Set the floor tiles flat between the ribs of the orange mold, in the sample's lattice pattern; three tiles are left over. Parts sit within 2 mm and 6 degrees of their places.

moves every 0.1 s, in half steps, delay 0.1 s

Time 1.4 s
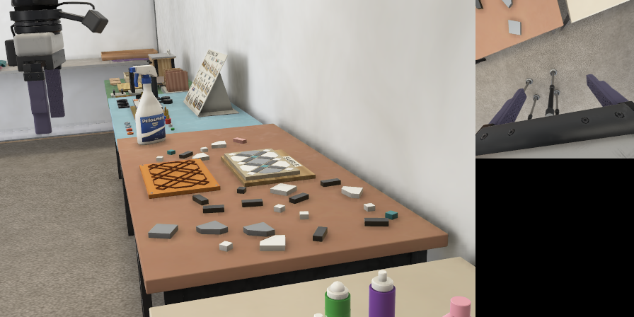C515 R433539456500600501515501401110e346494430

hold
B504498502
B514491507
B528483513
B540476519
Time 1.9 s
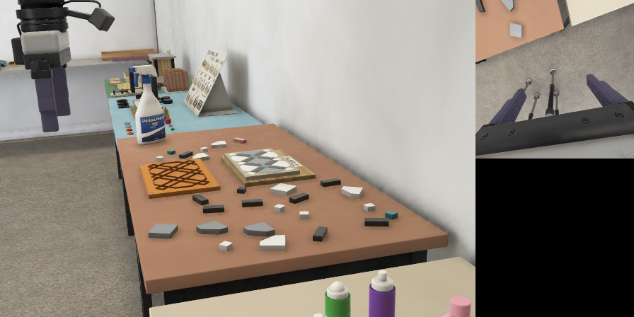C515 R439539456501600501517501401110e353494428

B547473522
B548472523
B544475521
B535479516
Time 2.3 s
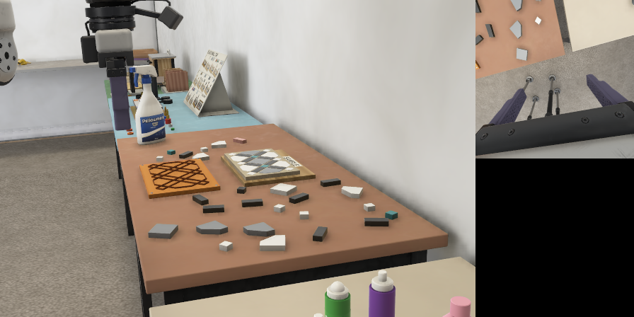C515 R467540457500600501524501403110e380494423

B522487510
B509495504
hold
hold
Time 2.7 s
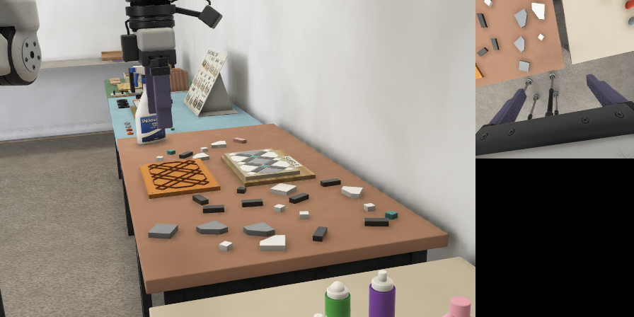C515 R472539457500600501525501403110e388494422

hold
hold
hold
R502502501500500500460
R512512504500502500460
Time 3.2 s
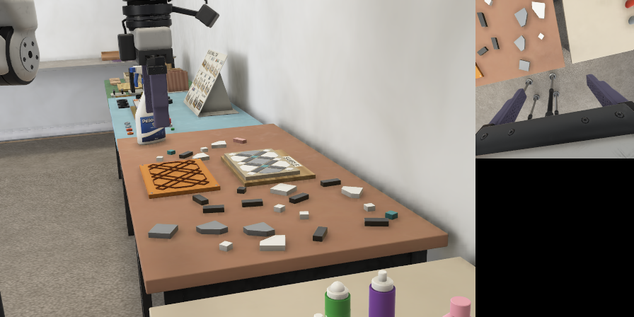C515 R472540457500600501525501403110e388494422

R527524507497506500460
R545540513497510500460
R559554520500514500460
R567564523501516498471e572516499
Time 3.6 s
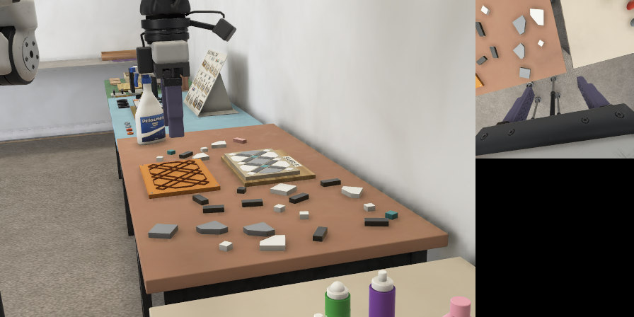C515 R480548460500600500518500402070e398496422

R571570524501516498500e576520503
R574574523500516500500e580524505
R576576525500516500500
R577578526500516497500
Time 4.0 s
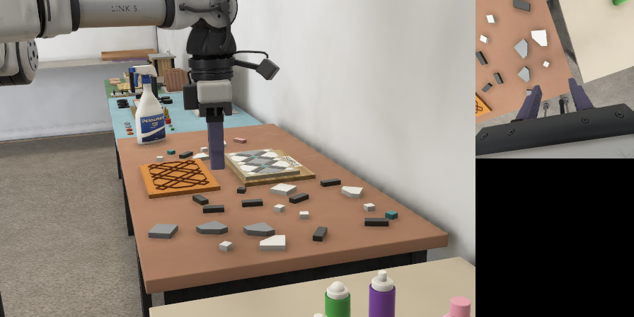C515 R496564465499600500506500400050e416501423

R575582526500516497500
R569580524501516498500
R561574521501514498500e564540521
R548560515500510497500e546526518
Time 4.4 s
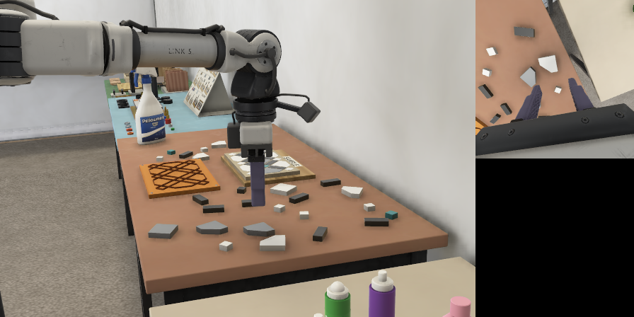C515 R511581471499600500495500400050e431511427

R532546510498506499500
R517526504
hold
hold
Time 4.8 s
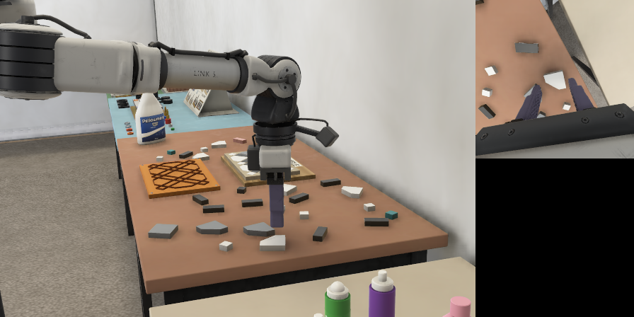C515 R515587472500600500492500400050e436514429

hold
R499512502
R499526502500498500500
R502536501
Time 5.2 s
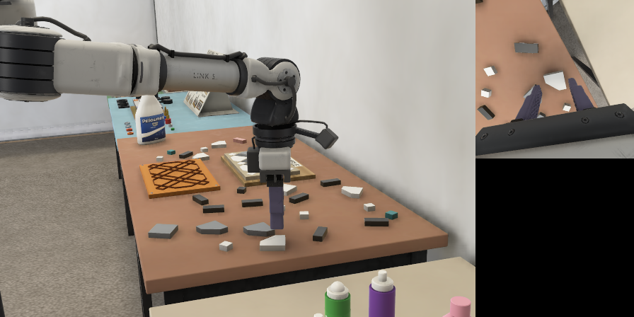C515 R515590472500600500493500400050e436516429

R502536501
R500530500
R500520500
R500512500
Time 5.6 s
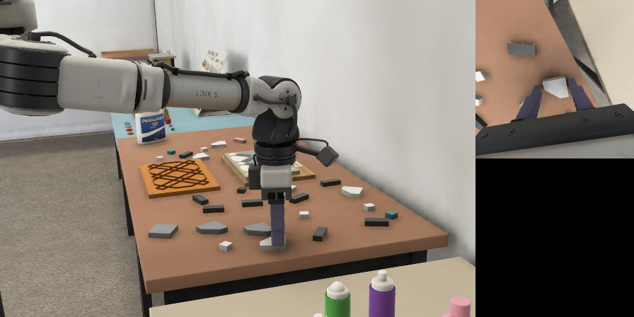C515 R515596472500600500493500400050e437519429

R500506500
hold
R498502499501500498489
hold
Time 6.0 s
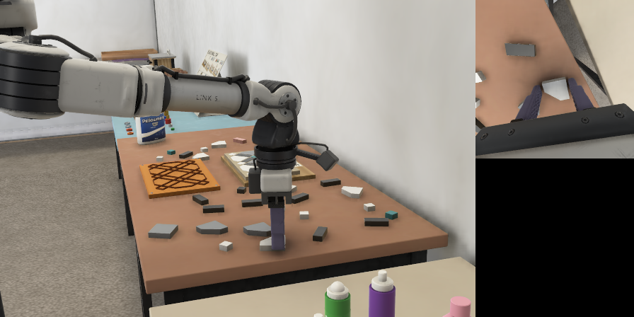C515 R515597472500600500493500400050e436520429

R500500500
hold
hold
hold
R500484500500500500497
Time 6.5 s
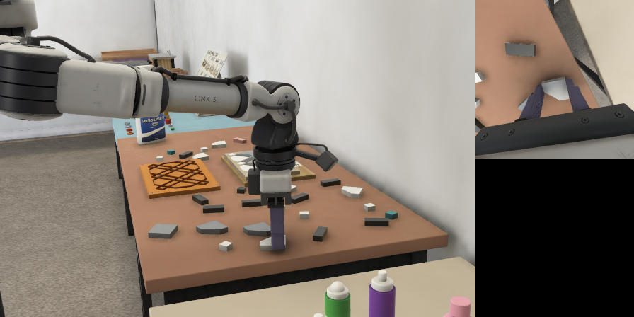C515 R515597472500600500493500400041e436520429

R499470502e501478498
R490466515500496500500
R478468531500490500500
R466472552499482502500
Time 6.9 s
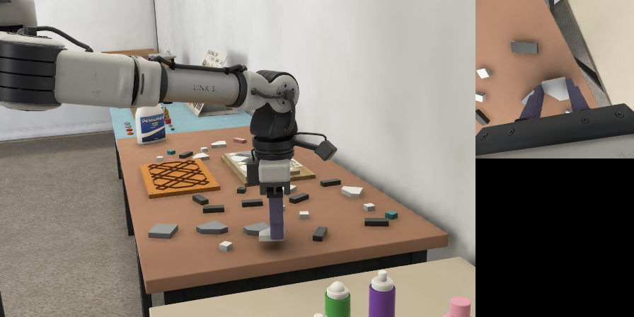C515 R513591474500600500495500400041e435516429

R454474568499474502500e502484501
R447482580500470500500e507482505
R444488585500468500500e509488504
R442494589502468501500e519494511
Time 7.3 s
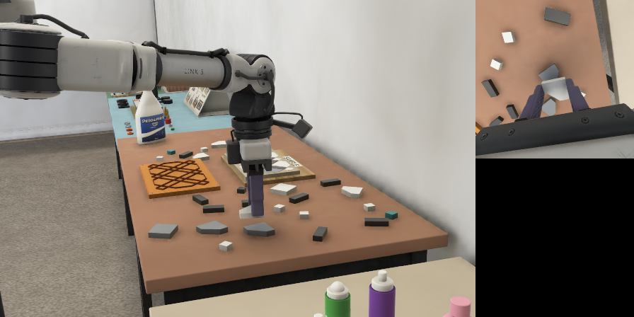C515 R502587492500600499518499402041e437513429

R442498589502470501500
R440502587500470500500
R442498589500468500500
R442500589502468501500e545498530
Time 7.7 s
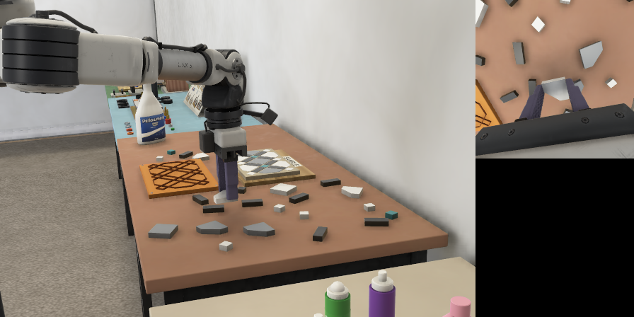C515 R489586511500600500540499408041e443513433

R443500587502468501500
R443500587500468500500
R442500589500468500500
R441500590500468500500e567502560
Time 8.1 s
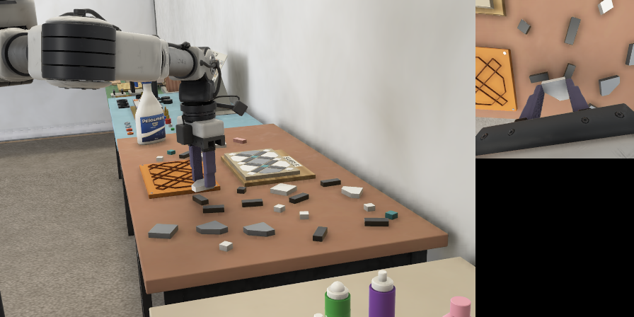C515 R478586527500600500558500419041e455514442

R441500590502468501500
R442500589502470501500
R442504584500470500500
R446506579500472500500e559506586
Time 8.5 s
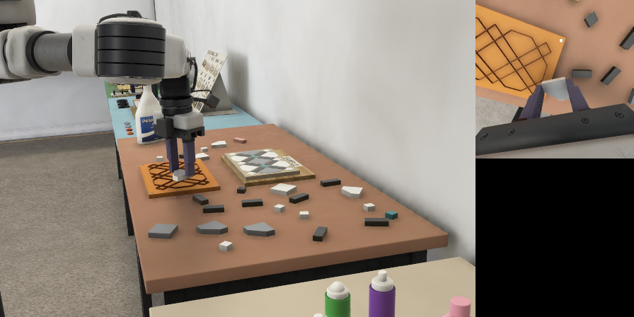C515 R465586547500600500575500434041e470515459

R453510572502474501500
R466514554502480501500
R476514537500486500500
R487510518
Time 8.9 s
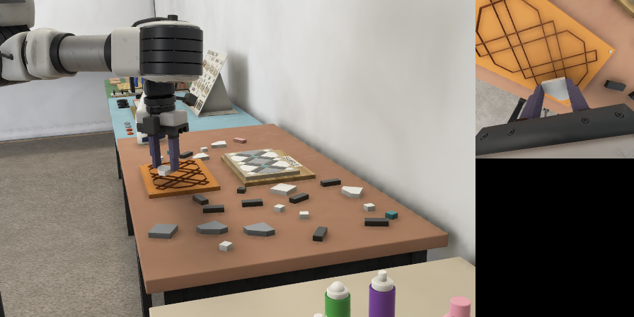C515 R455589560500600500586500448041e478518474

R495502507
hold
hold
R498510499
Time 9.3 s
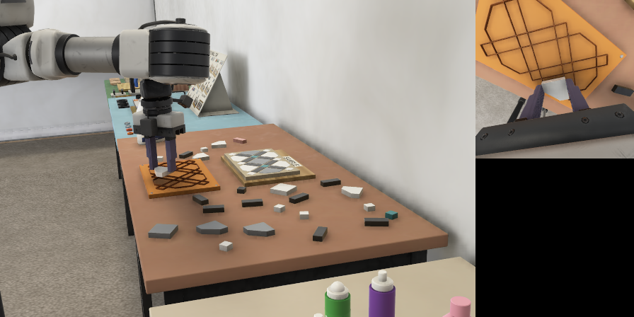C515 R454590562500600500586500450041e478518475

R495518497
R497520498
R498518499
R500516500
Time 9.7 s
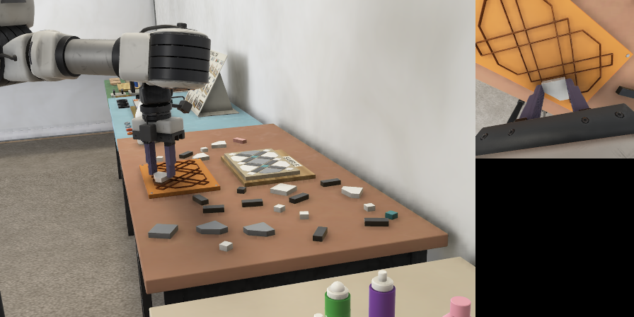C515 R454594561500600500586500450041e478520475

R500510500
R502506501
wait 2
R502504501500500500505
hold
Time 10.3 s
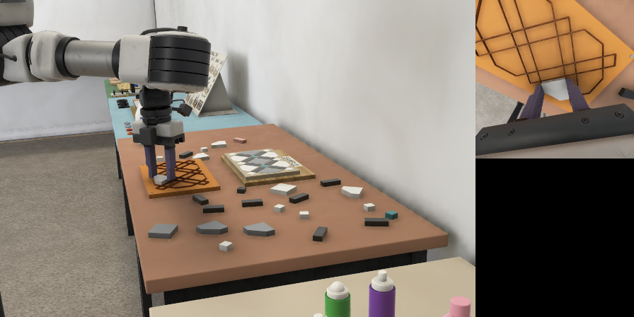C515 R454595561500600500586500450041e478521475

hold
R500502500
hold
hold
hold
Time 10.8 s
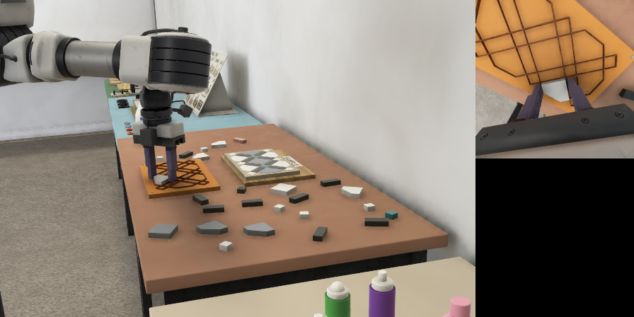C515 R454595561500600500586500450046e478521475

R500488500
R501478496500500500504
R508470481500502500500
R518472464500506500500e481474454
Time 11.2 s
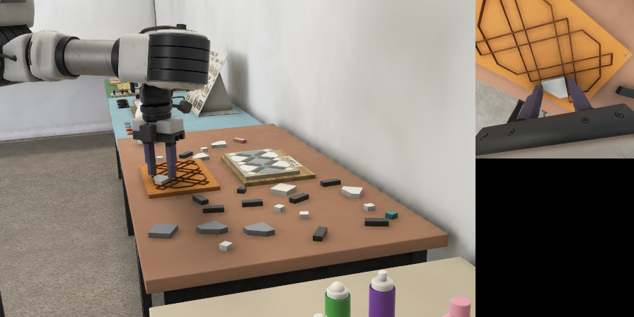C515 R455590559500600500586500449049e477519473

R527482441500510500500e463474432
R536494422500514500500
R543500408500518500500
R548500402500518500500
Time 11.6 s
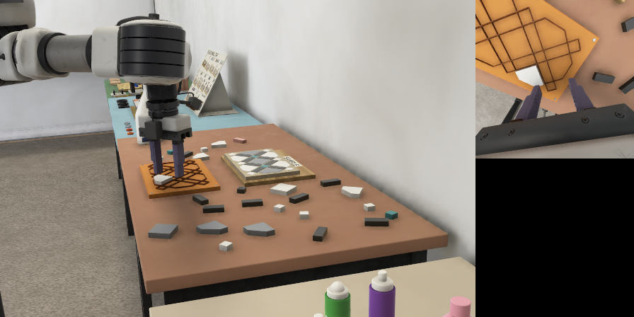C515 R462589544500600500581500441050e466515454

R548500399499518502500e416482411
R549500400499518502500e417480424
R549500400498518499500e417484434
R548500399498518499500e419486442
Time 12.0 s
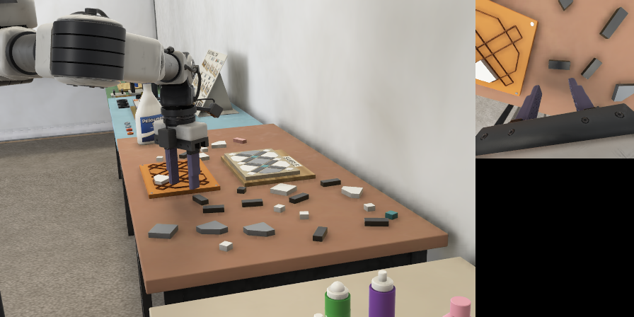C515 R473589523500600500572500431050e448512437

R548500399500518500500e422490451
R549502400500518500500e431492463
R545504407498516499500
R539508417498514499500
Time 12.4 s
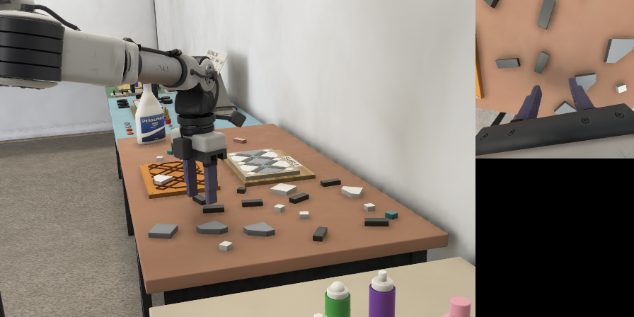C515 R483589501500600500562500422050e433510428

R530512438500512500500
R520514458500508500500
R512510479
hold
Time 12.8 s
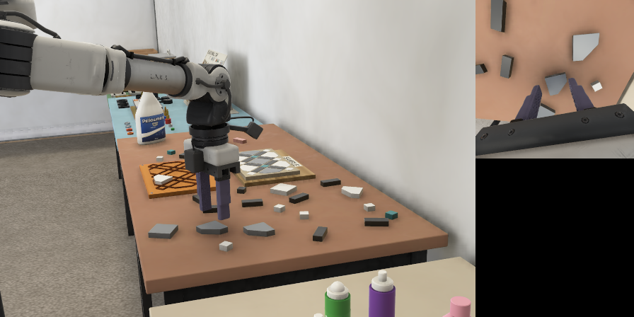C515 R488592491500600500557500418050e428512425

hold
hold
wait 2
R500512500
R500526500
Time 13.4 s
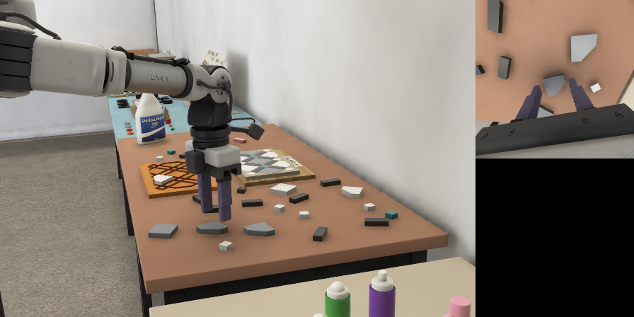C515 R488592491500600500558500418050e428513426

R500528500
R500520500
R500510500e505498503
R500506500
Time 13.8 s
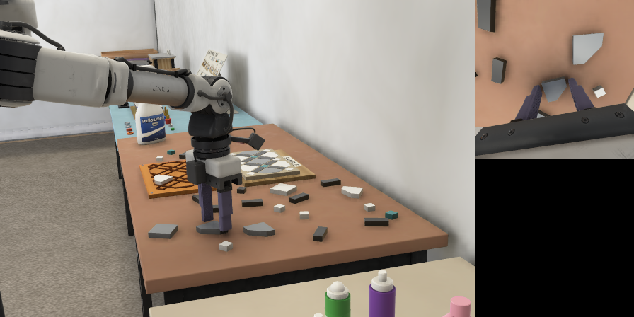C515 R488597491500600500558500418050e429515426

hold
hold
R500500500500500500489
R500500500
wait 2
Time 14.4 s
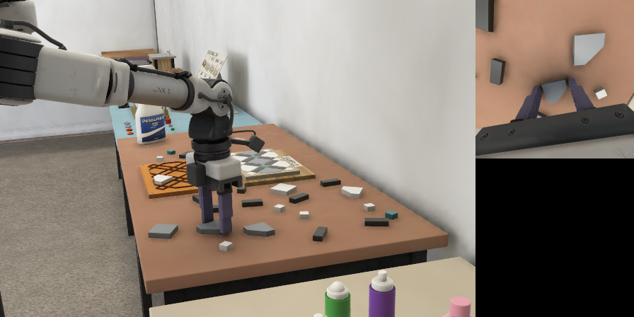C515 R488597491500600500558500418050e429514426

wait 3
R500500500500500500497
hold
hold
R500486500
R499472502500498500500e500478500
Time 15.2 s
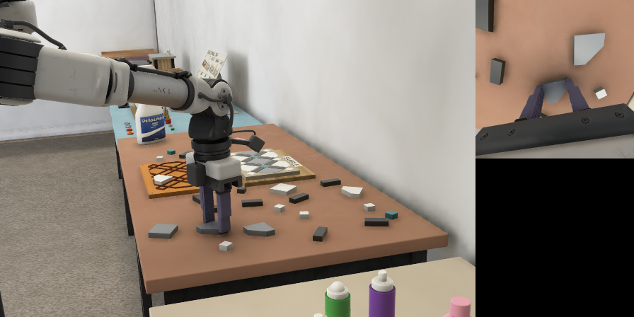C515 R488596491500600500558500418041e429514426

R493466517500496500500
R488466538500492500500
R480472562500488500500
R474476582500484500500
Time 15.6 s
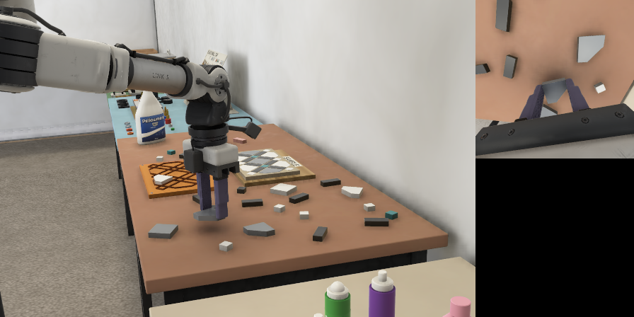C515 R486589499500600500562500422041e432510427

R469482598500482500500e564492534
R467488604500480500500e578494549
R466494606500480500500e580502553
R467498604500478500500e583506562
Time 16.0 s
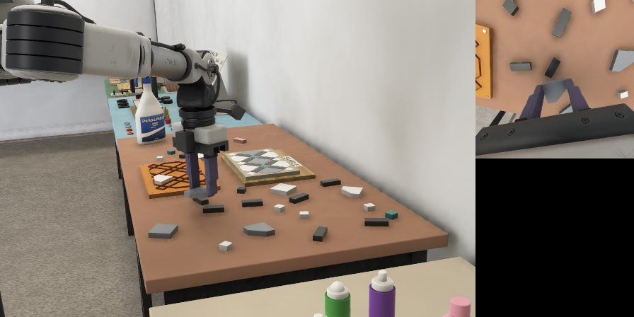C515 R480586518500600500571500430041e448509437

R464504605502478501500e584512572
R467508604502480501500e582514578
R469512598500482500500
R473512586500484500500
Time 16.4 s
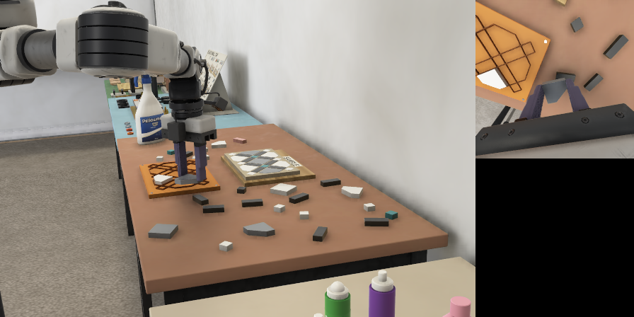C515 R471588543500600500582500443041e466512454

R481514565502488501500
R486514544502492501500
R491508523
R497502508500498500500
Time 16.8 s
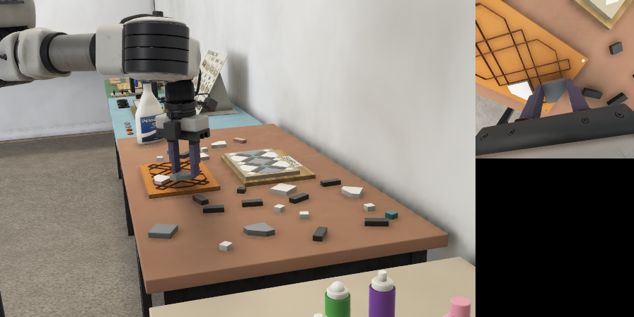C515 R468591553500600500586500449041e473516464

hold
R501500498
R501502498
R500508500
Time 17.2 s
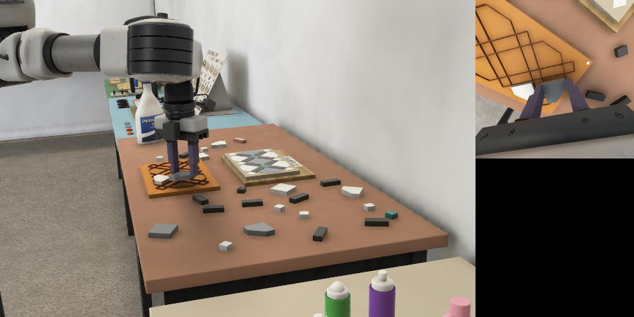C515 R468591553500600500586500449041e473516464

R500514503
R500516503
R500514500
R500510500
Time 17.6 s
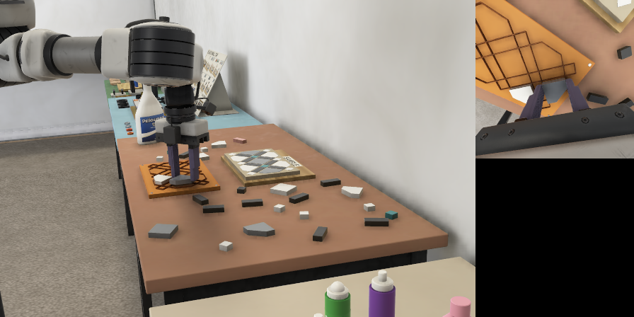C515 R468594554500600500586500449041e473517464

R500506500
R500504500
hold
hold
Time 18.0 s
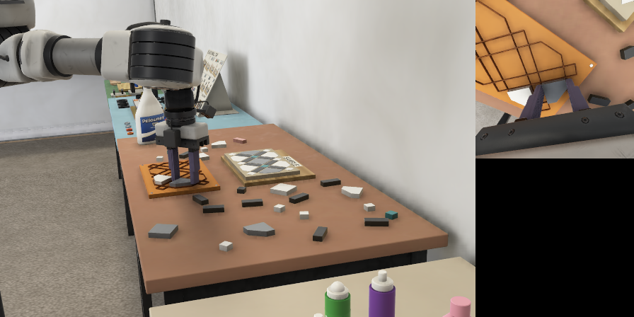C515 R468595554500600500586500449041e473518464

R502502501500500500505
hold
hold
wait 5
R498488499e500488497
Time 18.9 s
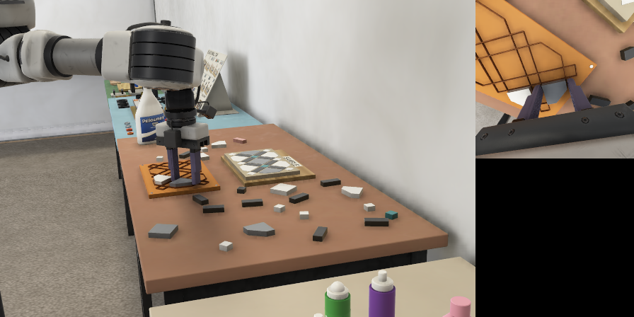C515 R468595554500600500586500449046e473518465

R501478498500500500478e497478498
R514472488
R530476475500502500500
R551484460500504500500
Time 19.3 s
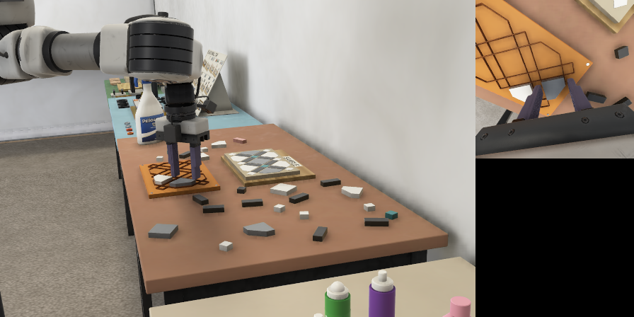C515 R471590551500600500586500449038e471514461

R566494446500506500500
R575498436500508500500
R582500430500510500500e464492454
R584500430500508500500
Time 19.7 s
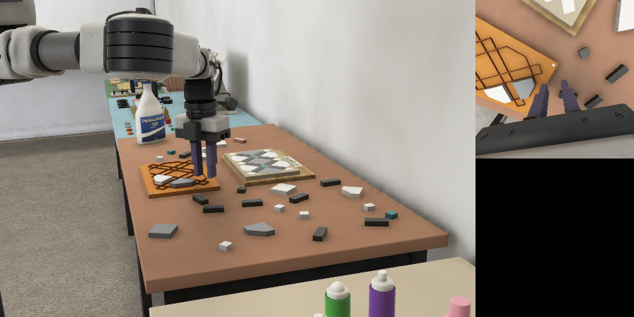C515 R484589540500600500583500445024e464513451

R586500431500508500500
R586500431498508499500
R583502432498508499500e484496484
R577504437500508500500
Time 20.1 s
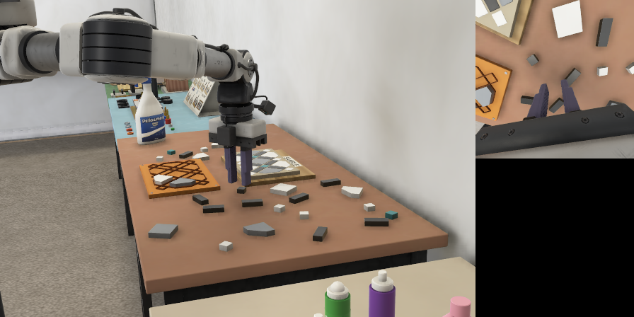C515 R505589523500600500579500439024e459513446

R571508442500508500500
R553512457
R535514471498502499500
R518510486
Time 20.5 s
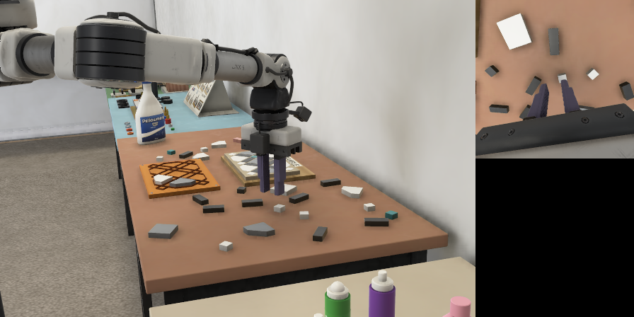C515 R516591514499600500577501436024e459515446

hold
hold
hold
hold
R500512500
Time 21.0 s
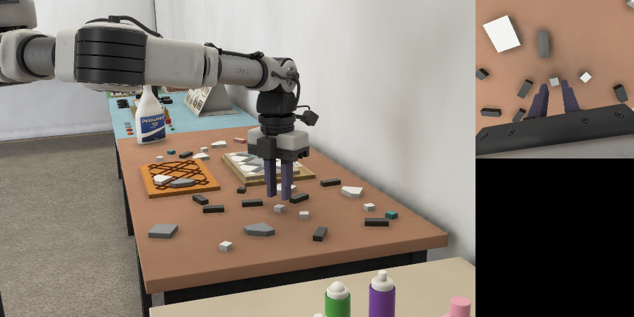C515 R518592513500600500577500436024e459515446

R500526500
R500528500e502510501
R499520502e502504501
R499510502
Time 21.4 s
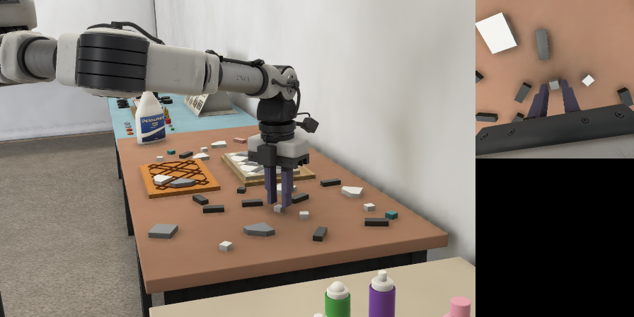C515 R518596513500600500577500436024e459517446

R500506500
hold
hold
R500500500500502500489
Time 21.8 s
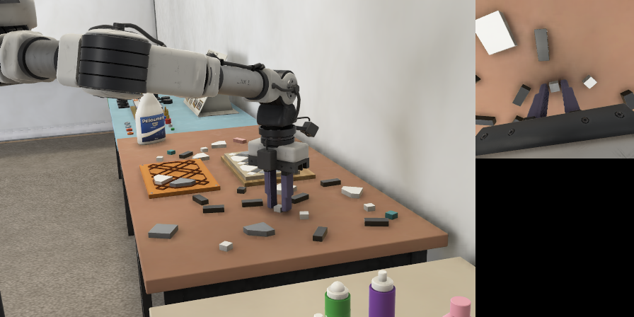C515 R518597513500600500577500436024e459518446

hold
hold
hold
hold
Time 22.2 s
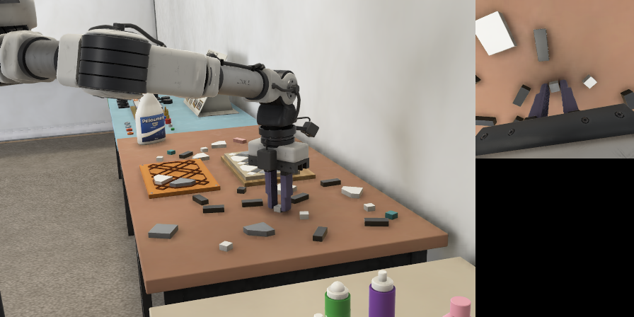C515 R518597513500600500576500435016e459518446

hold
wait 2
R500486500
R498472503
R490464515500498500500
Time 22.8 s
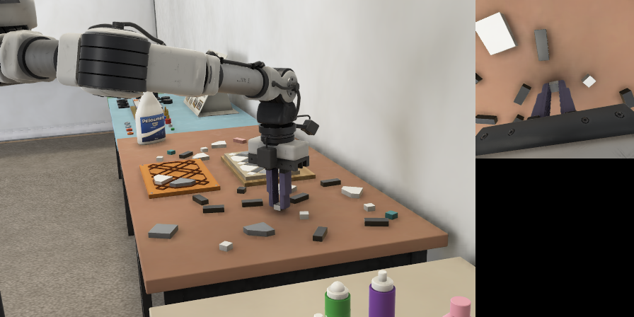C515 R518595513500600500576500435016e459516446

R478466531
R463472552500496500500e511480513
R449476572500494500500e518480520
R438482583500492500500e525490527
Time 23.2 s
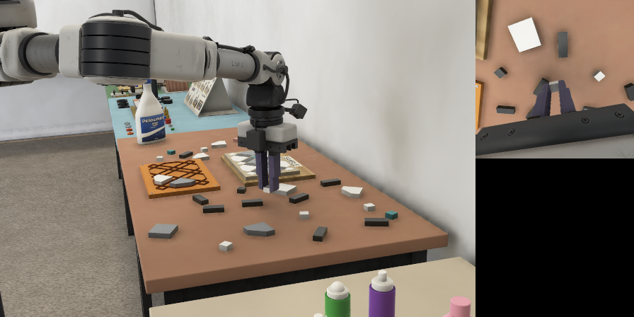C515 R508588526500600500579500438016e461513448

R434488588500492500500e530496534
R433496590502494501500e534500542
R434500593502494501500e539502552
R434500593500492500500e542502562
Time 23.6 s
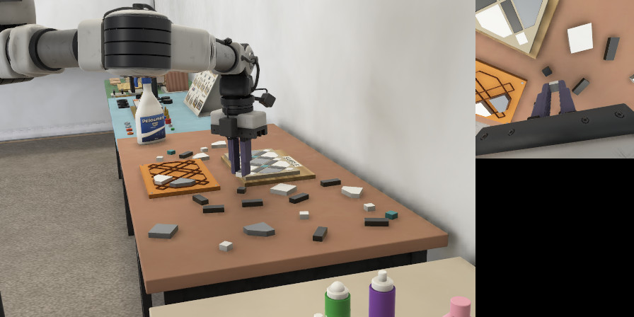C515 R495587543500600500581500442016e468512457

R435500591500492500500e541502563
R436504590500492500500e540504571
R436508590500494500500e540510578
R440510585502494501500e535514579
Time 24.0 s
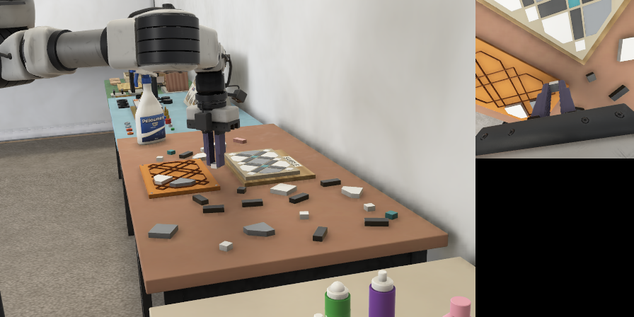C515 R481588563500600499584499446016e477513473

R445512574502494501500e528516571
R458516556e520514561
R473514537
R487510518
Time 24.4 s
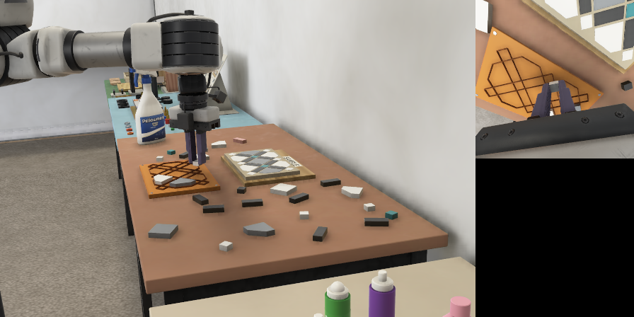C515 R471591576500600500586500449016e482515486

R495504507
hold
R500500500500498500500
hold
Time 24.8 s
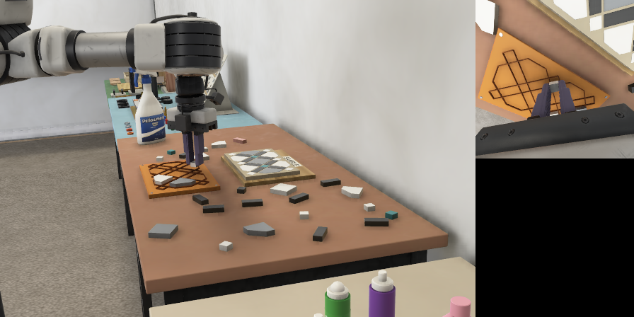C515 R471591576500600500586500449016e482516487

hold
R500506500
R500512500
R500514500
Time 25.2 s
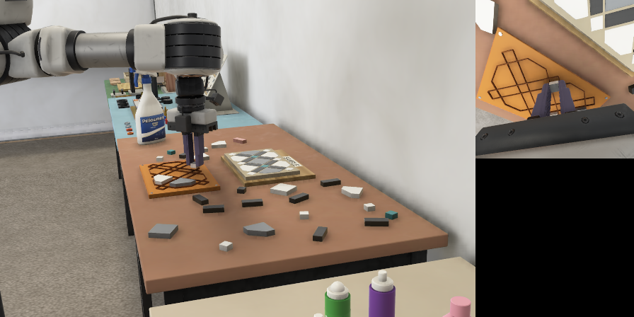C515 R471592576500600500586500449016e482517487

R500514500
R500512500
R500508500
R500504500
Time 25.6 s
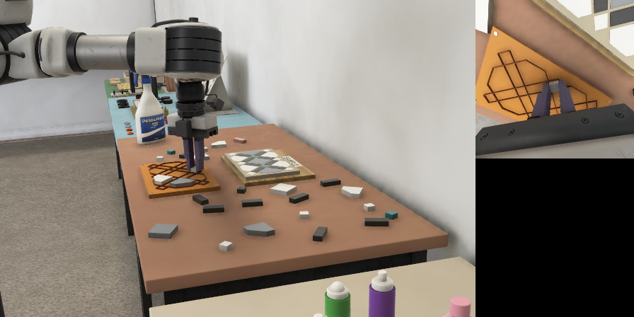C515 R471595576500600500586500449016e482518487

hold
hold
R500500500500500500505
hold
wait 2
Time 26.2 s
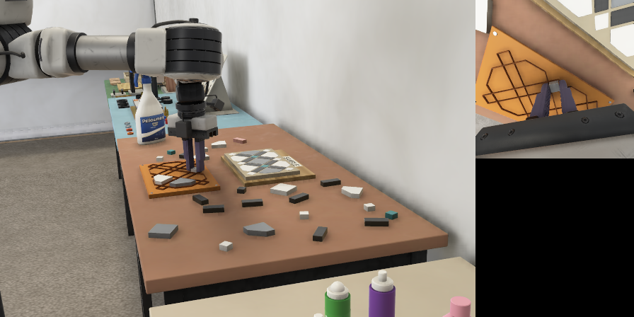C515 R471595576500600500586500449021e482518487

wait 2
R500488500
R502478497500500500529
R512472487500498500500
R527474473500496500500
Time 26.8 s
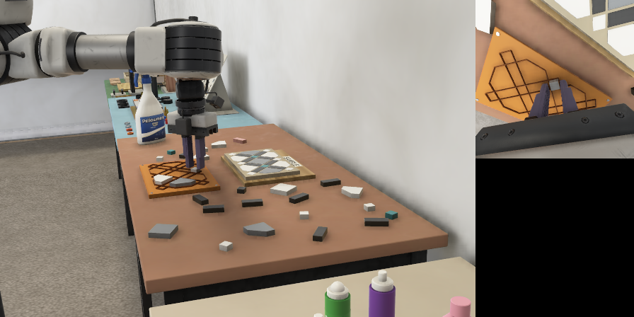C515 R472592576500600500586500449021e482517486

R547484455500494500500e484480450
R562494441500494500500
R570500432500492500500
R577502427500490500500
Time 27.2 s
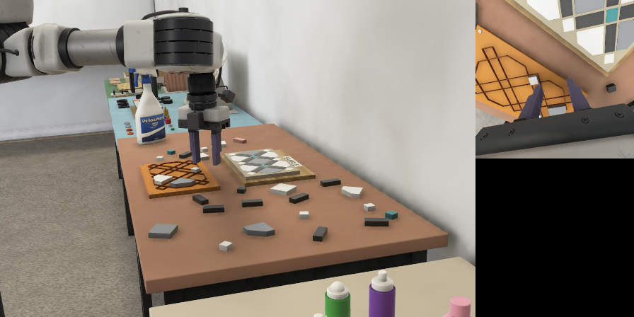C515 R483589565500600500588500453050e478514474

R576500424500490500500
R577500423500490500500e471492447
R577500423498490499500e474490457
R578500425498490499500e479496468
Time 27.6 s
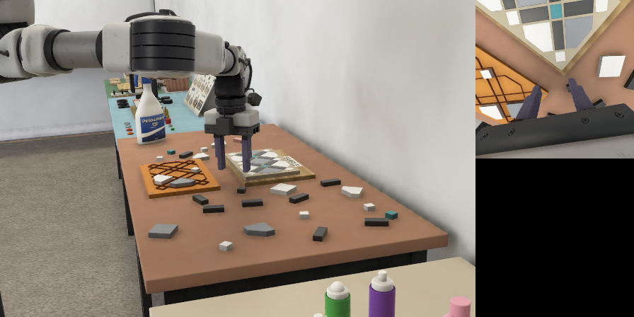C515 R502589547500600500592500461050e472513462

R579498426500490500500e481498472
R579500426500490500500
R579500424500490500500
R577502423500490500500
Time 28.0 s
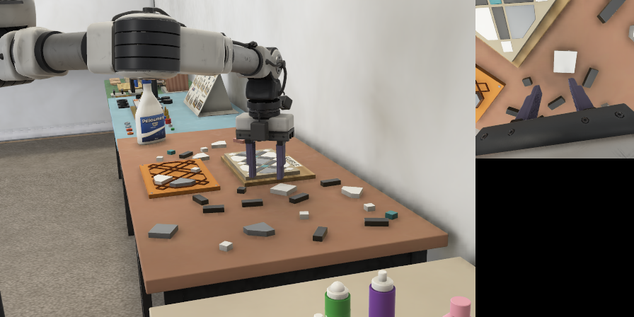C515 R517589533500600500595500467050e468514456

R576502424498490499500e493504490
R576500424498490499500e500498500
R578500425500490500500e504500505
R579500424500490500500
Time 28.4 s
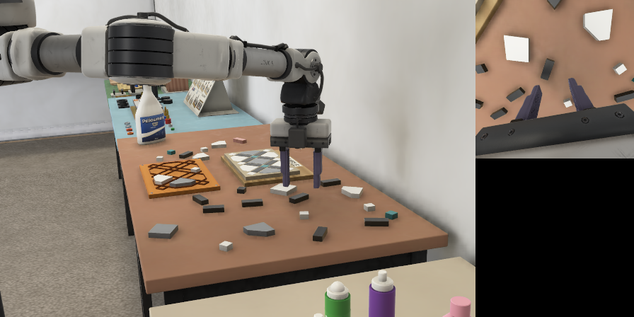C515 R536589514499600500597501475050e467515456

R579500424498490499500
R577502427498490499500
R572504433500492500500e519508528
R565506440501492498500
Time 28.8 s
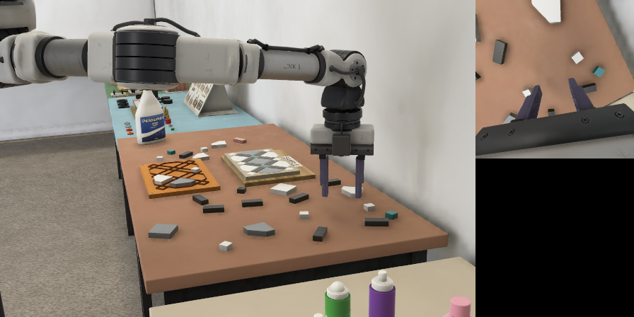C515 R550589500499600500598501482050e471518460

R550510454500494497500
R534514470498496499500
R518510486
R505504496
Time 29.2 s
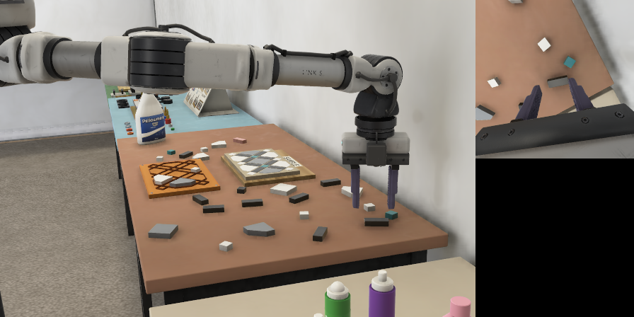C515 R560591491500600500599501485050e474521465

hold
hold
R502514501500498500500
R500526503
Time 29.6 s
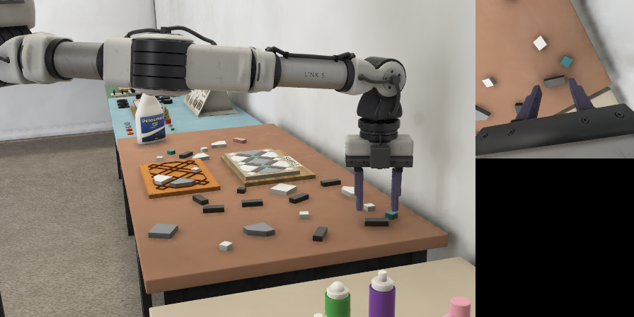C515 R560591491500600500599500486050e474521465

R499528502500500500500
R499520502
R500512500
hold
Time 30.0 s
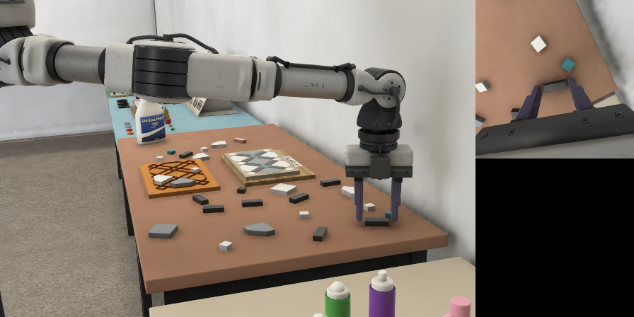C515 R560597491500600500599500486050e474524466

hold
R500500500500500500489
hold
hold
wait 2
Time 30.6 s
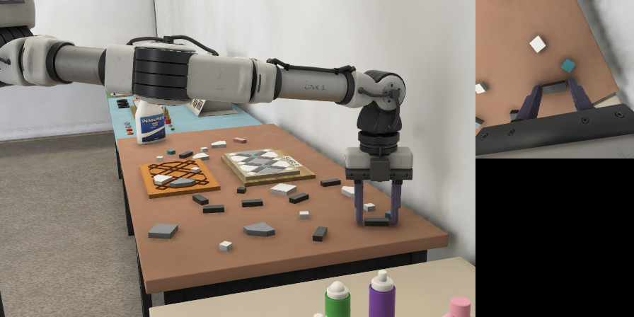C515 R560597491500600500599500486041e474524466

hold
hold
R500500500500500500497
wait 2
R500486500
R498472503
R485464511500502500500e490472483
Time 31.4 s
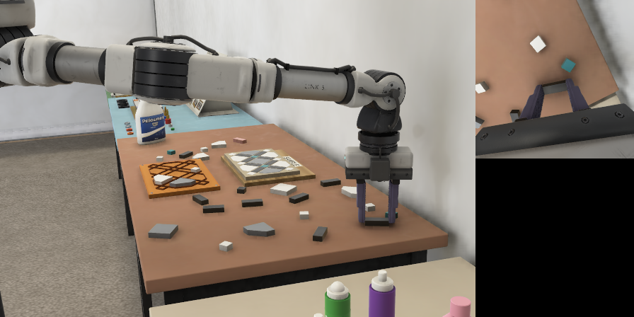C515 R560595491500600500599500486041e473523465

R467466523500504500500
R446470538500506500500
R428476552500506500500
R417480561500508500500
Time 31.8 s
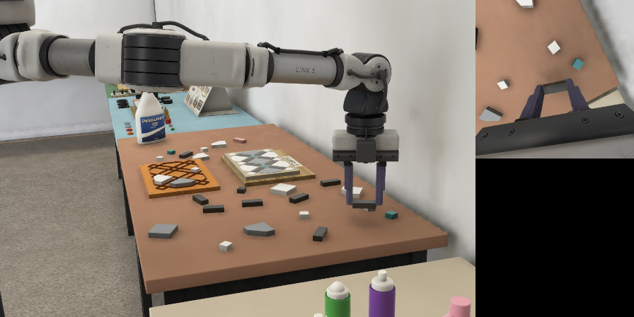C515 R549588499500600500598500482041e469517457

R412486565500510500500e474478467
R410494568502512501500e480476476
R407500569502510501500
R407500569502510501500
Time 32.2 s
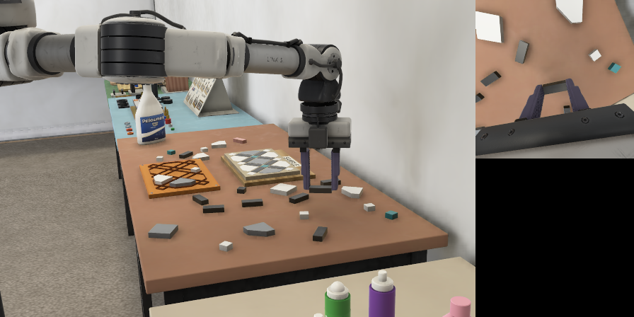C515 R530586513501600500597499475041e464513451

R407500569499510502500e493488493
R408500570499510502500e500490500
R408500570502510501500e504492505
R408500567502510501500
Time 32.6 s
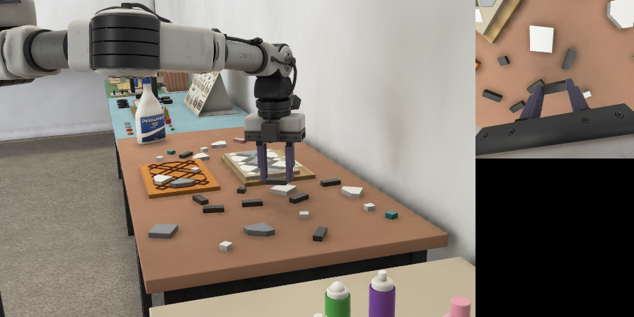C515 R510586528501600500595499468041e463511451

R409500565500510500500
R410500568500510500500
R410500571502510501500e526498536
R411500569502510501500e528496537
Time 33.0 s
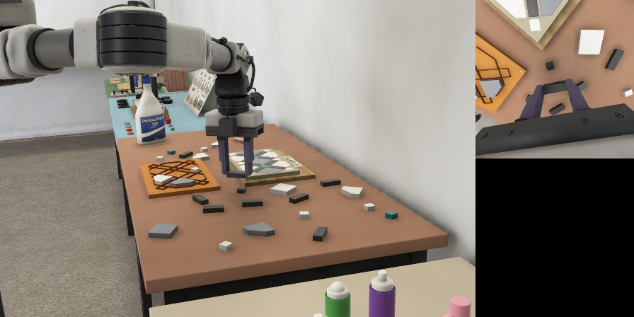C515 R492586541501600500592499461041e467511456

R410500568502510501500e531498546
R408504567500510503500
R409508565499510502500
R417512561500510500500
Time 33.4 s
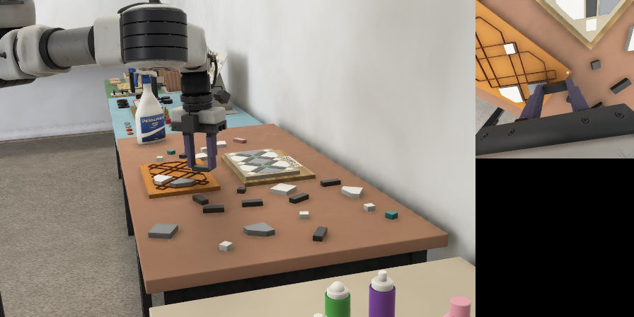C515 R473587555500600500589500455041e475511468

R426514555502508501500
R444516541502506501500
R463514528500504500500
R481508513
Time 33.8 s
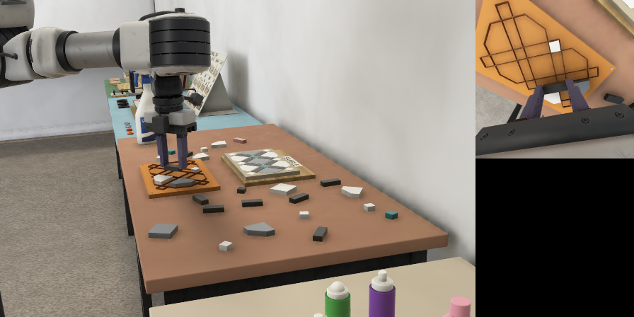C515 R458590566500600500586500450041e480515479

hold
R500500500
hold
R502502501
R502508501
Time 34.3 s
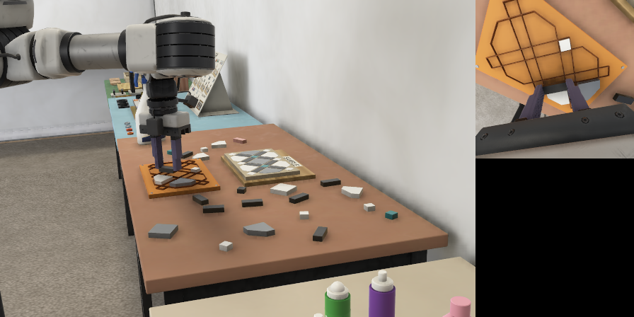C515 R457591567500600500586500449041e480516480

R500514503e502504504
R499516502e502502504
R500514500
R500512500
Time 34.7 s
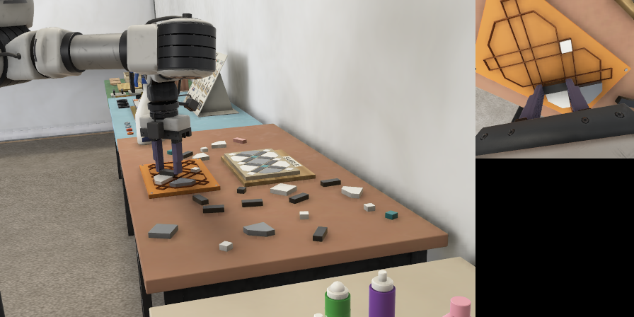C515 R457594567500600500586500449041e481517481

R500508500
hold
hold
R502502501500500500505
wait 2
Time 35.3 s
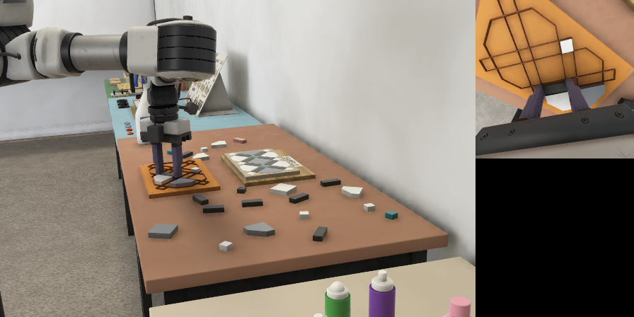C515 R457595567500600499586500449041e481517481

hold
hold
hold
hold
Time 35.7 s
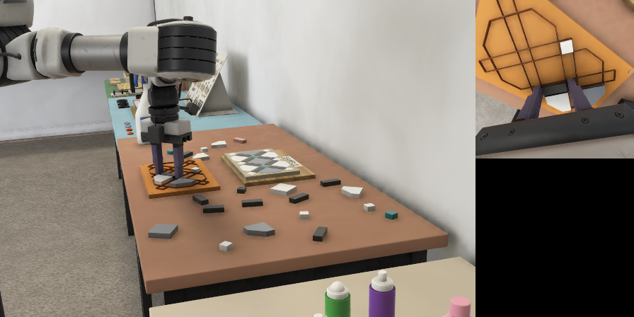C515 R457595567500600500586500449046e481517481

hold
R500488500
R501476498500502500478
R514472490
R531474480500504500500
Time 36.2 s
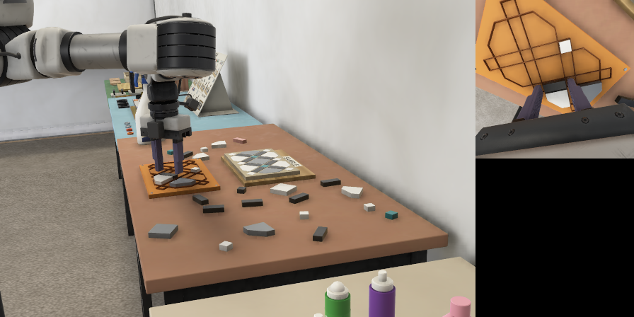C515 R459590566500600500586500448045e480515480

R553484471500506500500
R569494461500508500500e478488452
R581500455500510500500e474490450
R586502451500512500500e474492450
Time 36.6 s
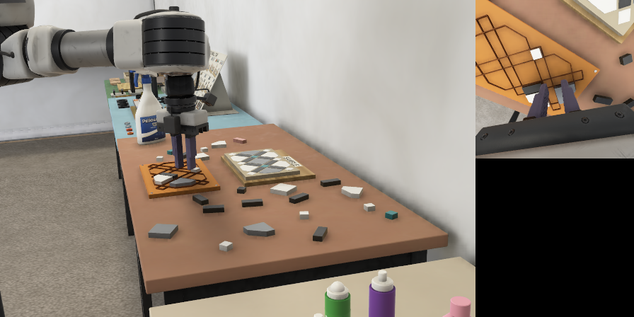C515 R474589557500600500582500443024e475513469

R588500450500512500500
R589500448500510500500
R589502448500510500500
R590500449500510500500
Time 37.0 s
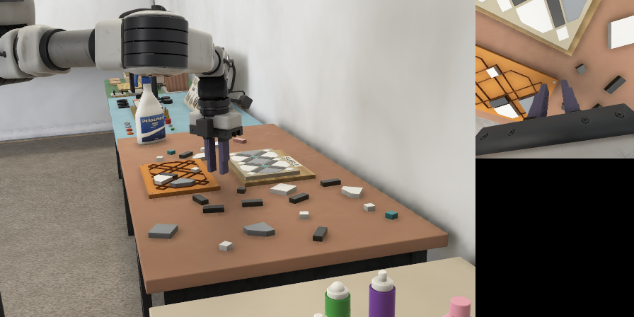C515 R491589548499600500578501437024e471513460

R589500451498512499500e488500482
R589500451498512499500e493494490
R589500451501512498500e495496494
R588500450501512498500
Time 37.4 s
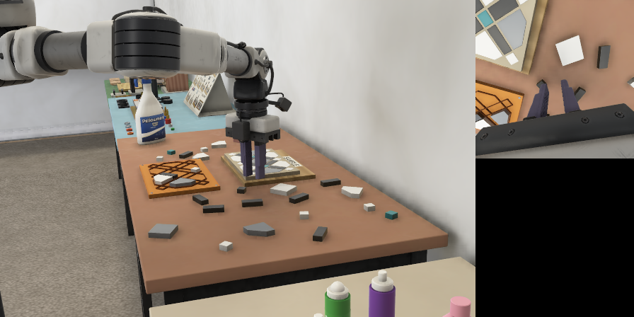C515 R511589537499600500572501431024e469513458

R581502452498510499500
R571506460500508500500
R555512471500506500500
R537514480
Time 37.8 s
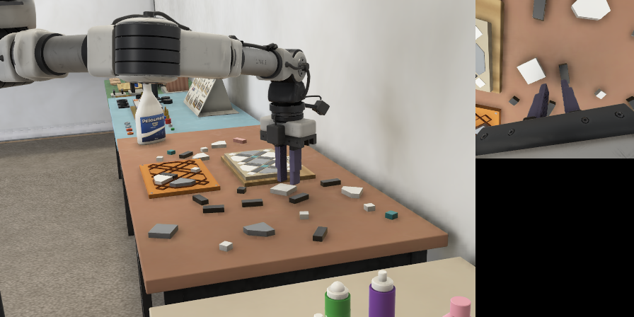C515 R526590528499600500568501426024e469516458

R517510490498502499500
hold
R500500500
hold
R500502500
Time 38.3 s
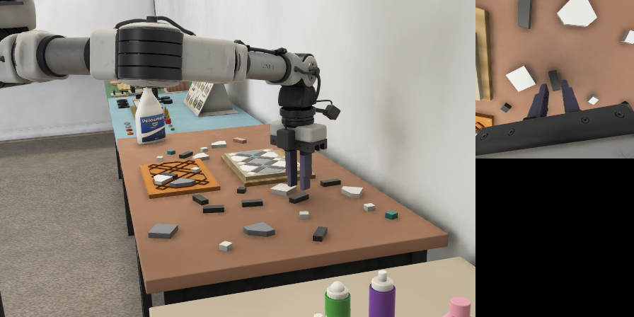C515 R528592527500600500567500426024e470516459

R500512500500502500500
R500524500
R502526501e502510504
R502522501e503506500
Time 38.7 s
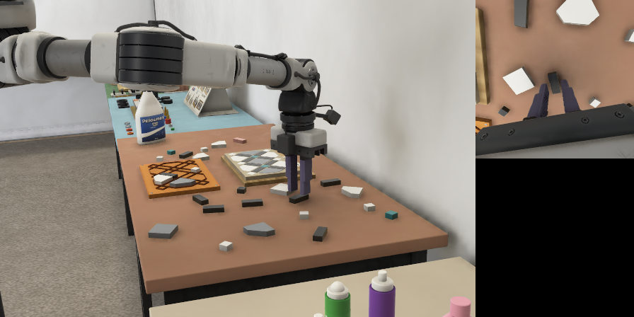C515 R529596527500600500566500425024e470518459

R500512500e503502500
R498506499
R500500500
hold
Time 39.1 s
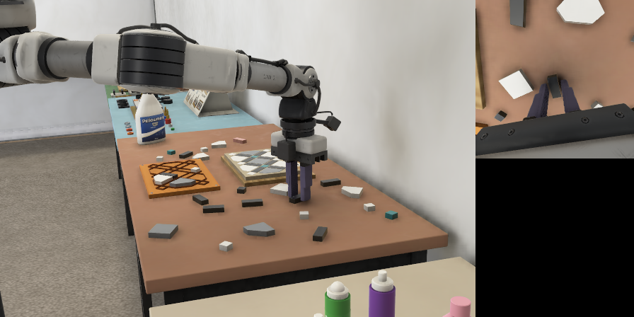C515 R529597527500600500566500425024e470519460

R500500500500500500489
hold
hold
hold
hold
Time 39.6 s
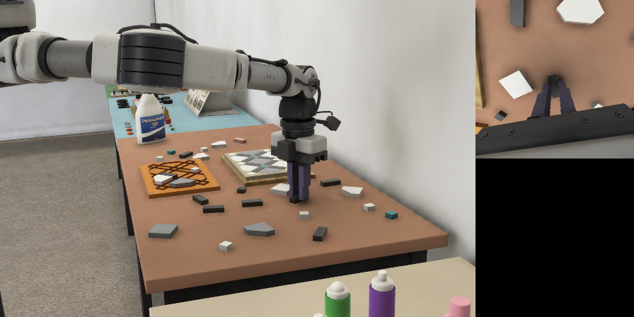C515 R528597527500600500566500425016e470519460

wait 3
R500486500
R498472503
R486464510500498500500
R470466521500496500500
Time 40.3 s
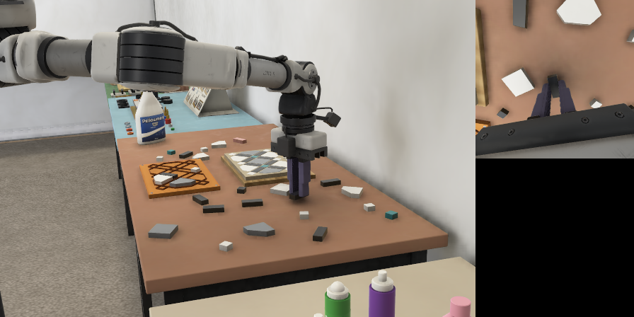C515 R528593527500600500566500425016e470517459

R450472536500494500500e498478499
R432476547500490500500e498478499
R419482555500486500500e502486504
R413488560500486500500e506492509
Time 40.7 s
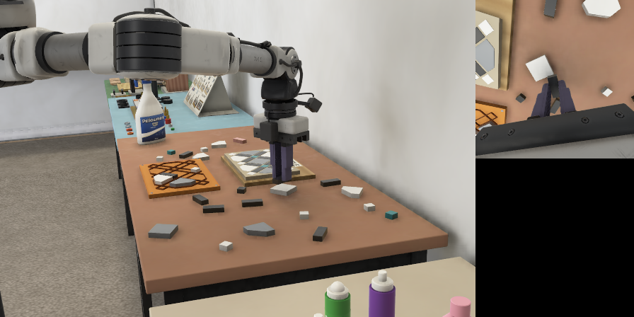C515 R516587535500600500571500429016e469512459

R413496563500488500500e510492514
R414498562500488500500e514492522
R413500560502486501500e516496526
R411500562502486501500
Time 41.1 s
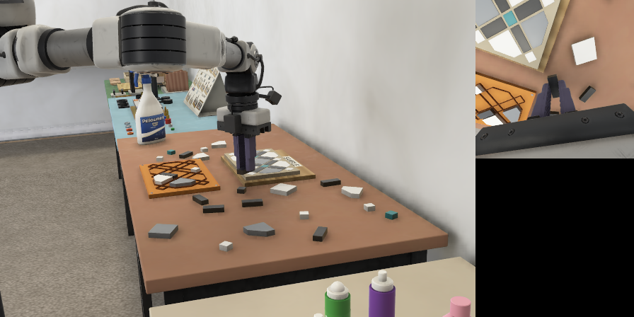C515 R497586549501600500577499437016e472511463

R413504563500486500500
R416508563500486500500
R421512556500488503500
R431514549500490503500e523508551
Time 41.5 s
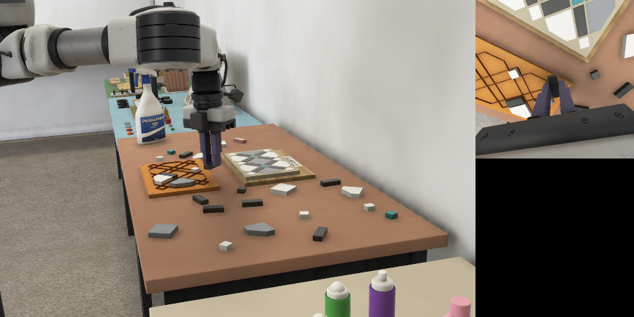C515 R476588563500600500584500446016e478513473

R446514538500494500500
R461514527500496500500
R481510513
hold
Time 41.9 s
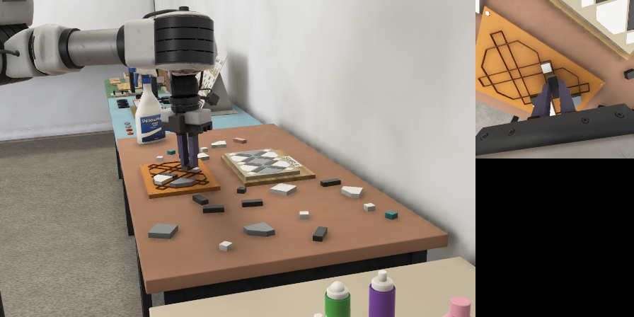C515 R468591569500600500586500449016e480515481

hold
hold
R500506500
R500512500
R500516500
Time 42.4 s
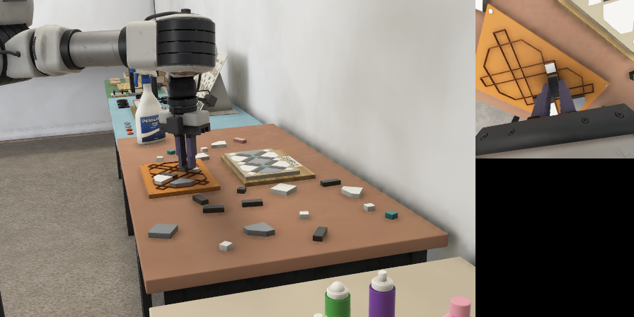C515 R467592569500600500586500449016e480515481

R502514501
R502510501
R500508500
hold
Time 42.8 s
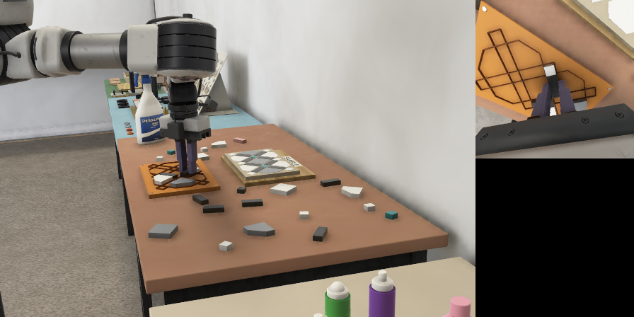C515 R468594569500600500586500449016e481517481

hold
hold
R500500500500500500505
hold
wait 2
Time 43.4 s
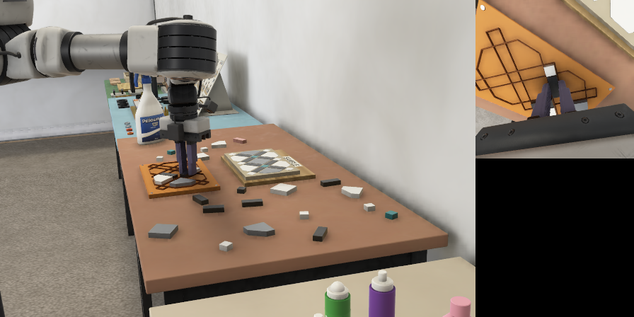C515 R468595569500600500586500449018e481517481

hold
hold
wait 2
R500488500
R503476500500498500504
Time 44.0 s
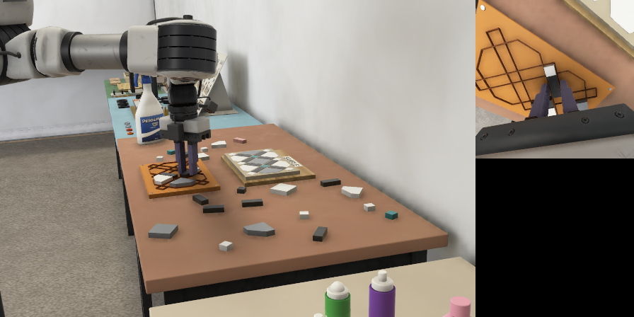C515 R468593569500600500586500449021e481517481

R514472490500496500500
R532476479500492500500
R554486465500486500500e483480461
R570496454500482500500e480484456
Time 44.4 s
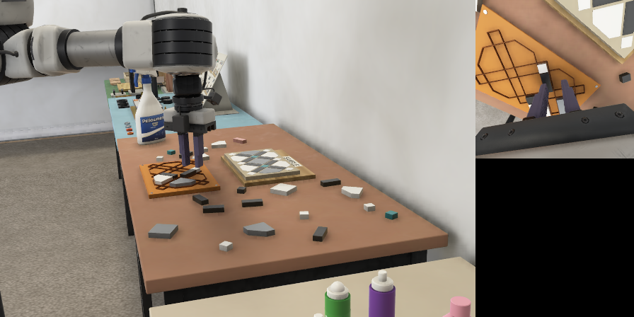C515 R474589565500600500589500454025e478513476

R581500445500480500500
R588498442500478500500
R591500442500478500500
R591500442500476500500e482496467
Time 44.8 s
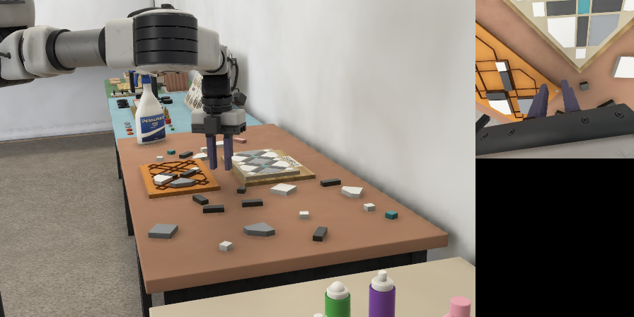C515 R493589553499600500595501469025e474513465

R592502440498476499500e486498475
R592500440498476499500e488500479
R591502442500476500500e492506487
R591502442500478500500e494504491
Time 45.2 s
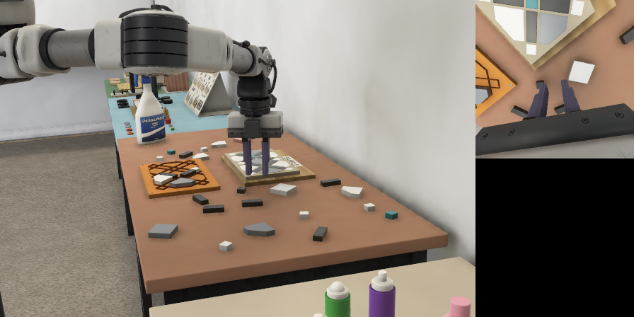C515 R513589540499600500599501486025e471513461

R591500442501478498500e498508496
R589498443501476498500e504504505
R589500443498476499500
R591500442498476499500
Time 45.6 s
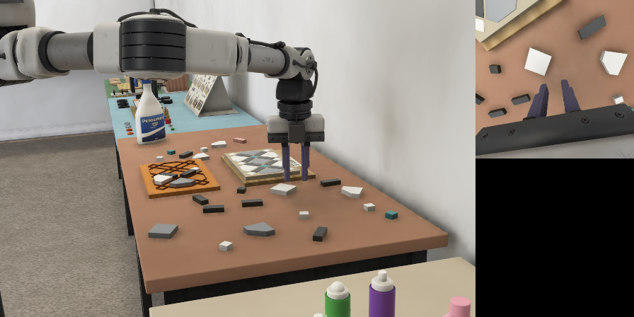C515 R532589528500600500600500503025e471514462

R591500442500476500500
R591502442500476500500
R584504447501478498500e520510534
R574506452500482497500
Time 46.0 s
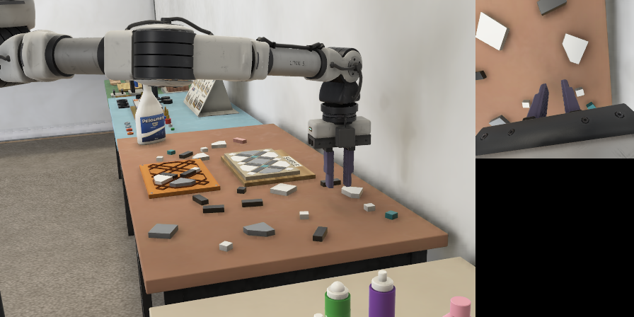C515 R553589514499600501598500522025e475518468

R556510463498486499500
R538514478498490499500
R520510490
hold
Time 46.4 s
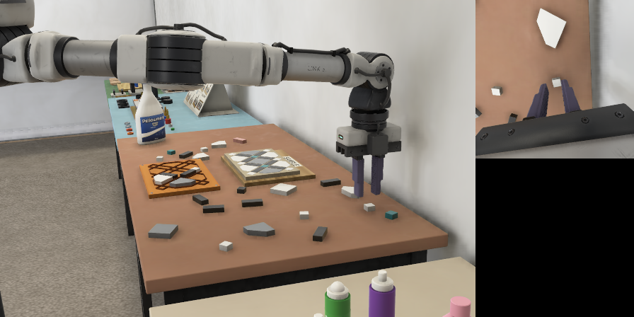C515 R560591510500600500596500527025e478520474

R500500500
hold
R500502500
R502512501
R502524504
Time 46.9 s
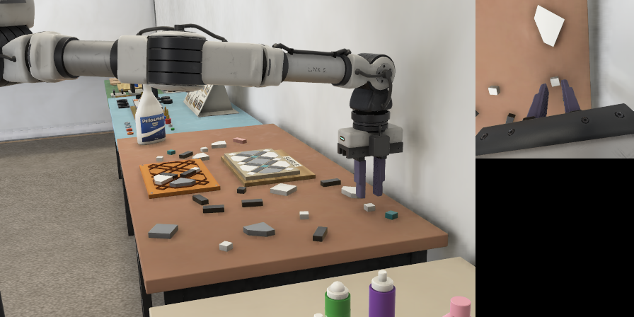C515 R560592510500600500596500527025e478521474

R500528503
R500522500
R501512498
R500504500
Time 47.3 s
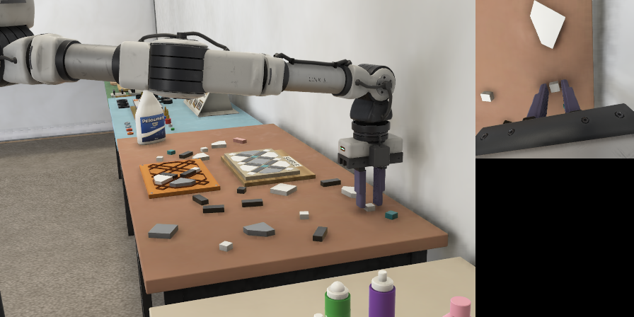C515 R561597510500600500596500527025e478524475

R500502500
hold
R500500500500500500489
hold
hold
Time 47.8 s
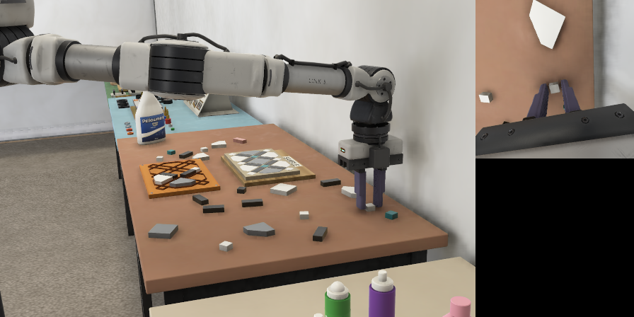C515 R561597510500600500596500527018e478524475

hold
hold
hold
R500486500500500500497
R497472500
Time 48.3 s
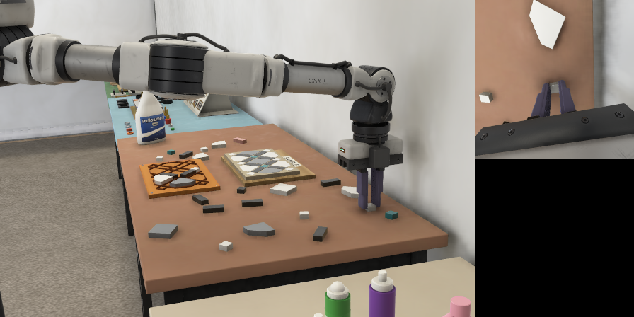C515 R561596510500600500596500527016e478523474

R484464508500498500500e494476484
R464466519500494500500
R441470531500488500500
R423474543500484500500
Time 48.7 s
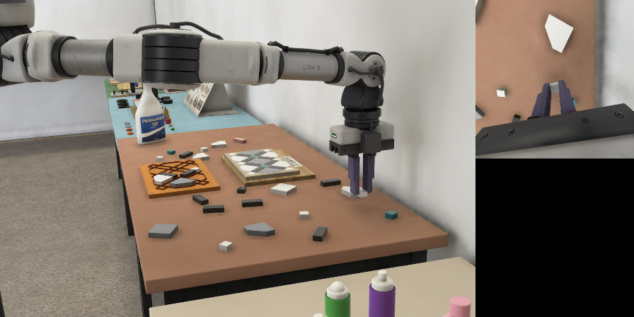C515 R553589514501600500595500532016e475518468

R411482549502482501500
R406488553502480501500e478474465
R402494555500480500500e481472472
R399498556499480502500e487484481
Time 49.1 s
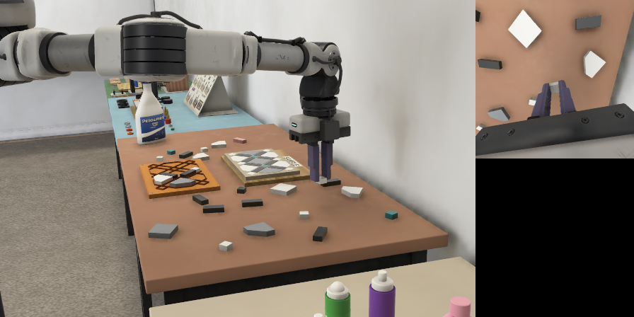C515 R533586525501600500589499545016e470513460

R399502556500480503500e490496486
R402502555502480501500e493494490
R400500554500480500500e496496495
R400500554499482502500e502492504
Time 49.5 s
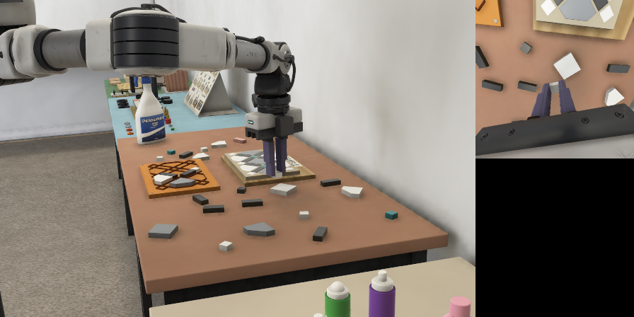C515 R512586537501600500582500558016e469512457

R402500555500482503500
R402500555502480501500
R401500557500480500500
R401500557500480500500e519496528
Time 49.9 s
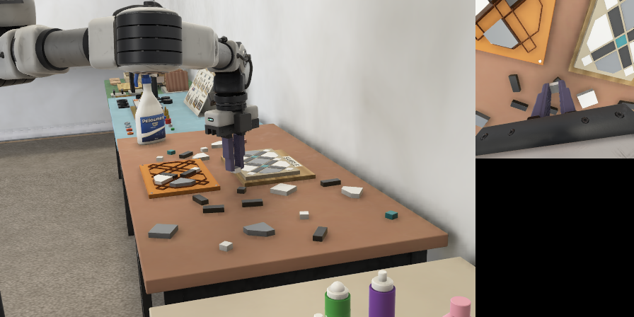C515 R490586548501600500573500569016e471511461

R402500555502480501500e522496538
R403500554500480503500e526500543
R402506555499482502500e531506559
R403512554500482500500e531510566
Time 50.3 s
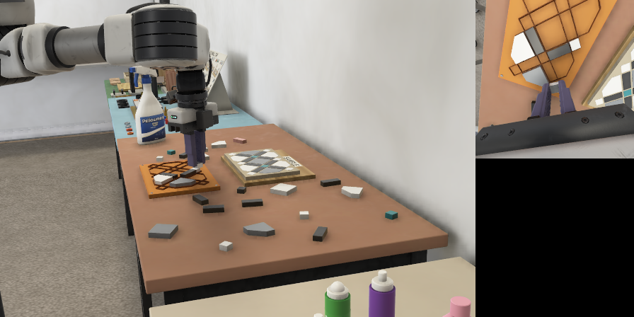C515 R469587560500600500562500578016e476511471

R411512549500482500500
R421512545502484501500
R441514534502488501500
R459514523500492500500
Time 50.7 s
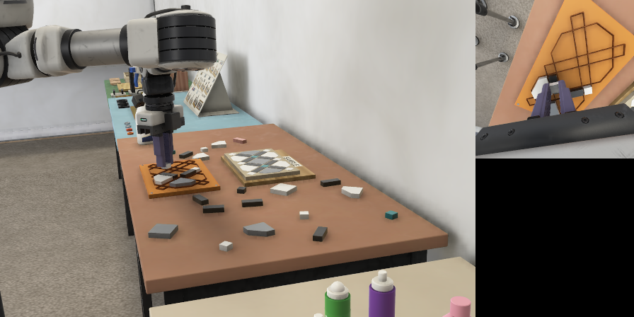C515 R452590569500600500552500585016e482514485

R477508511500496500500
hold
R500500500
hold
R500502500
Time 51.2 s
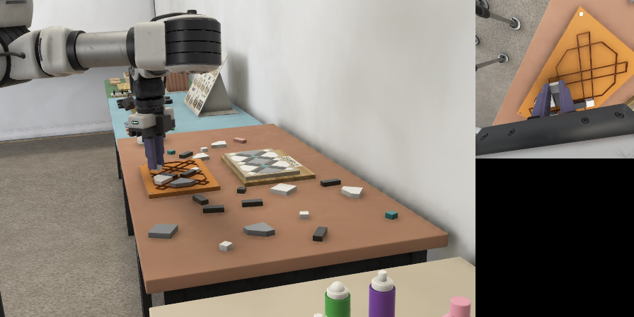C515 R449591571500600500551500586016e482515488

R500508500
R498514499
R498516499
R499514502
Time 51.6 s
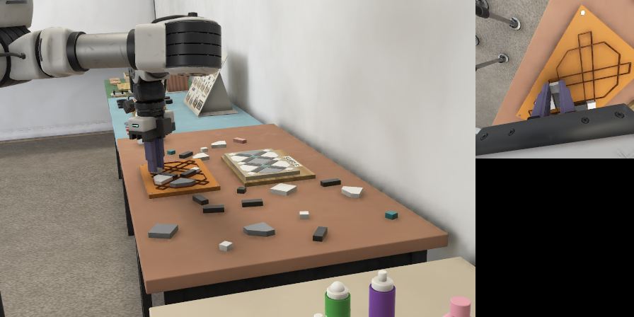C515 R449593571500600500551500586016e482517488

R499512502
R500510500
hold
hold
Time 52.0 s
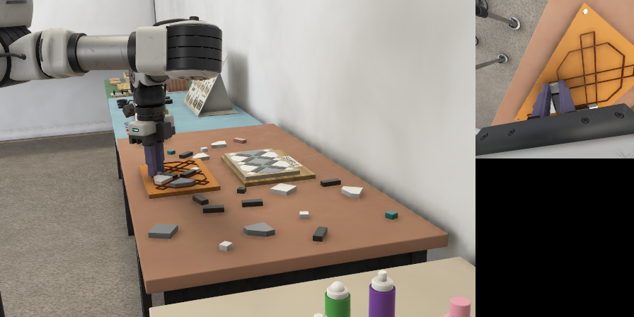C515 R449595571500600500551500586016e483518488

R502504501500500500505
hold
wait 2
R500500500
hold
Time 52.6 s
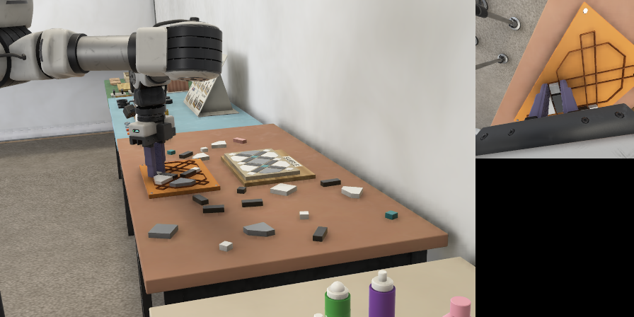C515 R449595571500600500551500586021e483518488

hold
hold
R500490500
R502478497500500500504
R510470483500494500500e493474475
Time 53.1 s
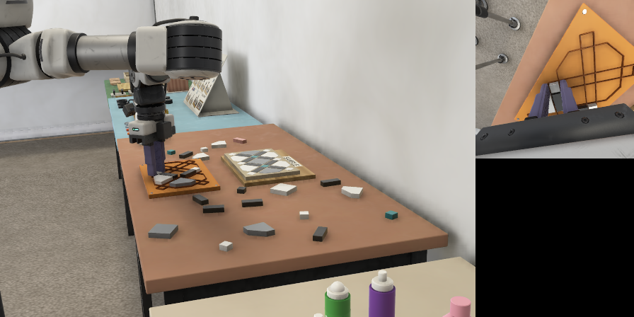C515 R449593571500600500551500586021e482517488

R520472465500490500500e485468455
R536482447500484500500
R548492429499478502500
R556498415500474500500
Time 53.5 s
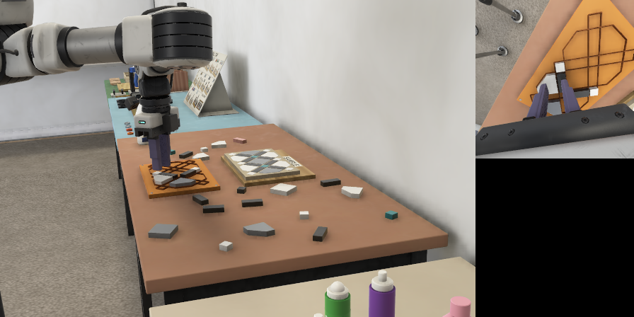C515 R458589558500600500538500592025e477511473

R559500407500474500500
R560500405498472499500
R562500407498472499500e433476415
R562500407499472502500e431478424
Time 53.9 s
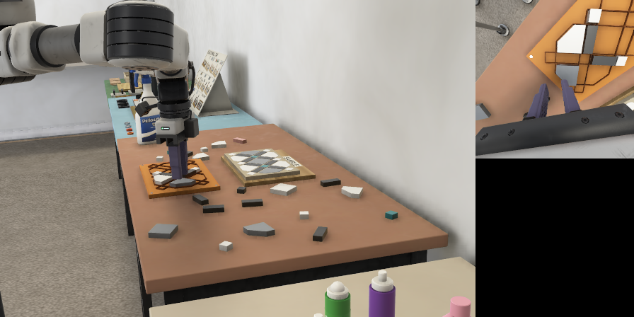C515 R470589540500600500521500598025e463508451

R562500407499472502500e433484435
R557504413500474500500e440492447
R550508423498476499500e451496458
R539512442498482499500e469502475
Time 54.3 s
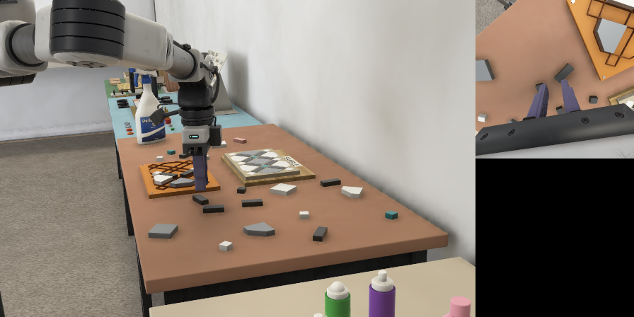C515 R482589521500600500502500600025e450506439

R527514463500488500500e480504483
R513510482500494500500
hold
hold
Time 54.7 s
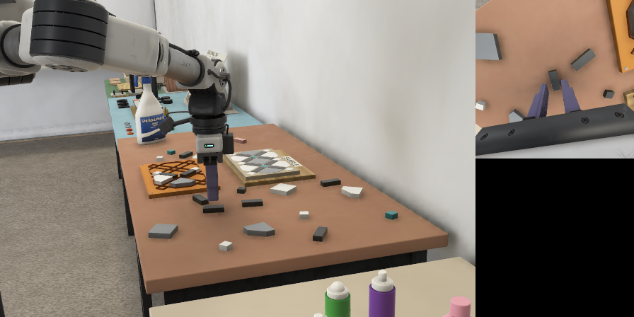C515 R486591516500600500497500600025e448506437

hold
hold
R500514500
R499526502
R497528500
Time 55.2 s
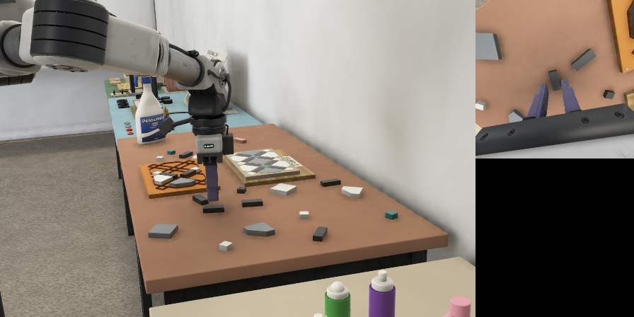C515 R485594516500600500497500600025e448508437

R500522500
R500514500
hold
hold
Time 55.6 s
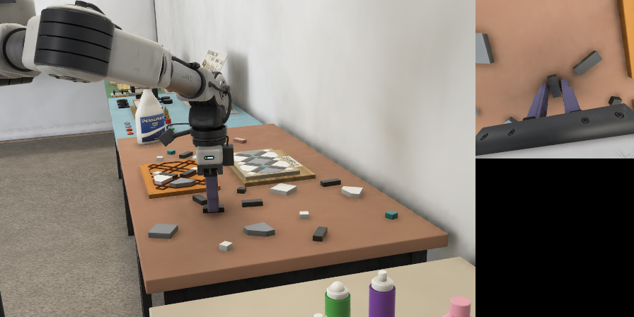C515 R485597516500600500497500600025e449510438

R500500500500500500489
hold
hold
hold
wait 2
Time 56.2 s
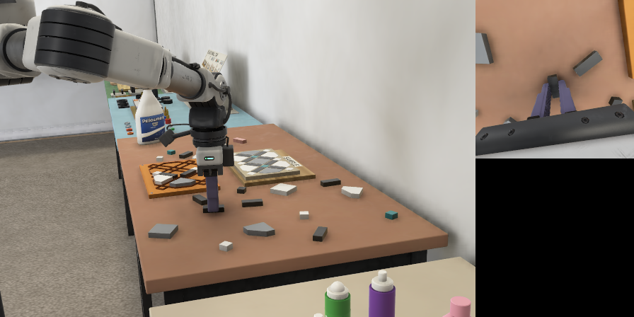C515 R485598516500600500497500600016e449510438

hold
R500500500500500500497
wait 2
R500486500
R499472502500498500500
R492466511500494500500
R484468526500488500500
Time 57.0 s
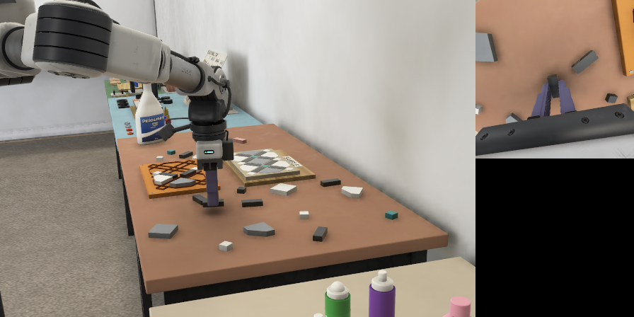C515 R485593517500600500495500600016e449508438

R479470544500480500500e524480522
R471476558500472500500e536482533
R464482570500466500500
R461488575500464500500
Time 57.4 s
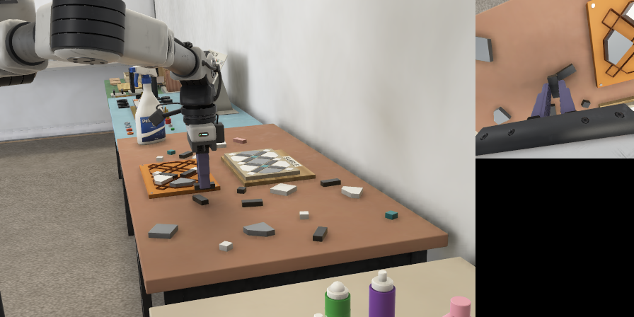C515 R479587529500600500476500597016e456505444

R461494578500464500500
R460500577500462500500e556506562
R461502575502464501500e552504564
R461500575502464501500
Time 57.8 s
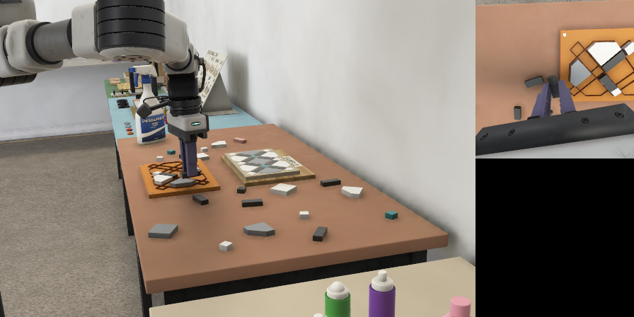C515 R470587545500600500450500587016e467506457

R463500577500464500500
R461500578500464500500
R461504578500464500500
R463508577500466500500e539508587
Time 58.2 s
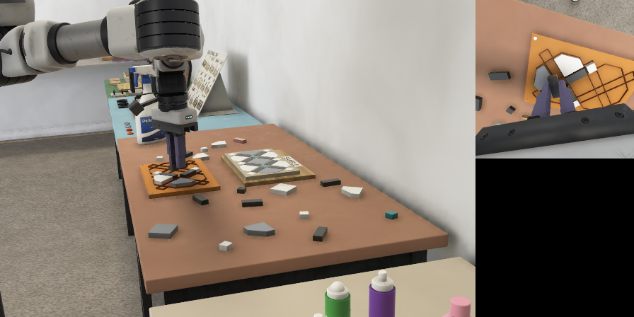C515 R460587564500600500427500568016e478508475

R464510570502468501500e529508587
R467512563502470501500
R476514547500478500500
R485514531500486500500
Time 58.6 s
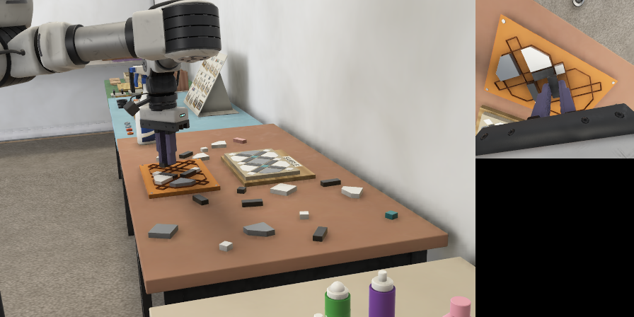C515 R455590575500600499416500554016e483510491

R491510516
R497502505503498500500
hold
hold
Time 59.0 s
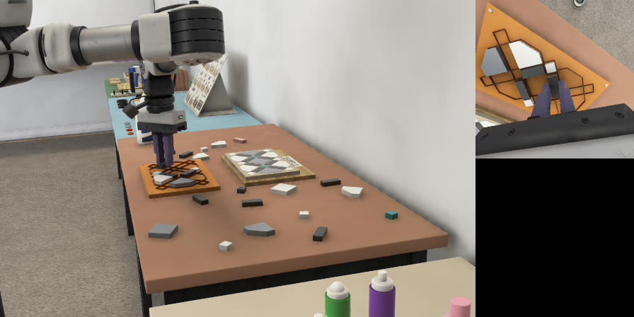C515 R453591577500600500414500551016e483512493

R500508500
R500514500
R500516500
R500514500
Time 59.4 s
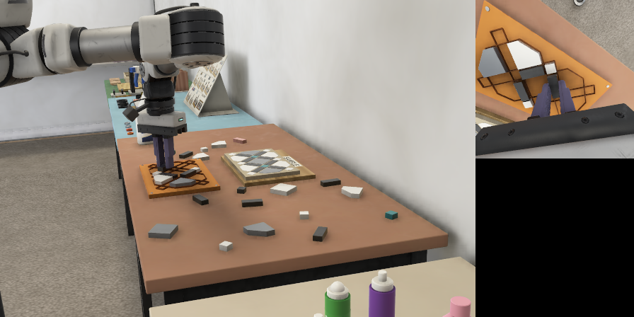C515 R453593577500600501414500551016e484513494

R500510500
R500506500
R500504500
hold
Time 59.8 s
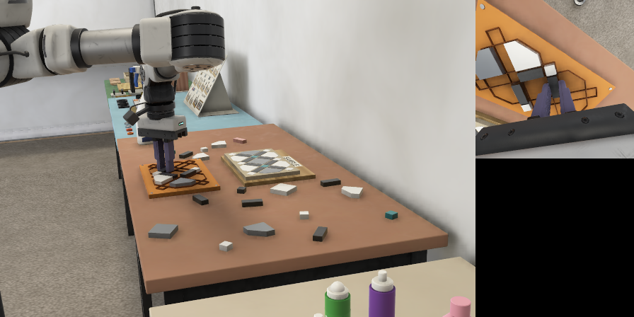C515 R453595577500600500414500551016e484514494

hold
R500500500500500500505
hold
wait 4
R500490500
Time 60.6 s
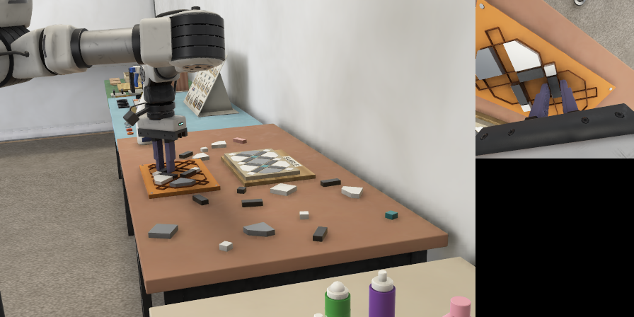C515 R453595577500600501414500551021e484514494

R502478497500500500504
R511470488500506500500
R522472476500512500500e490474469
R536482460499520502500
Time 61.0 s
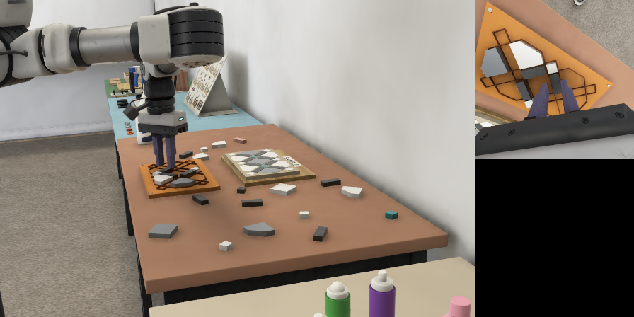C515 R455590576500600500416500554025e483510490

R548494446499526502500
R557500437500530500500
R562500434498532499500
R563500432498534499500e467490425
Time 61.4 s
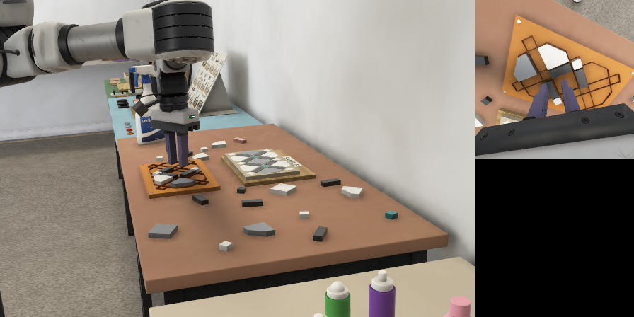C515 R466589564500600500428499569025e477509474

R563500429500534500500e463486432
R564502430500536500500
R563500432500536500500
R563500432500534500500
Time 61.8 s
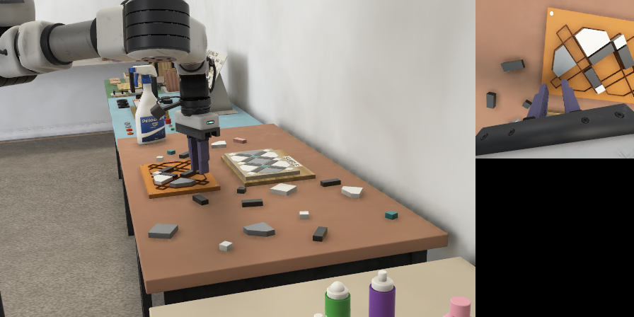C515 R480589549500600500448500586025e469508459

R563500432500534500500
R563500432498534499500e469494461
R562500434498534499500e473494469
R557504437500532500500e475498473
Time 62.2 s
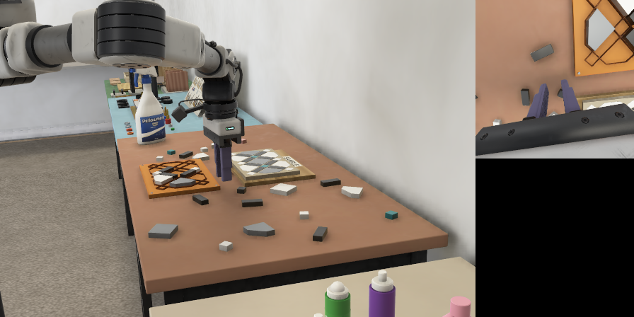C515 R494589534500600500472500596025e462507450

R551508443500528500500e481504479
R540512457500522500500e488506486
R527514473498514499500
R513510485498506499500
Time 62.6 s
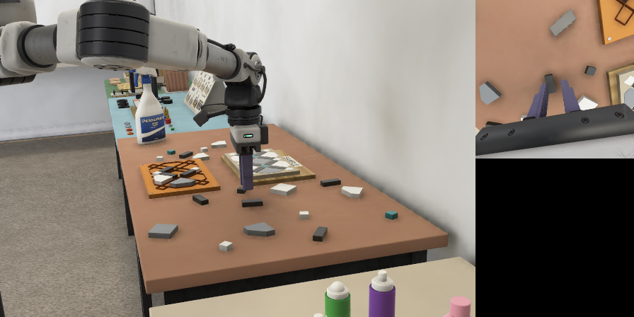C515 R504591524500600500491500600025e460508447

hold
hold
R499500502500500500500
hold
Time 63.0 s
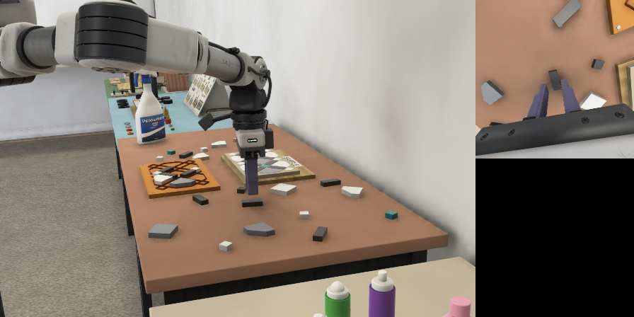C515 R505591522500600500492500600025e459509447

hold
hold
R499500502
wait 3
R500514500
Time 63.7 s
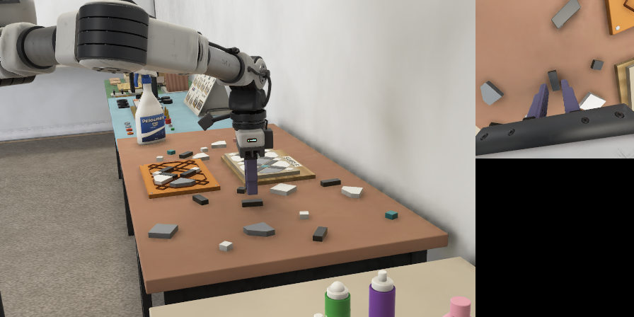C515 R505591523500600500492500600025e459509447

R500526500
R500528500
R500522500
R500514500
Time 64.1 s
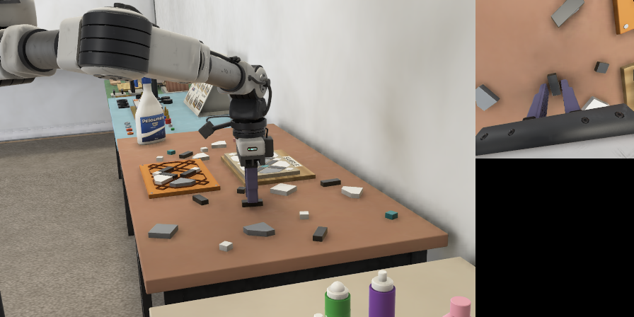C515 R504597523500600500492500600025e460512447

R500506500
hold
R500500500500500500489
hold
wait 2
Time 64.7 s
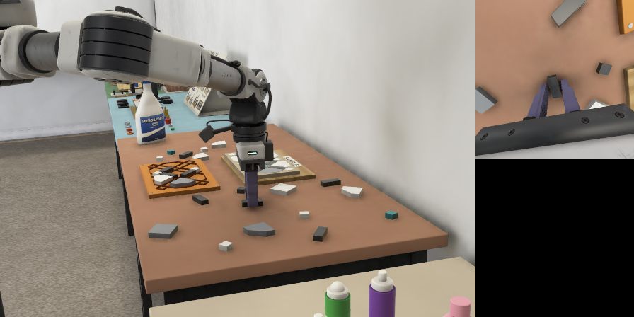C515 R504598522500600500492500600018e460512447

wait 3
R500500500500500500497
hold
hold
R500486500
R499470502
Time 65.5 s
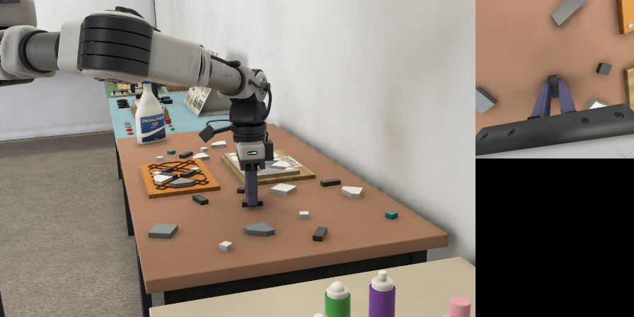C515 R505596523500600500492500600016e460512447

R490464515500504500500e500476503
R479468529500510500500e507478510
R466472547500516500500e514482518
R455476563500520500500e523486529
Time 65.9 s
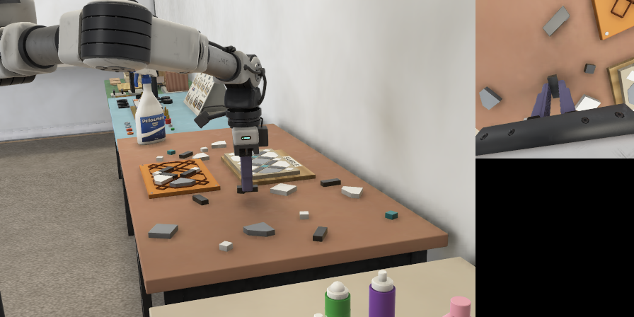C515 R499589530500600500501500600016e461508449

R448484576500524500500e533492540
R446488582500524500500e538494550
R445494584500524500500e541498556
R444498583500526500500e540502558
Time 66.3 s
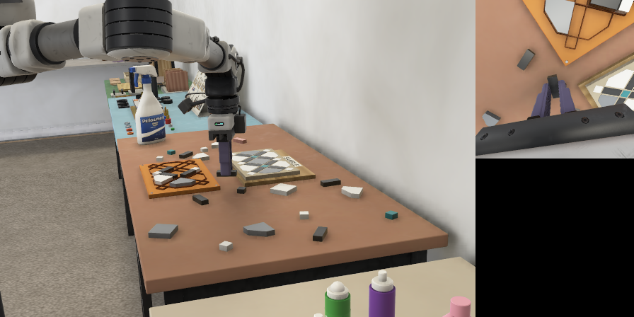C515 R489587546500600500516500599016e469506459

R442500584502526501500e540504565
R442500584502524501500
R442504584500524500500
R444508583500526500500
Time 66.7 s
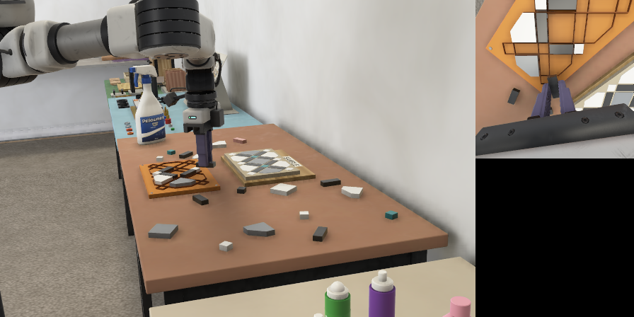C515 R476587564500600500534500594016e478508475

R447512578500524500500e531514584
R456512569502522501500e523510578
R466514552502516501500
R476514534500510500500
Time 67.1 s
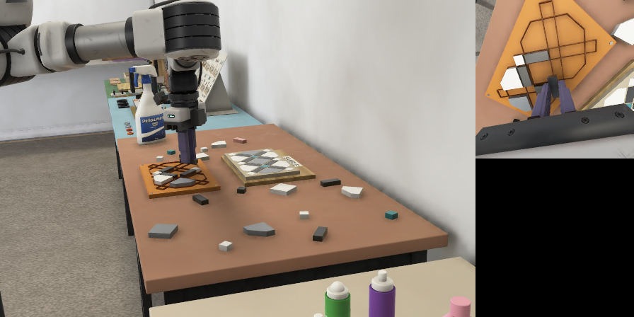C515 R466590578500600500549500587016e483510491

R488510516500506500500
hold
R500500500
hold
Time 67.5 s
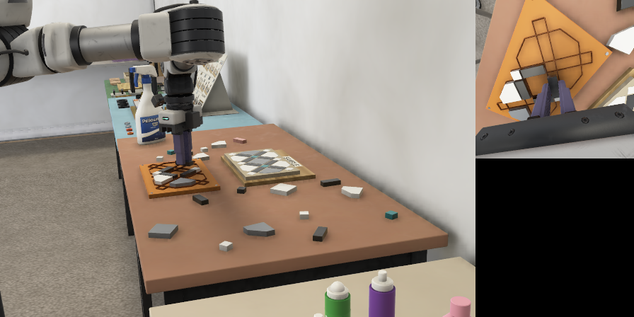C515 R464591580500600500551501586016e484511494

hold
R502506501
R502512501
R500516500
R500514500
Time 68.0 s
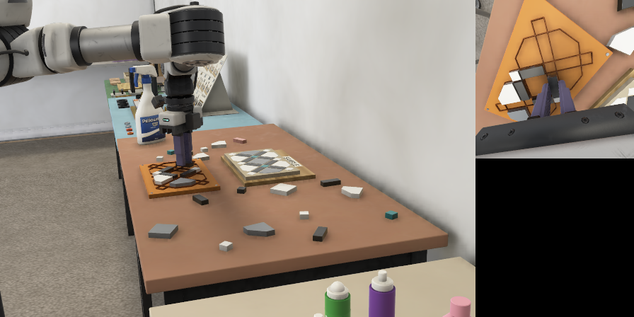C515 R465593581500600500551500586016e484513494

R500510500
R500508500
hold
hold
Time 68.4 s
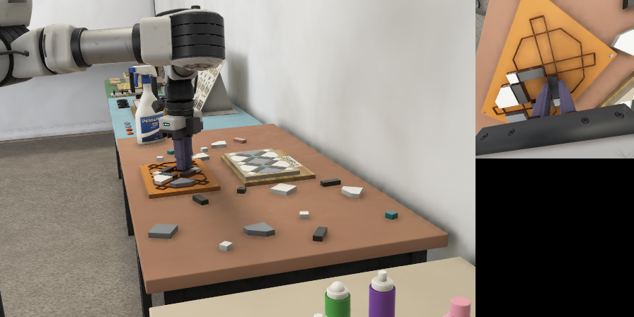C515 R464595580500600500551501586016e484514494

R500500500501500498500
hold
hold
R500500500500500500505
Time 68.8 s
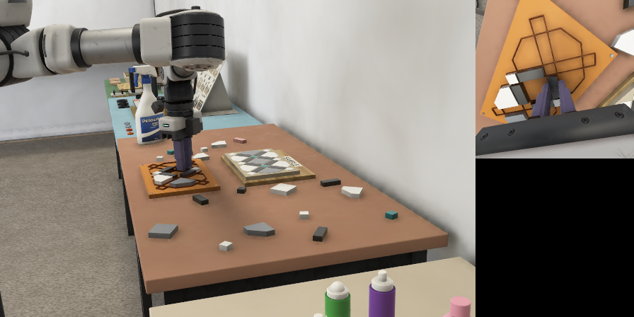C515 R464595580500600500551500586016e484514494

hold
hold
hold
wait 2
R500488500
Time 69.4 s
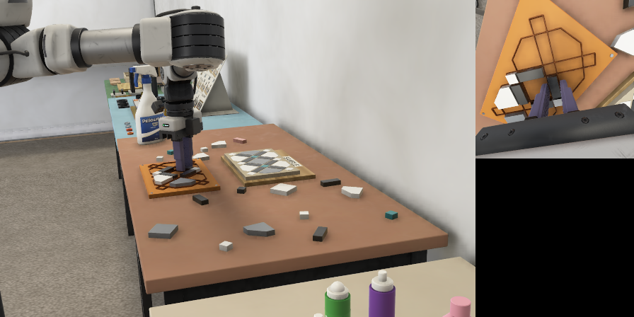C515 R464595580500600500551500586021e484514494

R500476503500502500525
R505472521500510500500
R510474544500522500500e505488541
R517482573500536500500e507494569
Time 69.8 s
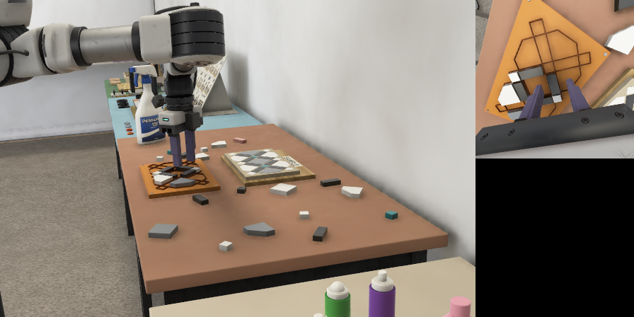C515 R465590583500600500555500583046e484512498

R520494593500548500500e506502588
R521504601500552500500
R524508598500550500500
R519512577502540501500
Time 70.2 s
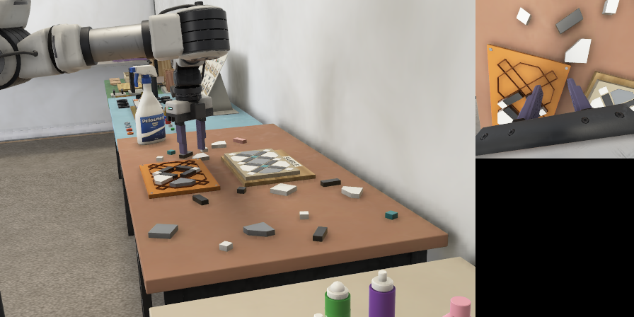C515 R469589603500600499580500559046e485514517

R512514553502528501500
R507510525501514498500
hold
hold
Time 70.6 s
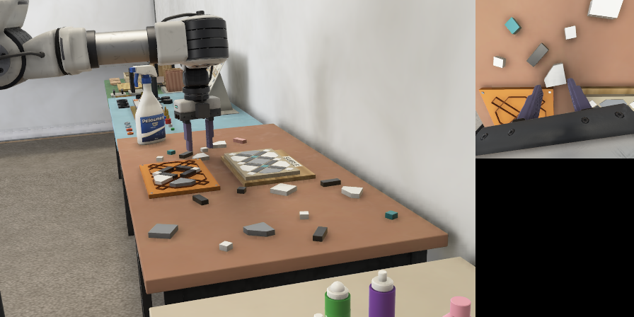C515 R471591613500600500590500544046e484516524

R500500500
R500502500
R499514502e499498504
R499526502
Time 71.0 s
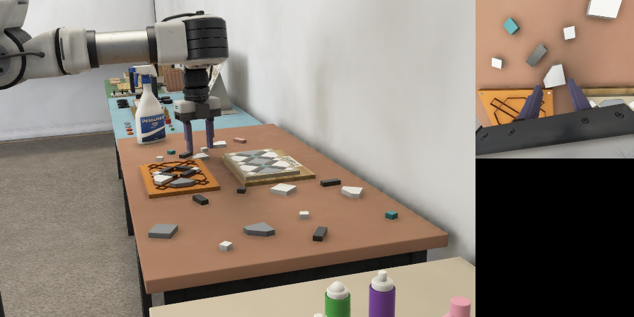C515 R471593613500600500590500545046e484516524

R500526503
R500522500
R500512500
hold
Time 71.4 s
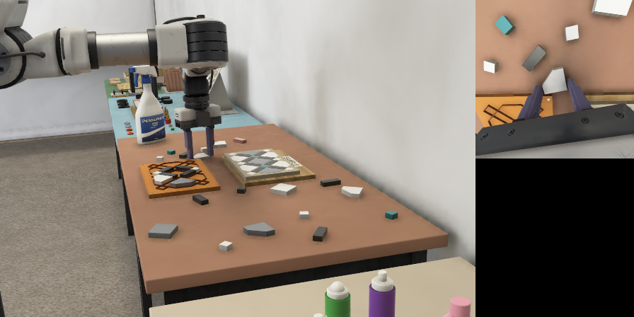C515 R471597613500600500589500545046e484518525

hold
R500500500500500500493
hold
hold
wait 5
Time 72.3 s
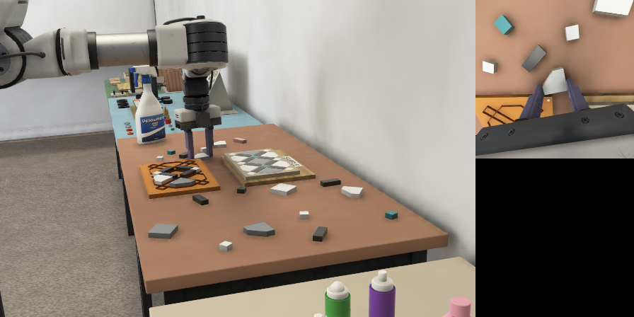C515 R471597613500600500589500545041e484518525

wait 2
R500486500
R500472497
R494464488500494500500
R483466476500488500500
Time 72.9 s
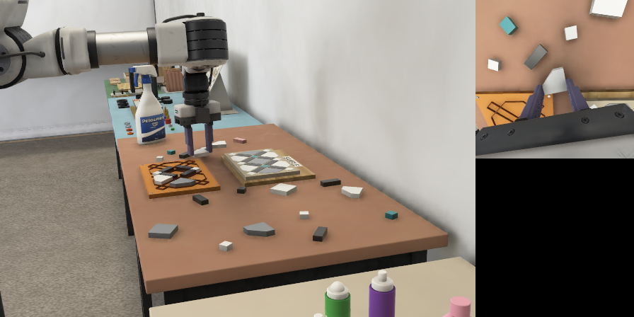C515 R470591611500600500588500547041e484516523

R472472460500480500500
R464476447500472500500e503476458
R456482437500468500500e503478448
R452490434499466502500e502486445
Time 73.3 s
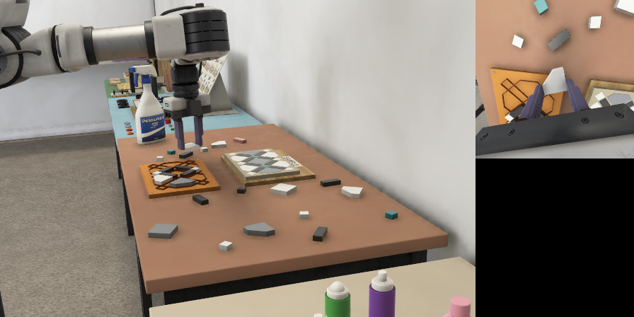C515 R462587599500600500577499564041e485512514

R450498432499466502500e500490448
R452504434500466500500
R456510437500468500500
R461512445499472502500
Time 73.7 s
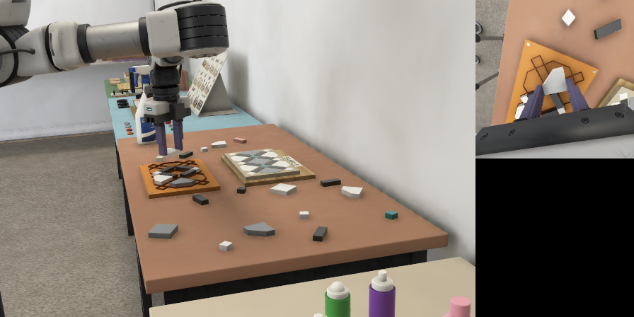C515 R453588587500600501561499580041e485510503

R469514458499478502500
R478514472500486500500
R490510486498494499500
hold
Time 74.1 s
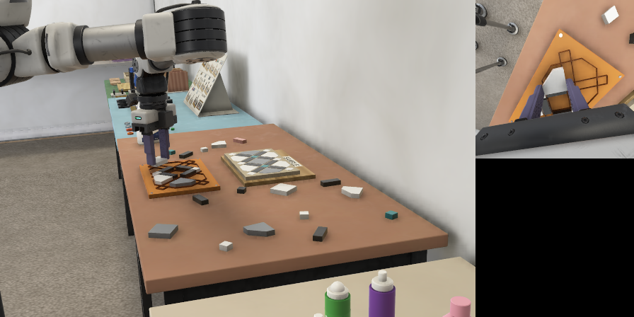C515 R449590580500600500551500586041e484512499

R500500500
hold
R500500500
R500506500
R499514502
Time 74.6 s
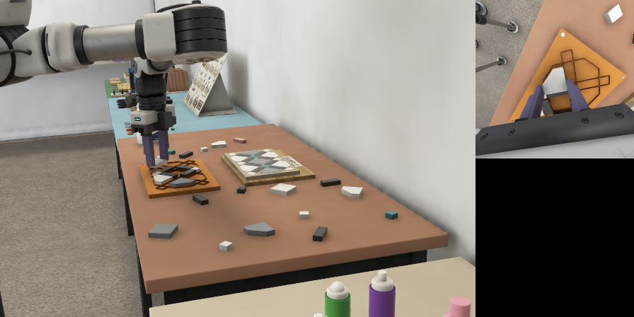C515 R449591580500600500551500586041e484512499

R499516502e501504506
R500514500e500502503
R501510498e500502500
R500508500
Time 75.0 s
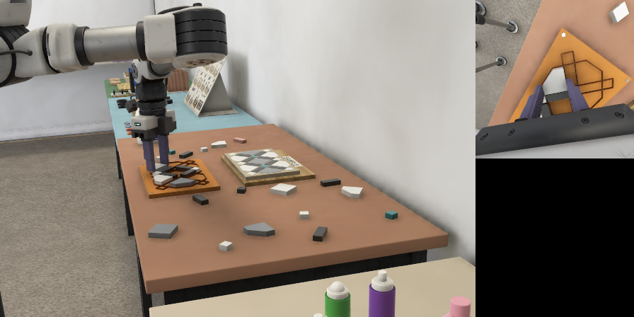C515 R448594580500600500551500586041e484513500

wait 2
R500500500
hold
R500500500502500501505
hold
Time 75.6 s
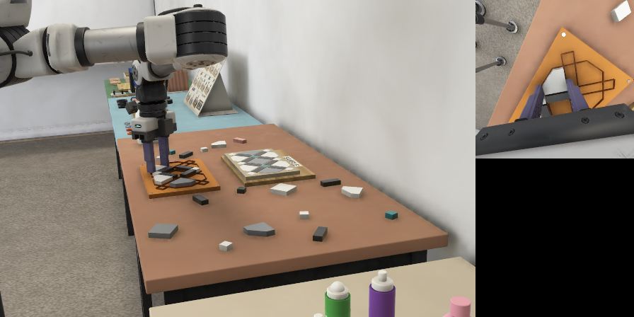C515 R449595580500600500551500586041e484513499

hold
hold
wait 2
R500490500
R502478497498498499504
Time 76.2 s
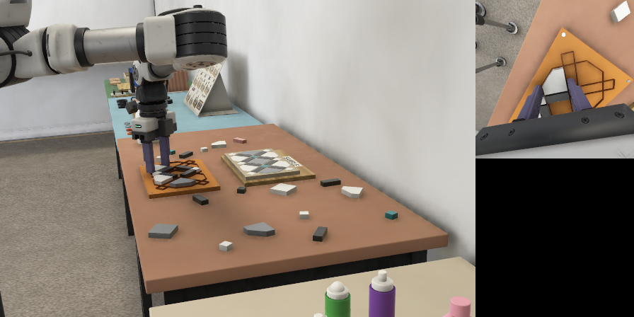C515 R448594580500600500551500586046e484513499

R513472485
R525474471500498500500
R538484453
R551494438500498500500e479484416
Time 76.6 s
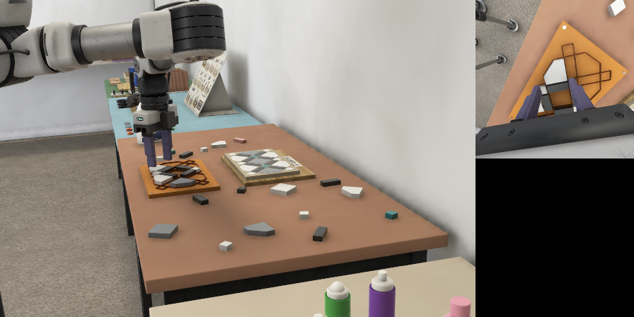C515 R454589574500600500550500587050e483510490

R561500425500496500500e470482407
R564500420499496502500e464484406
R566500417500496500500e457488405
R568500418500496500500e454490413
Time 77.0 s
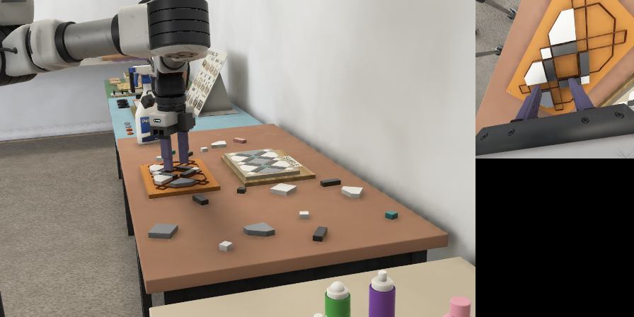C515 R467589558500600500548500588050e475506470

R571500418498494499500e454490423
R570500420e454492430
R568502418500496500500e454494440
R568500418500496500500
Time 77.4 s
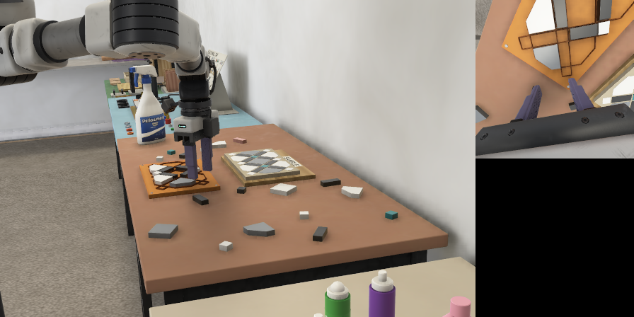C515 R481589542500600500545500589050e465505454

R568500418500494500500
R568500418
R568500418498496499500e466500466
R567500420e473498476
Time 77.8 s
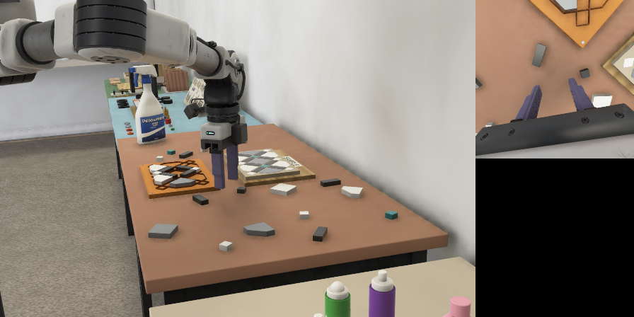C515 R496589525500600501542500591050e456505444

R567500420500496500500e475502477
R568500418500496500500e482504484
R568500418500496500500e487506488
R568500418500496500500e490508490
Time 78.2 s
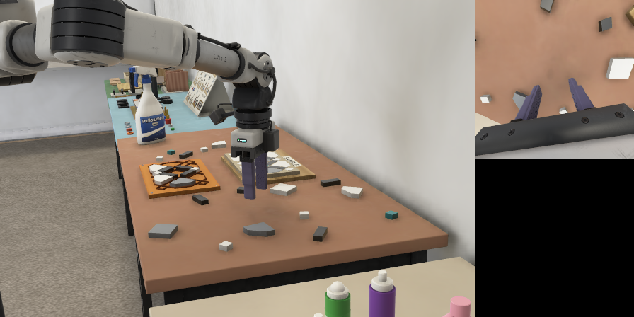C515 R511589507500600500539500592050e452506440

R568500418500496500500e495510494
R567502420498496499500e500514497
R562504426498496499500e506516502
R556506435e508512506
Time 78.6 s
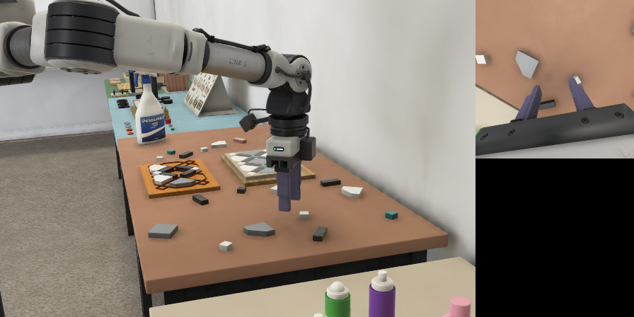C515 R525589490500600500536500593050e452509440

R543510450500498500500
R529514467500498500500
R514508483498498499500
hold
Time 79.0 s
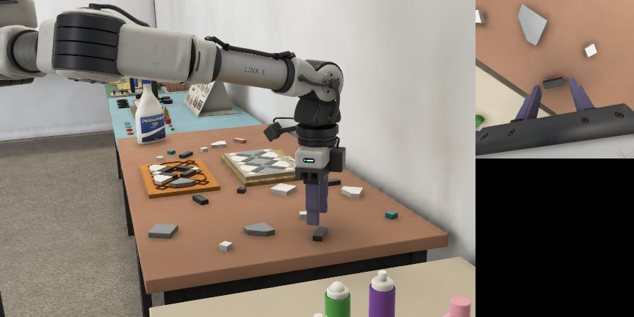C515 R533591480499600500535500594050e454512441

hold
R500514500
R501526498
R500528500
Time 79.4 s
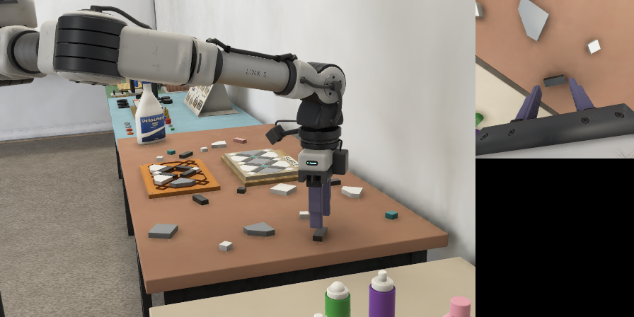C515 R533593480500600500534500594050e454513441

R500520500
R500512500
R500506500
hold
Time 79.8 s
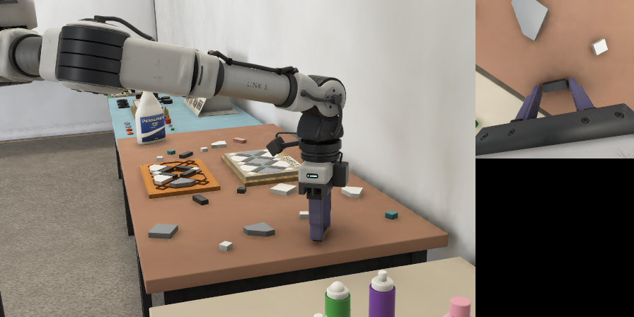C515 R534597480500600500534500594050e454515441

hold
R500500500500500500489
hold
hold
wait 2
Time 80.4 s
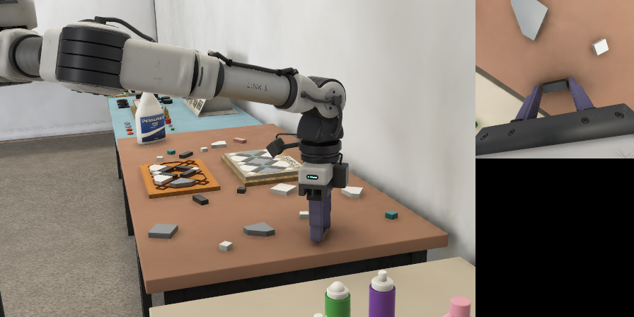C515 R534597480500600500534500594041e454515441

hold
hold
R500500500500500500497
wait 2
R500484500
R498470503e498480499
R486466512e495474497
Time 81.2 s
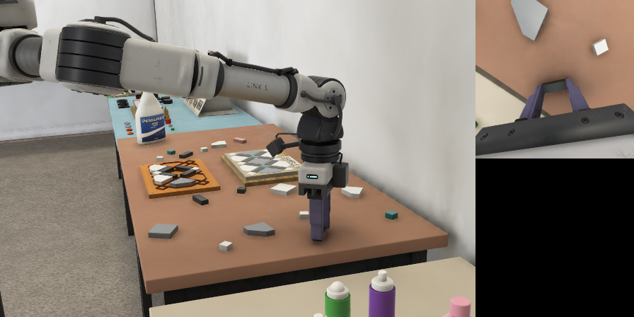C515 R534595480500600500534500594041e454513441

R474468526500502500500e490476493
R457472543500504500500e484472491
R445474557500504500500
R435482567500504500500
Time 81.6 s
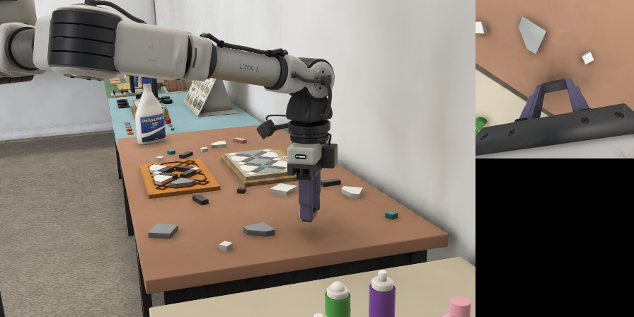C515 R525588488500600500536500593041e451508439

R432486572500504500500e492478497
R428494574502504501500e497482500
R428498577502504501500e504486505
R427502575500506500500e509492509
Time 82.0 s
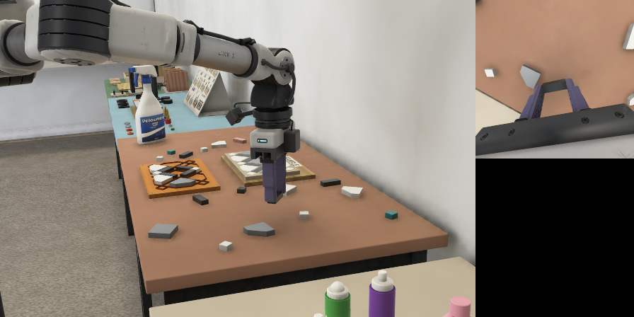C515 R511586502500600500539500592041e450504439

R427500575500506500500e512492511
R427500575502506501500e515492513
R428500574502506501500
R429500575500506500500
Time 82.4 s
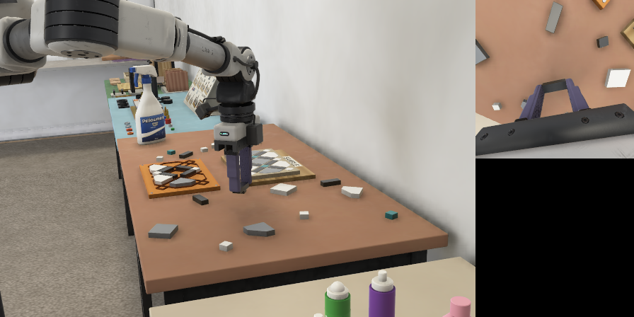C515 R496586518500600500543500590041e453502442

R429500575500504500500
R427500575500504500500e540498541
R428500574502504501500e540494543
R428504574502504501500
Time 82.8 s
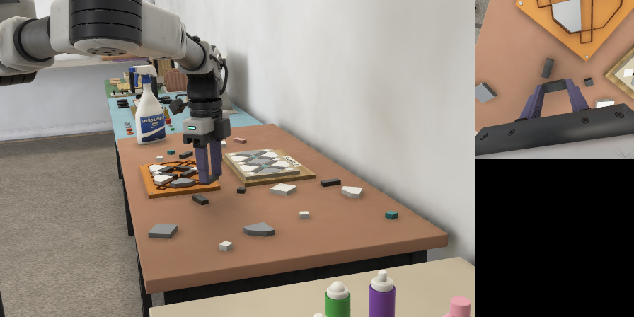C515 R480586534501600500546500589041e461502451

R429510575500506500500
R434512568
R443514560502504501500
R457514546502504501500
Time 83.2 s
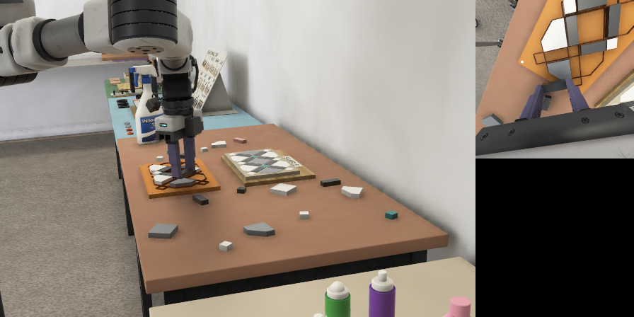C515 R465588550501600500549500587041e472505464

R471514531e523510541
R484510516
hold
hold
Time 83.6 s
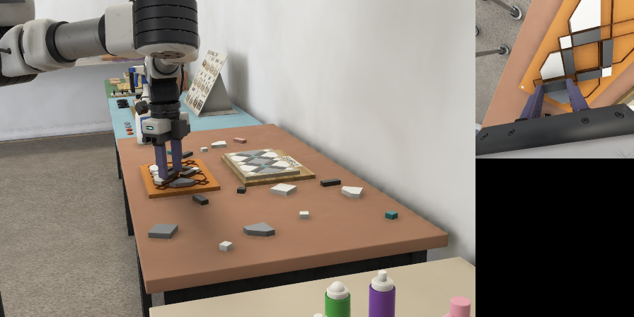C515 R459591555500600500550500586041e475507469

hold
hold
R500506500
R500514500
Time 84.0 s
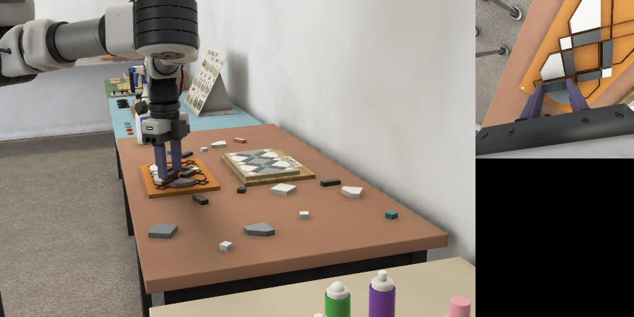C515 R459591555500600500550500586041e475507469

R502518501
R502514501
R500510500500502500500
R500508500
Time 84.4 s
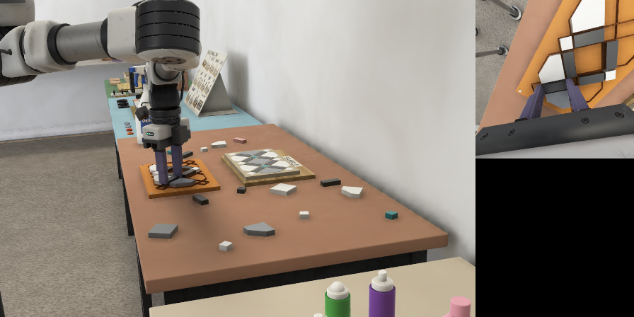C515 R459594555500600500551500586041e475509470

hold
hold
R500502500500500500505
hold
hold
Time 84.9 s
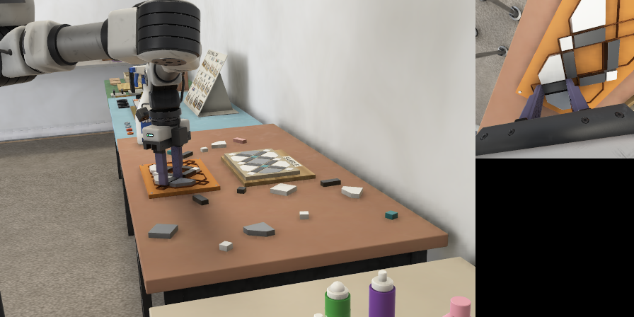C515 R459595555500600500551500586046e476509470

R500502500
hold
hold
R500488500
R501476496500502500504
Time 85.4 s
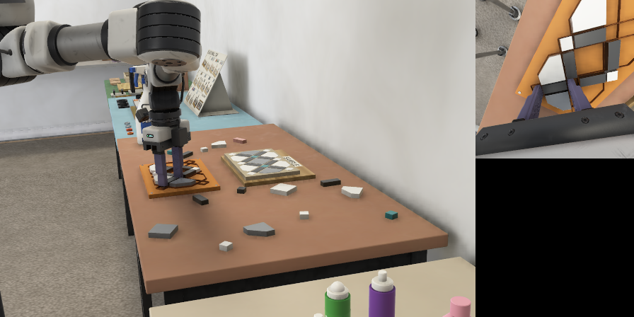C515 R459595555500600500551500586046e475509470

R504470481500510500500
R509472460500522500500
R515484434500536500500e453478432
R519494415500548500500e437480416
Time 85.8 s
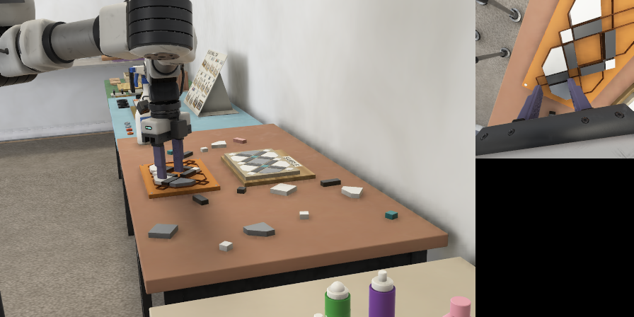C515 R461589547500600500564500577050e469505460

R518500402500556500500e421486404
R518500392500560500500e405486403
R511502388500560500500e393486406
R507500387500562500500e386486419
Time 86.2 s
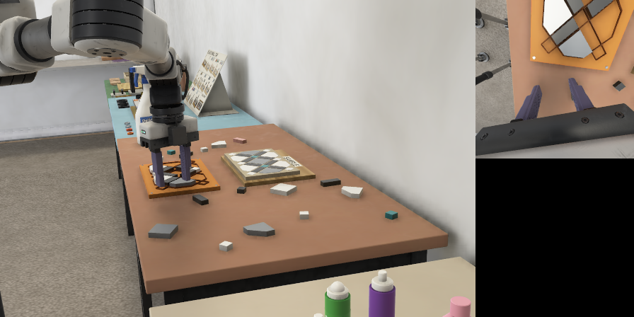C515 R465589528500600500588500548050e449502439

R501500388500562500500e381486430
R499500388499562502500e381486442
R494504398499558502500e389488455
R493508409498552499500
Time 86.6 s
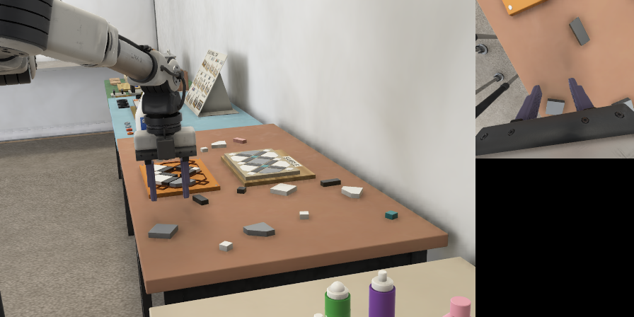C515 R465589503500600501600500503050e424499426

R494512432498538499500
R495514452500526500500
R497510476
hold
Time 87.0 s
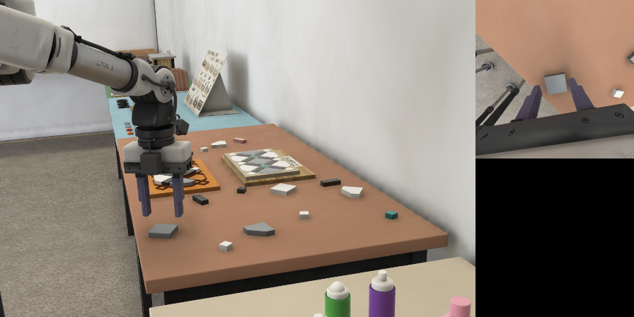C515 R464591490500600501597500478050e412500422

R500500500
hold
R500502500
R500512500500502500500
R501522498
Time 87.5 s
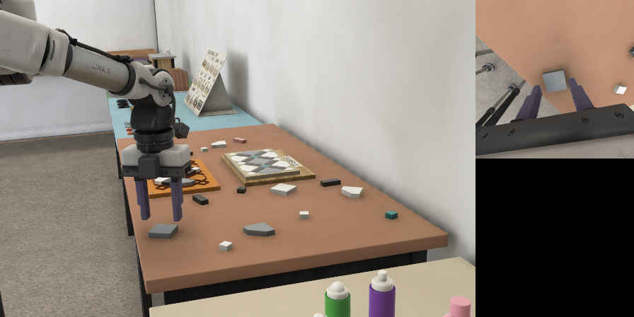C515 R464593490500600500597500477050e412500422

R501524498
R502518501
R499510502
R500506500
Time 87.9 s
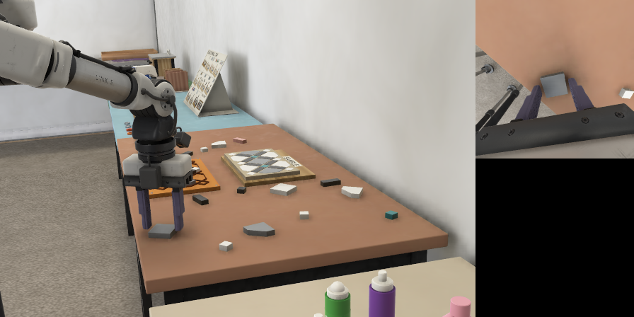C515 R464596490500600500597500477050e413503422

hold
hold
R500498500500500500489
hold
R500500500
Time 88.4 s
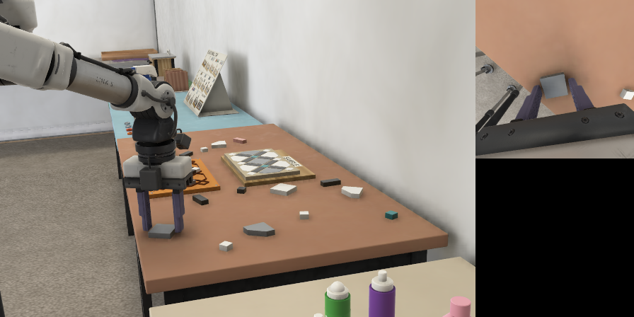C515 R464597489500600500597500477044e413503422

hold
hold
hold
R500486500500500500497
R499472502
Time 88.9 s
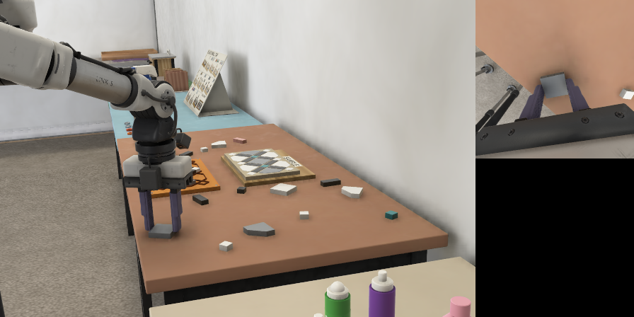C515 R464596490500600500597500477041e413502422

R498466516499502502500e511474508
R500468537500504500500
R502472563500508500500
R500476579500510500500
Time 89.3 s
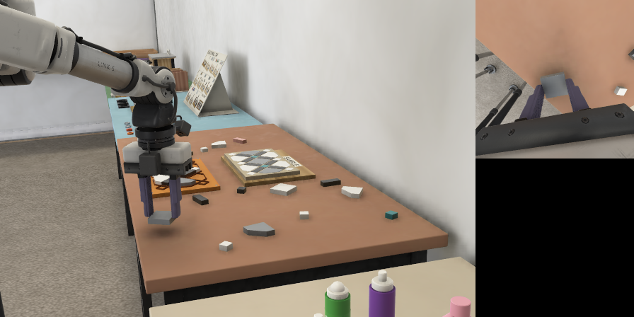C515 R464589495500600500597500475041e419499424

R503482593500510500500
R501488602500508500500e613504549
R499494605500510500500
R497498604500512500500
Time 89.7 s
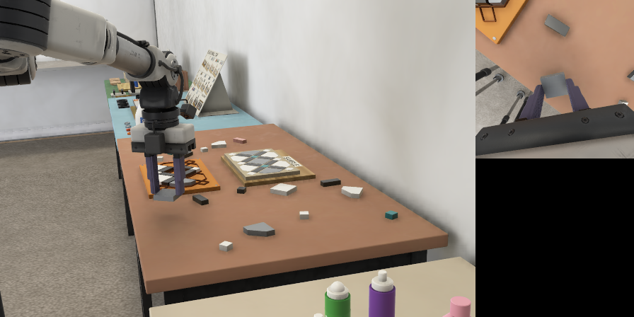C515 R464586519500600500594500467041e442500435

R497500604501512498500
R497500604501512498500
R496500605502510501500e592514595
R494500604502510501500e583512601
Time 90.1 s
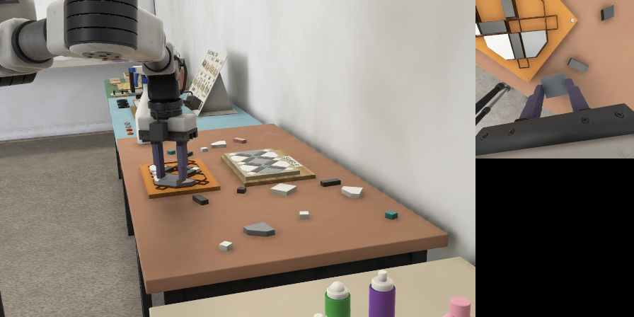C515 R463586538500600500592500460041e464505453

R494502604500510500500e574516602
R493506603500510500500e565518605
R491510595503510500500e548518601
R491512585503508500500
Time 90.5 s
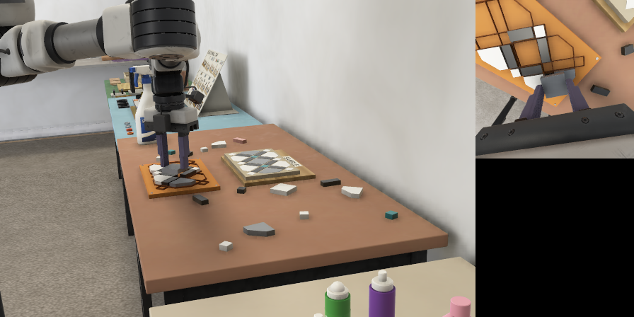C515 R461587563500600500588500452041e478508476

R494514564500506500500
R497514542500504500500
R498508520
hold
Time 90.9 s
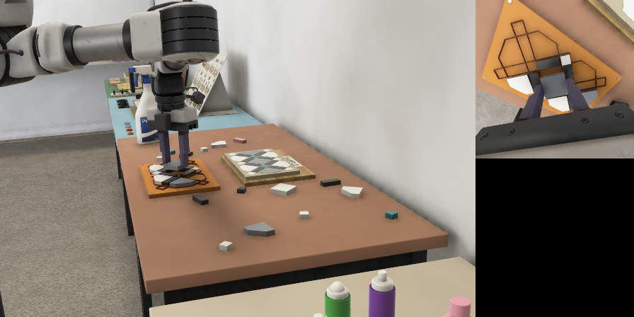C515 R460590573500600499586500449041e482511487

R500500500
hold
R500500500
hold
R500502500
R502508501
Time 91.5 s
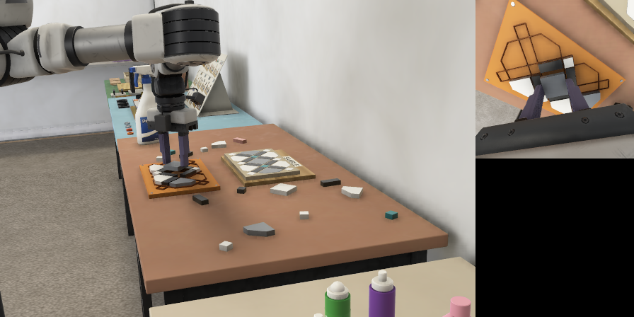C515 R460590573500600500586500449041e482512487

R502512501
R500510500
R500508500
R500506500
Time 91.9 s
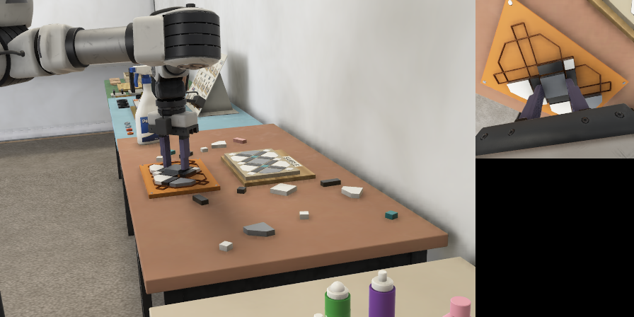C515 R460592573500600500586500449041e482513487

R500506500
hold
hold
hold
R500500500500500500505
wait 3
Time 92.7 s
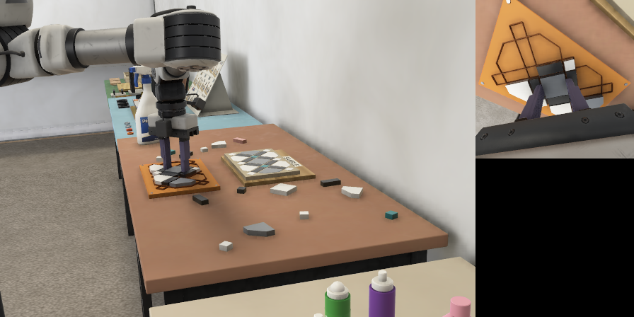C515 R460593573500600500586500449041e482513487

hold
hold
hold
hold
R500488500
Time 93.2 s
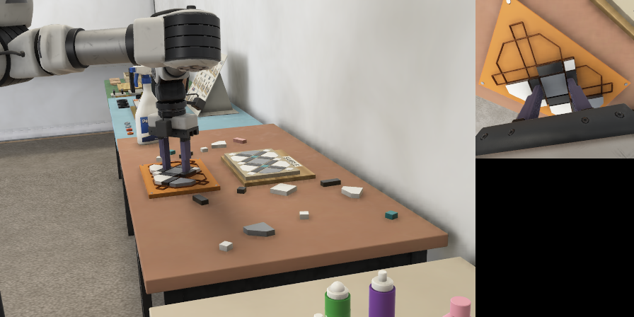C515 R460593573500600500586500449046e482513487

R501478496500500500478
R506478482e493478475
R513484465
R519490442500502500500
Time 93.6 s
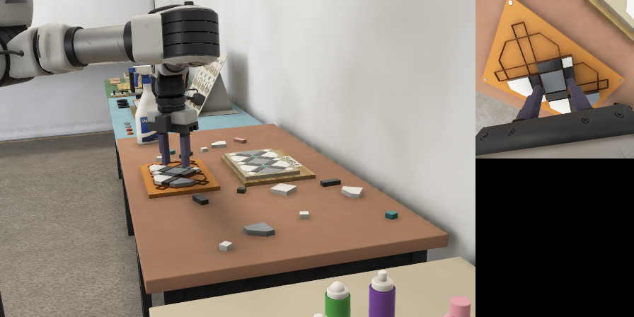C515 R461589571500600500586500449046e481510483

R524496421
R527500407500502500500e453484405
R529502400500502500500e443482401
R529500398e433484401
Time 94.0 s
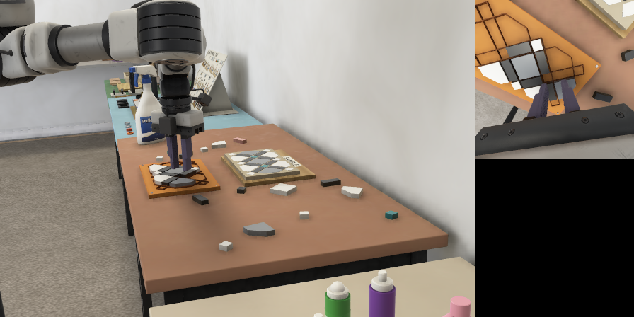C515 R468589551500600500585500448024e471507462

R529500398500504500500e427486406
R529500398e423486415
R529500400497504500500e424486424
R531502402497504500500e424488434
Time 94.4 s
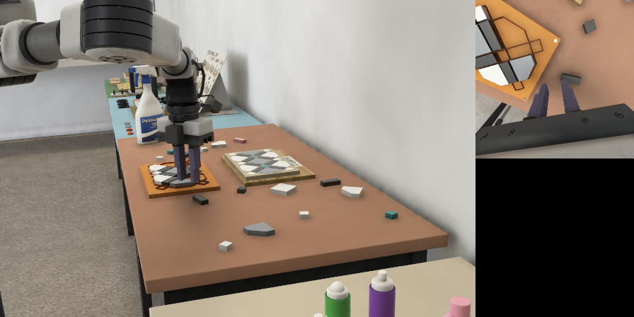C515 R474589529500600500584500446024e455504443

R532500400e421488439
R530500399500502500500e419490445
R532500397500504500500e424490455
R530500399e430492464
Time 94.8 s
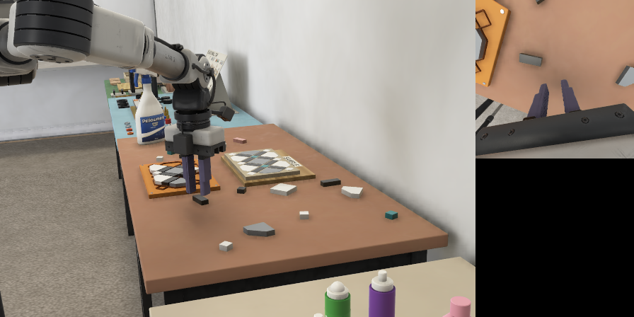C515 R480589509500600500583500444024e438502431

R532500400e437492472
R532500400498502499500
R530500399
R529504408500504500500
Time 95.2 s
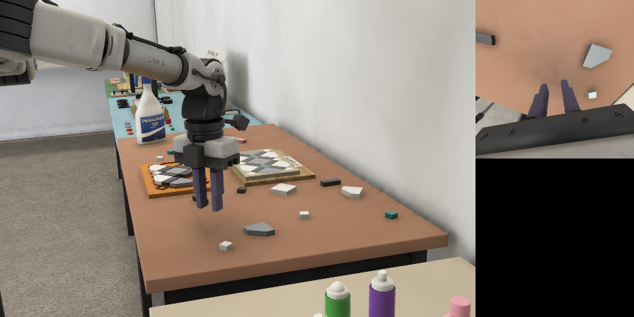C515 R487589488500600500582500443024e424502426

R526508418e473506490
R520512438e483502496
R512514459
R505510479
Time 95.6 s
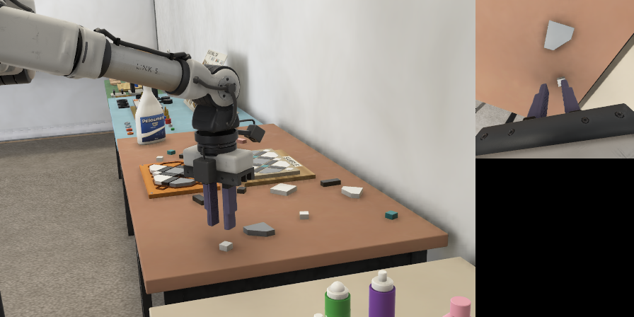C515 R492591472500600500581500442024e420503424

hold
hold
hold
R502514501
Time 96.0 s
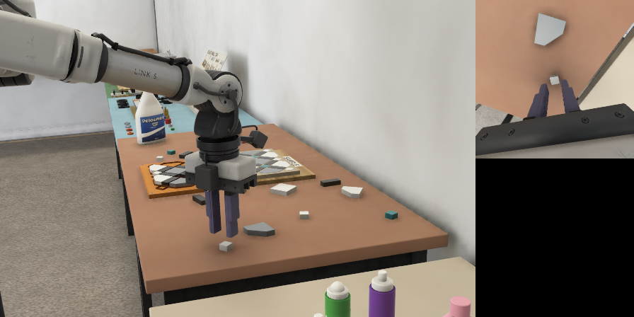C515 R493591470500600500581500442024e419504424

R502526501
R500528500
R500520500
R500510500
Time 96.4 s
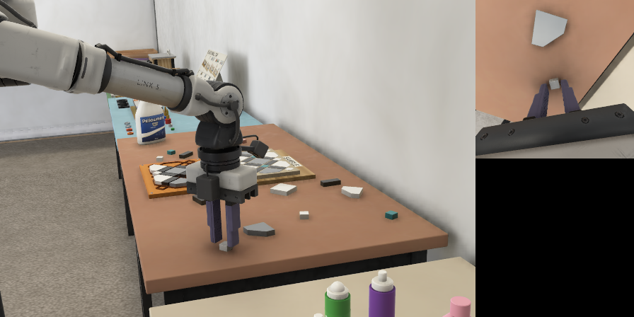C515 R493597470500600500581500442024e420507423

R500504500
R500502500
R500502500500500500489
hold
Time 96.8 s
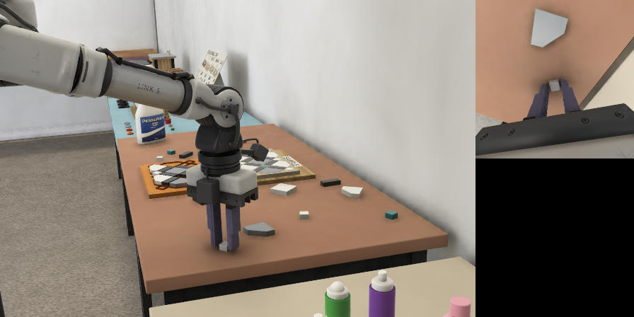C515 R493597470500600500581500442024e421507423

hold
hold
hold
hold
R500484500
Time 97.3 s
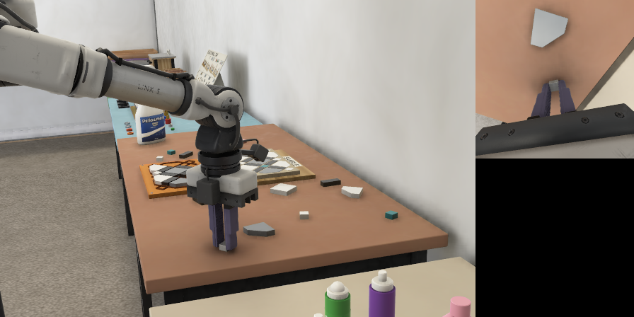C515 R493597470500600500581500442016e421507423

R498470503
R491466516
R483468534500498500500e504476505
R474472557e511472508
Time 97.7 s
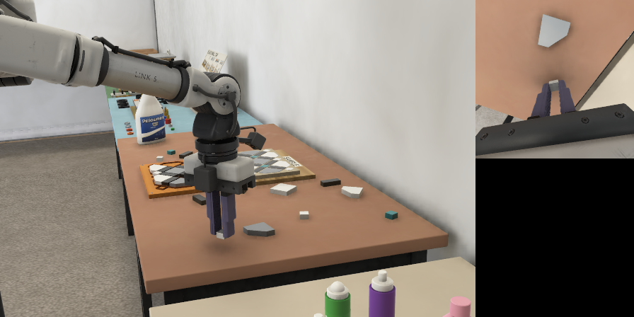C515 R491591474500600500582500442016e420503424

R465476576500498500500
R457484587500498500500
R455488593500496500500
R453494597e548494519
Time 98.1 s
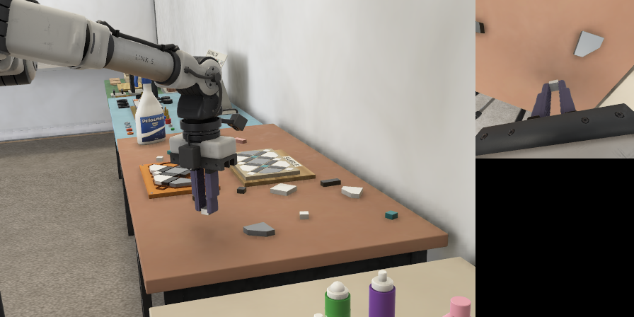C515 R482587492501600500583499444016e425500426

R453498597e557492526
R453500597502498501500
R453500597502496501500
R455500598500496500500
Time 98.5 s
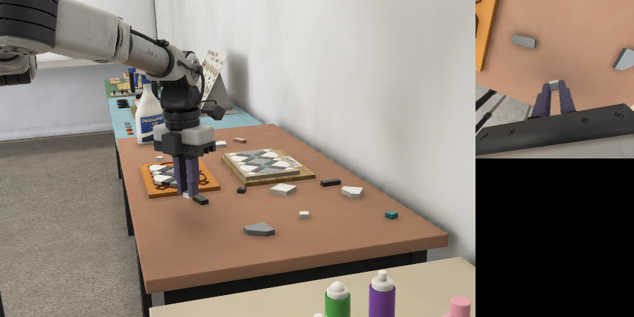C515 R472586513500600500584500445016e439500432

R455502598500496500500e589510558
R455504598e592512571
R456508596502498501500e591518579
R459510589502496501500
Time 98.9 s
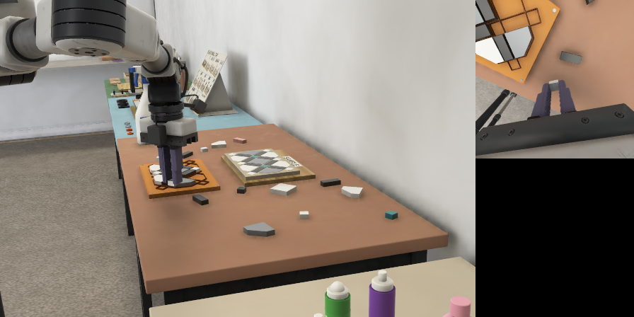C515 R462587534500600499585500447016e458503447

R463512577
R471514558500498500500
R480514542
R491510523
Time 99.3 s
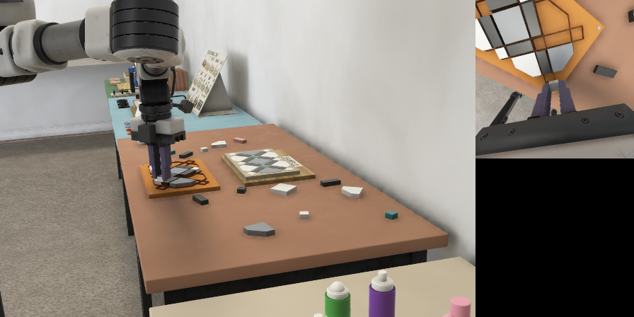C515 R455590547500600499586500449016e470508461

hold
hold
hold
hold
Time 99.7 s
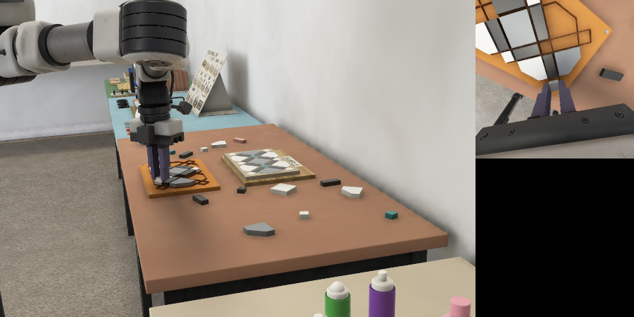C515 R455591548500600499586500449016e471508462

R500506500
R500514500
R500518500
R500514500
R500510500
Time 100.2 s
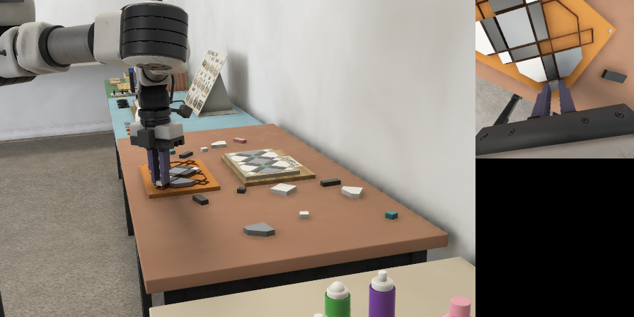C515 R455594548500600499586500449016e472511462

R500508500
hold
hold
R500502500502500501505
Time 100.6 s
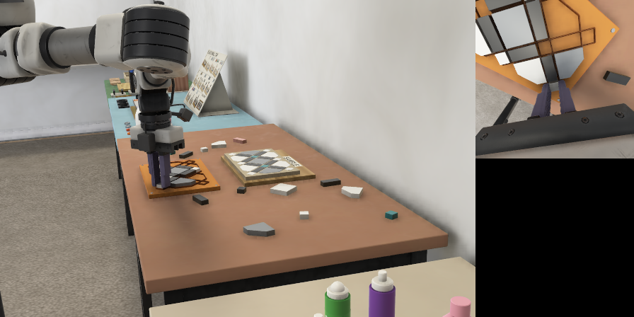C515 R455595548500600499586500449016e472511462

hold
R500500500500500500500
hold
R500500500
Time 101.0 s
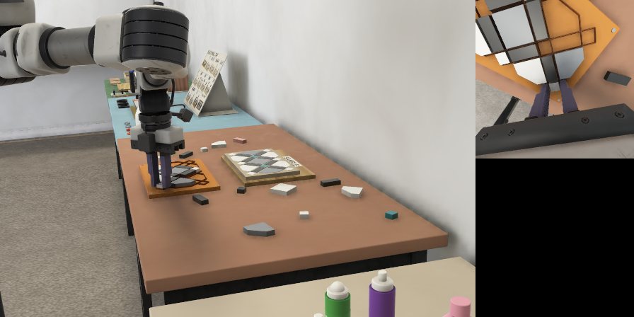C515 R455595548500600500586500449021e471511462

hold
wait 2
R500488500e499486502
R501476498500500500529
R511470491500506500500
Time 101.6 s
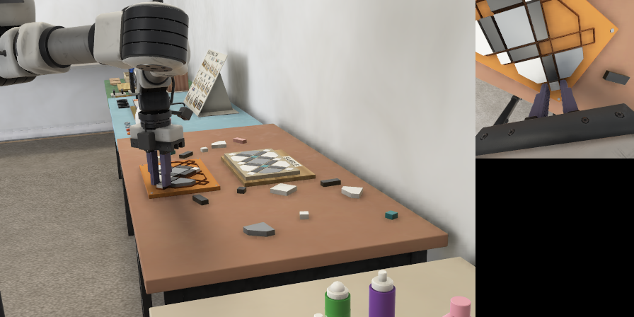C515 R455593548500600500586500449021e471509462

R523472482500514500500
R537484472500522500500
R548496463500530500500
R556500456500534500500
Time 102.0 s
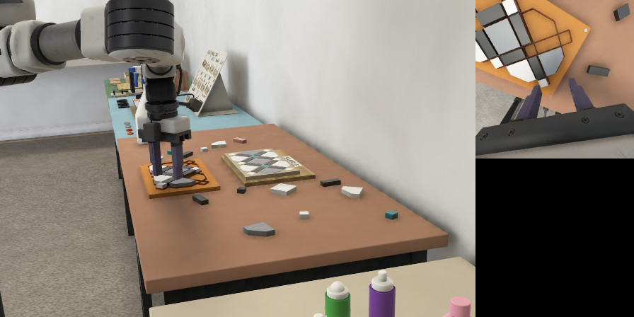C515 R464589541500600500575500434050e466507454

R560500454500536500500e465492460
R557504457500534500500e470492469
R551508463500530500500
R538512471500524500500
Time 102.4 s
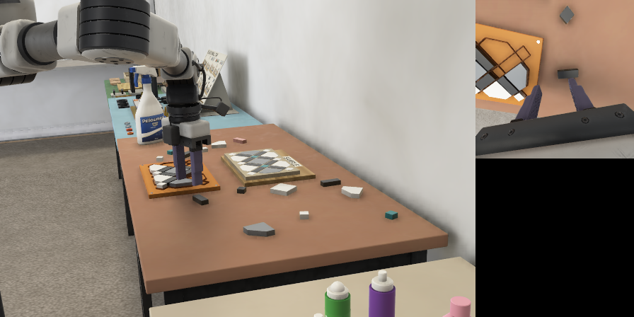C515 R475589533500600500559501419050e459506447

R525514479498518499500
R513510489
hold
hold
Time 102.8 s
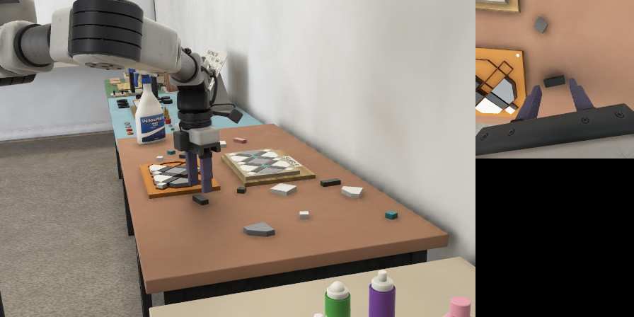C515 R478592530500600500552500415050e458507446

hold
R500514503500502500500
R500526503
R499528502
R499522502
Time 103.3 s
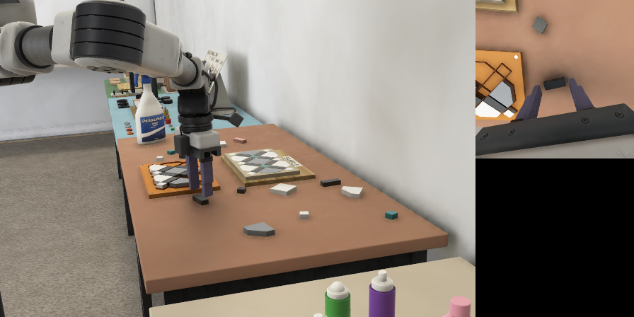C515 R478595531500600500551500414050e459510446

R499512502
R500504500
hold
R500500500500500500489
R500500500
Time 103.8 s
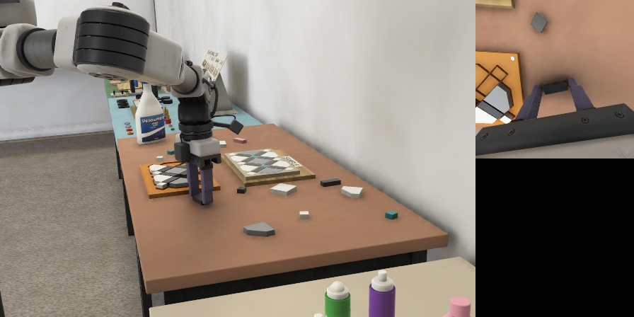C515 R478597531500600500551500414050e459511446

hold
hold
hold
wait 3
R500486500
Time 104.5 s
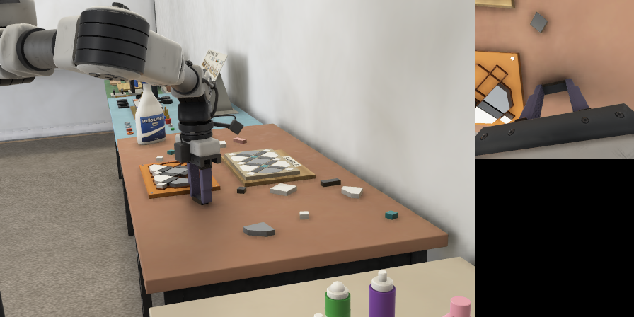C515 R478597531500600500551500414041e459511446

R499472502
R494466515500496500500
R484468536500492500500e519480521
R473472559500486500500e537484541
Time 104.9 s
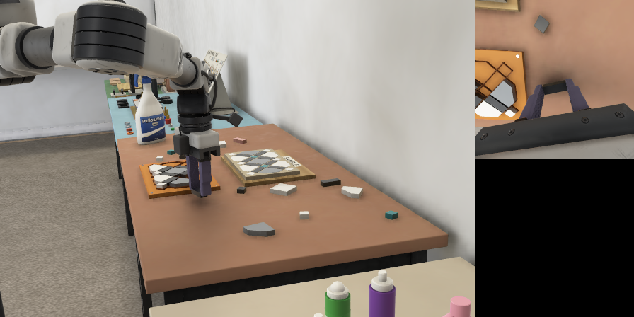C515 R477592533500600500553500415041e461508448

R464476578500480500500e550492558
R458482590500478500500e559498579
R456490596500476500500e562504596
R455494598500476500500e558508601
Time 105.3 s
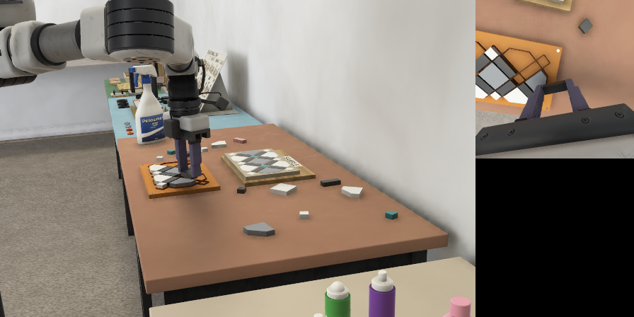C515 R469587550500600500565500424041e473507465

R454498600502476501500e552512603
R455502601502476501500e545514613
R456504599500476500500e537514617
R459508591500476500500e526514612
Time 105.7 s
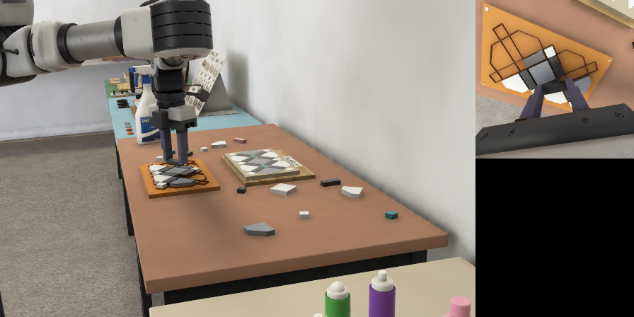C515 R459587572500600500577500437041e482509489

R463512579502480501500e516516595
R471514561502486501500
R480514542500490500500
R490510520501494498500
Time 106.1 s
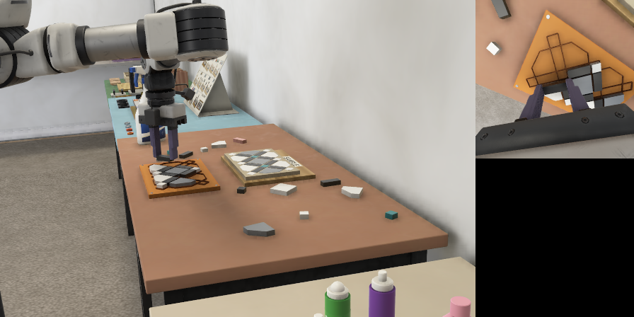C515 R452590587500600499585500448041e485512506

hold
R500500500
hold
hold
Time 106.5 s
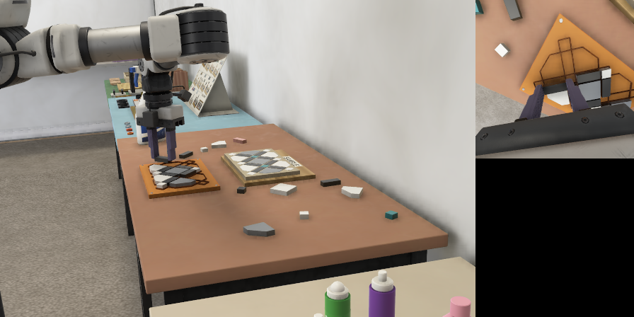C515 R451591589500600500586500449041e485513507

R500508500
R500514500
R500516500
R500514500
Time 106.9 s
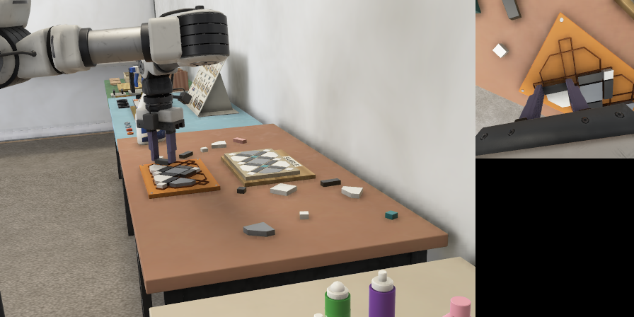C515 R451593589500600500586500449041e485514507

R500512500
R500508500
hold
hold
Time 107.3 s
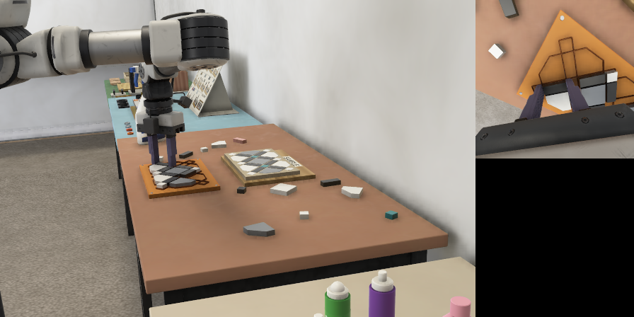C515 R451595589500600500586500449041e485515507

hold
R500500500500500500505
hold
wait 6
R500490500
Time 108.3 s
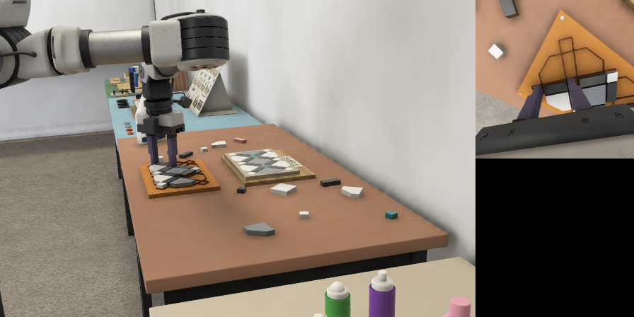C515 R451595589500600500586500449046e485515507

R502478501500498500478
R507472515500490500500
R516472533500480500500e500484524
R528484557499466502500e499488546
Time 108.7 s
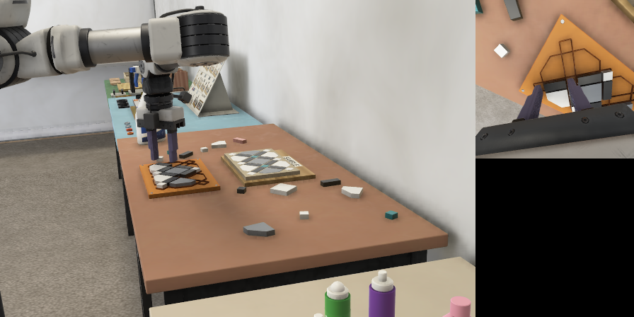C515 R452590591500600500589500454033e485513509

R537494576500454500500
R541500588500446500500
R543500595500444500500
R545502596500442500500
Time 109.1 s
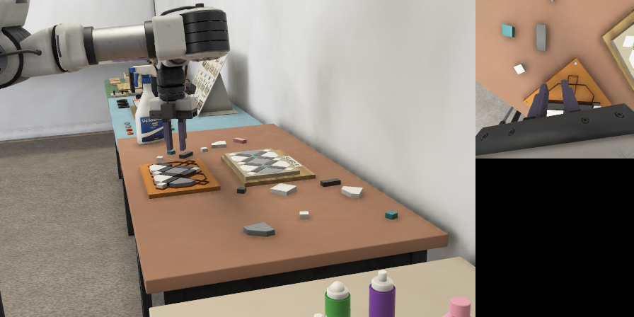C515 R460589608500600500599500487024e484514524

R543502595500440500500e483506579
R541504591501444498500
R536508580501452498500
R529512560501464498500
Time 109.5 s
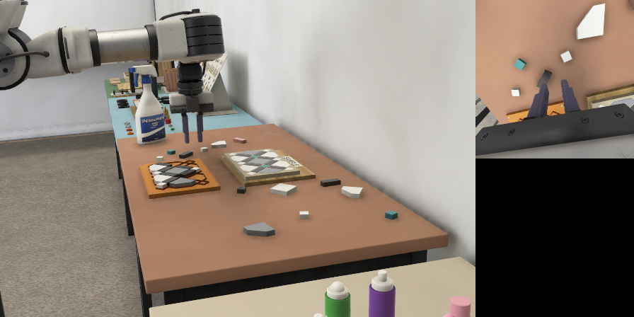C515 R468589628500600500596500528024e480517540

R521514540500474500500
R510510520
R503504507501496498500
hold
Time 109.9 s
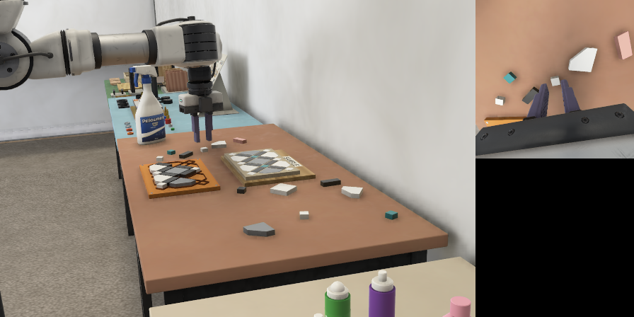C515 R472591635500600499590501543024e478519545

hold
hold
hold
R503514500
R503526500500502500500
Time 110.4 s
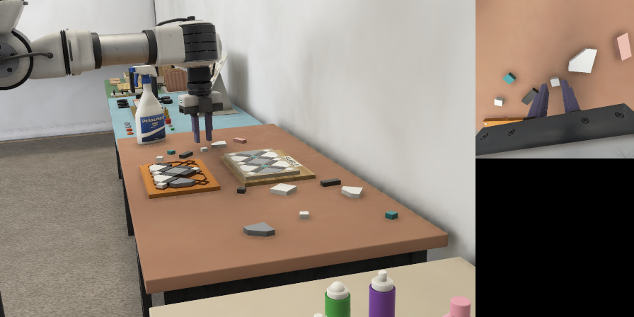C515 R472592635500600500590500543024e478520545

R500528500e498508503
R500520500
R500512500
hold
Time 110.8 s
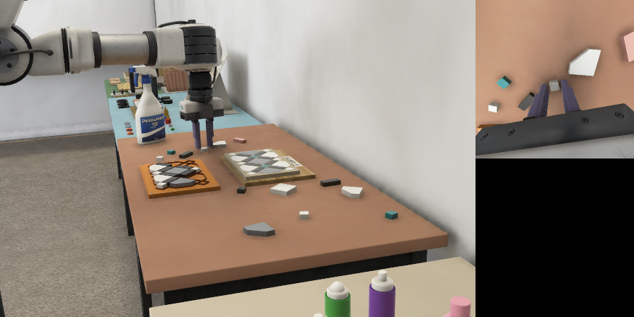C515 R472597635500600500591500542024e477521545

hold
R500498500502500501489
hold
R500500500500500500500
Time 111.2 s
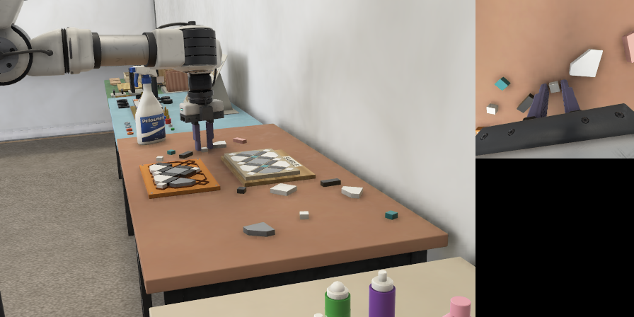C515 R472597635500600500591500542024e478522545

hold
hold
hold
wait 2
R500486500
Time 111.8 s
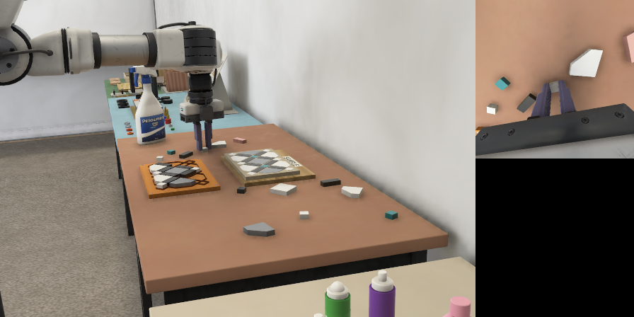C515 R472597635500600500591500542016e478521545

R498472499
R489466485500494500500
R477468467500488500500
R467470447500478500500
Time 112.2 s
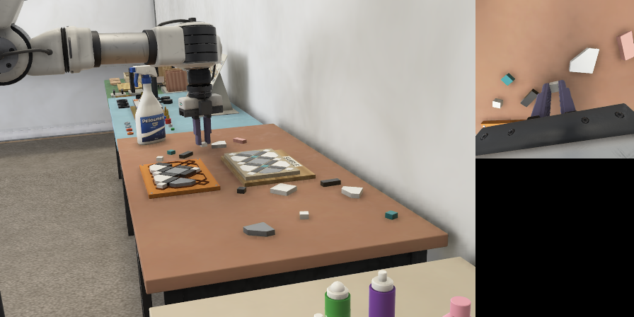C515 R470592633500600500589500545016e479518542

R456474431500470500500
R446482420500468500500
R440490413499466502500e515474434
R438500411497464500500
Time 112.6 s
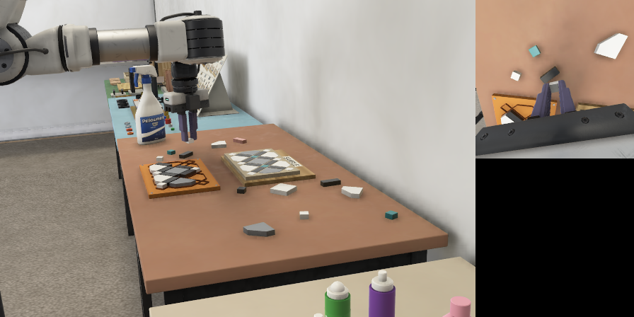C515 R459587615500600501576499565016e483514528

R438506411497462500500
R443510418500466500500
R449514427500470500500
R461516445499476502500e503498468
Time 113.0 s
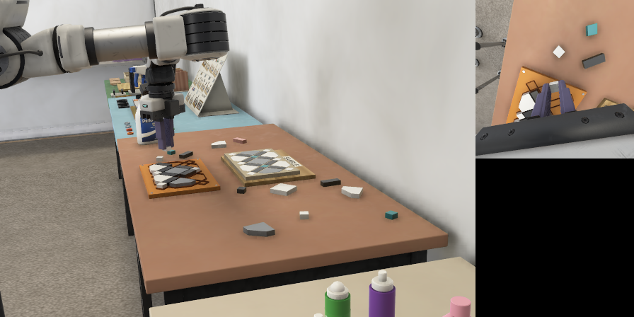C515 R447589598501600501557499582016e485514516

R475516463499484502500
R487510481
hold
hold
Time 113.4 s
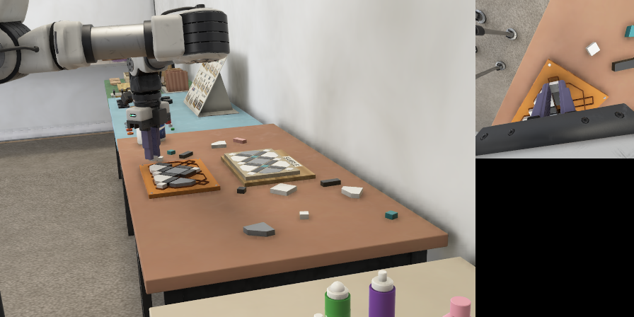C515 R443591592500600500551500586016e485514513

hold
R500508500
R500516500
R500516500
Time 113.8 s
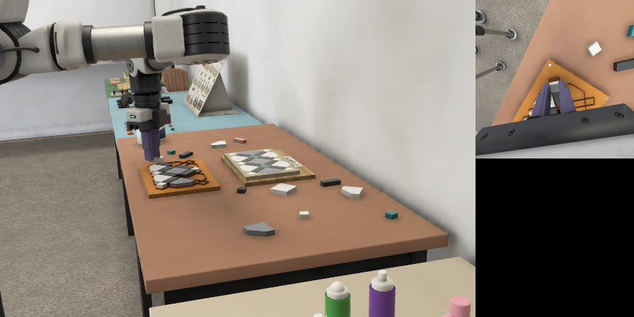C515 R443593592500600500551500586016e485514513

R502514501
R500512500
R499508502
R500504500
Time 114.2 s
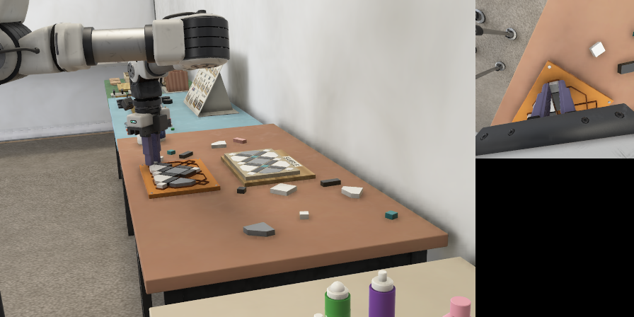C515 R443595593500600500551500586016e485516514

R500502500
hold
hold
R500502500500500500505
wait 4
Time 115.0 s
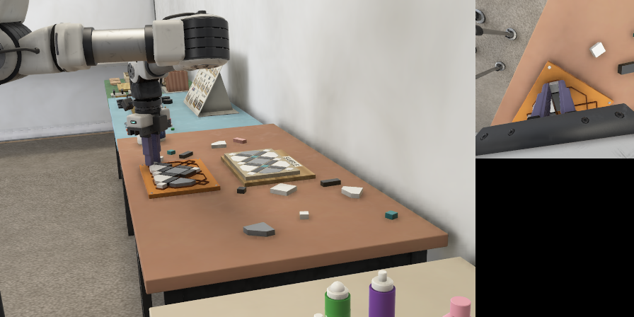C515 R443595593500600500551500586021e485516514

hold
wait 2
R500490500
R502478501500498500529
R511470513500494500500
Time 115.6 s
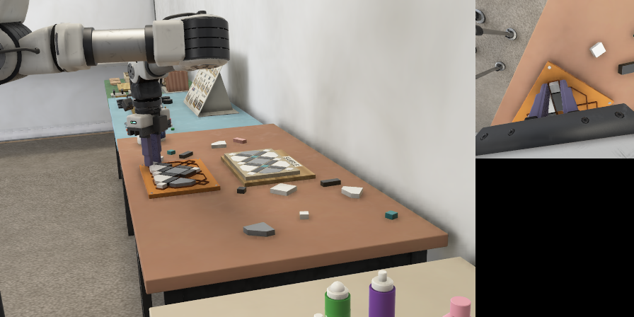C515 R443593593500600500550500586021e485515514

R520472527500490500500
R535482547500484500500
R546494563500480500500
R554500573500476500500
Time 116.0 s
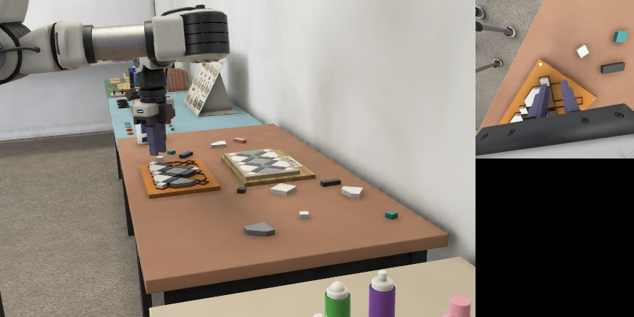C515 R449589600500600500543500591038e485514519

R557500578500474500500
R559500579500474500500
R558500581500474500500
R560500582501472498500e486506564
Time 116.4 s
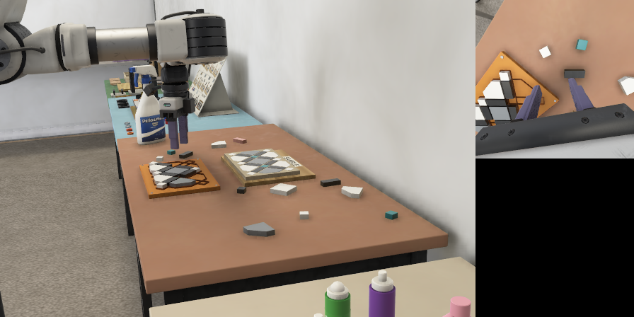C515 R461589617499600500525501597050e483517531

R561502580501472498500e481506568
R559502579500472500500e477506567
R559500579501472498500
R554502573501474498500
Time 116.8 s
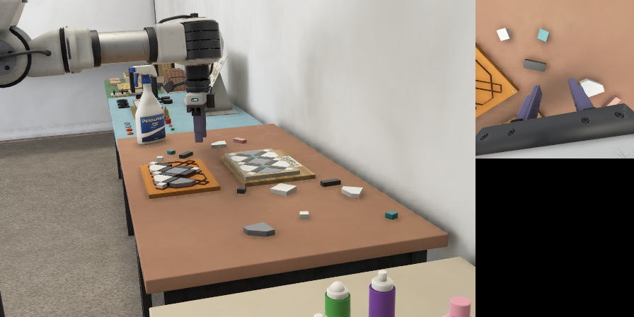C515 R474589634499600499504501600050e478518546

R548508564501478498500
R537512551501484498500
R526514536501490498500
R514510518
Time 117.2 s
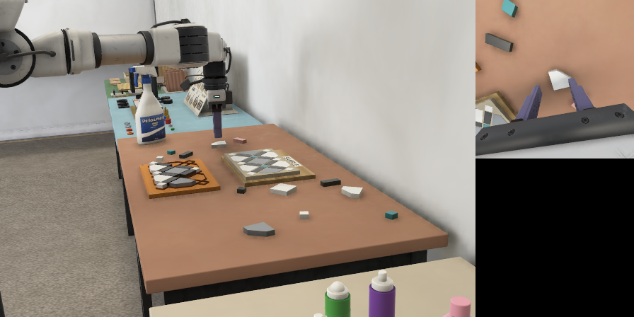C515 R483590646500600500489500599050e471521558

R504504505500498500500
R500500500
hold
hold
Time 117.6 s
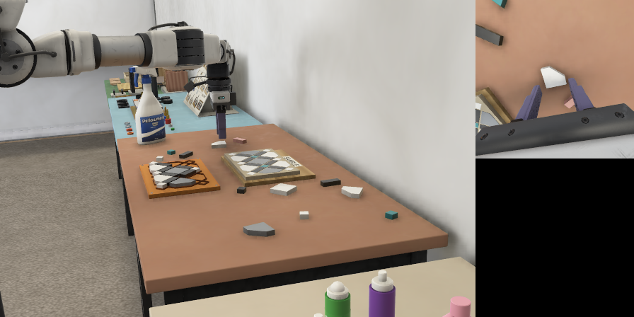C515 R484591648500600500488500599050e471522558

hold
R499514502
R500526503
R500528503
R502520501e498504503
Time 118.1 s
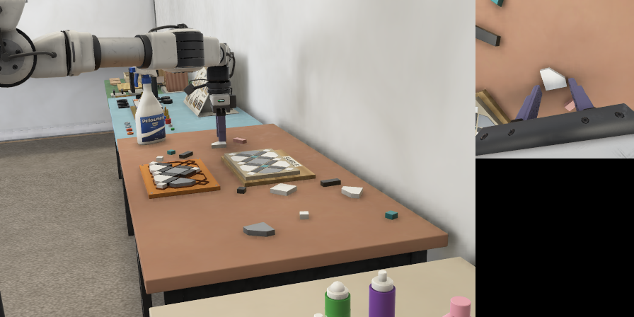C515 R484595648500600500488500599050e470524559

R500512500
hold
hold
R500500500500500500489
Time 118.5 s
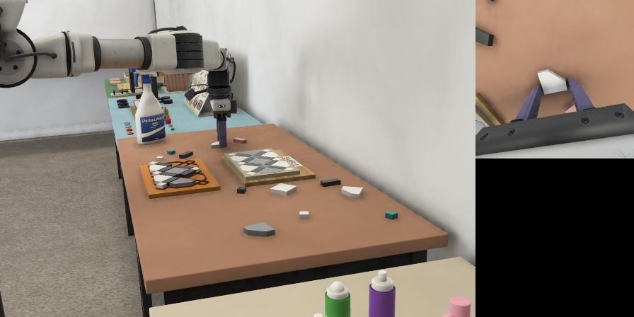C515 R484597648500600500488500599050e470524559

hold
hold
hold
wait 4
R500486500
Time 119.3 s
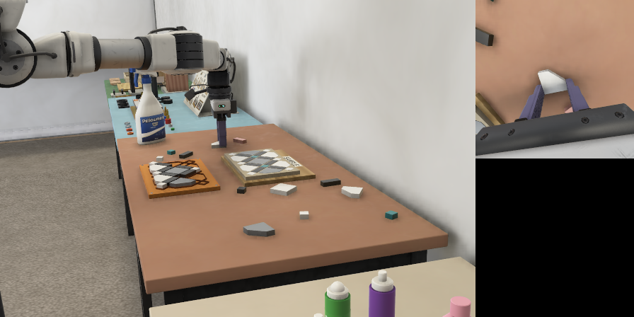C515 R484597648500600500488500599041e470524559

R498472499500502500500
R498464489500510500500
R495466477500522500500
R490470463500538500500
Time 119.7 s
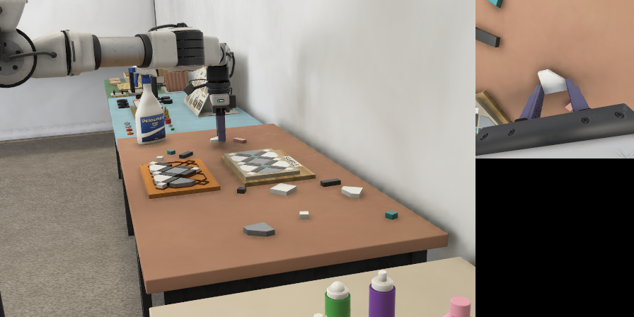C515 R484591647500600500493500600041e472521556

R486476451500548500500e530474448
R486482444500556500500
R484488440500562500500
R483494438500564500500
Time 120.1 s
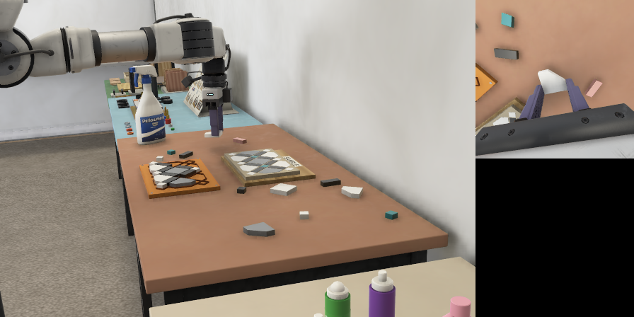C515 R481587636500600500530500595041e478517543

R483496438500564500500
R484498437500562500500
R484500437499562502500e515480442
R483500438499564502500
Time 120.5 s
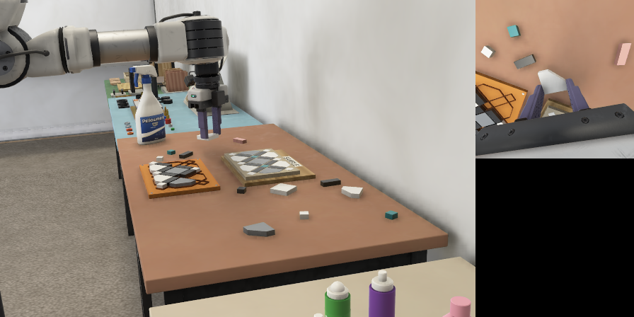C515 R477586622500600501570499572041e483515530

R481500437499564502500
R483500438500564500500
R483500438500564500500e506488443
R483500438500564500500e504488446
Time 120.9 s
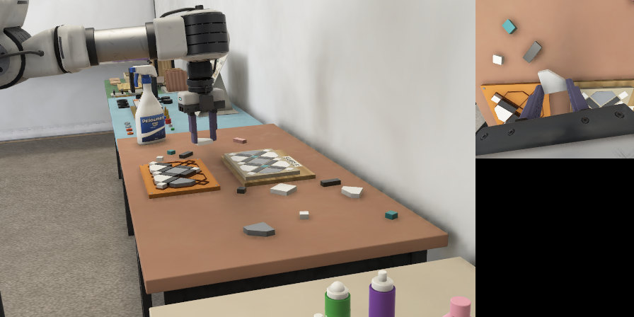C515 R473586609500600500595499532041e485513518

R483500438499564502500e502490445
R484504437499564502500e501494444
R485508438500562500500e498492444
R486510444500558500500
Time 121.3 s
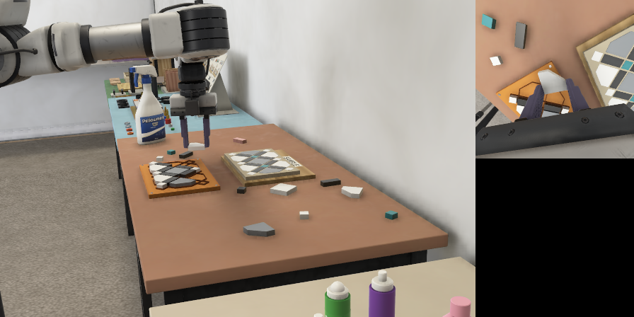C515 R470587595500600500599500485041e485511505

R486512451499552502500
R488514462499540502500
R491516474500526500500
R497510488500512500500
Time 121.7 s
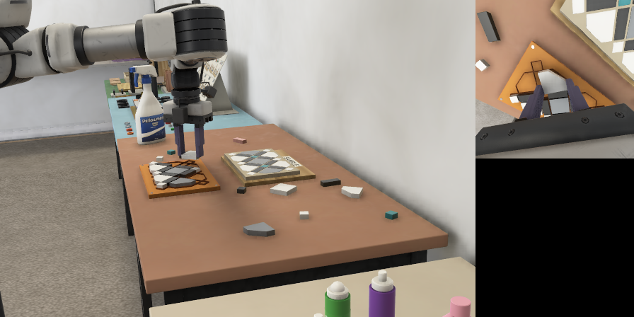C515 R467590586500600500588500452041e484512497

hold
hold
R500506500500502500500
R500514500
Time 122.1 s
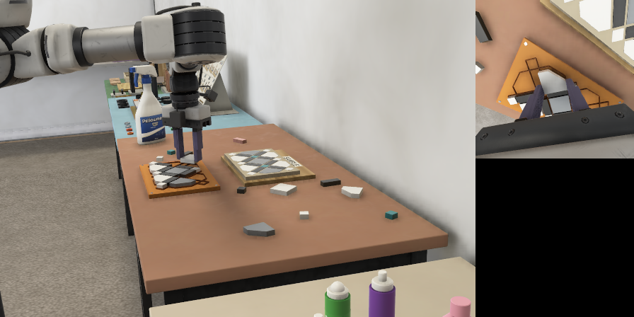C515 R467591585500600500586500449041e484513497

R500518500
R499514502
R499510502
R500508500e500496503
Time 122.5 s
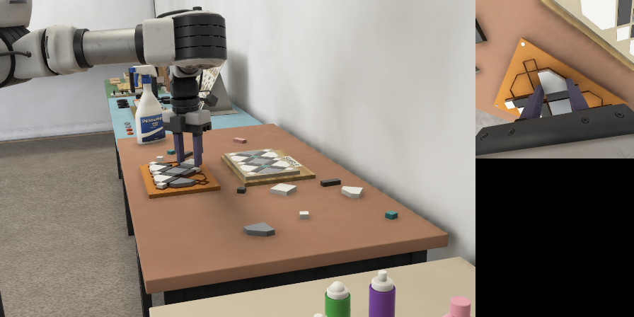C515 R467594585500600500586500449041e484515498

hold
hold
hold
R500502500500500500505
hold
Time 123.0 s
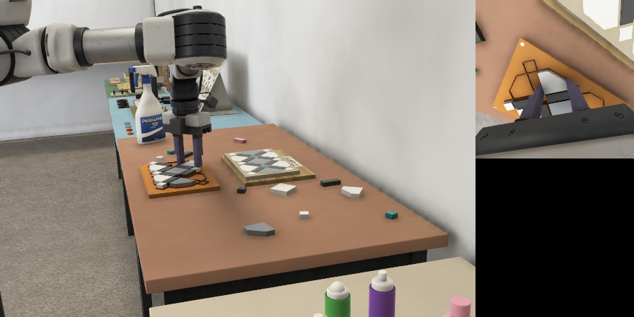C515 R467595585500600500586500449041e484514498

hold
hold
hold
hold
R500488500
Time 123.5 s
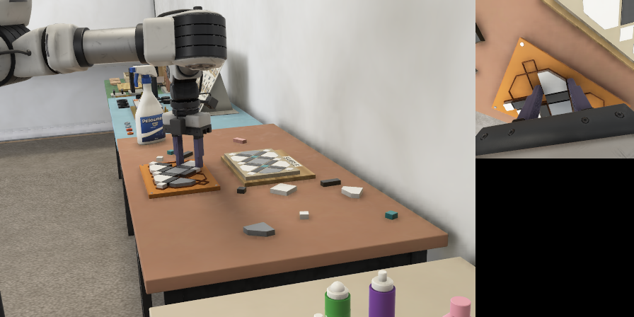C515 R467595585500600500586500449046e484514498

R503478500500502500504
R514472490500508500500
R531472480500514500500
R554482470500522500500
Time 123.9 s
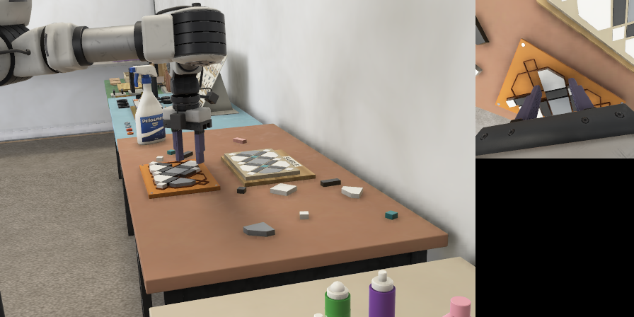C515 R469590584500600500584500445050e484511494

R571494460500530500500
R581500452500536500500e488496452
R586500448500538500500e486494454
R587500447500538500500e486494458
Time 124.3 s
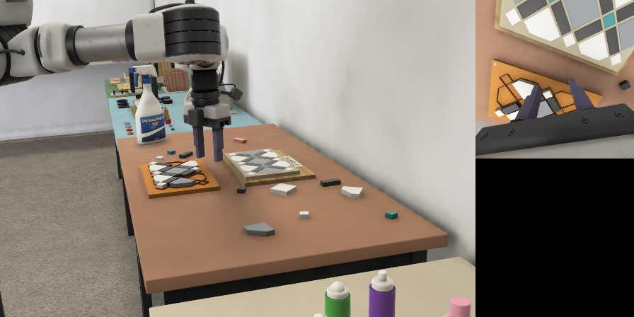C515 R485589575500600500569500428050e481511484

R586502448500540500500
R589500448500540500500
R589500448500540500500
R589500448498538499500e494502484
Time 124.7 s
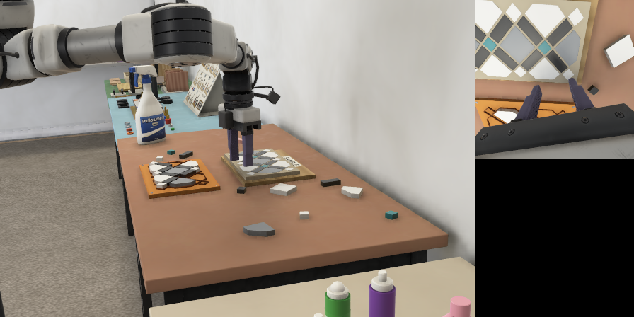C515 R504589563500600501545501411050e479512477

R589502448498538499500e497502490
R589502448500540500500e497500493
R590502446500540500500
R590498446500540500500
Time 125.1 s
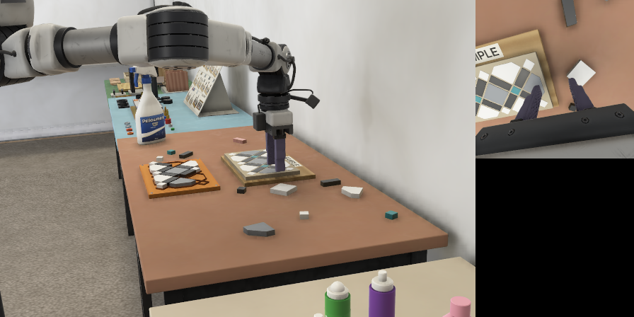C515 R523589552499600500517500401050e478512475

R589500448500540500500
R589500448498538499500
R588502450498538499500e510508524
R583504453498536499500e511508530
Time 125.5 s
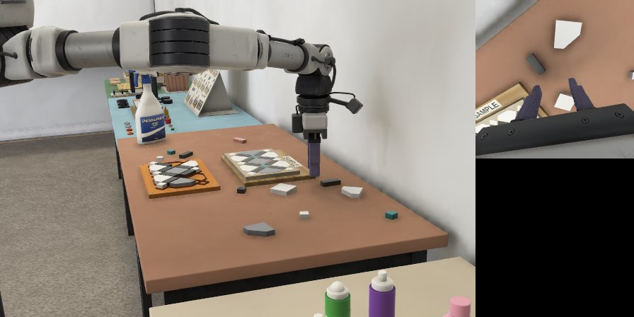C515 R543589541499600500488500401050e480515478

R573506459500532497500e512512531
R554512470501524498500e510516524
R537514480500518500500e507510522
R519510491e505506511
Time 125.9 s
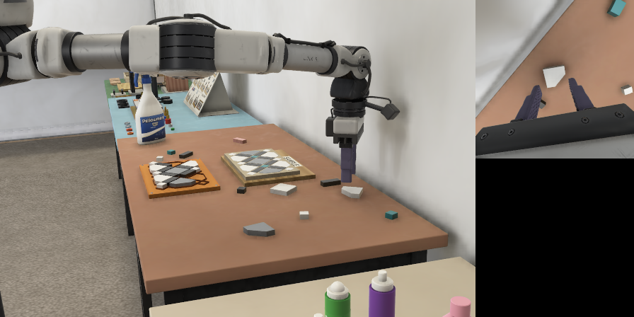C515 R557591532499600500465500406050e482518484

R507502497
hold
hold
R502512501
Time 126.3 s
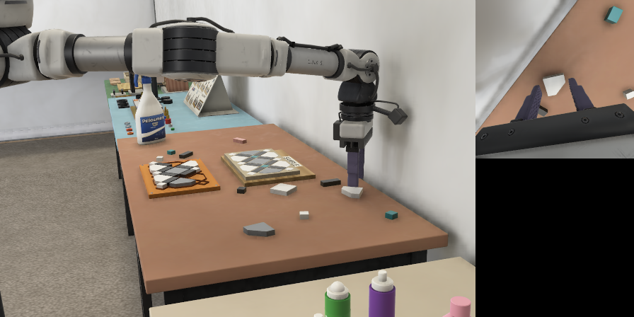C515 R558591532500600500464500407050e482518485

R500524500
R499526502
R499520502
R500512500
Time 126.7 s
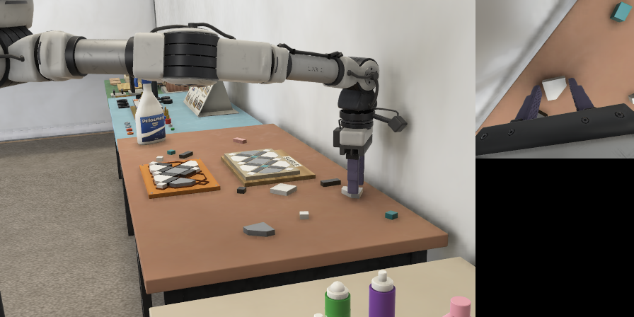C515 R558596532499600500464500407050e482521485

R500506500
hold
R500500500501500498489
hold
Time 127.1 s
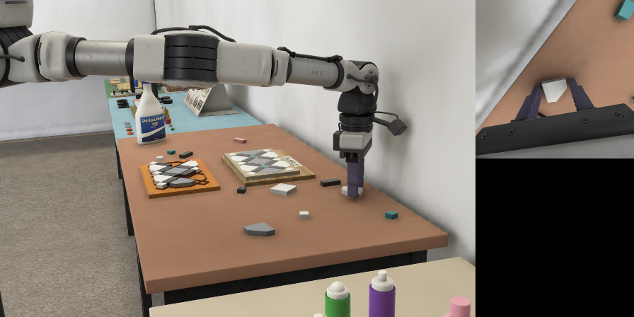C515 R558597532500600500464500407050e482521485

R501500498500500500500
hold
hold
hold
R500486500500500500497
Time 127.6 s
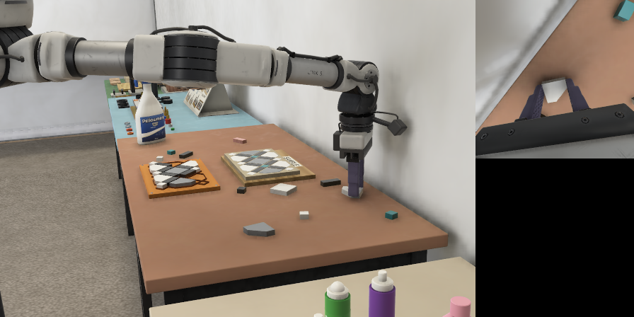C515 R558597532500600500464500407041e482521485

R497472500500498500500
R489464505500490500500
R479466509500478500500
R462470515500464500500
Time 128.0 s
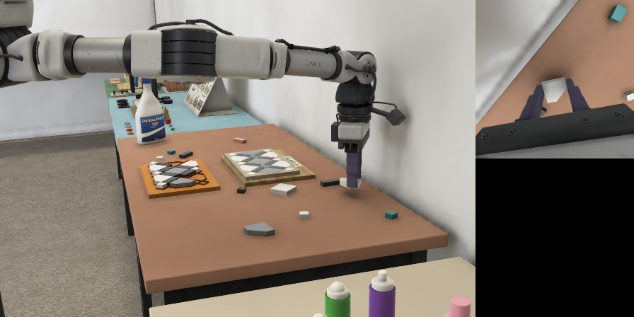C515 R555590533500600500475500403041e481518482

R450474518500452500500e489474467
R441482524500442500500e489474470
R438488525500436500500e490480473
R435494525499436502500
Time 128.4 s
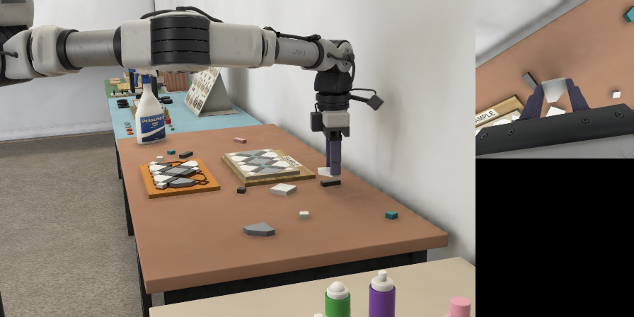C515 R544586538501600500513500401041e478513475

R437498526500438500500
R437500526502436501500
R437500526500436503500e492492484
R435498525499436502500
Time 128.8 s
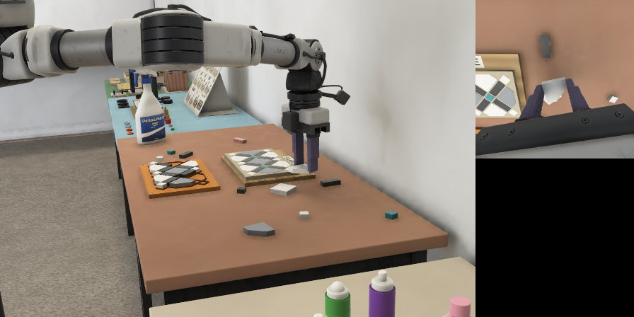C515 R530586543500600500557500418041e476512471

R434498527500436500500
R437500526500436500500
R437500526500436500500e498496496
R437500526500438500500e498494496
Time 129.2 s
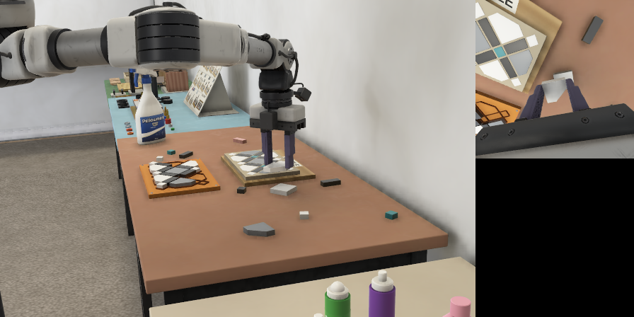C515 R514586550501600500591499459041e475511469

R437500526499438502500e500494500
R435500525500436503500e500500500
R435500525502436501500e500498503
R437500526500436500500e502498504
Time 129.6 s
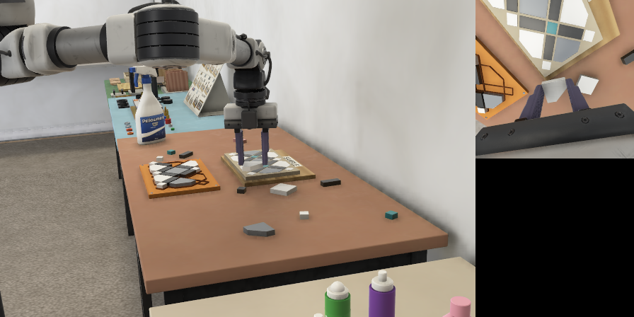C515 R501586555500600500600500505041e475511468

R437500526500436500500e505498511
R437500526500436500500e505496511
R437500526499436502500
R437504526499438502500
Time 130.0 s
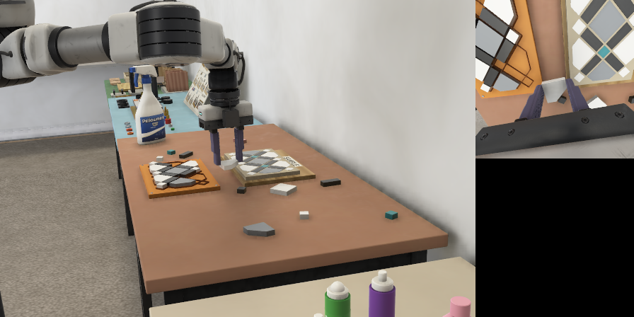C515 R487586561500600500586500551041e476510471

R437508526500438500500
R441512524500442500500e510504520
R448514522500448500500e510502520
R461516517502460501500e507504517
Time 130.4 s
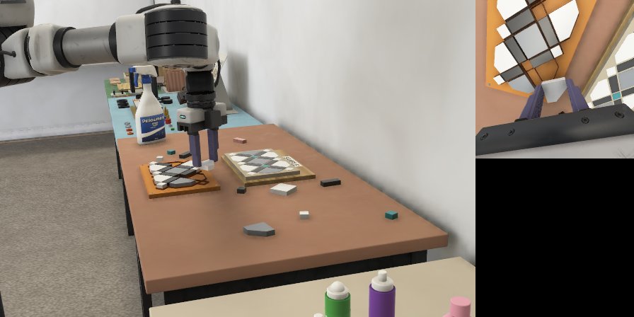C515 R475589566500600500558500581041e478511476

R476514510502474501500e504508515
R488508503499488502500
R496502502500496500500
R500500500
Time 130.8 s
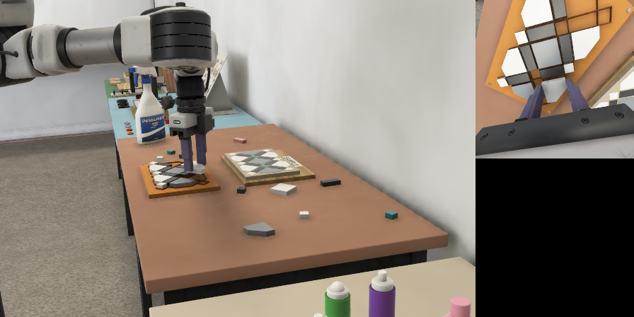C515 R472590566500600500551500586041e479512477

hold
hold
hold
R500508500
R500514500
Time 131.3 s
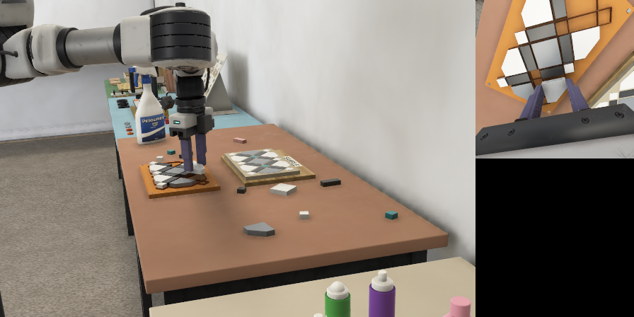C515 R472591566500600500551500586041e479513477

R500516500
R502514501
R500510500
R499508502
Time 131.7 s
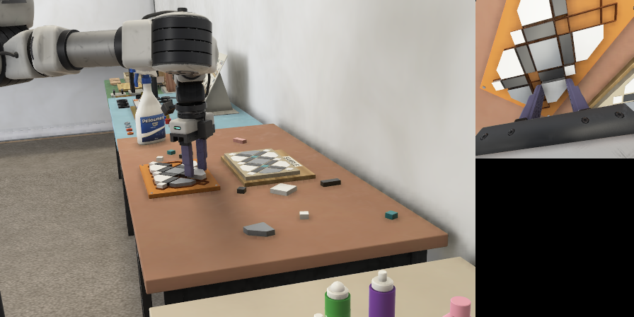C515 R472594566500600500551500586041e479514478

hold
R500502500
hold
hold
R500502500500500500505
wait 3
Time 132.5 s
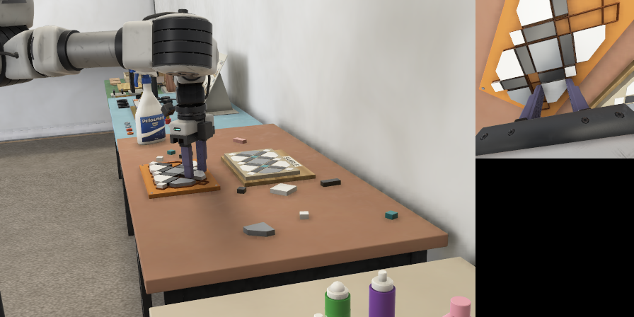C515 R472595566500600500551500586044e479515478

hold
hold
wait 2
R500488500
R503478500500500500504
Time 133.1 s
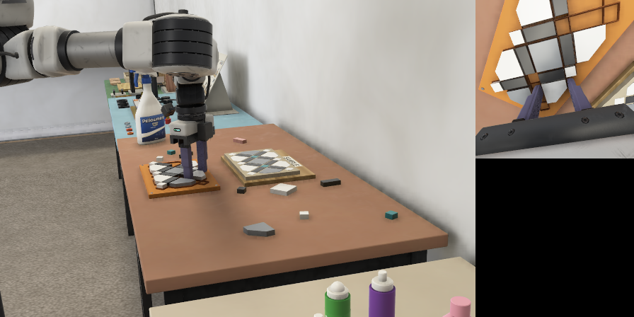C515 R472594566500600500551500586046e479514478

R518472496500504500500
R539474491500510500500
R564484486500518500500e493488485
R584494482500526500500e493492485
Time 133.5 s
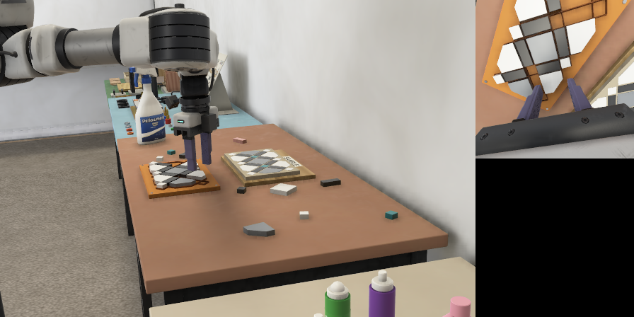C515 R478589565500600500555500583049e478512475

R598498476500530500500e496500492
R606500475500530500500e497508493
R608502476500530500500e500504500
R608502476500530500500
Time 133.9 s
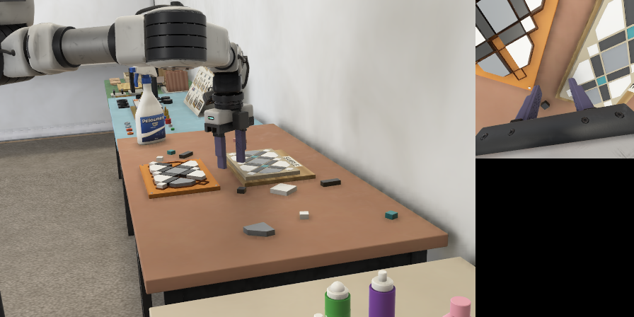C515 R500589560500600500572500569050e478512474

R609498477498530499500
R608500476498530499500
R608502476501530498500e510506524
R608502476501532498500
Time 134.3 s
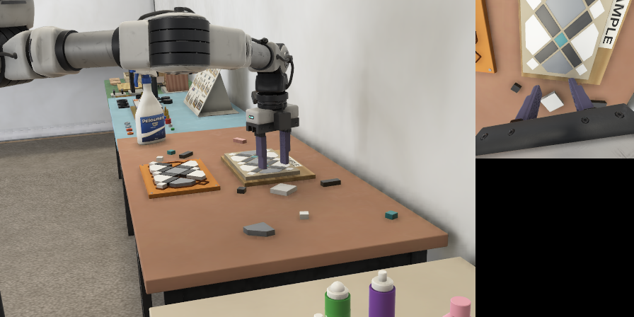C515 R523589555499600500586501551050e479515478

R601502479498530499500
R587508481498524499500
R566512486501518498500
R546514491501512498500e507508525
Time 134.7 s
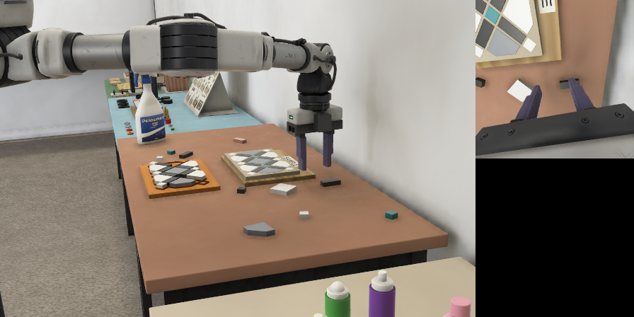C515 R543590551499600500594501533050e482518486

R522510496498506499500
R508504499498502499500
hold
R500500500
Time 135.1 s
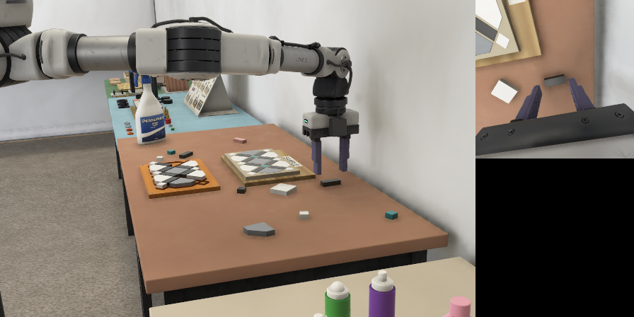C515 R548591550500600500596500529050e483518488

R499502502
R500514500
R500526500
R500526500
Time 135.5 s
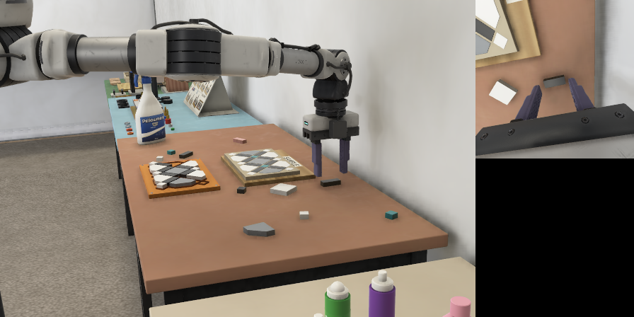C515 R548594550500600500596500529050e483520488

R499520502
R500512500
hold
R500502500
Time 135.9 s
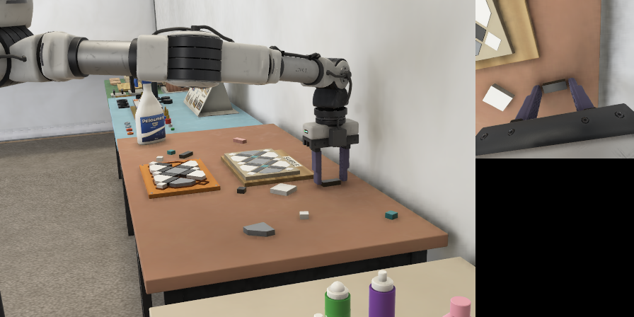C515 R548597550500600500596500529050e483522489

R500500500500500500489
hold
hold
hold
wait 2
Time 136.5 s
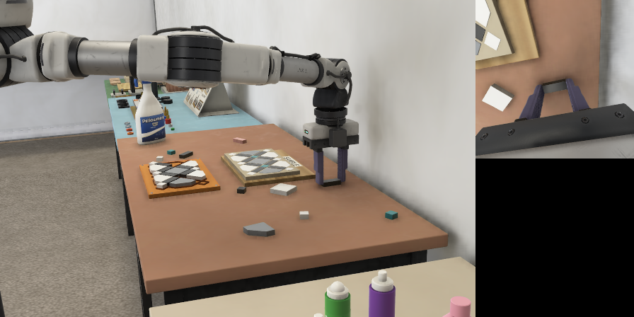C515 R548597550500600500596500529041e483522489

hold
R500500500500500500497
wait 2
R500486500
R497472500500502500500
R482464502500506500500
R460466504500512500500e495472469
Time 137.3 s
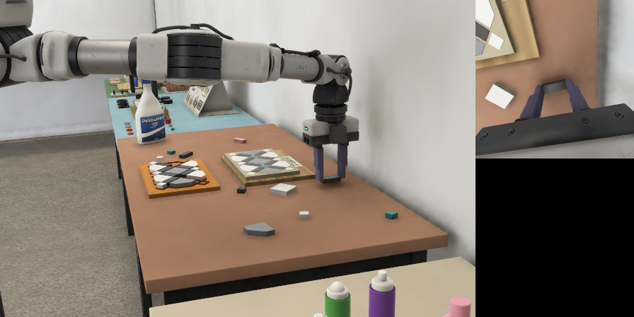C515 R546592550500600500596500527041e482519487

R434470507500520500500
R413476509500528500500e483470451
R399482511500530500500e482472453
R390488513500532500500e481478454
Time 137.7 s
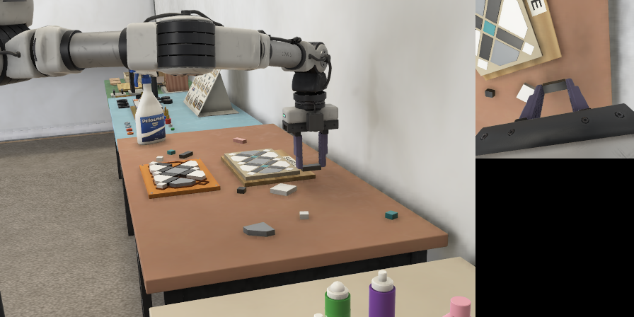C515 R532587552501600500599499512041e479513477

R387492513500534500500e482480460
R387498513500536503500e485482470
R387502513500536503500
R387502513500534500500
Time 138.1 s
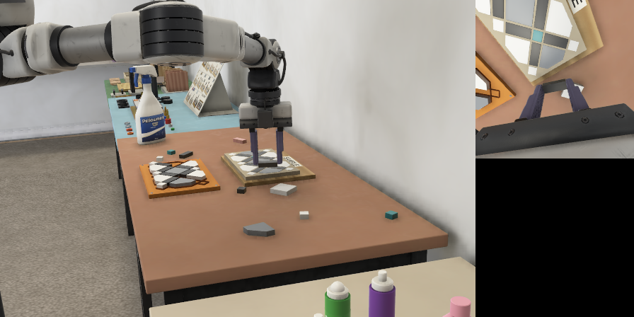C515 R508586554500600500599500487041e476509470

R387502513500534500500e494494488
R389506514502534501500e496492495
R397512513500532503500e500496503
R407514510500528503500
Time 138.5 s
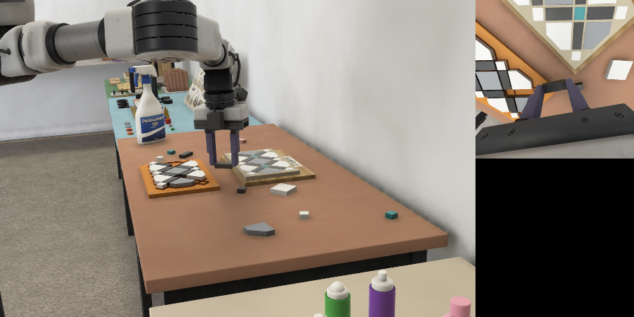C515 R484587557501600500593499462041e475508469

R431514507500522500500
R454514506500516500500
R476510503
hold
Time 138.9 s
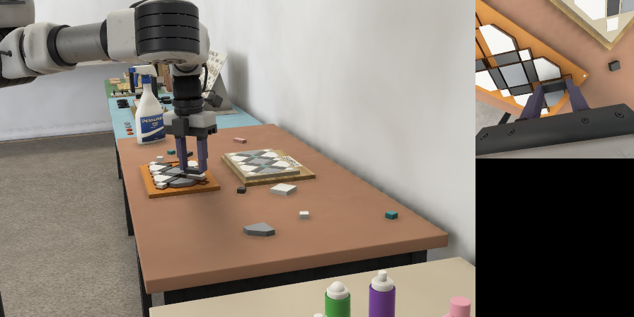C515 R471590558500600500586500449041e476509470

hold
hold
hold
R500508500
R500516500500502500500
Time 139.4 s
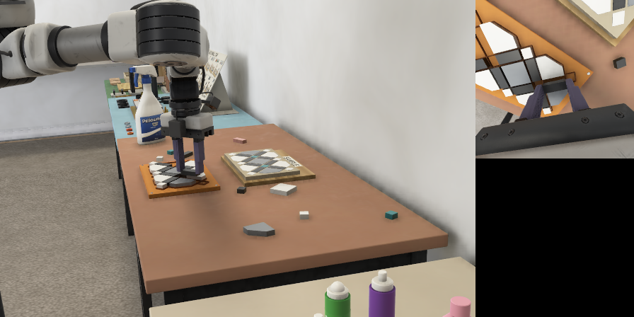C515 R470591558500600500586500449041e476510470

R502518501
R502514501
R500510500
R500506500
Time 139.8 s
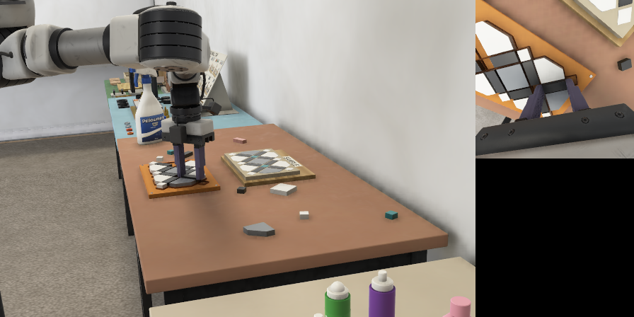C515 R470594558500600500586500448041e476512470

R500504500
hold
hold
R500502500500500500505
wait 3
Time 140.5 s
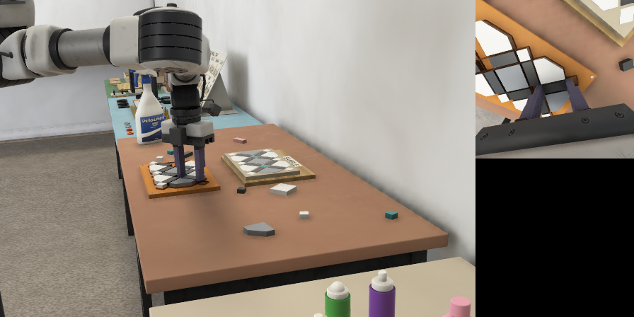C515 R470595558500600500586500448045e476512470

hold
hold
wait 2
R500488500
R501478498500500500478
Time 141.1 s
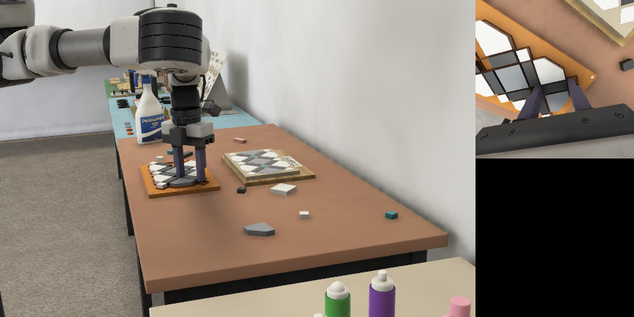C515 R470593558500600500586500448046e476512470

R515472489500502500500e492478484
R535474478500504500500e486476478
R556484466500506500500
R573494456500508500500
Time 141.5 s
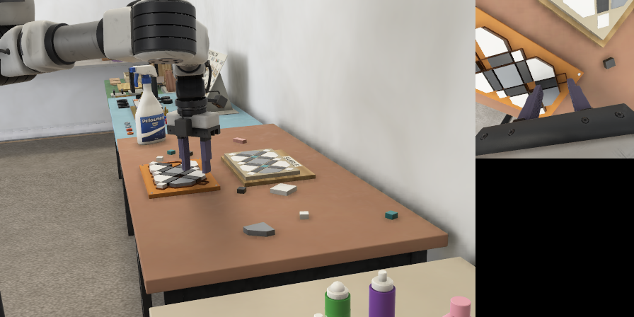C515 R477589554500600500584500446030e473508465

R587498447500510500500
R593500441500510500500
R595500440500510500500e481496474
R595500440500510500500
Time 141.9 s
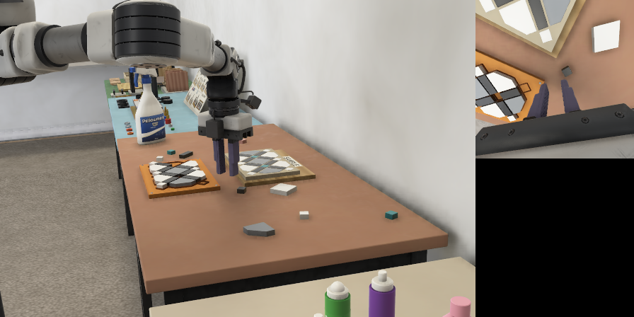C515 R497589542500600500580501440024e468508458

R596500441498510499500
R597502444498510499500
R595500443500510500500
R596500441500510500500e504504505
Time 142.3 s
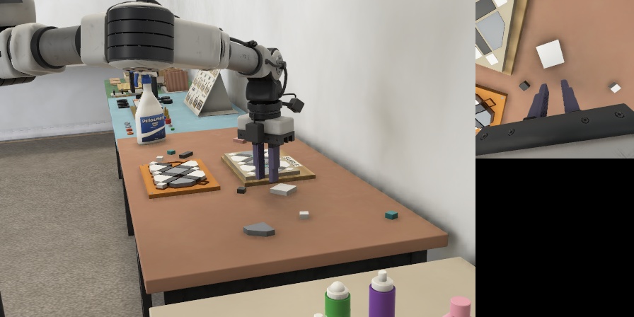C515 R520589528499600500575501434024e467511456

R596500441500510500500
R595500443498512499500
R596500441498512499500
R597502439500510500500e519516528
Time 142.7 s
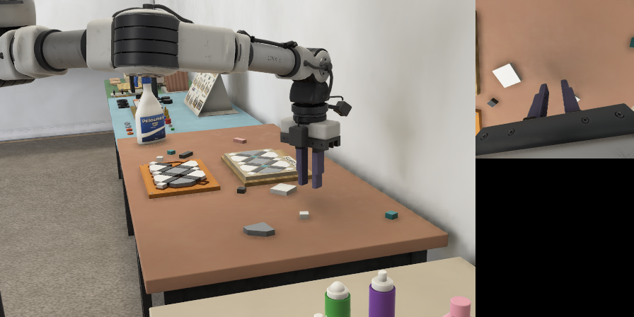C515 R539589517499600500570500428024e470513459

R596502441501510498500e525512537
R594502444500510497500
R589504448498510499500
R580504454500508500500
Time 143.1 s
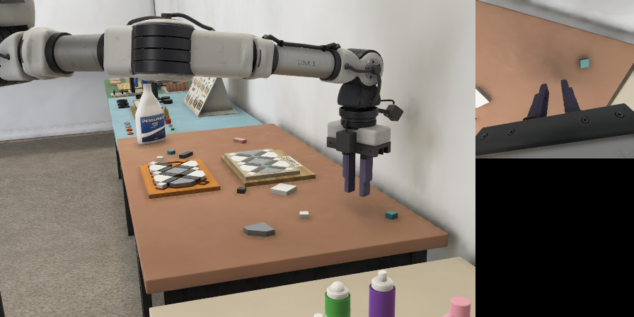C515 R559589504499600500564501423024e476517469

R559512466498506499500
R541514477498504499500
R523510489
hold
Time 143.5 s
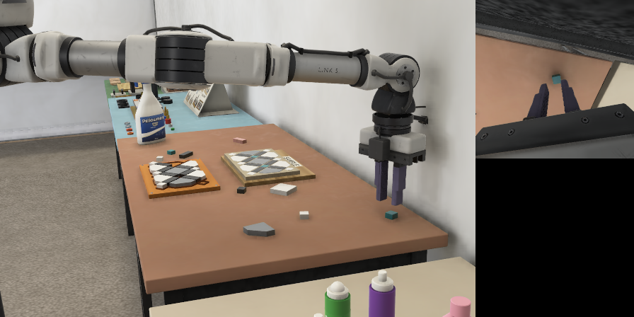C515 R568591499499600500562501421024e480521480

hold
hold
R500512500
R498522499
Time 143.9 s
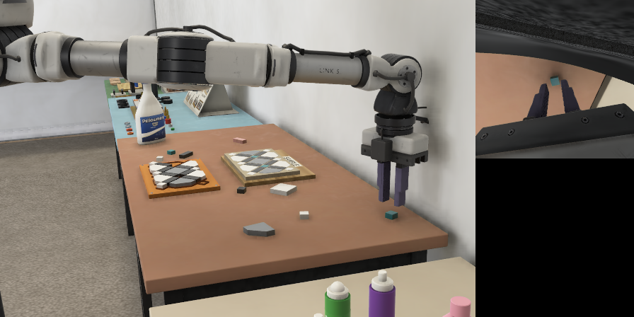C515 R568592499500600500562500421024e480522480

R500524500
R501518498
R500510500
R500504500
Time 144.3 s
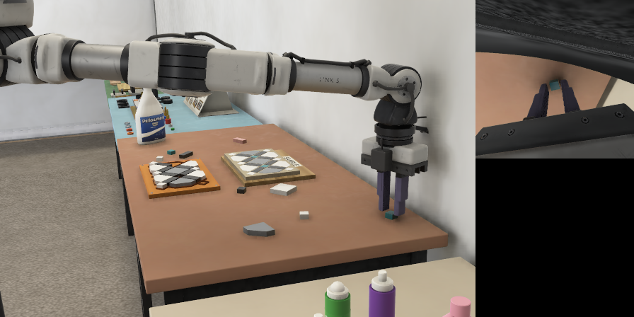C515 R568596498500600500562500421024e480524481

R500502500
R500502500500502500489
hold
hold
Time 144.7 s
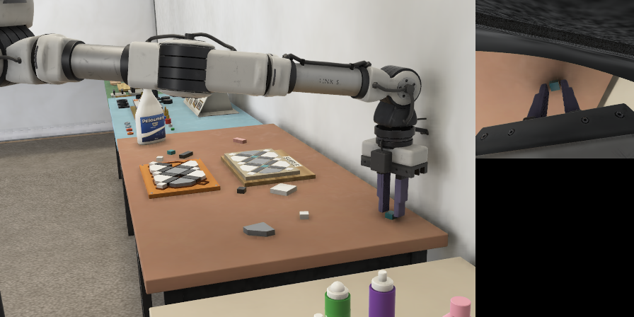C515 R568596498500600500561500421023e480524481

hold
hold
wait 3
R500484500
R499470502
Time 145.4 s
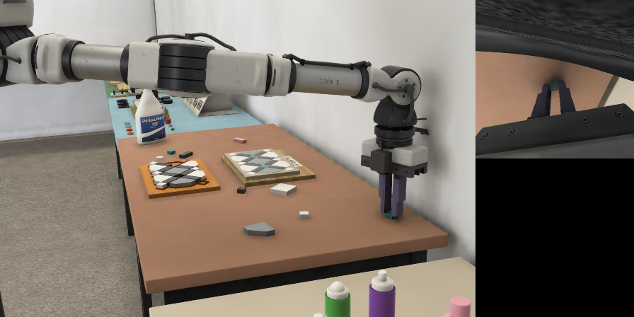C515 R568596498500600500561500421016e480524481

R486464510500498500500e490472473
R467466518500496500500e484466454
R445470532500494500500
R427474544500492500500
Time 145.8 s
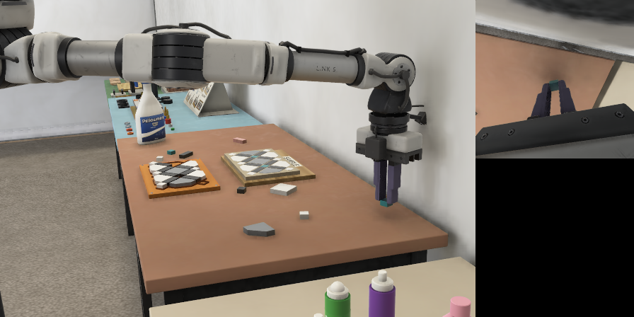C515 R562588502500600500563500423016e477517472

R414484552500492500500e469468441
R409488555500492500500
R407494559502490501500
R407498559502490501500
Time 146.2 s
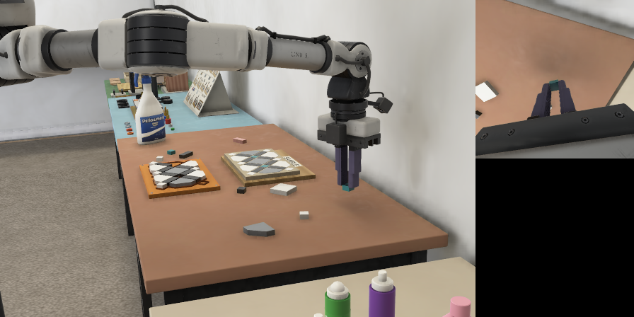C515 R543585514501600500568499427016e470511460

R407500559500490500500e483482478
R405500560500488500500
R405500560500488503500
R407500559500490503500
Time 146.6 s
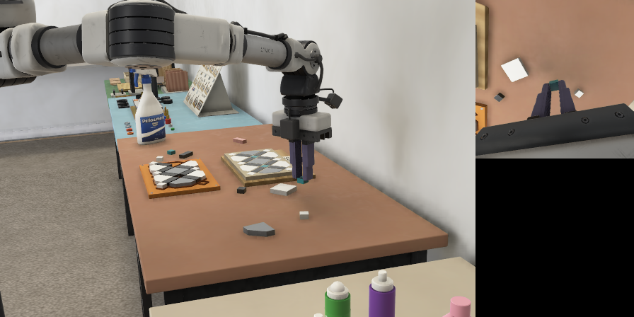C515 R525585525501600500573499432016e467508456

R408500557502492501500e497486498
R408500557502492501500
R408500557500490500500
R409500558500490500500
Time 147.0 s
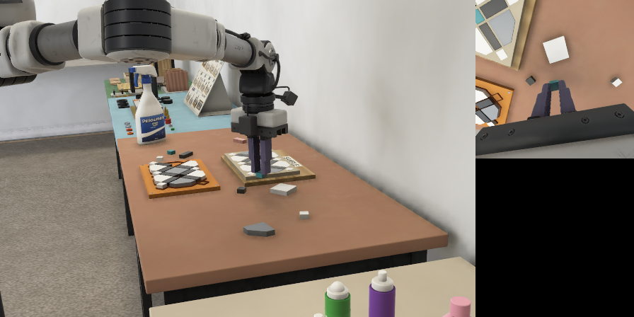C515 R502585538501600500578499438016e467506457

R409500558500490500500e517494527
R407500559500490503500e522494535
R407506559502490501500e524500539
R411512557502492501500e526506543
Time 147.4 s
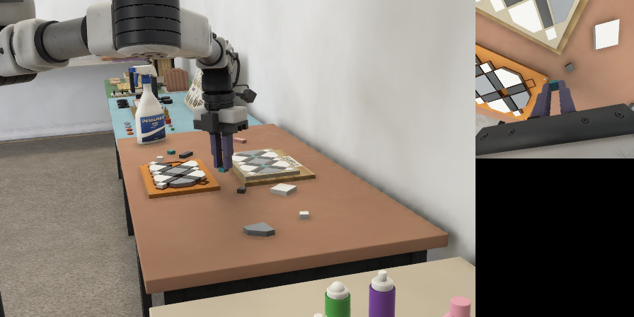C515 R482586551500600500583500444016e471505463

R417514551500492500500
R426514545500490500500
R443514535
R460514525502496501500
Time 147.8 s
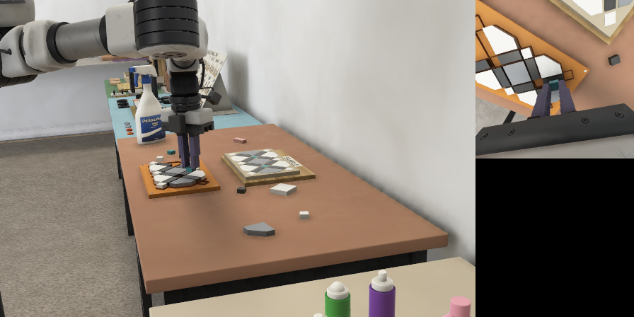C515 R466589561501600500586499448016e477508473

R479508512
hold
R500500500
hold
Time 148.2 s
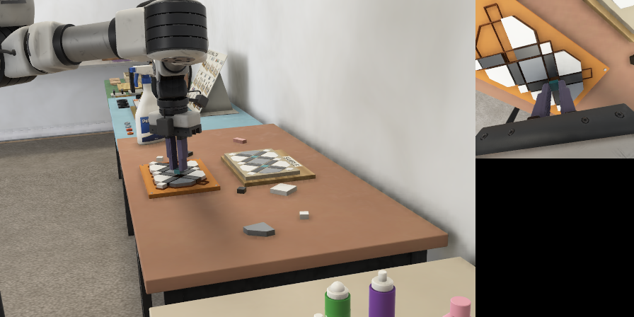C515 R463590562500600500586500449016e478509475

hold
R500506500
R500512500
R502514501
R502512501
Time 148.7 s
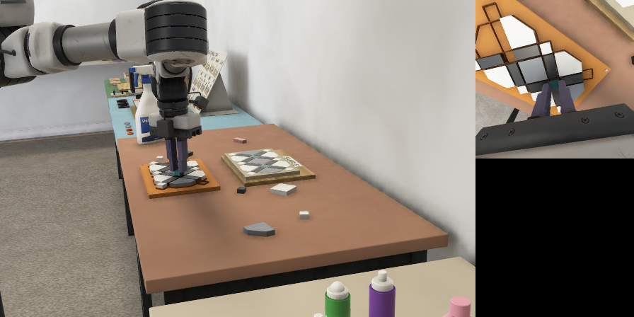C515 R463592562500600500586500449016e478510475

R500508500
R500506500
R500504500
hold
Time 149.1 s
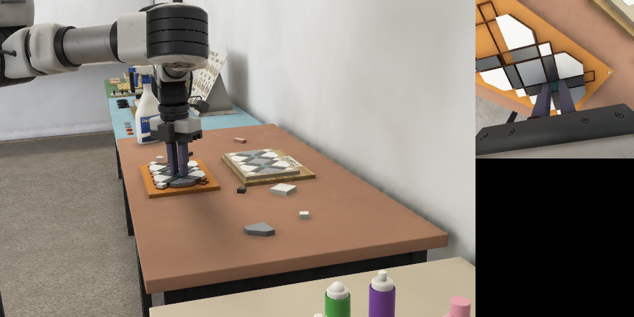C515 R463593562500600500586500449016e478511475

hold
R500500500500500500505
hold
hold
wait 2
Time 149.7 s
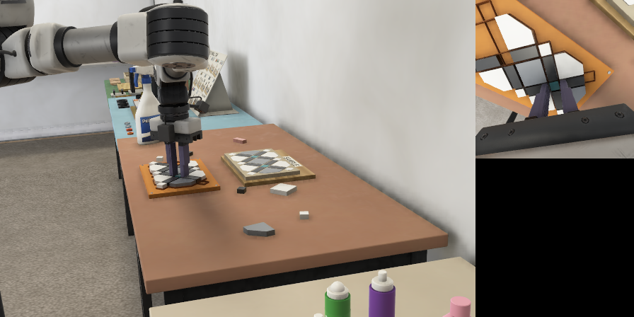C515 R463593562500600500586500449021e478511475

hold
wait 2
R500490500
R502480497500502500504
R512478487500506500500e490478486
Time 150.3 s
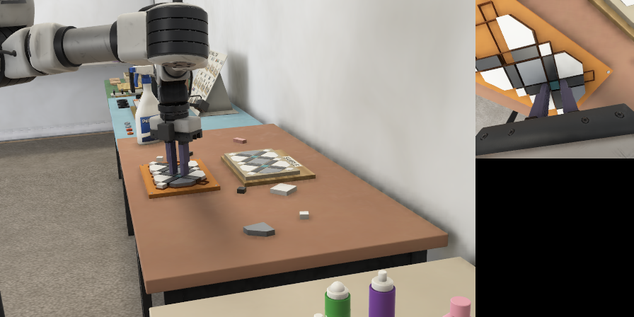C515 R464591562500600500586500448021e478510475

R529482474499514502500
R549488456500522500500
R563496442500530500500
R573500432500536500500
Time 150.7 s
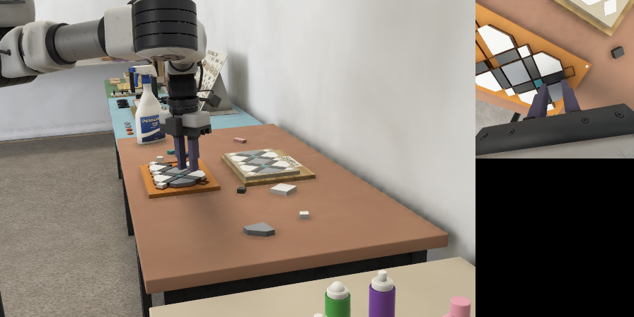C515 R475589552500600500575500434025e473507465

R578500428500538500500e462492443
R581500425500540500500e463490452
R581500425500540500500
R582500423500540500500
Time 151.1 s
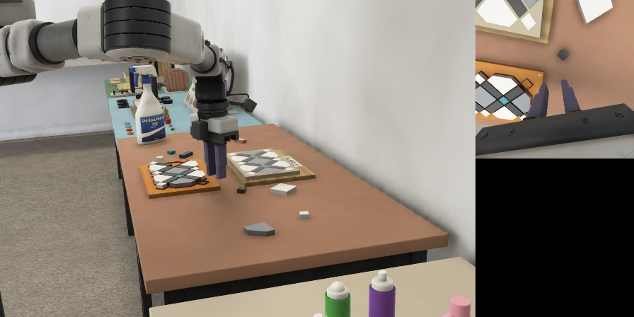C515 R490589538500600501555501417025e465506453

R583500424498538499500
R582500426498538499500e481498479
R582500426500540500500e484498484
R581500425500540500500e488504486
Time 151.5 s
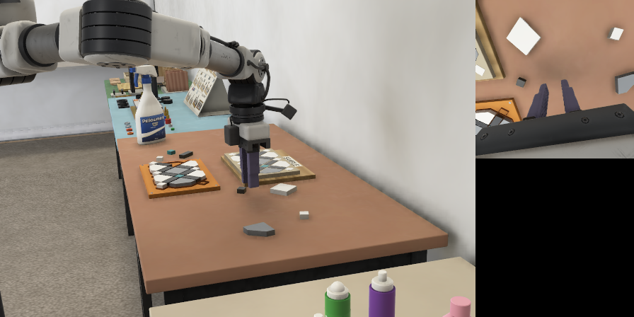C515 R509589521500600500528500404025e460507448

R579502426498538499500e495506494
R573504432498536499500e498510496
R565508440500532500500e503510502
R550512454500524500500
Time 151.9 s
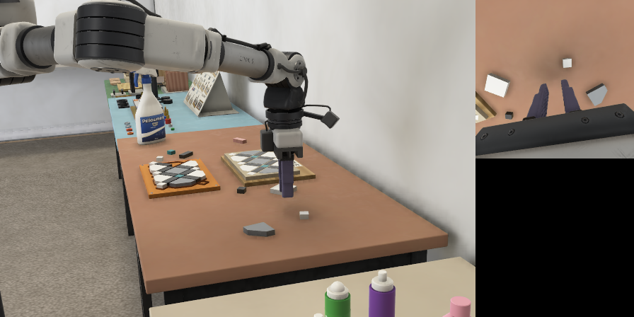C515 R524590507499600500502500400025e459509447

R536514470498516499500
R518510486
R505504496
R500500500501500498500
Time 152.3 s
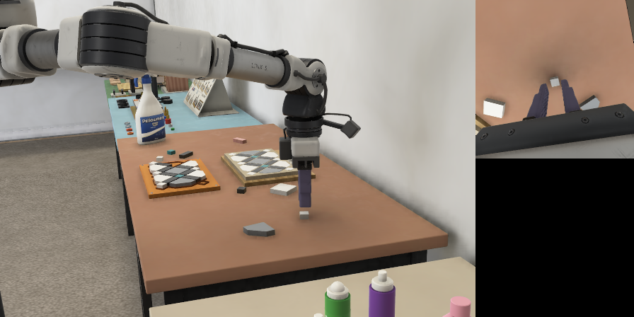C515 R529592502500600500495500400025e460511447

hold
R500500500500500500500
R500502500
R500514500
R500524500
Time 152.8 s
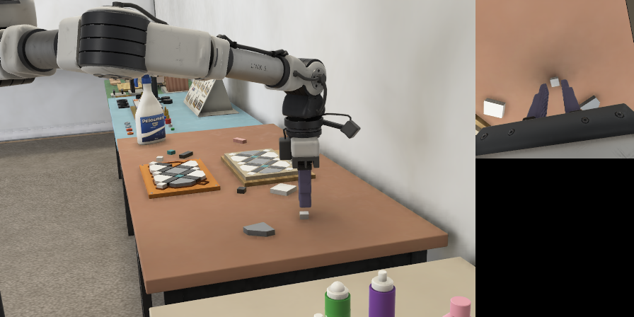C515 R529593502500600500495500400025e460512447

R502526501
R500520500
R500512500
R500506500
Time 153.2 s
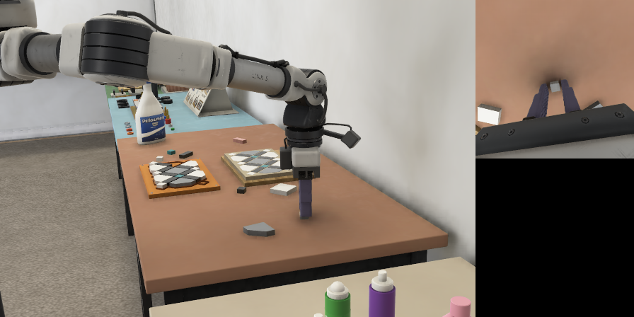C515 R529597502500600500495500400025e460514447

hold
hold
R499500502500500500489
hold
R500500500
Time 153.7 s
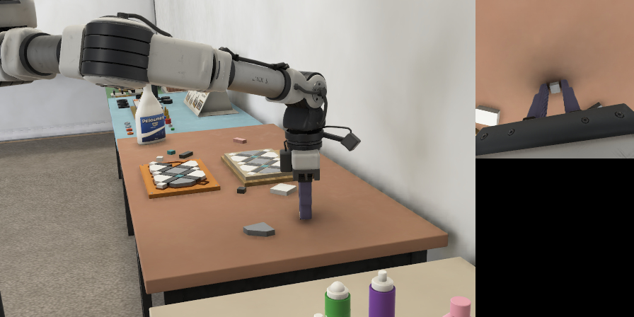C515 R529597503500600500495500400025e461514448

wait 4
R500500500500500500497
hold
hold
R500486500
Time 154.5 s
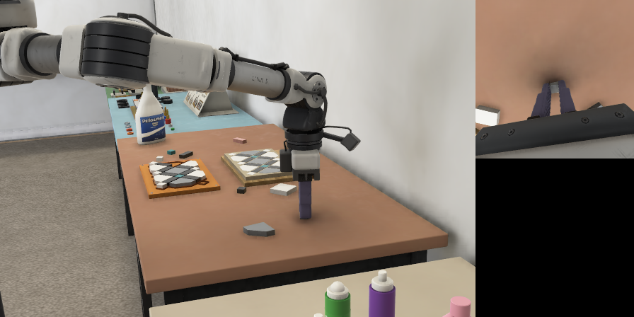C515 R529597503500600500495500400016e460514448

R498470503
R486464512500502500500e495476497
R473468525500506500500e493472495
R457472543500512500500e497472500
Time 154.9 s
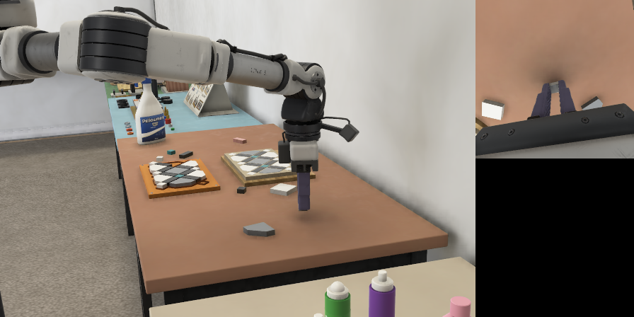C515 R526591505500600500493500400016e460510447

R444476558500518500500e497478500
R434482568500518500500e503478507
R429488572500518500500
R428494574500520500500
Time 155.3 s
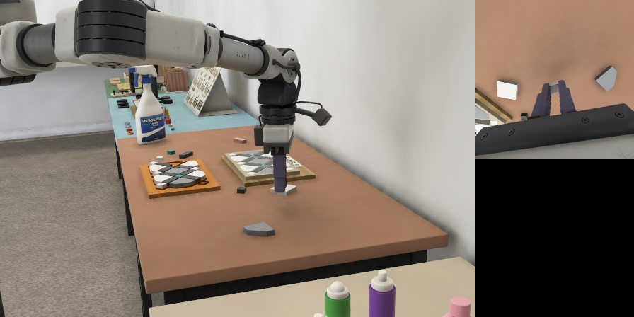C515 R515587517500600500482500402016e460505448

R428498574500520500500
R427500575502520501500e520490524
R427500575502522501500e523490529
R425504574500522500500e529496538
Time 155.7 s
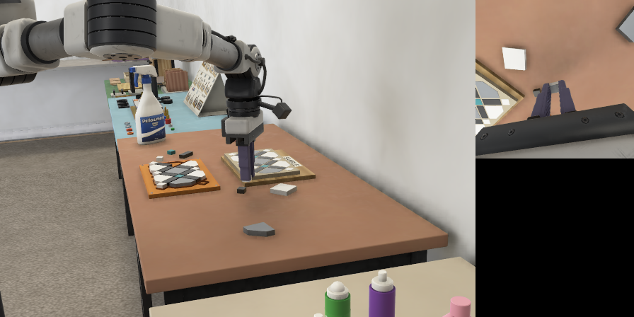C515 R497586535500600500465500406016e464504453

R428508574500520500500e533502543
R431512569502518501500e532504545
R440514560502516501500
R456514545500512500500
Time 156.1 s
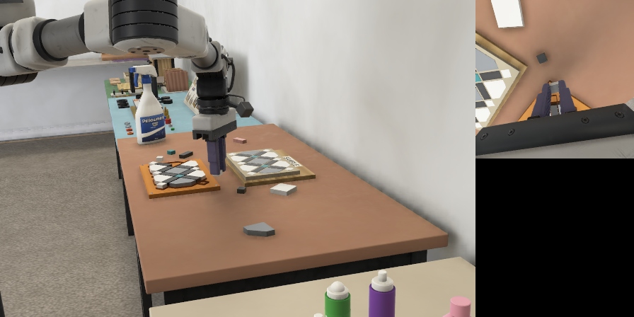C515 R482589550500600500452500412016e471504463

R471514531500508500500
R486510517
hold
hold
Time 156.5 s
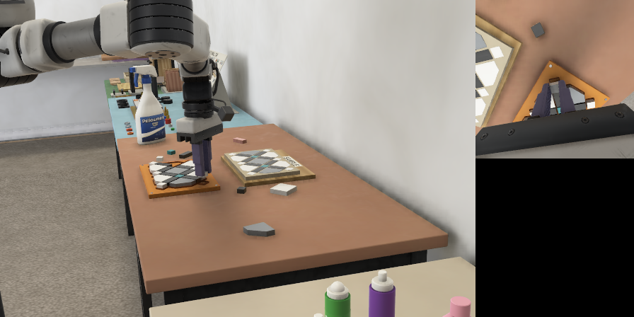C515 R478591554500600500449500414016e474506467

R500498500
hold
hold
R498508499
R497516500
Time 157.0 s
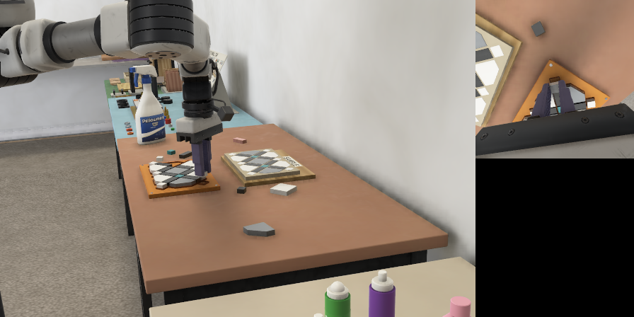C515 R478591554500600500449500414016e474506467

R499518502
R500514500
R501510498
R500508500
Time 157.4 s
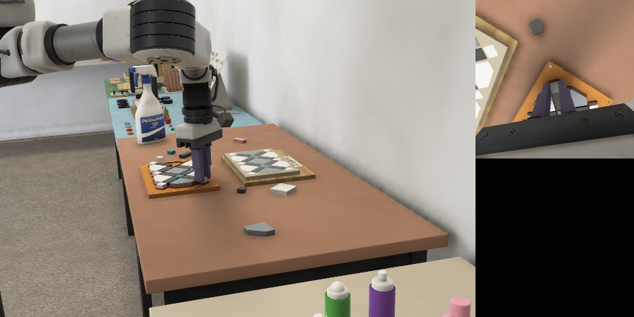C515 R478595554500600500449500414016e474508467

hold
hold
R500502500500500500505
hold
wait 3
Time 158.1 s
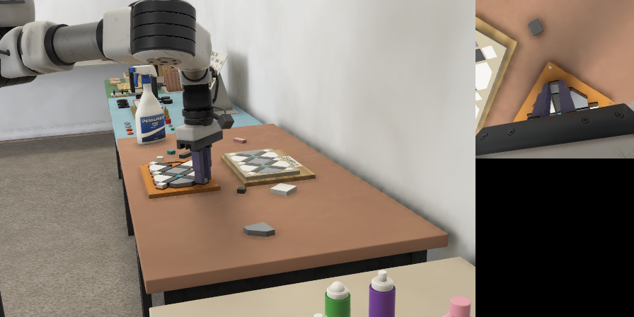C515 R478595554500600500449500414021e474509467

R500500500
hold
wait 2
R500488500
R500476497500500500529
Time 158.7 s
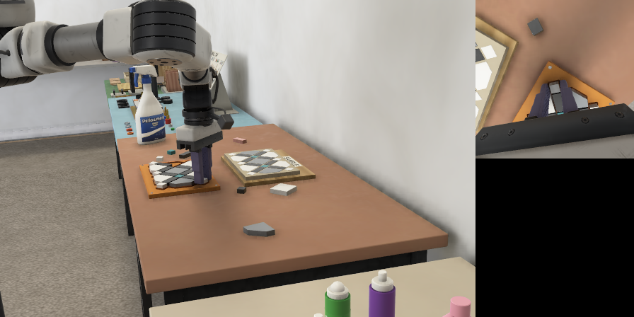C515 R478594554500600500449500414021e474508467

R506470485500494500500
R514474470500488500500e481478472
R524484453500480500500e471480457
R528494437499472502500e464486447
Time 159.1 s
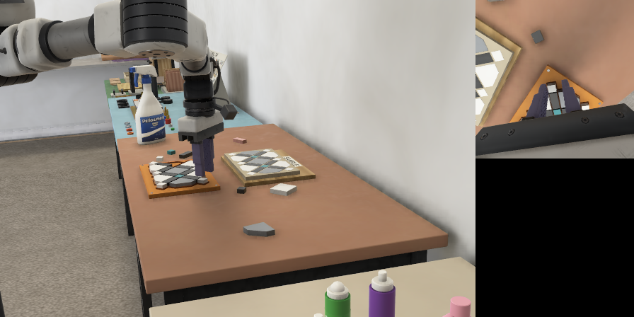C515 R480589548500600500457500410041e470504461

R535500424499468502500e455492439
R539500417500464500500e451494441
R539500415500462500500e449494444
R538500416500462500500e452494451
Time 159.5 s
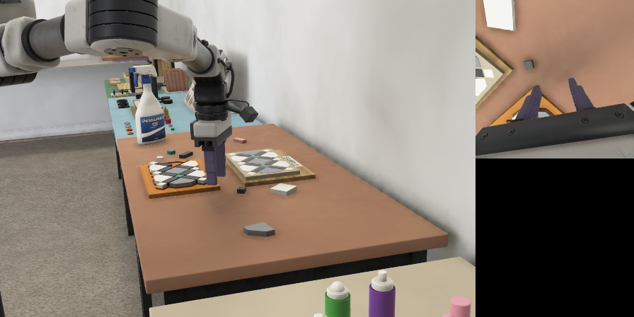C515 R489589531500600500482500402050e460503448

R539500417500464500500
R539500417500464500500
R539502417500464500500
R539500417498464499500e460500469
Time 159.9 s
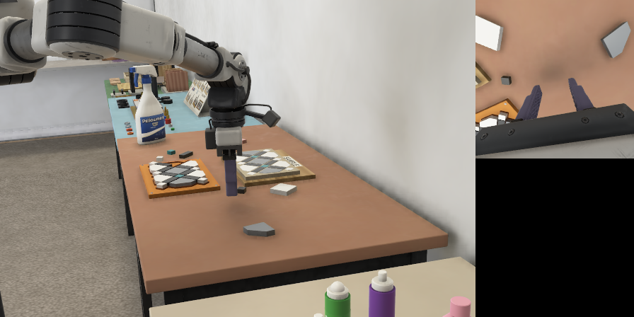C515 R497589513500600501508501400050e450504439

R539500417497464500500e466496476
R539500417499464502500e469500478
R536504422500466500500e472506480
R532508432500470500500e479508485
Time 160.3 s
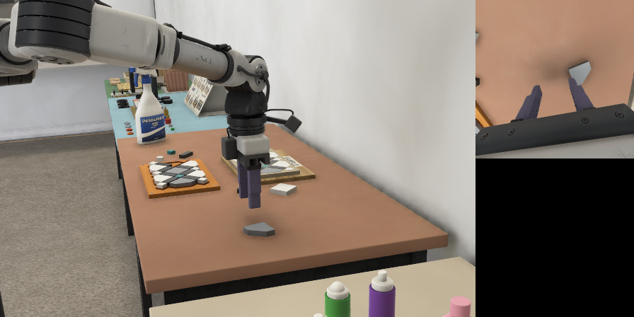C515 R506589495500600500534501406050e443504434

R524512449498476499500
R516514464498484499500
R507510483
hold
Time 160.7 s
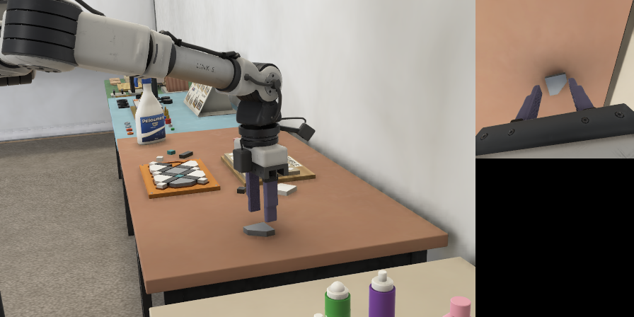C515 R509591487500600500545500411050e441506433

R502500501500500500500
R500500500
hold
R500502500
R500514500
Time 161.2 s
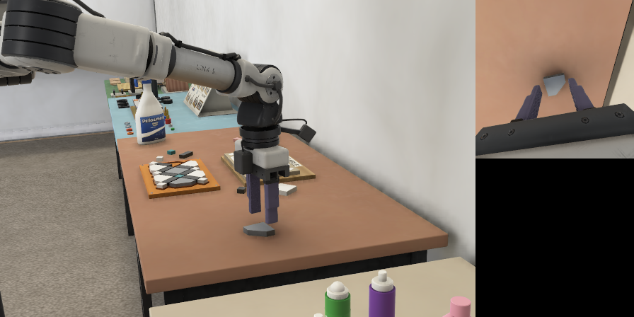C515 R509592487500600500545500411050e441506433

R500524500
R500526500
R500520500
R499512502
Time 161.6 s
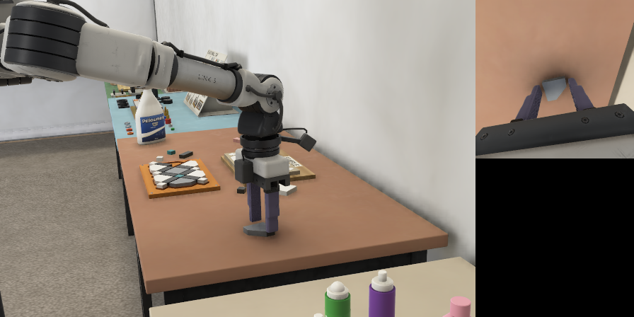C515 R509597487500600500545500411050e442509433

hold
R500502500
R501500498500500500489
R500500500
hold
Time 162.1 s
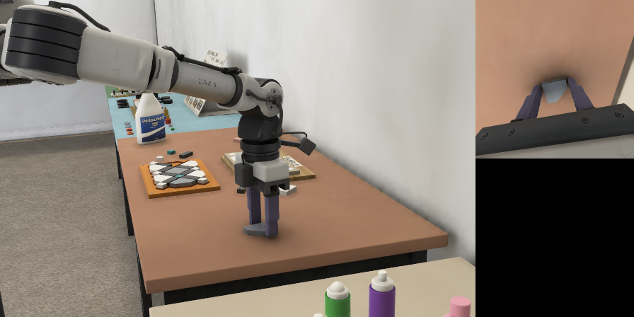C515 R509597487500600500545500411050e442510433

R500500500
hold
hold
hold
hold
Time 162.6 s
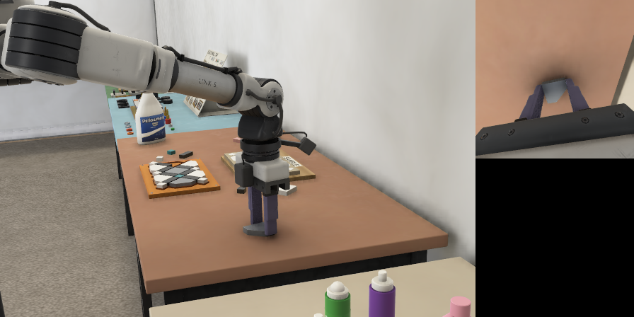C515 R509597487500600500545500411041e442510433

R500486500
R499472502500498500500e496480499
R495464511500490500500e497476500
R488466523500478500500e499480502
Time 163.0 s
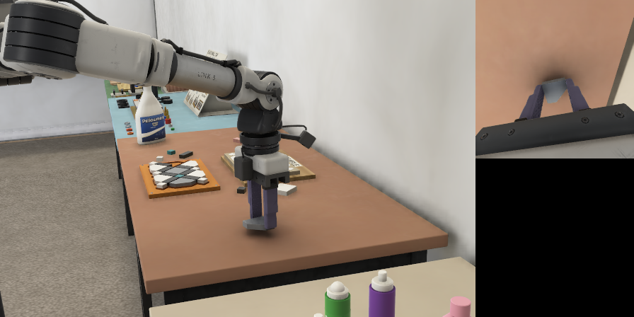C515 R509592488500600500548500412041e441507433

R482472536500462500500e504482505
R474476547500450500500e507484507
R469482557500442500500e515488513
R467488563500438500500e520494514
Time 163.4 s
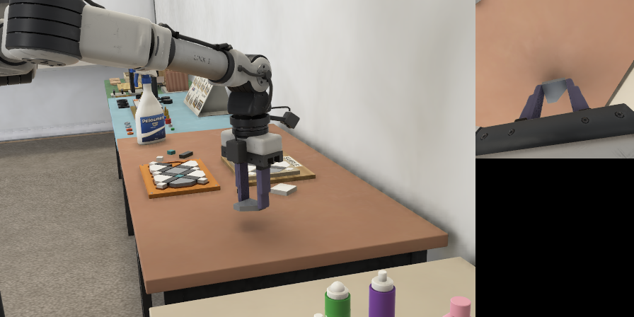C515 R503587499500600500579500438041e443503434

R468494566500436500500e524498517
R469498564500436500500e528500520
R467500563500436500500e528502520
R467500563500436500500e529504521
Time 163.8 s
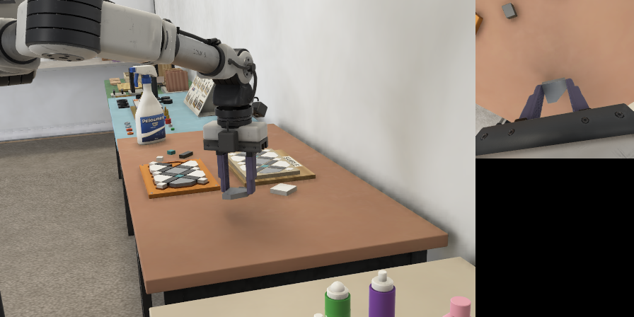C515 R497586512500600500597499476041e448503438

R466500564502436501500e531502525
R466500564502436501500
R466500564500436500500
R466500564500438500500
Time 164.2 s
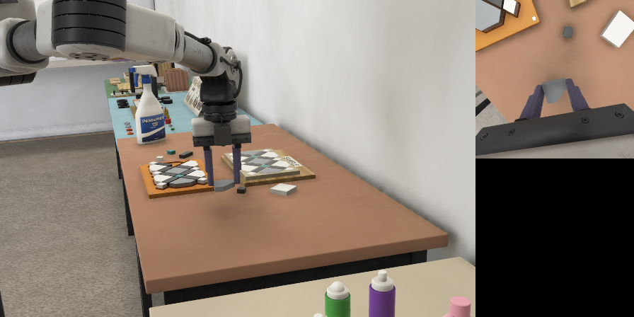C515 R489587526500600500597500524041e455504444

R467498563500438500500
R467500563500436500500e541500546
R467500563500436500500
R467500563500436500500
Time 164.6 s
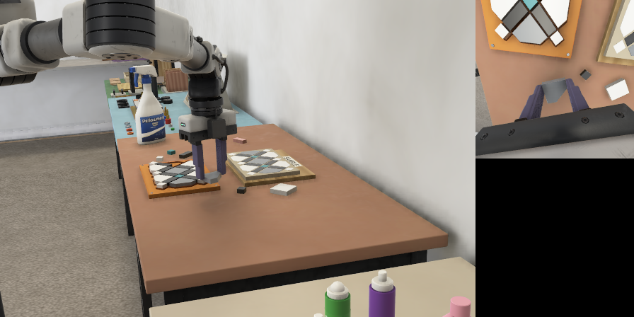C515 R482587539500600500575500566041e464504453

R467500563500436500500
R468500566500436500500e540502558
R468500566500436500500e539502559
R467498563500436500500e535500562
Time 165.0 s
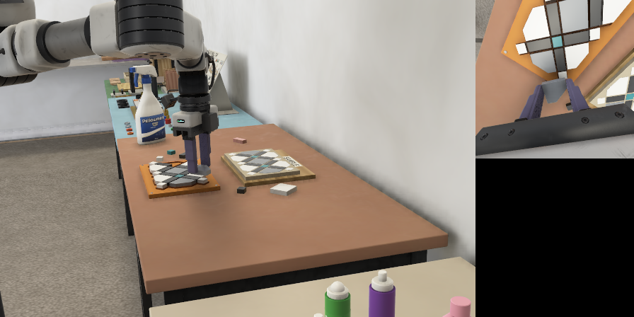C515 R475587553500600500536500593041e472505465

R467500563500436500500
R466500564500438500500
R466500564502438501500
R467498563500436500500
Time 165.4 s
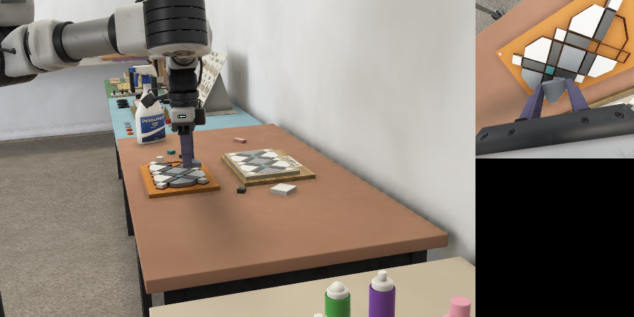C515 R467587567500600500489500599041e479507479

R467498563500434500500e522500572
R468500566500436500500e520500576
R469504564500436500500e517506573
R467506563502438501500e512510573
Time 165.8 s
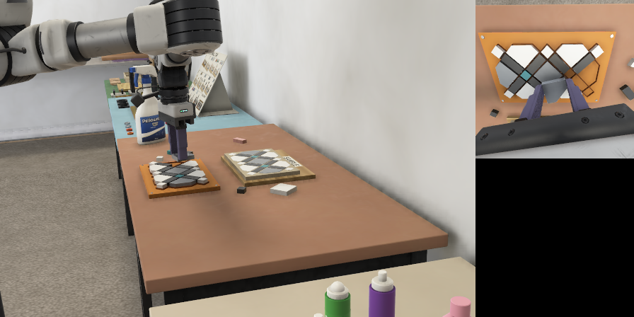C515 R460587581500600500444500583041e483508495

R470508560502442501500
R473512552500448500500
R479514539500460500500
R487514525500474500500
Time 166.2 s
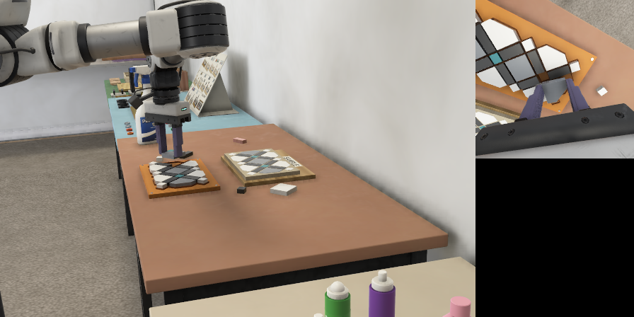C515 R454590592500600500416500554041e485511508

R493510513501486498500
hold
hold
hold
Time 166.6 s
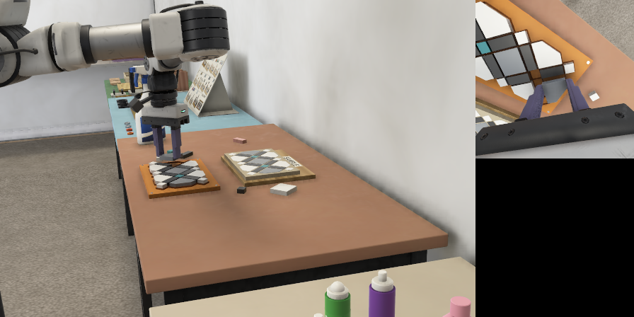C515 R453591593501600500414500551041e485512510

R500498500
hold
R501498498
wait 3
R497506500
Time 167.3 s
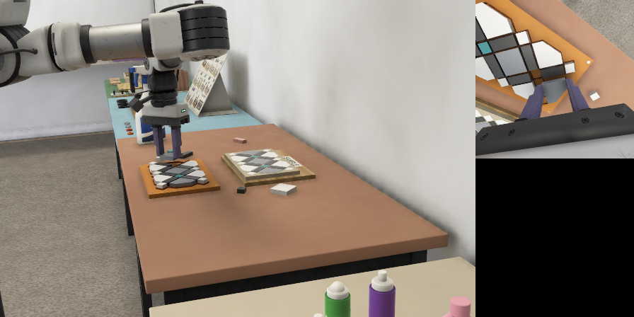C515 R454590593501600500414500551041e485512510

R497514500
R499516502
R500514500
R500512500
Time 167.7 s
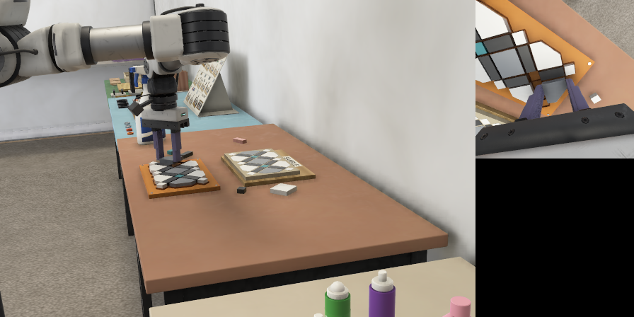C515 R453593593501600500414500551041e485513510

R500510500
R500506500
hold
hold
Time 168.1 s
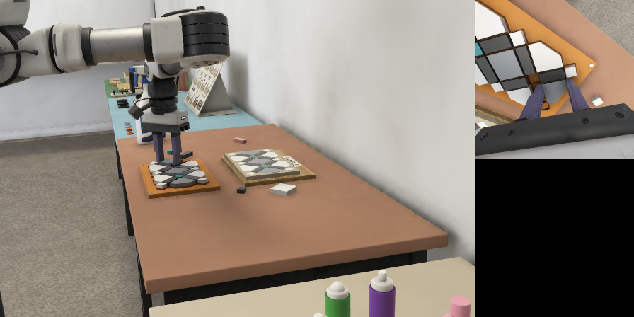C515 R453595593501600500414501551041e485514511

R500500500499500502505
hold
hold
hold
hold
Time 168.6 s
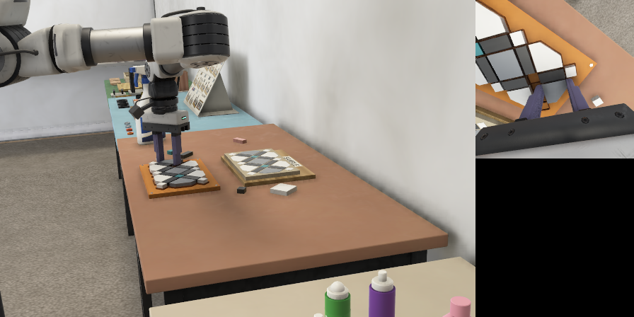C515 R453595593500600499414500551046e485514511

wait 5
R500502500
hold
hold
hold
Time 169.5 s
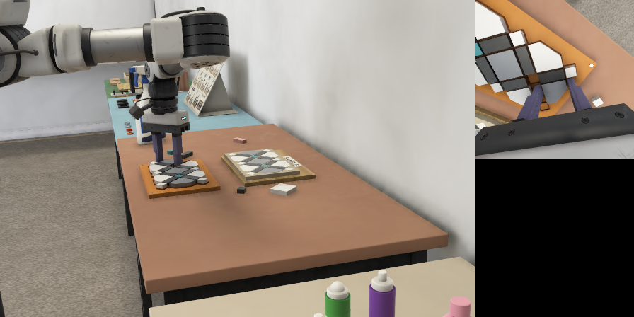C515 R453595593500600499414500551046e485515511

R500490500e501490496
R500478500500502500504e500482497
R503470507500510500500e500480500
R504472515500522500500
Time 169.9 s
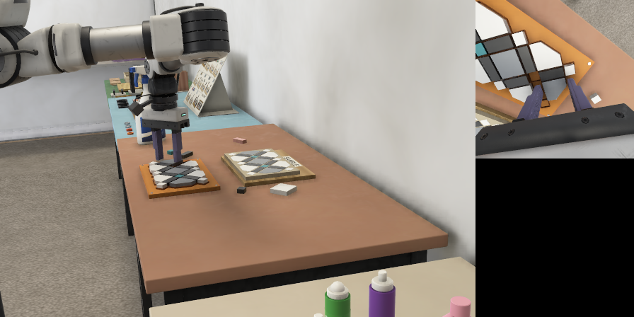C515 R453591594500600500415500553046e485512511

R507482525500538500500
R508494533500550500500
R509500539500558500500e498504533
R511500540500564500500e497500535
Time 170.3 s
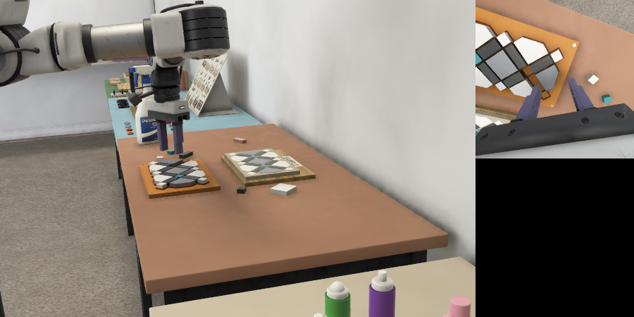C515 R455589600500600500439500579050e485512516

R511500543501566498500e496500537
R511500543501566498500e496506537
R511500543500566500500e495506538
R511500543500566500500e494502535
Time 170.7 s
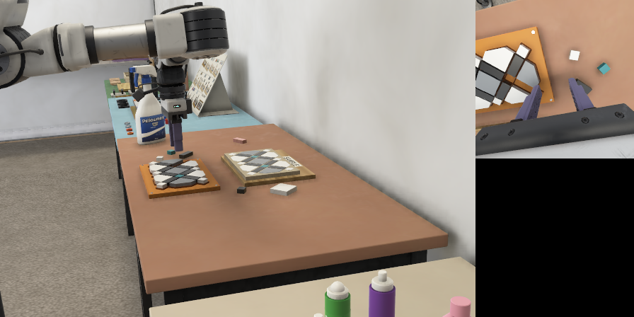C515 R458589609500600500484500599050e484512524

R511500543500566500500e493502537
R511500543500564500500e494506533
R508504540501560498500e493510534
R507512535501552498500e492508531
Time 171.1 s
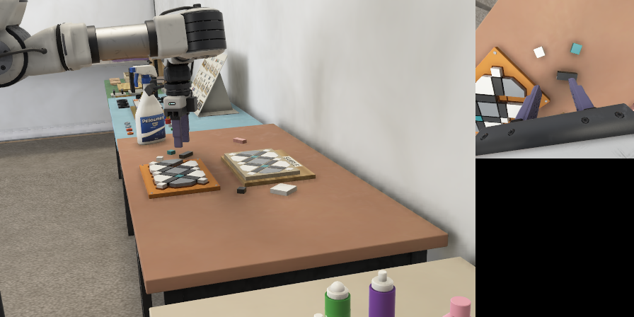C515 R460589618500600500531500595050e482514532

R509514526500540500500e494506523
R507514517502528501500
R503508510502514501500
R500502503500504500500
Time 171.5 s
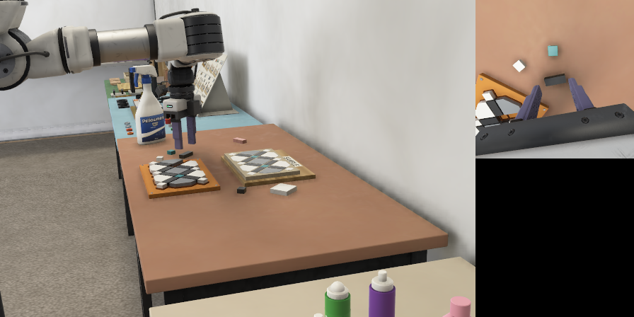C515 R461592623500600500551500586050e481515535

hold
hold
R500514500
R500526500
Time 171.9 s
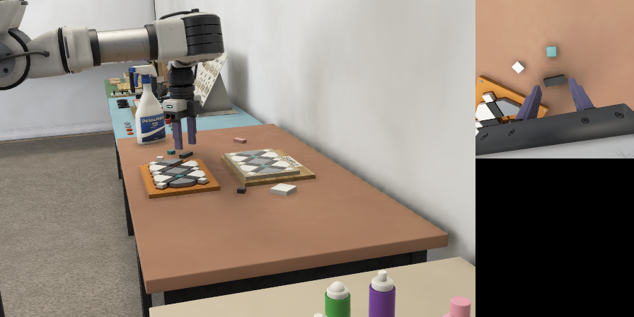C515 R461593623500600500551500586050e481516535

R500528500
R500520500
R500512500
R500506500
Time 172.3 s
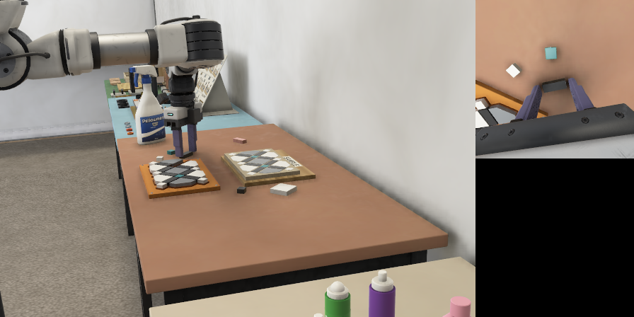C515 R461597623500600500551500586050e481519536

hold
hold
R500500500500500500489
hold
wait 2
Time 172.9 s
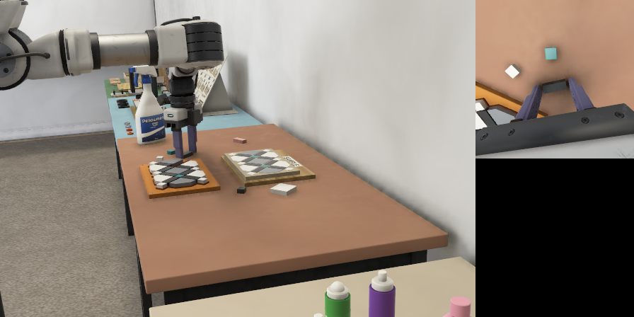C515 R461598623500600500551500586046e481519536

hold
hold
R500500500500500500497
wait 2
R500484500
R500470497
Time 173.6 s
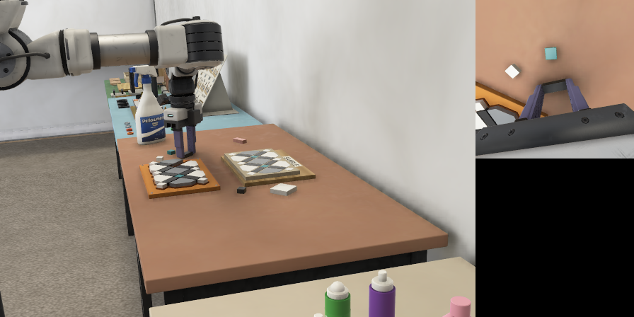C515 R461597623500600500551500586041e481518536

R500464480e506476477
R500468456e510472458
R502472428500502500500e514472432
R502480408e515478410
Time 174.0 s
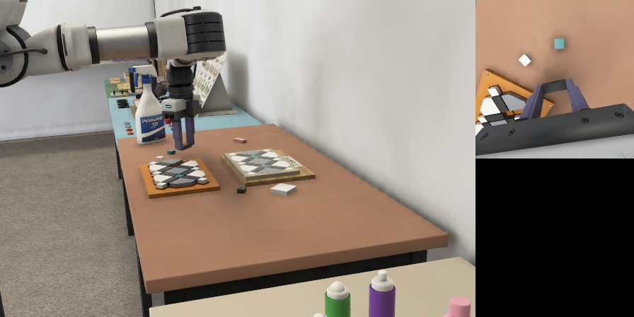C515 R461590614500600500551500586041e483513527

R504490402e511484405
R501506405e506492409
R502514425e502500428
R502516450e500502451
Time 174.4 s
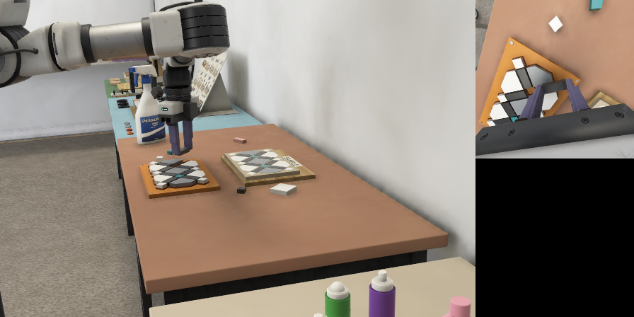C515 R462590594500600500552500586041e485511508

R500510476
R499504492
hold
hold
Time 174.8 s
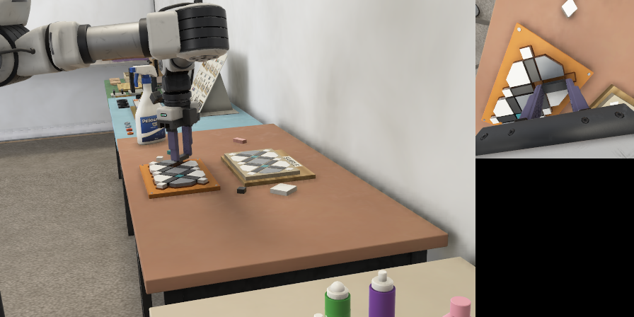C515 R462591591500600500551500586041e485511505

R502508501
R502514501
R500516500
R500514500
R500512500
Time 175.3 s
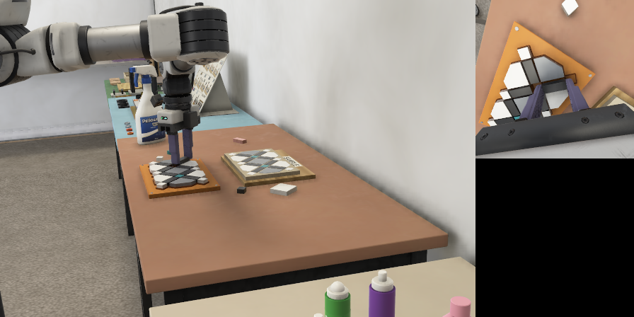C515 R462594591500600500551500586041e485513506

R500512500
R500512500500500500500
hold
hold
R500506500
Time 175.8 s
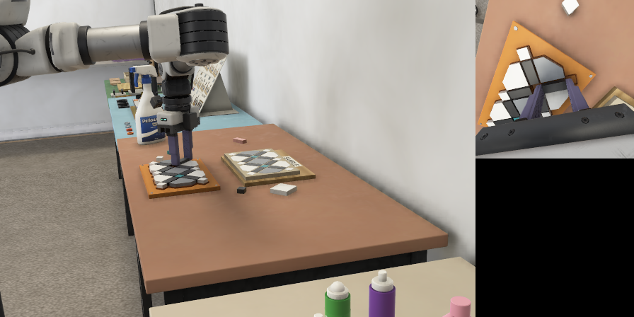C515 R462594591500600500551500586041e485513506

R500500500
R501498498
hold
R498504499
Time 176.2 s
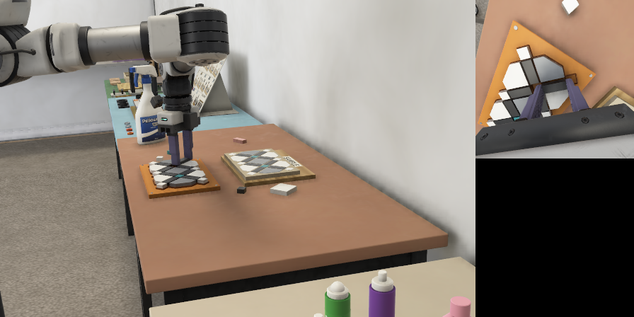C515 R462594591500600500551500586041e485513506

R498508499
R500510500
R500512500
hold
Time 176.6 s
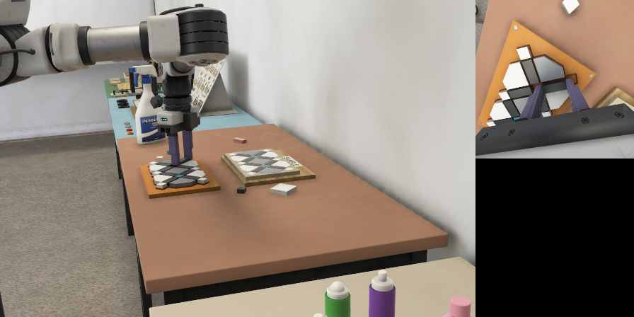C515 R462594591500600500551500586041e485513506

hold
R500506500
R500500500
hold
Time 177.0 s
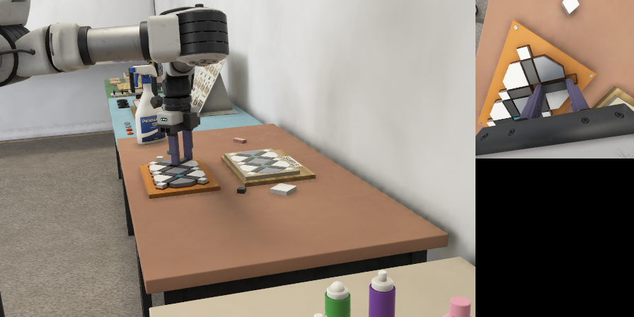C515 R462594591500600500551500586041e485513506

hold
R500504500
R500508500
R500510500
R500512500
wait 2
R500506500
R498500499e500492497
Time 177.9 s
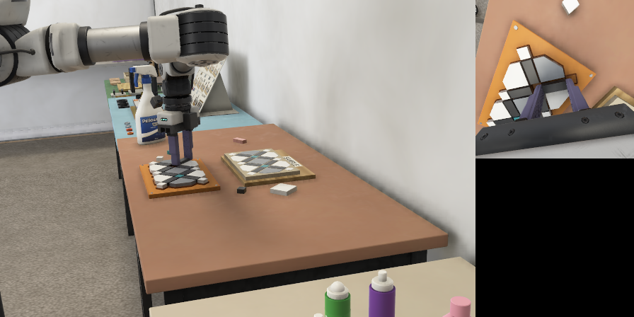C515 R462594591500600500551500586041e485513506

hold
R500500500
R502504501
R500508500
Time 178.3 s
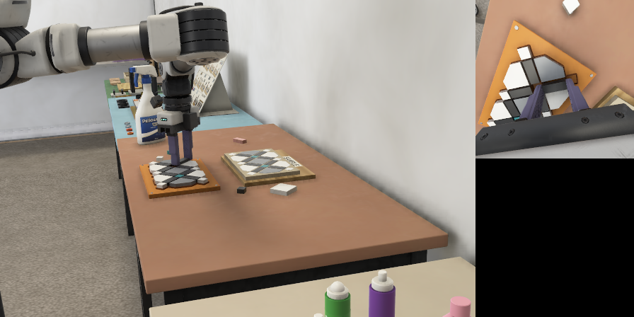C515 R462594591500600500551500586041e485513506

R500510500
R500512500
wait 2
R500504500
R500498500
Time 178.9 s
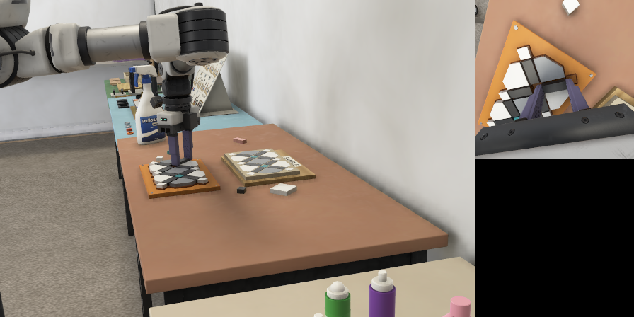C515 R462594591500600500551500586041e485513506

R500496500
R497498500
R497502500
R499506502
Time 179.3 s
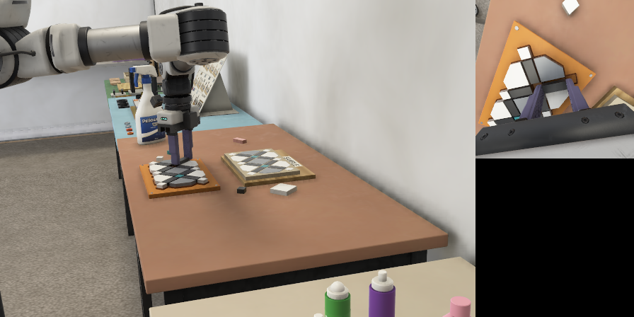C515 R462593591500600500551500586041e485513506

R502506501
R500504500
R500502500
hold
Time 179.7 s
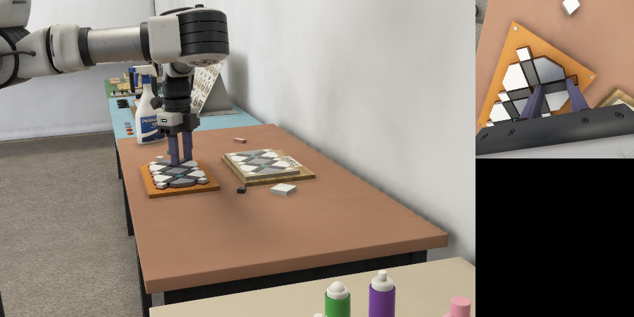C515 R462594591500600500551500586041e485513506

hold
R501498498
hold
R501500498
R500504500
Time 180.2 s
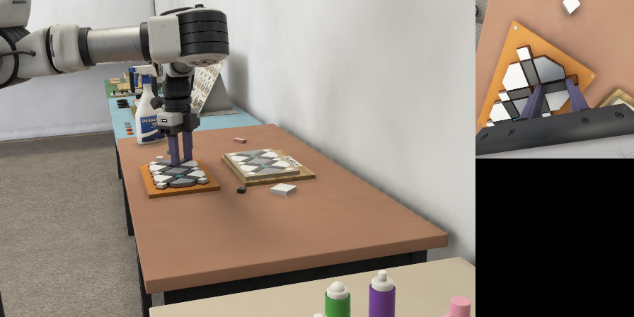C515 R462594591500600500551500586041e485513506

R500506500
hold
R500502500
hold
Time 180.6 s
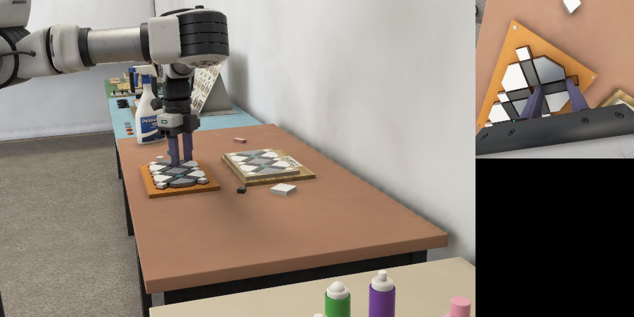C515 R462595591500600500551500586041e485514506

hold
R500502500500500500505
hold
hold
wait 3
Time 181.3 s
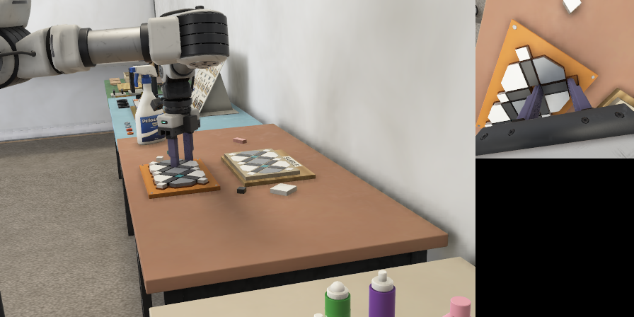C515 R462595591500600500551500586046e485514506

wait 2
R500488500
R500478500500502500478
R495472507500510500500
R491472513500518500500
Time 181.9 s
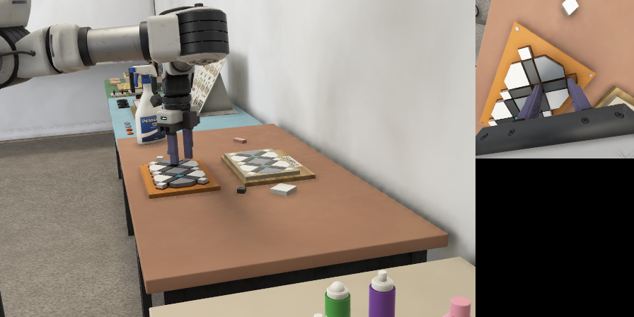C515 R461591591500600500554500584046e485512506

R484480526500532500500e500486527
R478492534500544500500e500492542
R472498539500550500500e500502544
R470500542500552500500e498508550
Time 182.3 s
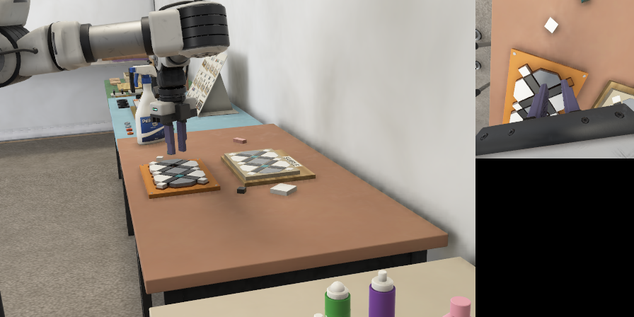C515 R456589599500600500579500561024e485511513

R470500542500554500500e497504549
R471500543500556500500e494504553
R471500543500556500500e493502551
R470502542500556500500
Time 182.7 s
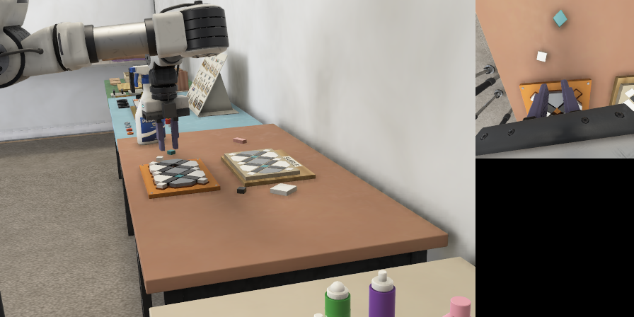C515 R450589607500600500596500529024e484512525

R472506539500552500500
R476508534503544500500
R481512526503534500500
R487514518500522500500
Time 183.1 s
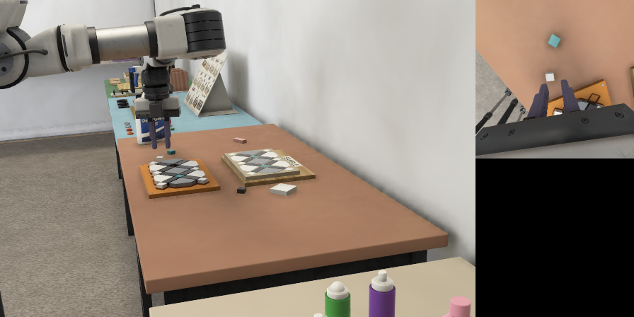C515 R445591615500600500600500494024e482514533

R493510510500512500500
hold
hold
hold
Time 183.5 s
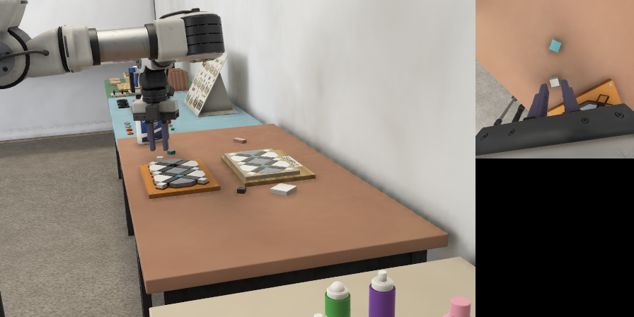C515 R444592616500600500600500491024e482515534

R500512500
R499524502e499506504
R497526500
R498520499
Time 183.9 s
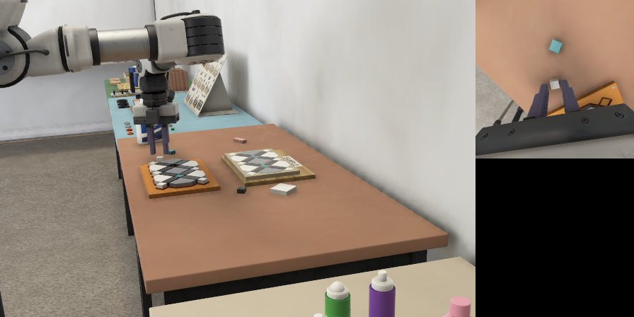C515 R444595616500600500600500491024e481516535

R500514500
hold
R500502500
R500500500500500500489
hold
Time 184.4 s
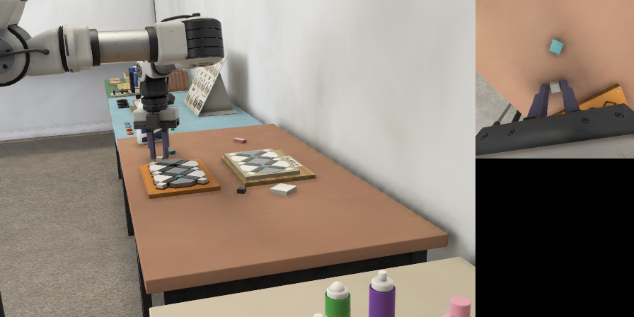C515 R444597616500600500600500491024e481517535

hold
hold
hold
hold
hold
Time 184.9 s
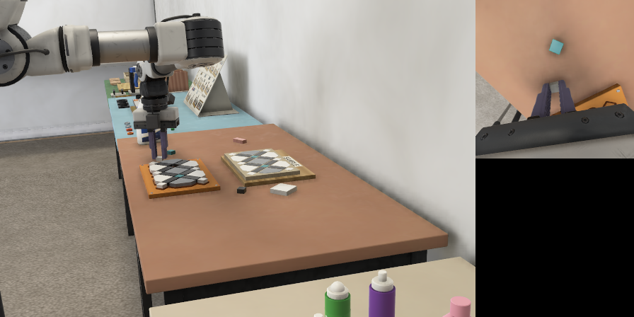C515 R444597616500600500600500491016e481517535

hold
R500486500
R501472498
R510466490500506500500
R520468482500512500500
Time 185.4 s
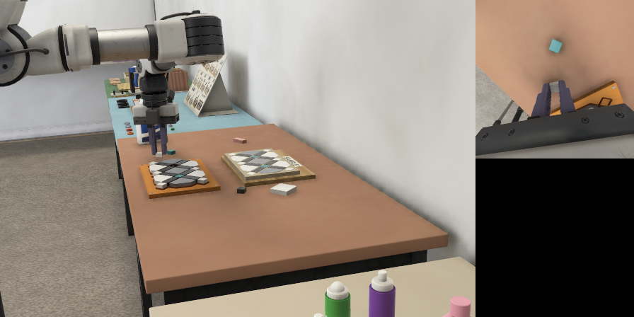C515 R445592615500600500599500489016e482515534

R535472471500520500500e508476461
R546476464500528500500
R553484457500532500500
R557494455499532502500
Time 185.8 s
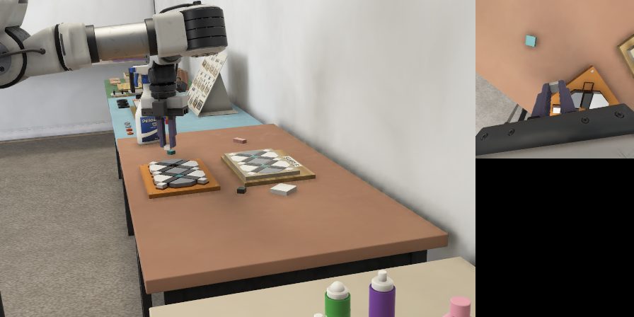C515 R454587608500600500596500471016e484511523

R554504455499532502500
R548512460500528500500e504500449
R535516471500522500500e502498467
R526514481498514499500
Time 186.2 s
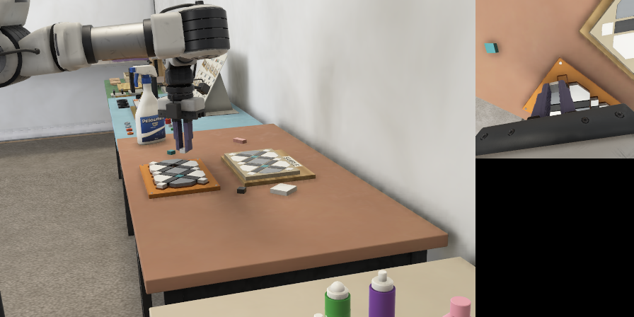C515 R465590599500600500587500451016e485512512

R514510490498506499500
hold
hold
hold
R499508502
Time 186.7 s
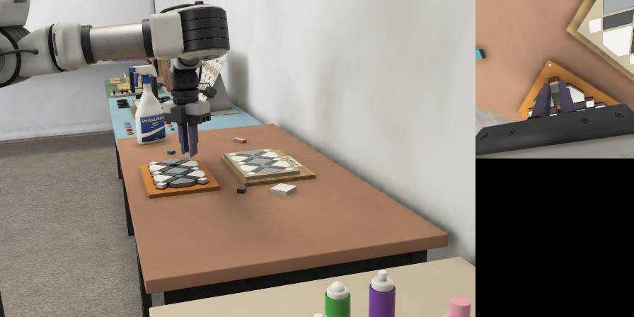C515 R466591598500600500586500449016e485512511

R499514502
R500516500
R500514500
R500512500
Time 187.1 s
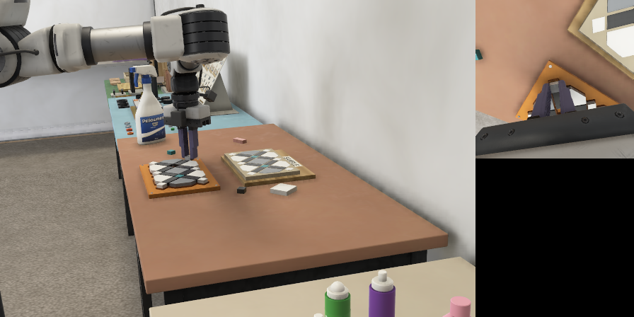C515 R466594598500600500586500450016e485514512

R500508500
R500504500
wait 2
R498500499500500500505
hold
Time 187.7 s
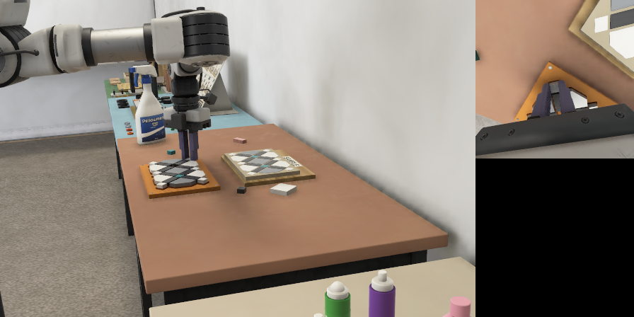C515 R466595598500600500586500450016e485514512

hold
hold
hold
hold
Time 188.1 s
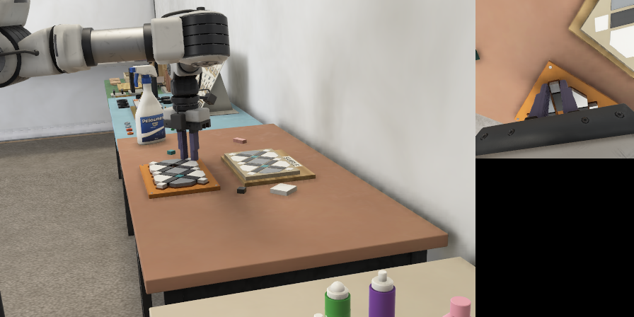C515 R466595598500600500586500450021e485514512

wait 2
R502490501
R500480503500502500504
R492472514
R484472530500504500500
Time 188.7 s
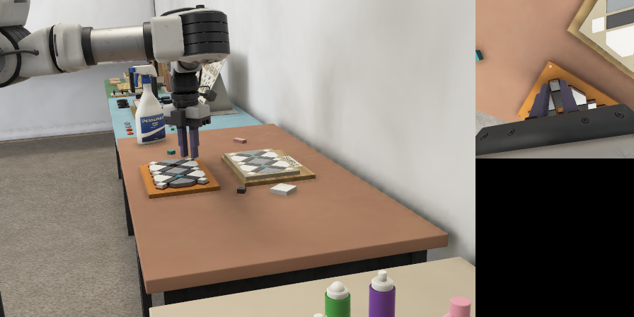C515 R465591600500600500586500449021e485513513

R476482551500508500500e496492554
R466494569500510500500e492498573
R460500584500512500500e487508587
R459502589500514500500e481508592
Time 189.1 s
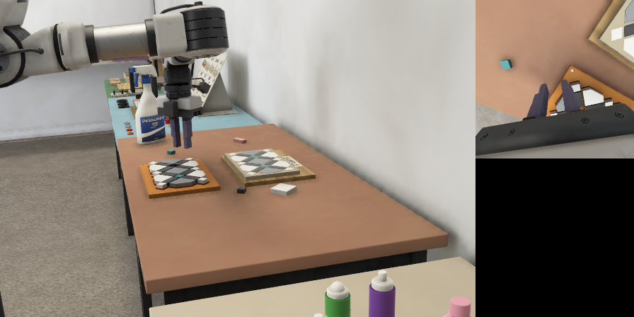C515 R457589616500600499581500442025e483513528

R461504583502514501500e477508587
R465510573503512500500
R472514556501508498500
R480514538500506500500
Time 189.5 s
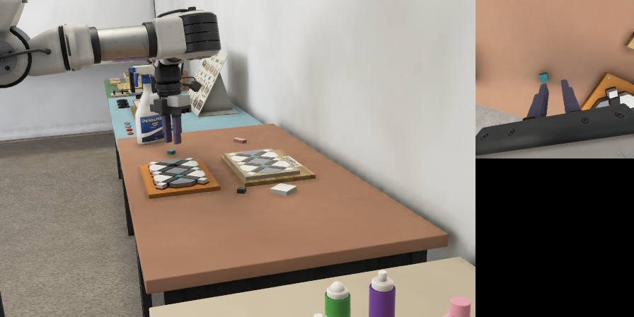C515 R451591629500600500577500436025e478515544

R492508519
hold
hold
R500512500
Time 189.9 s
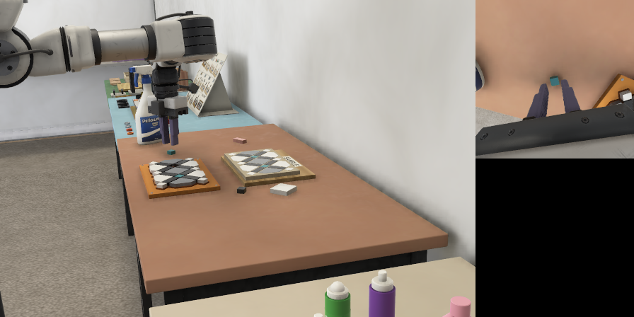C515 R449592631500600500576500435025e477516546

R500524500
R500524500
R500518500
hold
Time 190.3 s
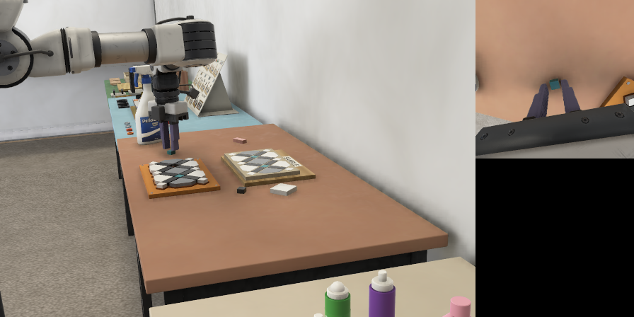C515 R449596631500600500576500435025e477519546

R500506500
R501502498
R501500498500500500489
hold
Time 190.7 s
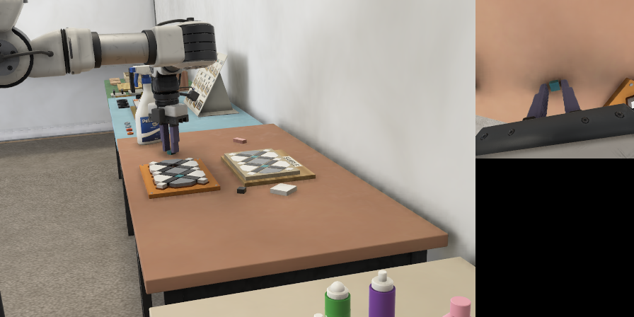C515 R450597631500600500576500435025e477520546

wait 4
R500500500500500500497
hold
hold
R500486500e500484503
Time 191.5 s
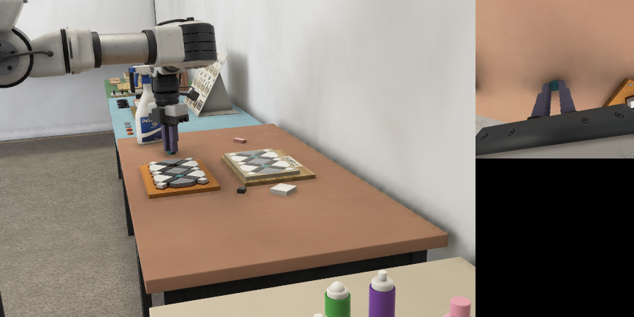C515 R450597631500600500576500435016e477520546

R500472497
R502466484500498500500
R504468466500496500500
R509470443500494500500
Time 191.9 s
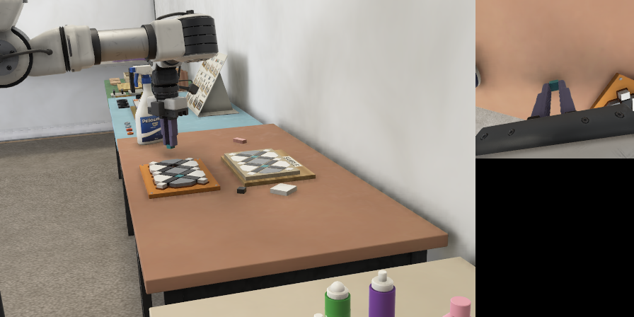C515 R450590626500600500577500436016e479515543

R513474423500492500500e523476426
R516482408500490500500e523478413
R516490401500490500500e520482404
R516498401500490500500e513486406
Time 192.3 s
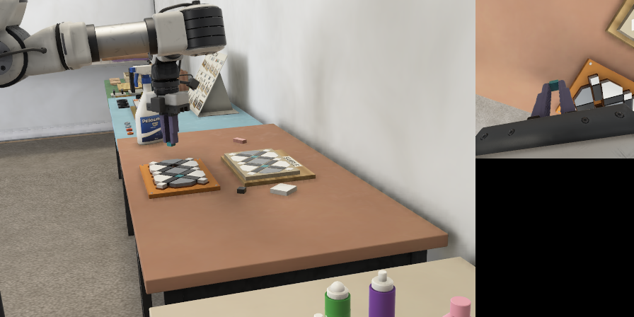C515 R454586606500600501581500442016e484511524

R515504403498488499500e509490405
R513510409497490500500e504498412
R513514420499492502500e499498423
R509516440499494502500
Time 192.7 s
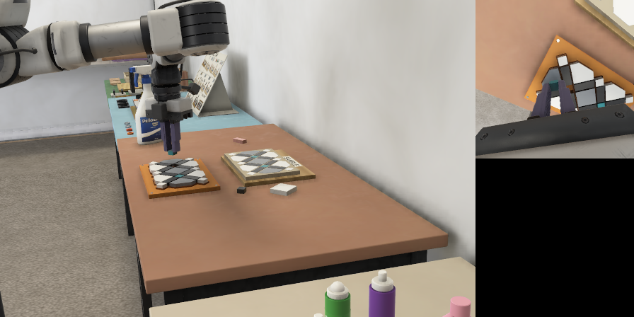C515 R456588590500600500585500447016e485509505

R506514460500496500500
R502508480
R500504493
hold
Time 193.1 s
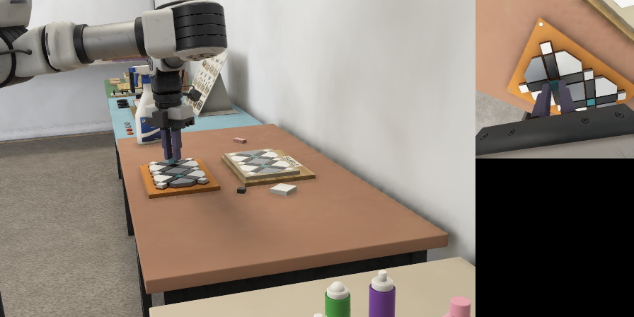C515 R457590584500600500586500449016e484510499

hold
R501506498
R501510498
R500512500
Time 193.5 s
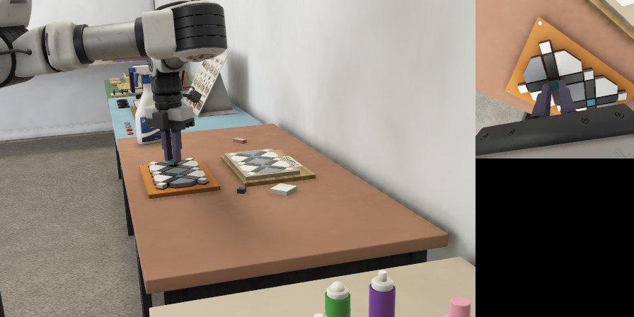C515 R457591584500600500586500449016e484511499

R500512500
R500510500
R500508500
hold
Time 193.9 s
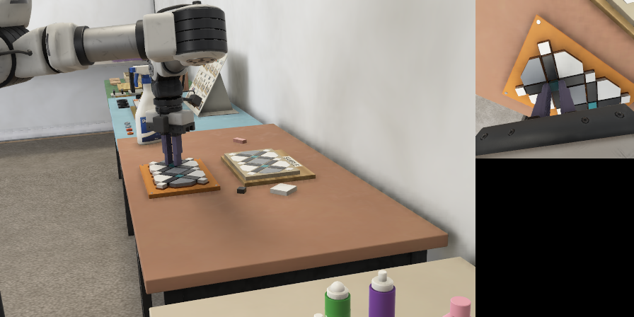C515 R457593584500600500586500449016e484512500

hold
hold
R500500500500500500505
hold
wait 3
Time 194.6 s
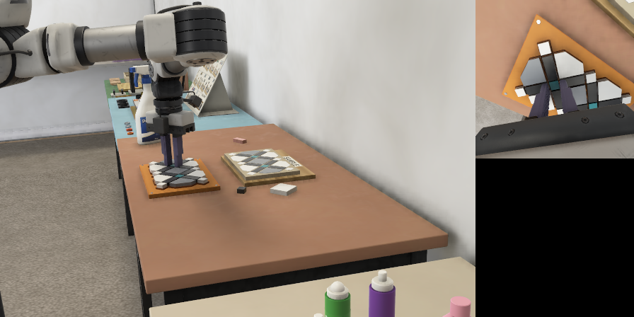C515 R457593584500600500586500449021e484512500

hold
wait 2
R500490500
R501476498500500500540
R499462492500500500540
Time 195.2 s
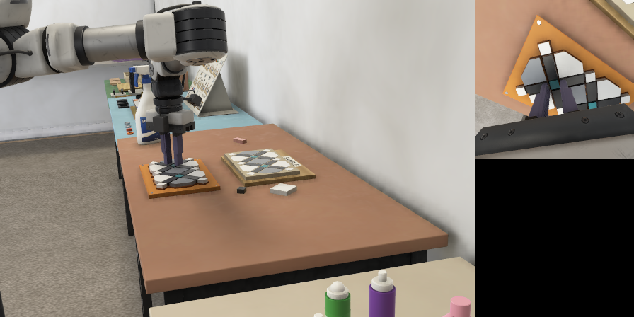C515 R457590584500600500586500449022e484511499

R496450482500498500540e493464478
R494440471500498500540
R493434465498500499540
R492432460498500499540
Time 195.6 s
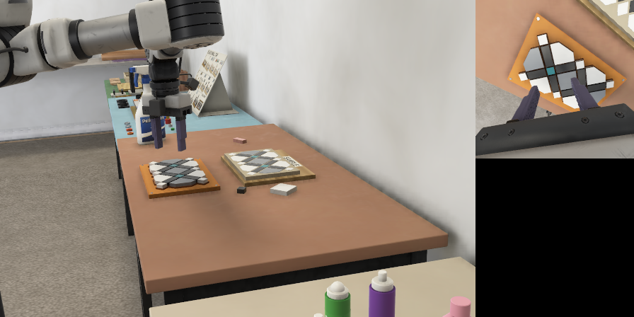C515 R456577577501600500586500449080e482503492

R491430457500500500538
R492430453e476462444
R490432451e473462449
R489438453e473470449
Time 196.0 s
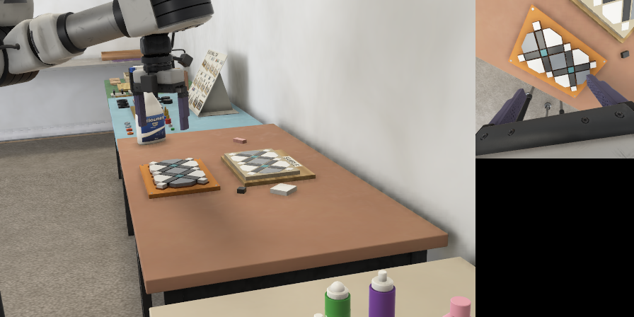C515 R454563569500600501586500449110e478495481

R491446457e474478454
R494458467
R496472478
R498486489497500500500
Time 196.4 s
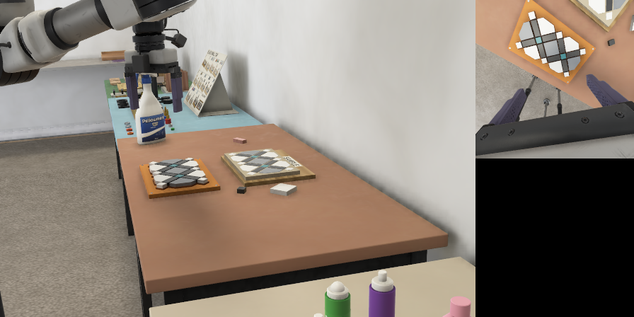C515 R453553561500600501586500449110e473492472

hold
hold
hold
hold
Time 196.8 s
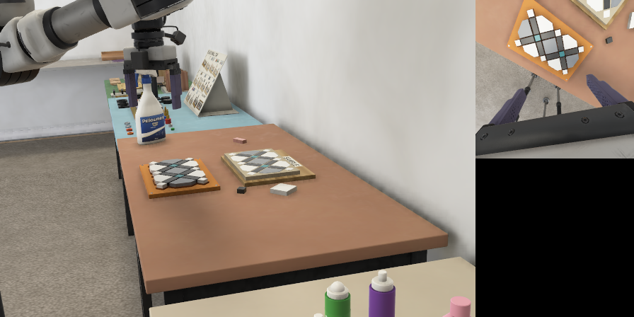C515 R453553561500600500586500449110e473491472

hold
hold
hold
hold
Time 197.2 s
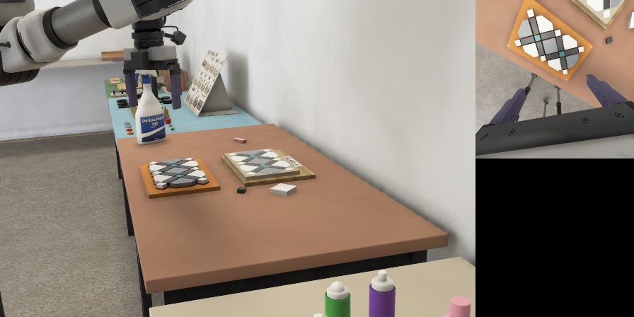C515 R453553561500600500586500449110e473491472

hold
hold
hold
hold
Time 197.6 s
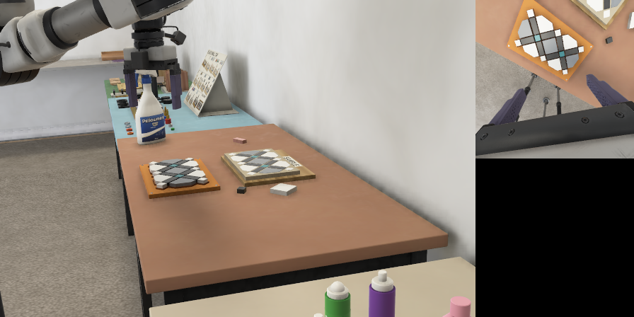C515 R453553561500600500586500449110e473491472

done
